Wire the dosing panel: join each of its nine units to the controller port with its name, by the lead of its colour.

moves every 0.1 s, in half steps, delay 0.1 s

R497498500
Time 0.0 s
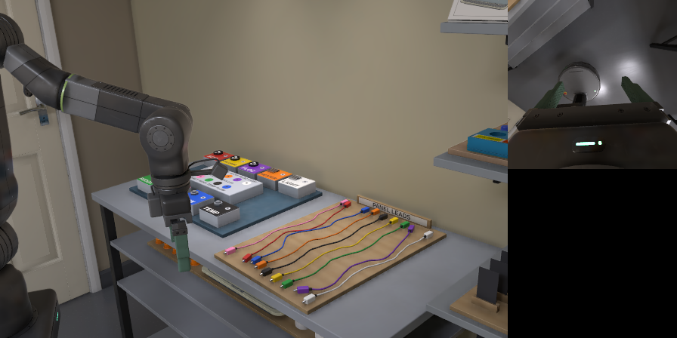C520 R461622473500600500525500403110e381523497

B503502503
R499500502 B510507511
B520514522
B530520532
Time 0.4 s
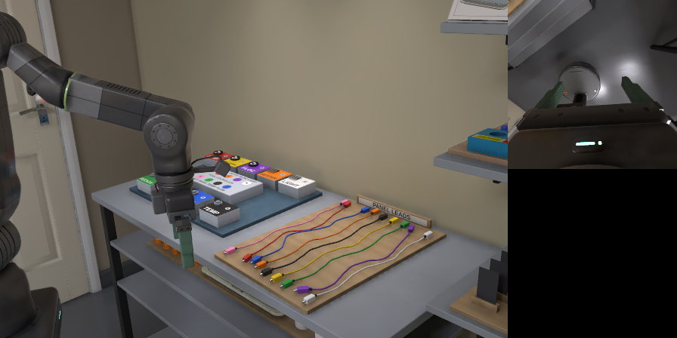C520 R463622478500600500527500404110e383523499

B538526541
B544531548
B548534553
B550536555
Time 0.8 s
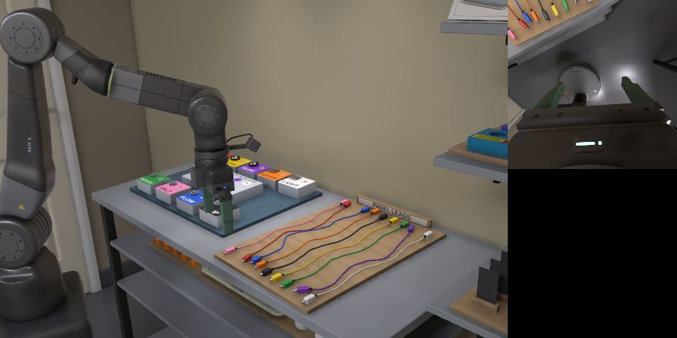C520 R479622512500600500540500408110e394523520

B551537556
B549536555
B546533551
B541529545
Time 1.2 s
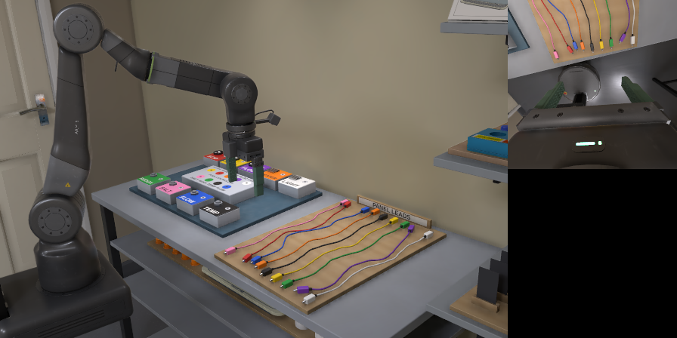C520 R491622558500600500555500416110e406523551

B534524538
B526518529
B517511518
B507504508
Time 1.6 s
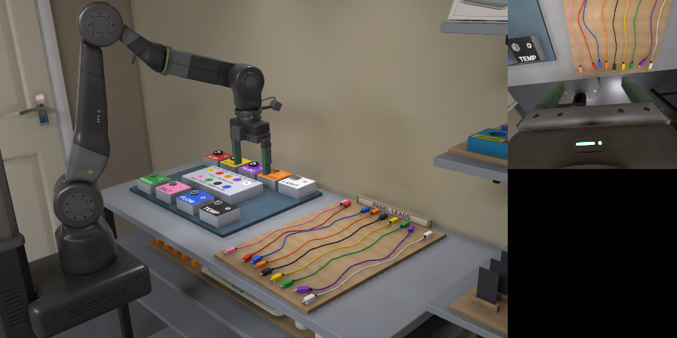C520 R494622587500600500564500423110e411523574

hold
hold
hold
hold
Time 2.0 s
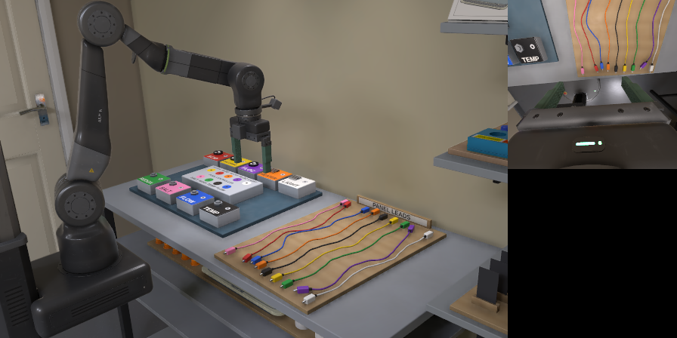C520 R494622588500600500564500423110e411523576

hold
hold
R499506494498500503460
R502518487493500510460
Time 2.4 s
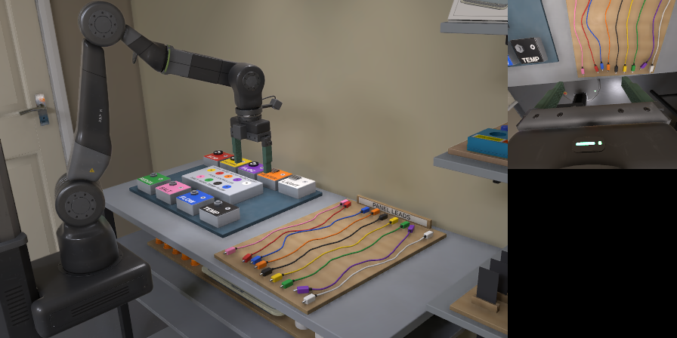C520 R494622589500600500564500423110e412523576

R506534477487500515460
R511546468482502522500
R511552464480502525460
R512554462477500525460
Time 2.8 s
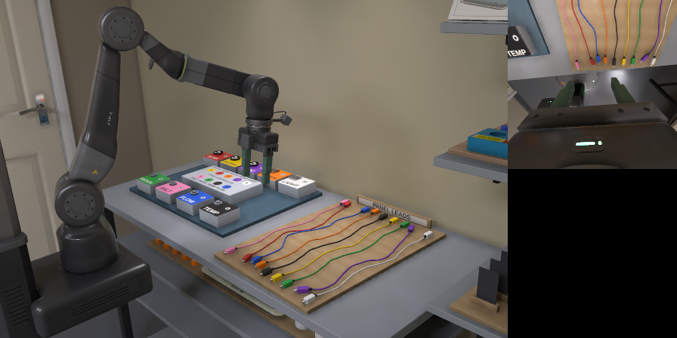C520 R496631583486598489563501423060e422527579

R512554462477500525477
R512556462478502526500
R511556461478502526500
R511556461477500525500
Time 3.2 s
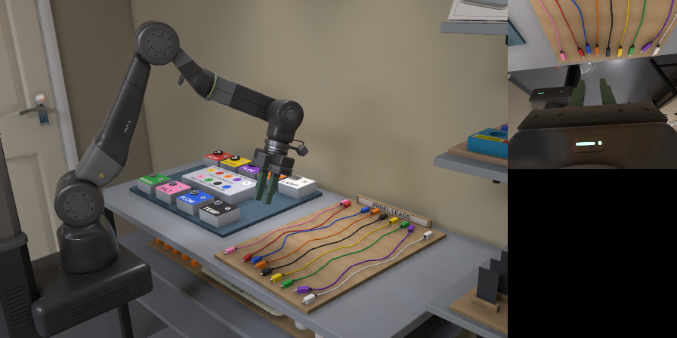C520 R499643574466590473563501422028e441537584

R512556459477500525500
R512558457478500526500
R515564452478502526500
R516566447480502525500
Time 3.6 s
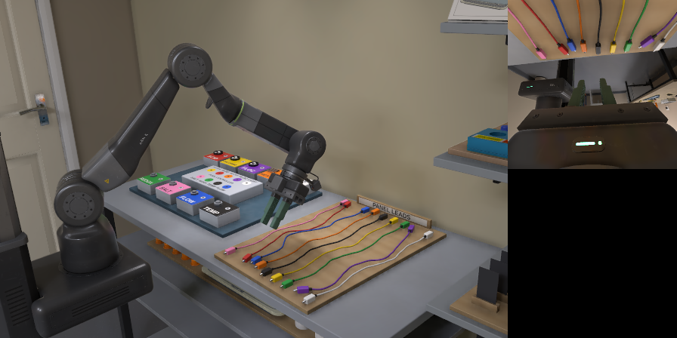C520 R503657565448575459562501422028e459552586

R517566446481500523500
R517560446482500519500
R513544458489500512500
R507526473494500505500
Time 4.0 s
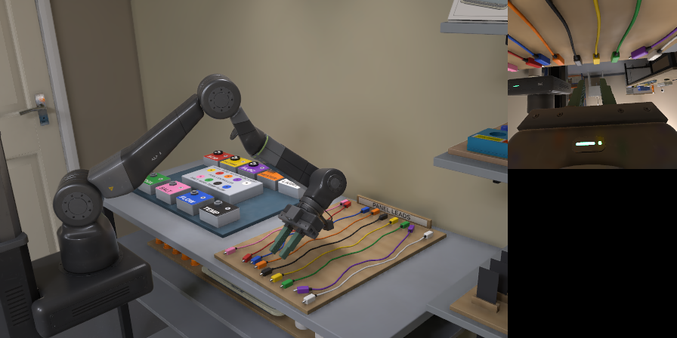C520 R507671553436559451561500421028e475572585

R501510488496498502500
hold
R497498500500500500500
hold
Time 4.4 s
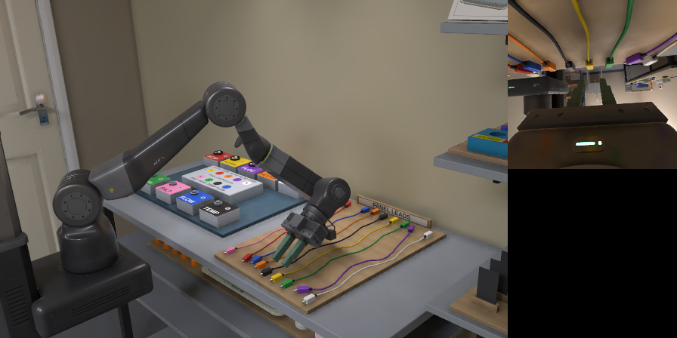C520 R508673551435557449562500421028e478577584

R497500500
R496506499
R492516497
R489528495
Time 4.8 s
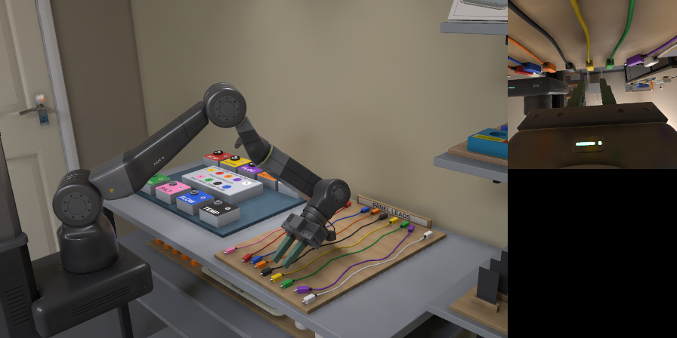C520 R507675550435557449562500421028e479577584

R486536495
R488530496501500498500
R492518497
R497508498
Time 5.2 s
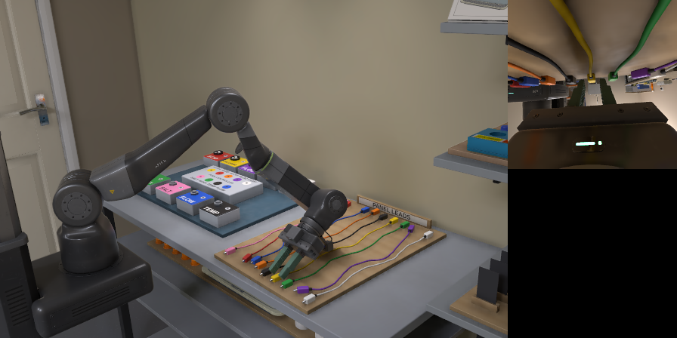C520 R505681549435557449562500421028e480580583

R497502500
hold
R497498500500500500472
hold
hold
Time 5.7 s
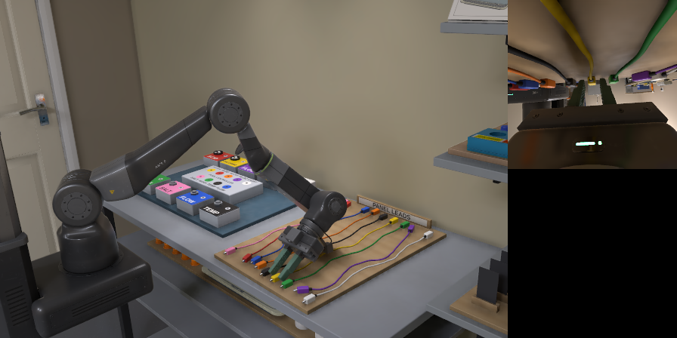C520 R505682549435557449562500421028e481581583

hold
hold
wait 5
R496496499
hold
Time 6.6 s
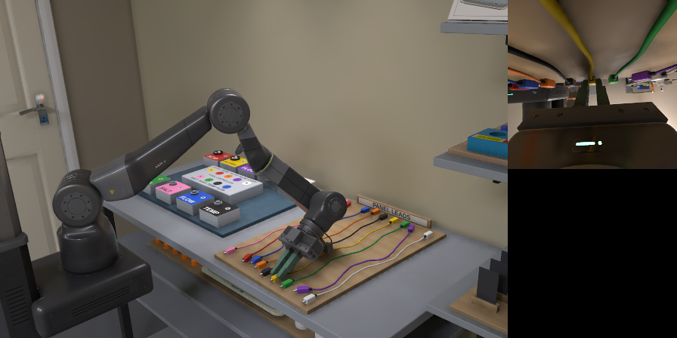C520 R505682549435557449562500421013e481581583

hold
hold
R496484502501498498500
R495466506504498498500
R490440517508496496500
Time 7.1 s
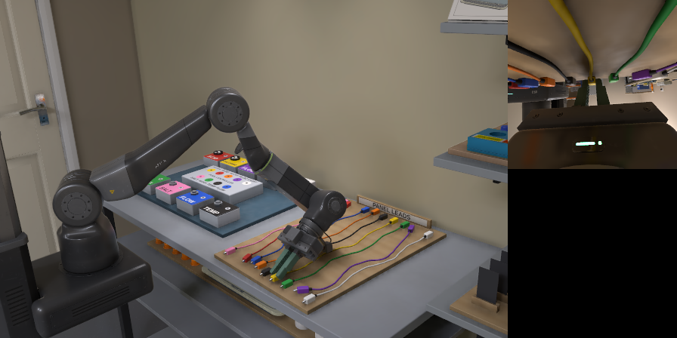C520 R505681549436558449562500422013e480579583

R486420529511494495500
R478412544514492495500
R475416556516490494500
R472420563519490494500
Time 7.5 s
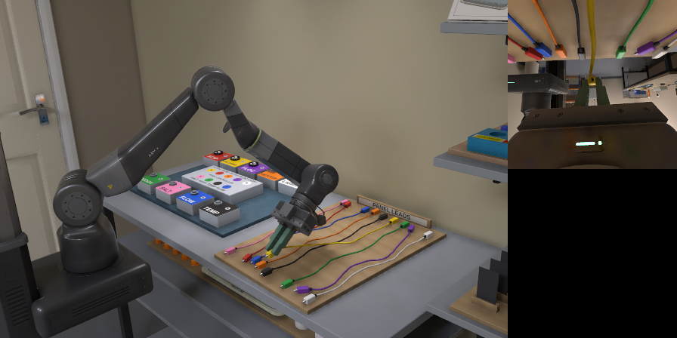C520 R502665556440564451566504425013e470564585

R468426568520490492500
R467430573520490492500
R466430574522490494500
R466432574522488494500
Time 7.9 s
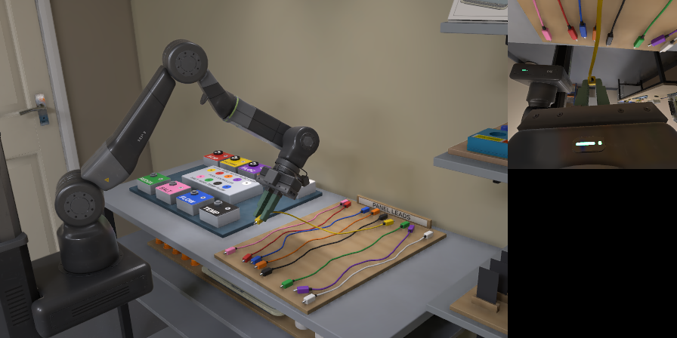C520 R496649571448574457572511432013e454548589

R466434574520488492500
R467434577520490492500
R467436577522490494500
R466440581522488494500
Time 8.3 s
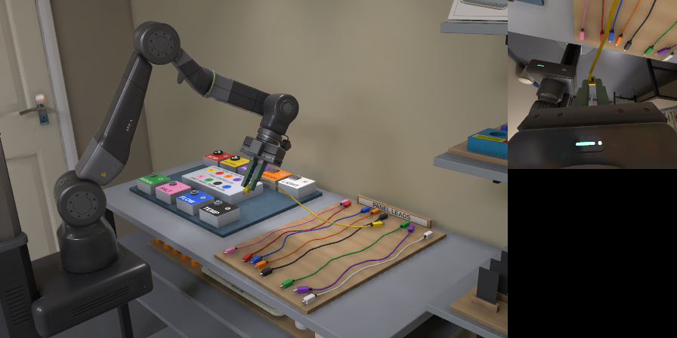C520 R489634588457583465579516441013e438536591

R466444584523488492500
R466452589523488492500
R465462593523488492500
R466474599526488492500
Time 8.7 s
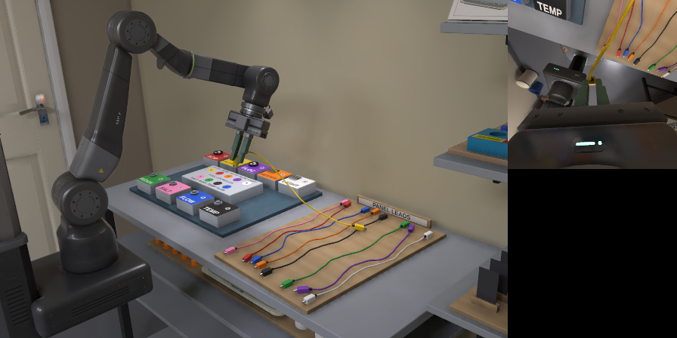C520 R482622607465590476585521452013e424530591

R468484603526488492500
R470494604526486492500
R470504604526486492500
R471516605524488490500
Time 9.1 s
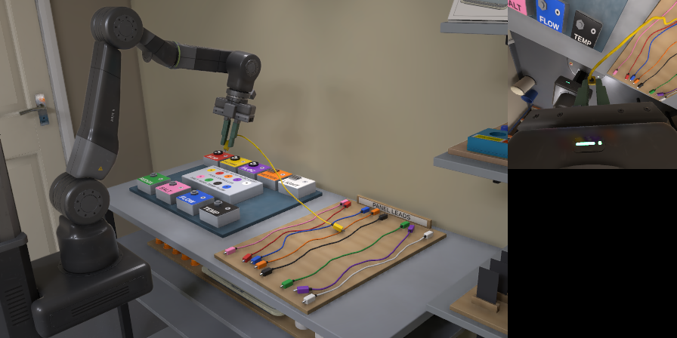C520 R475618630473596490591522466013e416527593

R474524605524488490500
R476530601523488492500
R477534600523488492500
R477538600523488492500
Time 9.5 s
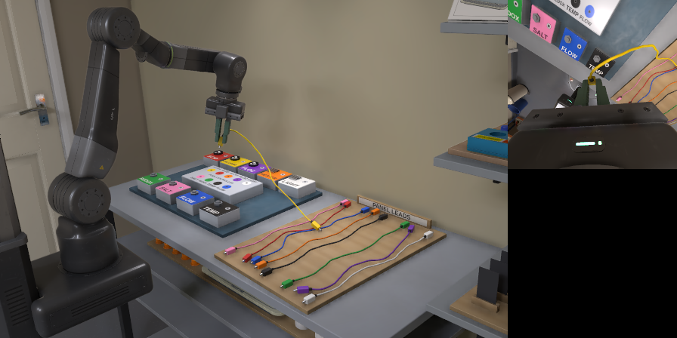C520 R469623653480598505595521479013e413528598

R477536600523490492500
R476536601523490492500
R477536600523488492500
R477536600523488492500
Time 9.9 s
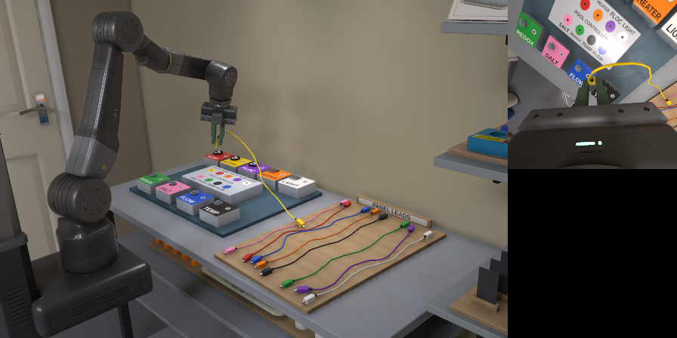C520 R464631676484597520598518490013e413531607

R479536601523488492500
R480538599523488492500
R479540598523490492500
R480542596523490492500
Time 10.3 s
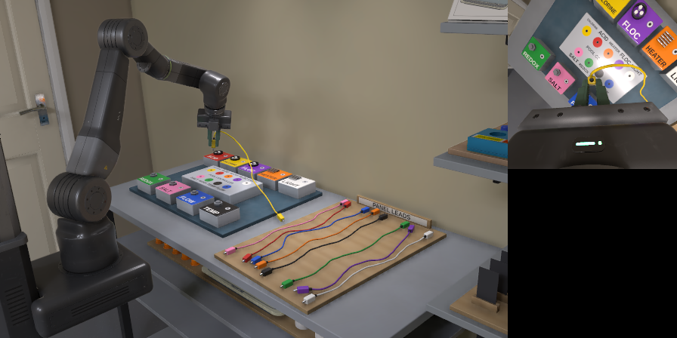C520 R459639699487593534599513503013e414537618

R479546594521488491500
R482552590521488491500
R482560586520490492500
R487570569516492494500
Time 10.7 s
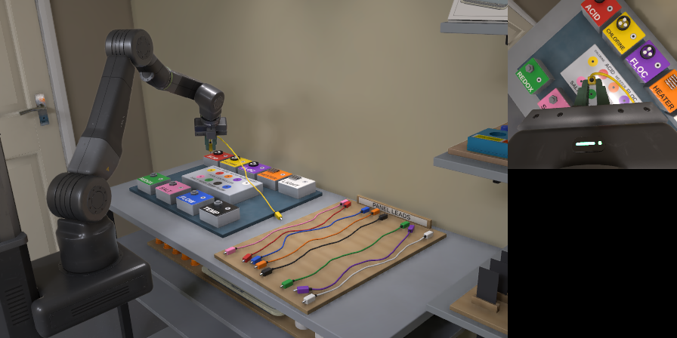C520 R454649720489587548599505513013e414545630

R491574550514494495500
R496560529
R499540512504498498500
R499518502
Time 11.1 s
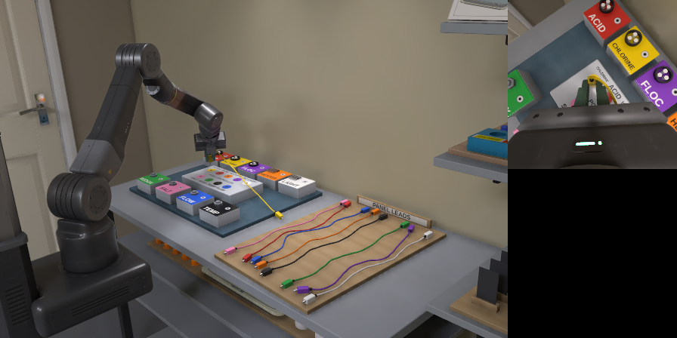C520 R451664733490583555598501518013e416555640

hold
R500498497
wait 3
R501498496
hold
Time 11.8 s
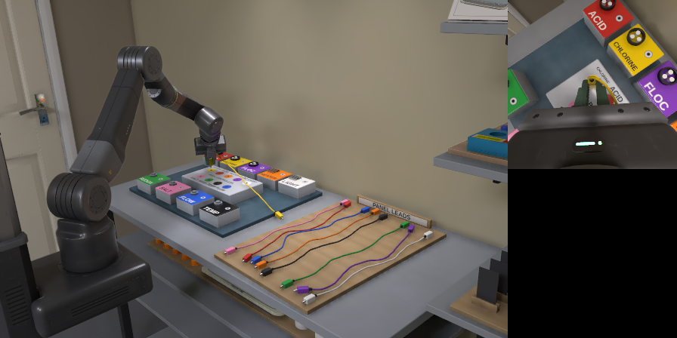C520 R451666733490582556598500518013e417557642

R502498497
hold
hold
hold
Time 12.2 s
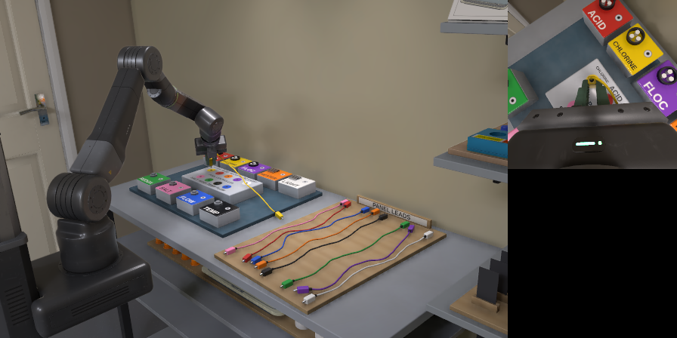C520 R452666733490582556598500518013e417557642

R499502502504500501500
R498506506
R499506504504500501500
R498506499
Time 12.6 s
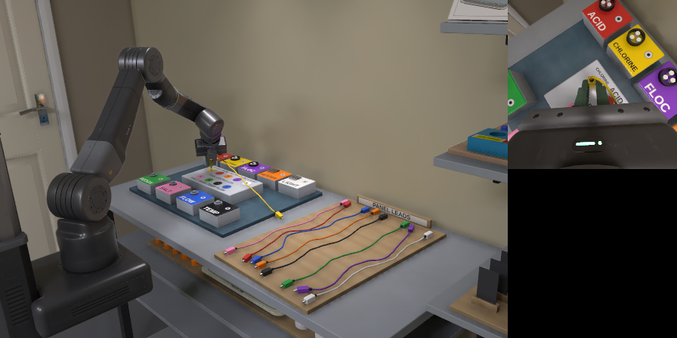C520 R452667734489581557598500518013e417558642

R498508496
R500510497
R501512498
R501516498
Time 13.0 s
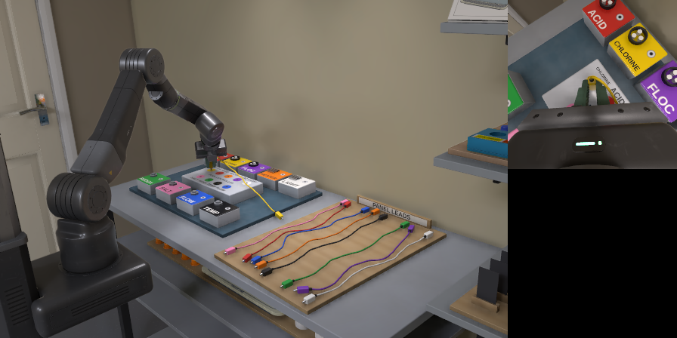C520 R451669734489581558598500518013e418559643

R500524497496500499500
R500532500
R500528500
hold
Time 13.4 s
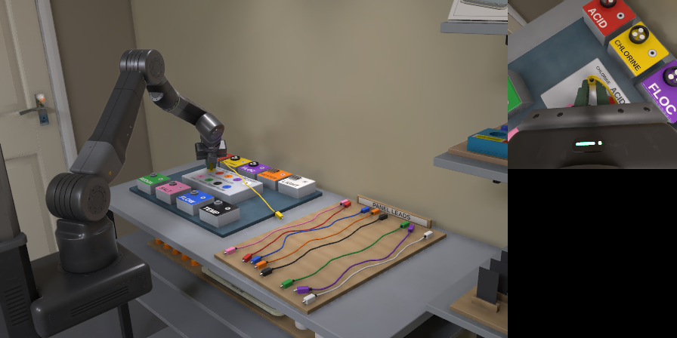C520 R451670734489580559598500519013e419560644

hold
R500526500
hold
R500528500
R500530500493502500500
R500532500
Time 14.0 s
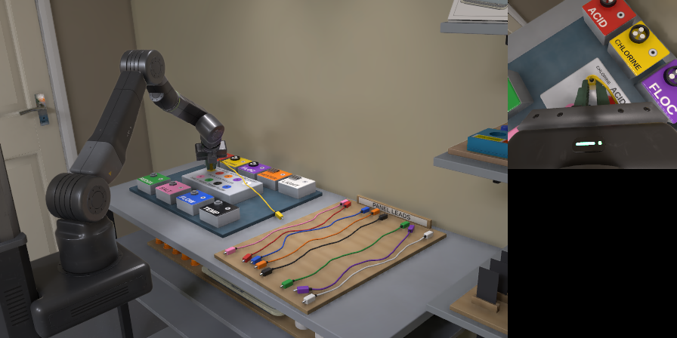C520 R451671734489580559598500519013e419560644

R500534500
hold
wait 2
R500534500
R500538500
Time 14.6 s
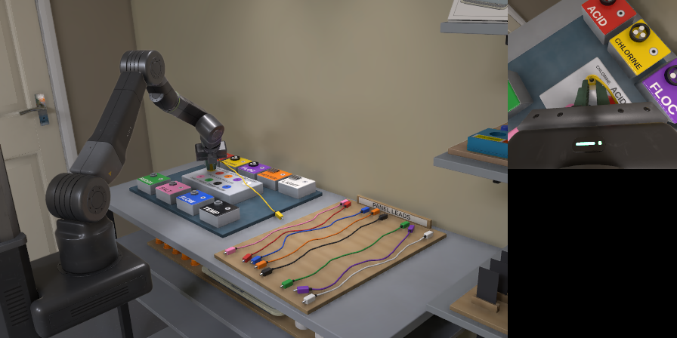C520 R451671734489581558598500518013e419560644

hold
R500536500
R500518497
R500502497494500498513
R500498497
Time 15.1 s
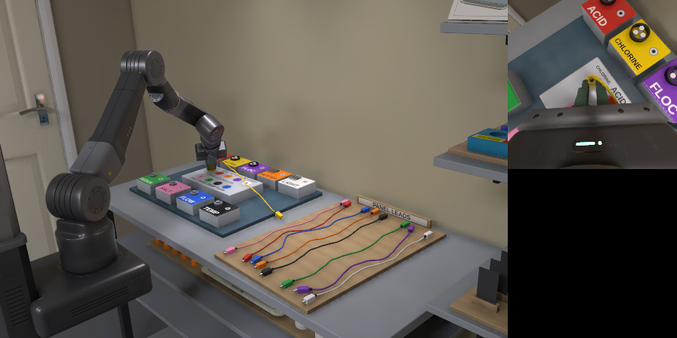C520 R451671734489581558598500518013e418560644

hold
hold
hold
R500498497500500500500
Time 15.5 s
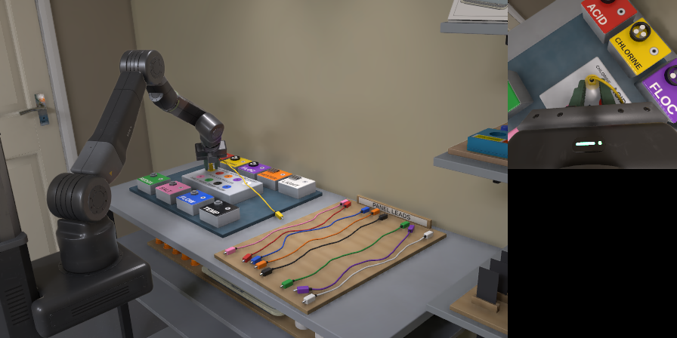C520 R451671734490582556598500518026e418560644

hold
R501498496
hold
hold
hold
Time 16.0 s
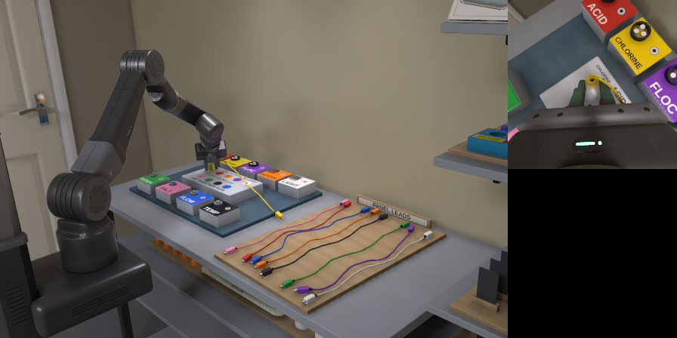C520 R451671734490582556598500518026e418560644

R501486491498500499500
R504468481494498498500
R506444465488496496500
R512428449483496493500
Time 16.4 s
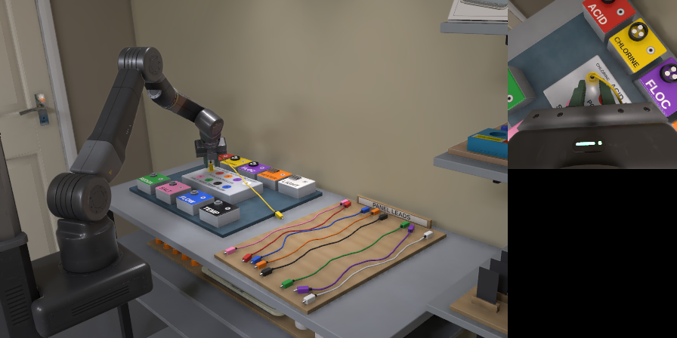C520 R452667731490584553598500519026e417557642

R522422439478494489500
R529432429472492487500
R538452426469492488500
R545468427468492487500
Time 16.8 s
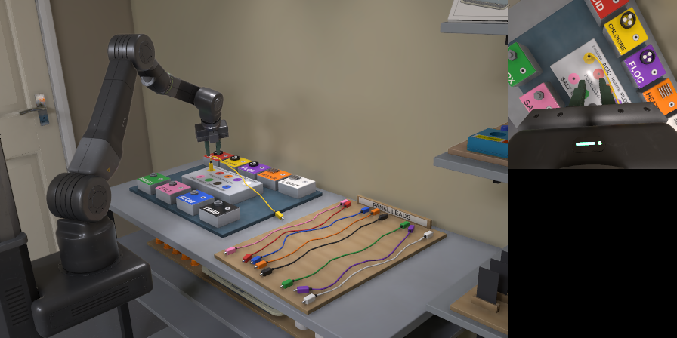C520 R457652717495593536597496525026e414548633

R551484429468492487500
R552498431467492488500
R554508433465492487500
R555512431466490485500
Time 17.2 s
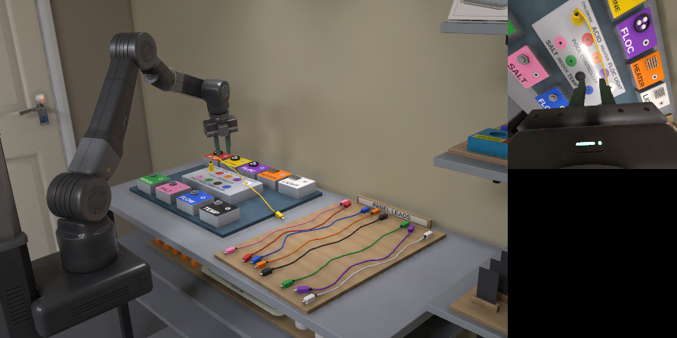C520 R468649702502599512594494532026e416546630

R554512433468490487500
R554512433468492487500
R555512434468492487500
R555512434468490487500
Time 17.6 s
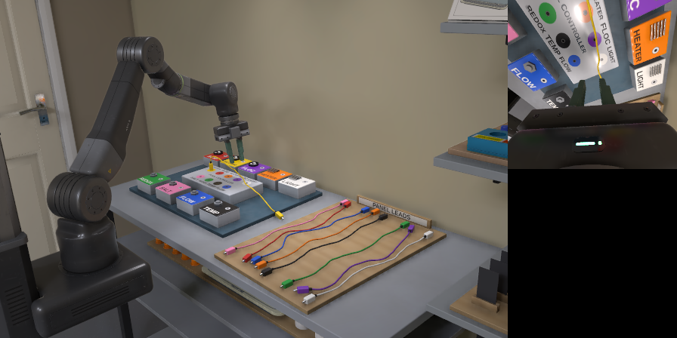C520 R480652688513598488591494540026e420549632

R554514435468490487500
R554514433469492485500
R556520429467492484500
R559526429468492487500
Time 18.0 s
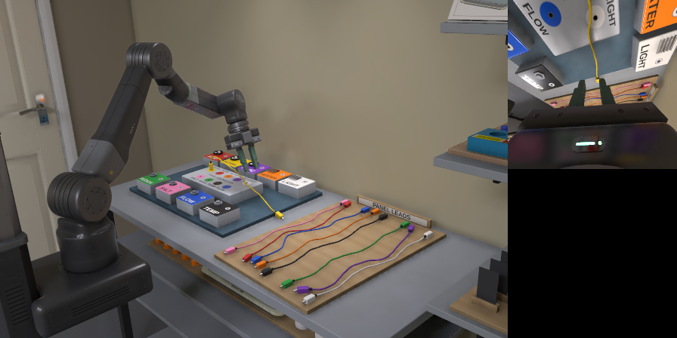C520 R493655673524591465588495548026e425554635

R557538428471492489500
R554548428474492488500
R548558433480494490500
R540560445487496493500
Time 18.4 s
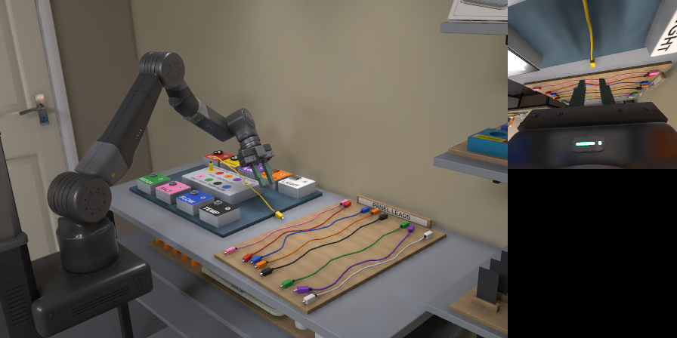C520 R505665657534579448584499554026e433561637

R528548458494498495500
R516530474495498496500
R505514489
R500502497
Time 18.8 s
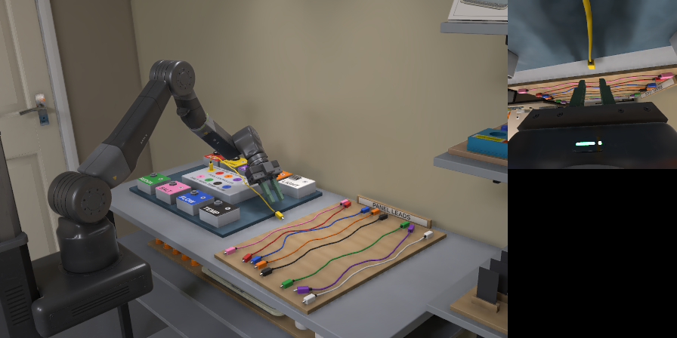C520 R511675650537575444583500555026e439568638

hold
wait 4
R500498500
hold
hold
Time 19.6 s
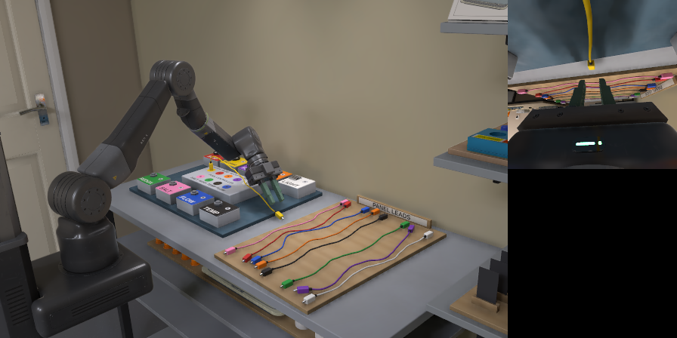C520 R511674650537575445583500555026e440568638

hold
R500504497
R501512496
R502520494502498501500
R503528492
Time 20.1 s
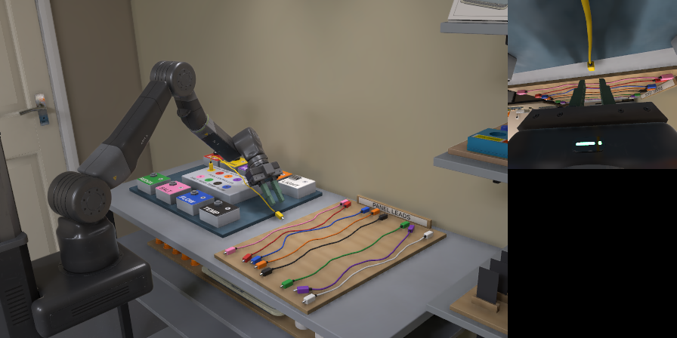C520 R511676650537575445583500555026e440569638

R504530491500496500500
R506530492
R503522492502498501500
R502514494
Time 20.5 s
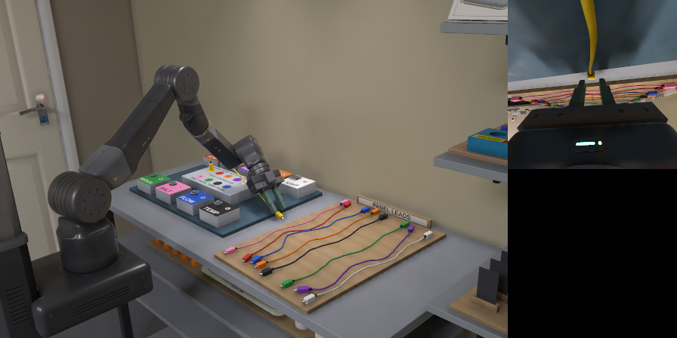C520 R512682648538575446582500557026e442572639

hold
hold
R498498499500500500474
hold
hold
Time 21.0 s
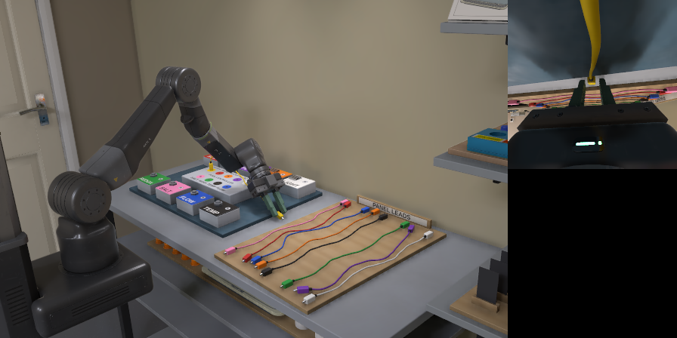C520 R512684648538576446582500558026e443573639

hold
hold
hold
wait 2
R496486505503500500500
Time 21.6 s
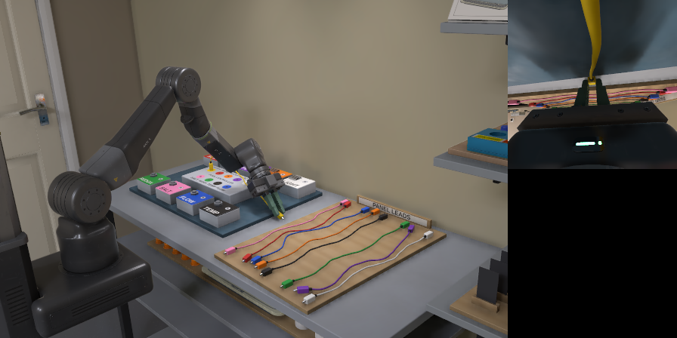C520 R512684648538576446582500558013e443573639

R492470514506500502500
R483444530511502505500
R480428542515506506500
R475422556519506508500
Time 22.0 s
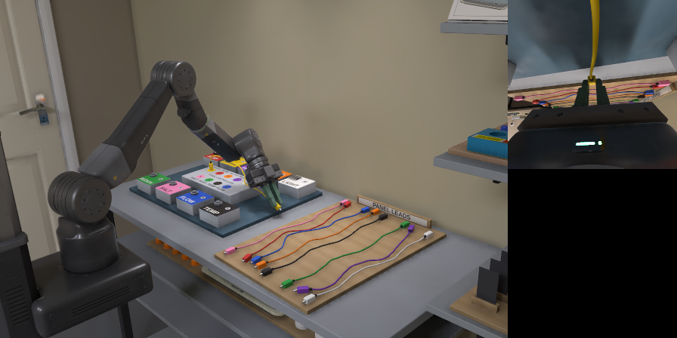C520 R510676653535580451582499557013e440568638

R472424563522506511500
R471432575526508512500
R471442585529510511500
R472458591531510512500
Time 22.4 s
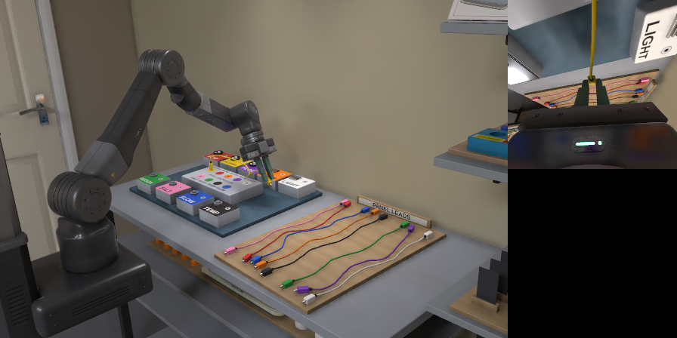C520 R504660668526590464586495552013e433559635

R473472592531510515500
R473484592533508516500
R473488592534508515500
R473490592534510515500
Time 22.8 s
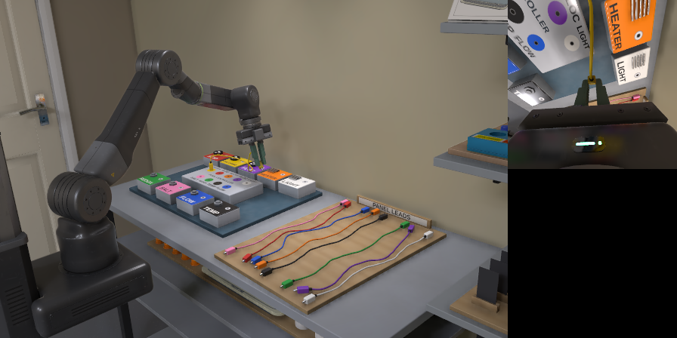C520 R498655689514598486590493544013e431560637

R475492593532510513500
R475494593532510513500
R474492595534510515500
R473492592534510515500
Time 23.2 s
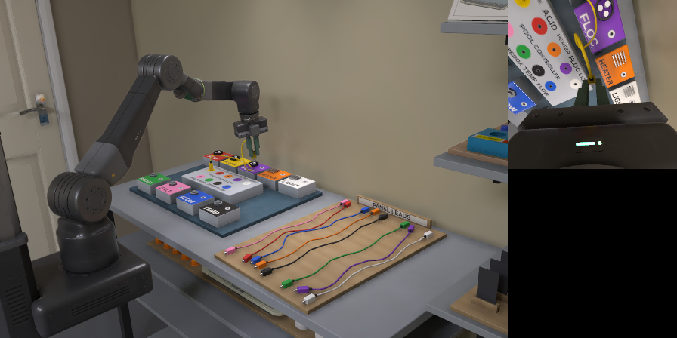C520 R493653711504599509593493535013e431563640

R475492593535510513500
R475494593532510513500
R474498590532510513500
R474508590534508515500
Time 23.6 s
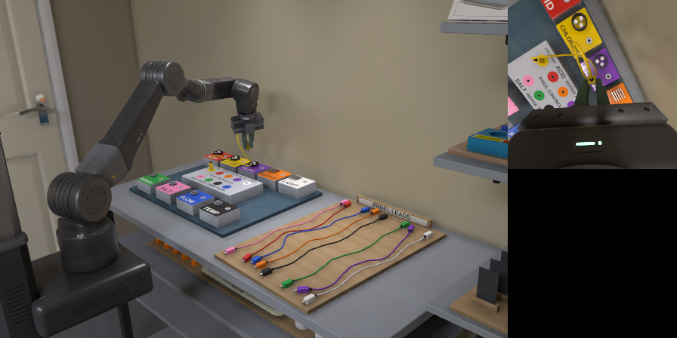C520 R487652732495594534596496526013e431569644

R476520588532508513500
R480546572527508510500
R485564551521508508500
R493558527514504505500
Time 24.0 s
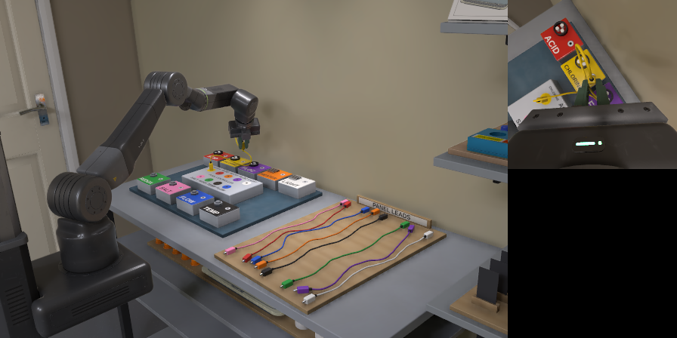C520 R482659750490584554598499520013e432577650

R499540509506502502500
R500520497
hold
hold
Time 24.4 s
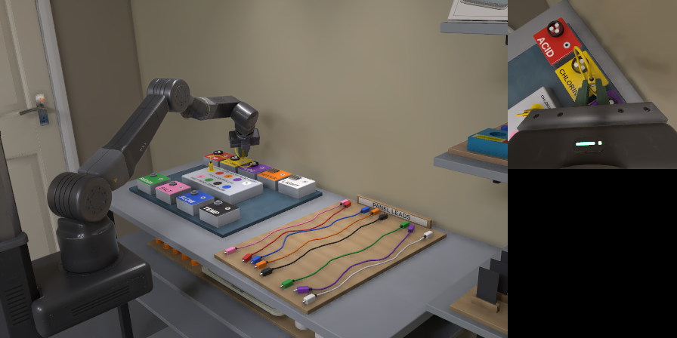C520 R481667753489581557598500518013e433583652

hold
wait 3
R501498496
hold
hold
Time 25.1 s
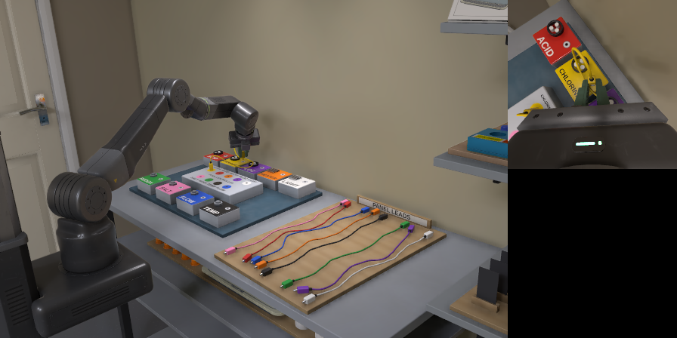C520 R482667753489581557598500518013e433583652

hold
R498502499
R497506500
R497508500
R498510499
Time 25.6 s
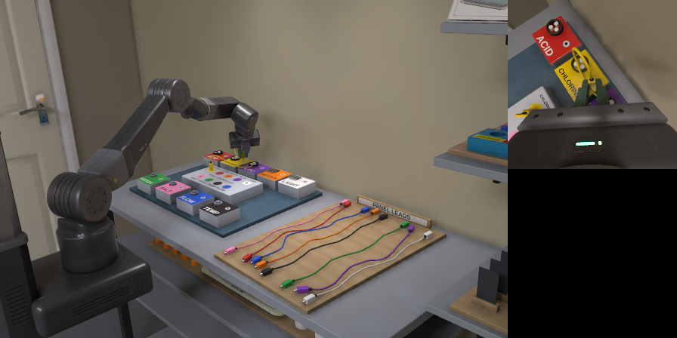C520 R481668753489581557598500518013e433583652

R500514497
R500516497
R500522497
R500528497497500500500
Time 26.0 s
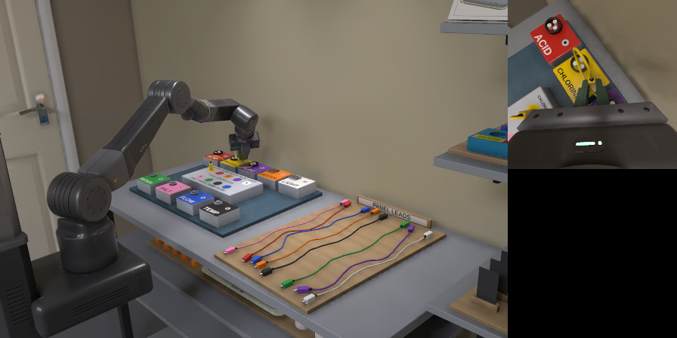C520 R481670753490581558598500518013e433584653

R500534497494500501500
R500540497493500500500
R500542497
hold
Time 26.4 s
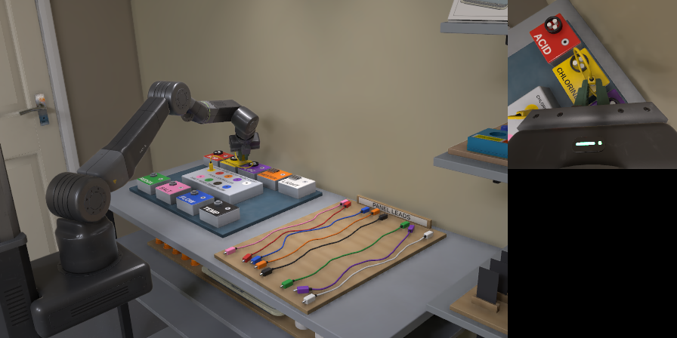C520 R481670753489580559598500519013e434586653

hold
hold
R498542499
R498544499490500500500
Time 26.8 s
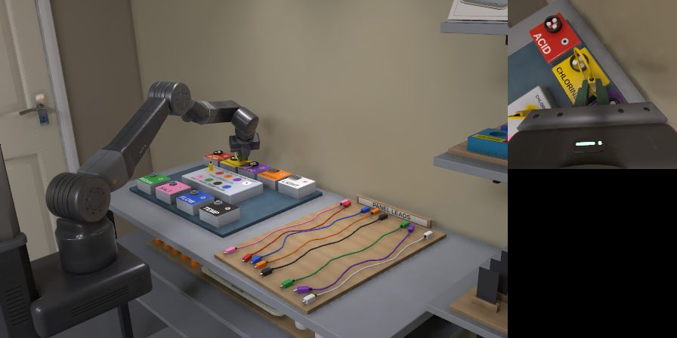C520 R481671753489580559598500519013e434586653

R498546499
R500548497
R500548497491502499500
hold
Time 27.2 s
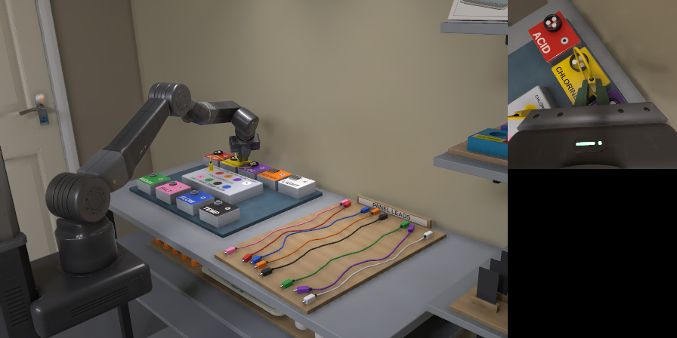C520 R481672753489580558598500519013e434587653

hold
R500520497
R500500497493500500513
R500496497493500500500
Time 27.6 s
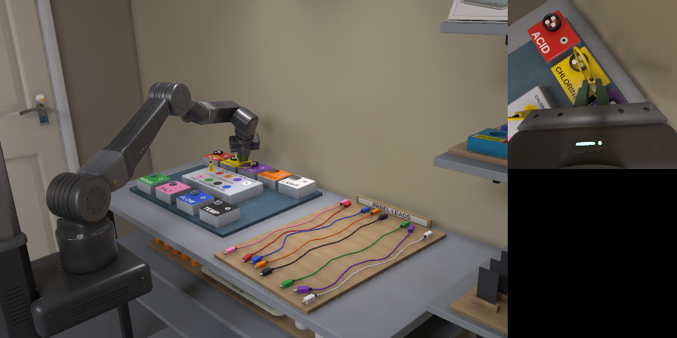C520 R481672753489582557598500518013e434586653

hold
hold
hold
hold
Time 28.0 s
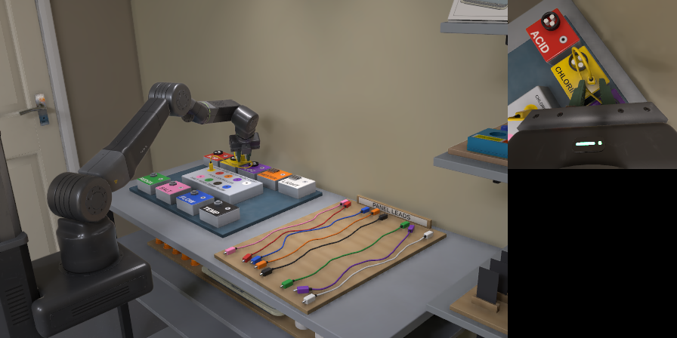C520 R482671753489583555598500518026e433586654

hold
R498484499
R498466499
R498438499
R500418500
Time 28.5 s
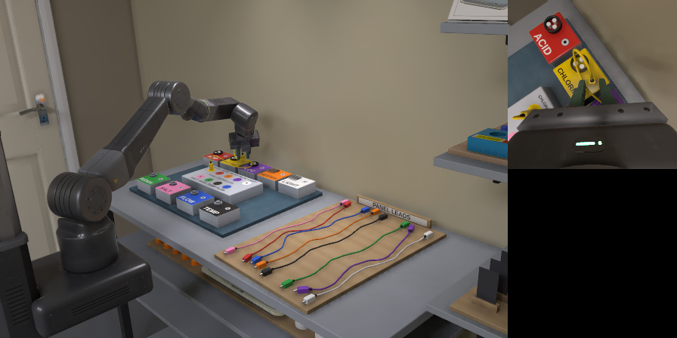C520 R481668753490583555598500518026e433584653

R499410502
R499414502
R499434502
R498458499
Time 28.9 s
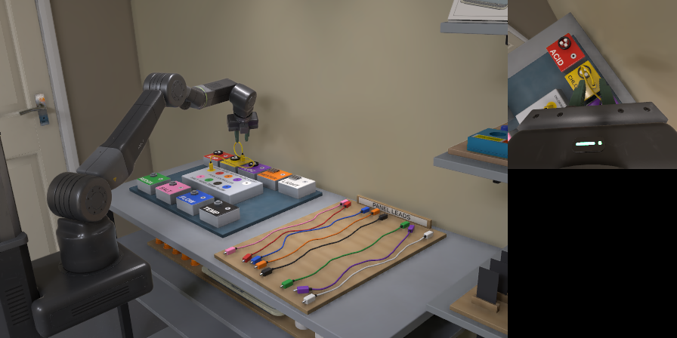C520 R481650754490583555598500518026e431578650

R500482497
hold
R500498497
hold
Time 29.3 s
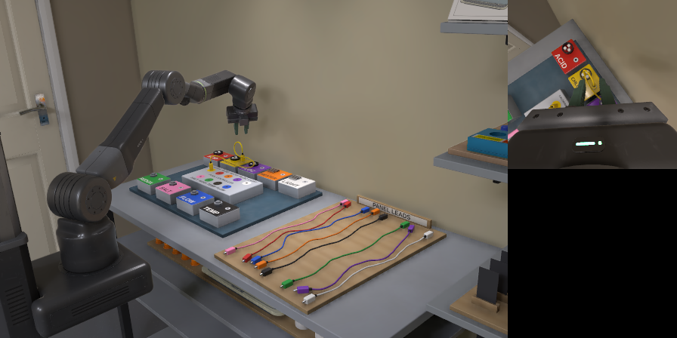C520 R481644754490583555598500518026e430576650

R500494497500500500494
R500482497
R500468493497502500500
R501448471488506503500
R501440444478508504500
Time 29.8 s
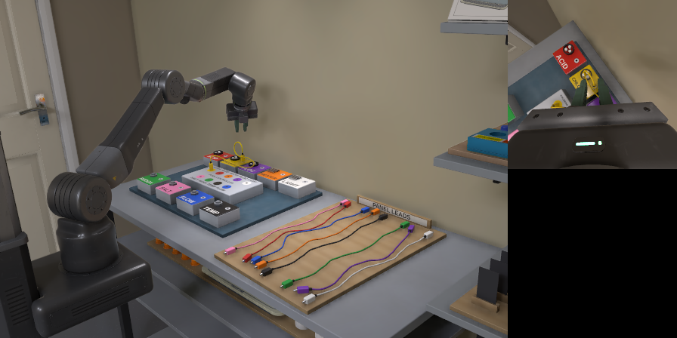C520 R481641754490584554598501518020e430575649

R503454414473510503500
R503480394471510506500
R504496385471510506500
R505506383469512505500
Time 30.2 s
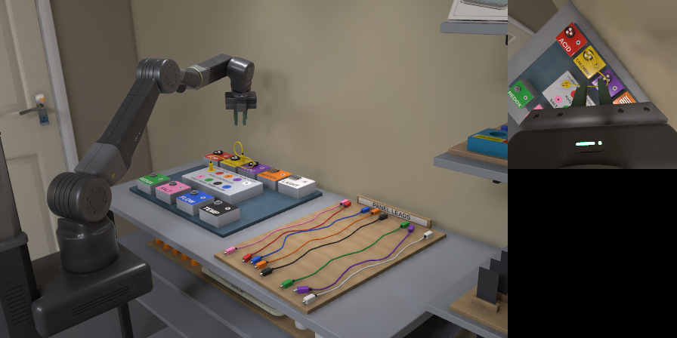C520 R481632737490592538599507510020e428565643

R505510383469512505500
R505514383468510507500
R505516383468510507500
R505518383469512505500
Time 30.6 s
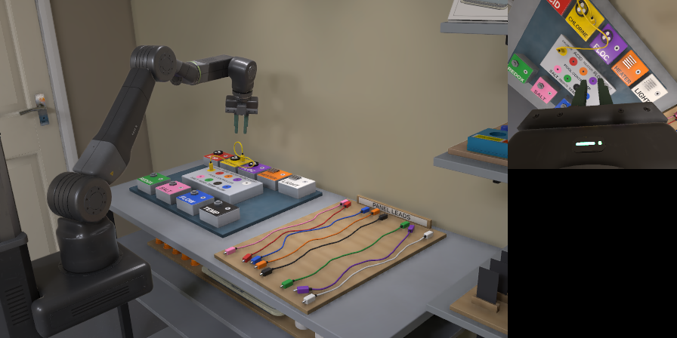C520 R483634712488598517599512499020e428556635

R505520383471512506500
R504520385471510506500
R504520385469510505500
R504522385469510505500
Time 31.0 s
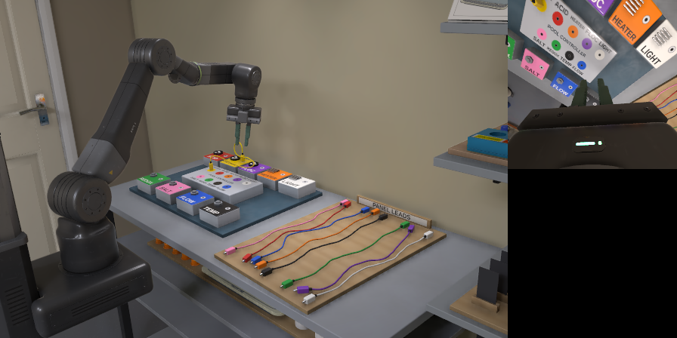C520 R484638687484599497598515487020e429550628

R504522385468510507500
R504520385468512507500
R504520385469512505500
R503520386471510506500
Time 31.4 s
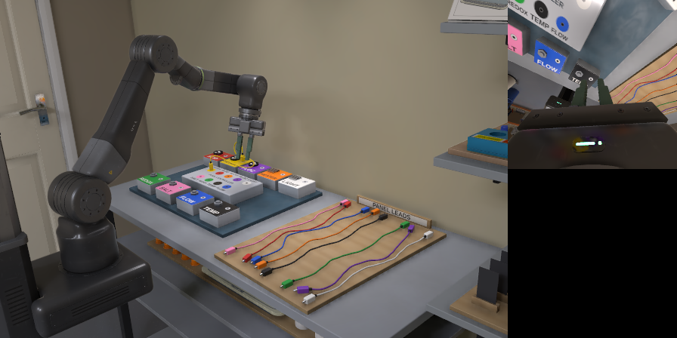C520 R485642662479595476596515475020e431548623

R505522387471510506500
R505522387469510505500
R504520389469510505500
R504520389471510506500
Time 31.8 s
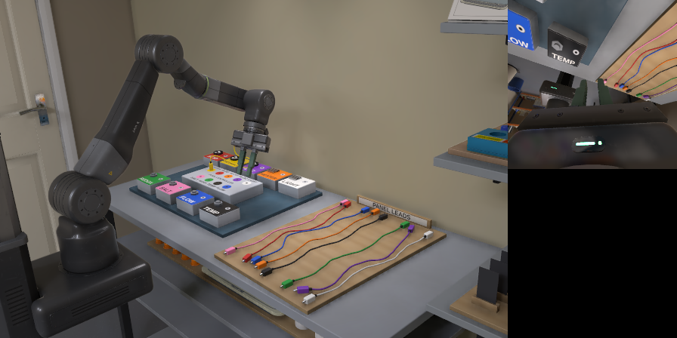C520 R486647637472586457593512465020e436548618

R504522389471510506500
R504522392472510505500
R503526394473510503500
R503532396475508504500
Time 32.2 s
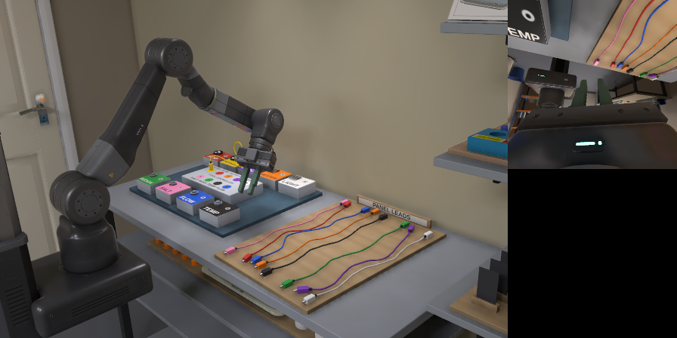C520 R487652613464574442589508455020e443550614

R504542402478508504500
R502550408480506503500
R502558418486504502500
R501560430489504502500
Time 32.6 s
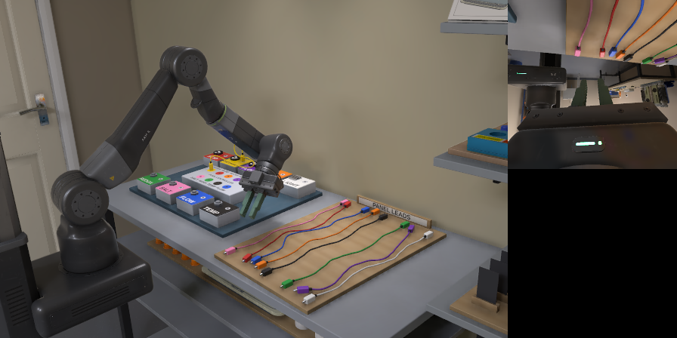C520 R488661590458562433586502449020e453557610

R501548451
R499532470497500500500
R498514486498500499500
hold
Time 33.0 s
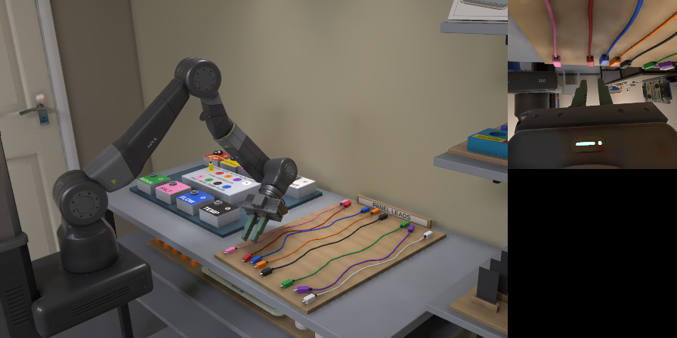C520 R488672579456557431585500447020e461564608

hold
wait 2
R499498502
R498500503
R496500502
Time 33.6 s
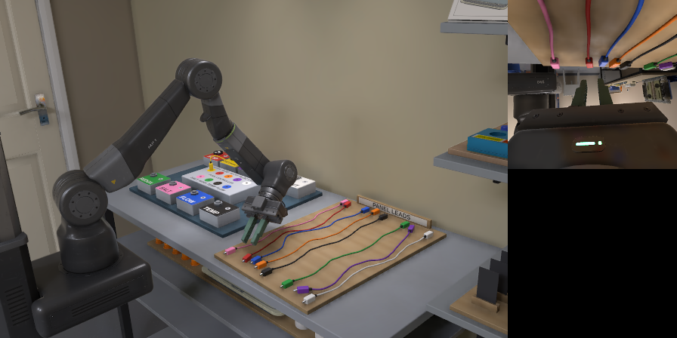C520 R488672579456557431585500447020e461564608

hold
hold
R497506498
R495516496
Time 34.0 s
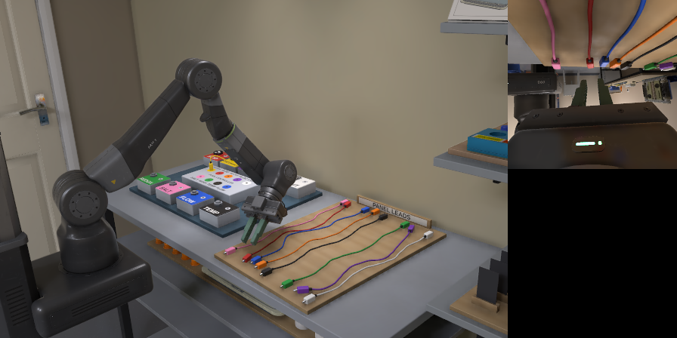C520 R488673579456557431585500447020e461564608

R492528494
R490536490
R491532491
R494520495
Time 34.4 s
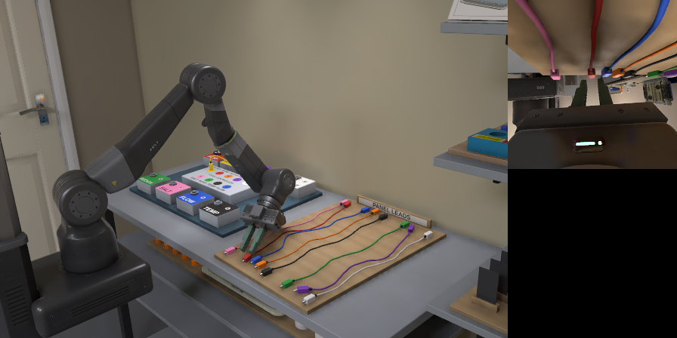C520 R486679577456557430585500447020e464567609

R497510498
R498502499
hold
R497498500500500500480
hold
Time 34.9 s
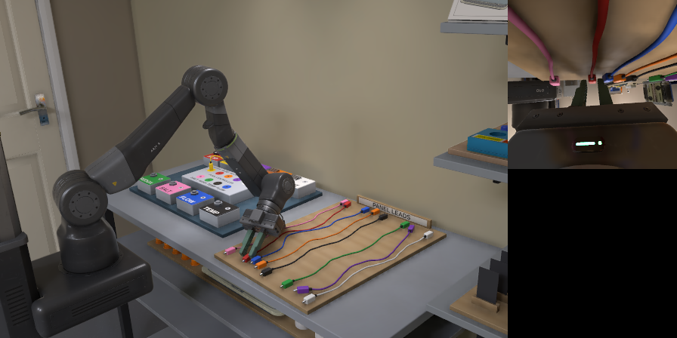C520 R486681577456557431585500447020e465569609

hold
hold
hold
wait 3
R500484500503500500500
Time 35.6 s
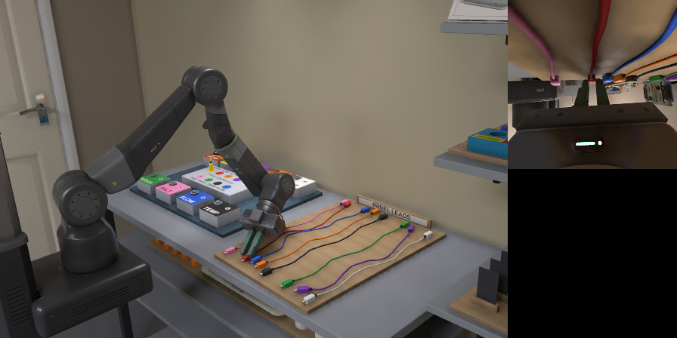C520 R486681577456557430585500447013e465569610

R498466503506500499500
R495438511510498497500
R493416520512494497500
R491408530517492497500
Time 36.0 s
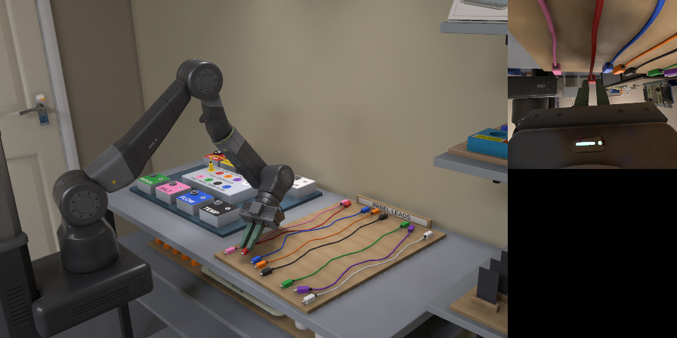C520 R486674578457560433585501447013e460562607

R490408542520492497500
R488408548521494495500
R485410551522492496500
R486412554522492496500
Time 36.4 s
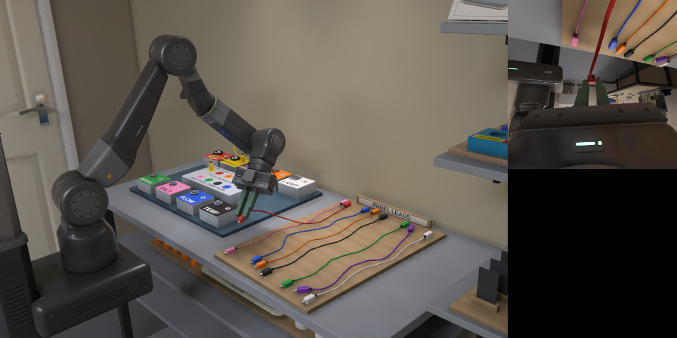C520 R484654587463571440588506453013e445545603

R486414557522492496500
R487418562525490496500
R485422568528490495500
R482430576529490494500
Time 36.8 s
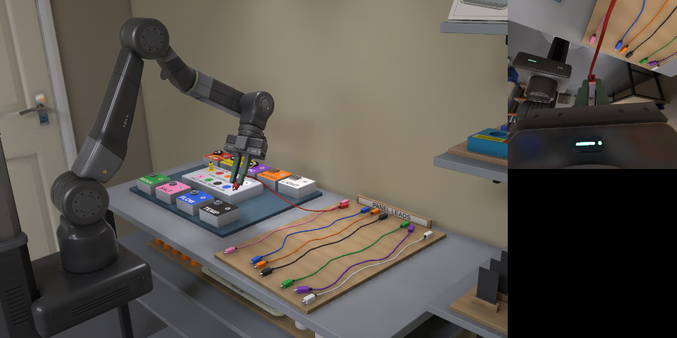C520 R481635600470582451592511461013e429534598

R481440585531490495500
R480454596531488495500
R481470602534488495500
R478488605534488495500
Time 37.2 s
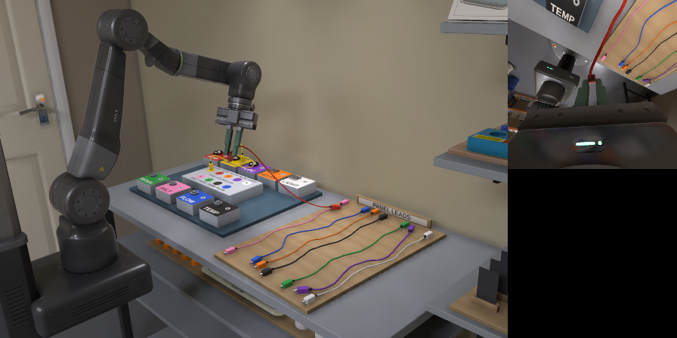C520 R478621619477592469595514472013e418529595

R480502606532488493500
R480516606531490495500
R480526606531490495500
R481534605529490494500
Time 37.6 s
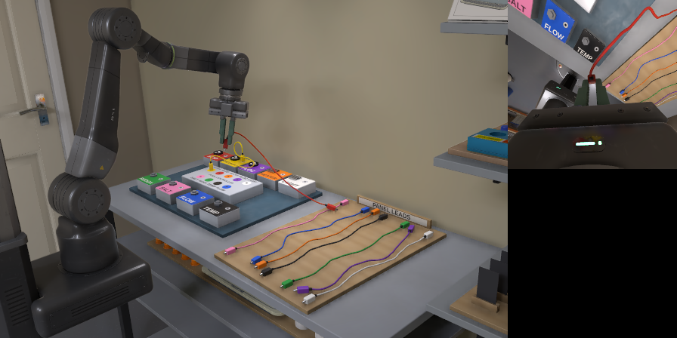C520 R473621643483598490598515485013e414528598

R483540602526490494500
R483542599526490494500
R482540600528490495500
R482540600528490495500
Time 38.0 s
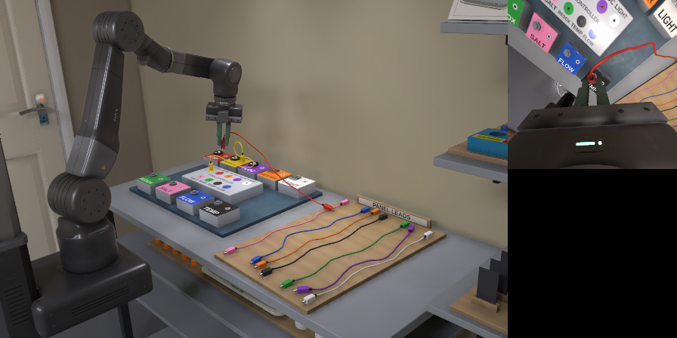C520 R469629667488599509599513496013e414531605

R483542602528492495500
R483542599528492495500
R484544597526490494500
R485546595526490494500
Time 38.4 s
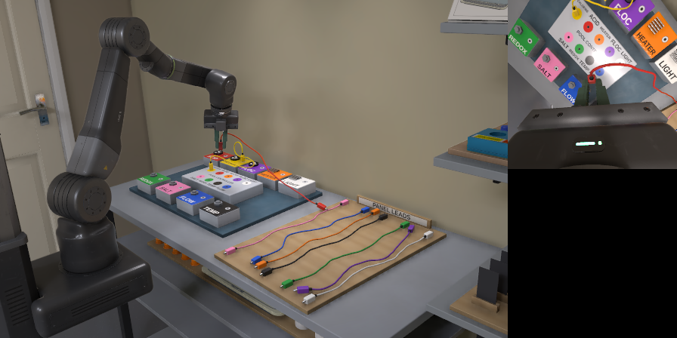C520 R466638690489595528599509505013e415536614

R484550594526492494500
R484556590526492494500
R486562584524492495500
R491572567520494497500
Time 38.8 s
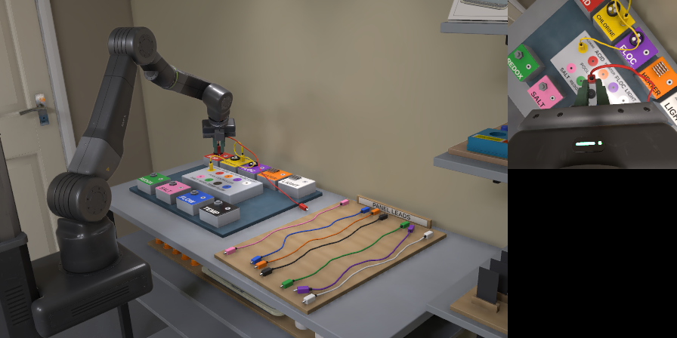C520 R462649711491589545599503514013e418543626

R492578549514496498500
R496562529508498499500
R499542512506498499500
R500520500
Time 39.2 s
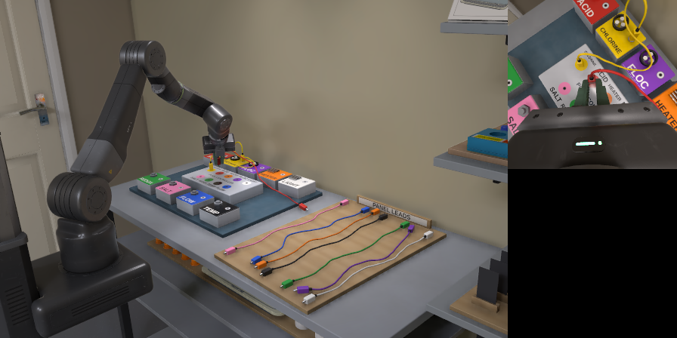C520 R460664724490583554598500518013e421553636

hold
hold
hold
hold
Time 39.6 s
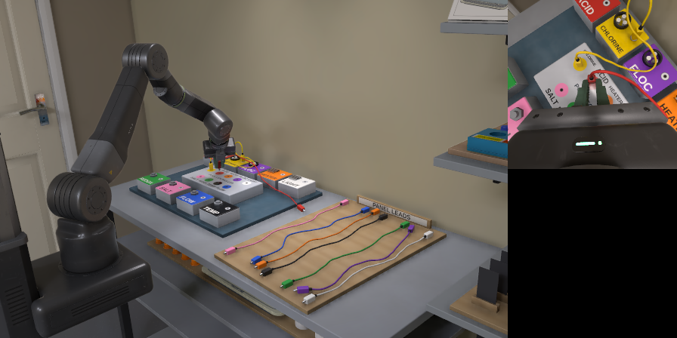C520 R460667724490583555598499519013e422555637

R501500496
R502498494
R501498496
hold
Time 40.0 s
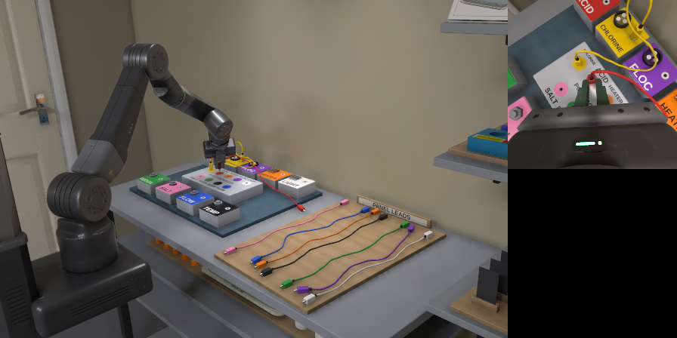C520 R460667723490583555598499518013e422555637

hold
R498504499503500500500
R498508499504500501500
R500510497
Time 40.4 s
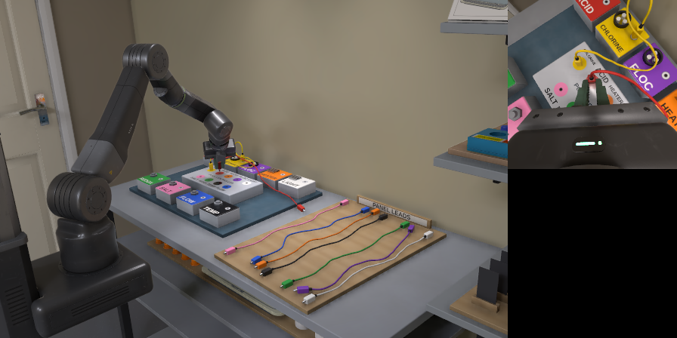C520 R460668724490582556598499518013e422555637

R500510497
R500512497
R500516497
R500522497
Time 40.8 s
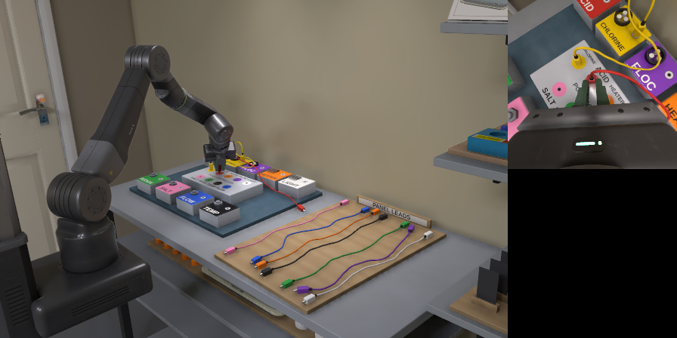C520 R460669724490581557598499518013e423556638

R498530499496500499500
R498536499491500499500
R498542499
R500538500
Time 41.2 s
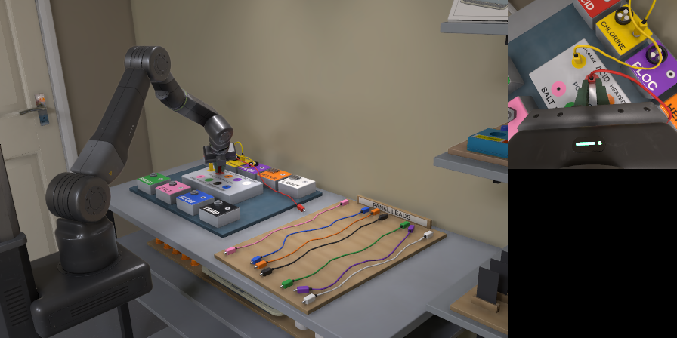C520 R460670723490581558598499519013e424557638

hold
hold
hold
R499536502491502499500
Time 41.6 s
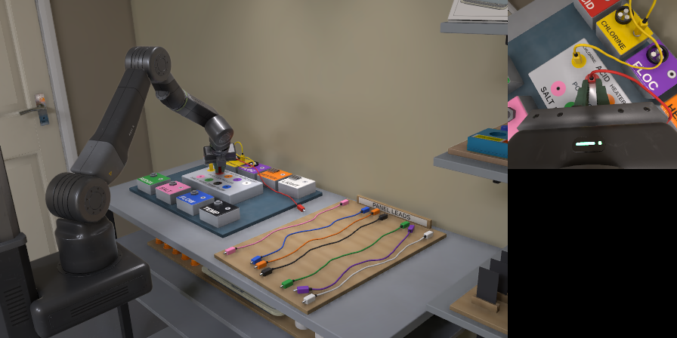C520 R460671723490581558598499519013e424557639

R499538502
R499540502
R500542500
R500540500490500500500
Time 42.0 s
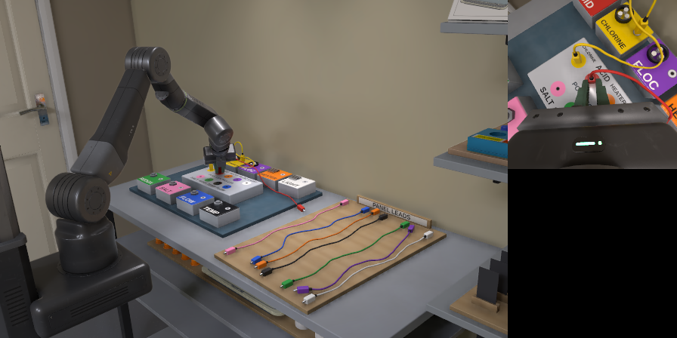C520 R460671723490581558598499518013e424558639

hold
hold
R500518500
R500502497491500499513
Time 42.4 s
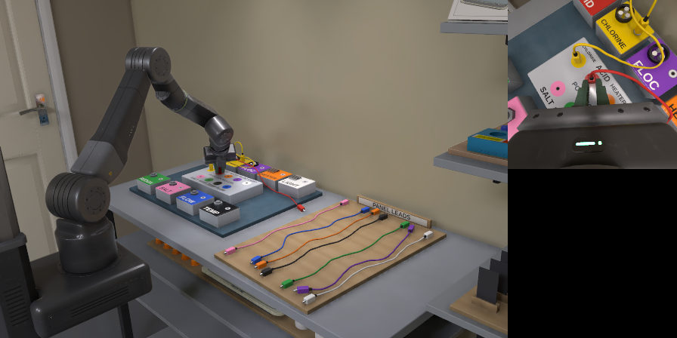C520 R460671723490581557598499519013e424558639

R500498497
hold
hold
hold
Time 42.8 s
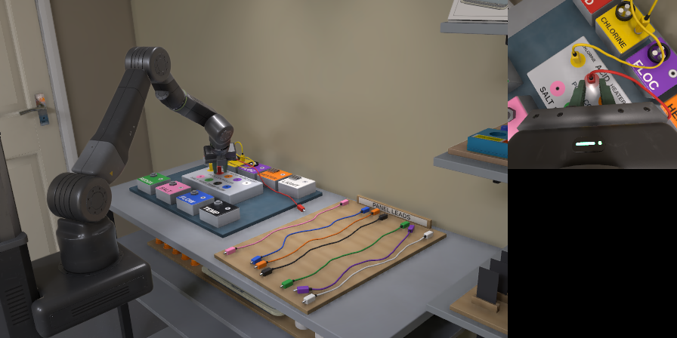C520 R460671723490583554598500519026e423557639

hold
hold
R501484491498500499500
R504468481495500496500
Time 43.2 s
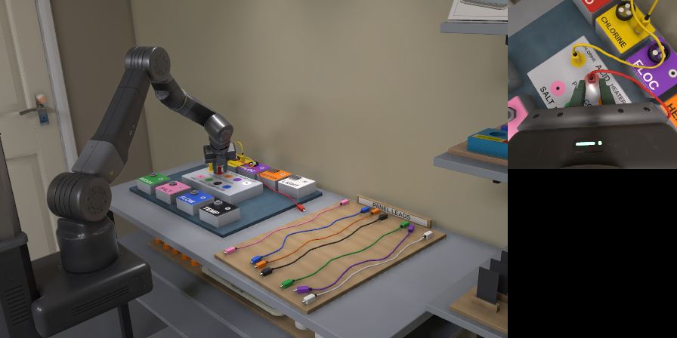C520 R460671723490584554598499519026e423557639

R506446465489498495500
R510430453482496494500
R524424443476494492500
R538434436473492490500
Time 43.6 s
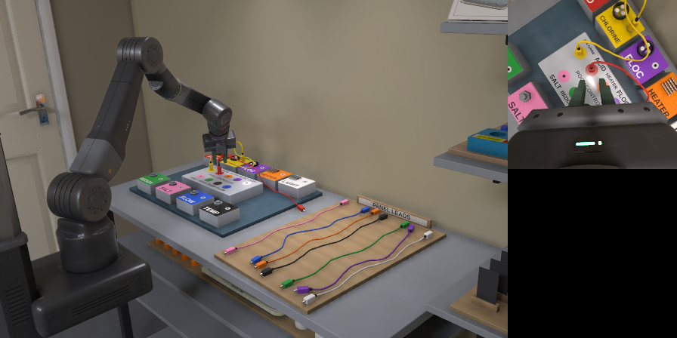C520 R462658715493589545598498521026e420550633

R550452437469492488500
R557472442467492488500
R564490445467492488500
R570504447467492488500
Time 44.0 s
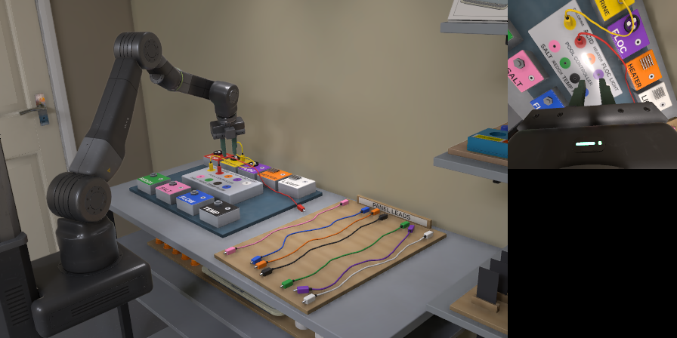C520 R474649702498598522596495528026e420546628

R571510450467492488500
R571514450468492487500
R572514451468490487500
R571514453467490488500
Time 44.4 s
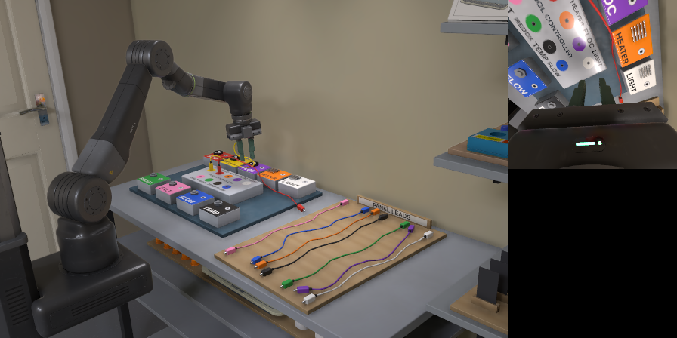C520 R490651691507600497593495536026e426552632

R571516453467492488500
R572518451468492487500
R575522448468492487500
R576530446468492487500
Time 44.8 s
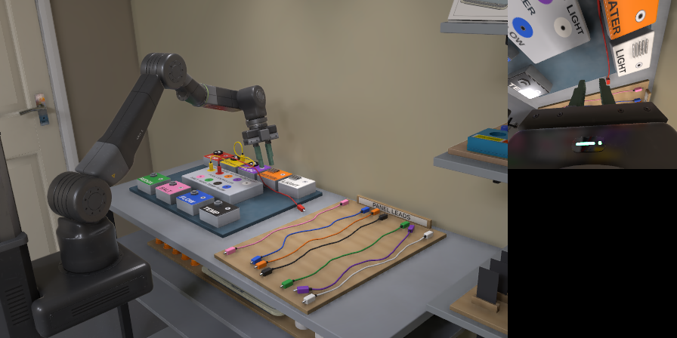C520 R506655680517595473590496543026e434562637

R574542445471492489500
R571550445475492490500
R563558450481494492500
R550560457487496493500
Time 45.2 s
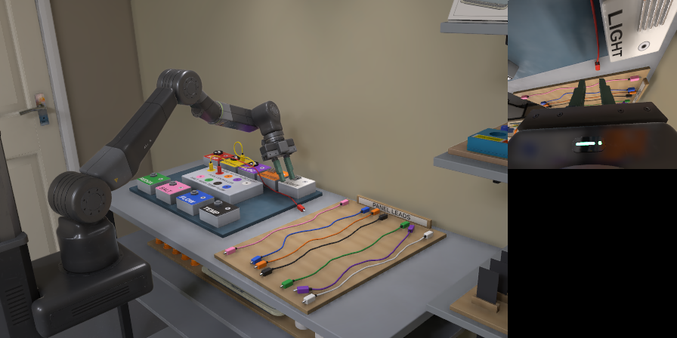C520 R523666668526585455587499549026e443575640

R533548467491498496500
R520530480
R509514491
hold
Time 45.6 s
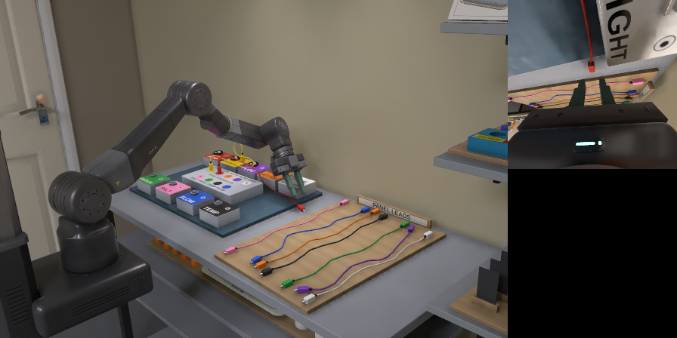C520 R529675662528582450587500550026e450584641

R498498499
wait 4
R497498500
hold
R498498499
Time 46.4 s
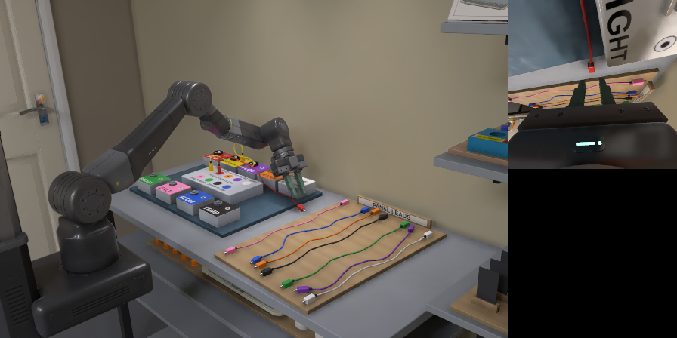C520 R529675663528582451587500550026e450584641

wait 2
R500504497
R501510496
R503520492
R504526491500498500500
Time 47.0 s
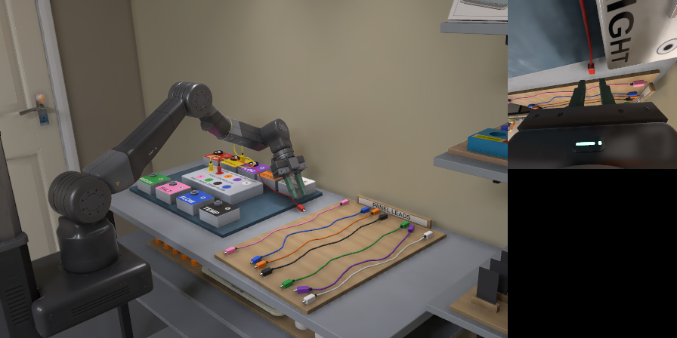C520 R530677662528582451587500550026e450585641

R504530491
R504528491
R503522492
R502512494503498500500
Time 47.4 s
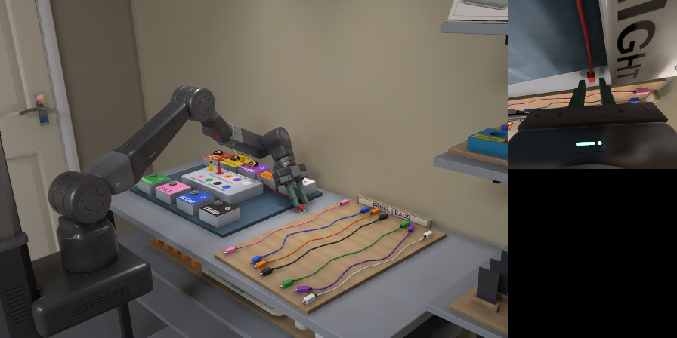C520 R531684661528582451586500550026e452588641

R499504494
R500500497500500500500
hold
R498498499500500500475
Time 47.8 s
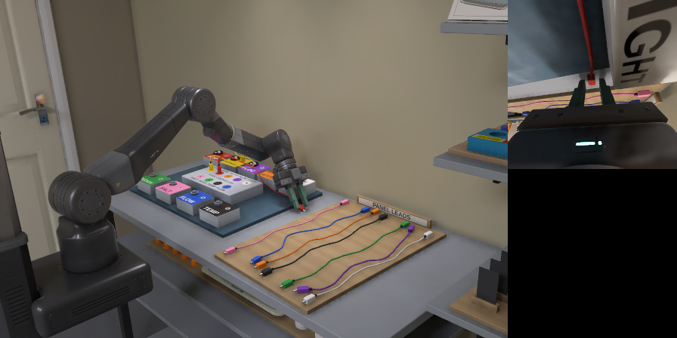C520 R531685660529582451586500551026e452588641

hold
R498498499
hold
hold
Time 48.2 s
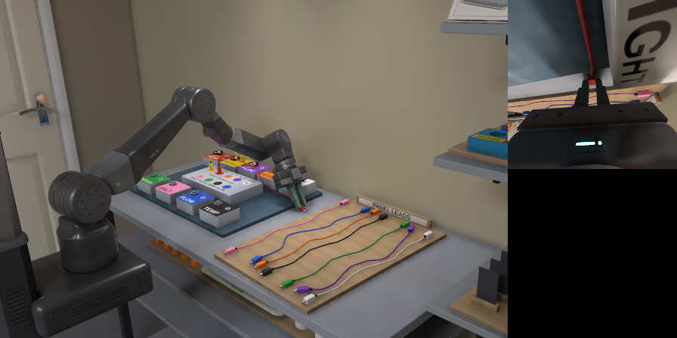C520 R531685660529582451586500551013e452588641

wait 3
R494486505503502500500
R488470513506502499500
R480446525510504500500
R470428535513508502500
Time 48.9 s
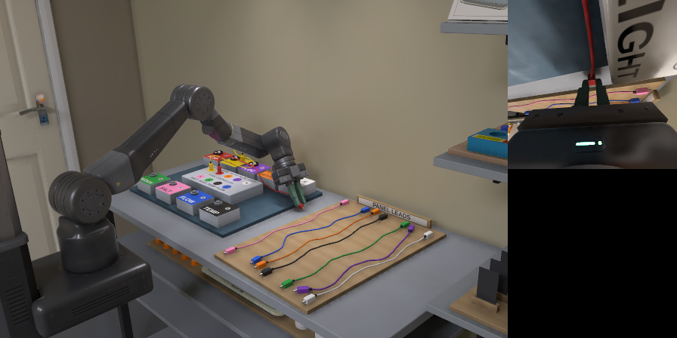C520 R530682662529583453587499550013e451586641

R463418545516510502500
R461418551520512500500
R458424558523514499500
R456430564524514500500
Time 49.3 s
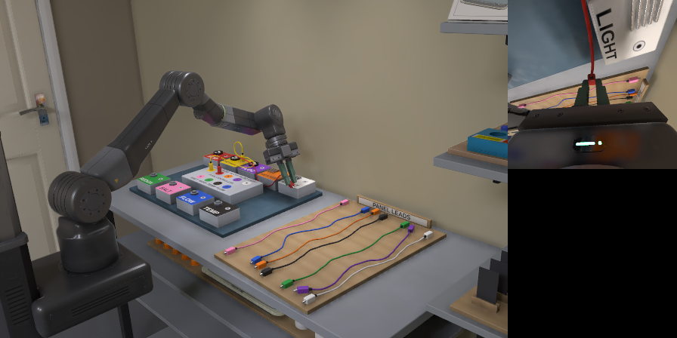C520 R523665671525589461590493543013e444575639

R454438570526514502500
R451444575529516501500
R448450579530518502500
R449456581532518501500
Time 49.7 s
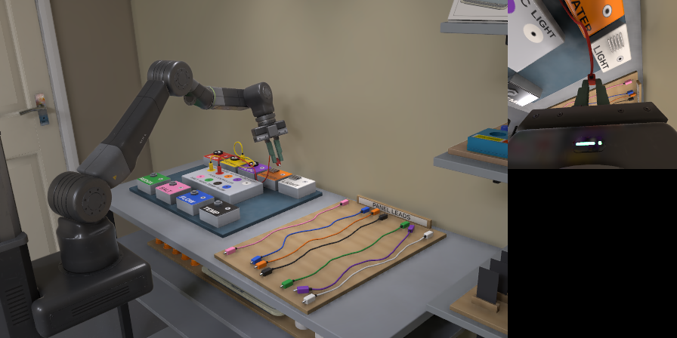C520 R512651687522595477594486530013e437567639

R451462581532518501500
R450462583532516501500
R450460583532516501500
R450462583532518501500
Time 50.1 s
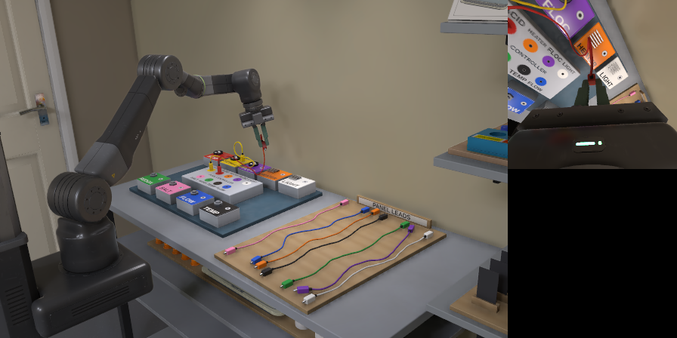C520 R501642706520598497597481513013e430563641

R451464581532518501500
R451464581532518501500
R450466583534518500500
R449472584533516499500
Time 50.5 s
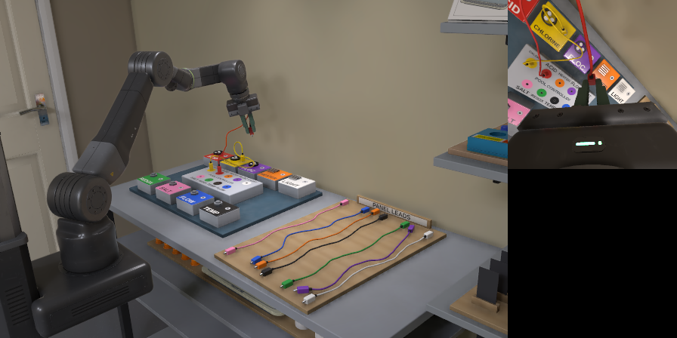C520 R490634725521596518598480494013e423561642

R449478584532516501500
R448482586532518501500
R448488586532518501500
R448496586532516501500
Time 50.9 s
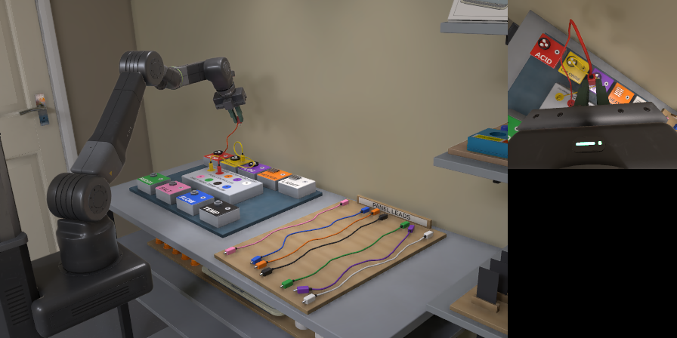C520 R479629745525589538596483477013e416561646

R450510583533516499500
R453528579532516501500
R459552567527514500500
R471574551523512499500
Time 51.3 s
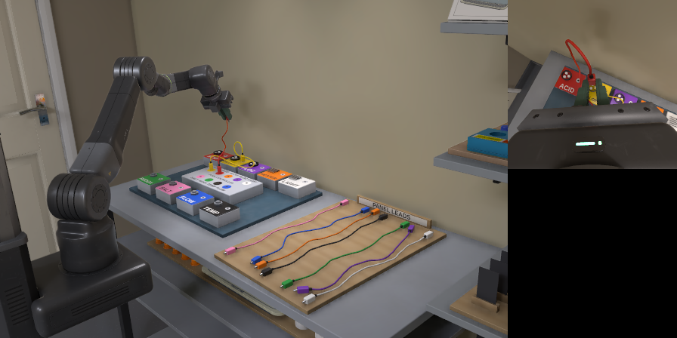C520 R468632764530578554592491461013e410566652

R479588532518510498500
R487594518514508501500
R491594509512506501500
R496588505507504500500
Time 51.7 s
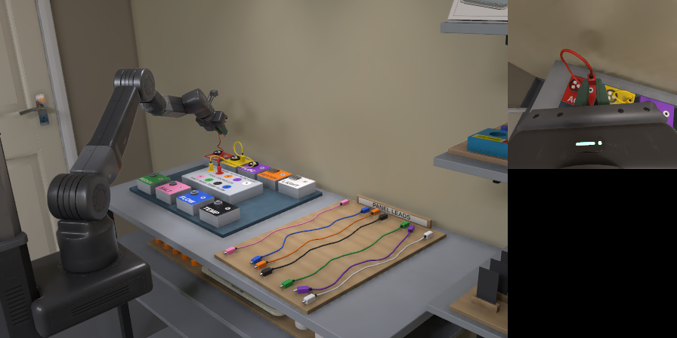C520 R463651773535570562588497453013e407576659

R497566500506502499500
R498540499
R500516497
hold
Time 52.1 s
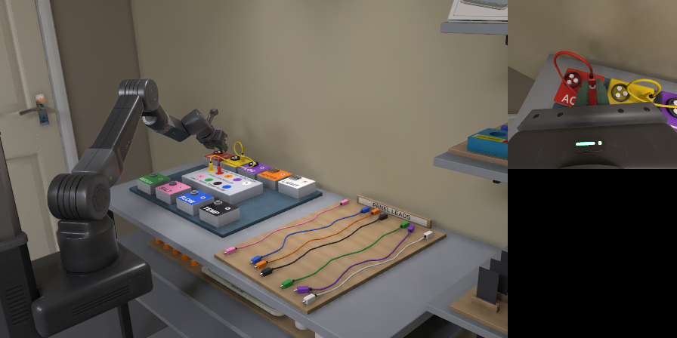C520 R462666775537567564587499451013e408584662

hold
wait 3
R501496496
hold
hold
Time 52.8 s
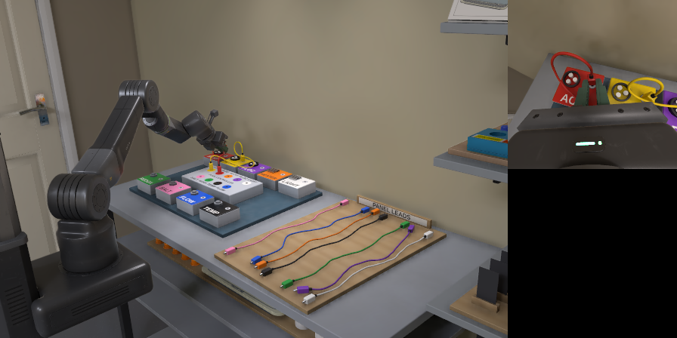C520 R462667774537567564587499451013e408584663

hold
R500504500504500501500
R500510503506500499500
R499512502
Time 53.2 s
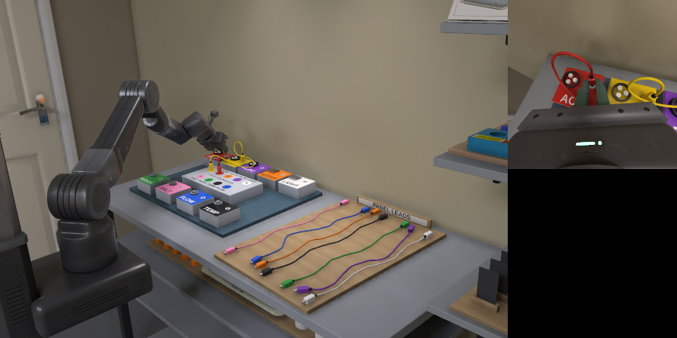C520 R462668775537566565587500451013e409585663

R498510499503500500500
R500512497
R500518497
R500528497498500503500
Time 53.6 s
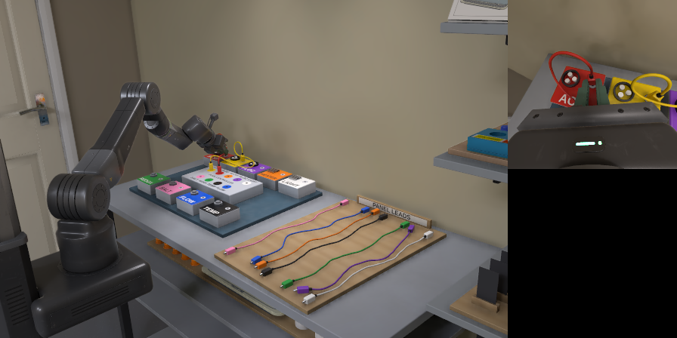C520 R462670775537565566587500451013e409586663

R501538498495500504500
R501548498493500503500
R501556498492500504500
R501558498
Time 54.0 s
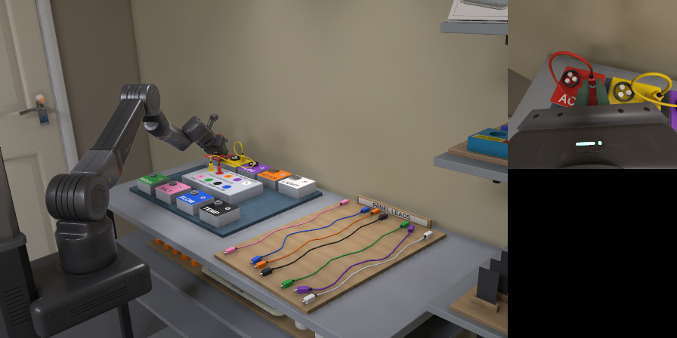C520 R462670775537564567587500451013e410588664

hold
hold
R501528498493502503500
R501500498494502501500
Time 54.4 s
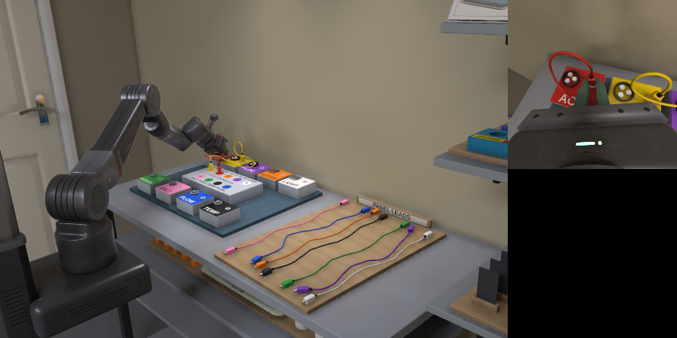C520 R462670775537564567587501451013e410588664

R501488498496500502500
R501480498
R500478500
hold
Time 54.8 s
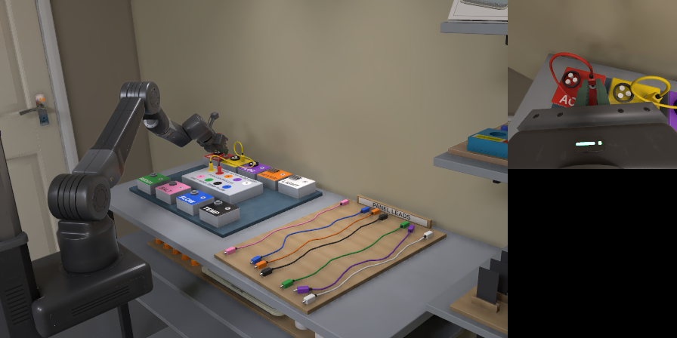C520 R462668775537566566587500451013e409586663

hold
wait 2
R499502494
R497506493
R499508494
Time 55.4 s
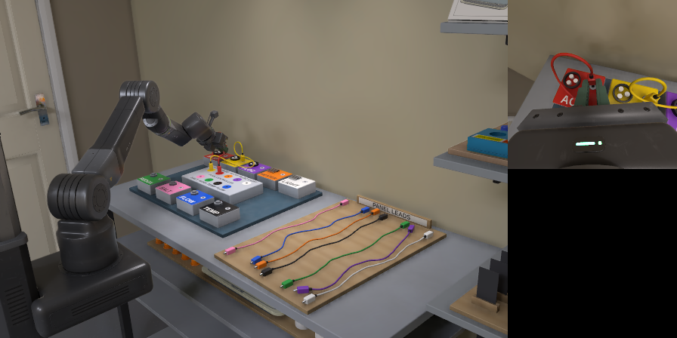C520 R462668775537566566587500451013e409585663

R501510496
R500514497
R500518497
R498526496497500500500
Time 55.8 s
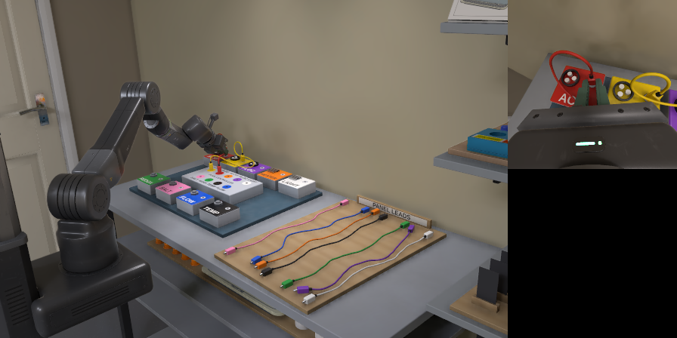C520 R462670775537565566587500451013e409586663

R500536497
R500544497495500504500
R500548497494500505500
R500550497
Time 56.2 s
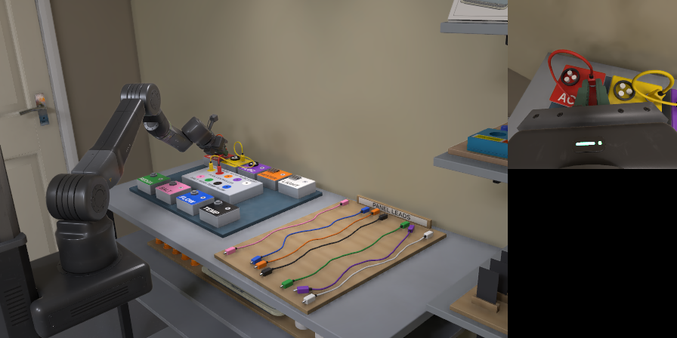C520 R462671775537564567587500451013e410588664

hold
hold
hold
R501520496
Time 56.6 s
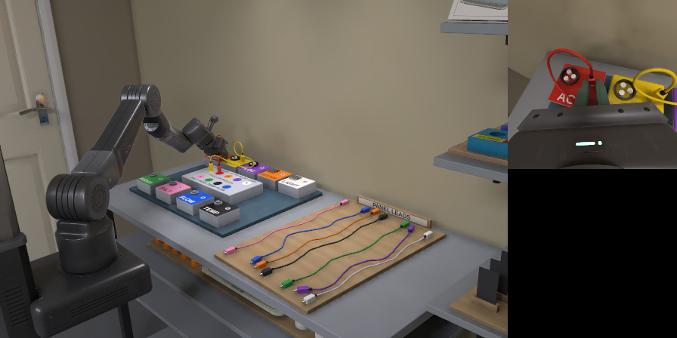C520 R462672775537565567587501451013e410588664

R499502494492500504513
R499498494
hold
hold
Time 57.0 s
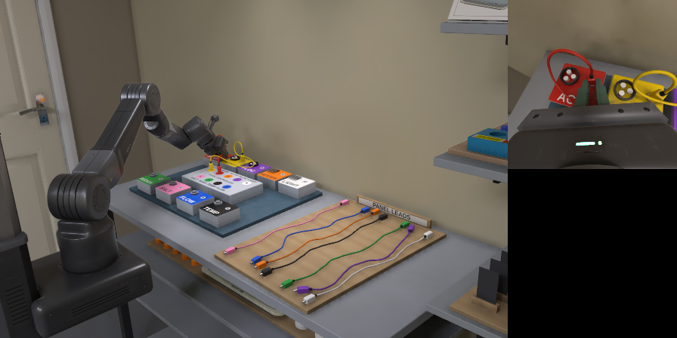C520 R462672775536567565587500451013e409587664

hold
R500496497
hold
hold
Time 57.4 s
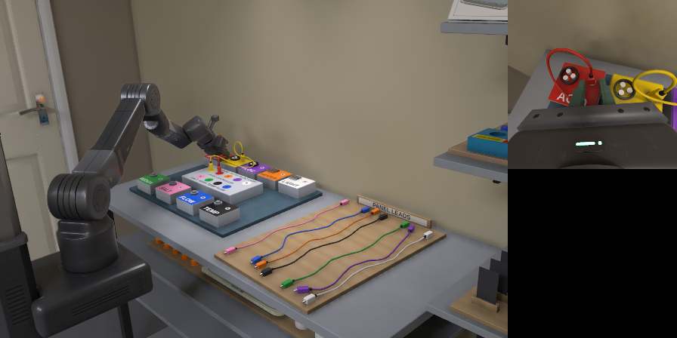C520 R462672775536568565587500451026e409587664

hold
R500484497
R500464497
R500438500
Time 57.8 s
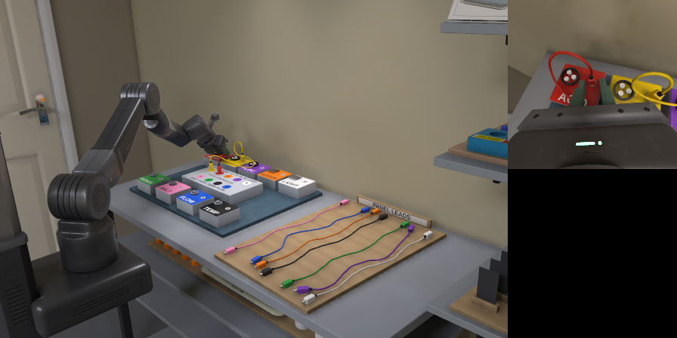C520 R462670775536568565587501451026e409586663

R502418501
R502408501
R502412501
R502432501
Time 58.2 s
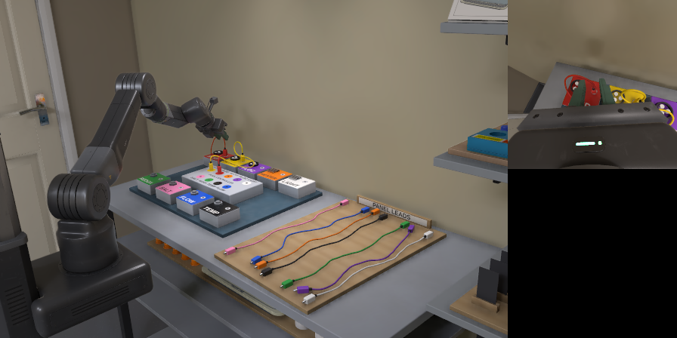C520 R462652775536567565587501451026e407578660

R501458498
R501478498
hold
hold
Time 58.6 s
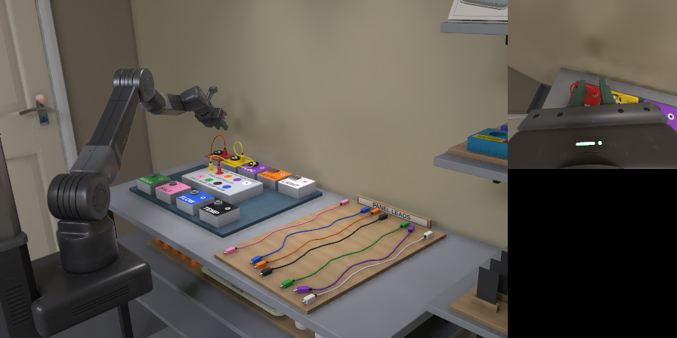C520 R463644776536568565587501451026e407574658

hold
hold
hold
R500500497
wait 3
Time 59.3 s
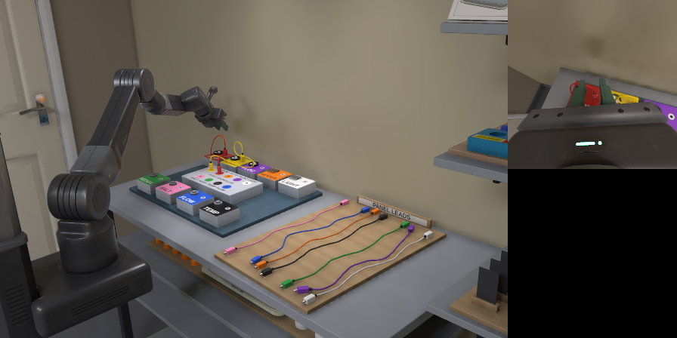C520 R463645776536568564587500451026e407575658

R500482497500502500495
R500464493496502502500
R502442480493502507500
R506430460487502511500
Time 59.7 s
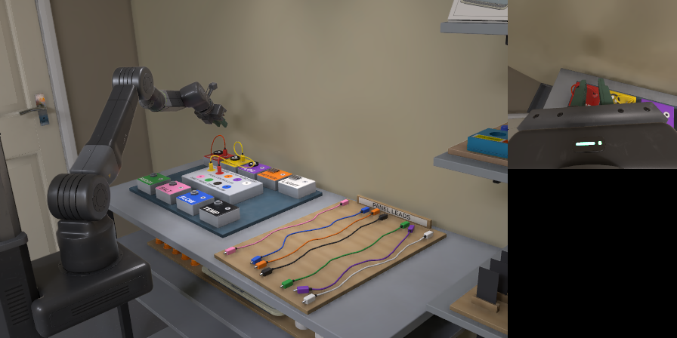C520 R463640775535569563587501450021e406573657

R510440431482502514500
R515462407480504518500
R518478397479506519500
R518490392479504519500
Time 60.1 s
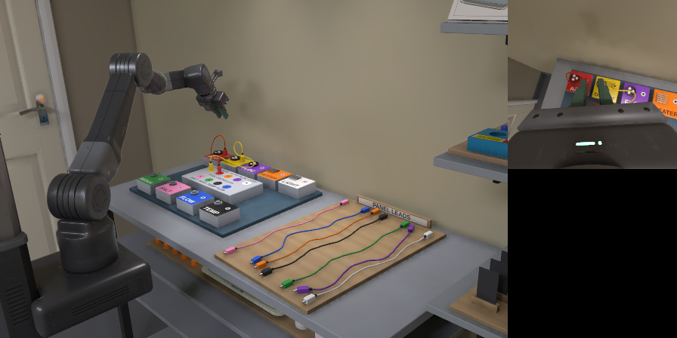C520 R466629759528581552585504448021e408562649

R517496391478504516500
R518498390478504516500
R518500390478504516500
R518504390479504519500
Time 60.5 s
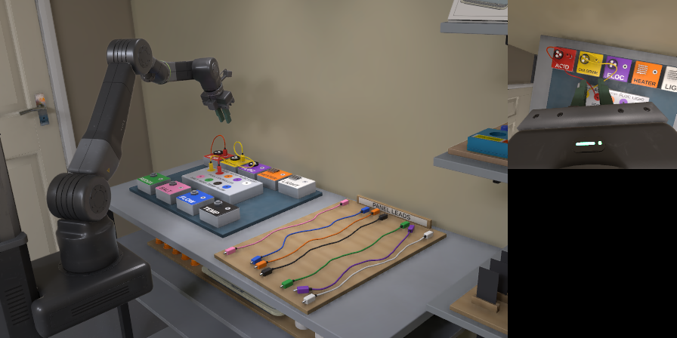C520 R469628735518591538583507445021e411551638

R518506390479504519500
R520508391478506516500
R520510391478506516500
R520514391478504516500
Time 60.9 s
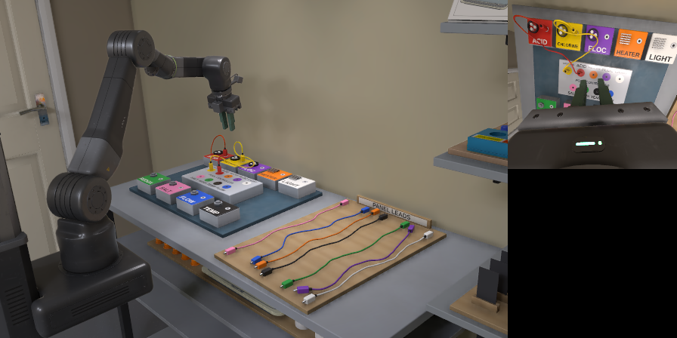C520 R473630712507597523580509441021e415545629

R518516392478504516500
R518518392477504518500
R518520392477504518500
R518522392480504518500
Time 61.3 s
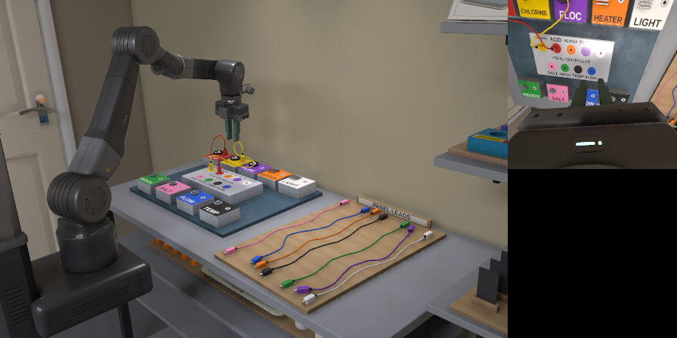C520 R477633688494600507577509437021e420542622

R517522394480504518500
R517520394478504516500
R519520395478504516500
R519520395478504516500
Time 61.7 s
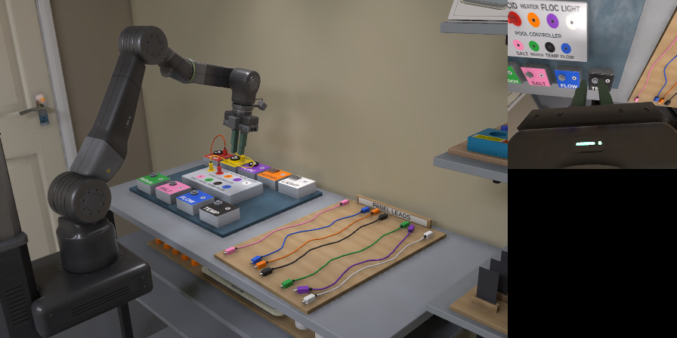C520 R481638665480598492574509433021e426541617

R519520395478504516500
R516520396478504516500
R518520397481504516500
R518520397481504516500
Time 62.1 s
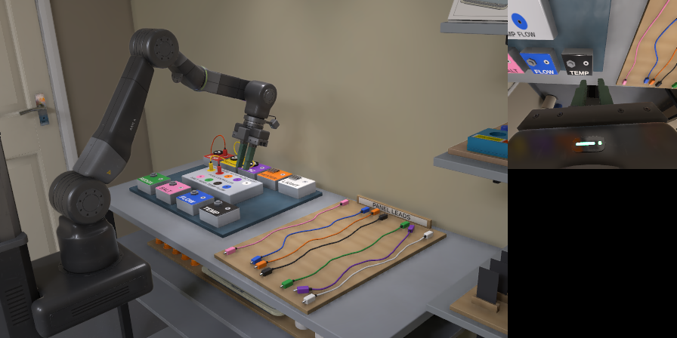C520 R485643642467592478570508429021e434543613

R518520397478504516500
R517518398478504516500
R517518398478504516500
R517520398481502516500
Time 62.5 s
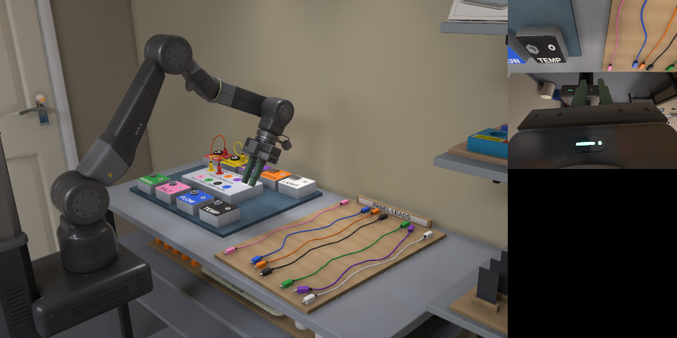C520 R489647619455583466567506426021e443547609

R517522398481502516500
R517522398479504515500
R516528403479504515500
R515534405482502514500
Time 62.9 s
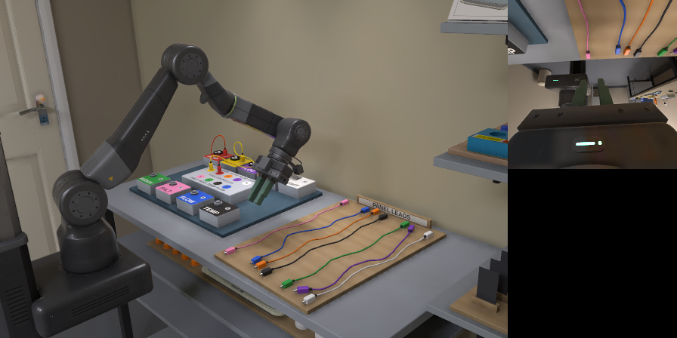C520 R493653596444570456564503423021e454553604

R514542409485502511500
R513548413486502509500
R513556423490500507500
R510560435494500505500
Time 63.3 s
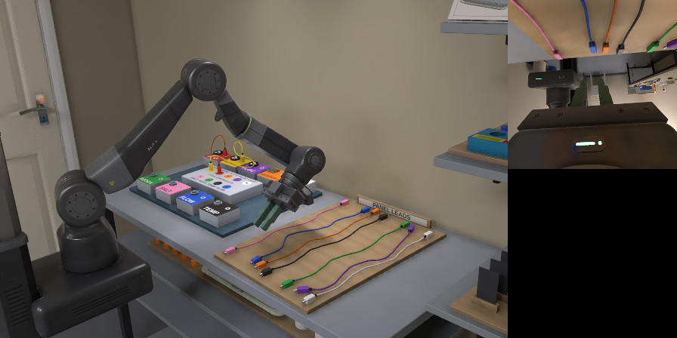C520 R497663576437560450562501422021e465563598

R506548455
R503530472497500500500
R499512487
hold
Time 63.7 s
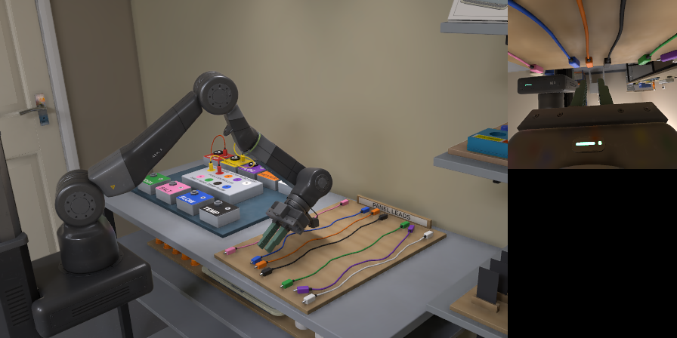C520 R498672567435557449562500422021e473571594

hold
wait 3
R496498505
hold
hold
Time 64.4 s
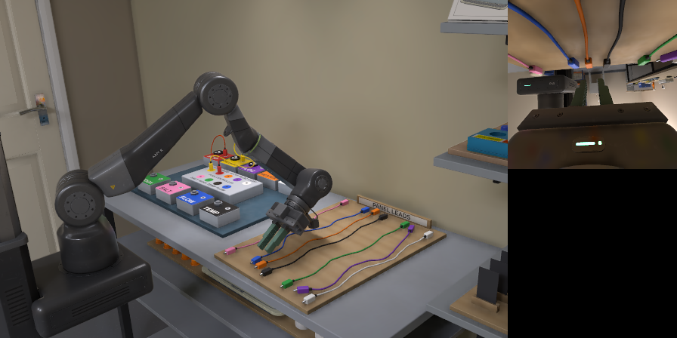C520 R498672568436557449562500422021e473572594

hold
R496506499
R492516497
R489530495
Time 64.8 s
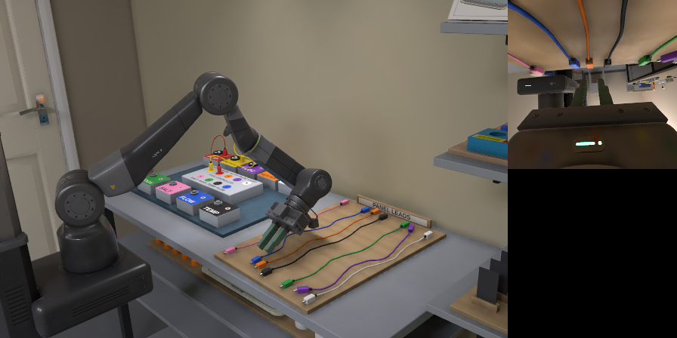C520 R498673568436557449562500422021e473572594

R487538493
R490532493501498498500
R494520495
R496508499
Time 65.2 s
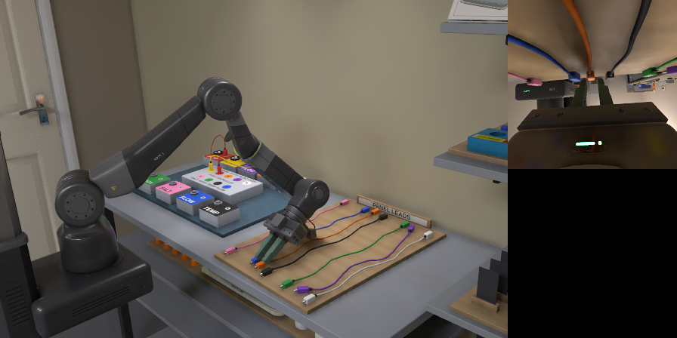C520 R496680566436557448563500422021e475576595

hold
hold
R497498500500500500480
hold
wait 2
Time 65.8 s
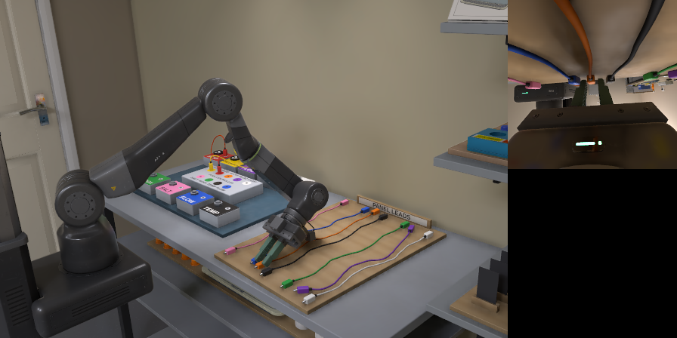C520 R496682566436557448563500422021e475576595

hold
hold
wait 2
R497484500501500498500
R496466505504498498500
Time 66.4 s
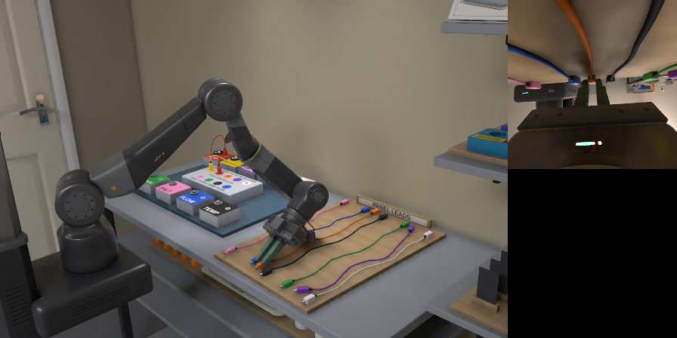C520 R496681566436557448563500422013e475576595

R492440514510496497500
R488420523514494495500
R484412535516490494500
R482414546519490494500
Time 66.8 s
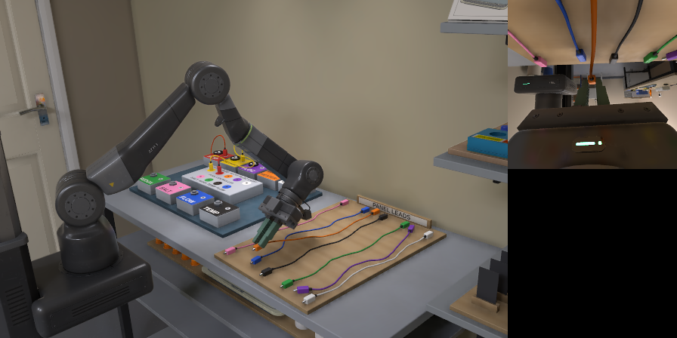C520 R494667570440564451566504425013e468565594

R479418554520490492500
R476420557523488492500
R476420561523488492500
R474422563523488492500
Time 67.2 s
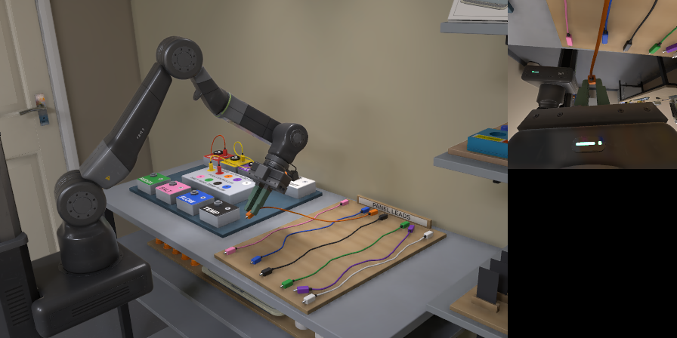C520 R490649582449575457573512433013e452548595

R475426566523488492500
R474428567525486493500
R474430570526486492500
R475434576526488492500
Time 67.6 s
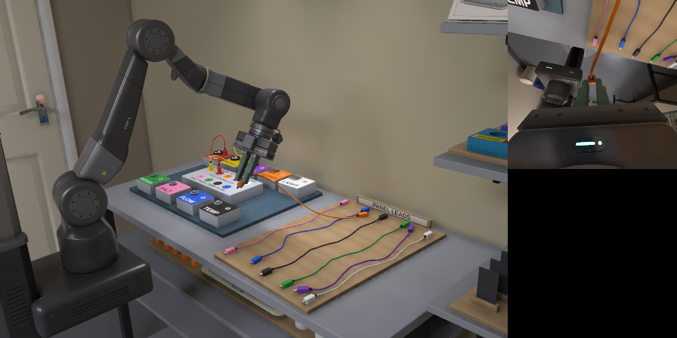C520 R485633598458585467581518444013e435536594

R475442583527486490500
R476452588529484491500
R475462596530484489500
R477472600530486489500
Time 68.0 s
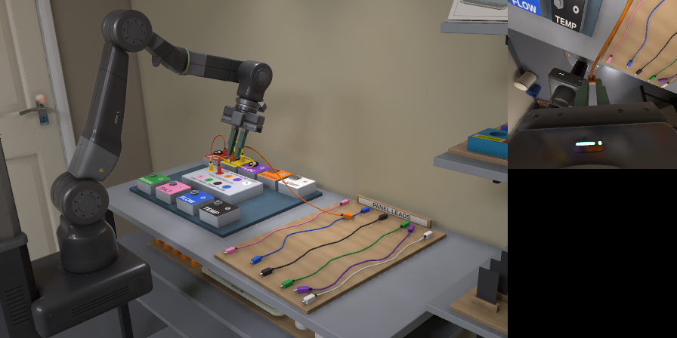C520 R479621617468593481588522458013e422529592

R480484604530486489500
R483496606530484489500
R484508604529484491500
R487516604529486491500
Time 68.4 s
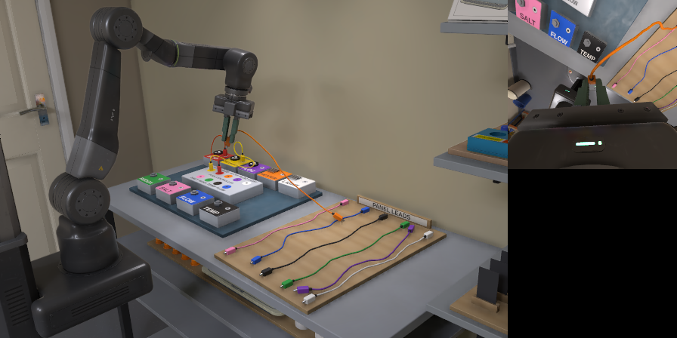C520 R475618640477597499594522474013e416527594

R488524605529486491500
R490528603527486490500
R491530602527486490500
R489530601527488490500
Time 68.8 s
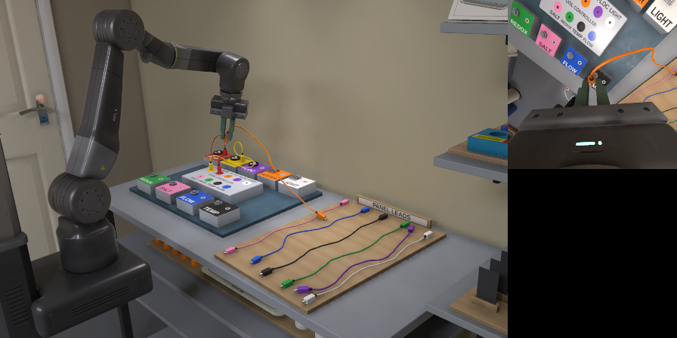C520 R473623664483597517598519489013e415529600

R489532601526488492500
R490536599526486492500
R491542597526486492500
R492546593526488492500
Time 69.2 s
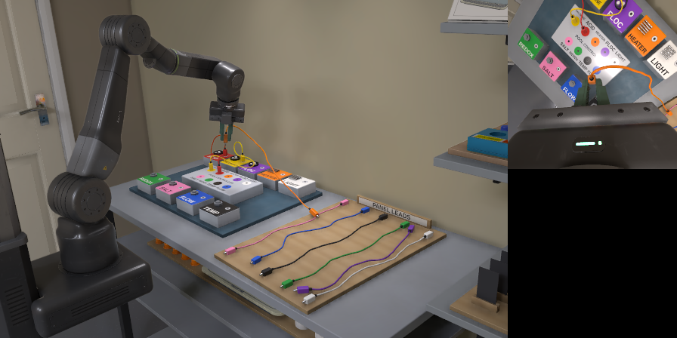C520 R471631687487593534599513503013e417533609

R493556589524488490500
R493564581521490491500
R495576568520490492500
R496586554516492494500
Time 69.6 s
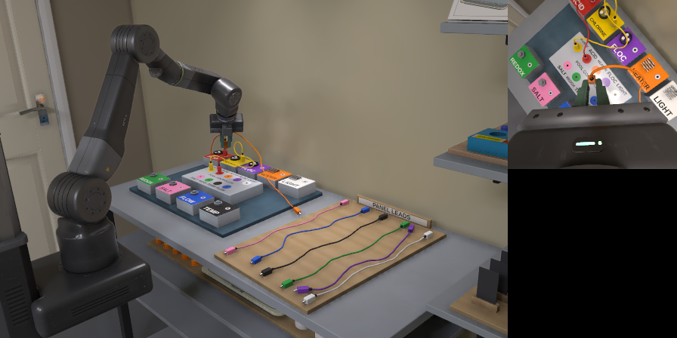C520 R469643706489587548599506513013e420540620

R498592533512494497500
R499588519510496497500
R501568508507498497500
R502542501
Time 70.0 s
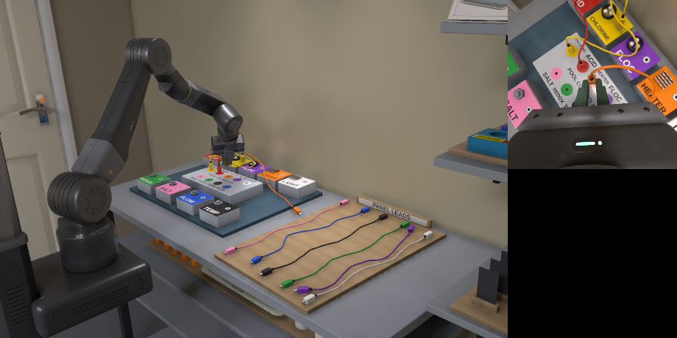C520 R468663714489583555598502518013e426550630

R501518498
hold
hold
R500498497
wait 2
R501498496
hold
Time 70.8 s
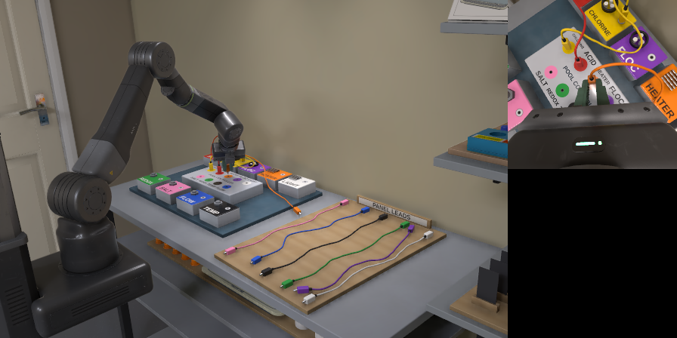C520 R468667714489583555598501518013e427553632

R501498496
hold
hold
hold
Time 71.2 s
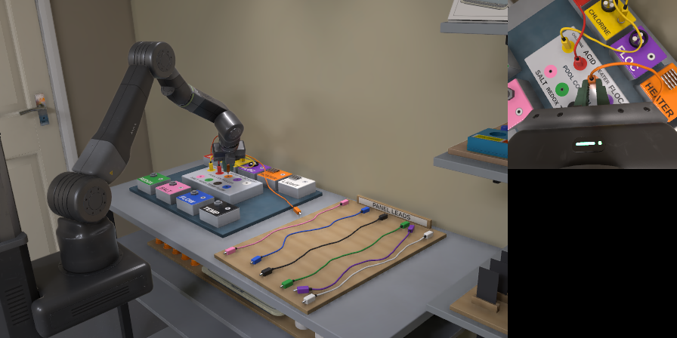C520 R469667714489583555598501518013e428553632

R498504499503500500500
R498510499507500500500
R498512499
R500510497
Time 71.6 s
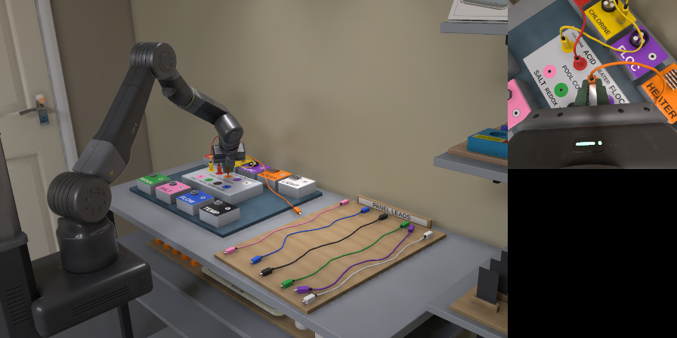C520 R469668714489581558598501518013e428554632

R498510499
R498514499
R498520499498500499500
R498528499496500499500
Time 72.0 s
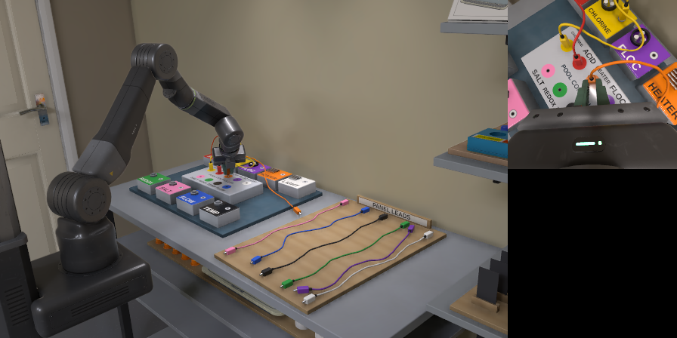C520 R469670714489580558598500518013e429555633

R498530499
R497534500493500500500
R499534502
hold
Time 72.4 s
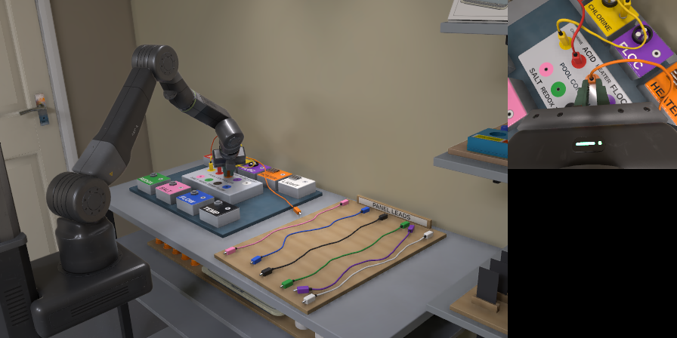C520 R469671714489581558598500518013e430556634

hold
R498512499
R498500499494500498513
R498496499
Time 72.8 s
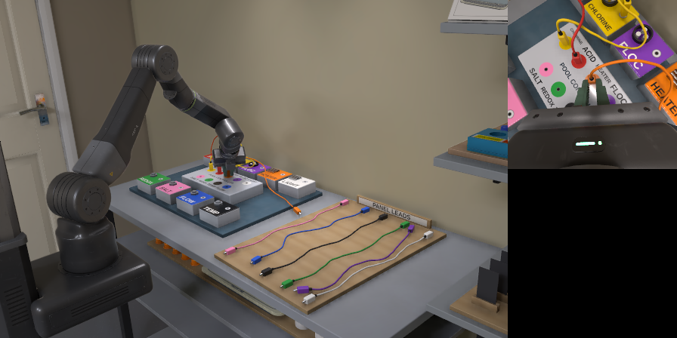C520 R469671714489581557598501518013e430556634

hold
R500496497500500500500
hold
hold
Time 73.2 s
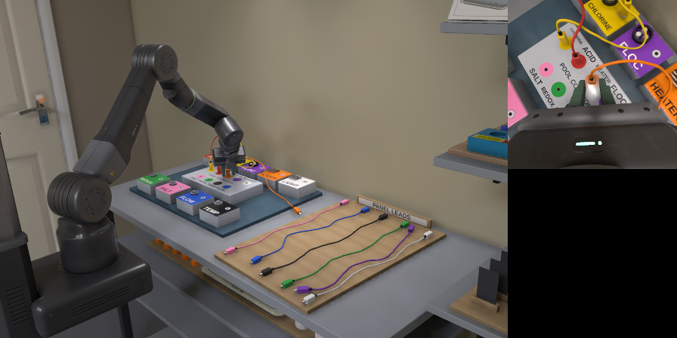C520 R469671714489582556598500518026e429555634

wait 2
R500486490497500498500
R502470480492498497500
R507446466486496495500
R512428452479496492500
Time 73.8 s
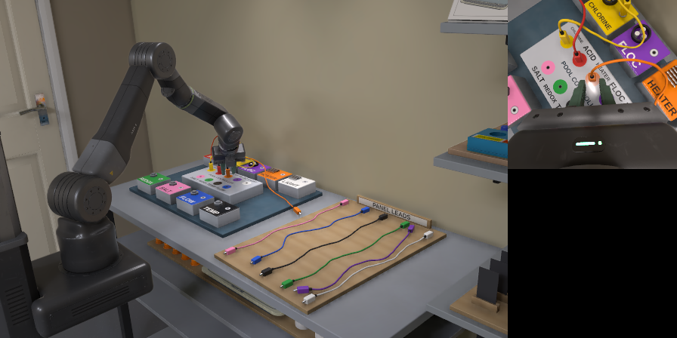C520 R469668712490584554598500519026e427553632

R521426444473494490500
R529434442468494489500
R538452444467494488500
R544470446465492487500
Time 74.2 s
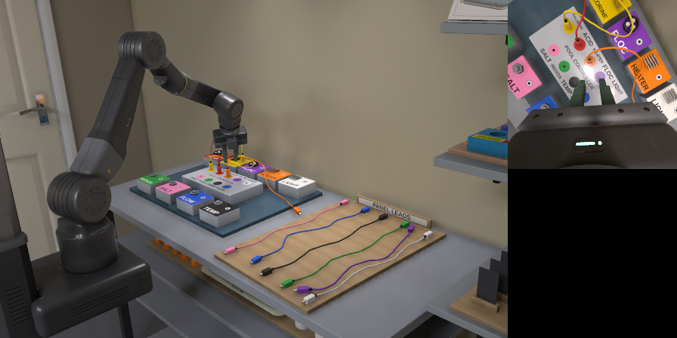C520 R473653700494593536597497523026e423545625

R551486450465492487500
R553500454467494488500
R555510458467494488500
R556512459465492487500
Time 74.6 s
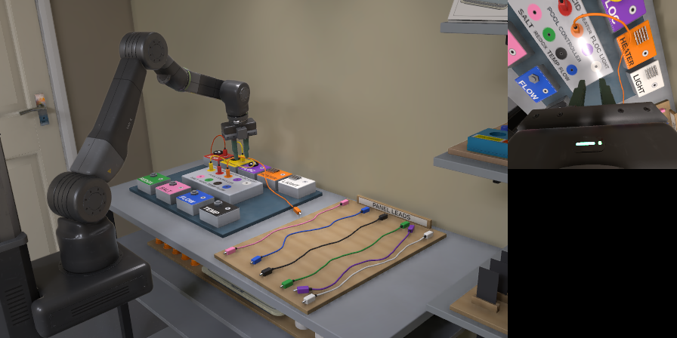C520 R484649689501599510595496530026e425547626

R555514458465492487500
R555514458468494487500
R556514459468494487500
R558516458467492488500
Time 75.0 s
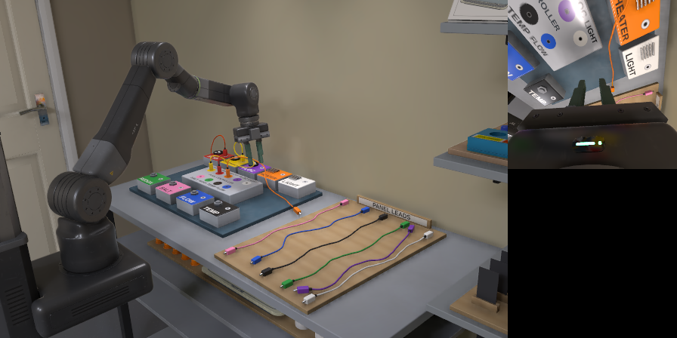C520 R497652681511598485593495536026e430554632

R559522456467492488500
R561528453468492487500
R563538450469494488500
R564550445471494489500
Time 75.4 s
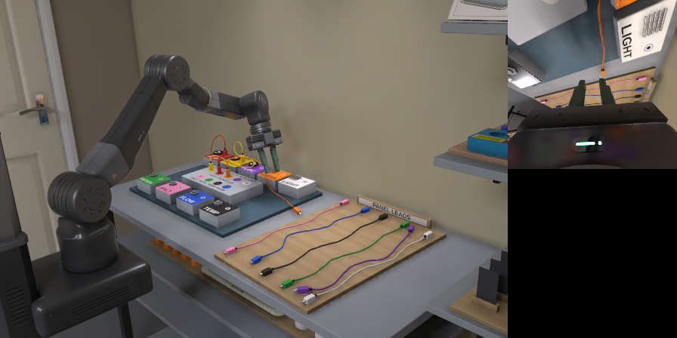C520 R510657671521590461590497543026e437565637

R557562448477494491500
R548564453483496493500
R535548466489498495500
R520530480495498496500
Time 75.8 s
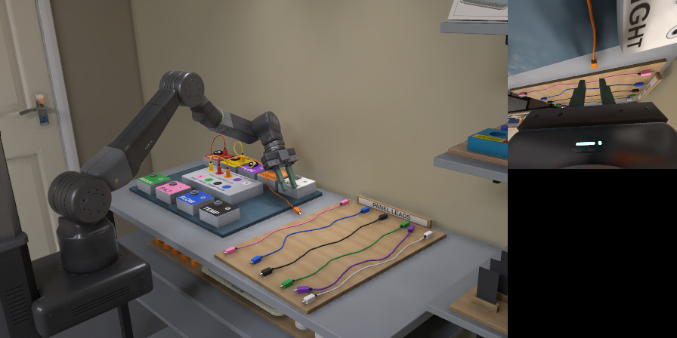C520 R523670660528580446589500546026e446578640

R507512490
hold
R498498499500500500500
hold
R500500497
R500504497
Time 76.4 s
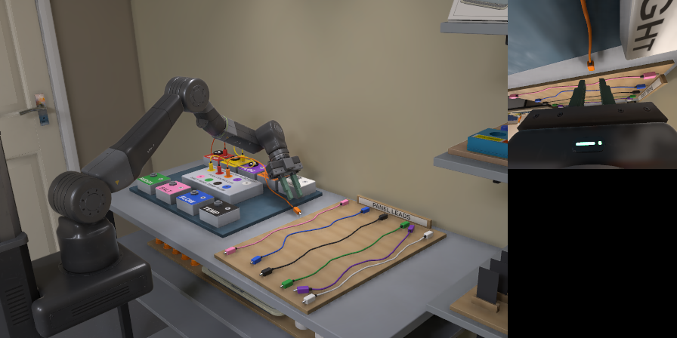C520 R526675657529578445588500547026e448581640

R501510496498500499500
R502518494497498498500
R503526492497498498500
R504530491497498498500
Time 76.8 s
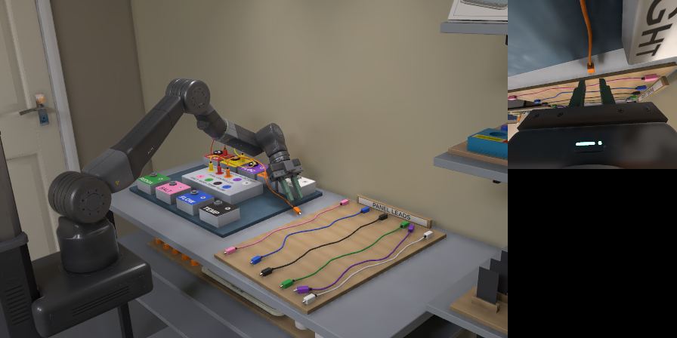C520 R526677657530577444588500547026e449583641

R504530491497498498500
R502522494497498498500
R501512496
hold
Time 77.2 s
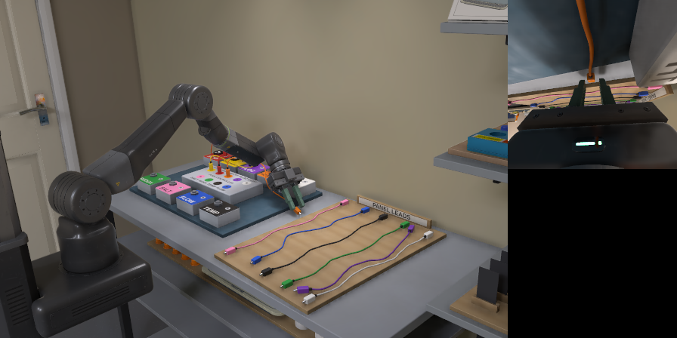C520 R527684655532575442587500548026e450587642

R500500497
R498500499500500500474
hold
R498498499
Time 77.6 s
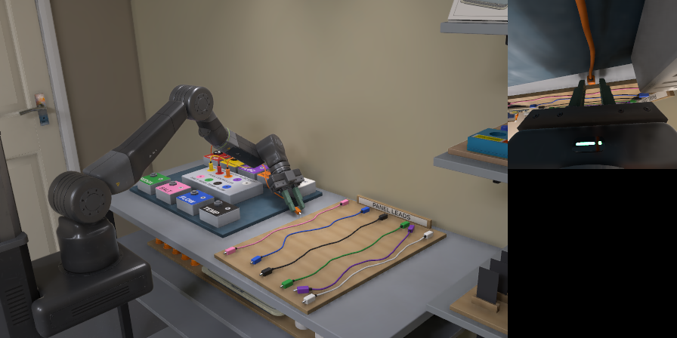C520 R527685655532575442587500549026e451587642

hold
hold
hold
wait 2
R496486505504502501500
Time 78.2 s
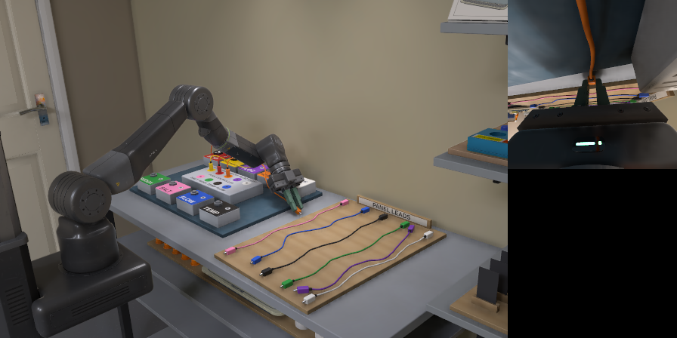C520 R527684655532575442587500549013e450587642

R491470513509502504500
R481448526519504508500
R476430537527506510500
R477424542532506511500
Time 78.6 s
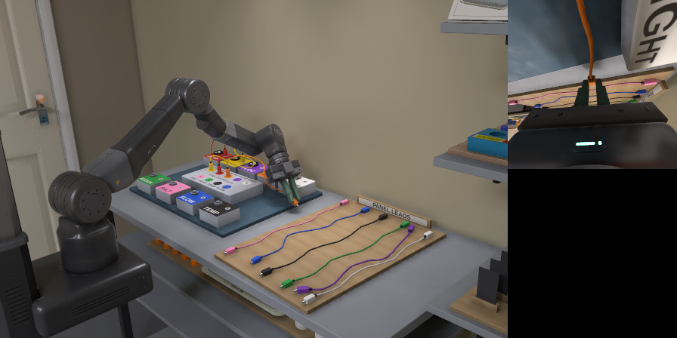C520 R525676659528582450589498546013e448582640

R478428544531506512500
R482438546532508513500
R483446547533508512500
R486456547533508512500
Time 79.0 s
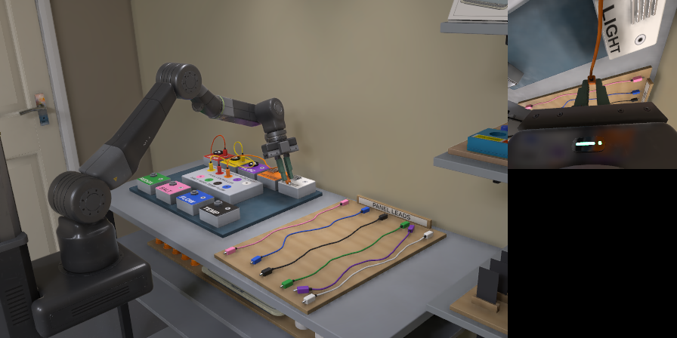C520 R520662670518594470591495541013e444570636

R490466547532506513500
R495476548532506513500
R497482549532508511500
R499486549532508511500
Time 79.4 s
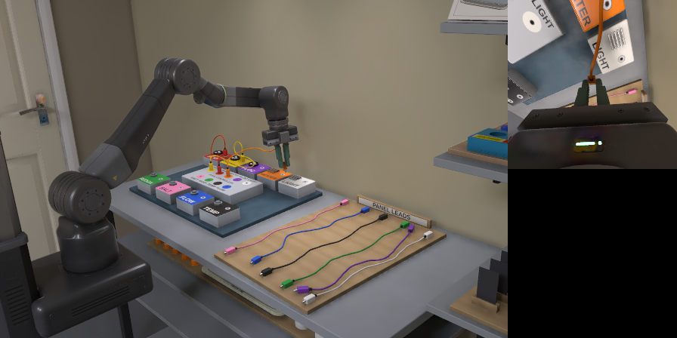C520 R519655681508599494594495534013e444566632

R499488549533506512500
R499490549533506512500
R499490549533506512500
R499492549533506512500
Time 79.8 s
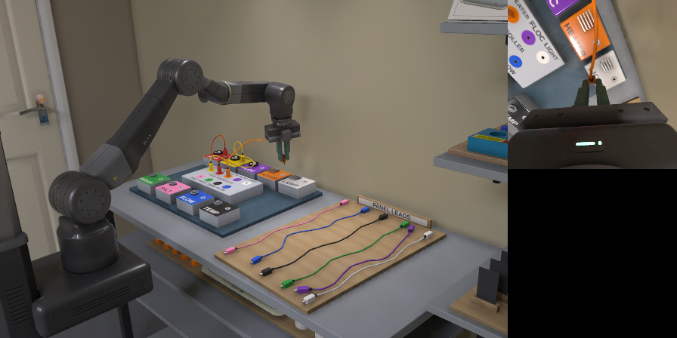C520 R519653693500598518596495528013e446566631

R498496548532508513500
R499506549533508512500
R499520546533506512500
R498544538529506511500
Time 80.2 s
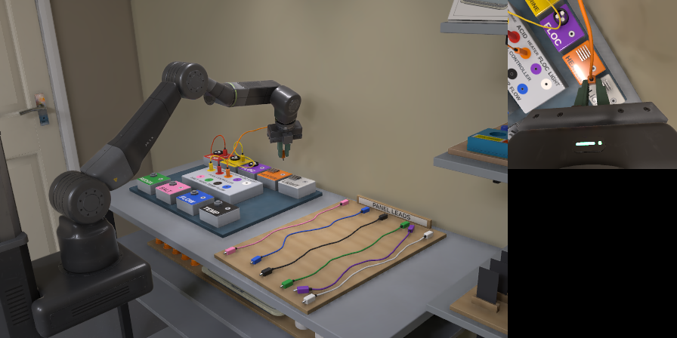C520 R519654704493590542598498522013e449568629

R498562530523506509500
R496556519516504504500
R497538508510502503500
R497518500
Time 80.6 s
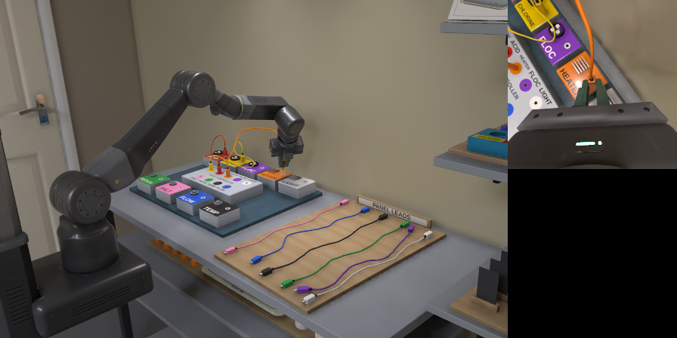C520 R519665710489582556598500518013e454575630

hold
hold
hold
hold
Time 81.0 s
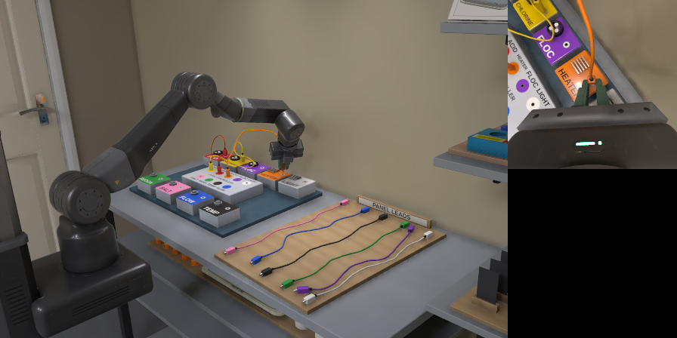C520 R519667710489581557598500518013e455576631

hold
hold
R497504500
R496508502
R497510500
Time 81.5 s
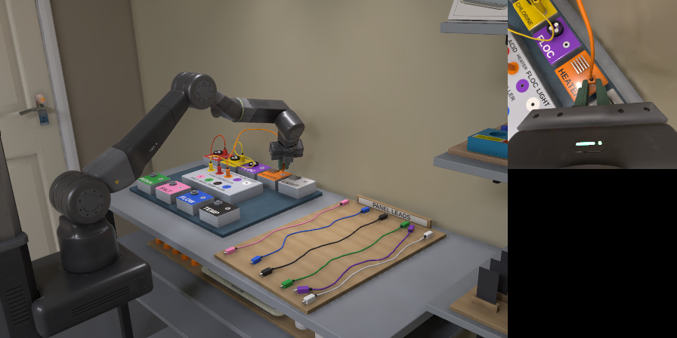C520 R518667710489582557598500518013e455576631

R498510499
R498514499
R498518499
R498522499498500499500
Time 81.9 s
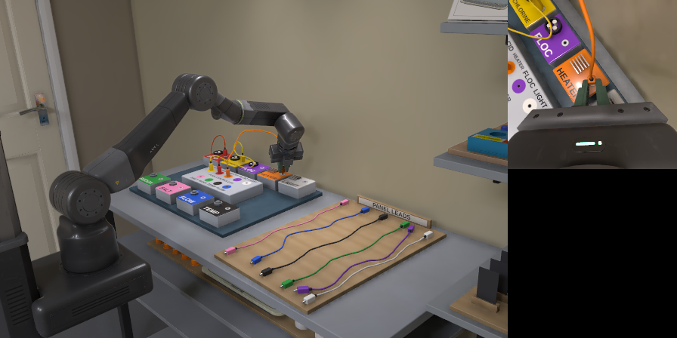C520 R518670711489581557598500518013e455578631

R498532499496500499500
R499536502493500500500
R499540502
R499540502
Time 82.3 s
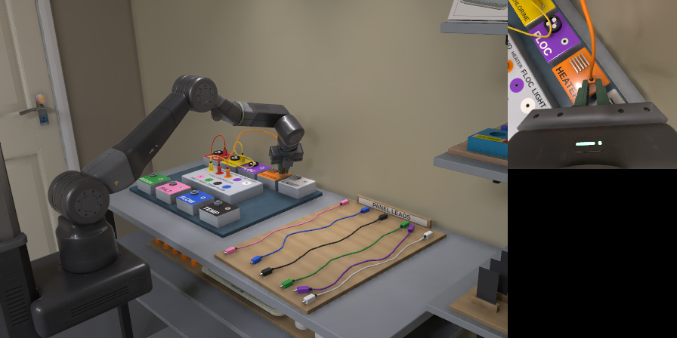C520 R518671710489581557598500519013e456579632

hold
R499534502494500498500
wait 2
R498516499
R498500499494500498513
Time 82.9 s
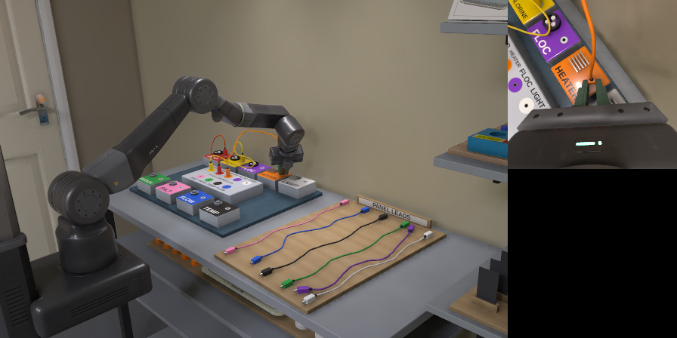C520 R518672710489582557598500519013e456580632

R498496499
hold
hold
hold
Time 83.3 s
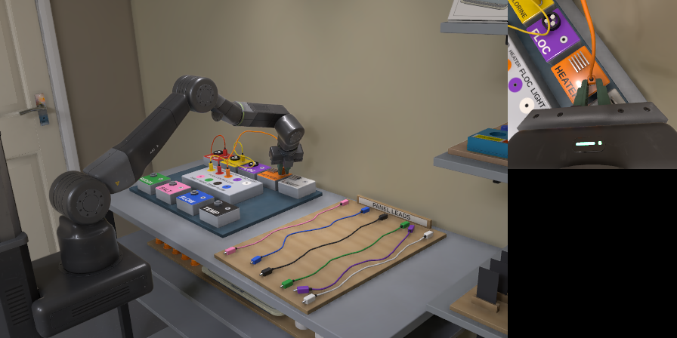C520 R518672710489583555598500519025e455579632

hold
hold
hold
hold
R500484497499502502500
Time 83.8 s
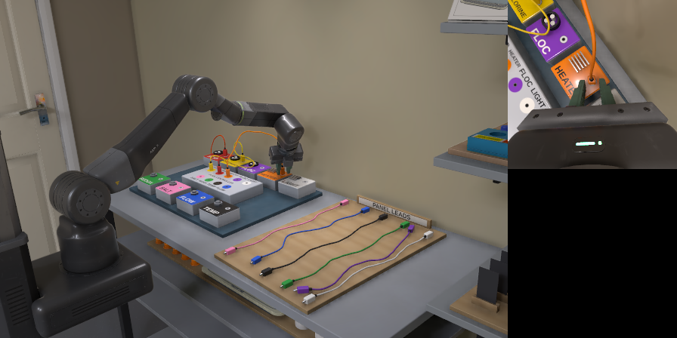C520 R518671710490583555598500519026e455579632

R500464497496504502500
R498438496490506503500
R497418493486508505500
R497404488483508507500
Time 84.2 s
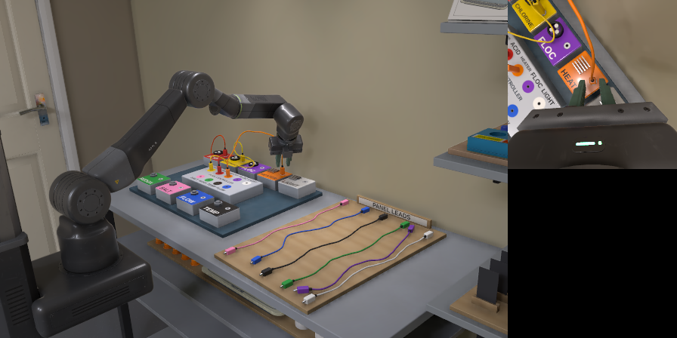C520 R518661710490586551599503515026e453575632

R494404481480510508500
R489412467477512508500
R483426451473514510500
R478452435470516511500
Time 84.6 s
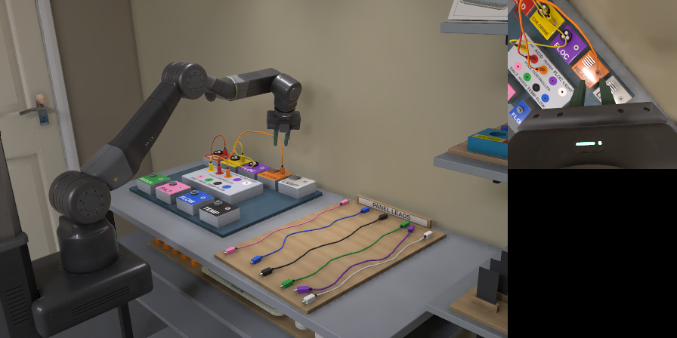C520 R517641704488592537599511505026e449569630

R472480423470516511500
R469498416470516511500
R469506413470516511500
R469512413470516511500
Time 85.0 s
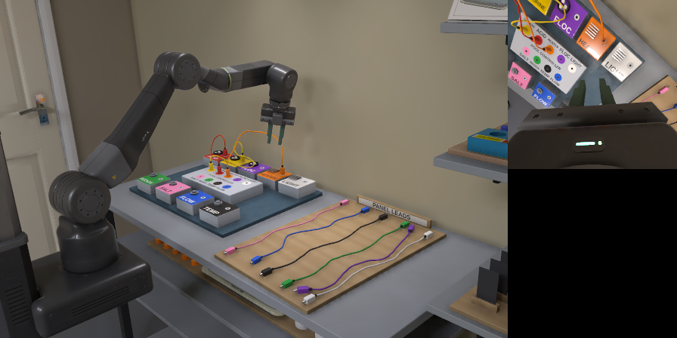C520 R511637687484597517598518489026e445561626

R470514412470516511500
R470516412470516511500
R469518413469516512500
R469518416469516512500
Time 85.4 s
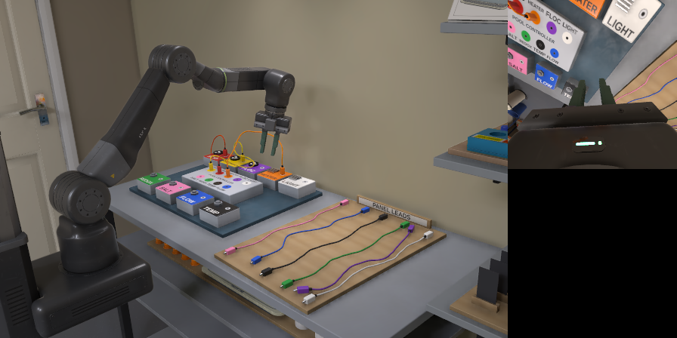C520 R504640668477597498594522472026e443555622

R469520416470514511500
R470518415472514512500
R470516415472516512500
R469518416470516511500
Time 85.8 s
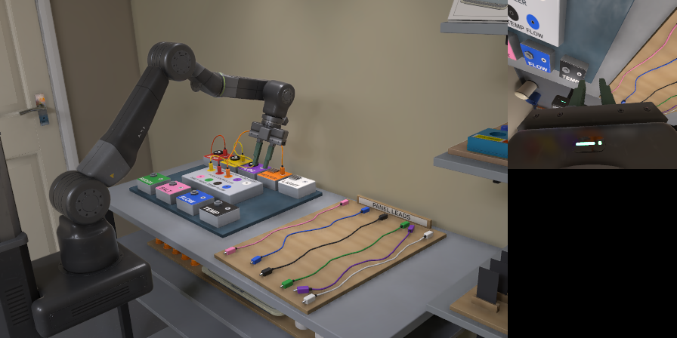C520 R497645650467592480587522456026e443553619

R469518416470516511500
R470518415470516511500
R469518416470516511500
R469518416470516511500
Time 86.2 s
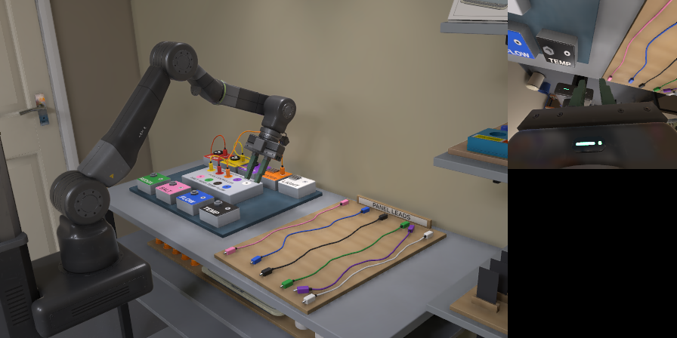C520 R491649631456583465579517441026e445553616

R470522415470516511500
R470528415470516511500
R469532413472514512500
R469542413476512510500
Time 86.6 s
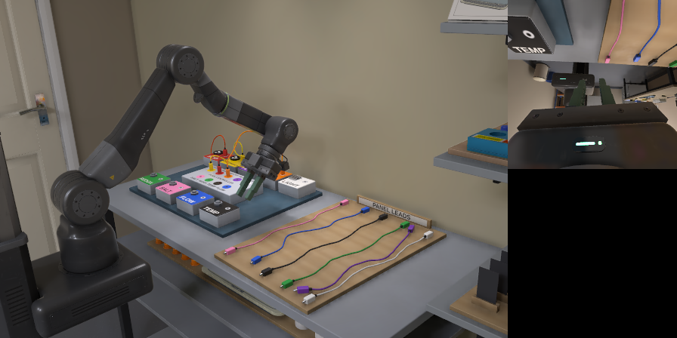C520 R484655612444569454570509429026e450555613

R471552417478512506500
R475558428484508506500
R479560440489506505500
R484546457493504503500
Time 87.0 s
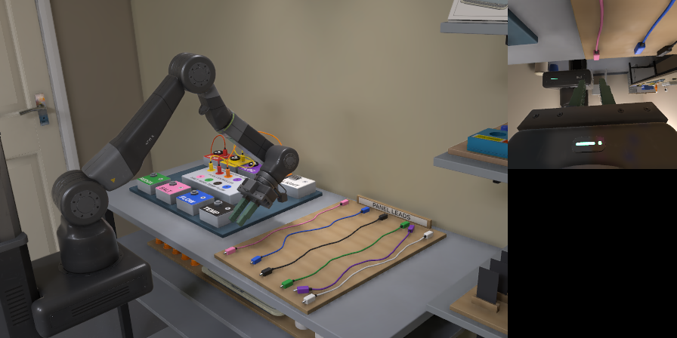C520 R478667595437558449563502423026e457560610

R489528475
R494514488498500499500
hold
hold
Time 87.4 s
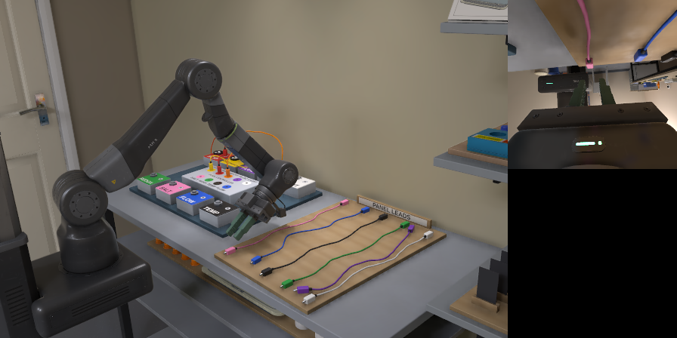C520 R476673590435557449562500422026e461564609

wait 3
R497498500
hold
R499500502
R499500502
hold
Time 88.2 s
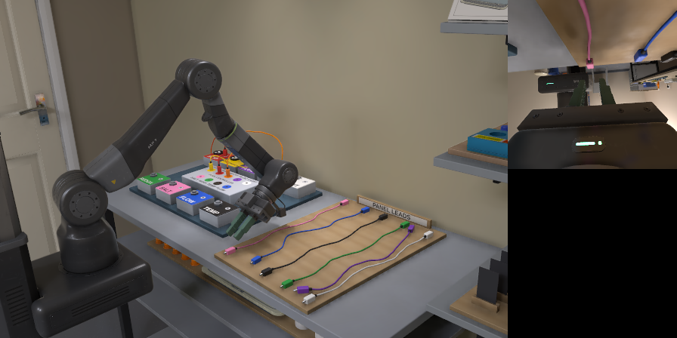C520 R476673590436557449562500422026e461564609

hold
R497504498
R495510496501500498500
R492518497502500497500
R491526496502500497500
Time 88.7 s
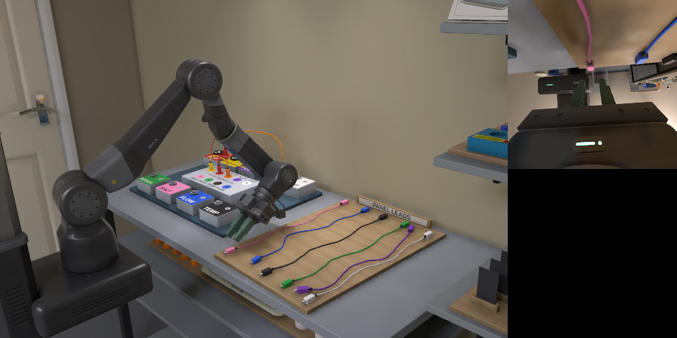C520 R476675590436558449562500422026e461565609

R491532496502500497500
R492530494502500497500
R492522494502500497500
R494514498
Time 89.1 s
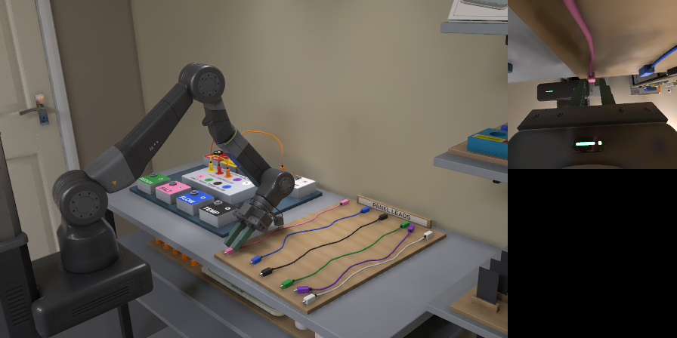C520 R474681589437560450562500422026e463567610

R497506500501500498500
hold
R498498499
R498498499500500500474
hold
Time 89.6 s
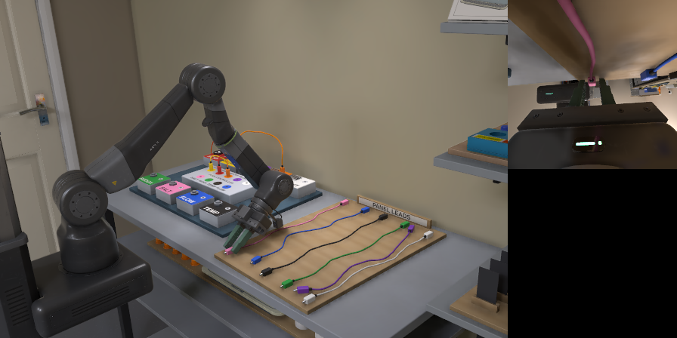C520 R474683589438560450562500422026e463568610

hold
hold
hold
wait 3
R497484500503500500500
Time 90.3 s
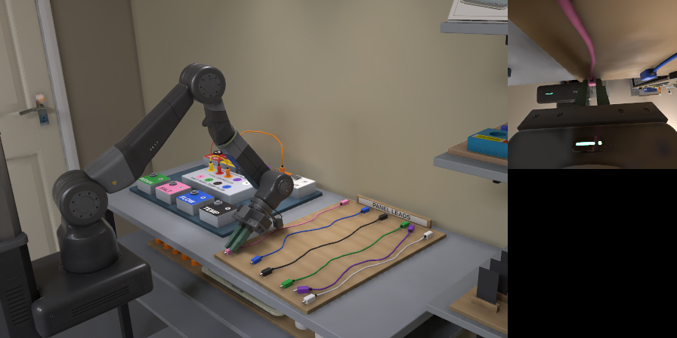C520 R474683589438560450562500422013e463568610

R499466502504498498500
R500438507508494496500
R498418513514492495500
R499406522516492494500
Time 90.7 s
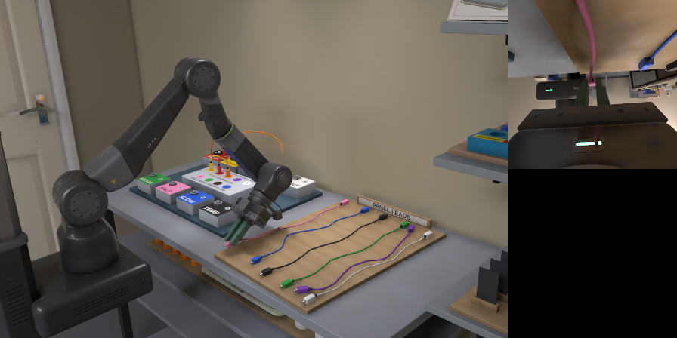C520 R474675589440563451564502423013e459561608

R501404530519490494500
R501404536520488492500
R502404538520488492500
R502406541523488492500
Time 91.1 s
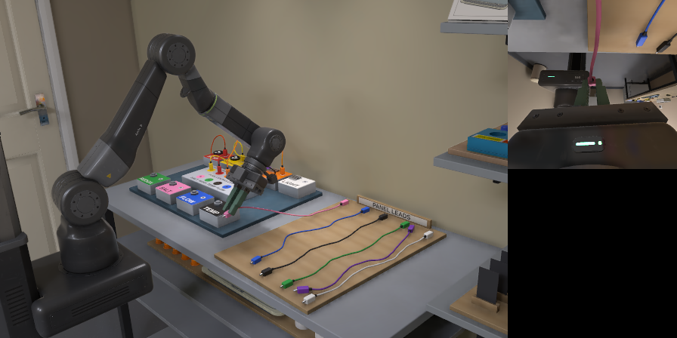C520 R475654596448573456570509430013e444545603

R503408544526486492500
R501412550526486492500
R499418556526486492500
R495428565527484490500
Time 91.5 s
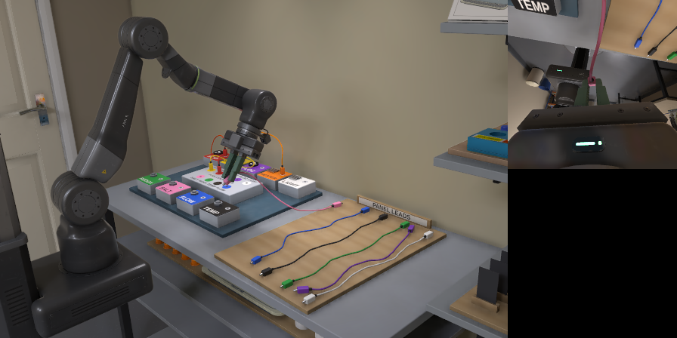C520 R476634606457584466578516440013e429534597

R490442572530484489500
R483460579531484488500
R479476584531484488500
R474492590530484489500
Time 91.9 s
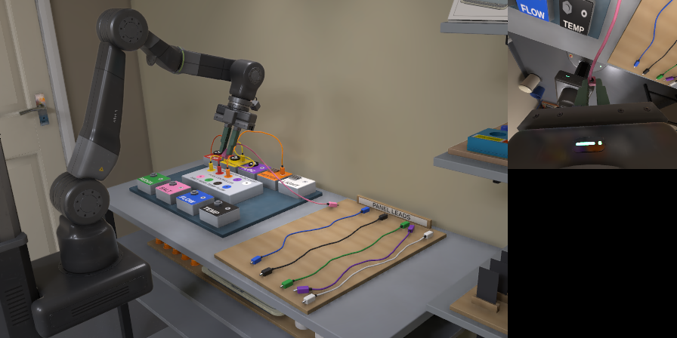C520 R474621622468593481587520454013e418528594

R471504595530484489500
R469516598530484489500
R467528597530484489500
R465536596529486491500
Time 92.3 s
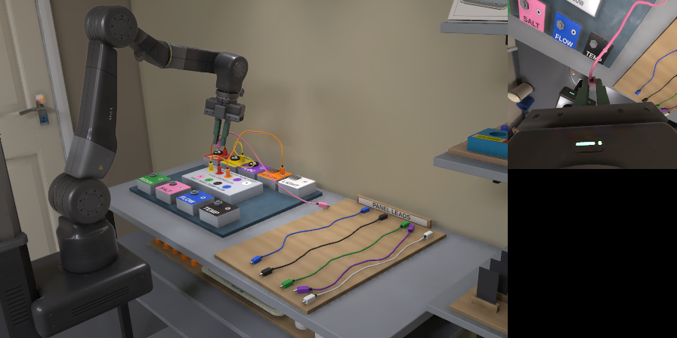C520 R468621644477597499593521471013e412527595

R467538594529486491500
R465540593527486490500
R465538593527486490500
R467538594526486492500
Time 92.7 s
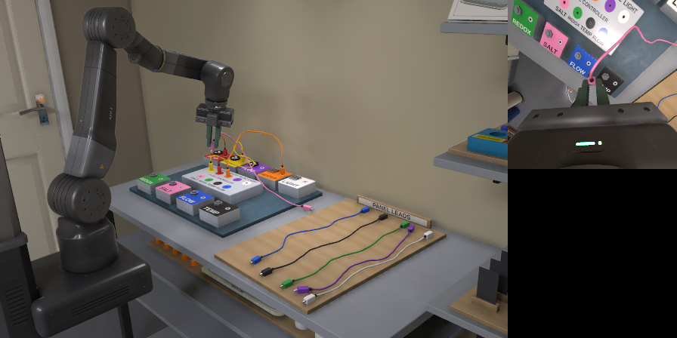C520 R461630665484597517597519486013e410528600

R468540593526486492500
R466542591527486490500
R466542591527486490500
R467544590526488492500
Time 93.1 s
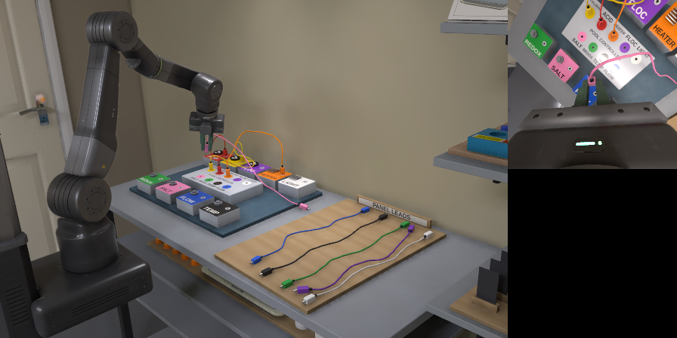C520 R453638687488593534599513500013e409531609

R470548587526488492500
R470554582524488490500
R473560579523488492500
R478570565519490494500
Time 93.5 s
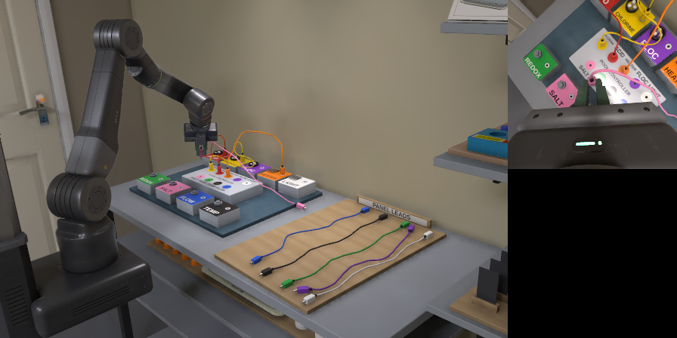C520 R446649707490586550599505512013e410537620

R484574545514492495500
R491560526510496497500
R496540509506498499500
R498518499
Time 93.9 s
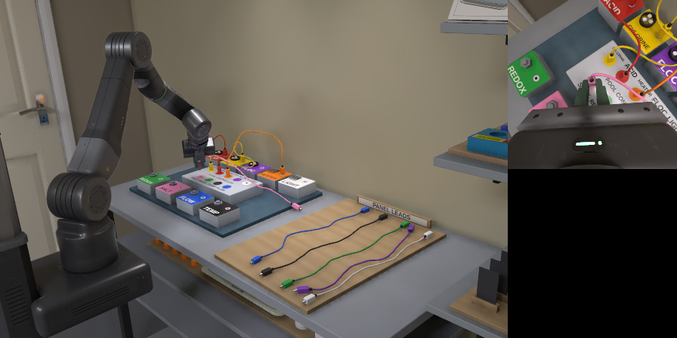C520 R443664718490581558598500518013e413546632

R500504497
hold
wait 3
R501498496
hold
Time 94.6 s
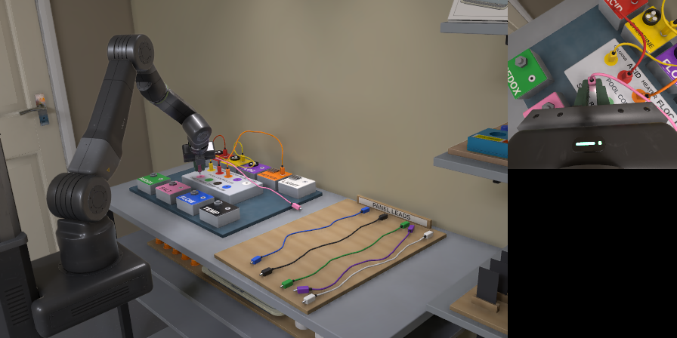C520 R442666719490580559598499518013e413548634

hold
hold
R501504498
R501510498
R501512498
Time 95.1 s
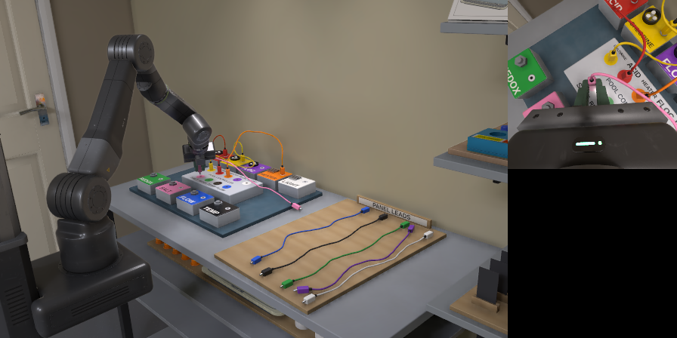C520 R443667718490580559598499518013e414548634

R500510497
R500510497
R500514497
R500518497498500499500
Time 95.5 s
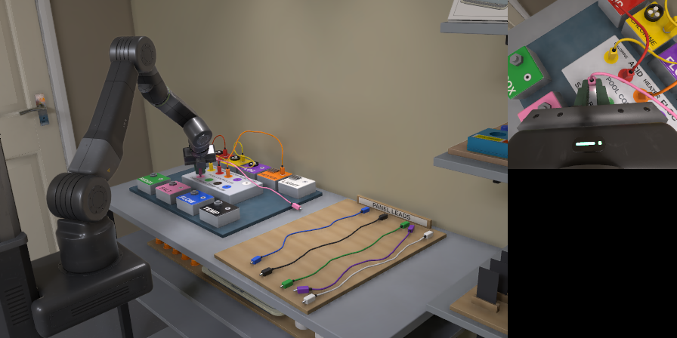C520 R443669718490580559598499518013e415549635

R500524497496500499500
R501528498494500498500
R501534498
R501534498493500500500
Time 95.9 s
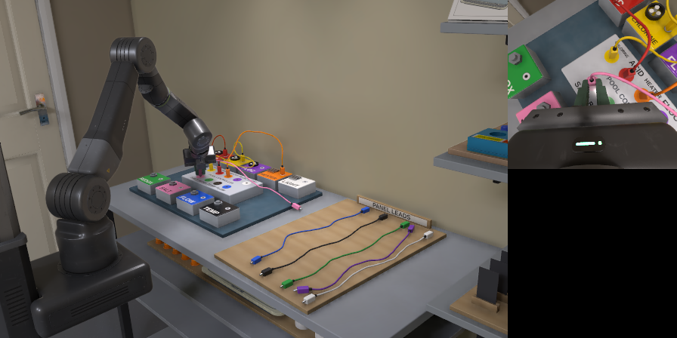C520 R443670718490580559598499519013e415550636

hold
hold
hold
R500512497
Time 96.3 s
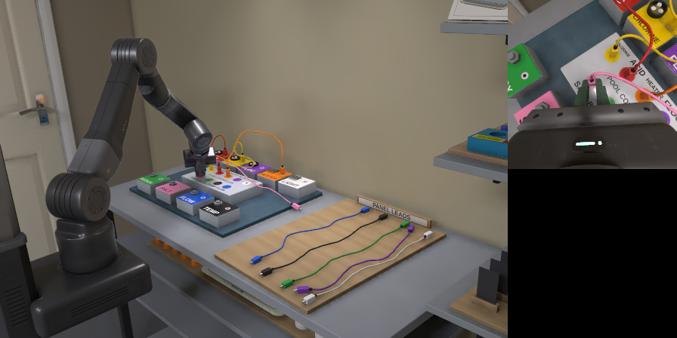C520 R443671718489580559598499519013e415551636

R500500497494502498513
R500496497
hold
R501496496498500499500
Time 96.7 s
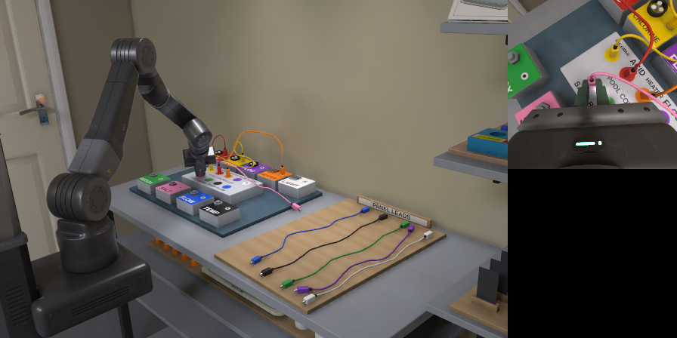C520 R443671718490581557598499518013e414550636

hold
hold
hold
hold
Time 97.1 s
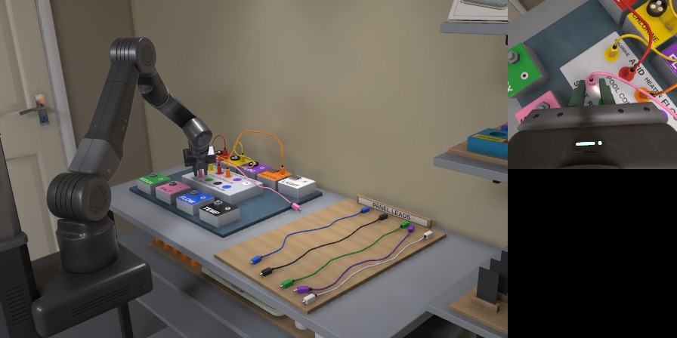C520 R443671718490582557598499518026e414550636

R501486491498498499500
R504470481495496496500
R507448466490494493500
R510430455486492492500
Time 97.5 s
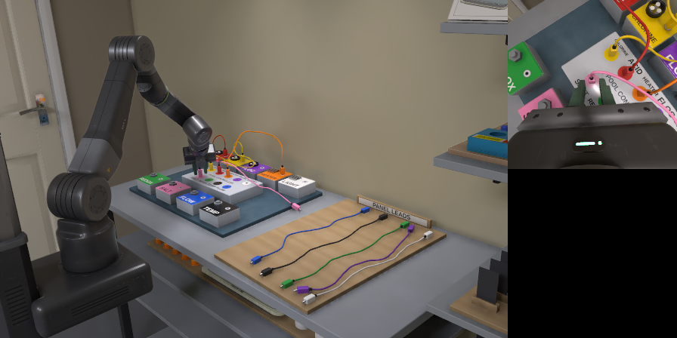C520 R443668716490583555598498520026e413548634

R520422448483490490500
R534428443478488486500
R547440445474486484500
R557454448473486483500
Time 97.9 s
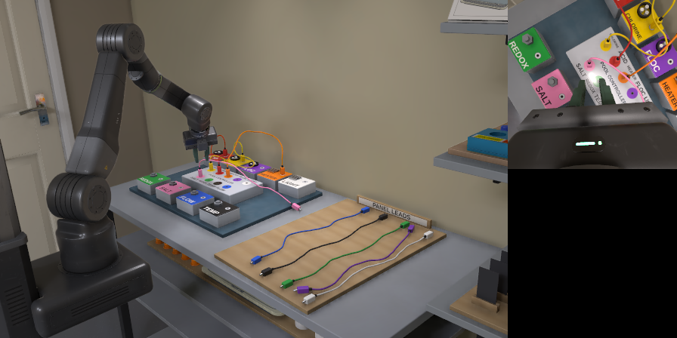C520 R448652705494590543596494528026e409539623

R566470454473486483500
R570482457474484484500
R575492461472484485500
R576496463472486485500
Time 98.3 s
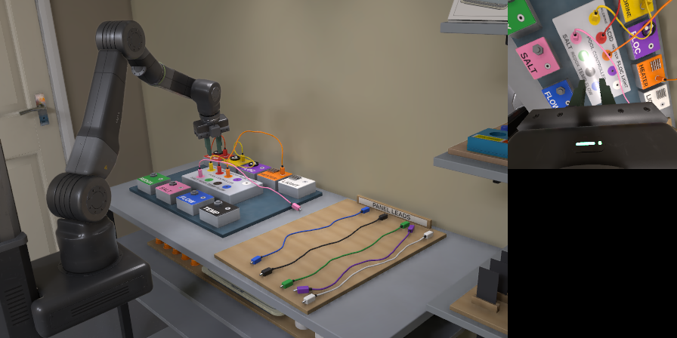C520 R462645695501597524591489541026e412538620

R575498465473486483500
R576498463473484483500
R576498463474484484500
R576498463474486484500
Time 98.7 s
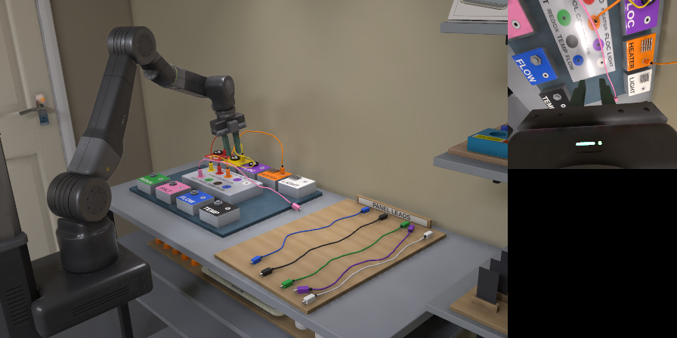C520 R479644687512599503584489553026e418542624

R575498465474486481500
R575500465474484481500
R576508463473484483500
R577516462474486484500
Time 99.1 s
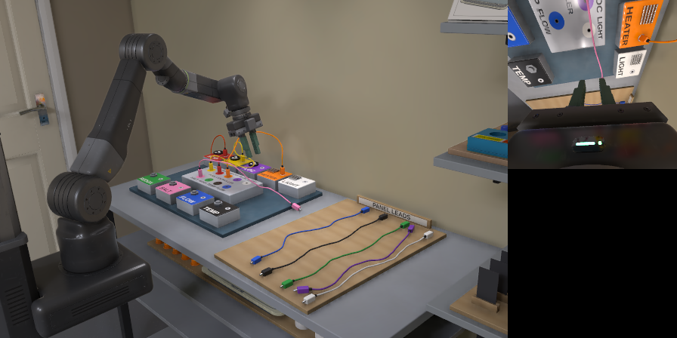C520 R496644680525596485575490565026e424548628

R578534460474486484500
R572550461476486485500
R563566464482488487500
R553574467485492489500
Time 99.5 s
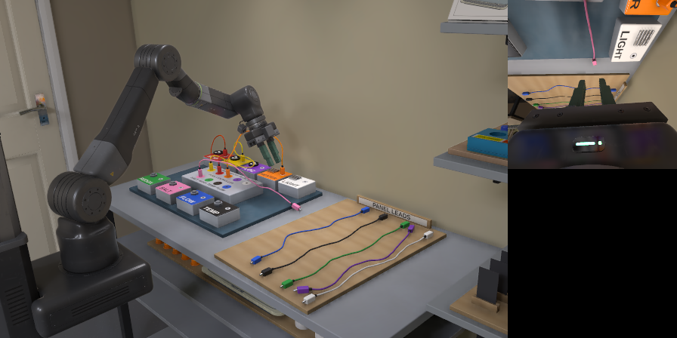C520 R513652671537588470567497574026e433557632

R545578471489494492500
R536576477492494494500
R523558482
R514536488498498496500
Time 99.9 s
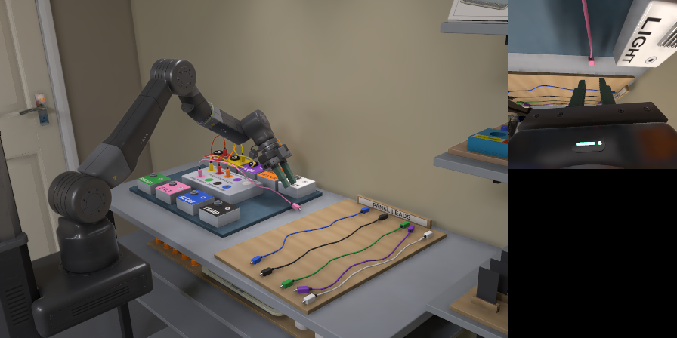C520 R524669665544582465562500578026e441568636

R505514494
R500502497
hold
hold
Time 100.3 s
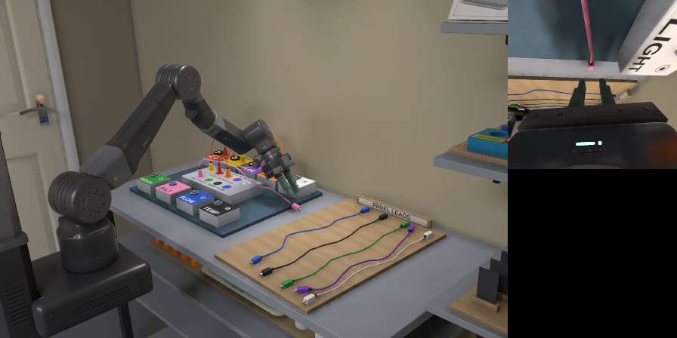C520 R525674664546581464562500579026e443571637

R501504498
R502510497
R504520495
R505530494
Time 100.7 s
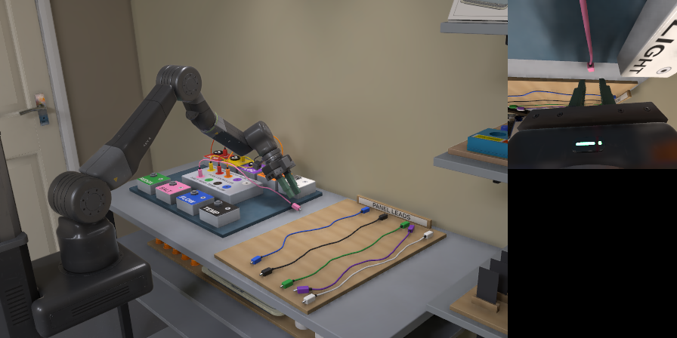C520 R526676663546581464562500579026e444572637

R505534494
R506530495
R504522495
R502512497
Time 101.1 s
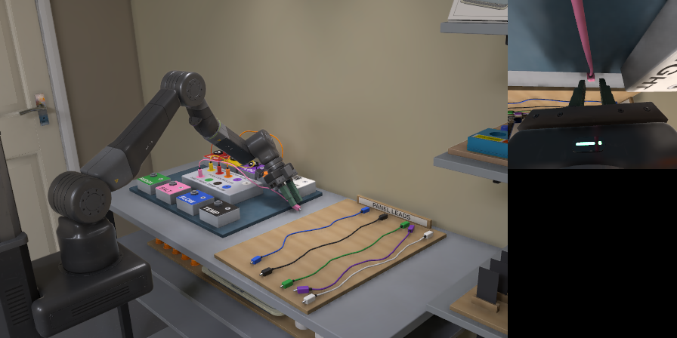C520 R527683662546581464562500579026e446576639

R500504497
R500500497
hold
R498498499500500500474
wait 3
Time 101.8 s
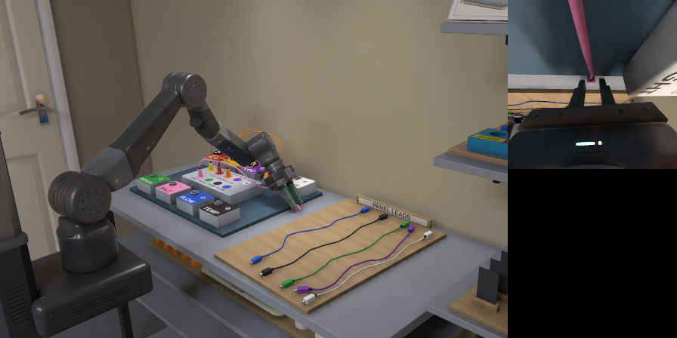C520 R528684662546581464562500579026e447577639

R501500498
hold
hold
hold
R492486501503500502500
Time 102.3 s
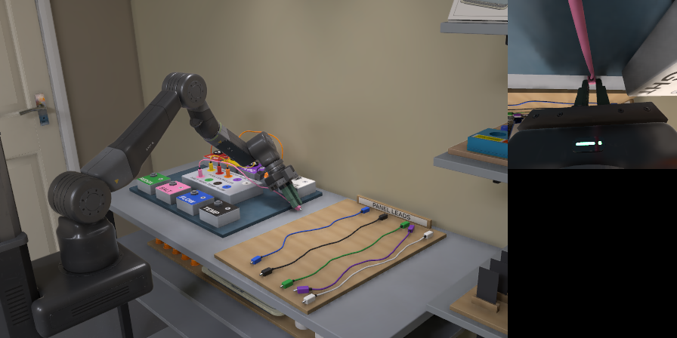C520 R528684662546581464562500579013e447577639

R481470506505500504500
R464442516509502509500
R450422521512504511500
R440418521517506514500
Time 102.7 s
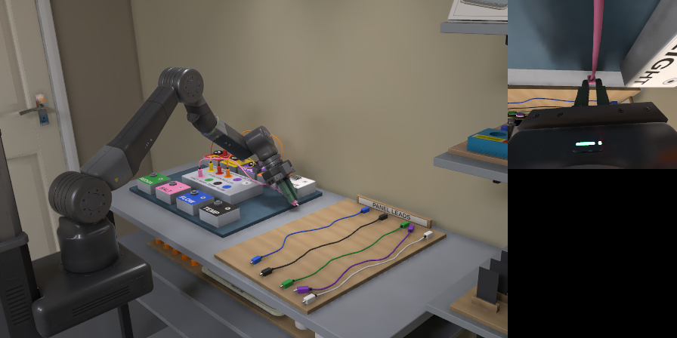C520 R524678664543584467562499578013e444571637

R431424524519508518500
R420432526520508520500
R408444528524508522500
R401458527525510523500
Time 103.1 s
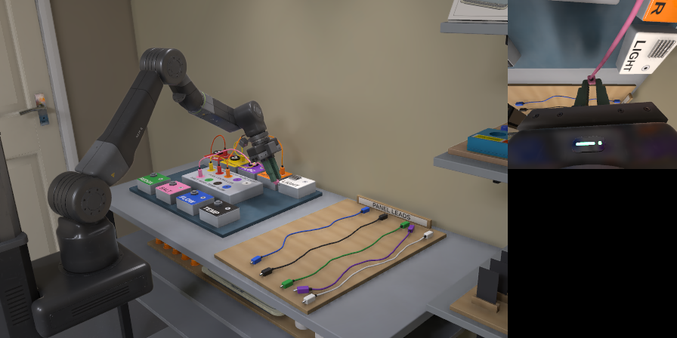C520 R509661670531592477567496575013e433556632

R400472526526510526500
R400482526527510527500
R398488525528510525500
R396492524527510524500
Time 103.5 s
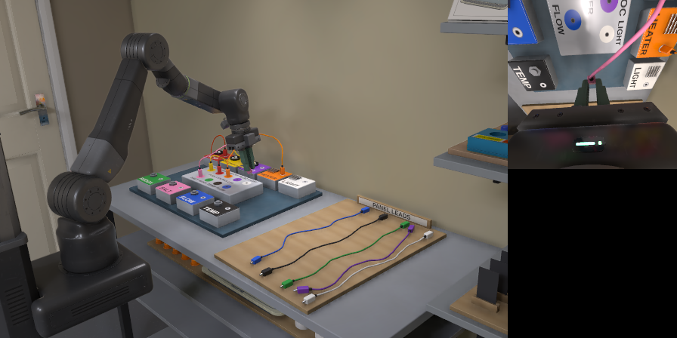C520 R487654676512599495573494568013e424546625

R399492523527508524500
R399492523527508524500
R398492525527510527500
R398494525527510527500
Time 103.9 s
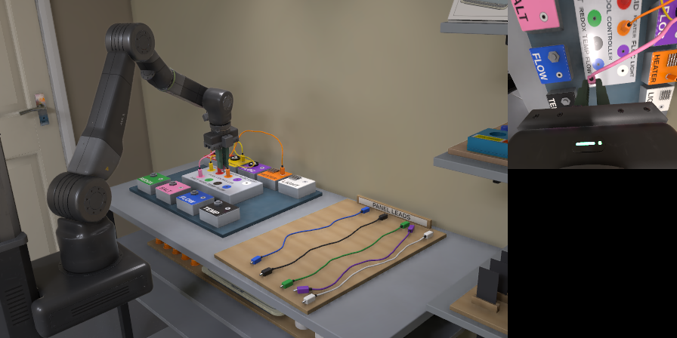C520 R464653682495599515578494562013e416538619

R398496525527510524500
R399506523527510524500
R405522523527508524500
R423546518522508521500
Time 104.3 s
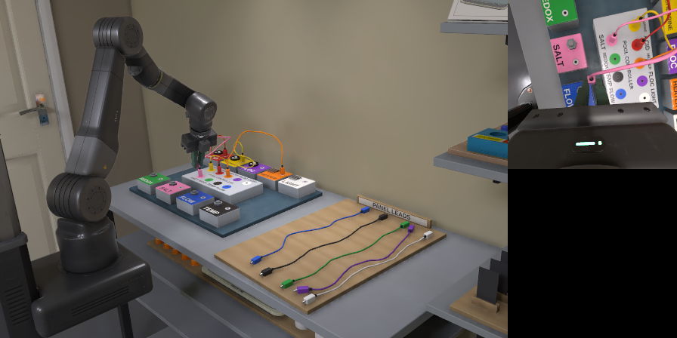C520 R442653688479591536583497555013e410534615

R443564513517506517500
R468558507510504510500
R487542501505502504500
R497522498
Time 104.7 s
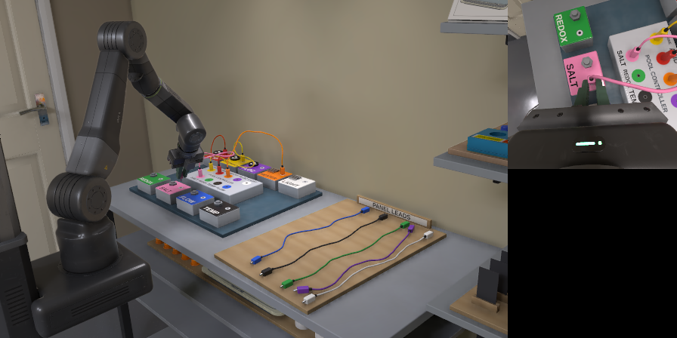C520 R429664692471582549586501551013e412538621

R500506497
hold
hold
R498504499
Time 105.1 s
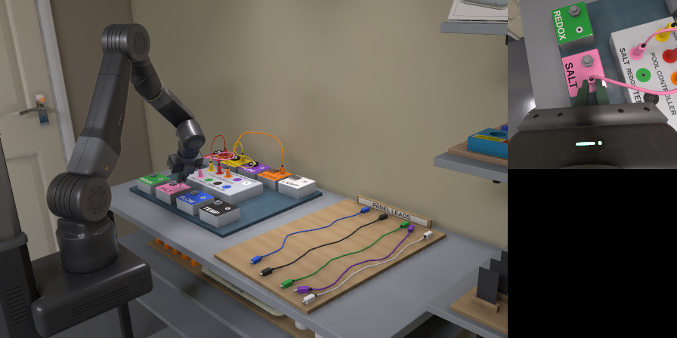C520 R428667692470582549586501551013e413540623

R497508500
R497510500
R498510499
R500514497
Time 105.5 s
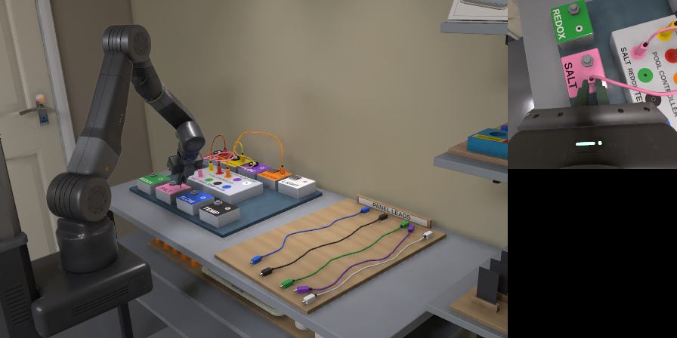C520 R428669692470582549586501551013e414541624

R500518497
R500524497497500498500
R498526499
R498524499
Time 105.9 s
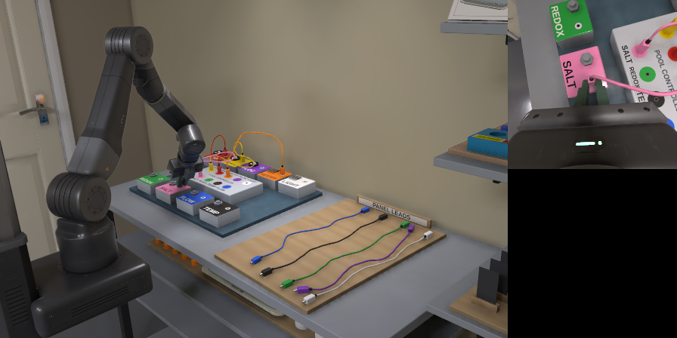C520 R428671692470581550586500551013e415542625

hold
R498518499
hold
R498516499
R498508499
R500500497494500498513
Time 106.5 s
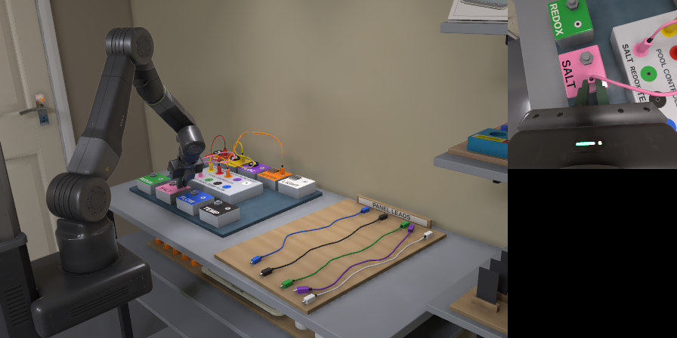C520 R428672692470582550586500551013e415543626

R500498497
R500496497498500499500
hold
hold
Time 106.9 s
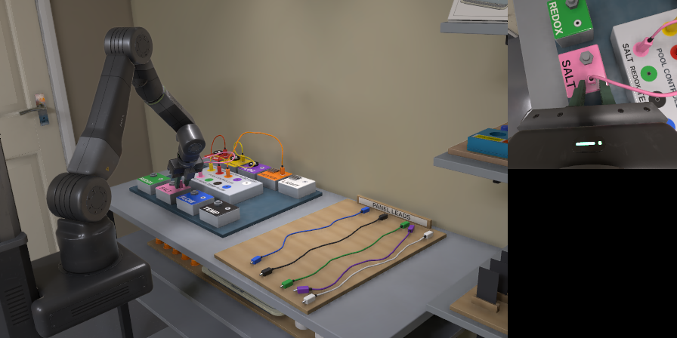C520 R428671692471583548586501551026e414542626

hold
R500484497500502500500
R500464497497504500500
R501436496493508503500
R502412494491512506500
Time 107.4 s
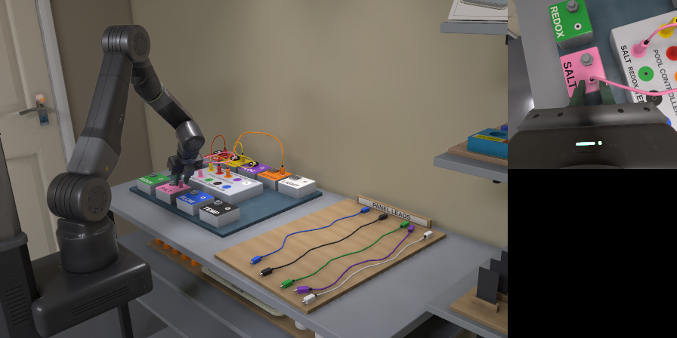C520 R428668692471583547587502549026e413540623

R505400486488514506500
R510400480487516508500
R519410464483520510500
R531426446480524510500
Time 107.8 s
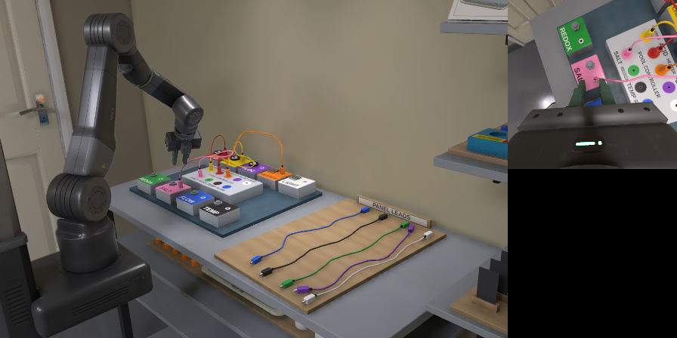C520 R429647689472586543591510539026e405531610

R543460427480526510500
R550490413479526512500
R554504408476526512500
R555510407477526511500
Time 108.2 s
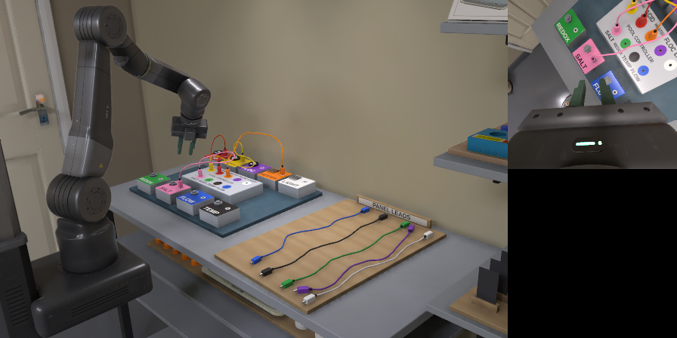C520 R438637674472590535596523518026e405526600

R555512407477528511500
R555512407477528511500
R554514408477526511500
R554514408477526511500
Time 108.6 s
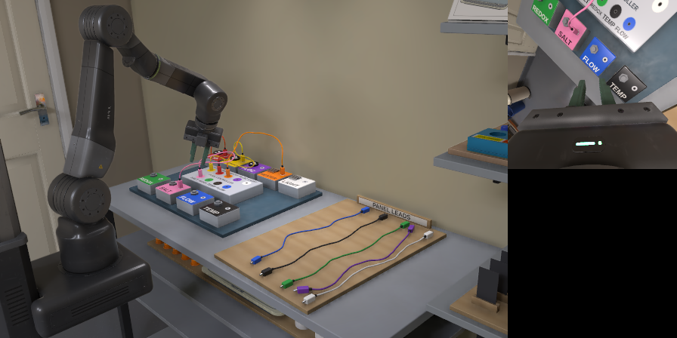C520 R451639654470592525594532493026e410526595

R554514408477528511500
R554514408480528510500
R554514408479528509500
R554514408477526511500
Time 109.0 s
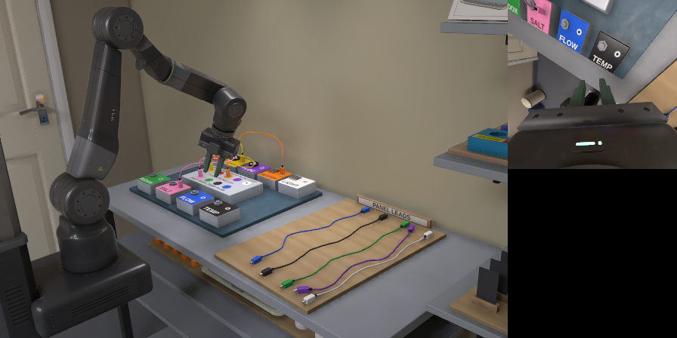C520 R463642633467593517587537468026e418528592

R554514411477526511500
R556514409477528511500
R554514408477528511500
R554514408477526511500
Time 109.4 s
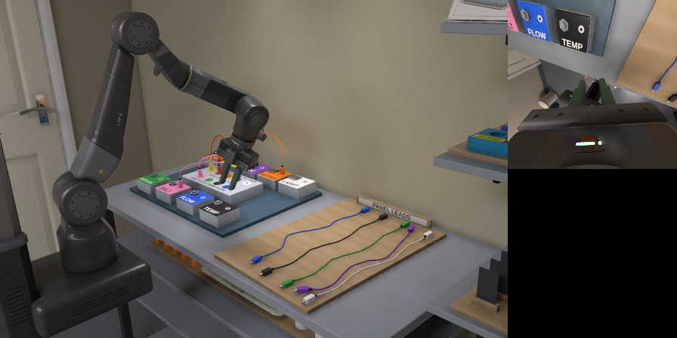C520 R475645613461592509574537444026e429531589

R553514410477526511500
R554514411479528509500
R554512411479528509500
R553512410477526511500
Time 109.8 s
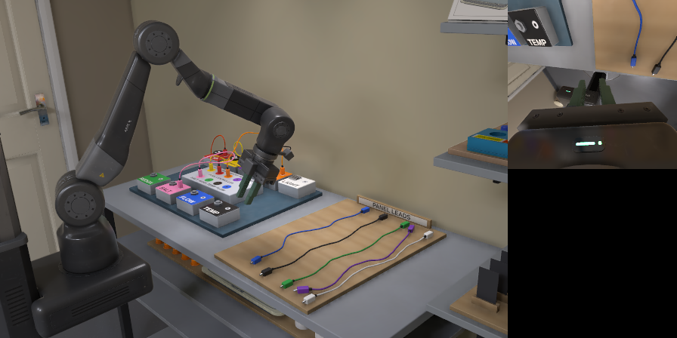C520 R488648593454589503557532424026e442538585

R552514411477526511500
R552514411479526509500
R552512411479526509500
R552514411477526511500
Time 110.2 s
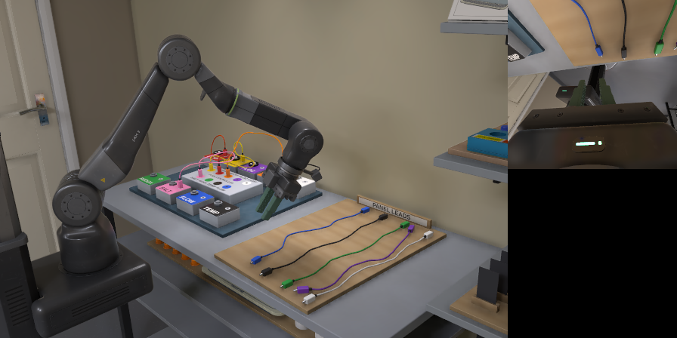C520 R500651572447585499537522410026e456547578

R552520414480526510500
R551528416481524509500
R547536418483520507500
R545546424485516507500
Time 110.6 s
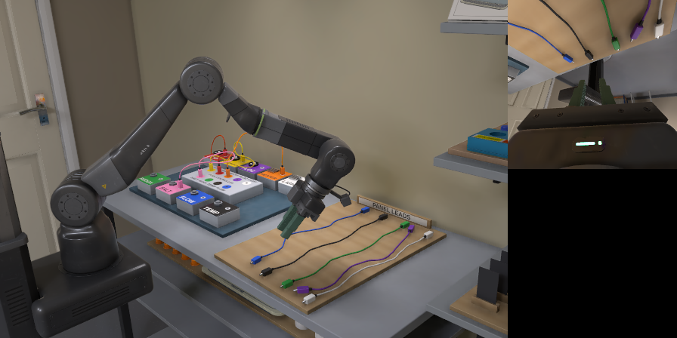C520 R512656553440580498517510402026e469560568

R539556432488512506500
R532560442492510504500
R522548459494506501500
R512530477
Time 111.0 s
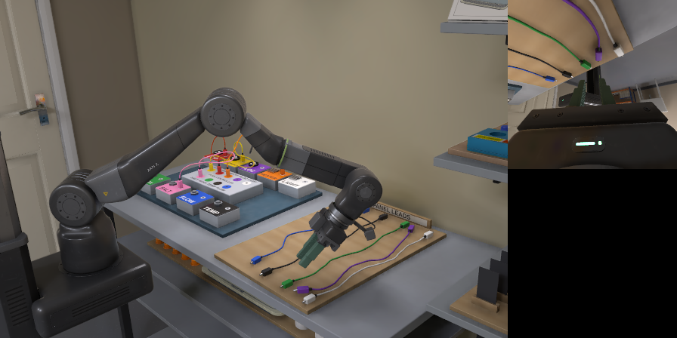C520 R521668537436576498506501400026e481578560

R504514491498500499500
hold
hold
hold
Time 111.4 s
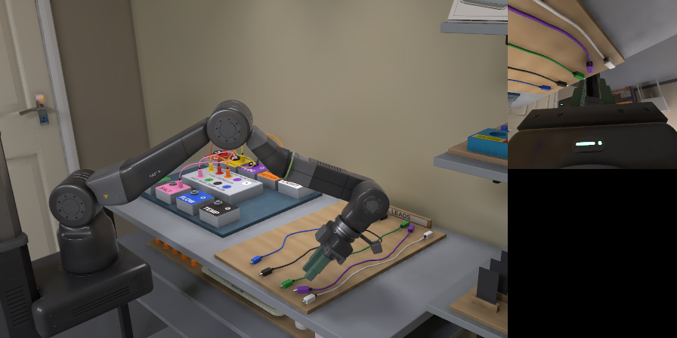C520 R523673534435576497505500400026e483583558

hold
hold
R496498502
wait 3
R494506501
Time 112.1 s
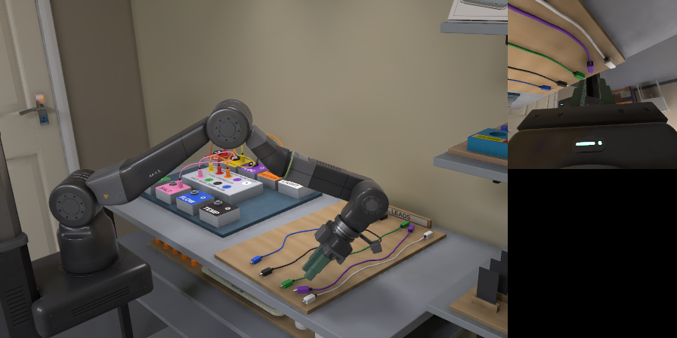C520 R523673534436576497505500400026e483583558

R492514501
R487528501500500503500
R484536501499500504500
R486530502
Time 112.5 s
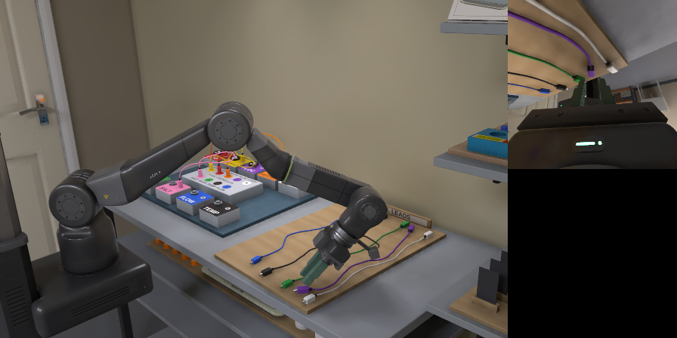C520 R521678534434575497505500400026e483584558

R490518503
R494508501500498500500
hold
hold
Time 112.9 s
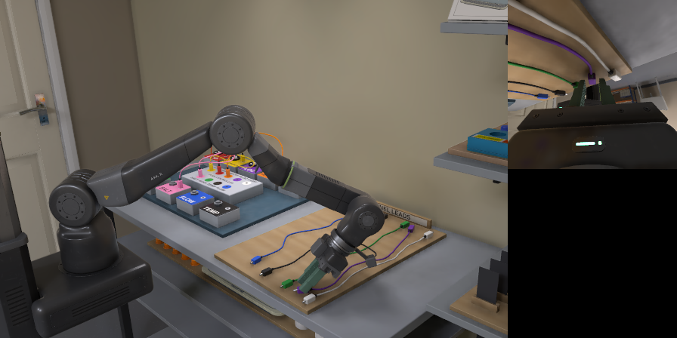C520 R520681535434575496505500400026e484587559

R497498500500500500474
hold
hold
hold
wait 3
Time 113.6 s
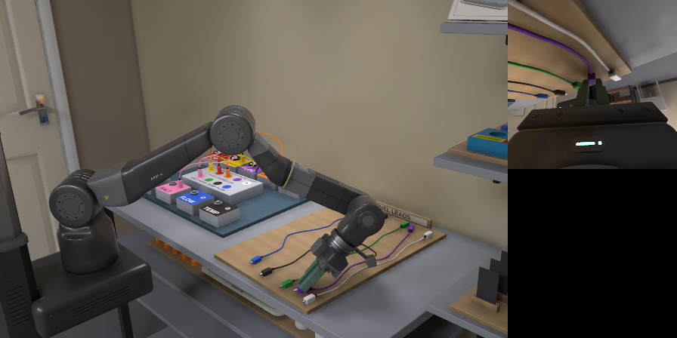C520 R520681535434575496506500400013e484587559

hold
R496484502503500500500
R493466507504498498500
R487442518507494493500
R482424532510490490500
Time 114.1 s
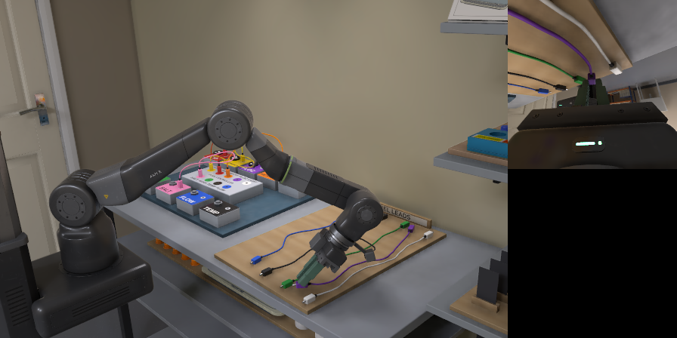C520 R519677536435576497507502400013e483584559

R474418546514486488500
R467424560517484487500
R462430566519482487500
R461434571519482487500
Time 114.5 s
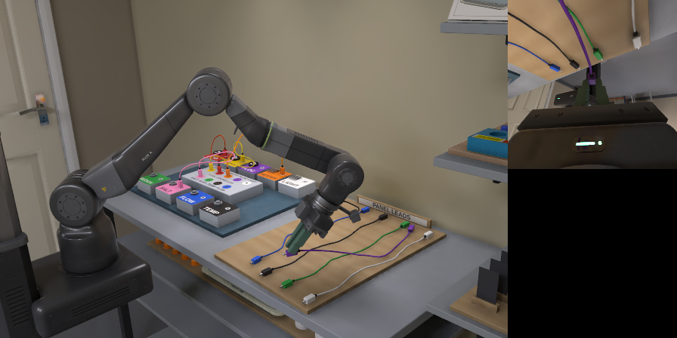C520 R513660547443582499519512402013e472564564

R460438572519482487500
R458442576521482485500
R457444577521482485500
R457444577521482485500
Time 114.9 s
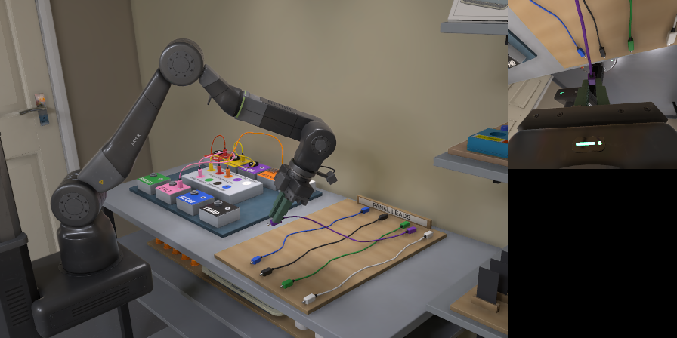C520 R505647564452588504534523409013e457547571

R457446577521482485500
R457446577522482484500
R455446579522482484500
R457446580521482485500
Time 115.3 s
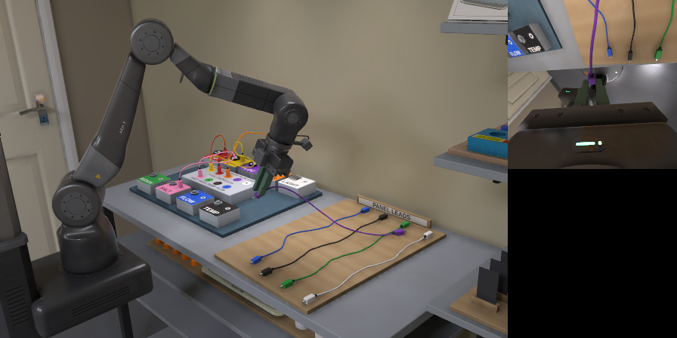C520 R496635581462592512550531420013e440535575

R459446581521480485500
R459448584522480484500
R460454587522480484500
R463458589522480484500
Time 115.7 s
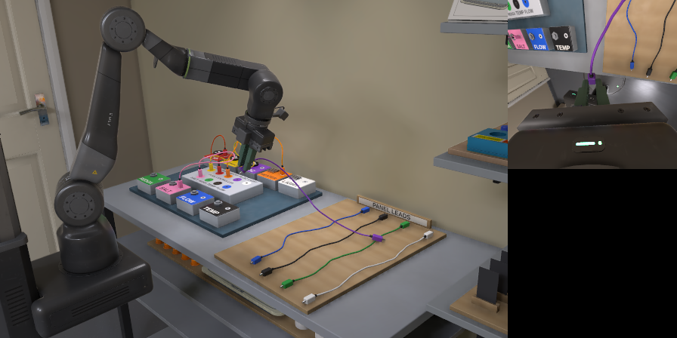C520 R487623600471593521566536434013e423527578

R467464594522480484500
R471470598523480482500
R476478601524480483500
R480484604524480483500
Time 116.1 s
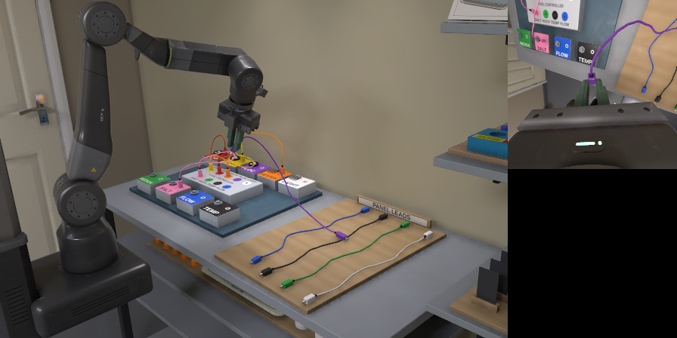C520 R480616621479592533580535451013e411523579

R486492605523478482500
R487496607523478482500
R493504606524480483500
R496508605523482485500
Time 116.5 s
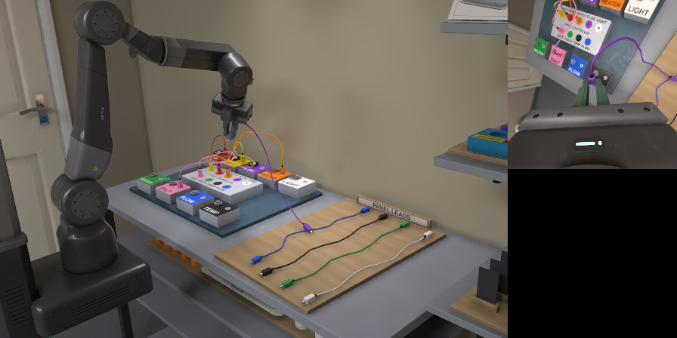C520 R477615645485588545591531472013e409523582

R498512605522482484500
R500516606522480484500
R501520604522480484500
R501526602522482484500
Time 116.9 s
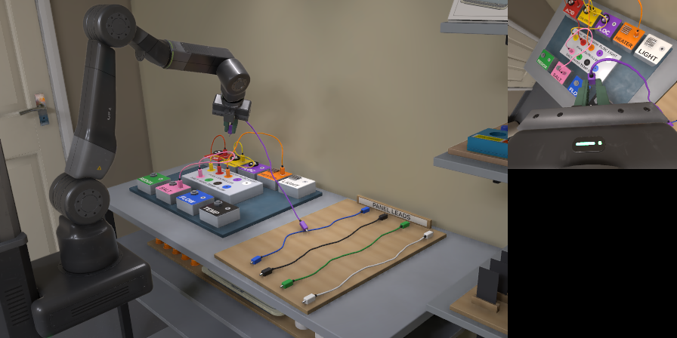C520 R477618669487581557597522490013e413526590

R500534599522482484500
R501544592519482484500
R502558583518484486500
R502570573517486487500
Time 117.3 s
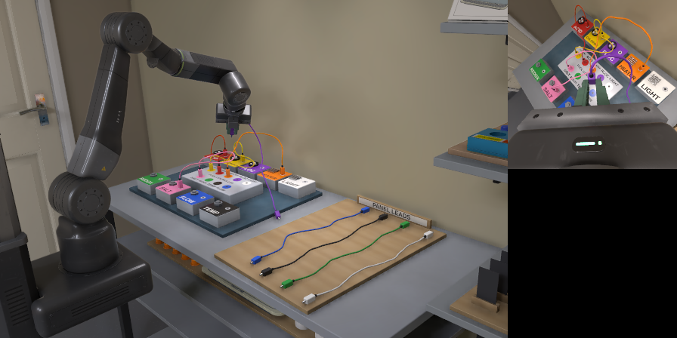C520 R477626690488573567599511507013e420531602

R501582557515488489500
R501592540513490492500
R502596524509494494500
R502590514506496495500
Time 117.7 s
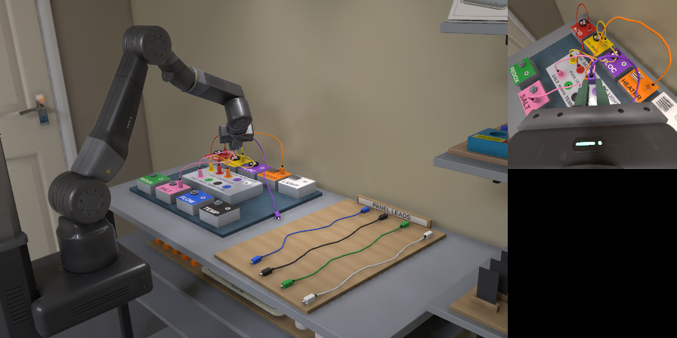C520 R477645702486567573599502516013e429541614

R501566506504496495500
R500540500
R498518499
hold
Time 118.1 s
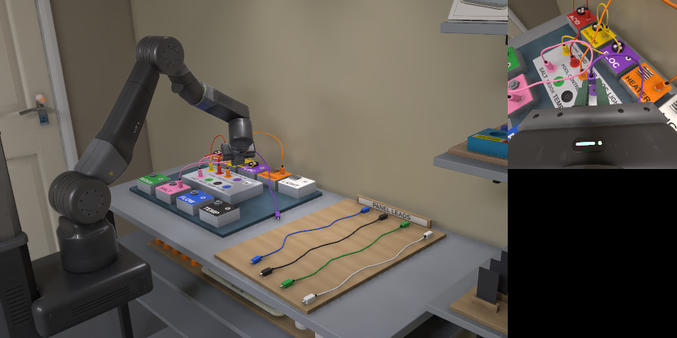C520 R477658704487566574598499518013e436549620

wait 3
R500498497
R501498496
hold
hold
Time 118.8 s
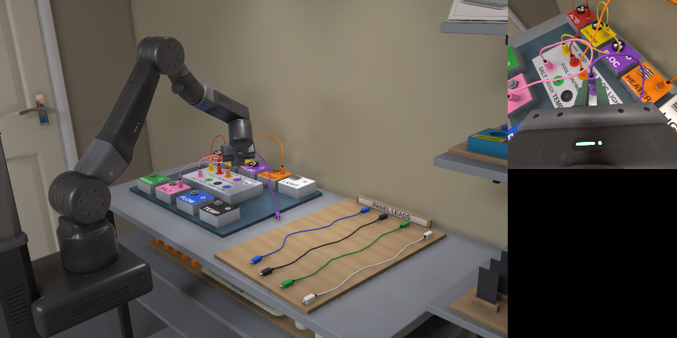C520 R477659704487566574598499518013e436549620

hold
R501512498
R502526497
R501534496
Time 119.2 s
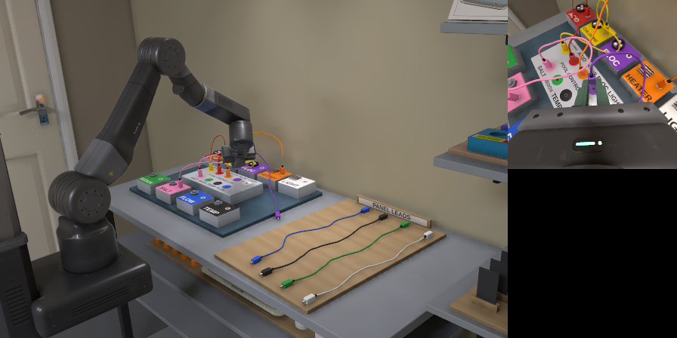C520 R477661704487566574598500518013e437550621

R500534497
R498526499
R498518499
R500512497
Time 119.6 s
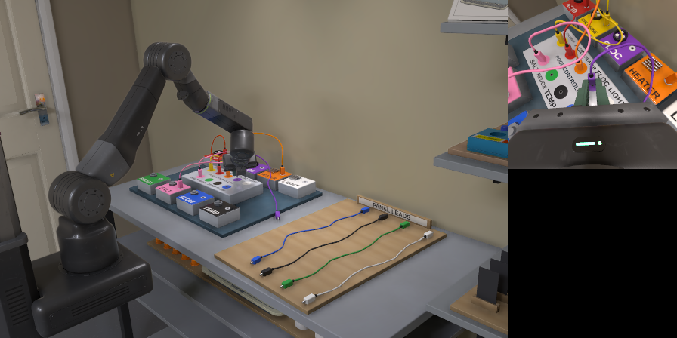C520 R477667703487566574598500518013e440554623

R500510497
R498512499
R498514499
R498520499
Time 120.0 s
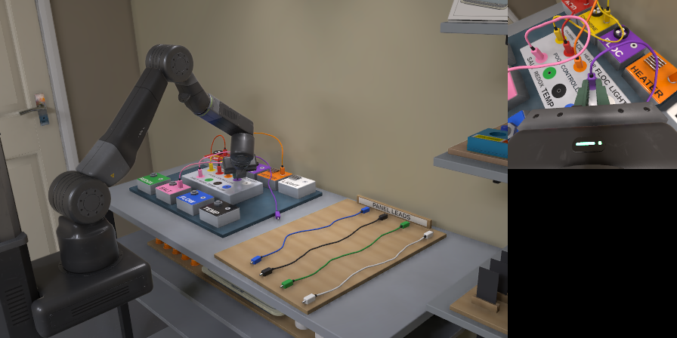C520 R477669703487565575598499518013e441555624

R498526499496500499500
R500528500
R500534500491500499500
R500534500
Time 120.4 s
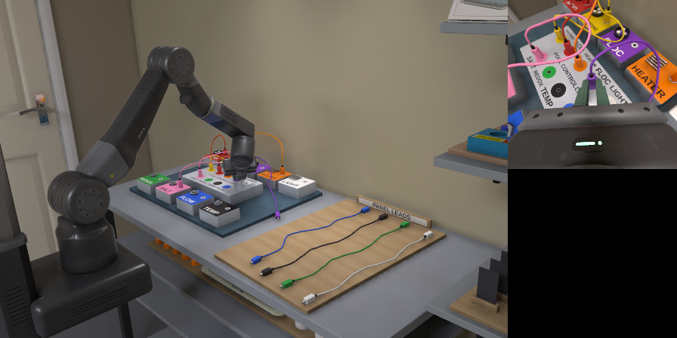C520 R477671703486564576598499519013e442557624

hold
R500528500491502499500
hold
R500524500
R500512500
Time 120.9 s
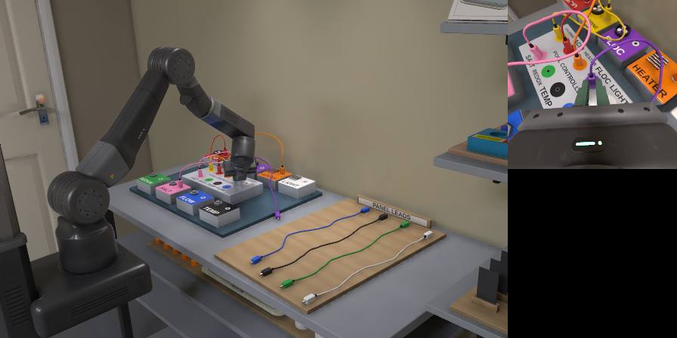C520 R477671703486565575598499519013e442557625

R501500498491502499513
R500498497
hold
R501498498498500499500
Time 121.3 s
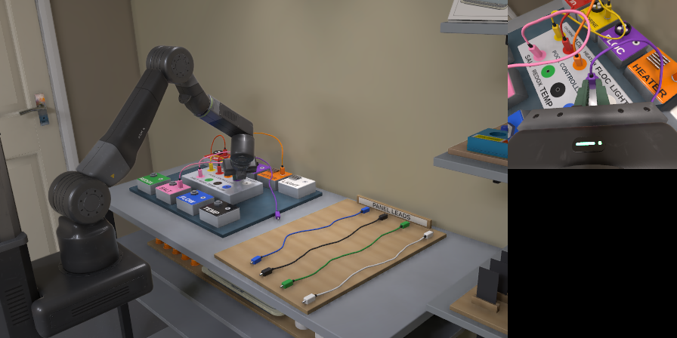C520 R477671703486567573598500519013e441556625

hold
hold
hold
hold
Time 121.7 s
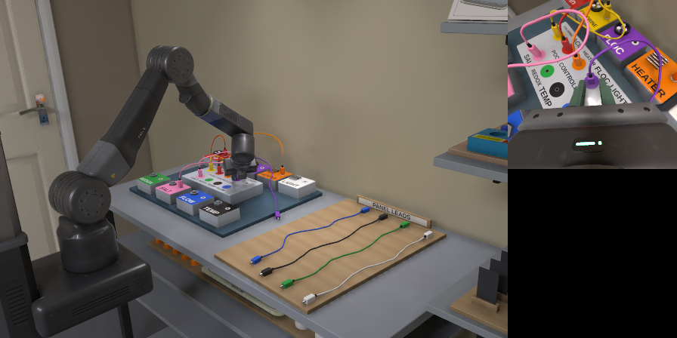C520 R478671703486567573598500519026e441556625

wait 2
R501488488496500499500
R504478478488500499500
R504462464478500499500
R508450451470498498500
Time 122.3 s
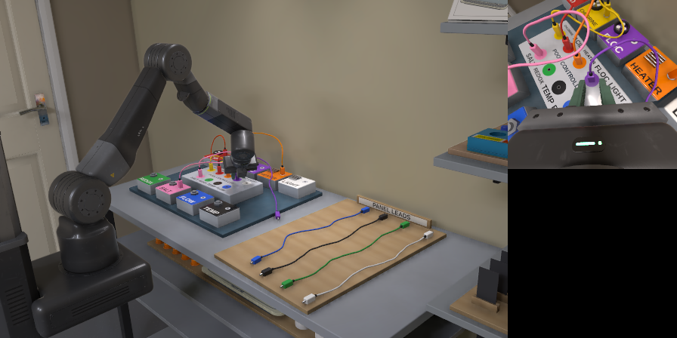C520 R478669701487571570598500519026e439554623

R508442444467498498500
R509442443464498499500
R514448443462498498500
R516456447462498498500
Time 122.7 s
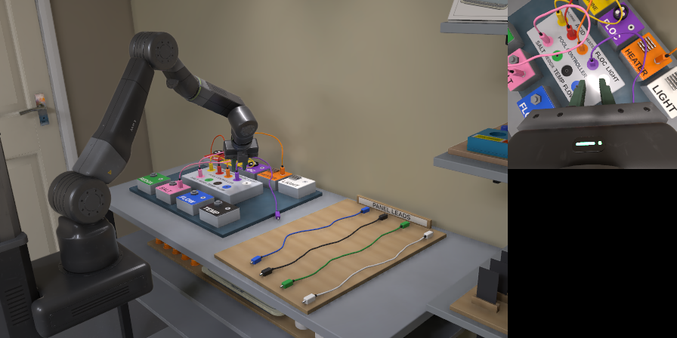C520 R480657690486585550598504520026e431545618

R517468453462498498500
R519476457462498498500
R521486461462498498500
R525494466462498498500
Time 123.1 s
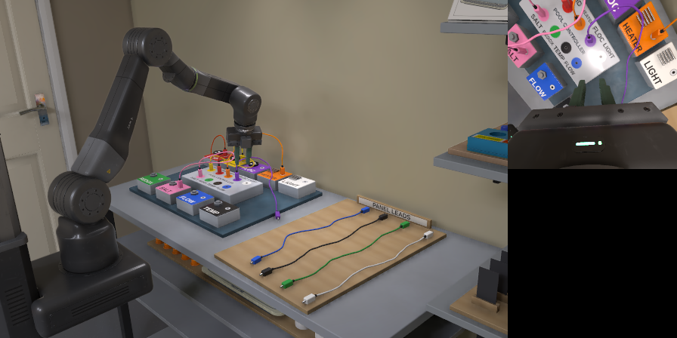C520 R484650679488596524598508519026e429543617

R527504470464498499500
R527512473464498499500
R529516474462498498500
R529516474462498498500
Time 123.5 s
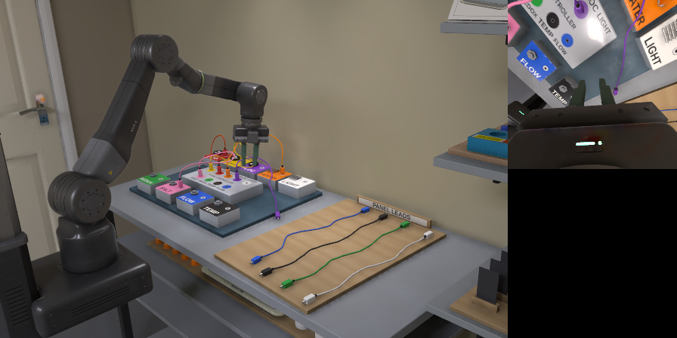C520 R490650672488599496598512518026e432549623

R529516474464498499500
R529518474465498497500
R530522472465498497500
R532528469464496499500
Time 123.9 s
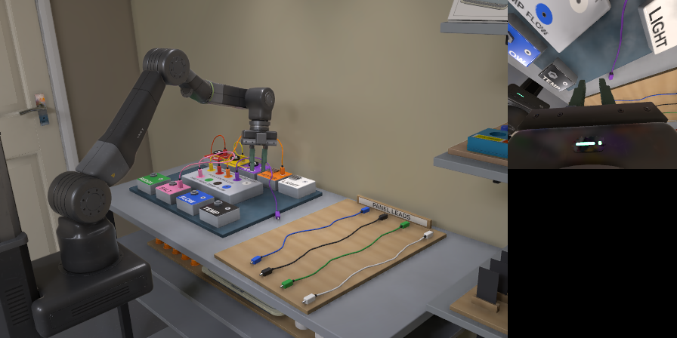C520 R497654667490594468598515515026e438560632

R536540460462496498500
R537552453465498497500
R537560448470498498500
R535564449474498498500
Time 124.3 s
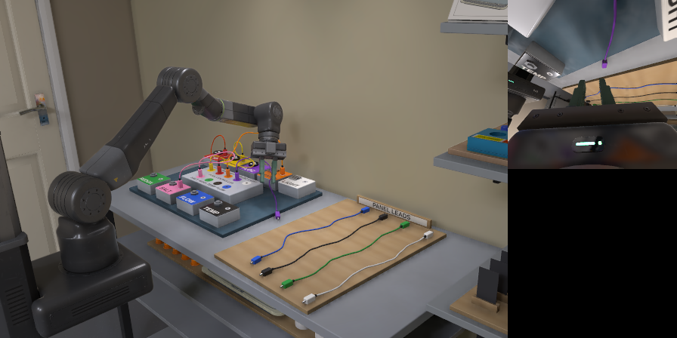C520 R505663659492582443598518513026e445575639

R525552459481500499500
R514532473490500497500
R505512486
hold
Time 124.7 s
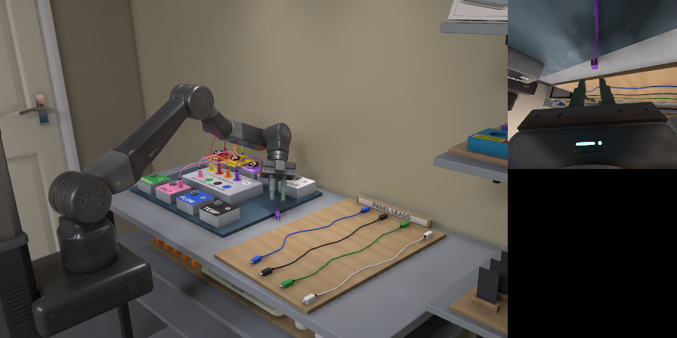C520 R511674650493573432598519510026e451586641

hold
hold
R498500499
R498502499501500496500
R498504499501502488500
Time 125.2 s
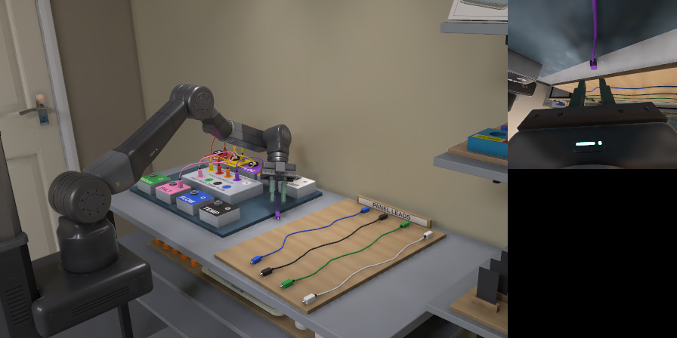C520 R511675649494573432598518510026e451586641

R497506498501504486500
R496510495502502484500
R499516494502502484500
R497524493502502484500
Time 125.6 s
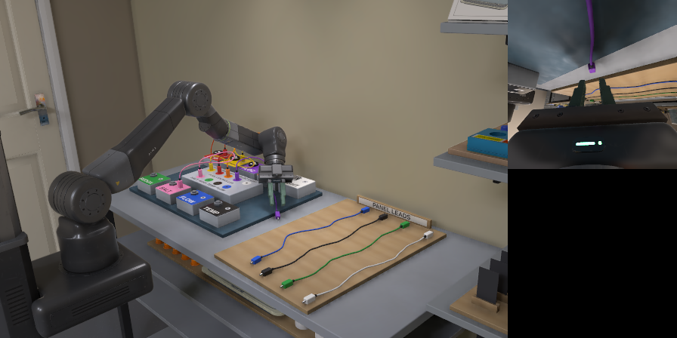C520 R511677649501574432599507509026e449584641

R497532490501502488500
R499526492502502494500
R500518493
R501508496
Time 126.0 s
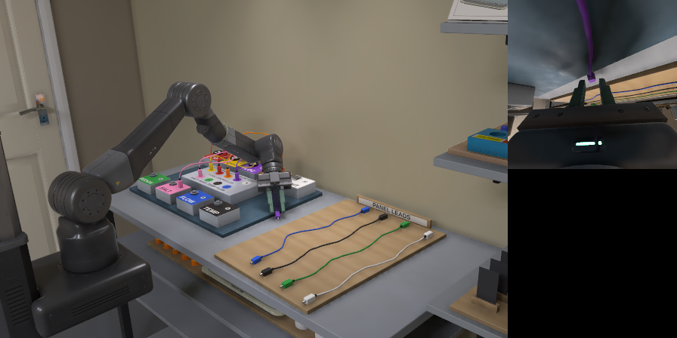C520 R510683648505574433600500507026e449585642

hold
hold
R498498499500500500475
hold
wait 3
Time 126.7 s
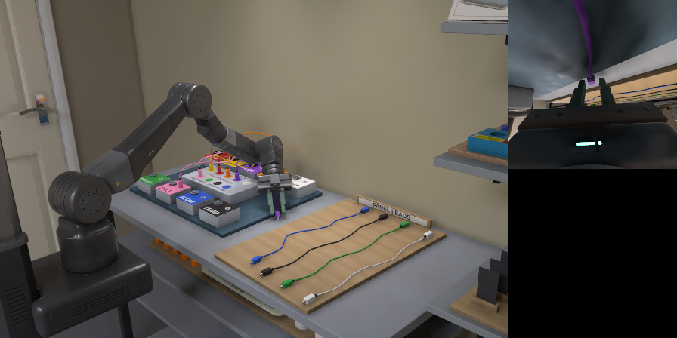C520 R511684647505574433600500507022e450585642

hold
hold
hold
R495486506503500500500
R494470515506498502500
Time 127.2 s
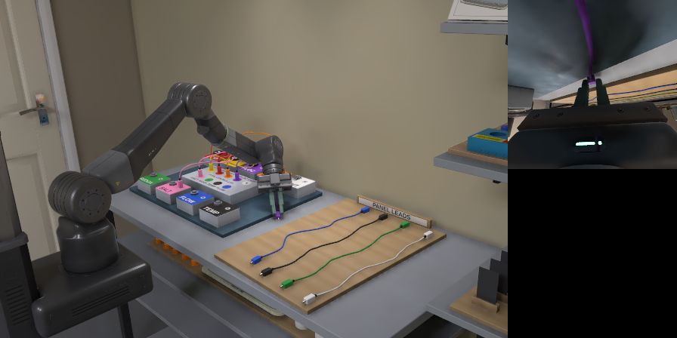C520 R511684647505574433600500507013e450585642

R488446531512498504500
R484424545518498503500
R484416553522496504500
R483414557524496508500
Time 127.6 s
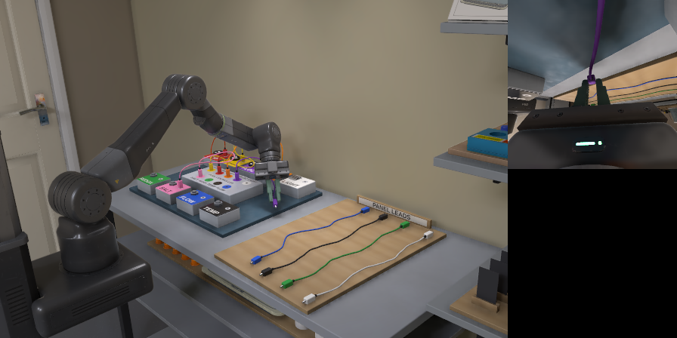C520 R508673654505580440600501509014e445577640

R486416561527496507500
R488418565530494507500
R488422568531494508500
R490426569534494507500
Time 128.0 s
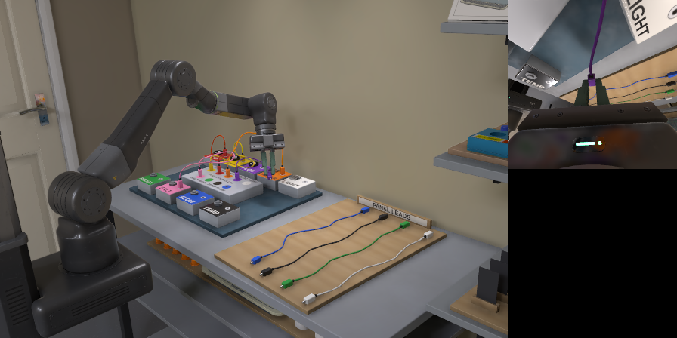C520 R505655668503590457599503513013e440567637

R492434569536494509500
R492440569536494509500
R494446570536494509500
R493450571536494509500
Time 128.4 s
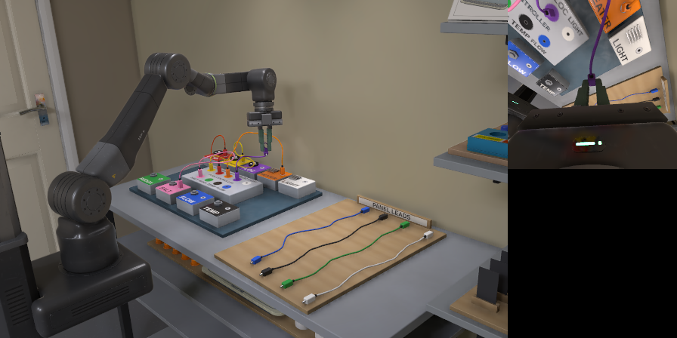C520 R504640684498598482598505519013e437562634

R493458574536494509500
R494466577536494509500
R494476580536494509500
R492486583537494507500
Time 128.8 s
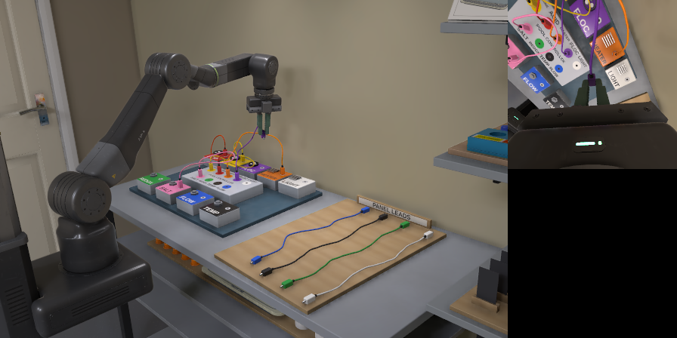C520 R502630701492599509597505525013e438562634

R492502586537494507500
R492520583534494507500
R495552573531494508500
R495578558530496507500
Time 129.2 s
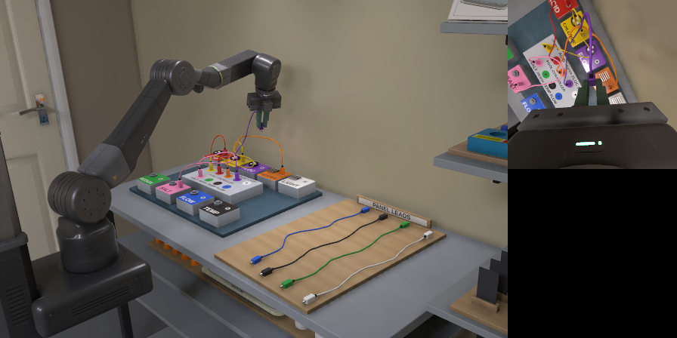C520 R501631720486593534595503531013e440568637

R496594539524498505500
R498600520516498504500
R499600509512498504500
R499592504509498501500
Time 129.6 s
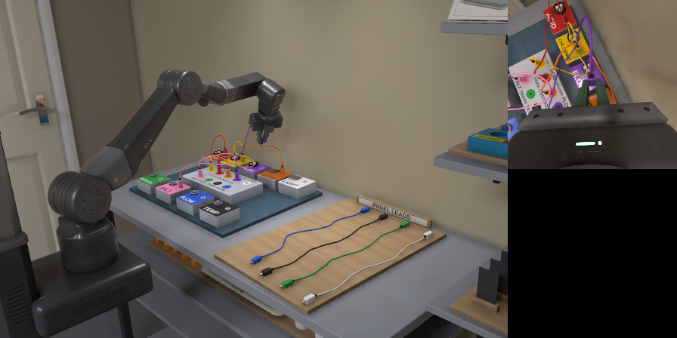C520 R500650731481585550594501534013e444576640

R498568503507498500500
R497542500504500501500
R498518499
hold
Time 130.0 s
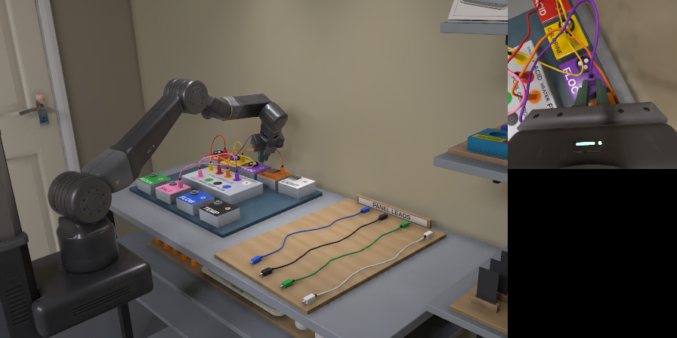C520 R500666732479581554594501535013e447582642

hold
hold
hold
hold
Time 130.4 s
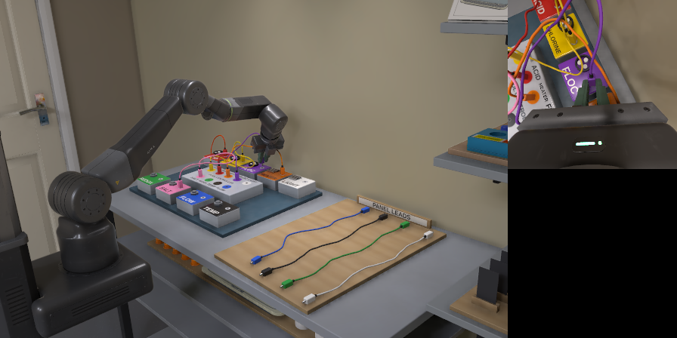C520 R500667732479581554594501535013e447583642

hold
R500498497503502500500
R500498497504504501500
R500498497509510501500
R498498499512514501500
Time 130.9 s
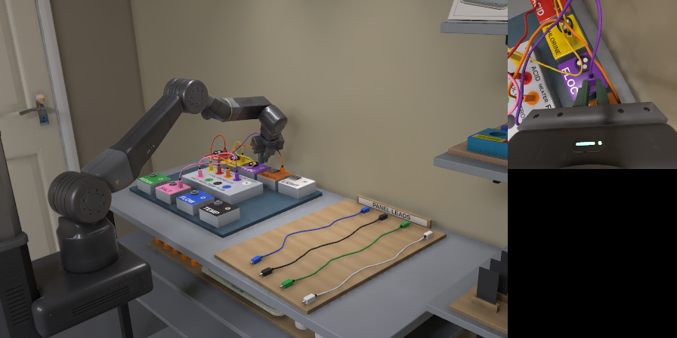C520 R500667732480580557594500533013e447582642

R497496498513514502500
R500498497513514502500
R500498497514516501500
R500498497514516501500
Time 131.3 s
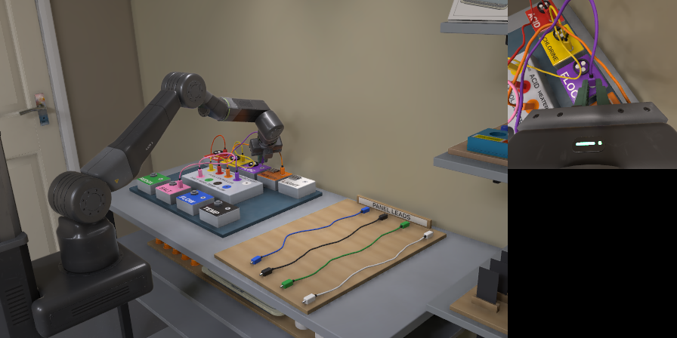C520 R500667732486574566598498522013e446577639

R500496497513516502500
R500498497513516502500
R497498498516516502500
R497496498516514502500
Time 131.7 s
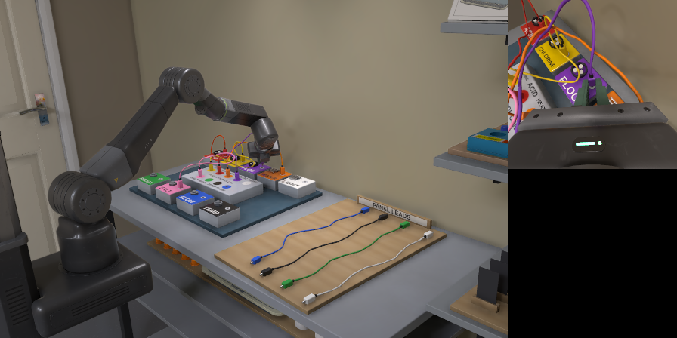C520 R500667732495566575600498509013e446573637

R498498499513514502500
R498500499512514501500
R498498499509510501500
R498496499506506502500
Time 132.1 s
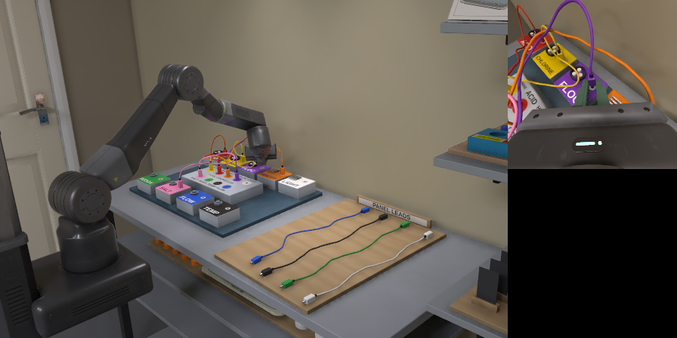C520 R500667732502558581600499498013e445571635

hold
hold
hold
R498504499
R497510498
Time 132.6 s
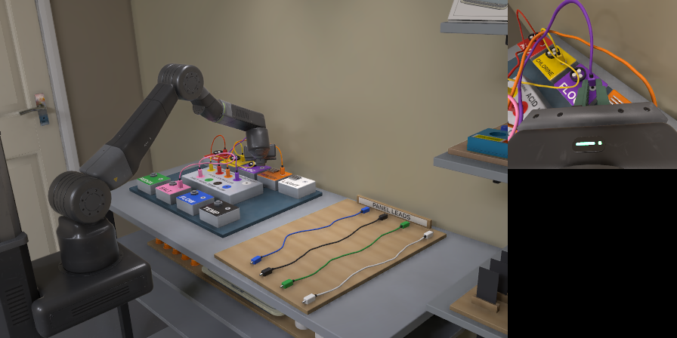C520 R500667732503557582600499496013e445570635

R498510499
R498510499
R498514499
R500518497
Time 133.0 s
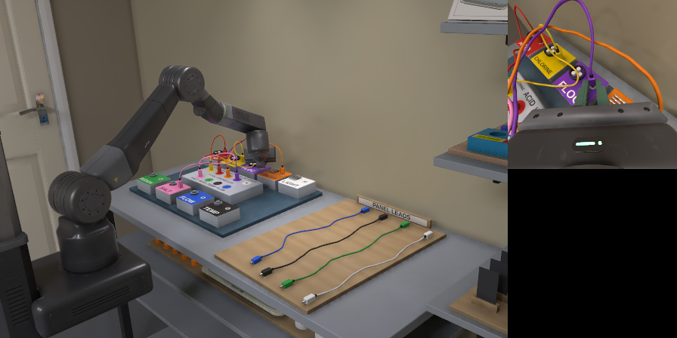C520 R500669732503557582600500496013e446572636

R500524497
R500532497494500501500
R500536500493502500500
R500544500490502500500
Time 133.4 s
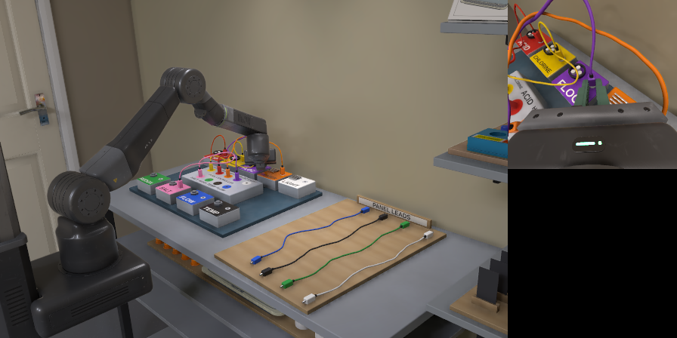C520 R500670732503555583600499497013e447573636

hold
hold
R500542500
hold
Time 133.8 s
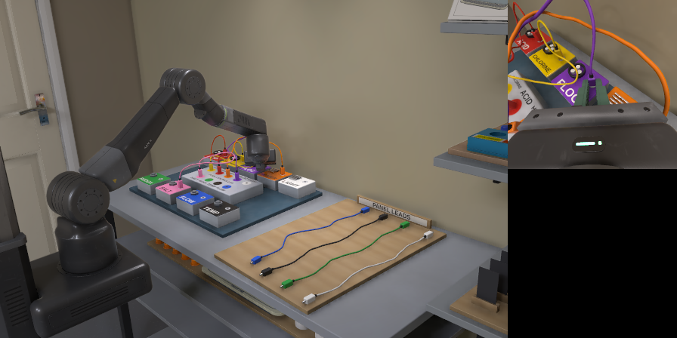C520 R500671732504555583600499496013e447574636

hold
R500542500
R500544500
R500546500
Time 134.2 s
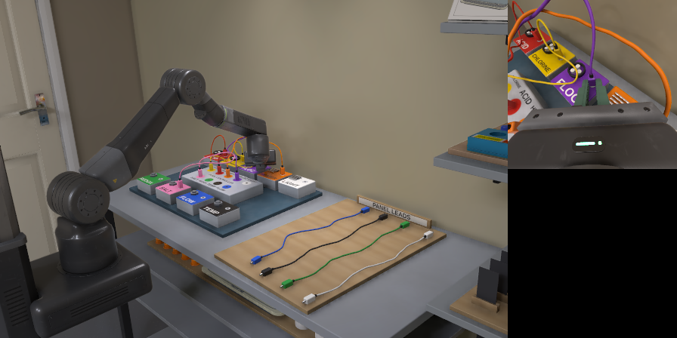C520 R500671732504555583600499496013e447574636

R500548500
hold
hold
R500522500
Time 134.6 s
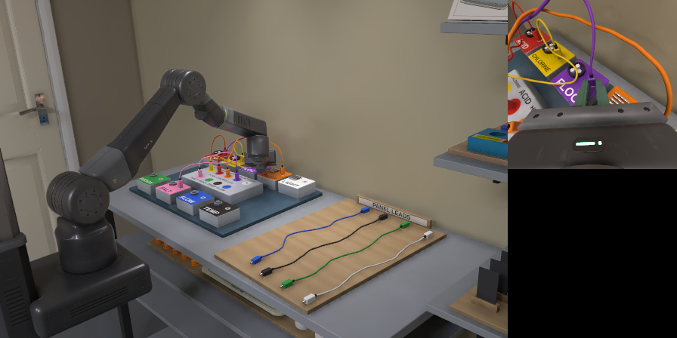C520 R500671732503555584600499496013e448575636

R500500497488500499514
R500496497
hold
hold
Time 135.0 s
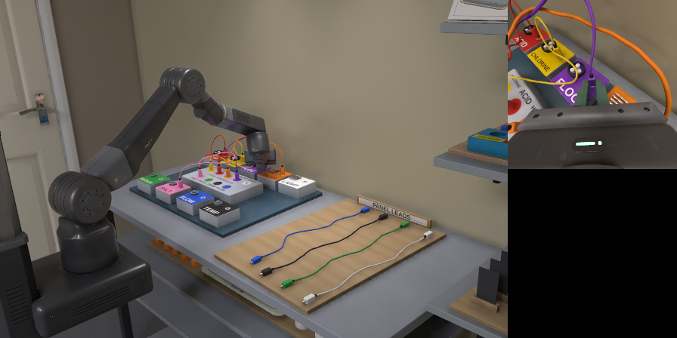C520 R500671732503558581600499497013e446573636

hold
hold
hold
hold
R498484499499502502500
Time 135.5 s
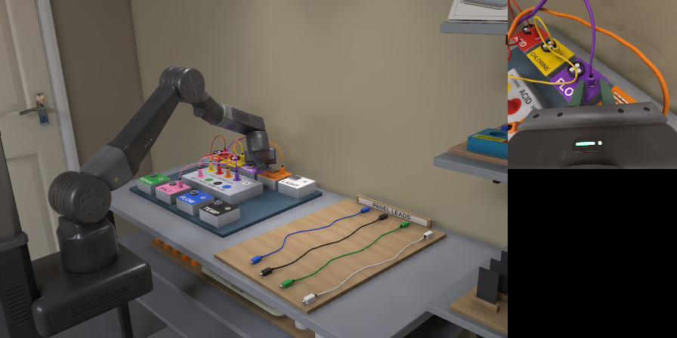C520 R500671732504559581600499496027e446573636

R500464497496502502500
R499438494492502504500
R497418493489504505500
R499404492488504506500
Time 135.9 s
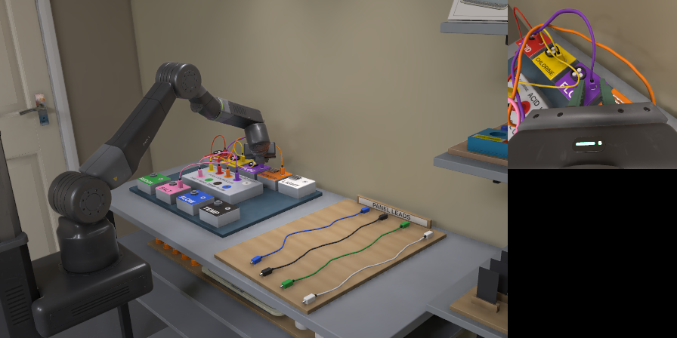C520 R500664731503562579600501495027e443568635

R499402487485504507500
R500404476483506507500
R499408460481508509500
R504424436476508512500
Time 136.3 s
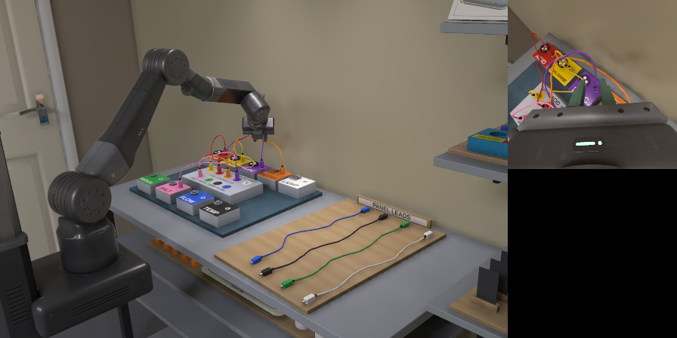C520 R499642728503570571599505491027e436557630

R505442417473508513500
R507464404472508515500
R507482394472510515500
R508496390472510515500
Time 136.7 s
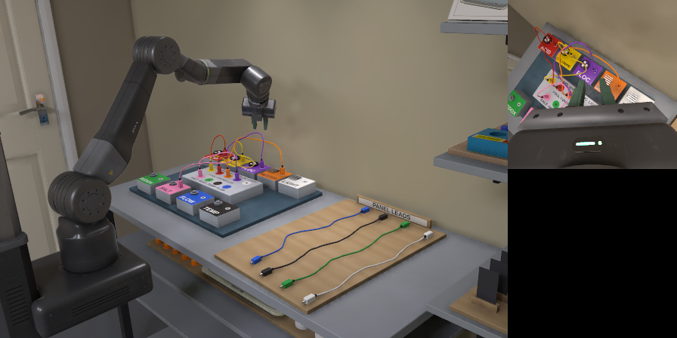C520 R500629711499583556598512483027e433548622

R506504389472508515500
R508508390472508515500
R508512390472508515500
R508514390472508515500
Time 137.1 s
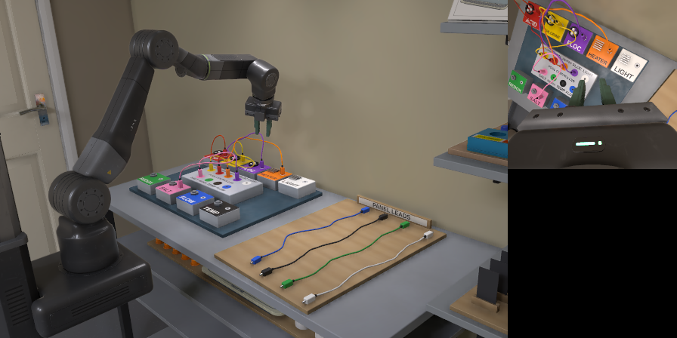C520 R503629687494592538594518472027e433544615

R506518389472508515500
R507520391472508515500
R506522393472508515500
R507526391471508513500
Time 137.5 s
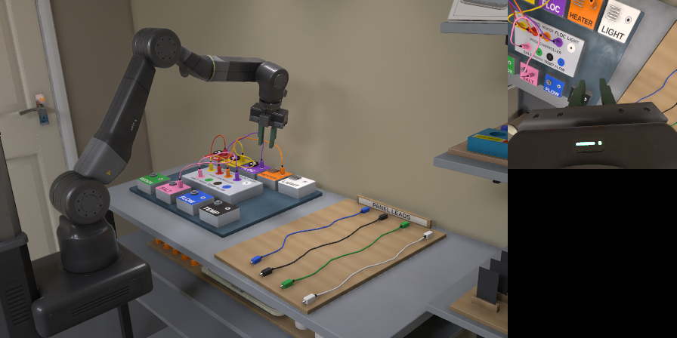C520 R504632663485597519590521462027e436543609

R507526391471508513500
R506524393472508515500
R506524393472508515500
R507524394472508515500
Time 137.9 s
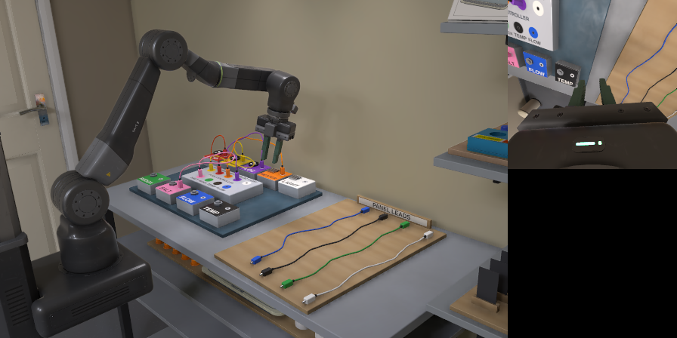C520 R506637639476597500585521451027e442544605

R507524394473510513500
R506524393473510513500
R507522394472508515500
R508522397472508515500
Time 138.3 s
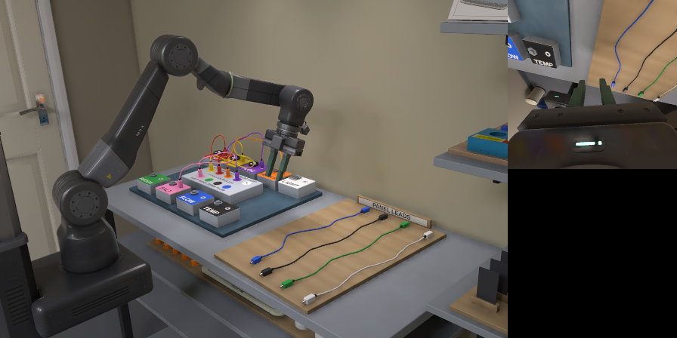C520 R508642615465592483579519441027e449548601

R508522397473508513500
R506522396472508512500
R506522396472508512500
R507524399473508513500
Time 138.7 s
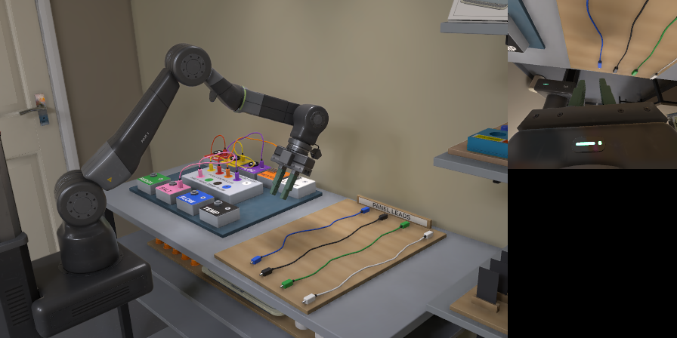C520 R510648592454582467573514433027e458554596

R507526399473508513500
R505528400475506511500
R505534405477506511500
R506542410480506510500
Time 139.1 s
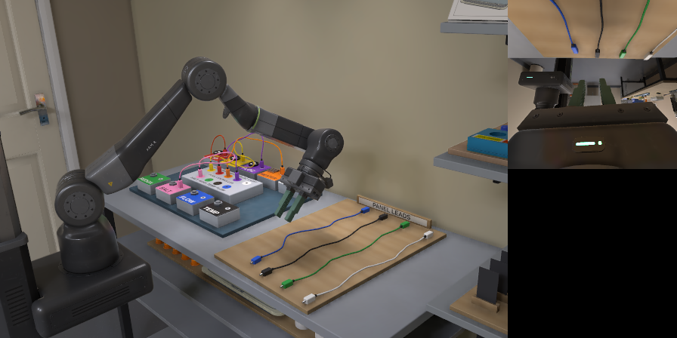C520 R512654569444569455567507426027e468562590

R506550416483506507500
R503558424486504505500
R504560434490502503500
R501546454493500503500
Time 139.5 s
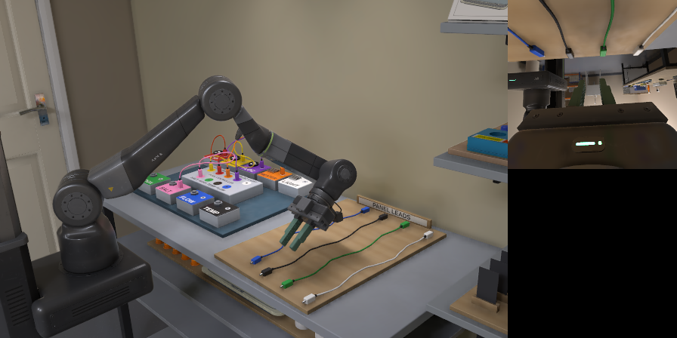C520 R513665550437559450563501423027e477574582

R500528473
R498512489
R498502496
hold
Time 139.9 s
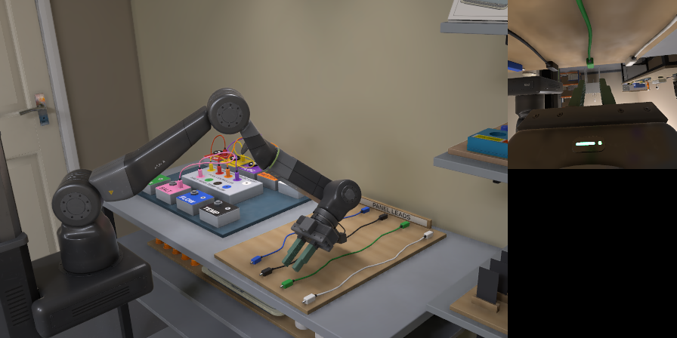C520 R514673543436557448563500422027e481580579

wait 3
R496498502
hold
R498498503
hold
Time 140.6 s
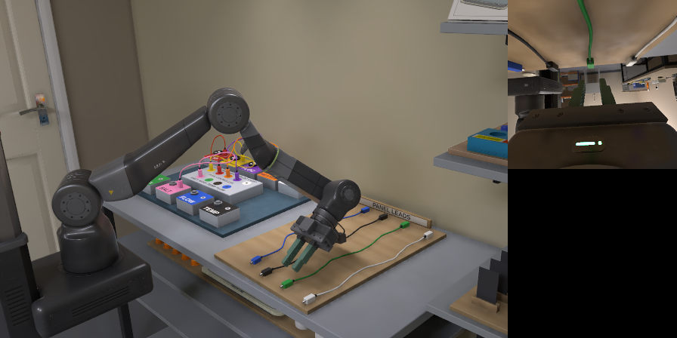C520 R514673543436557448563500423027e481580579

hold
R496504499
R495510496
R494520495500502500500
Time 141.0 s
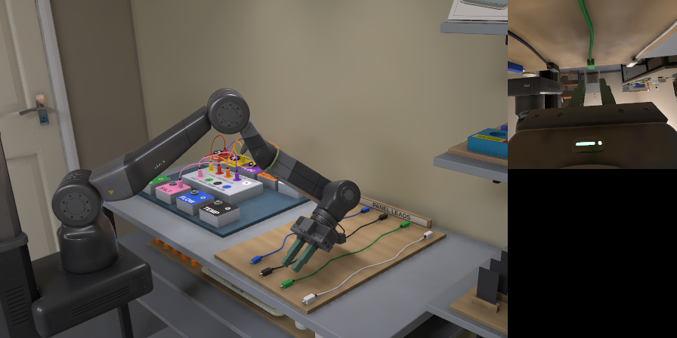C520 R513673543436557448563500423027e481580579

R492528494
R490530493501500498500
R489528495
R492522497
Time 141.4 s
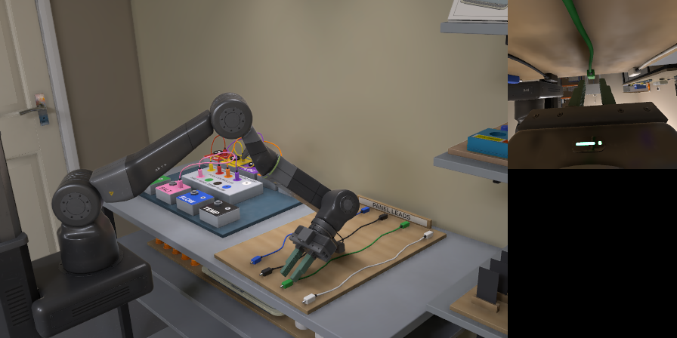C520 R512680542436557449563500422027e482583579

R494514498
R497506498
hold
hold
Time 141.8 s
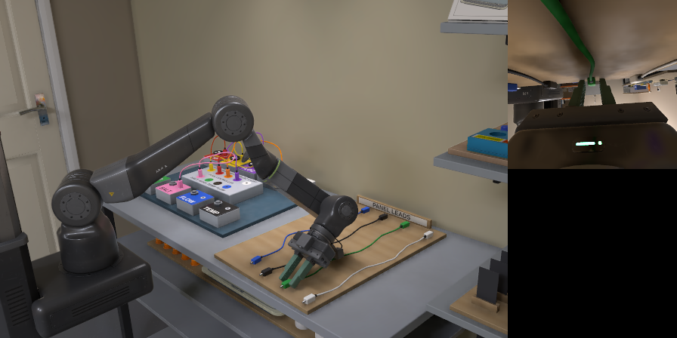C520 R511683541436557449563500422027e483585578

R497496500501500498474
hold
R497498500
hold
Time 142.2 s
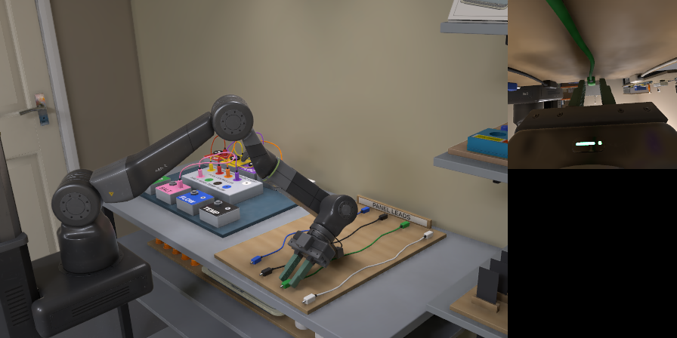C520 R511682541436558449563500422027e483584578

hold
hold
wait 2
R498484503
R494466508503498500500
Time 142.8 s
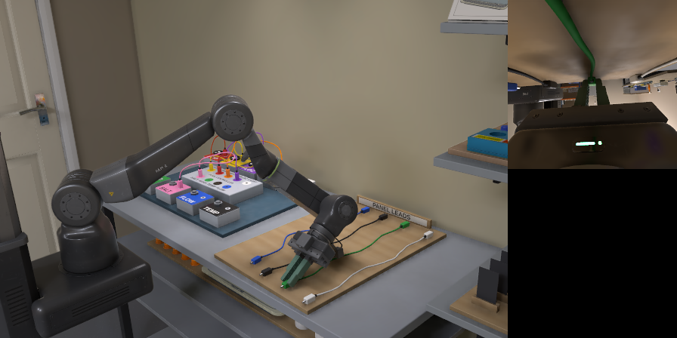C520 R511683541436558449563500422013e483584578

R490442517508496496500
R485424528512494494500
R477418542516492494500
R472422556518490496500
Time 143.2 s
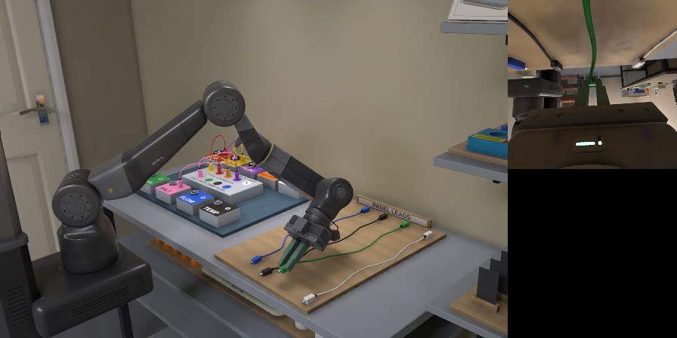C520 R510671545440562450565503424013e477573580

R469426564519490494500
R466430567520490492500
R464434570521488491500
R465438573522488494500
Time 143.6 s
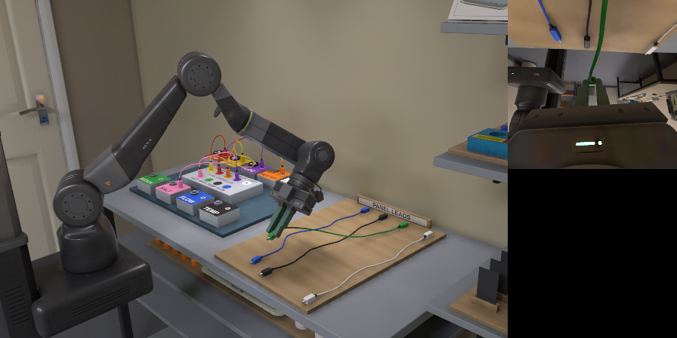C520 R503655559447572455571510431013e462555584

R463440575522490494500
R462440576523490492500
R462440576523488492500
R464440577523488492500
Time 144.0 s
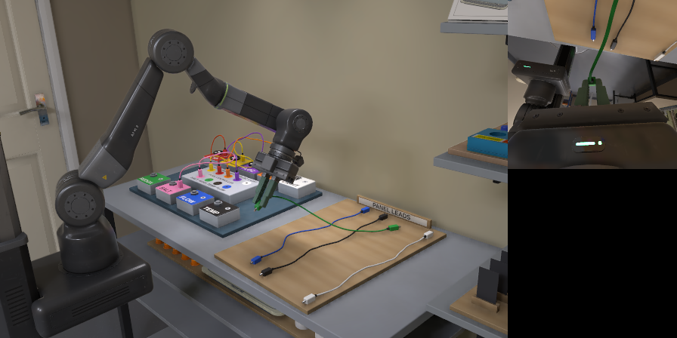C520 R496641576456582464578516440013e446541588

R464442577522488494500
R461444578523488492500
R461448581523488492500
R462452584523488492500
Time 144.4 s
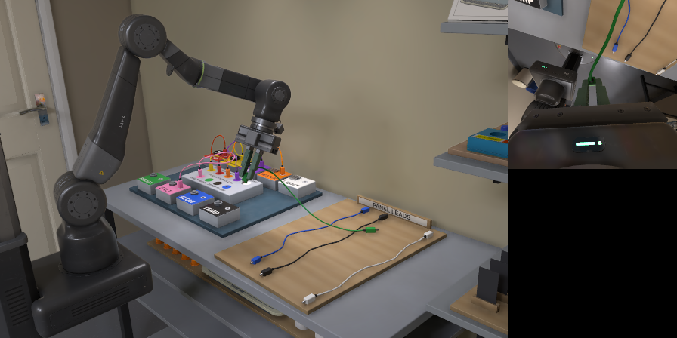C520 R488629593464590475585520451013e430532588

R463462589526486492500
R461470592526486492500
R461480595526486492500
R461490598527486490500
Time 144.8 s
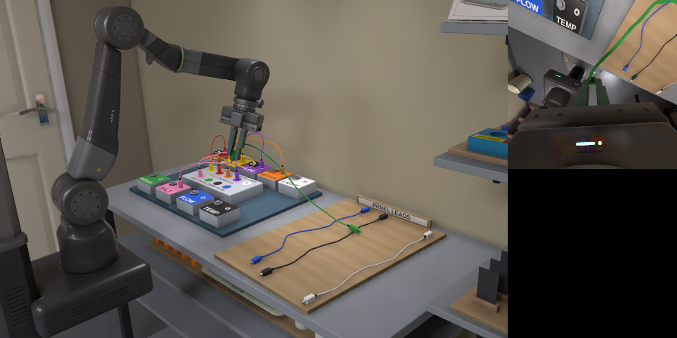C520 R480620613473595489591522464013e417526588

R463502599527488490500
R465510600526488492500
R469520598526486492500
R470528597526486492500
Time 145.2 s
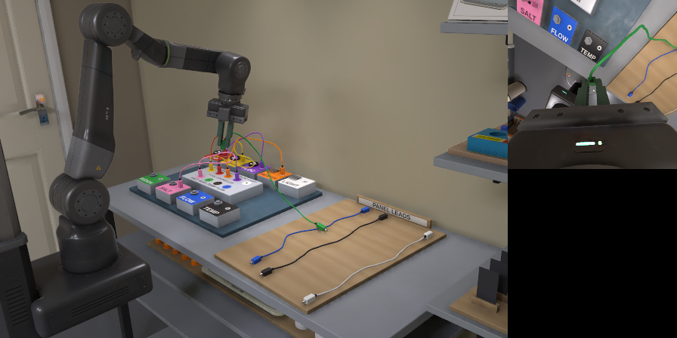C520 R472620636480598505595521478013e410525589

R470534597526488492500
R471536595524488490500
R472538593524488490500
R472540593523488492500
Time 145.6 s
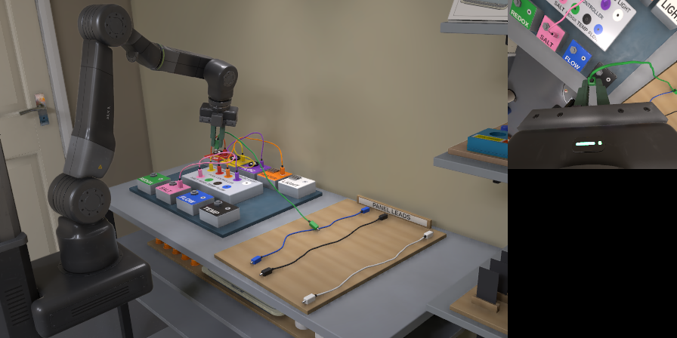C520 R465627657485597521598517492013e409526595

R472542593523488492500
R474542595524488490500
R473542592523488492500
R474544590523488492500
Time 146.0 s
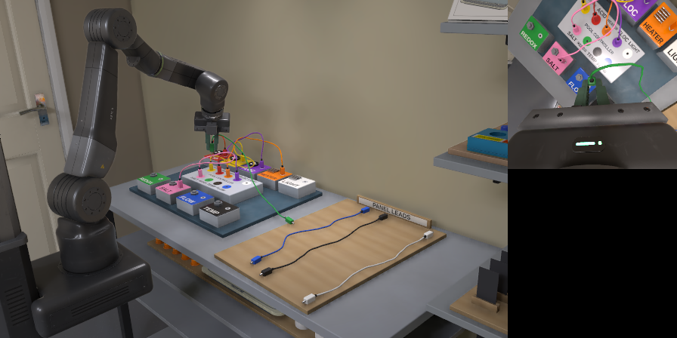C520 R459636679489592536599511504013e410529603

R476550588523488492500
R476554584523488492500
R479560574519490494500
R482562559515492493500
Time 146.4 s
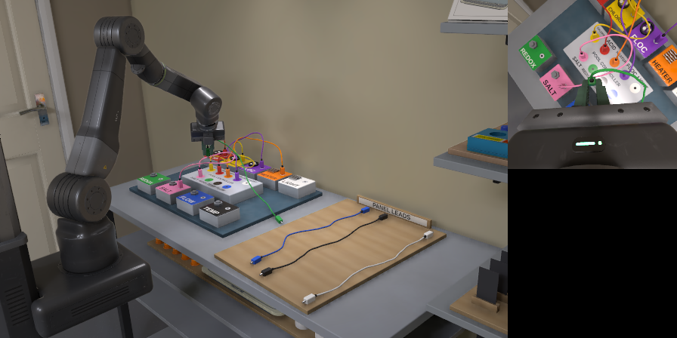C520 R453646699490586550599503515013e412535615

R490554537
R497538515504498498500
R500518503503500500500
hold
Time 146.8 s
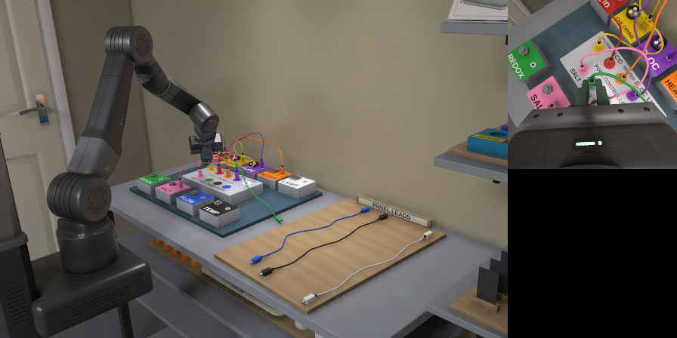C520 R450658708490582556598499519013e415542625

hold
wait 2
R501500496
hold
R501498496
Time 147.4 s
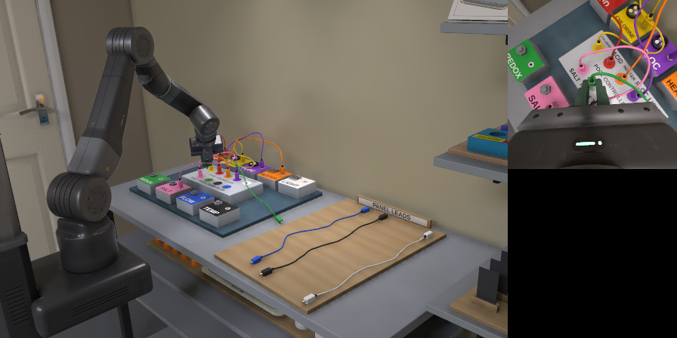C520 R451659708490582556598499518013e415542625

hold
hold
hold
R501512498504500501500
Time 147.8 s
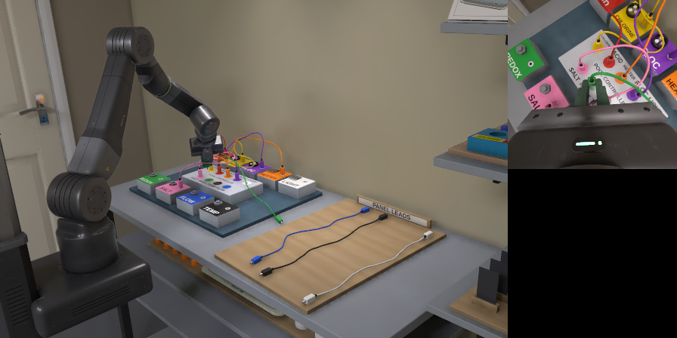C520 R451659708490582556598499518013e416542625

R503526500506500502500
R502532501
R500530500502500501500
R500524497
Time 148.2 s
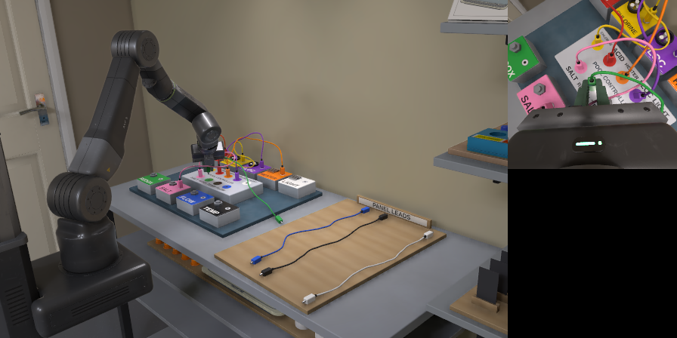C520 R451665708489581558598500518013e418545627

R500518497
R500514497
R500510497
R500510497
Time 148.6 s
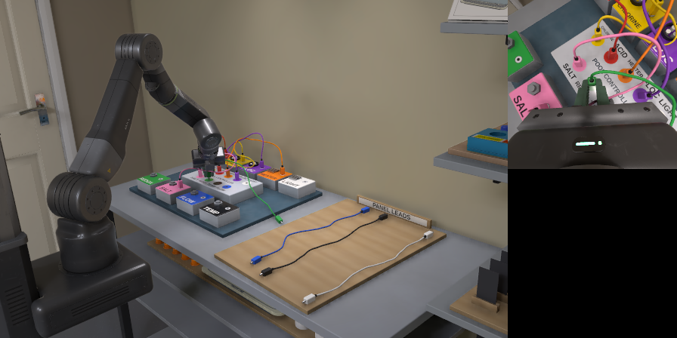C520 R451669708489580558598500518013e420547630

R500514497
R498518499498500499500
R498524499496500499500
R500528500
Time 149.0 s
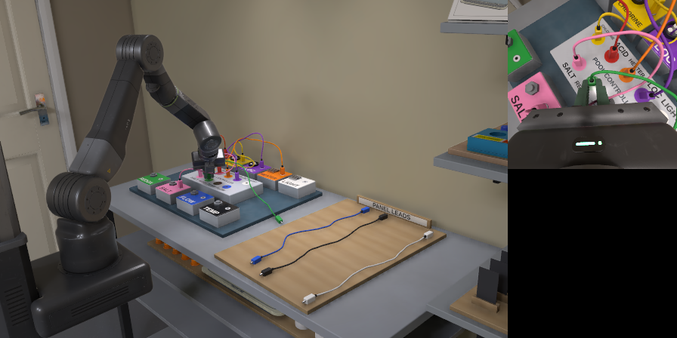C520 R451670708490580559598499518013e421548630

R500532500493500500500
R500532500
hold
hold
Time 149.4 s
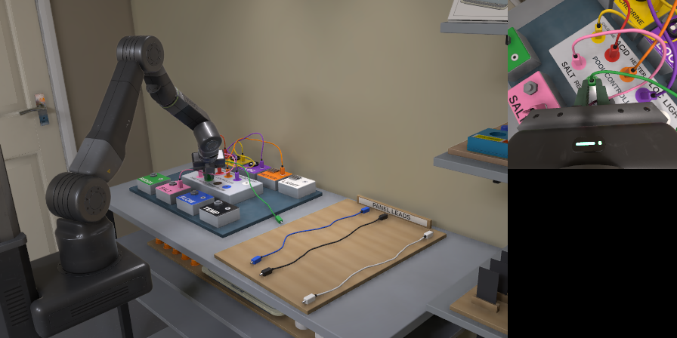C520 R451671708489580558598500519013e421549631

hold
R501510498
R500500497496500499513
R500498497
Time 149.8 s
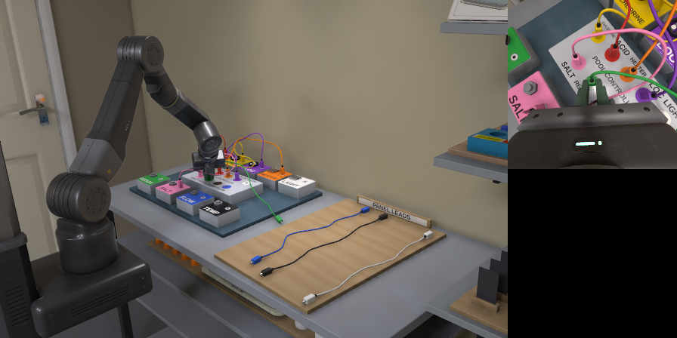C520 R451671708489581558598500519013e421549631

R500496497
hold
hold
hold
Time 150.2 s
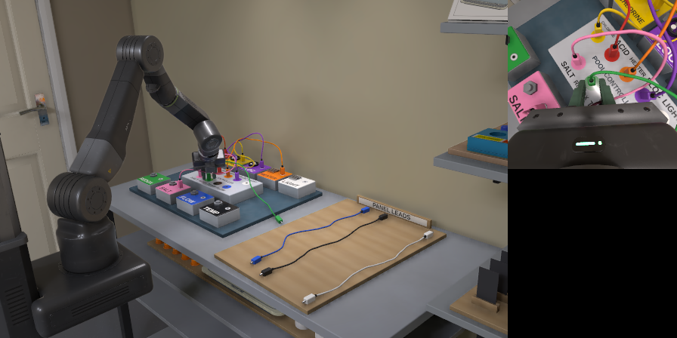C520 R451671708489582557598500519026e420548631

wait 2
R500484500
R500466500
R498442499
R497420500
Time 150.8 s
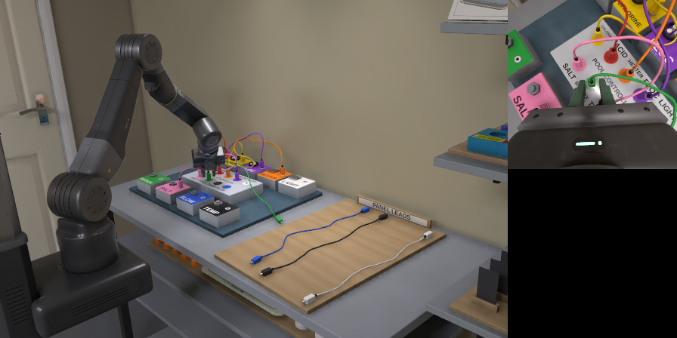C520 R451668709490582557598500519026e419547629

R499410502
R499414502
R500432500
R502454501
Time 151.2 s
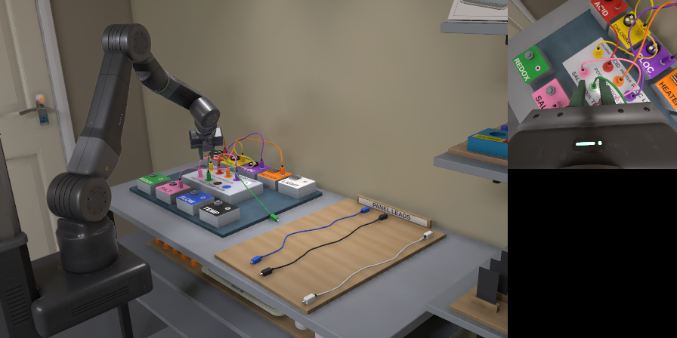C520 R451650709489582556598500519026e413539621

R502470504
hold
hold
hold
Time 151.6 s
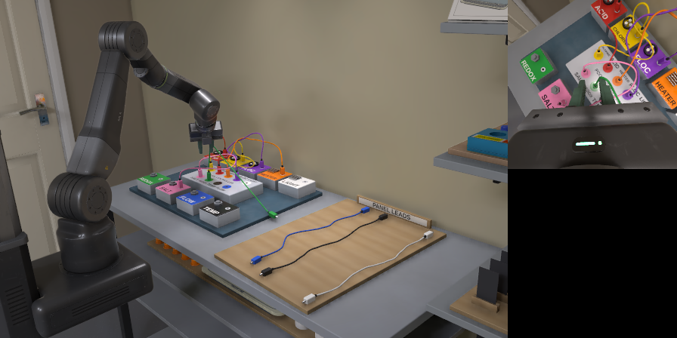C520 R451647709488583554598502518026e412538620

hold
R504482498
R505488494
R507498480
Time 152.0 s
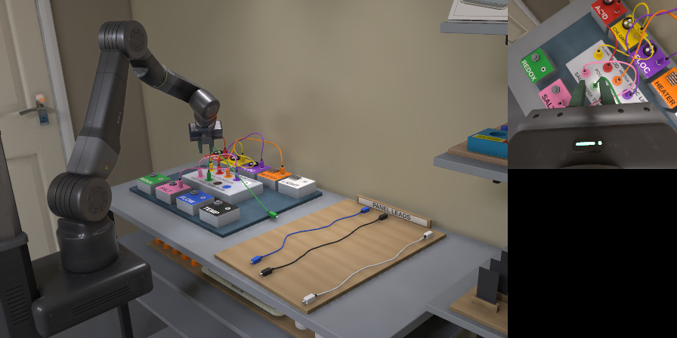C520 R451646708489583555598501518026e412537619

R508506469
R508510461
R506510460
R505506469
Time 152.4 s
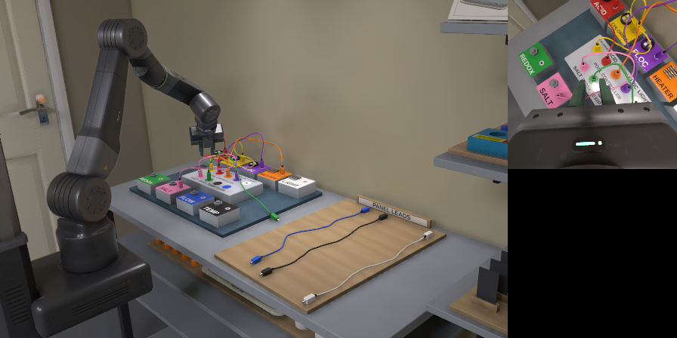C520 R452647702489582557598500519026e413536617

R501502481
R500500490
R501498496
hold
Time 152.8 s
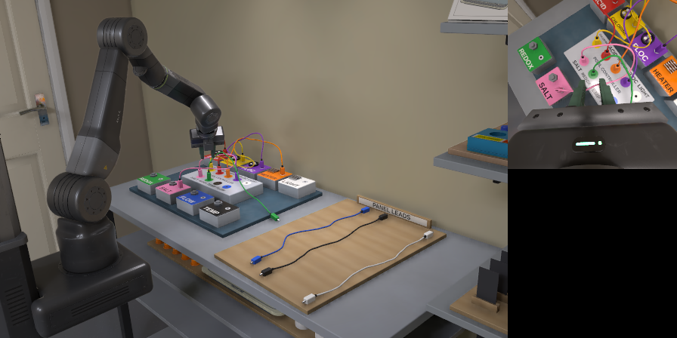C520 R453648698489582557598500519026e414535615

hold
R501488496497498498500
R506478492491496496500
R517482480481494492500
R529492469475492487500
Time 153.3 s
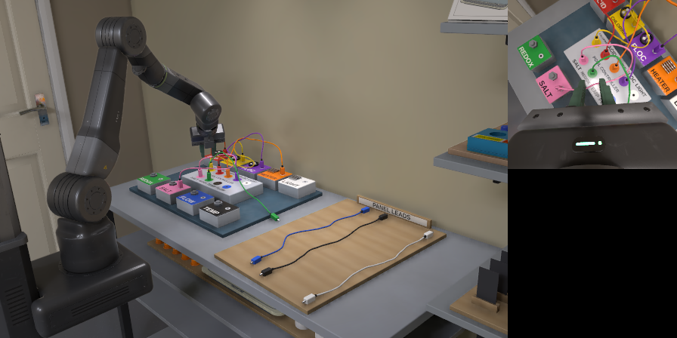C520 R454646698490584554598499520026e413534614

R539500464472490485500
R543506457469488485500
R544510456469488485500
R544512456469488485500
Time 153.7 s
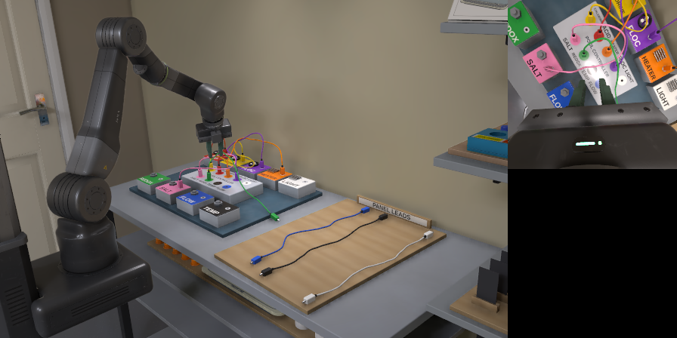C520 R462646690496594534596494529026e413535615

R543514454467488484500
R544514456468490482500
R544514456470490483500
R544512456469488485500
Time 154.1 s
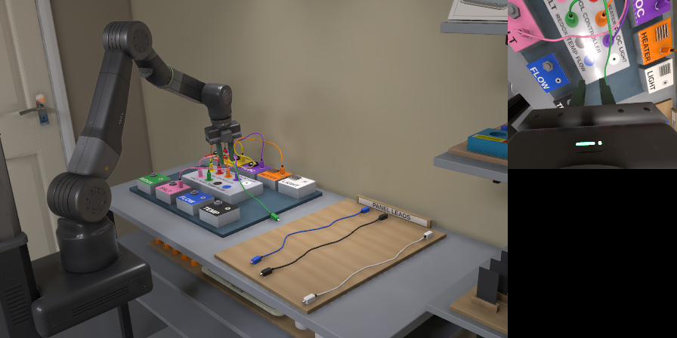C520 R472649680505599510592491539026e416538619

R544512456469488485500
R543514457469488485500
R543514457469488485500
R544514456470488483500
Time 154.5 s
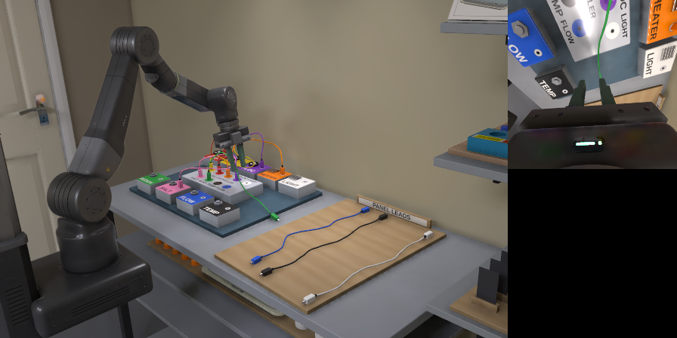C520 R482652671516598488587492549026e420542623

R546518454470490483500
R548526451469490485500
R553540447469488485500
R557550445472488485500
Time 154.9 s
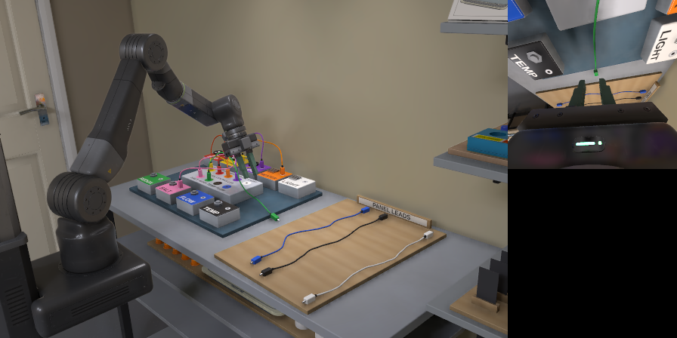C520 R492657661529590467581495558026e424548628

R554560445477492488500
R547562452483494490500
R535550466490494493500
R518532478495496496500
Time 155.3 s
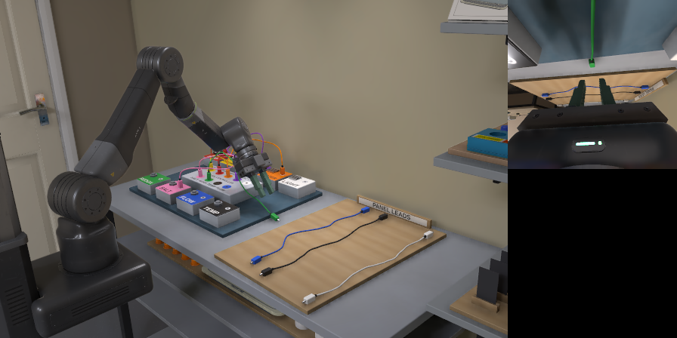C520 R505670649540579454577499564026e434558633

R508512489
hold
R500498500
hold
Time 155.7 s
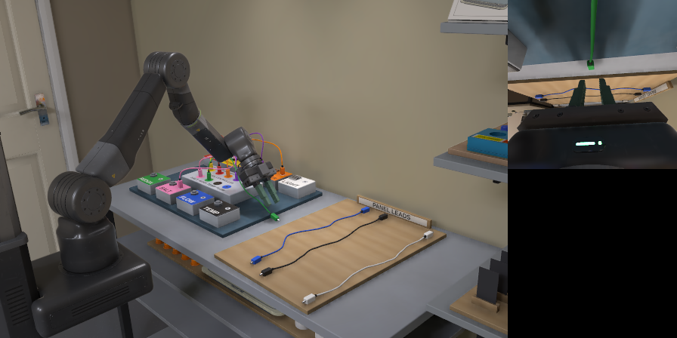C520 R507674647542578452576500566026e437561634

hold
hold
R498498499
R497498500
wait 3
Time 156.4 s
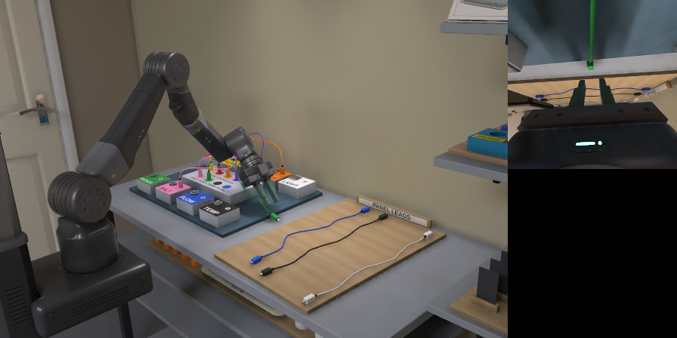C520 R507674647542578453576500566026e437561634

R501504496
R501512496
R502522494
R506528492
R507532490
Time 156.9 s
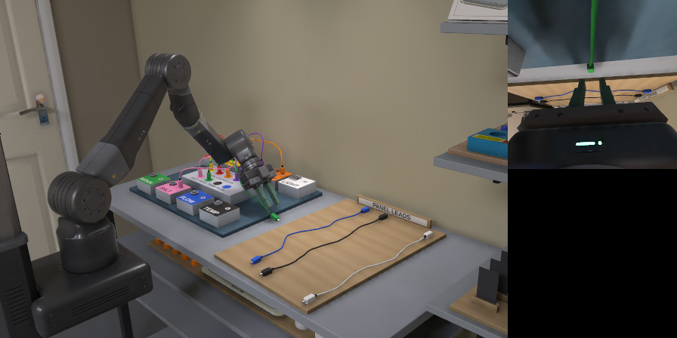C520 R507677646542578452576500565026e438563635

R504532491500498500500
R502524494
R501514496
hold
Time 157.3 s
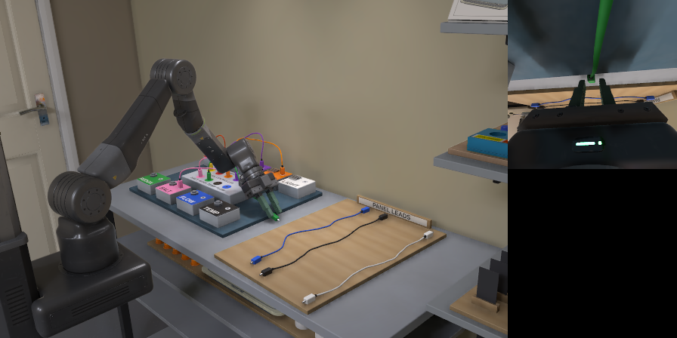C520 R509684645542577453575500566026e441567636

R500500497
R500498497500500500474
hold
hold
hold
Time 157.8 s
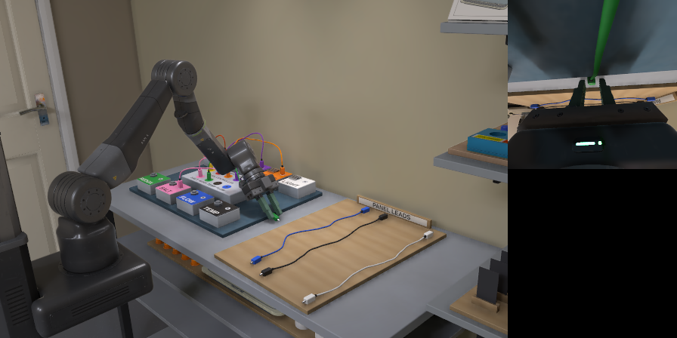C520 R509685645542577453575500566026e441567636

hold
hold
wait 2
R492486504502500501500
R486470509504502501500
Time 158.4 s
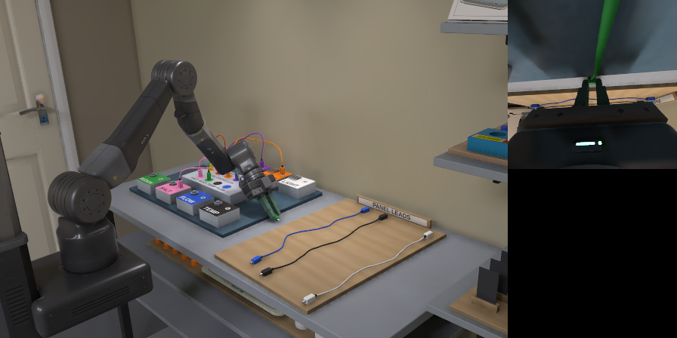C520 R509685645542577453575500566013e441567636

R474446518508504503500
R463428527511504505500
R453418535514504508500
R449420537516506509500
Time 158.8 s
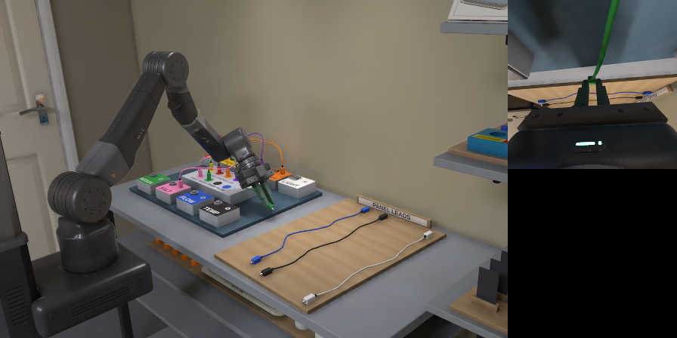C520 R504674649539581457576498565013e434559633

R442424542517508510500
R437428543520508510500
R432434547522508511500
R426440548523510512500
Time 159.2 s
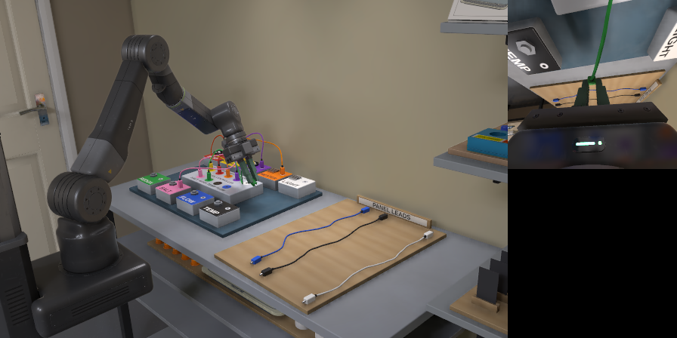C520 R491657659532589466580494560013e423547627

R421448551525510513500
R418452552527510514500
R417454554527510514500
R417454554528510515500
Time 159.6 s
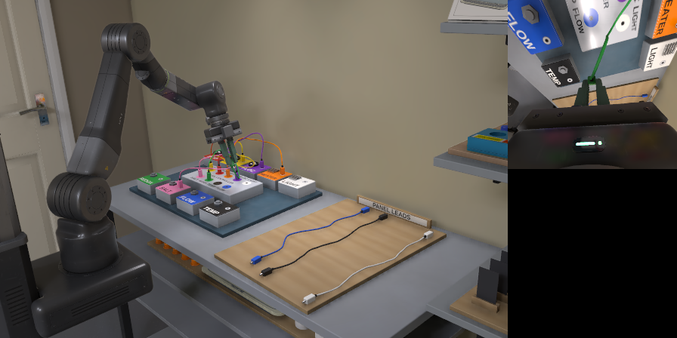C520 R474645670521596482584491553013e413538621

R417456554528510515500
R416458555527512514500
R415464557528512513500
R413468556529510514500
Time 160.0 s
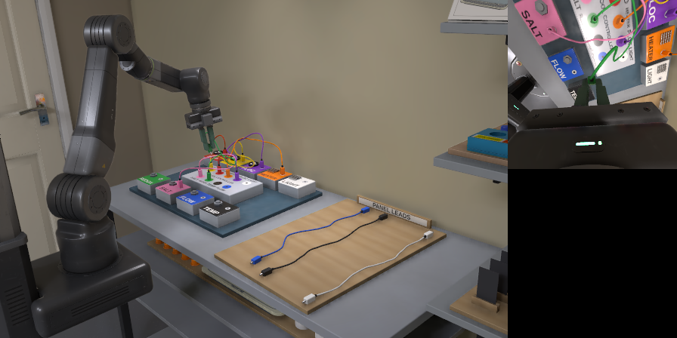C520 R455635683510599501590490543013e404533615

R410472556528510515500
R411478559528510515500
R411488559529510514500
R410496556529510514500
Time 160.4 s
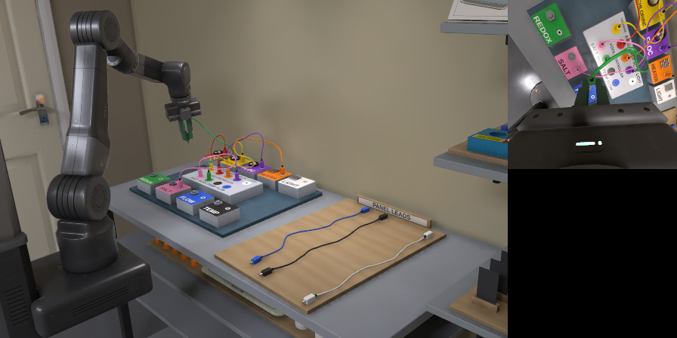C520 R435629697501597522594492534013e397529610

R413510556527510514500
R417528554527510514500
R430554546525510513500
R445574535520508510500
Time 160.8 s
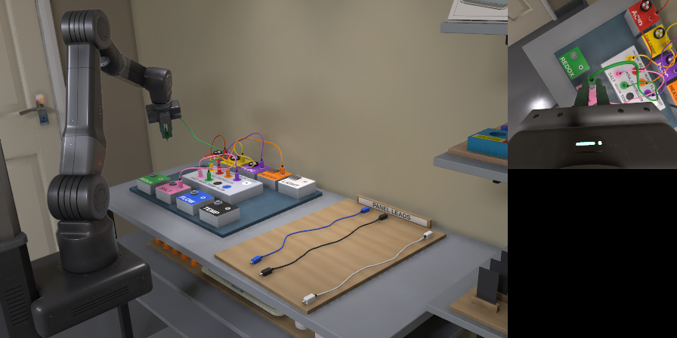C520 R416632710493590542597495525013e392529611

R465590524517506507500
R478598514514504505500
R489598505508502503500
R494590501506502502500
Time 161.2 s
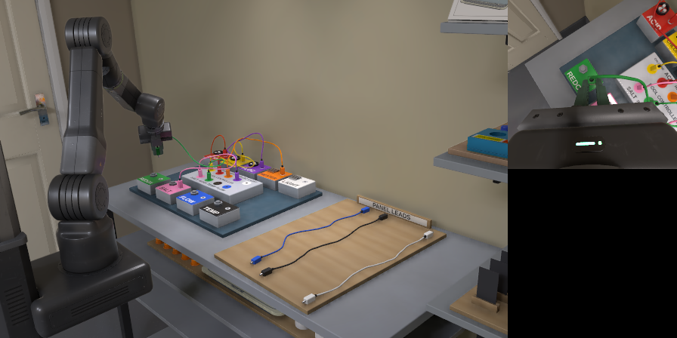C520 R406651716491583554598498520013e390535622

R498568499
R498542499503500502500
R501518498502500501500
R501504498
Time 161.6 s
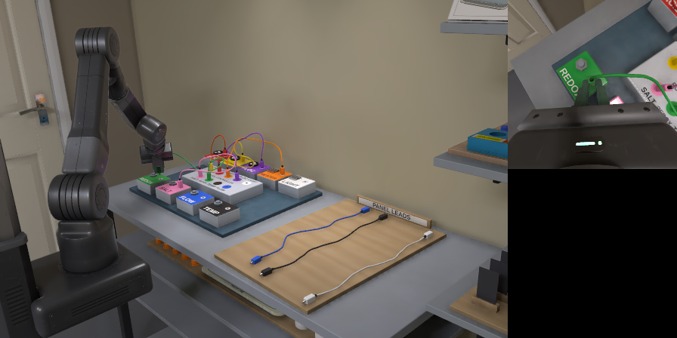C520 R405666717490581557598499519013e392542632

hold
hold
R500502497503500502500
R498508499
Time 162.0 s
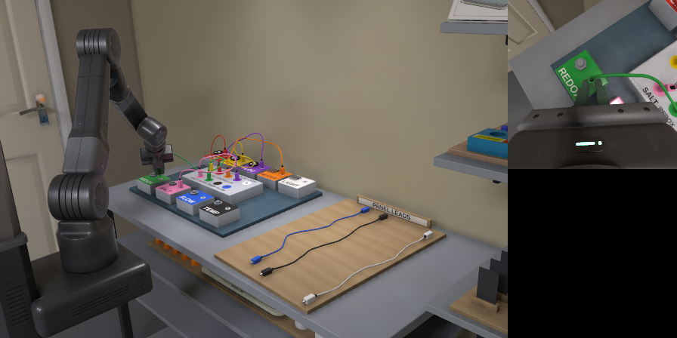C520 R406667717490582557598499519013e392542633

R500510500503500502500
R498510499502500501500
R500514497
R500518497498500499500
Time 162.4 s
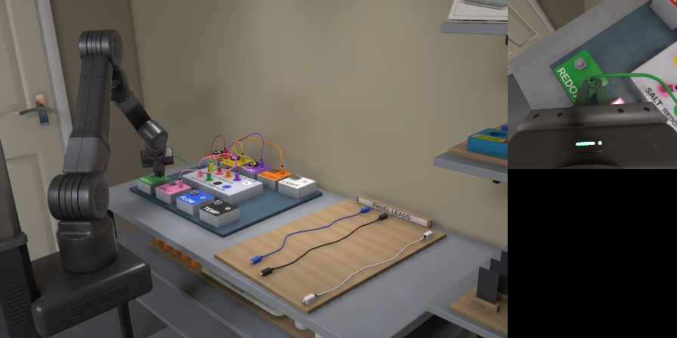C520 R405669717489580559598500518013e393544634

R500524497496500499500
R500532497
hold
R498528496493500500500
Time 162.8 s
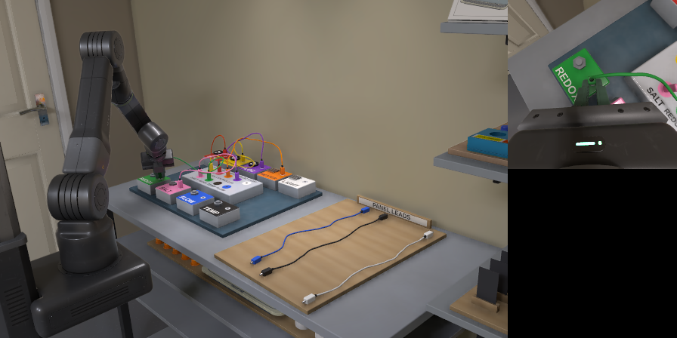C520 R406671717490580560598499518013e394545636

hold
hold
R498528496
R498530496492498501500
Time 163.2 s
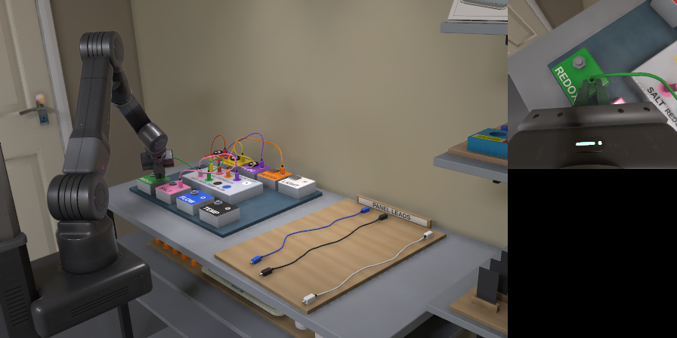C520 R406671717490580560598499518013e394545636

R500530497
R498532496
hold
hold
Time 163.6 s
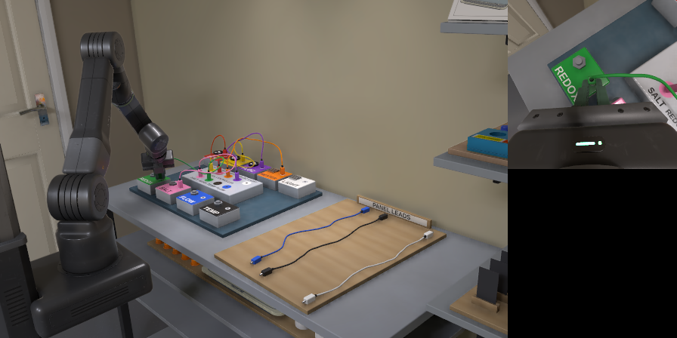C520 R406672718489580559598499519013e394545636

hold
hold
R500512497
R500500497493500500513
R500496497
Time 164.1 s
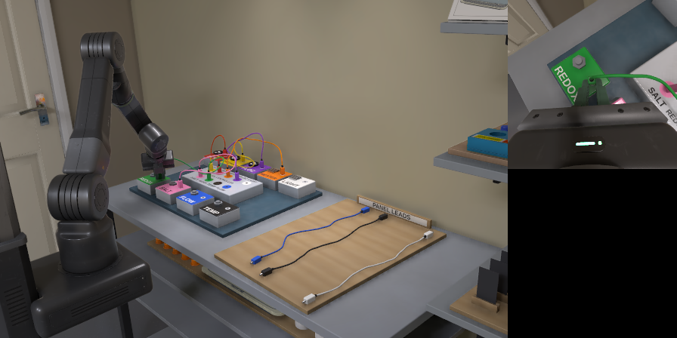C520 R406672718489581558598500519013e394545636

hold
hold
hold
hold
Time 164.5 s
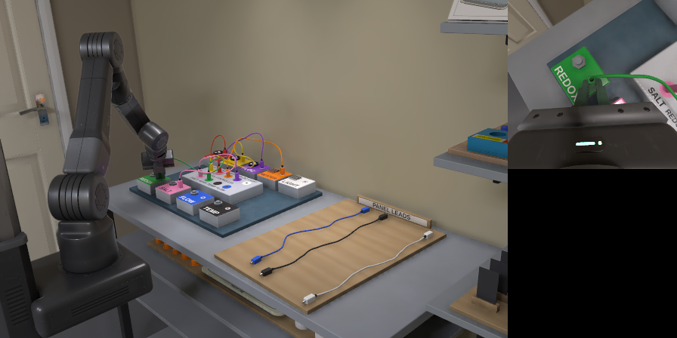C520 R406672718489582557598500518013e393545636

hold
R500498497
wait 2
R500484497497500500500
R501464496497502500500
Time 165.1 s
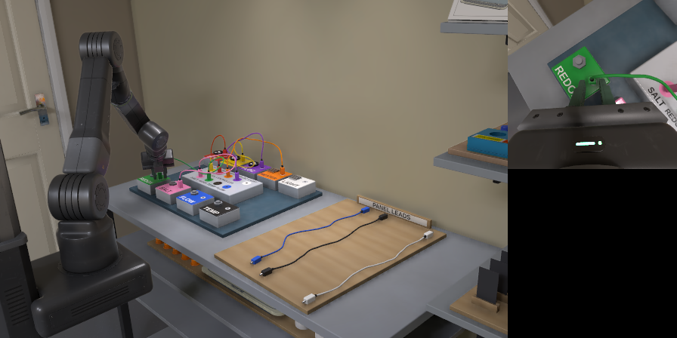C520 R406671717489582556598500518026e393545636

R499436494496504502500
R499414494492504504500
R503400492490506503500
R505398489490506503500
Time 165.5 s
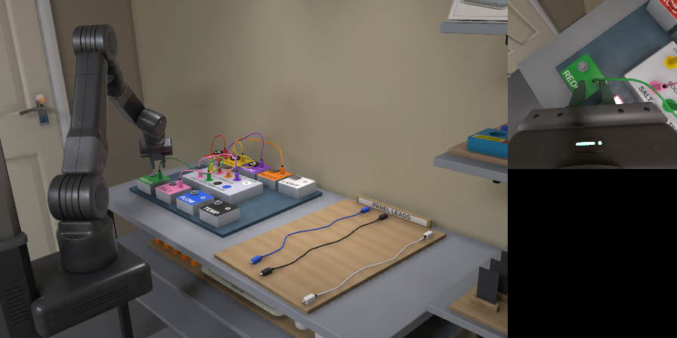C520 R405658717489584553599503516026e391538628

R512400477486506505500
R522408459484508506500
R535424441483510507500
R545444424480512508500
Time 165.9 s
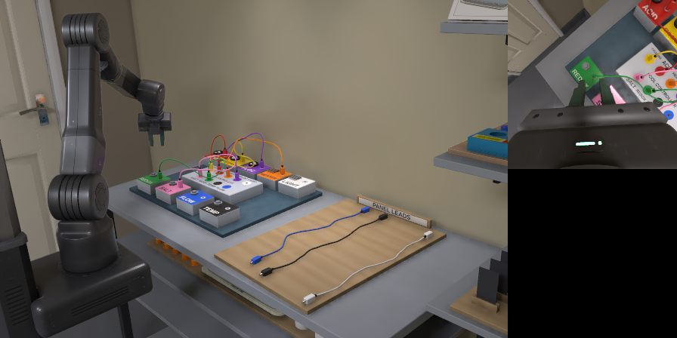C520 R408636712489589545599507510026e390530614

R552468414478512506500
R556486409480512508500
R558496406480512508500
R558498406480510508500
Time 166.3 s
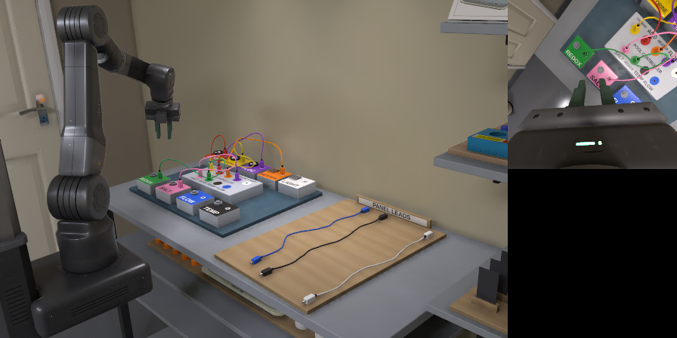C520 R419628694487594532599514499026e393526602

R558504406480510508500
R559506407480510508500
R558508406477510508500
R558512406478512506500
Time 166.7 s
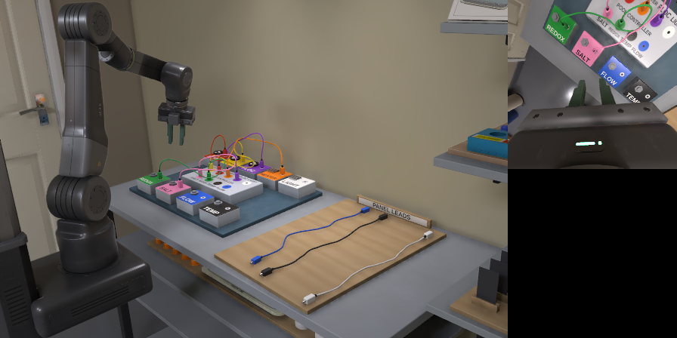C520 R432628673483597519598519489026e397524596

R557514408480512508500
R557516408480510508500
R559520407478510506500
R558520409478510506500
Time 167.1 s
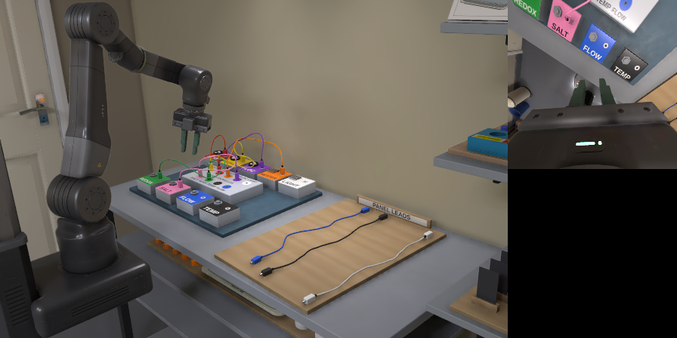C520 R445631653479598505595522477026e402524594

R557520408480510508500
R557522408480510508500
R557522408478510506500
R557520411480510508500
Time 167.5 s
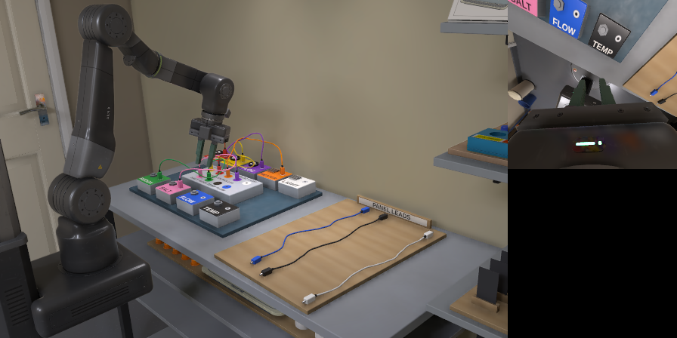C520 R458635632473596492591523466026e411526594

R557520411480510508500
R557520411479510505500
R554520411479510505500
R556522409480510508500
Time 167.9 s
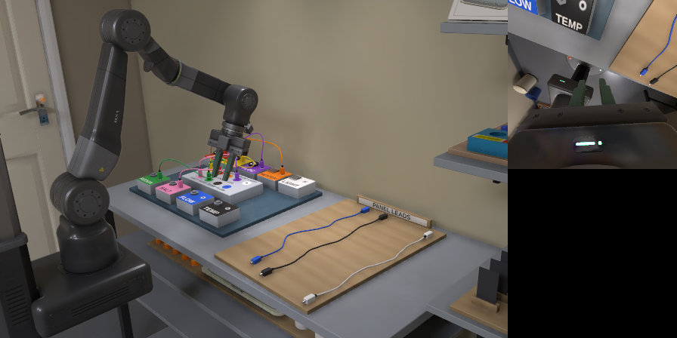C520 R471639613466592480586522455026e422530594

R557522411480510508500
R556520409480510508500
R554518411481510506500
R556520412479510505500
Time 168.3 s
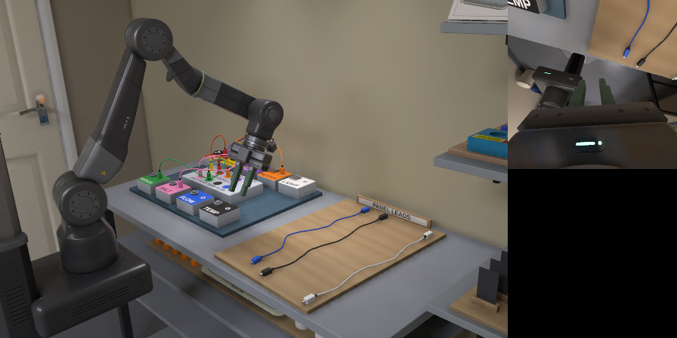C520 R483643592458586470581520444026e436536593

R556520412478510506500
R556520412480510508500
R553520413481510506500
R553520413481510506500
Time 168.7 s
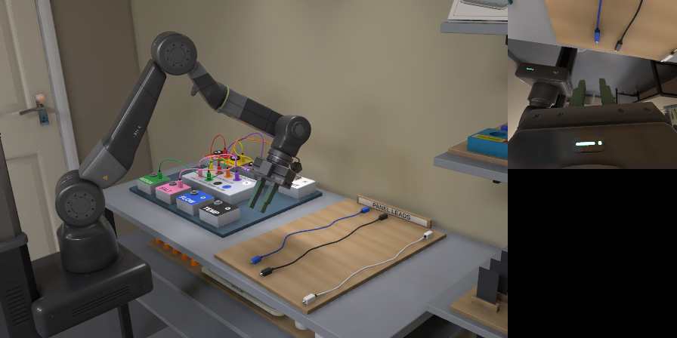C520 R496647573451578461575515435026e452546588

R553520413481510506500
R553522413481508506500
R552526417481508506500
R551532419481508506500
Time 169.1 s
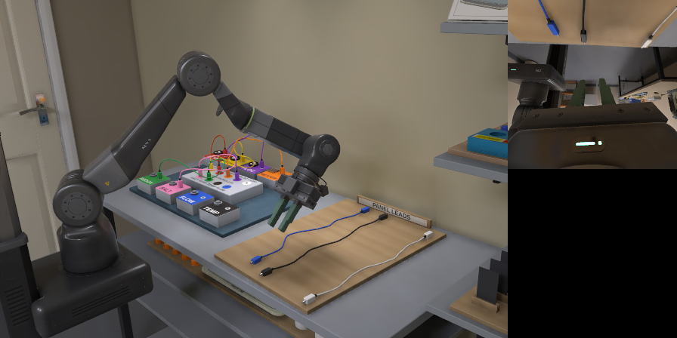C520 R508652553444569455569509428026e466558581

R549540422484508506500
R547548425488506503500
R541558433489504502500
R534562443492502501500
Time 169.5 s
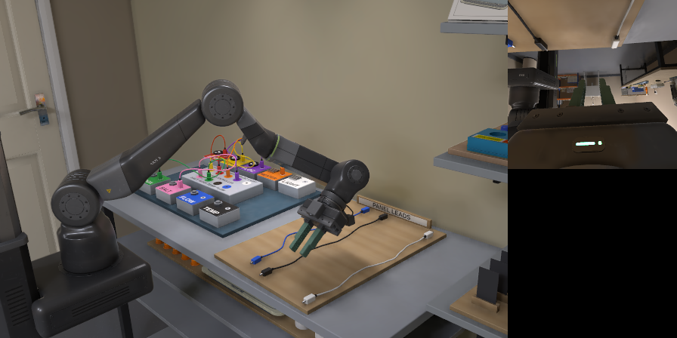C520 R520661535438561451563503423026e479576573

R524548460
R513530475498500499500
R504514491498500499500
hold
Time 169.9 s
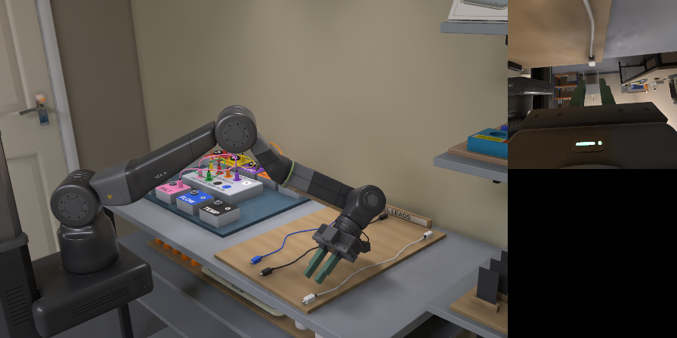C520 R526672526436558449562500422026e486590568

R497498500
hold
hold
hold
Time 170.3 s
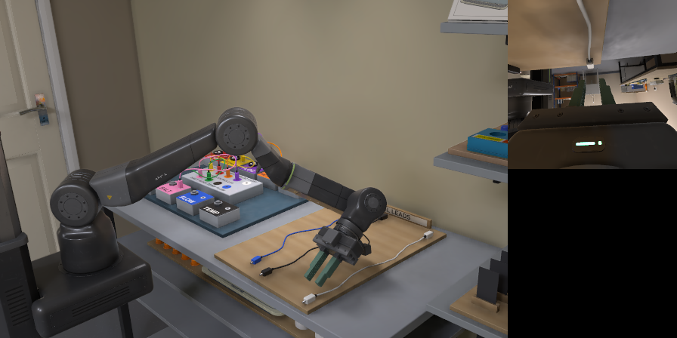C520 R526672525436558449562500422026e486590568

hold
R496498502
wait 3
R497504498
R495510496
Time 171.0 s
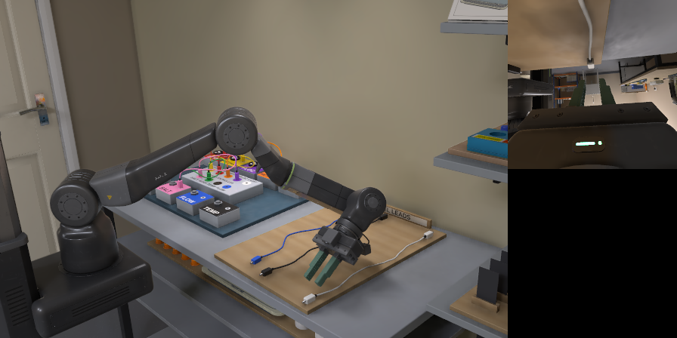C520 R526673526436558449562500422026e486590568

R492518497
R491526496
R489530495
R489530495
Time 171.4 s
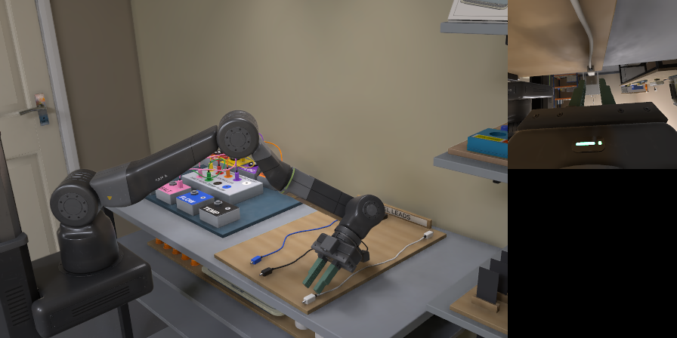C520 R525678524436558449562500422026e487592568

R492522497
R495514496500500500500
hold
hold
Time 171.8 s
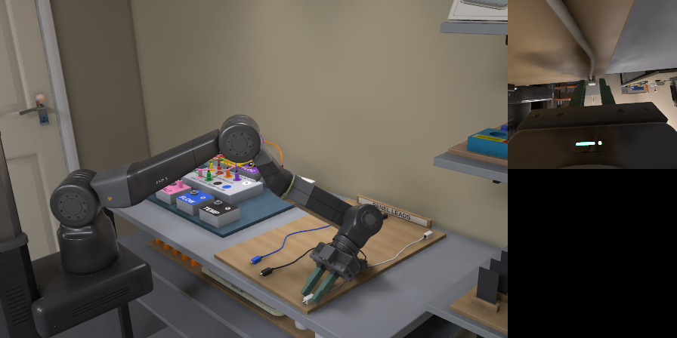C520 R523683524436558449562500422026e487595567

R499496502500500500474
hold
hold
hold
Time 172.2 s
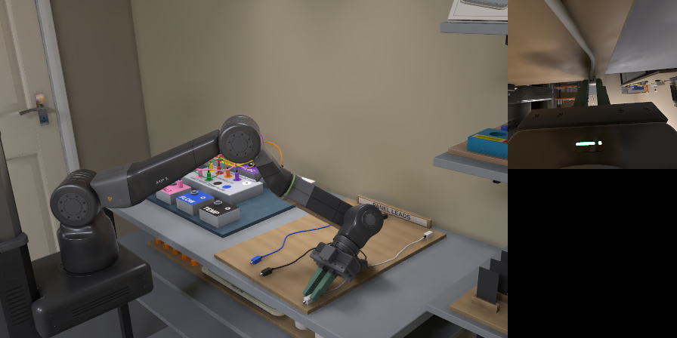C520 R523682524436557449562500422013e488595567

hold
hold
R495484504501500498500
R493468507504498498500
R489444519508496496500
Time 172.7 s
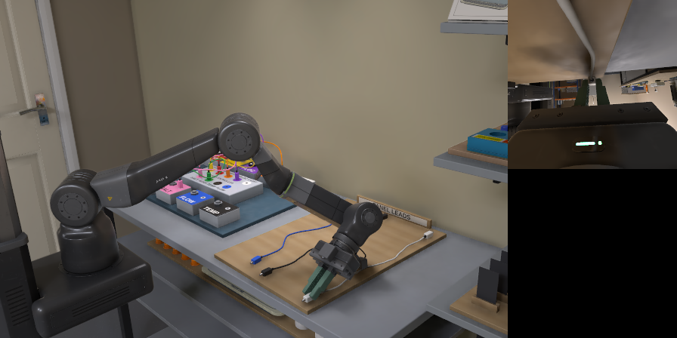C520 R523680524436558449562500422013e487594567

R481426533512494497500
R472420549516492494500
R467426560517490493500
R464432567519490494500
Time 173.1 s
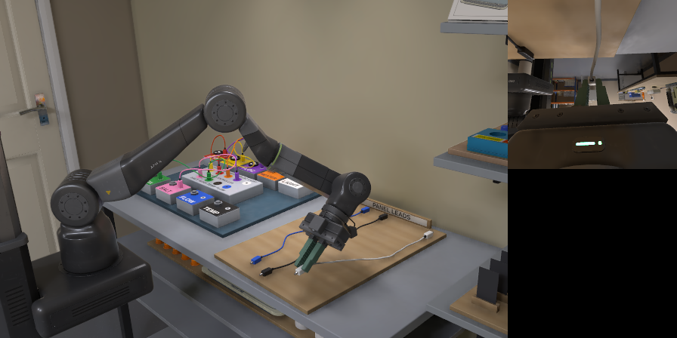C520 R519665533442566452567506426013e480576571

R462438574520490492500
R461442575521488491500
R459444577522488494500
R458448578522490494500
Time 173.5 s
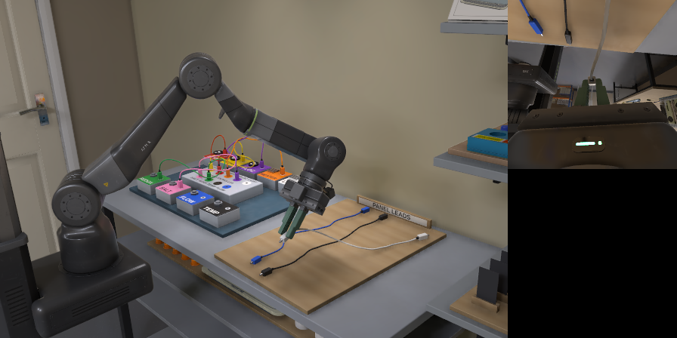C520 R511652549450576458574512434013e466557577

R457450580523490492500
R457448580523488492500
R457448580523488492500
R457450580523488492500
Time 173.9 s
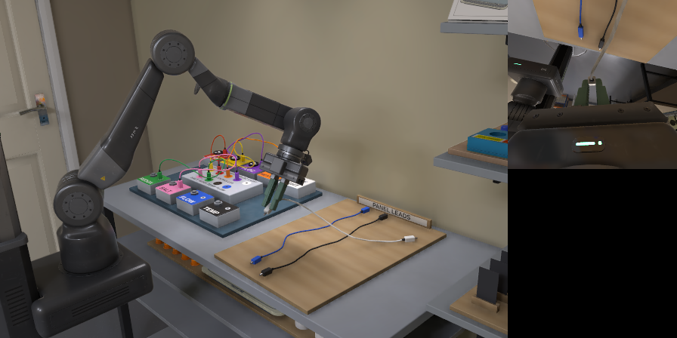C520 R502640567459585468581518444013e450543582

R458450583522488494500
R458448583522490494500
R458448583523488492500
R458450583523488492500
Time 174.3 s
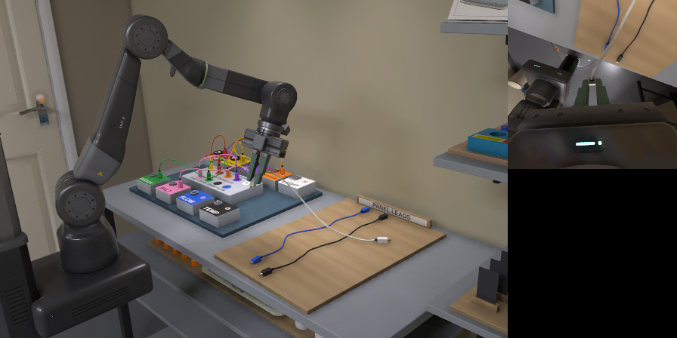C520 R493629586466592479587521455013e434533584

R461452585523488492500
R466456589523488492500
R469458591524488490500
R474462595526488492500
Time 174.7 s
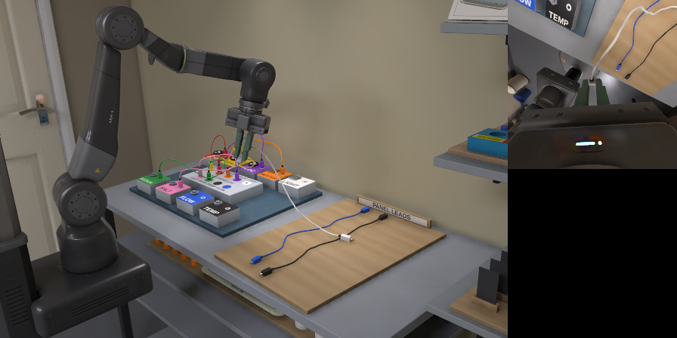C520 R485619605474596493592522468013e420527584

R479466598526488492500
R483470602526486492500
R487474604524486490500
R493478606524488490500
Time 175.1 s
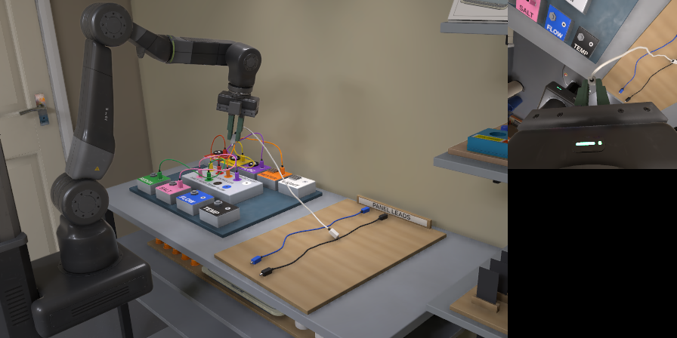C520 R481612627481598509596520481013e412524585

R497482606526488492500
R504486607526488492500
R507492606523488492500
R510500606523486492500
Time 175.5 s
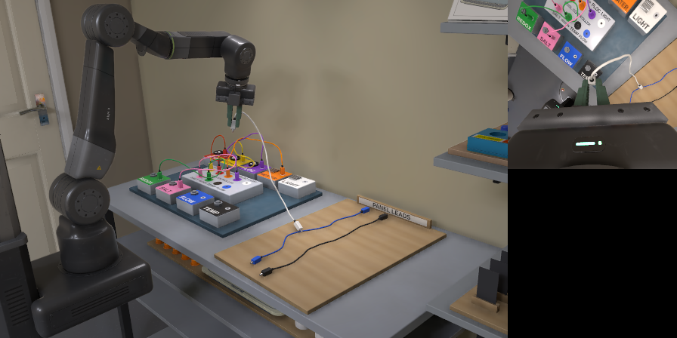C520 R481608651486596525599516494013e412525590

R510508606524486490500
R511522601524488490500
R511536597524490490500
R510554586523490492500
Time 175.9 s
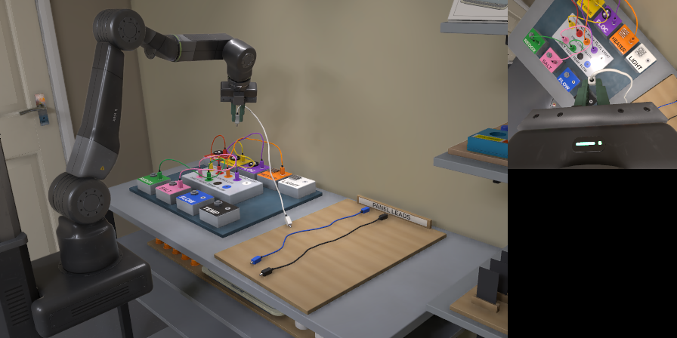C520 R483612675489591540599509507013e416529598

R509570573520490492500
R507584555516492494500
R505592541514494495500
R506598526511494495500
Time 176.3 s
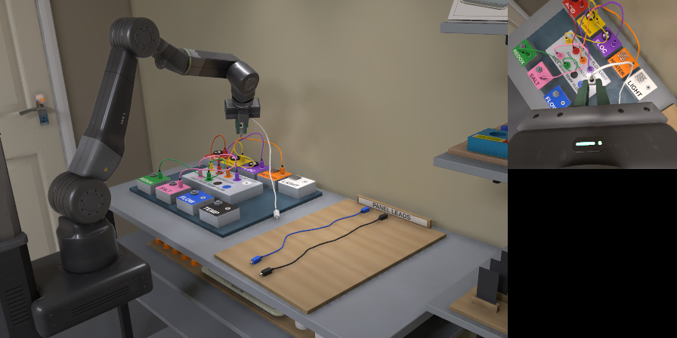C520 R484628690490585551599503515013e423535608

R504600515508496496500
R503598507507498497500
R499590504506498499500
R500566503504498498500
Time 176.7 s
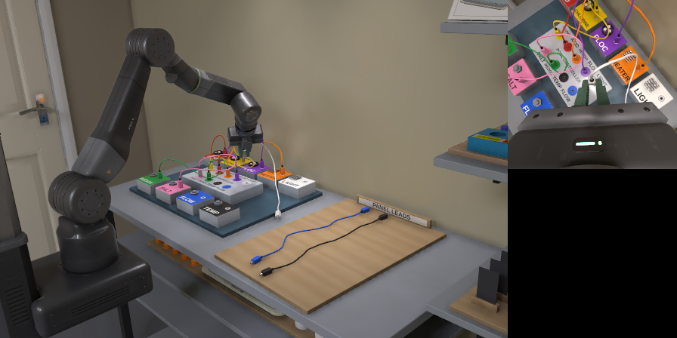C520 R485650694490582556598500518013e430543616

R500540500
R498516499
R498502499
hold
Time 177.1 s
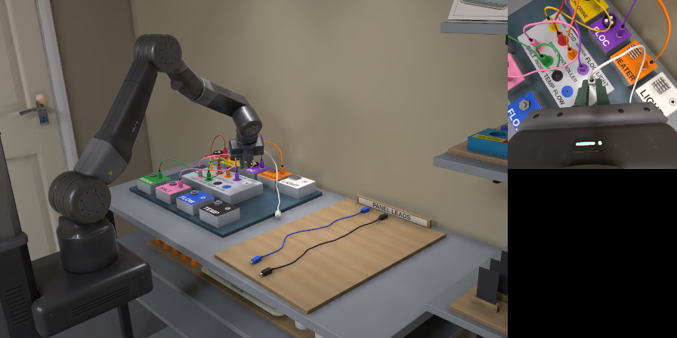C520 R485658694490582557598499518013e434547619

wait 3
R500500497
hold
R500498497
hold
hold
R500512500
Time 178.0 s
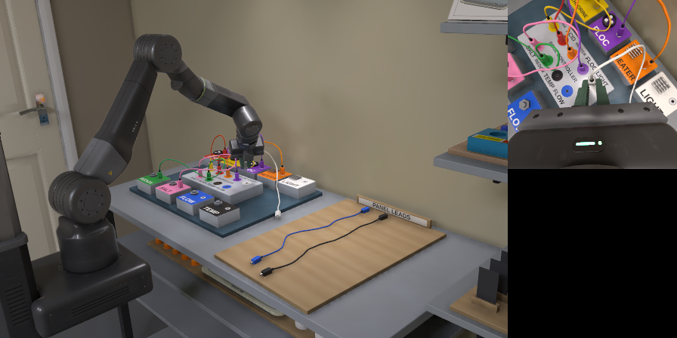C520 R485658694490582557598499518013e434547619

R500528500
R501536498
R501534498
R498526499
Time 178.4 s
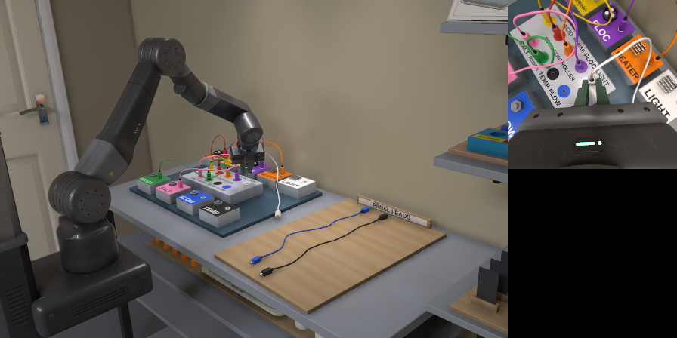C520 R486664694490582557598499518013e436550621

R498518499
R500512497
R500510497
R498512499
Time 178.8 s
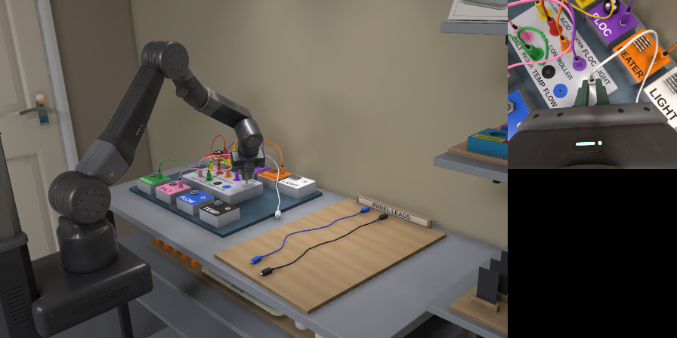C520 R486669694490582557598499518013e438552623

R498514499
R498518499
R498524499496500499500
R500530500
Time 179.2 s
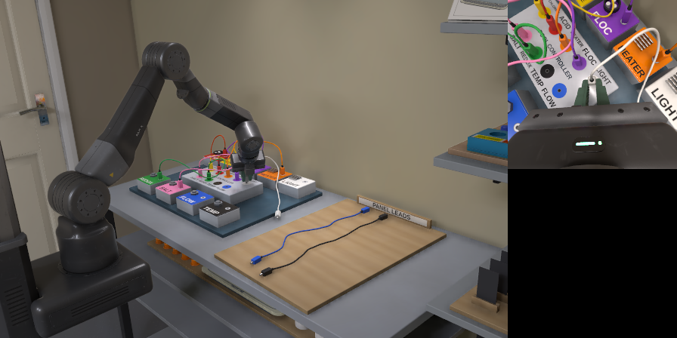C520 R486670694490581558598499518013e439553623

R500534500493500500500
R500534500
hold
hold
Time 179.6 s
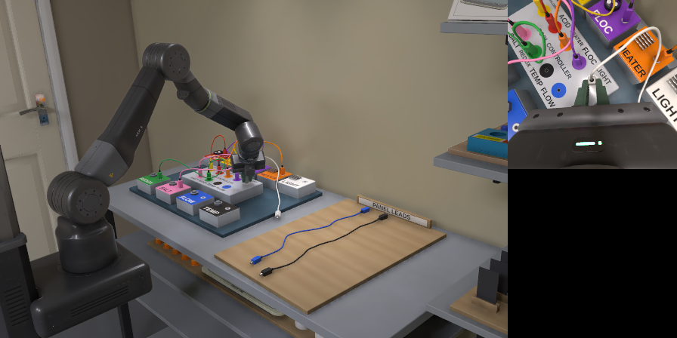C520 R486671694490581557598499519013e440554624

hold
R499532502
R499534502
R500534500
R500536500
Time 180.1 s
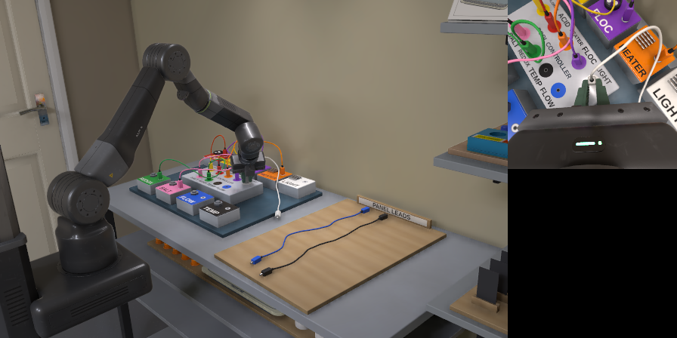C520 R486671694490581557598499519013e440555624

R500536500491500499500
hold
hold
R498516499
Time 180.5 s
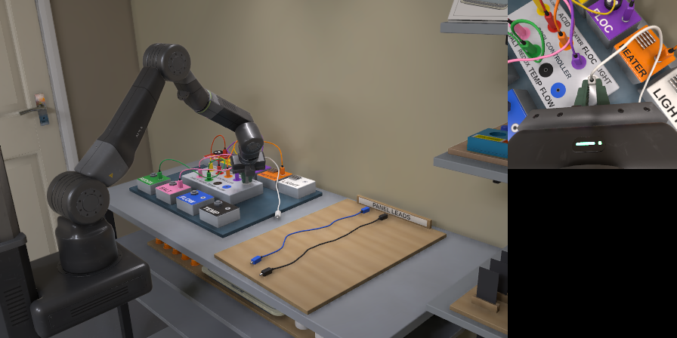C520 R486671694490581557598499519013e440555624

R498502499491502499513
R500498497494502498500
R500498497
hold
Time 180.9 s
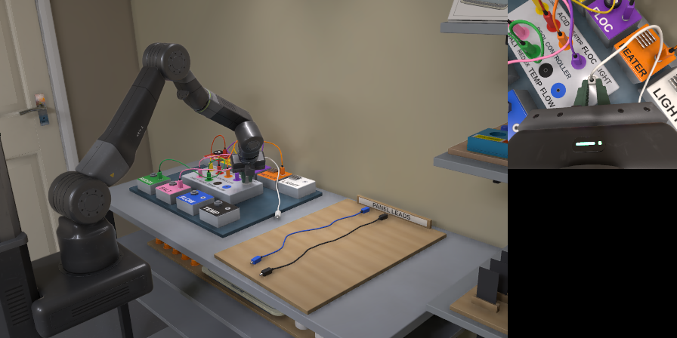C520 R486671694490583555598499518023e439554624

hold
hold
R498498499
hold
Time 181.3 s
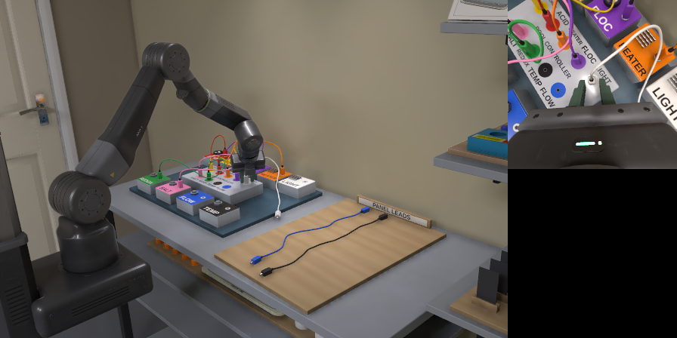C520 R486671694491583555598499518026e439554624

hold
R500488493496500499500
R502476484490500500500
R503458475479502502500
R505446466472502502500
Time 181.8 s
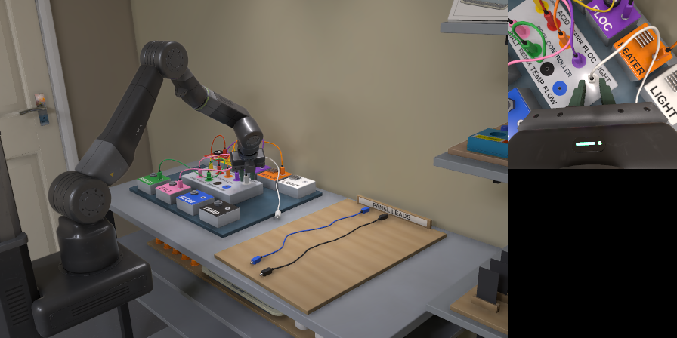C520 R486668693491585551598500518026e437552623

R507440463469502502500
R509444460466502503500
R510452463466502503500
R512462467466504503500
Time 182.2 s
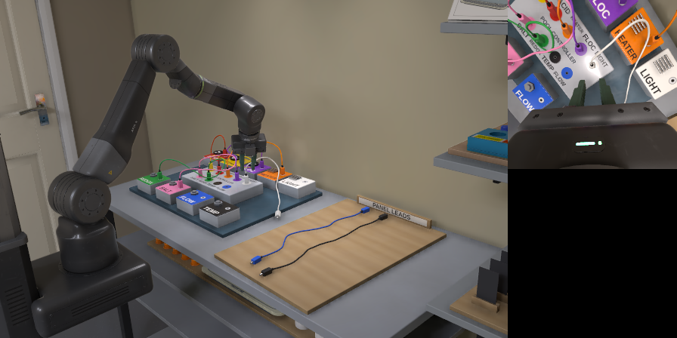C520 R487656685489595530599506516026e432547621

R515472466466504503500
R516482467466502503500
R519492470466502503500
R521500471466504503500
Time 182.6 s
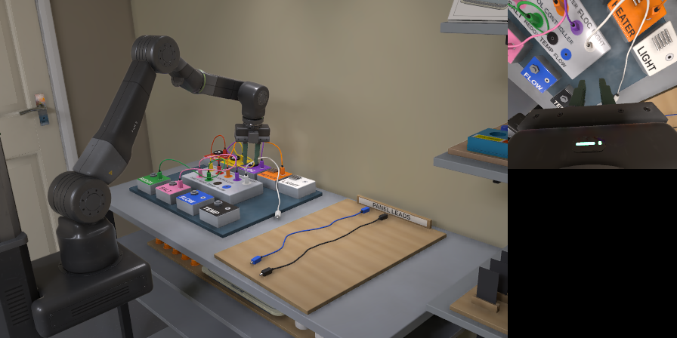C520 R491650678488599505599512511026e433549623

R523510472466504503500
R523516475467502501500
R523520475467502501500
R523520472466502503500
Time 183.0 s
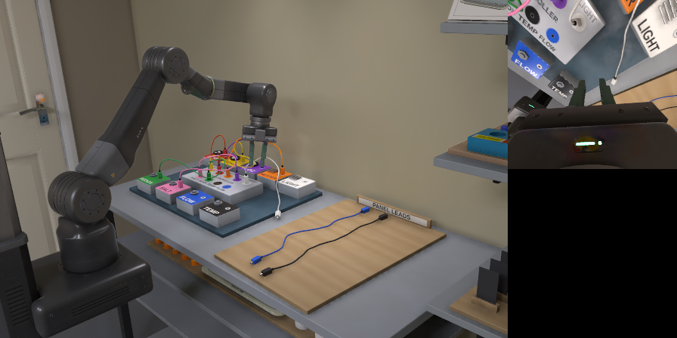C520 R496651672486597480599516505026e438558630

R527526470466502503500
R530532465466504503500
R533542457466504503500
R535552451469504502500
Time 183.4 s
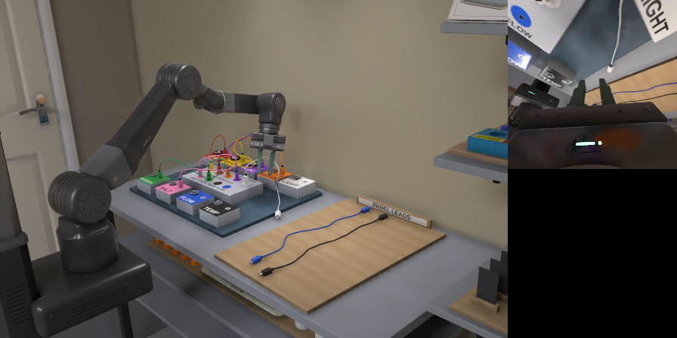C520 R502657665483588456598519498026e445572637

R533560447474502501500
R531560451480502500500
R522546462487502501500
R513528475492500501500
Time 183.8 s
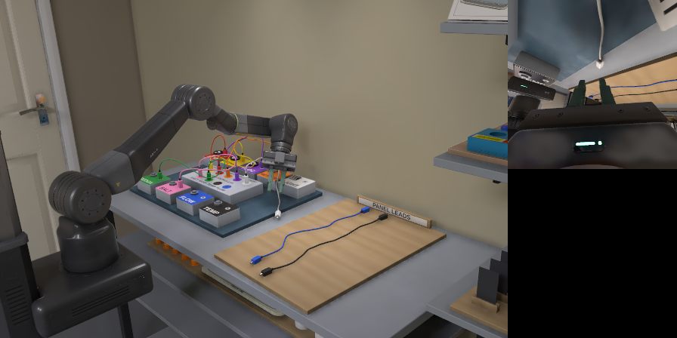C520 R510670655480577439598519492026e453588640

R504512488
hold
hold
R500504497
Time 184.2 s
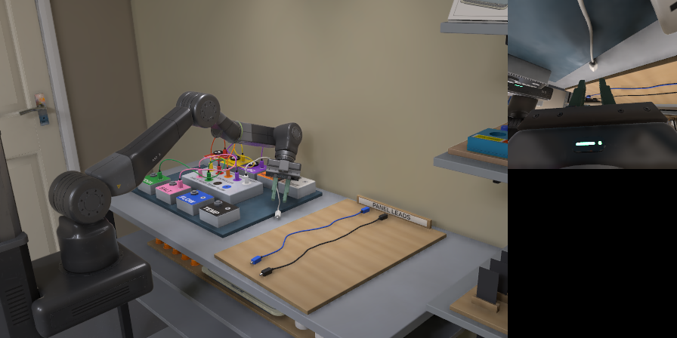C520 R512674652480574436598519491026e455592640

R499510494498500499500
R497518493497500500500
R496526492497500500500
R497530488496498499500
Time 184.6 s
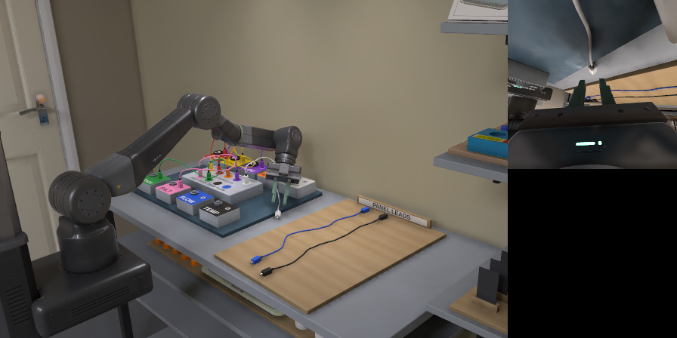C520 R511677651480573435598519491026e456594640

R497528488496498499500
R496522492497500500500
R498514496
R500504497
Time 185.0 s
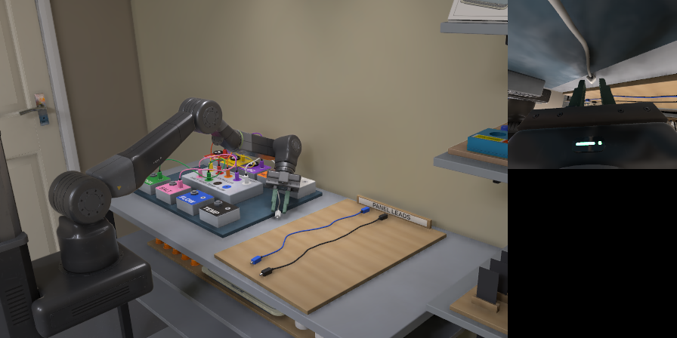C520 R511683649480571433598519491026e456597641

R500500497
R500498497500500500474
R498498499
hold
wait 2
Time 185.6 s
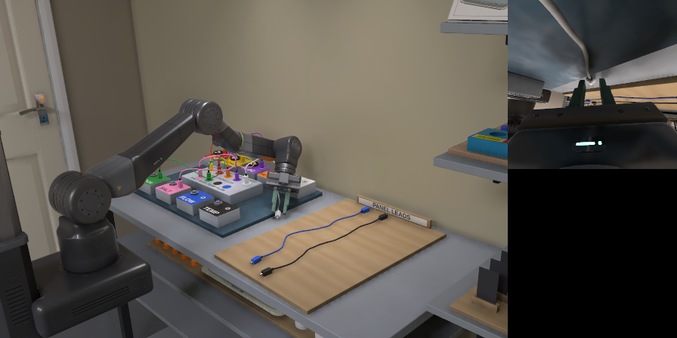C520 R511684649480571433598519491026e456598641

hold
hold
hold
R499486504506498499500
R499472512511498498500
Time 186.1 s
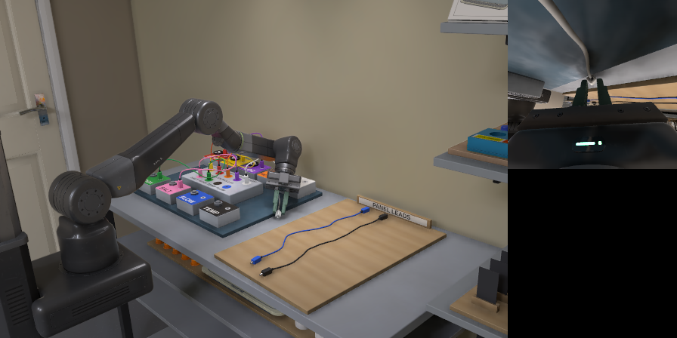C520 R511684649480572433598519491017e456598641

R498450523521500498500
R498432533528498498500
R502426538533498499500
R505430541536498499500
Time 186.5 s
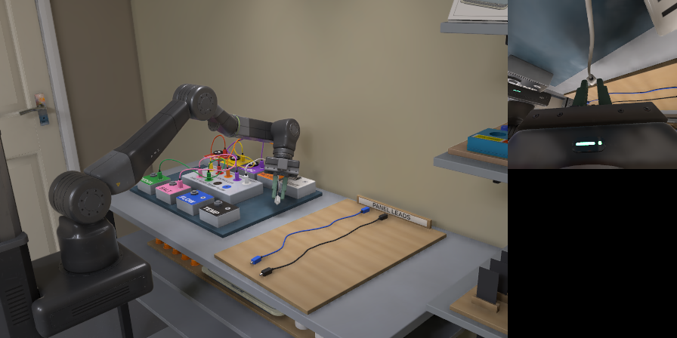C520 R511671655482583447598519496017e454586638

R510440537536498499500
R513448537536498499500
R517458534536498499500
R520464534537498497500
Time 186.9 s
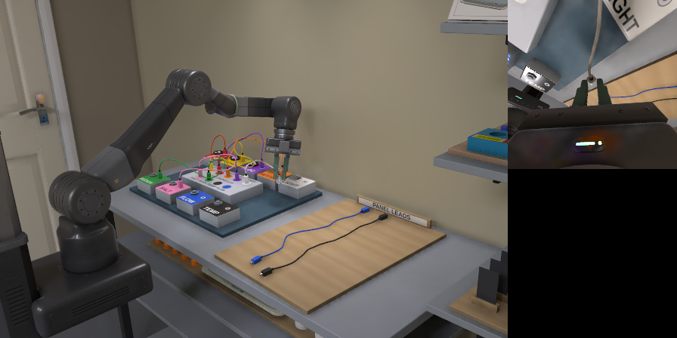C520 R514659664484594471598518503017e451574633

R525474533537498497500
R529482531536498499500
R531486532536498499500
R532488531537498497500
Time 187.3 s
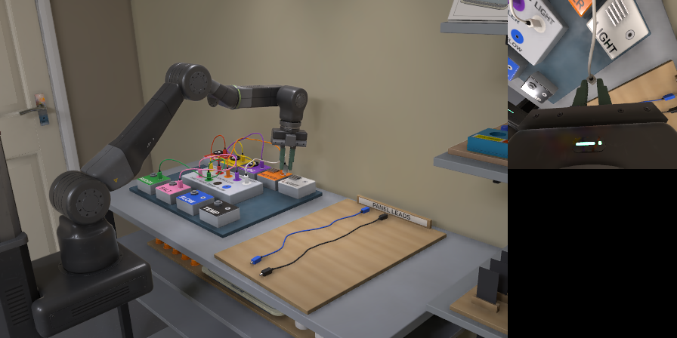C520 R520654671486599497599515509017e452569627

R532488531537498497500
R532488531536498499500
R532492531536498499500
R531498529537498497500
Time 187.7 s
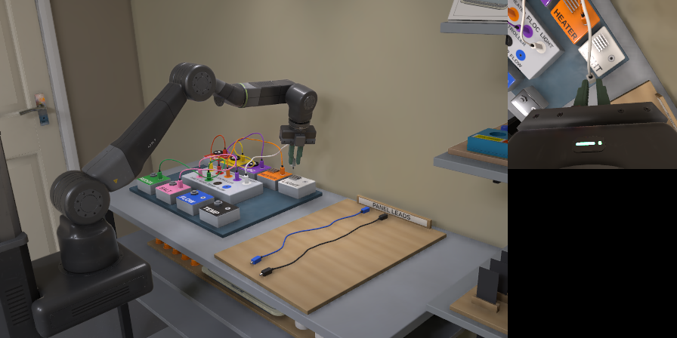C520 R528652679487596524599510514014e455569623

R529506531537498497500
R528520530536498499500
R525544528533498499500
R519562521527498497500
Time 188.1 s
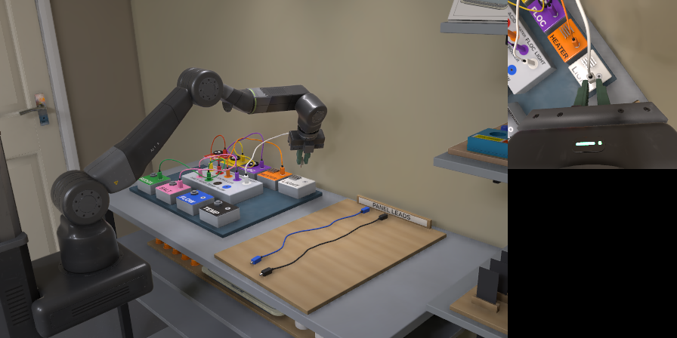C520 R535655686488586549598504518014e461572619

R509554514518500498500
R503536507510500500500
R500516500
R498504499501500498500
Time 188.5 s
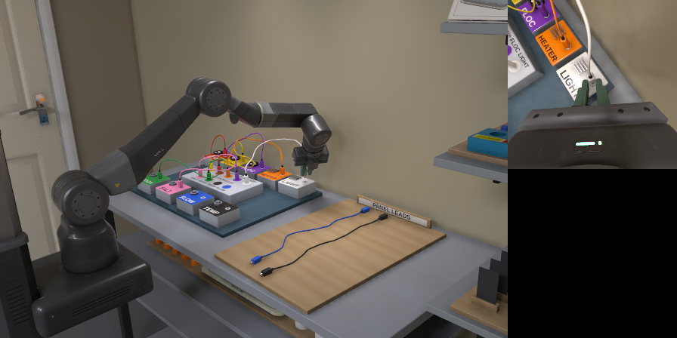C520 R537666688488580559598501519014e466579619

hold
hold
hold
hold
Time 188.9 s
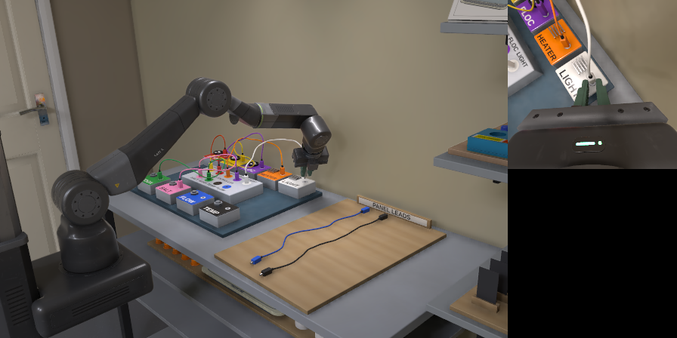C520 R537666688489580559598500518014e466579619

hold
hold
R498502499503500502500
R500504497506500502500
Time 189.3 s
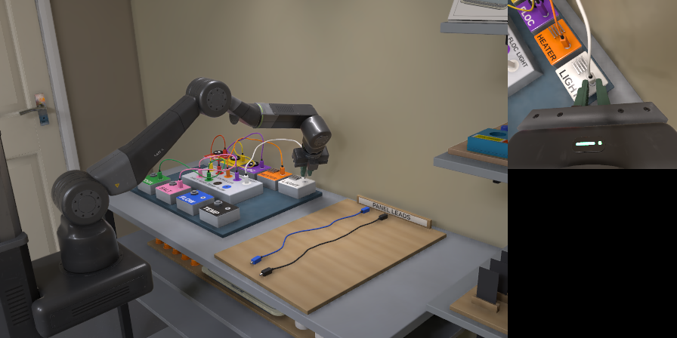C520 R537666688489580559598500519014e466579619

R500506497506500502500
R498506499502500501500
R497508500
R497510500
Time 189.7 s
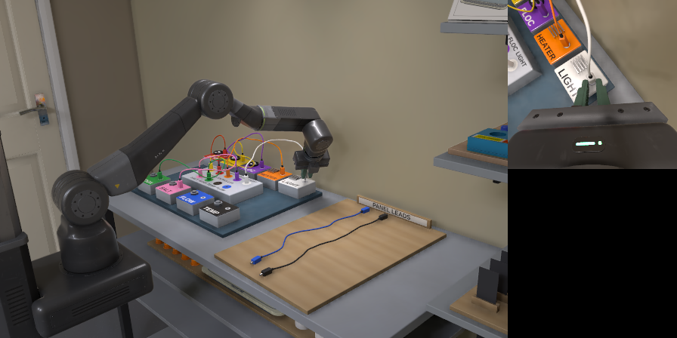C520 R537668688488578561598501519014e467580618

R498514499
R498516499
R498524499497500500500
R498532499
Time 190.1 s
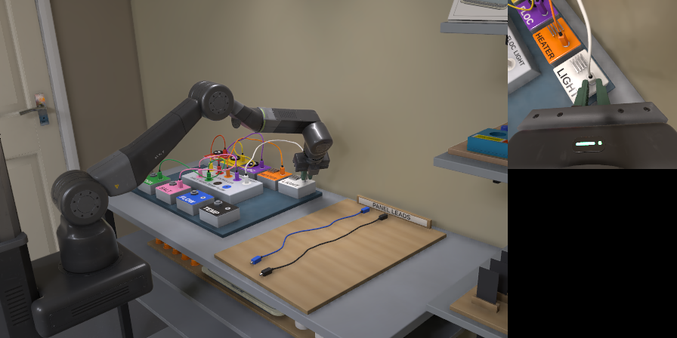C520 R537669688488577562598501519013e467582618

R497538500493500500500
R497540500
R497542500491502499500
hold
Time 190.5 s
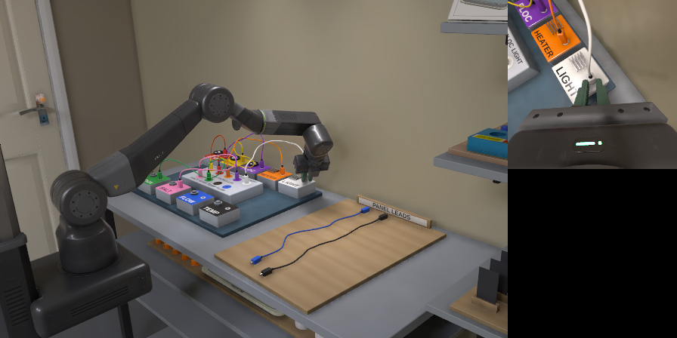C520 R537671688487577562598501519013e468583619

hold
R497516500
R497500500493500500513
R498496499
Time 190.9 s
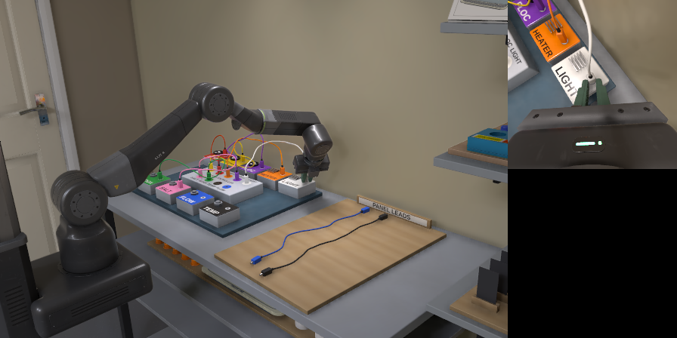C520 R537671688488578561598501519013e468583619

hold
hold
hold
hold
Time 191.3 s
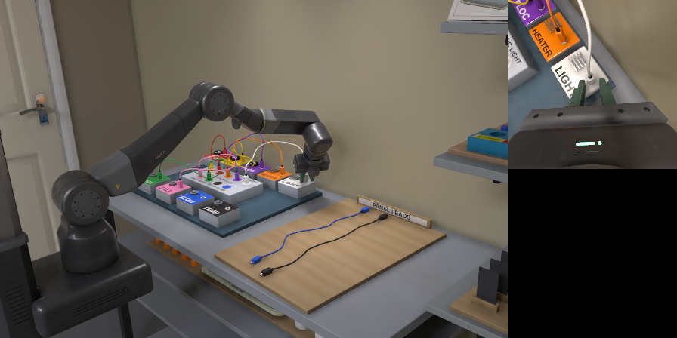C520 R537671688488579560598501519026e467582619

hold
R498484499497502500500
R498466499494504501500
R498438496490504503500
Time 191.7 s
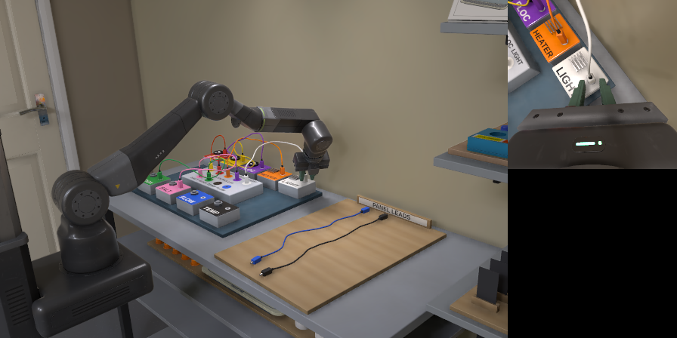C520 R537669688488580558598502518026e467581619

R497416493486506505500
R497402488481510506500
R494404478477512508500
R489418460476512510500
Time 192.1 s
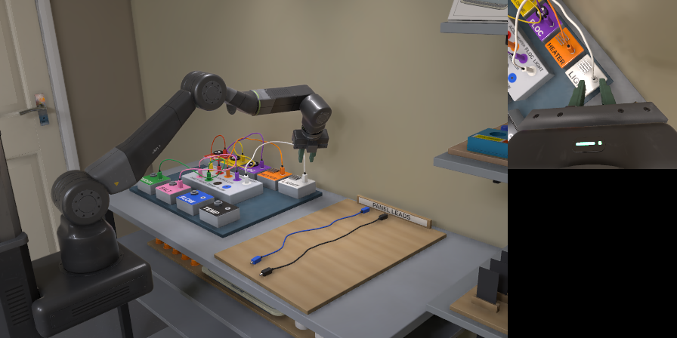C520 R537650686488586549599508511026e463574619

R483438441473514510500
R478466425470516511500
R473492414470516511500
R474508410470514511500
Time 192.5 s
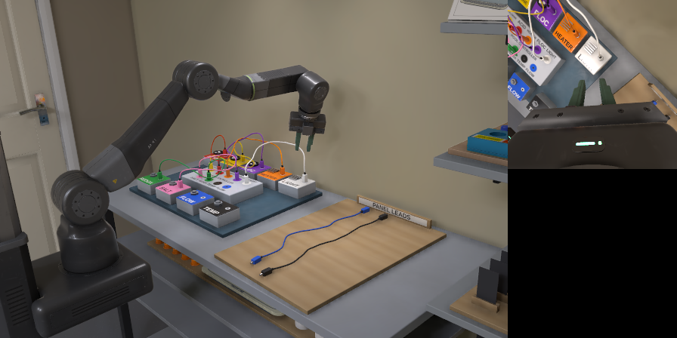C520 R533639672485594532599516497026e458566616

R474510410469514512500
R474512410469516512500
R474514410470516511500
R472516408469514509500
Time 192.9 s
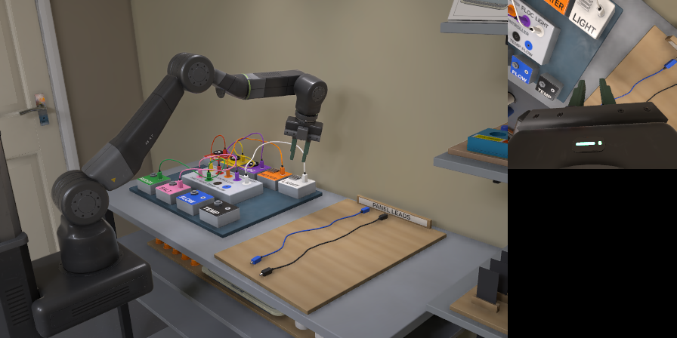C520 R528642652480597512595522480026e456560612

R474516410467514511500
R473514411469516512500
R473514411469516512500
R473514411470516511500
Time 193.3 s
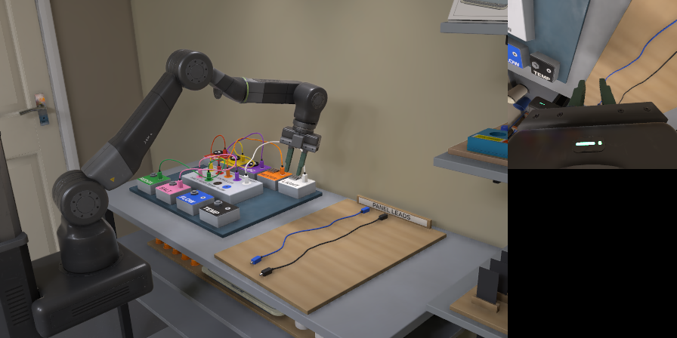C520 R522645632471595492590524464026e456558608

R473514411470516511500
R473514411469514512500
R474514412469514512500
R476514411470516511500
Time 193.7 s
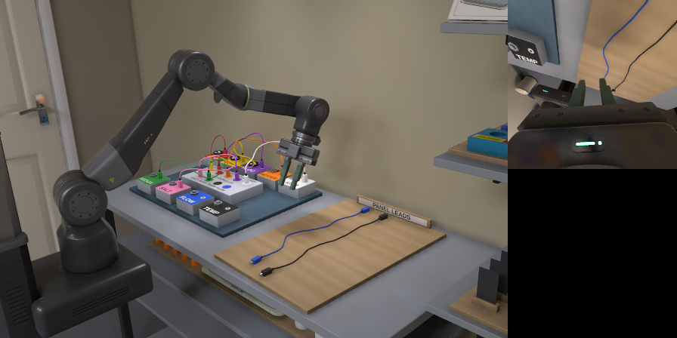C520 R516649612461588474583521448026e457557605

R474514412469516509500
R473516411467514511500
R473518411470514511500
R472522408470516511500
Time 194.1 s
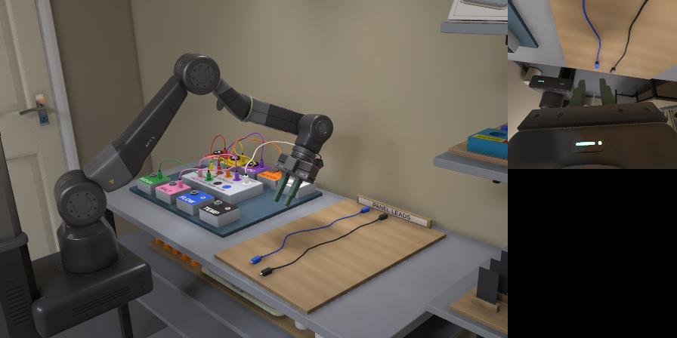C520 R511652592450577460574514434026e461559600

R472528408470516511500
R476540411474512508500
R475548415478510506500
R476556424483508507500
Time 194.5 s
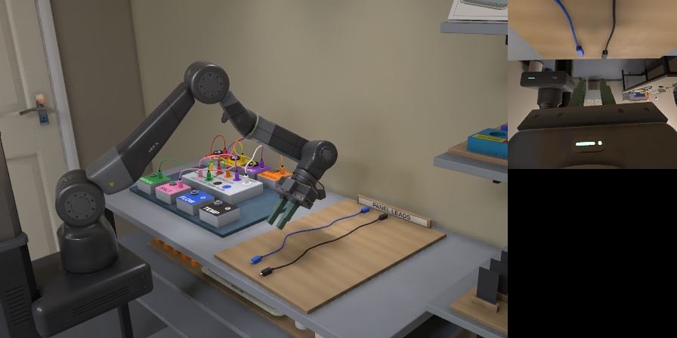C520 R505660572440564451566504425026e468564595

R481560437489506505500
R487548456493504503500
R490530473
R494514488498500499500
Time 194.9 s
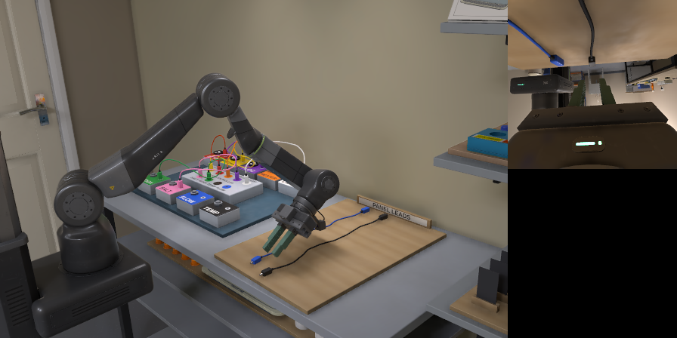C520 R502672560436557449562501422026e474572589

R497502498
hold
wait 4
R498498503
hold
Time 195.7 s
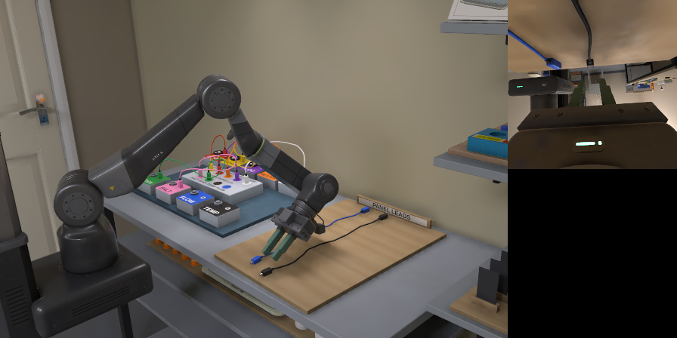C520 R501673559436558449562500422026e475573589

hold
hold
R496504499
R494510498
R492518494
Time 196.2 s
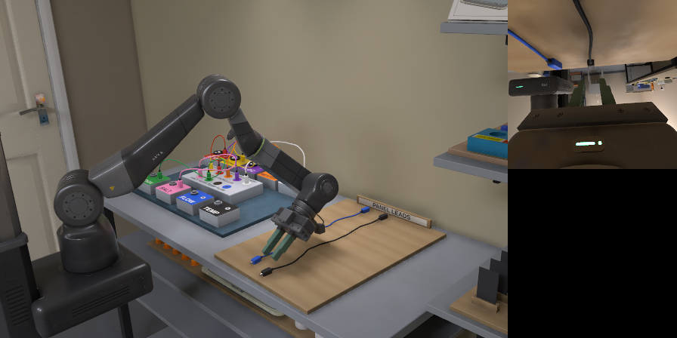C520 R501673559436558449562500422026e475573589

R490526493501500498500
R490530493
R490528493501500498500
R492522494
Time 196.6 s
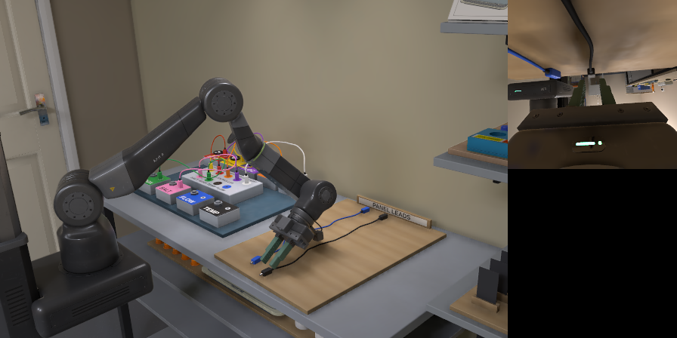C520 R500679558436558449562500422026e477575589

R492512497
R496506499
hold
hold
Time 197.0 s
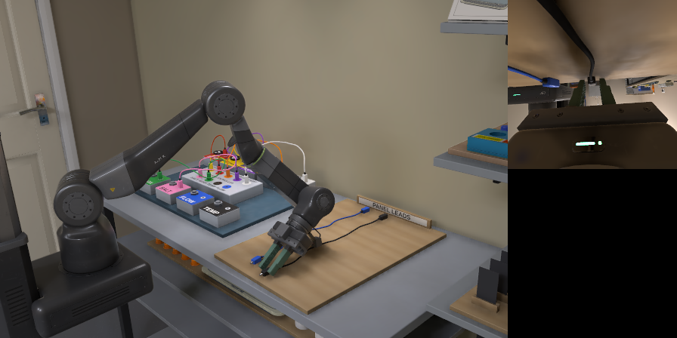C520 R499683557437559450562500422026e477577588

R498498499501498498474
hold
R497498500500500500500
hold
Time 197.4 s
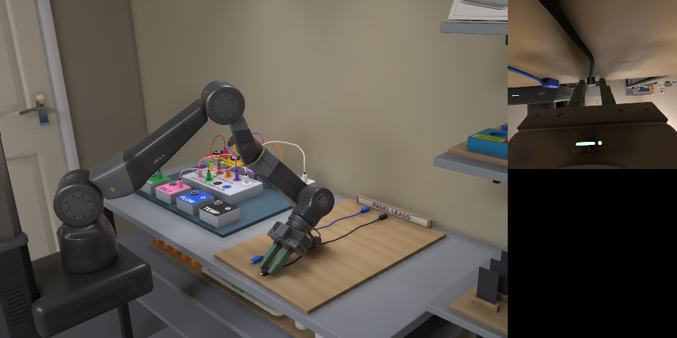C520 R499683557437559449563500422026e477577588

R497498500
hold
hold
hold
R496482502501500498500
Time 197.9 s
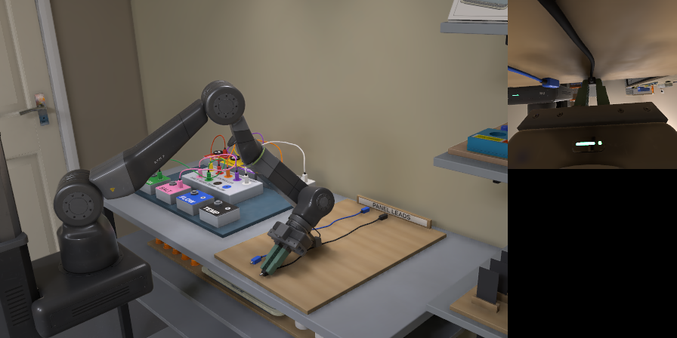C520 R499683557437559450563500422013e477577589

R495464506504498498500
R492440514510494497500
R488420526514492495500
R482412542517490493500
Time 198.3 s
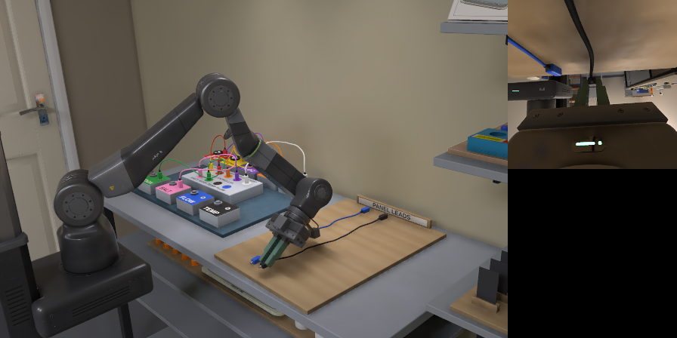C520 R498675559439562450564502424013e473570588

R479414554520488492500
R477418560523488492500
R474422563525488493500
R472426566526488492500
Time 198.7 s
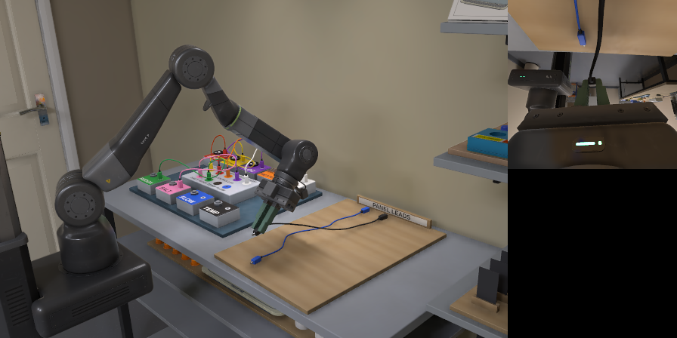C520 R494656570448573456571509430013e457551590

R471426571526486492500
R470426572526486492500
R472430573526486492500
R471432575527486490500
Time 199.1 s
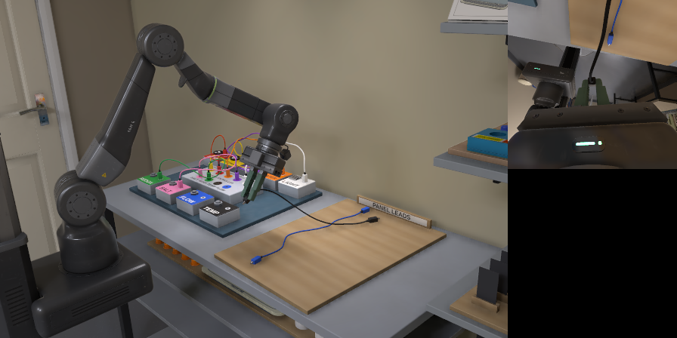C520 R488640585457584466579517441013e440537590

R471434578527486490500
R470438582527486490500
R470446587529486491500
R469456594531484491500
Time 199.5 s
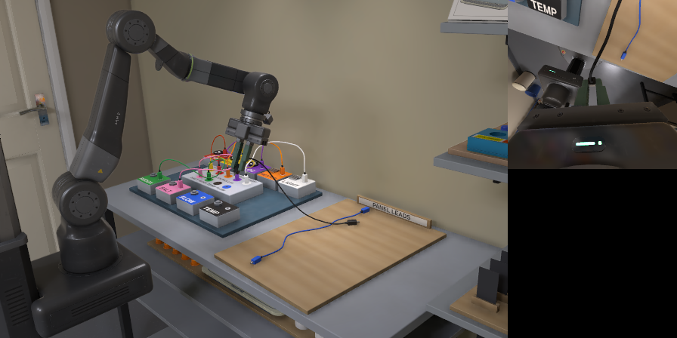C520 R482626603467592480587521455013e423529589

R470464597531484488500
R469474601531484488500
R470484604531484491500
R473496606531484491500
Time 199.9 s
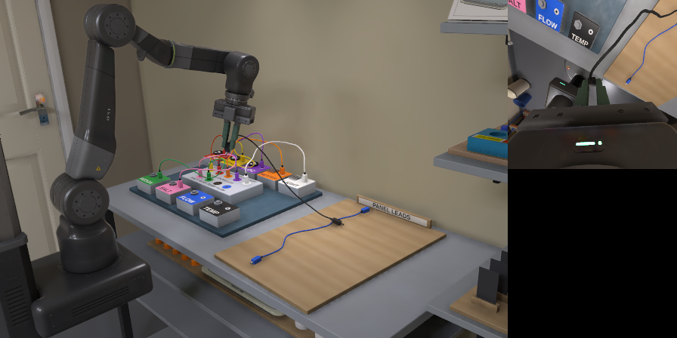C520 R476618625477597498593521471013e412525588

R473504606530484489500
R473514606530484489500
R474520605530484489500
R477526604529486491500
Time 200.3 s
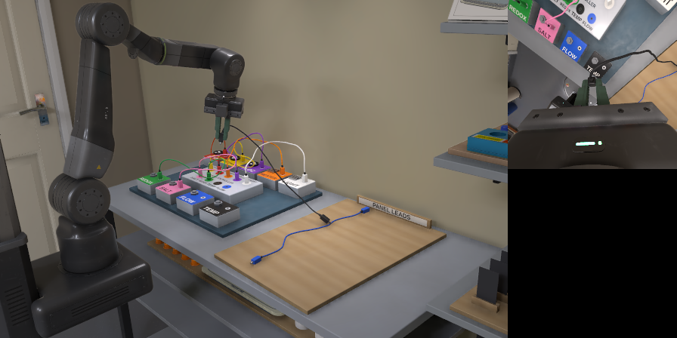C520 R470618649484597518598519488013e409525590

R478530602527486490500
R479536601527486490500
R477540597527486490500
R478550592527486490500
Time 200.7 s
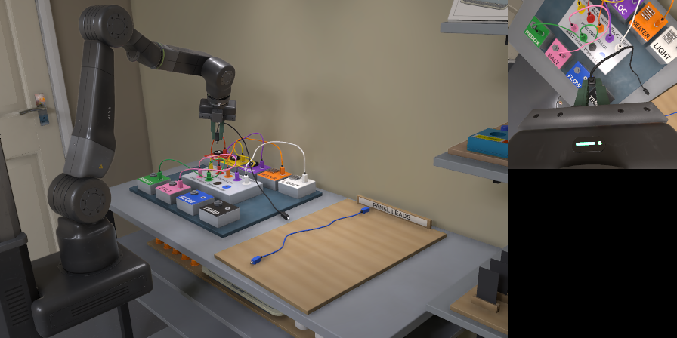C520 R465624672488593536599512503013e409527597

R482560586526488492500
R486572574523490492500
R487584559519490494500
R491592540514492495500
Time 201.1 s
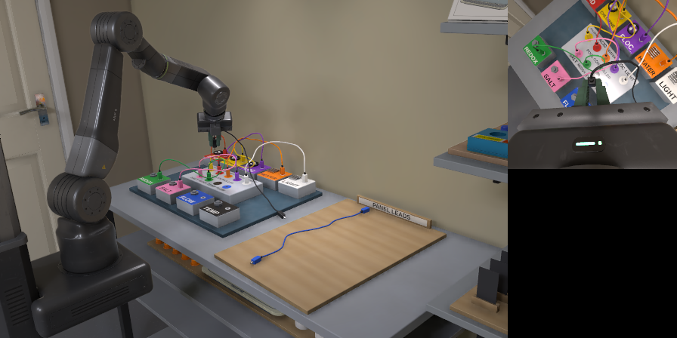C520 R460637692489585551599504514013e413532608

R496590522510496497500
R497570508507498497500
R499544502
R501520498
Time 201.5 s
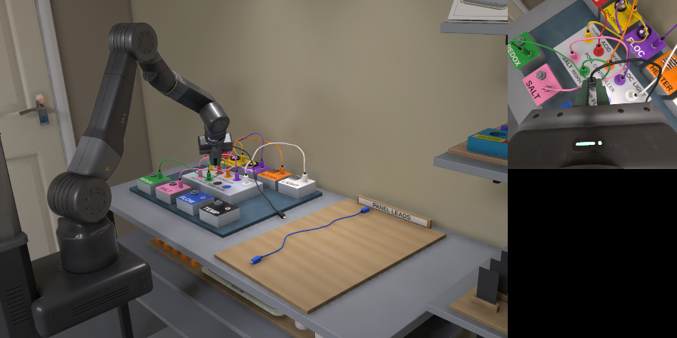C520 R459656698489581557598500518013e420539619

hold
R500498497
hold
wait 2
R500500497
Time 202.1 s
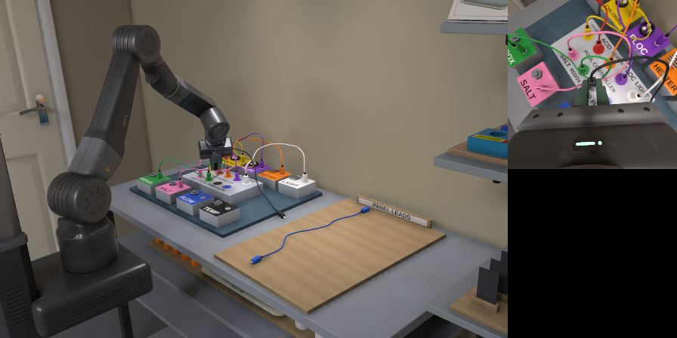C520 R459658698489581558598500519013e421541620

hold
R500498497
hold
R500498497
hold
R502502494504500501500
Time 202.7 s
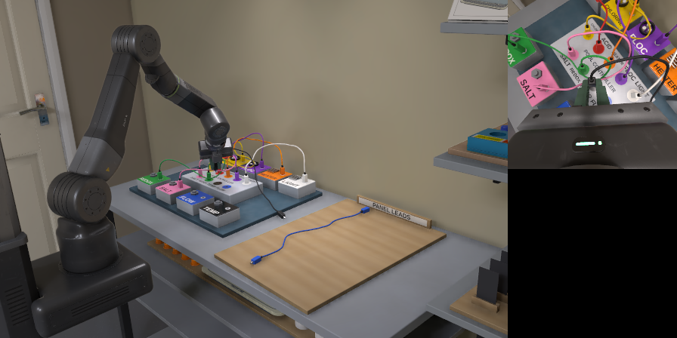C520 R459658698489581558598500519013e421541620

R504510484513500502500
R506520482515500503500
R504526488509500501500
R501528496
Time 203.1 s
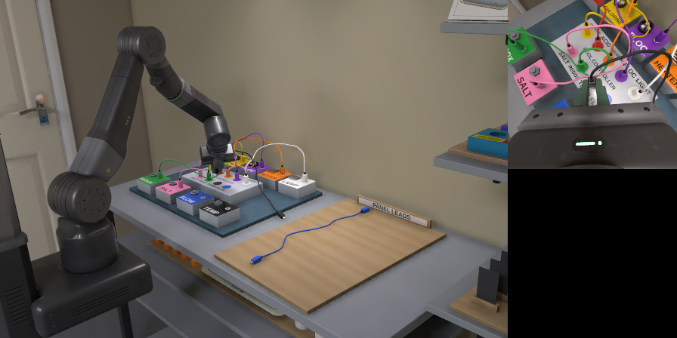C520 R460662696488576564598500518013e424542619

R500526497
R500522497
R498516499
R498508506
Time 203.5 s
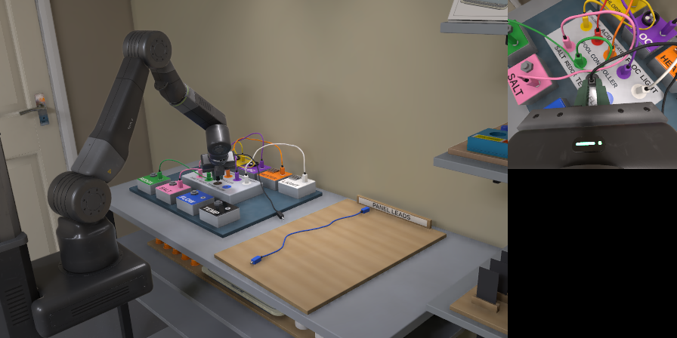C520 R460668695488576564598499518013e427545621

R496504516
R496500516
R498500506
hold
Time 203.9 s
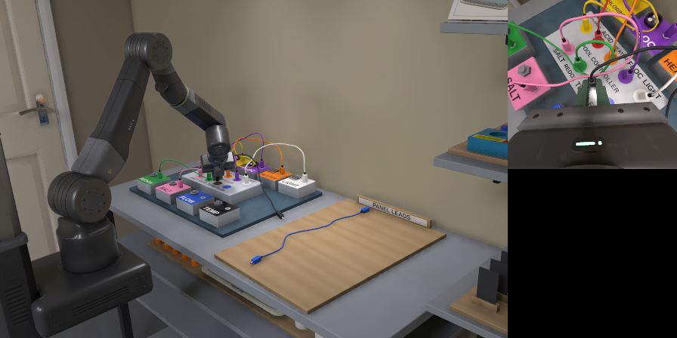C520 R460669699488576564598499519013e428546624

R500502497
R498504499
hold
hold
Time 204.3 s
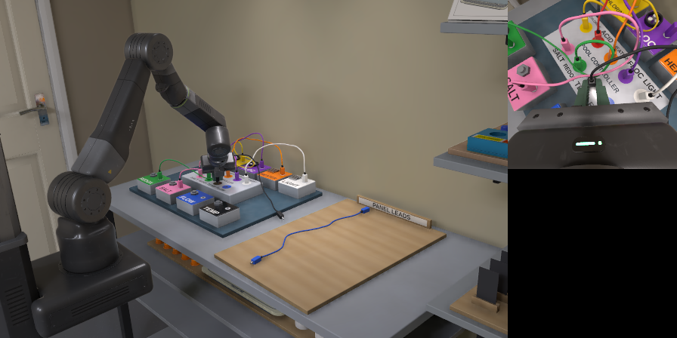C520 R460669698489576564598499518013e428547624

R500506497
R500512497
R500516497
R500522497496500499500
R500526497493500500500
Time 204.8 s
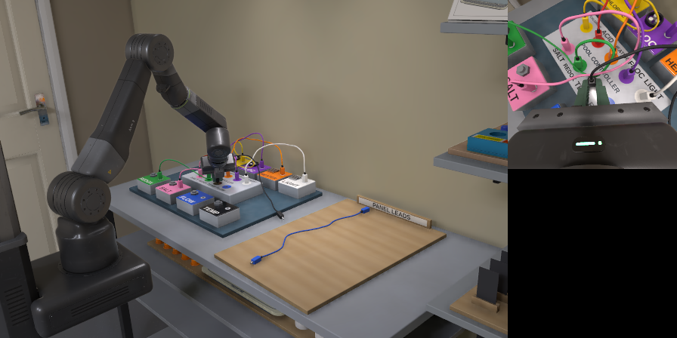C520 R460670699488575565598499519013e429547624

R501530498
R500530497
R500526497494500498500
hold
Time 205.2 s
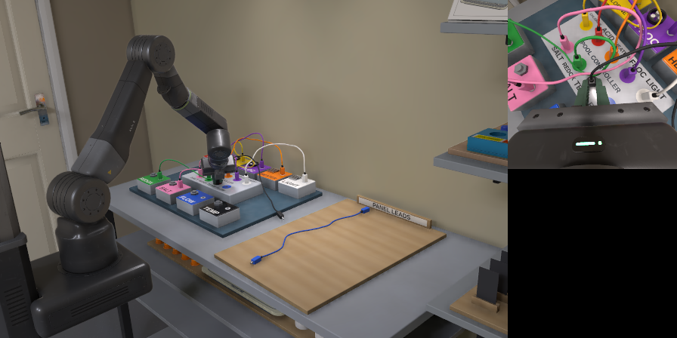C520 R460671699488575565598500519013e429548625

hold
R500510497
R500500497494500498513
R500496497
hold
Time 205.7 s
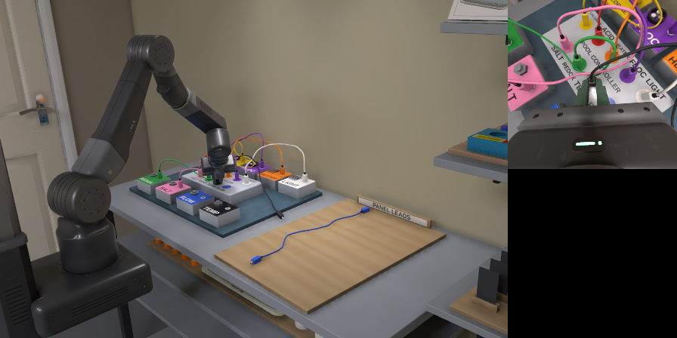C520 R460671699488576563598500519013e428548625

hold
hold
hold
R501488491496500499500
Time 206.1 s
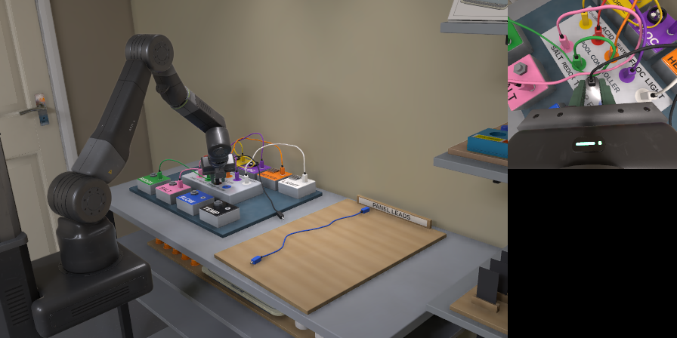C520 R460671698488577563598499519026e428548625

R504472478490500497500
R505450462482498494500
R509434450474496491500
R517430446471494489500
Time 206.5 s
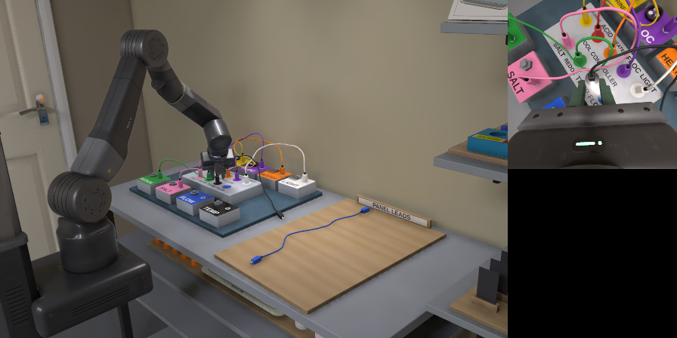C520 R461665694490582556598499520026e424543621

R521436446467494488500
R526446450467496488500
R533458455467496488500
R536472460467494488500
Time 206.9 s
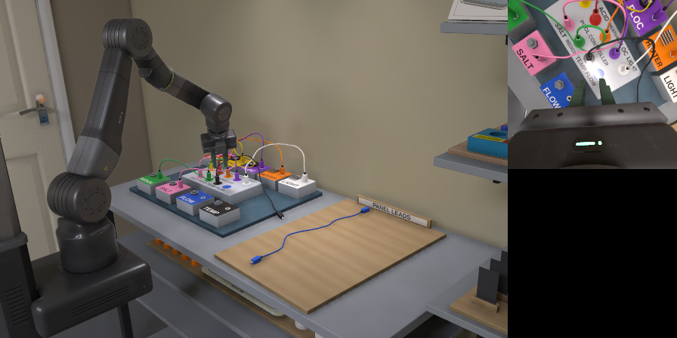C520 R465651683495594535597496524026e416535613

R540484465467494488500
R543492467465496490500
R547498470467496488500
R549502473467496488500
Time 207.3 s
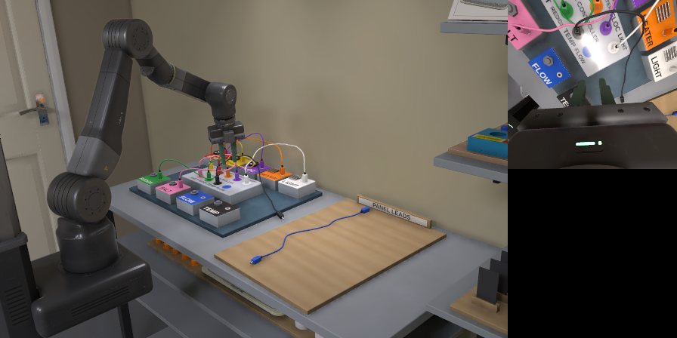C520 R474647675502600509596495529026e417537616

R548504475467494488500
R548504475467494488500
R547504472467496488500
R548508471467496488500
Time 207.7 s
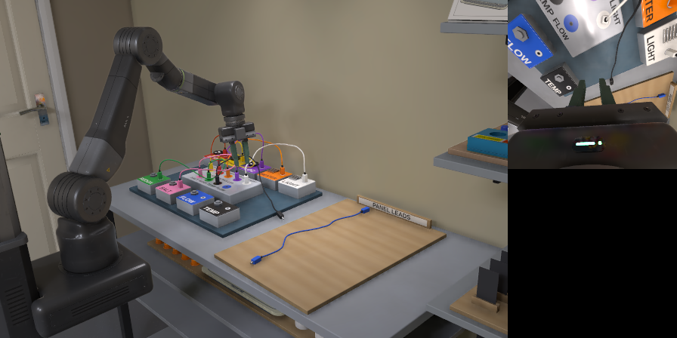C520 R485648669511598484594495534026e422543623

R550512472467494488500
R552524469467494488500
R553538464468494489500
R554554463471496489500
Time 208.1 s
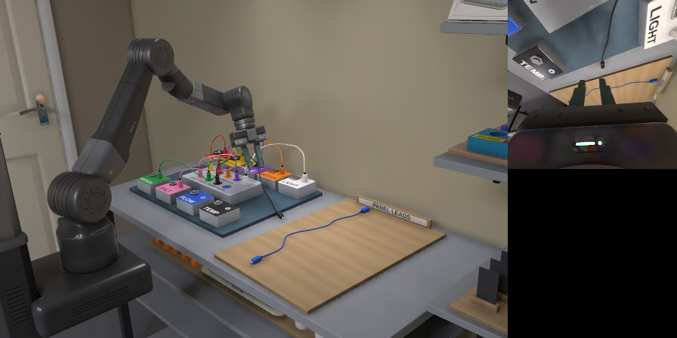C520 R497651663520590460592497539026e428552630

R551568460473496490500
R545576461479496492500
R537572465485496494500
R526554474489498495500
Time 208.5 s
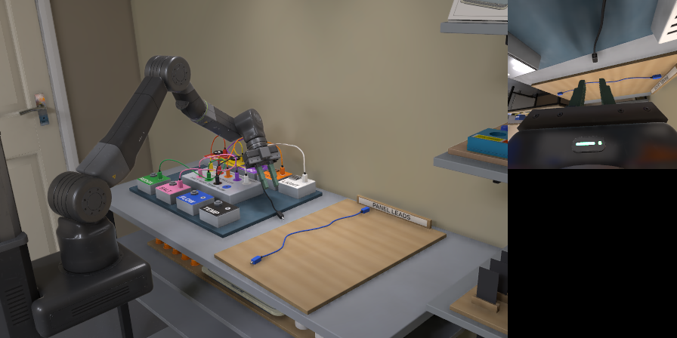C520 R508666655527578443591499542026e438566638

R515534486
R505514494498500499500
R501504496
hold
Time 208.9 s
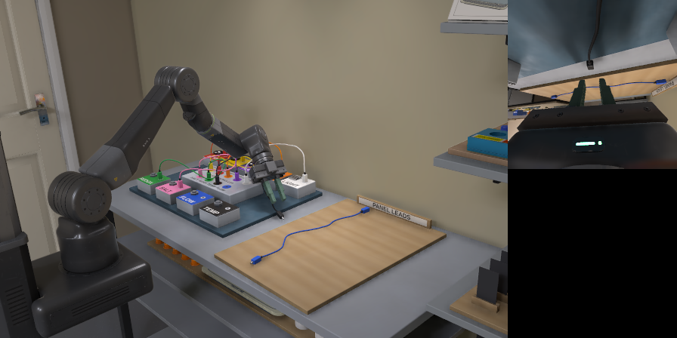C520 R512675651529574439590500543026e442573640

hold
R500504497
R501510496500498500500
R500520493
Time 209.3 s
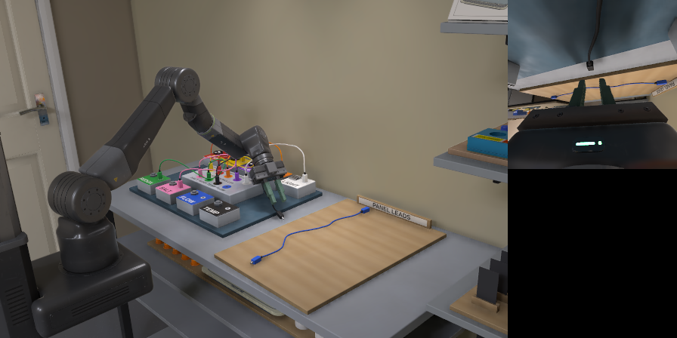C520 R512676651529574439590500543026e442573640

R501530491
R503534490
R503532492
R502524494498498499500
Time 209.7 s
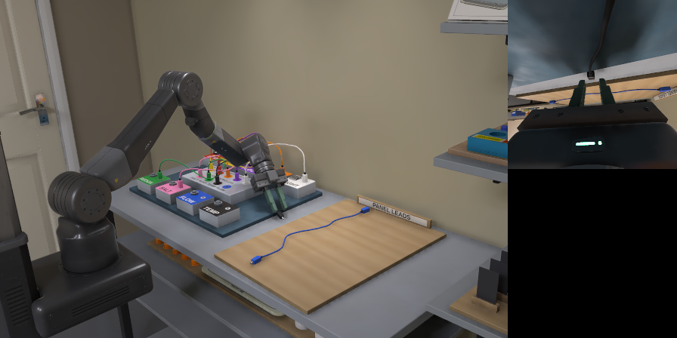C520 R513682649529574439590500544026e444576641

R499514494
R498506496
R500500497
hold
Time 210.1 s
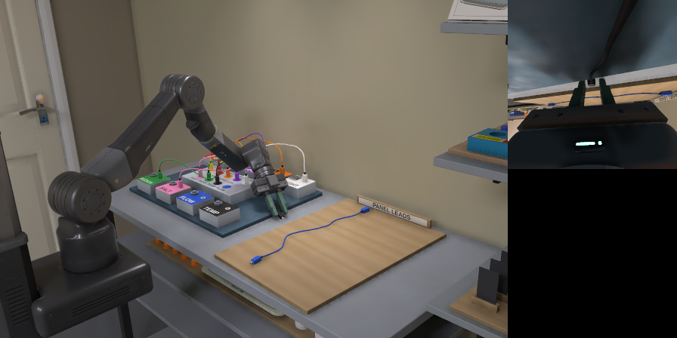C520 R513685648530573439590500544026e445579642

R500498500500500500474
hold
hold
R500498497
hold
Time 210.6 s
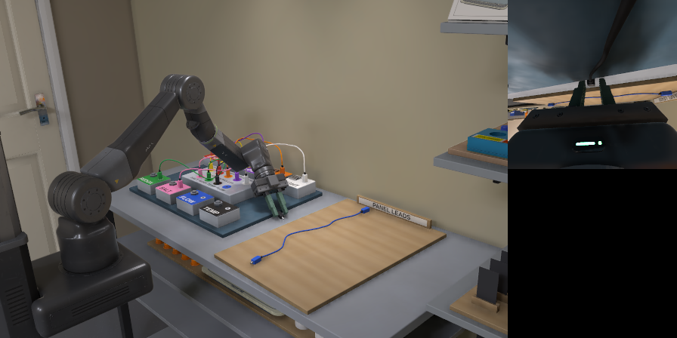C520 R513685649530573439590500544026e445579642

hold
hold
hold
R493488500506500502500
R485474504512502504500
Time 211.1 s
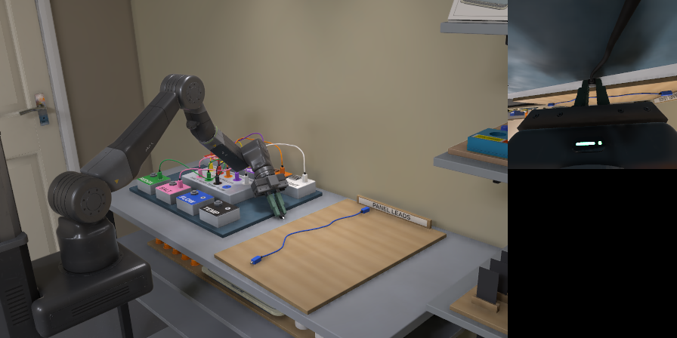C520 R513685648530574439590500544013e445579642

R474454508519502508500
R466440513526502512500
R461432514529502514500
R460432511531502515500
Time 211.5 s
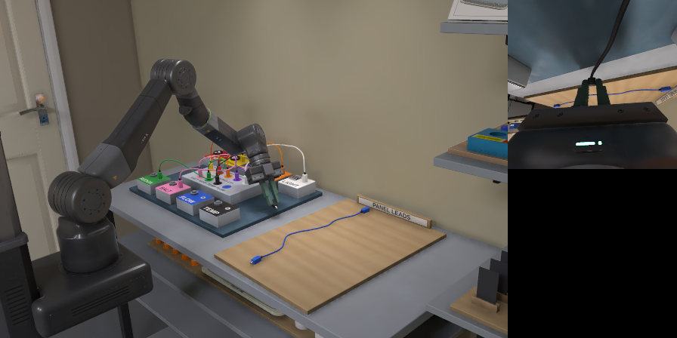C520 R507674651524584452590499543014e440567636

R461438509531502515500
R462444505532502513500
R461452499532502513500
R462458495531502515500
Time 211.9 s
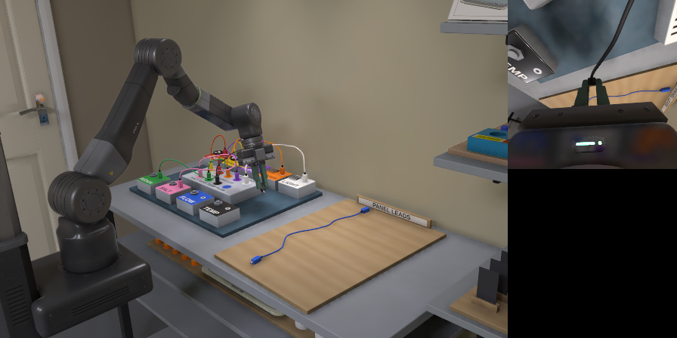C520 R498661653514596474591498541013e433551625

R463466490531502515500
R462474488531502515500
R463480483531502515500
R464484479531502515500
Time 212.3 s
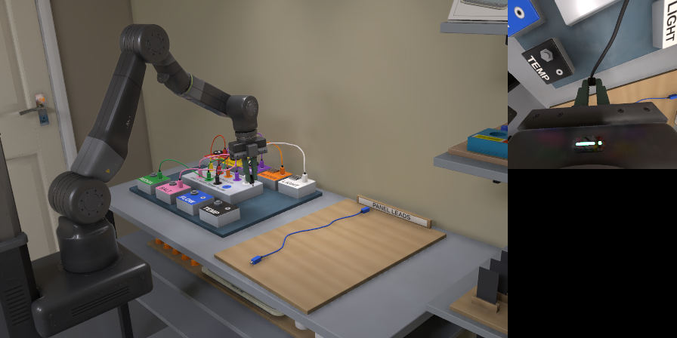C520 R490655651503600498592498540013e428540613

R465488477529502514500
R465490477531502512500
R462492478532502513500
R462496478531502515500
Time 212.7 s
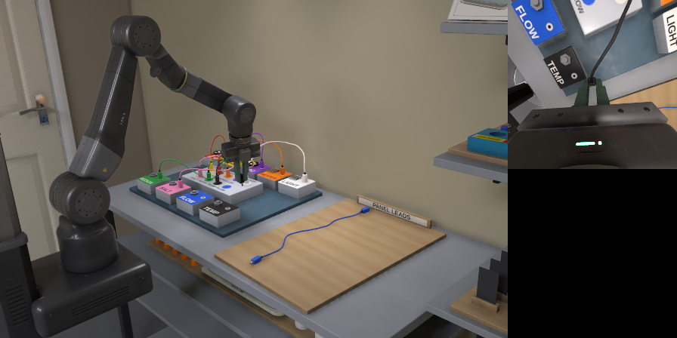C520 R482652646494597522593498538013e425534602

R465508480531502515500
R466522483531500515500
R469542485528500513500
R474560488525502510500
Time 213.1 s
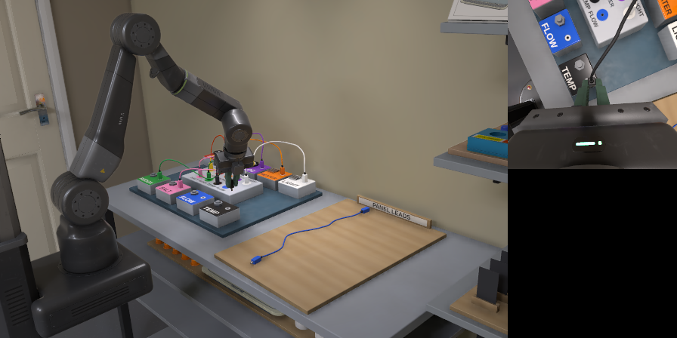C520 R475656642484588544593499536013e427532595

R482554494517502507500
R492536497509500504500
R494516498
hold
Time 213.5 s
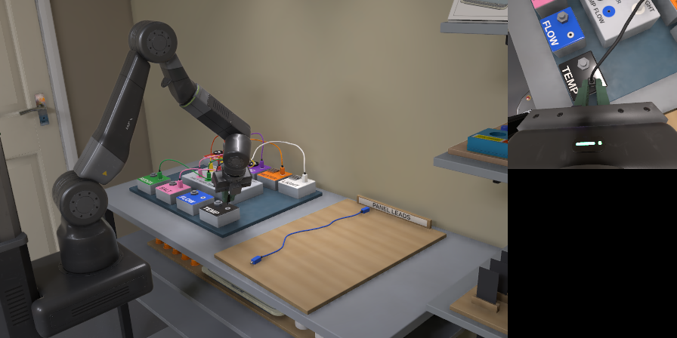C520 R472666641480582554594500535013e436537596

hold
R498500499
hold
hold
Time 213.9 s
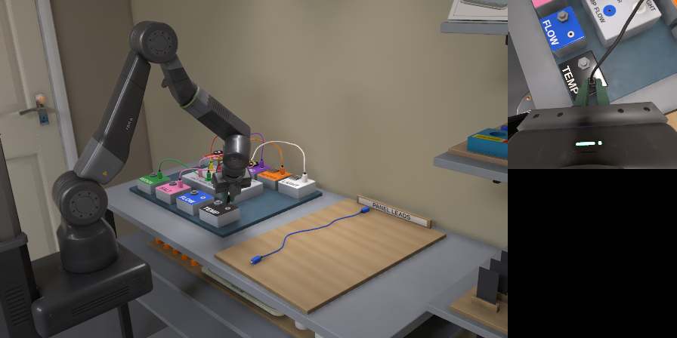C520 R472666641480582554593500536013e437537596

R498500496506500502500
R499502494510500503500
R501504496
R498504499502500501500
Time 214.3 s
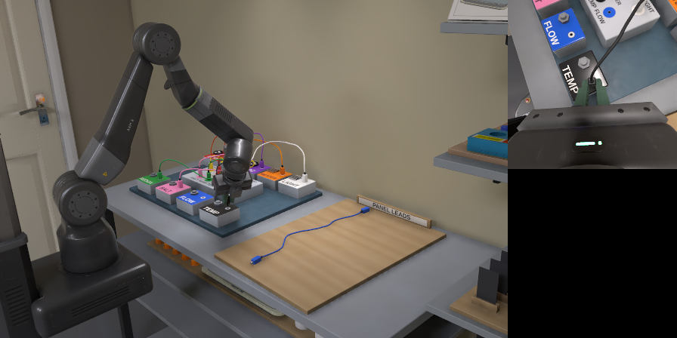C520 R472667640479579557594499535013e439538595

R497506500
R498510499
R498514499
R498518499
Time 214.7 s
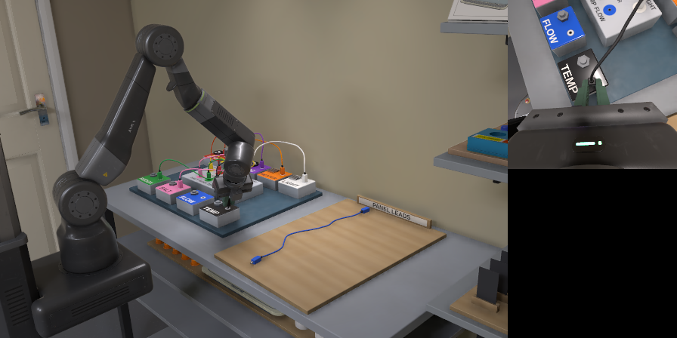C520 R472669640478579558593500536013e441540595

R497524500497500498500
R497530500
R497532500
R497532500491500499500
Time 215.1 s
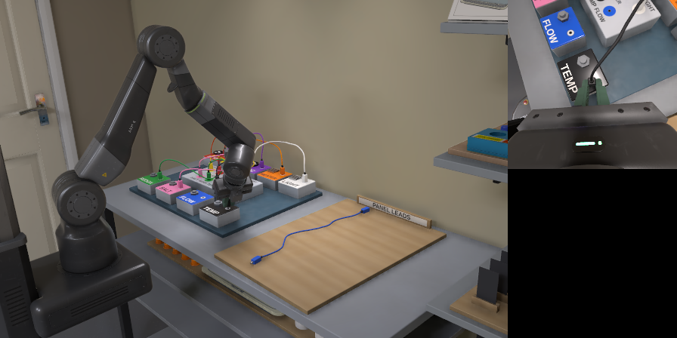C520 R472669640479577560593498536013e442540595

hold
hold
R497516500
R498504499
R498500499
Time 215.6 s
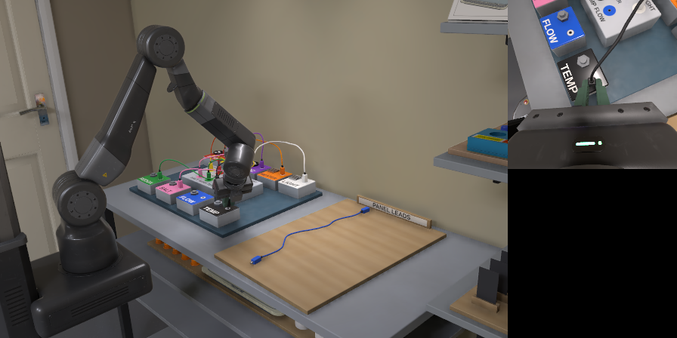C520 R472669640479578558593499536013e442540595

hold
hold
hold
R498492503496500499500
R495488506492500497500
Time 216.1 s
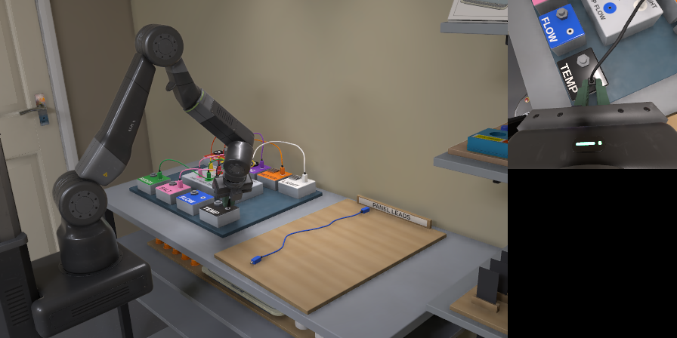C520 R472669640479580557593499536013e440540596

R495494504494500498500
R497502500
R500508500
R498510499
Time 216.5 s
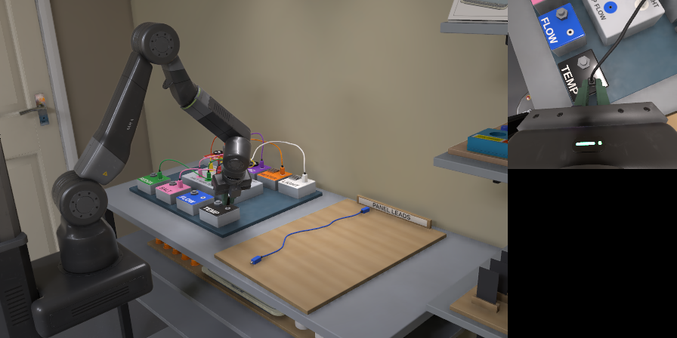C520 R471668641480582553593500536013e438539597

R498514499
R498518499
R498528499497502498500
R498530499492500497500
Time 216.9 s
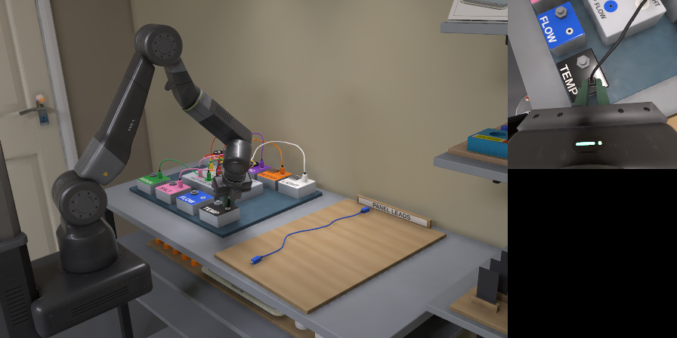C520 R471670642479581554593500536013e440540597

R498524499
hold
hold
R498510499
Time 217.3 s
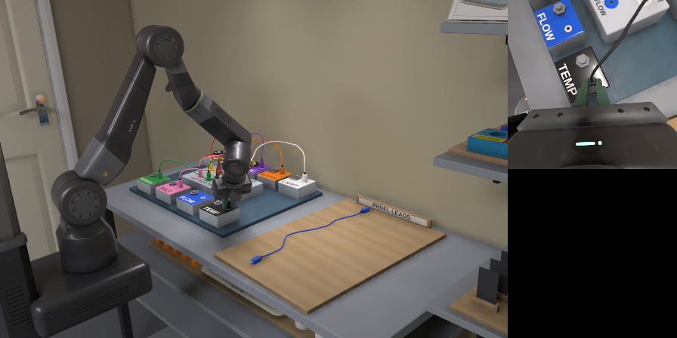C520 R471672642480582553593500536013e441540598

R498500499496500499513
R498498499
hold
hold
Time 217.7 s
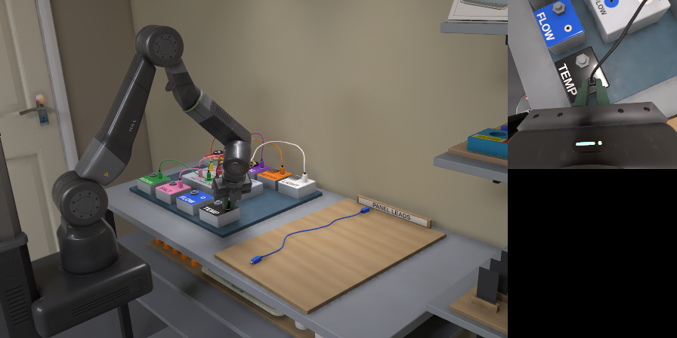C520 R471672642480583552593500536013e440540598

hold
hold
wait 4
R497500500
hold
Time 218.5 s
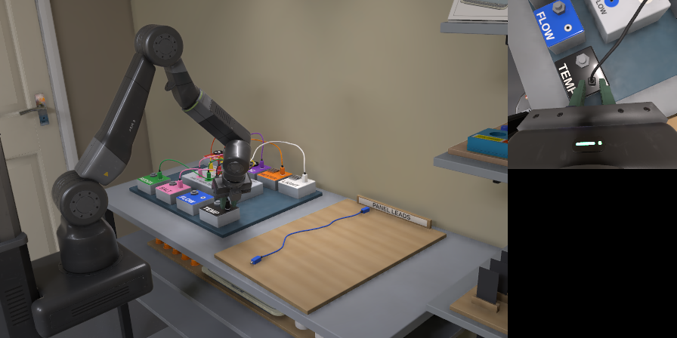C520 R471671642480583552593500536026e439540598

hold
hold
R498484499496504499500
R498464499490506500500
R498438496483510503500
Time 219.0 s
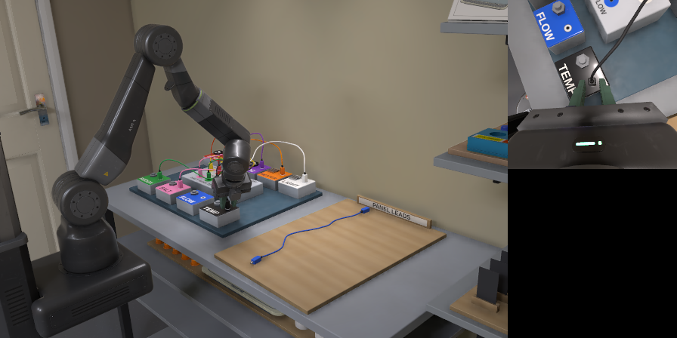C520 R471670642481584551594501534026e438539598

R500420493475514504500
R501416488469516505500
R503424482468516507500
R506440477468516507500
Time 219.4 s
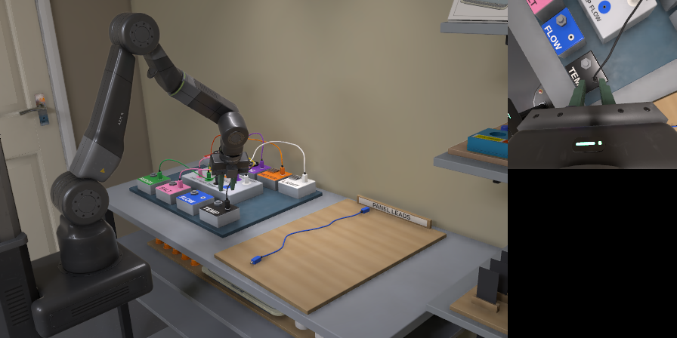C520 R471654640482591537597509525026e424531595

R508456471468518507500
R510472465469518505500
R512486462469516505500
R513500458466516505500
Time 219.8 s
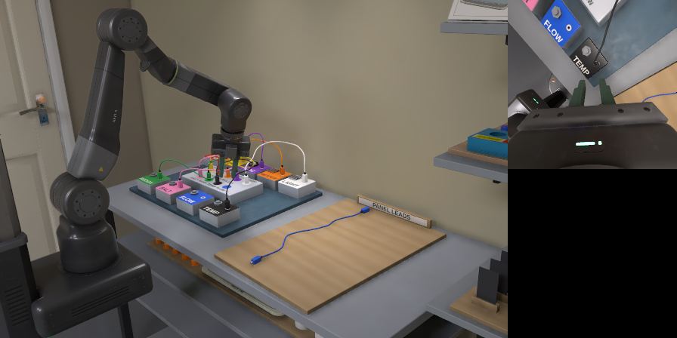C520 R474644634481597517598517508026e419528593

R514508453466518505500
R515512452468518507500
R516514450469516505500
R516516450469516505500
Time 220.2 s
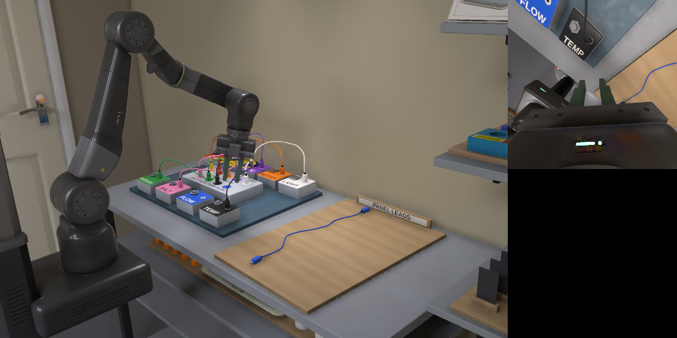C520 R477645624477597495597522490026e424531596

R513514451468518507500
R513514451466518505500
R515514452468516504500
R515512452469516505500
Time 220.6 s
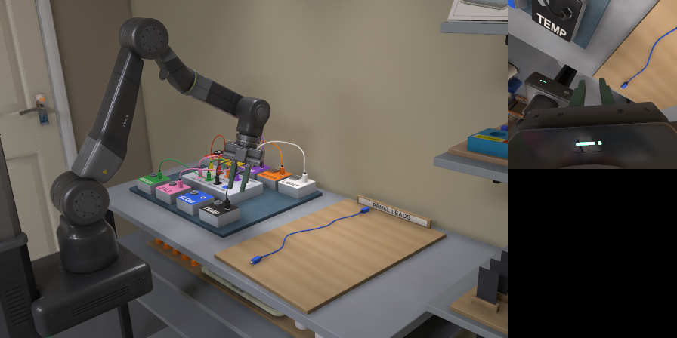C520 R481648613471592475593522472026e431536600

R516512450469516505500
R516514450468516507500
R515516452468516507500
R517520448468518504500
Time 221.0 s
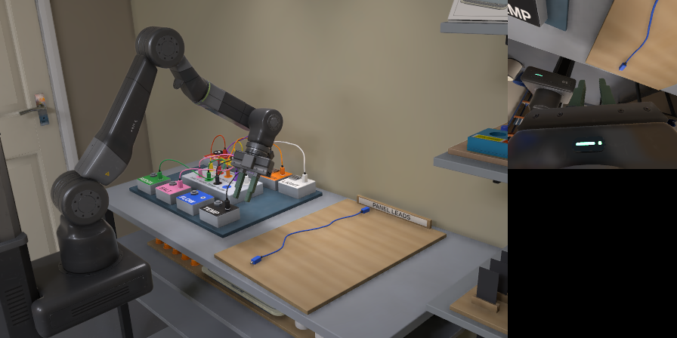C520 R484652602462582458588517455026e441543603

R517526443468518504500
R520538438468516507500
R522552435471514506500
R522562435475512504500
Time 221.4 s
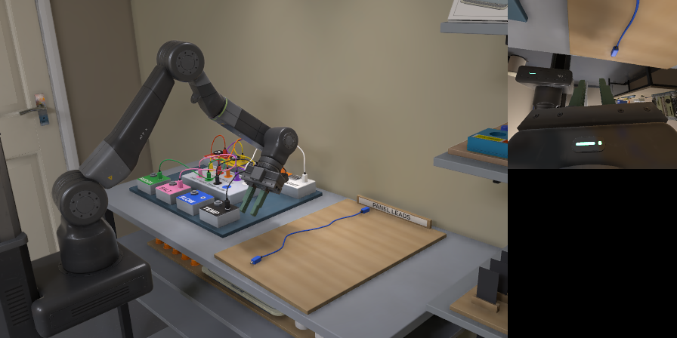C520 R489658590452568445580508441026e453553605

R519562440480510503500
R513548455487506501500
R507532473493502500500
R502514487
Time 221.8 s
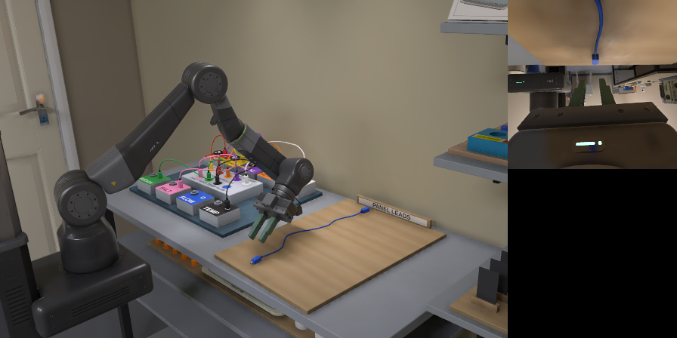C520 R493671577446558439575501434026e466567603

hold
R497498500
hold
hold
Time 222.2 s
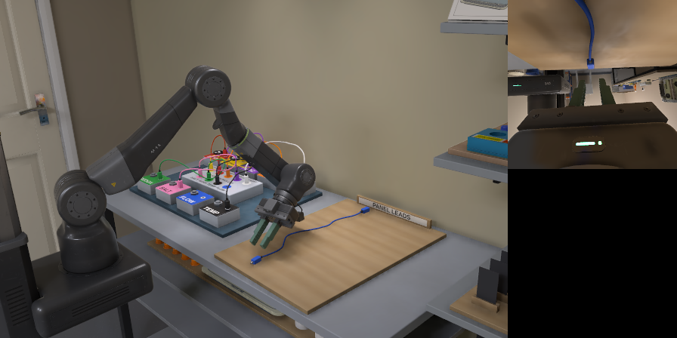C520 R494673575446557438575500434026e468569603

hold
R497506498500502500500
R495516496
R493530493500502500500
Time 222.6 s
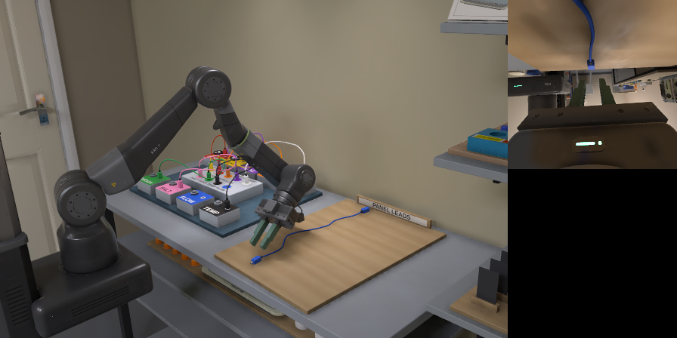C520 R494674575445557439574500433026e468569603

R491540491501502498500
R493534493501502498500
R494522495
hold
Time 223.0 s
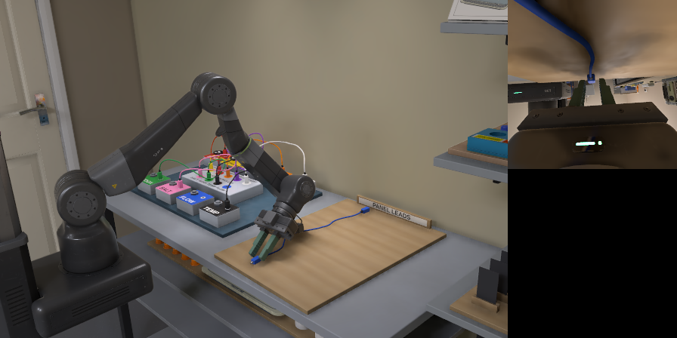C520 R493682574445557440574500432026e471573603

hold
R498500499500500500474
hold
R497498500
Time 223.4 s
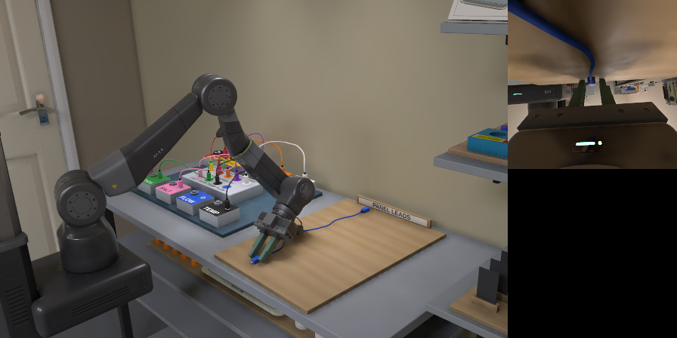C520 R492683573445557440574500432026e471574603

hold
hold
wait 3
R497484500503500500500
R498466503504498498500
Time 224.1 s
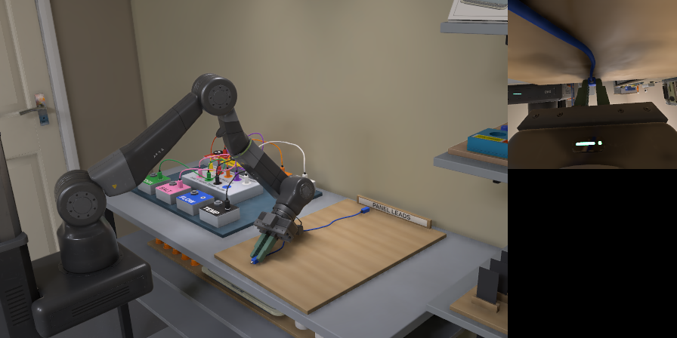C520 R492682573445557440574500432013e471574603

R495440511511496495500
R489418522516494494500
R485408534520492492500
R482408542521492491500
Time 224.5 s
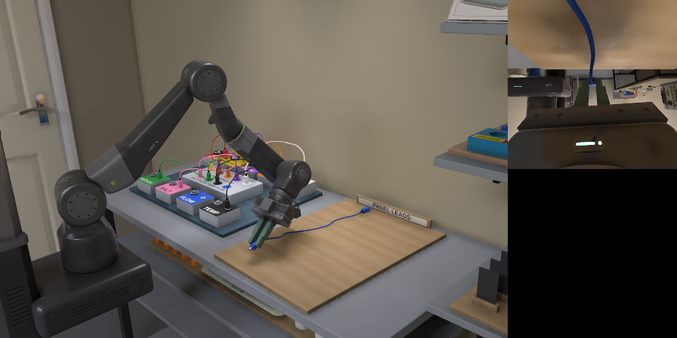C520 R491670576448564443576503435013e463562601

R479410549524492490500
R479414554526490492500
R479416556526488492500
R479416559527490490500
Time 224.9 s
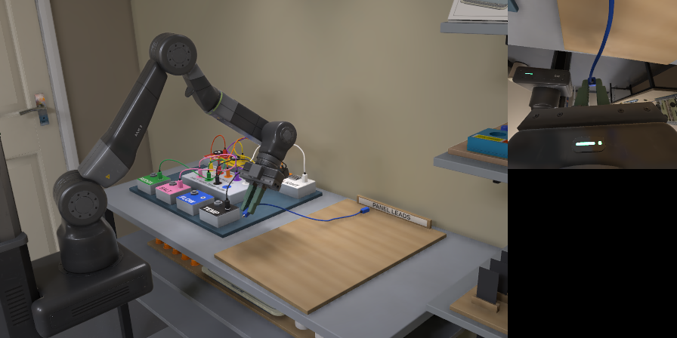C520 R488650587457577453581509441013e446544598

R477418562530490489500
R475420566530488489500
R476424571530488489500
R477430577533488489500
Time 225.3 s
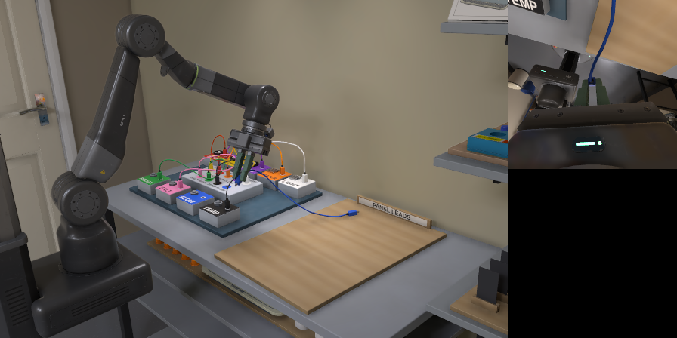C520 R483632601468589467586513452013e427532593

R476440581533488489500
R476446584533488489500
R479456591533488489500
R480464596533488489500
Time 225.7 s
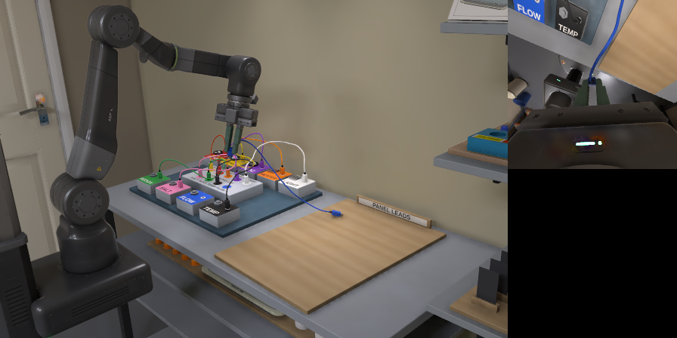C520 R478618619479597488592516464013e414526589

R479474601534488487500
R481484605534488487500
R482494608533488489500
R485502610533488489500
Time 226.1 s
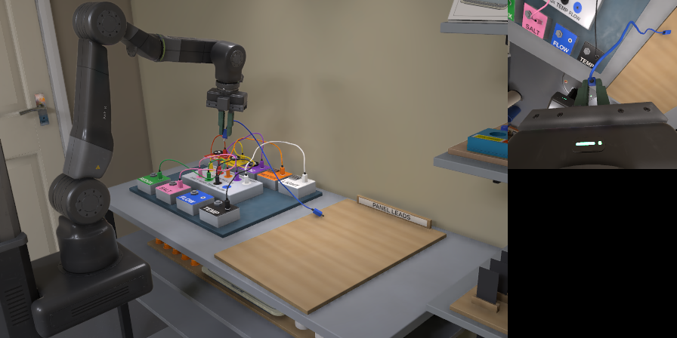C520 R474612642488599510596514477013e407524588

R483516609531488488500
R484528604531488488500
R486542598530488489500
R490556589530490489500
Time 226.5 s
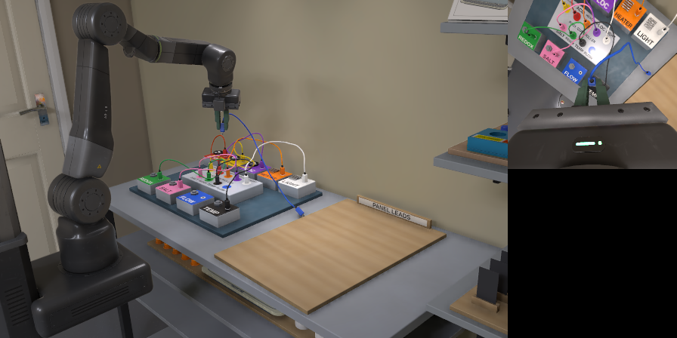C520 R470615666495595532599509489013e407525593

R491574575526492492500
R492586559520492492500
R495596541517494493500
R497602525514496495500
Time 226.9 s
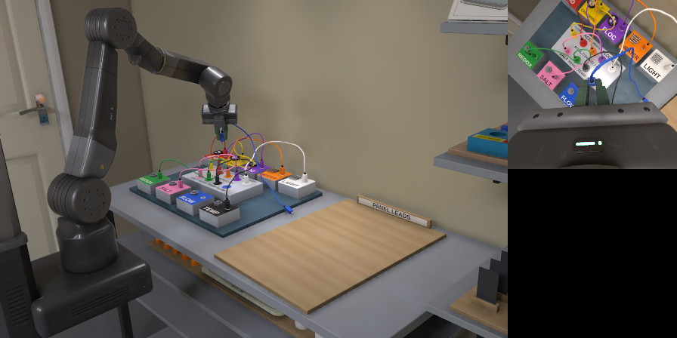C520 R468630684498587549600504498013e411529602

R498602513511496495500
R500594507507498497500
R499570502504500498500
R498544499
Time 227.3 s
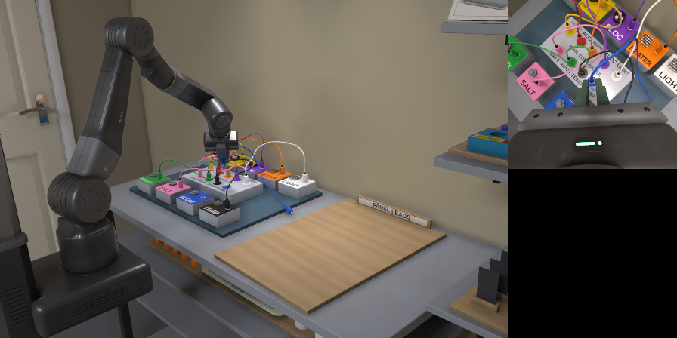C520 R468652688499583556600501501013e419536612

R498518499501498498500
R500504497
R500498497
hold
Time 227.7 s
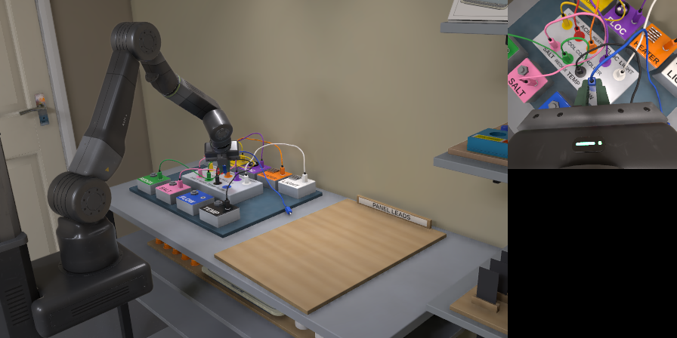C520 R468658689499582557600500502013e422538615

hold
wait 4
R502512497502500501500
R502526497504500501500
R502534497504500501500
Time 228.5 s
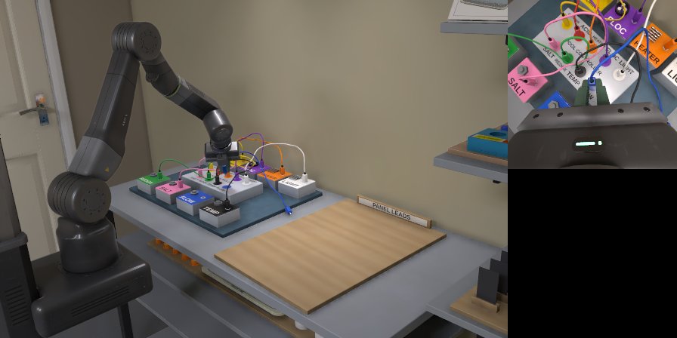C520 R468659688499582557600500502013e423539616

R498532496
R500524497
R500518497
R498514499
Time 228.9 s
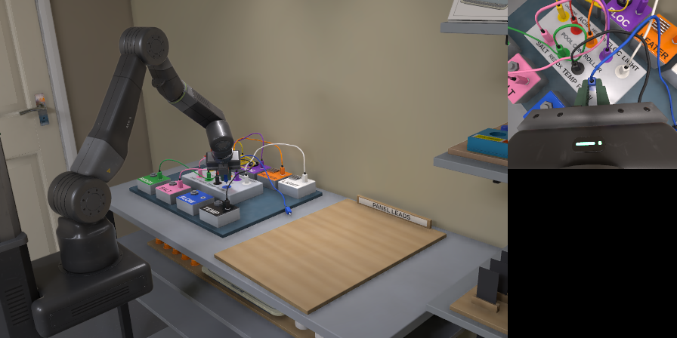C520 R468666688499581559600500502013e427542618

R498512499
R498514499
R500518497
R500524497496500499500
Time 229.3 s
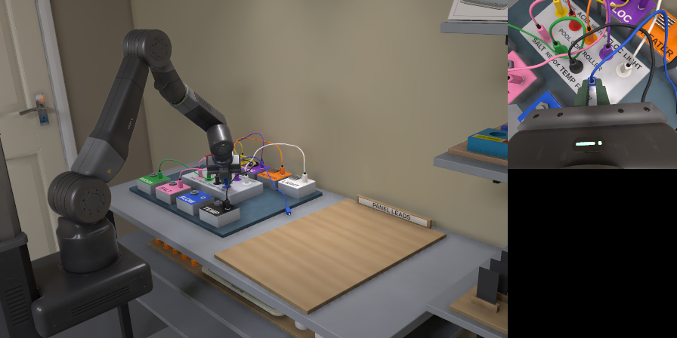C520 R468669688499581559600500502013e428544620

R501530498493500500500
R500530497
hold
R501528498492502501500
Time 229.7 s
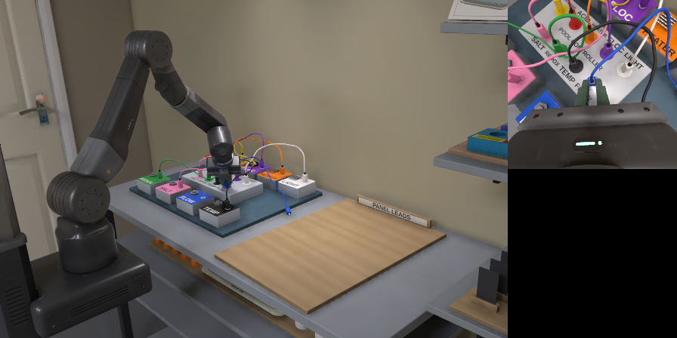C520 R468670688499580560600500502013e429545621

hold
hold
R500528497
R500528497
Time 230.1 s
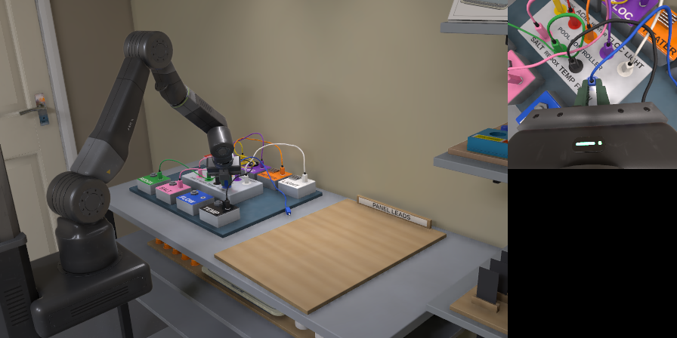C520 R468671688498581559600501501013e429545621

R501530498493500500500
R501532498
hold
hold
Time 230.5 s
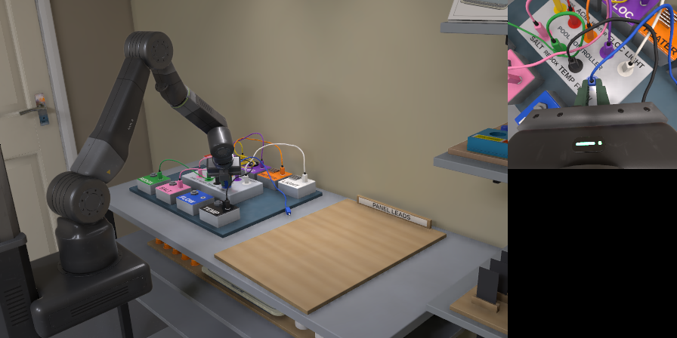C520 R468671688498581559600501502013e429546621

R501514498
R501500498493500500513
R500496497
hold
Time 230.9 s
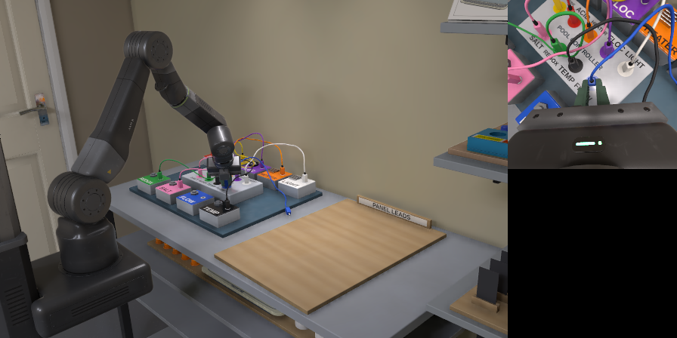C520 R468671689498582557600501502013e428545621

hold
hold
hold
hold
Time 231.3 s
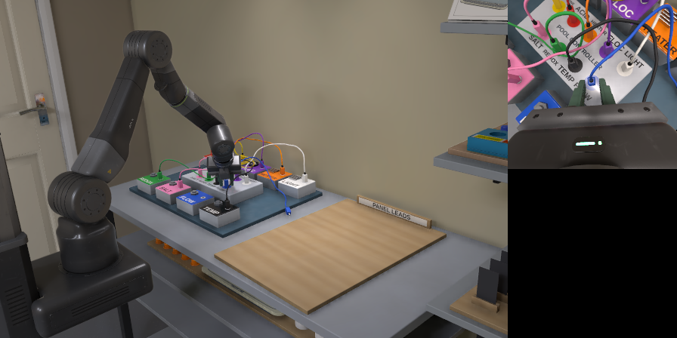C520 R468671688498583556600501502026e428545621

R500486493496500499500
R501468486491500499500
R499444477487500498500
R499424467481498499500
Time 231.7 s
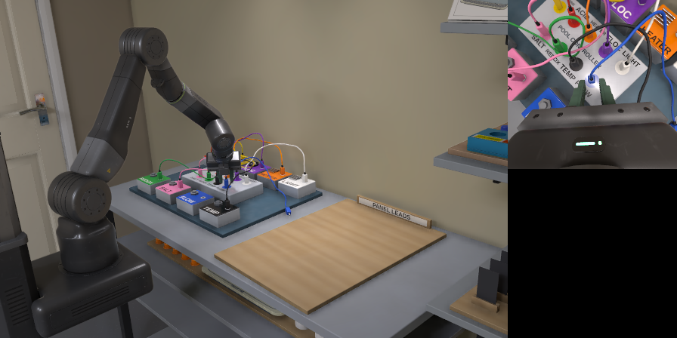C520 R468666686499585552600500502026e426542619

R501412461477496498500
R506410460472498497500
R515416462468498497500
R527424463466496495500
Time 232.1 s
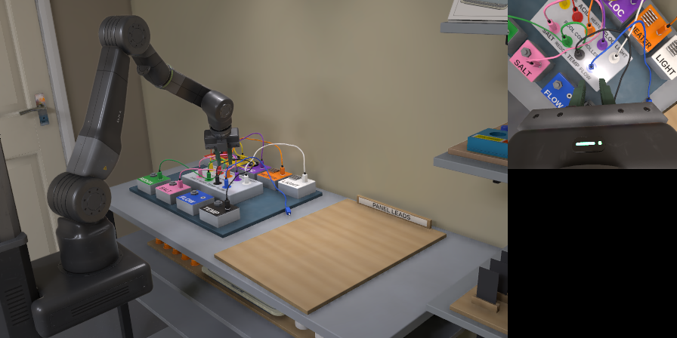C520 R469647678500593536600499504026e416534610

R536438467465496497500
R544454470465496497500
R552470476465496497500
R558482481465496497500
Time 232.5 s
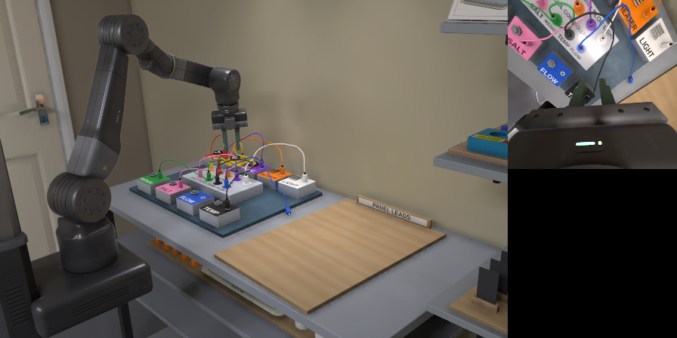C520 R478634671501600510600498507026e416533609

R564492482465496497500
R566498484466496495500
R567508482466498495500
R567518482466498495500
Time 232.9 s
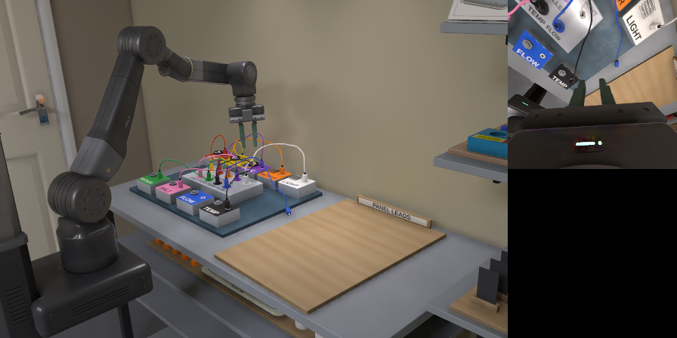C520 R493633668504599483599498510026e424541618

R567536479466496495500
R565554478468496497500
R556572477472496497500
R545582478477498498500
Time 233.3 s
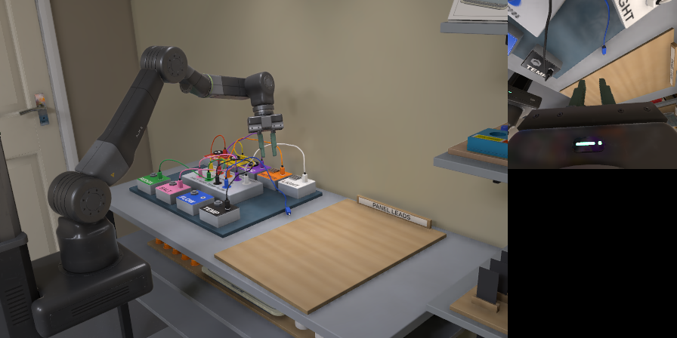C520 R508643663506591459599499513026e436557630

R537588480482498497500
R531592481487498498500
R527588483490498497500
R524582483490498497500
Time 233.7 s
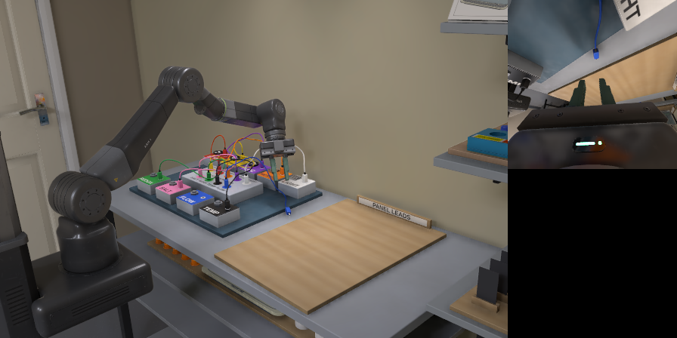C520 R516663659508585447599500514026e445572637

R517562487491498499500
R510538493
R504514495498500499500
R500502497
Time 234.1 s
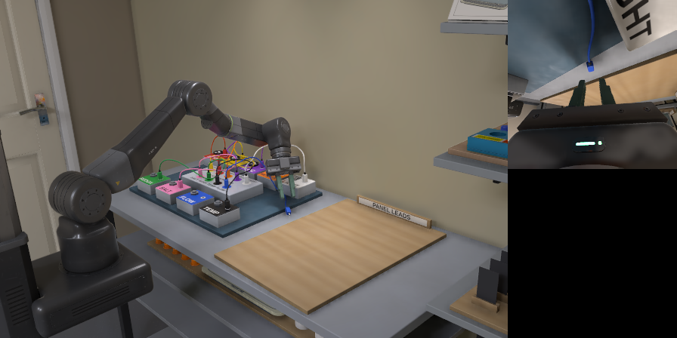C520 R520675657509582443599500515026e450583640

hold
hold
R498508496
R499518494498500499500
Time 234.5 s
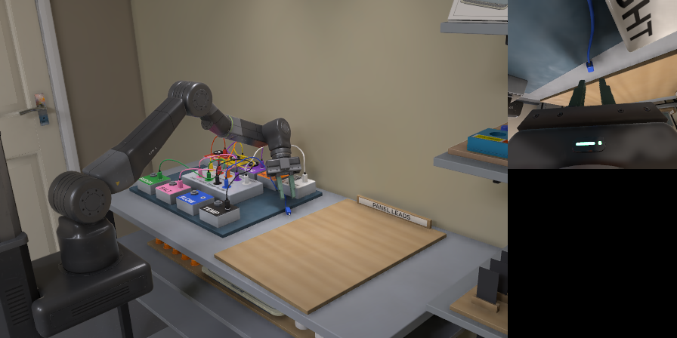C520 R520675657509582443599500515026e450584640

R500530490494498498500
R498538489493498500500
R499532492494500498500
R499520494497500498500
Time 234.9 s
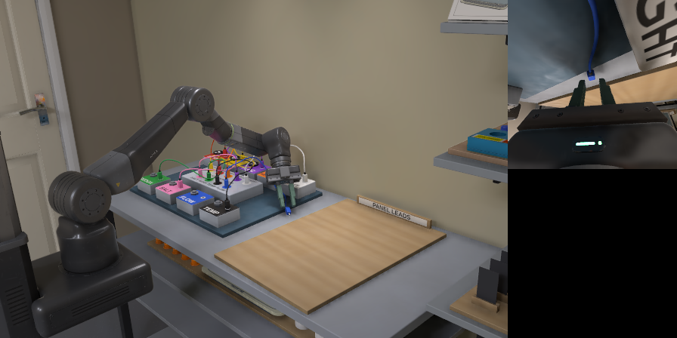C520 R519682655510579439599500516026e451588642

R498508496
hold
hold
R498498499500500500474
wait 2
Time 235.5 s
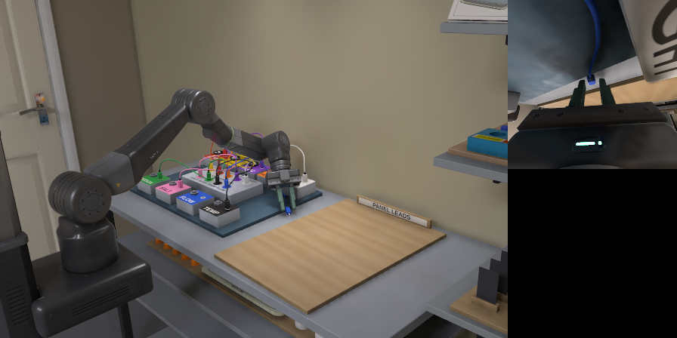C520 R519684655510578439599499516026e452590642

hold
hold
hold
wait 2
R496486499502500501500
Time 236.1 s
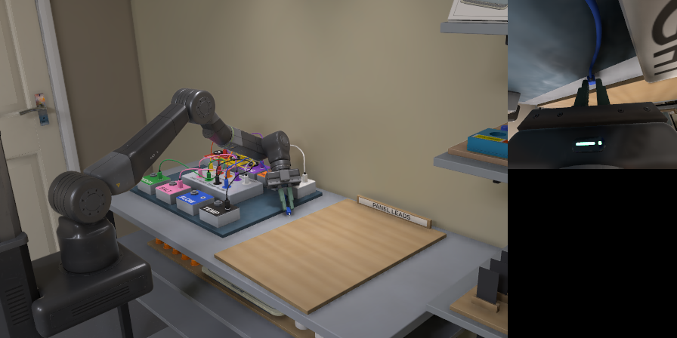C520 R519684655510578439599499516013e452590642

R489466502506498502500
R482438504515498503500
R475416507518498506500
R471404509520498507500
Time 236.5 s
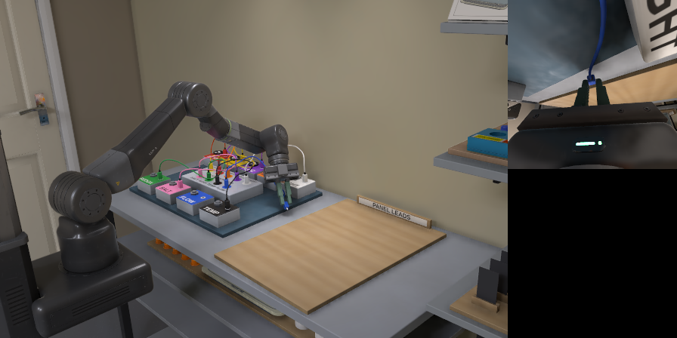C520 R517677655510582443599500517013e449582640

R469402509523498506500
R470400508523498506500
R470398508523496506500
R463402510524496508500
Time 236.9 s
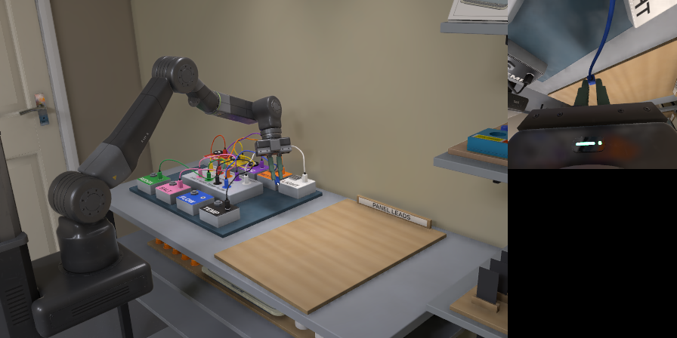C520 R511655658507590458598501519013e441562631

R453406510529498508500
R443420511533496509500
R434434509535496510500
R427454506535496510500
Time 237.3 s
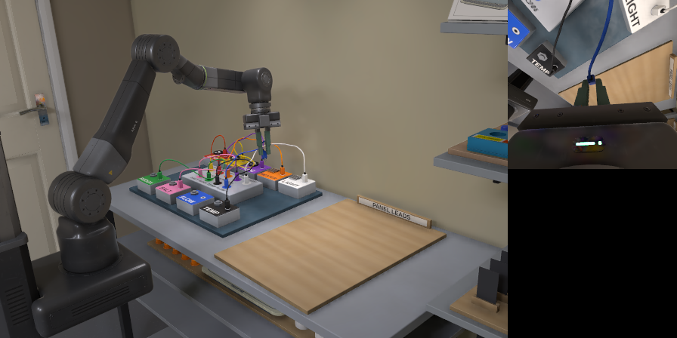C520 R501635660503598478597502523013e431546620

R424472507535496510500
R419486506535496510500
R418494508536494511500
R417498506536494511500
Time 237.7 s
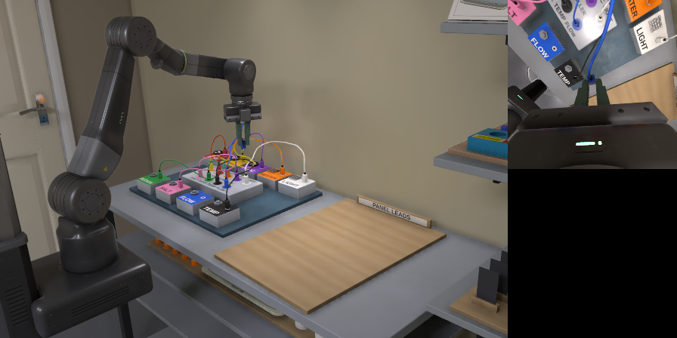C520 R484629662496600505596503526013e419533607

R418502505535496510500
R419512506535496510500
R422526505535494510500
R430550504535494510500
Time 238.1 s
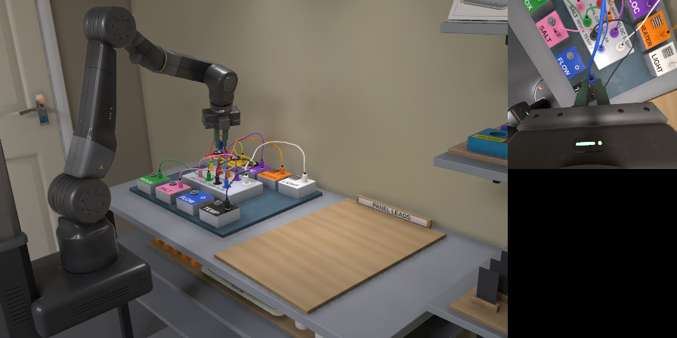C520 R466630664488594532595502531013e410526596

R440570504530496509500
R456588503524498508500
R472596502518498506500
R484598501515498503500
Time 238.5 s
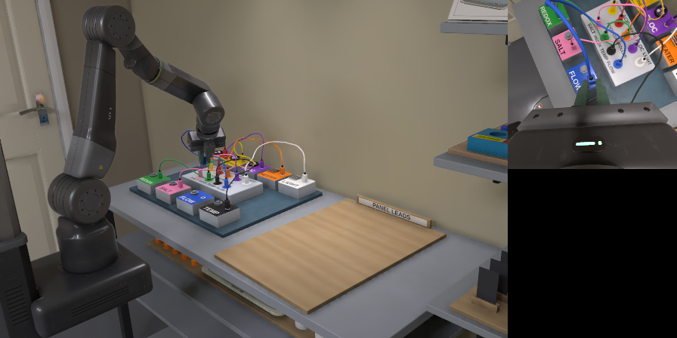C520 R453645666481584552594500534013e412527597

R490590500512498504500
R494568498508498503500
R496540499504498501500
R497518498
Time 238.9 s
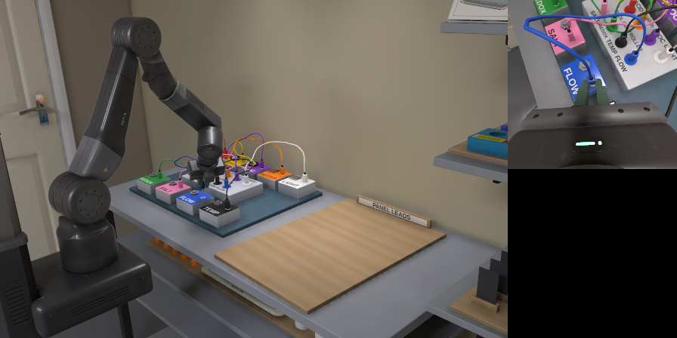C520 R450664666478578559594500535013e425536606

hold
hold
hold
hold
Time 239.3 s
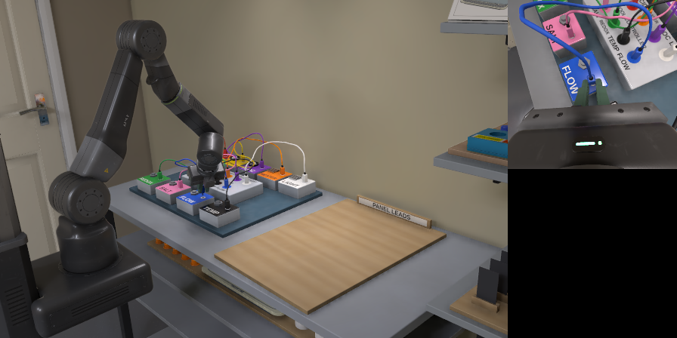C520 R450667666478578559593500536013e427537608

R499500502503500502500
R499502504505500504500
R499504502503500502500
R497506500
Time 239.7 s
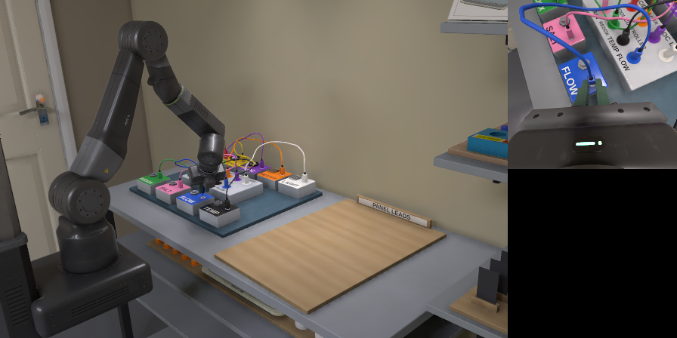C520 R450667666477576560593500536013e428538608

R498506499
R498508499
R498514499
R498518499
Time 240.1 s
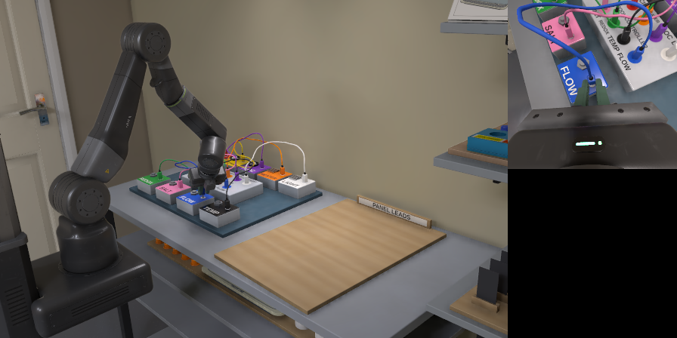C520 R450669667477576561594500535013e430539609

R498524499497500498500
R497530500494500498500
R499524502
hold
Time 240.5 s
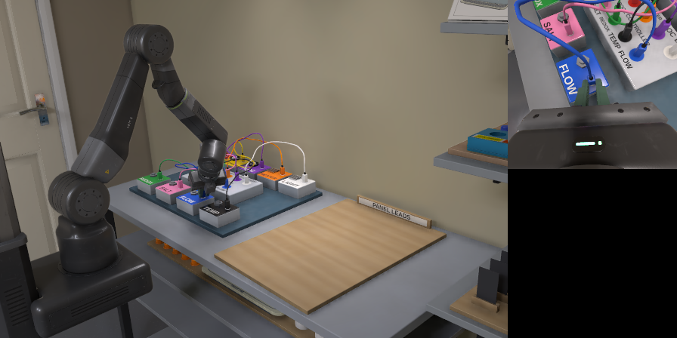C520 R450671666477575561593500536013e432540610

hold
R500508500
R498498499494500498513
R498496499
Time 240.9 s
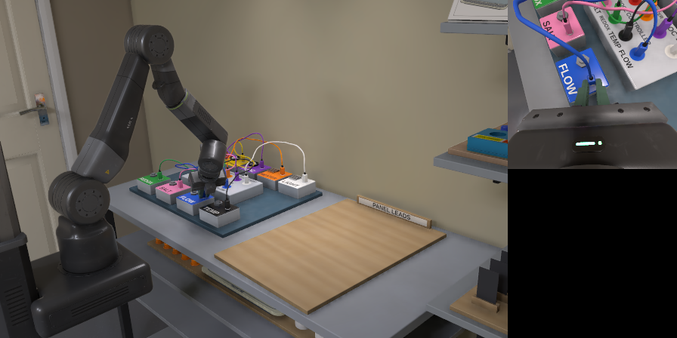C520 R450671666476576560593501536013e432541610

hold
hold
hold
hold
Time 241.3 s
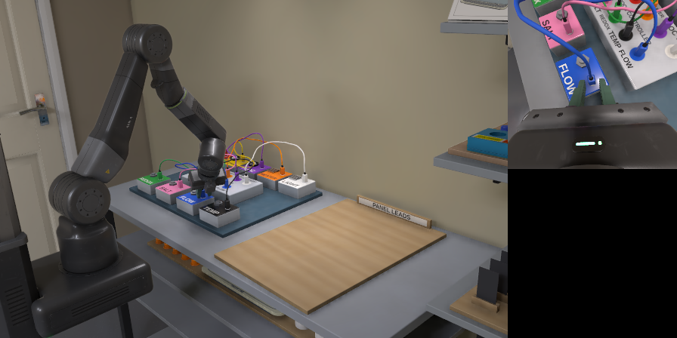C520 R450671666477577559593500536026e430540610

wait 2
R498486496
R497468493
R494444488
R493426483
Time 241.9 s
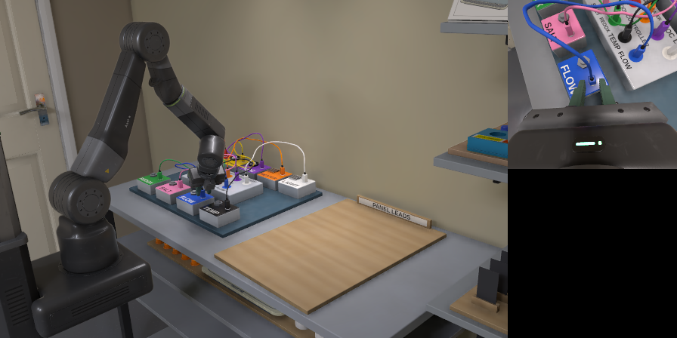C520 R450668666477577559593500536026e428538608

R494418471
R495420459
R498430444
R500446428
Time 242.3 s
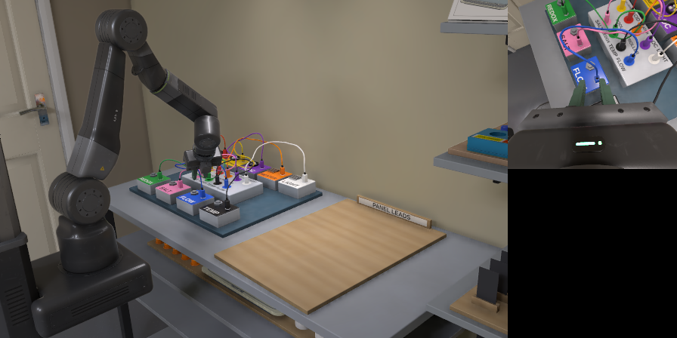C520 R449651660477577559593500536026e416528596

R502462418
R506478413
R508492410
R509500408500500500500
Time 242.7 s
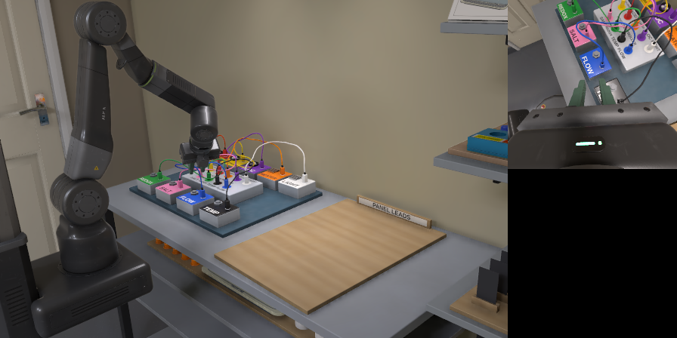C520 R449642642477577559593500535026e409523583

R507504411
R507504419
R504504439
R502502462
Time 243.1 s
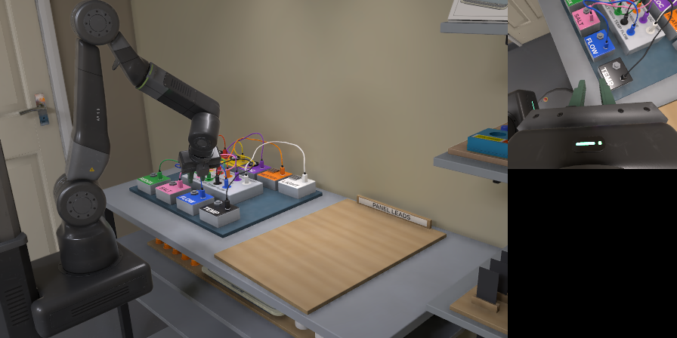C520 R451642623477577560594500535026e408522576

R502502484
R501502496
hold
hold
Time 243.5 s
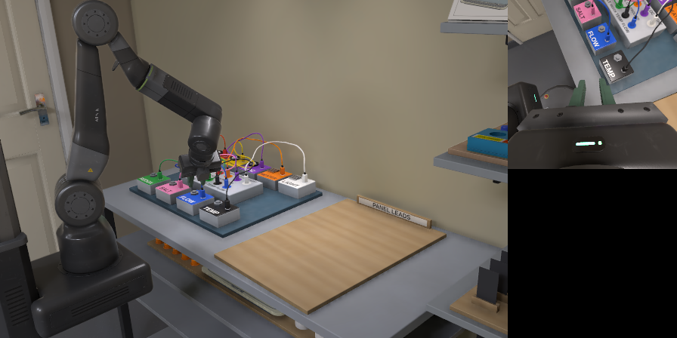C520 R452642618477577560593500535026e409522575

hold
hold
hold
R499500502
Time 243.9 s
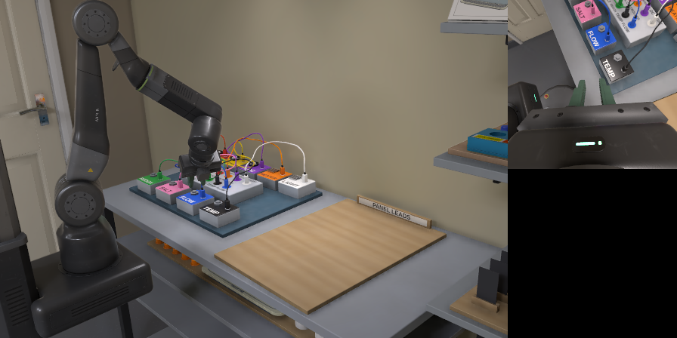C520 R452642618477577559593500535026e409522575

hold
hold
hold
hold
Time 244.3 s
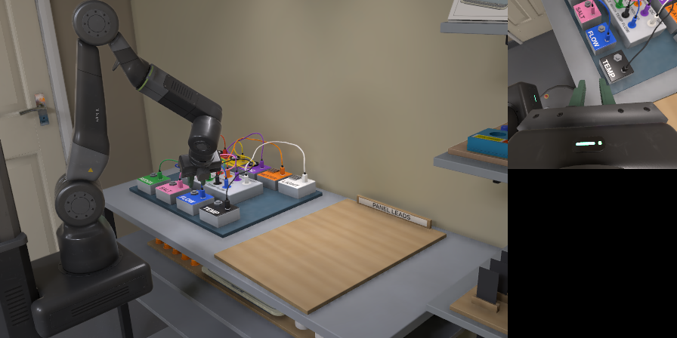C520 R452642618477577559593500535026e409522575

done
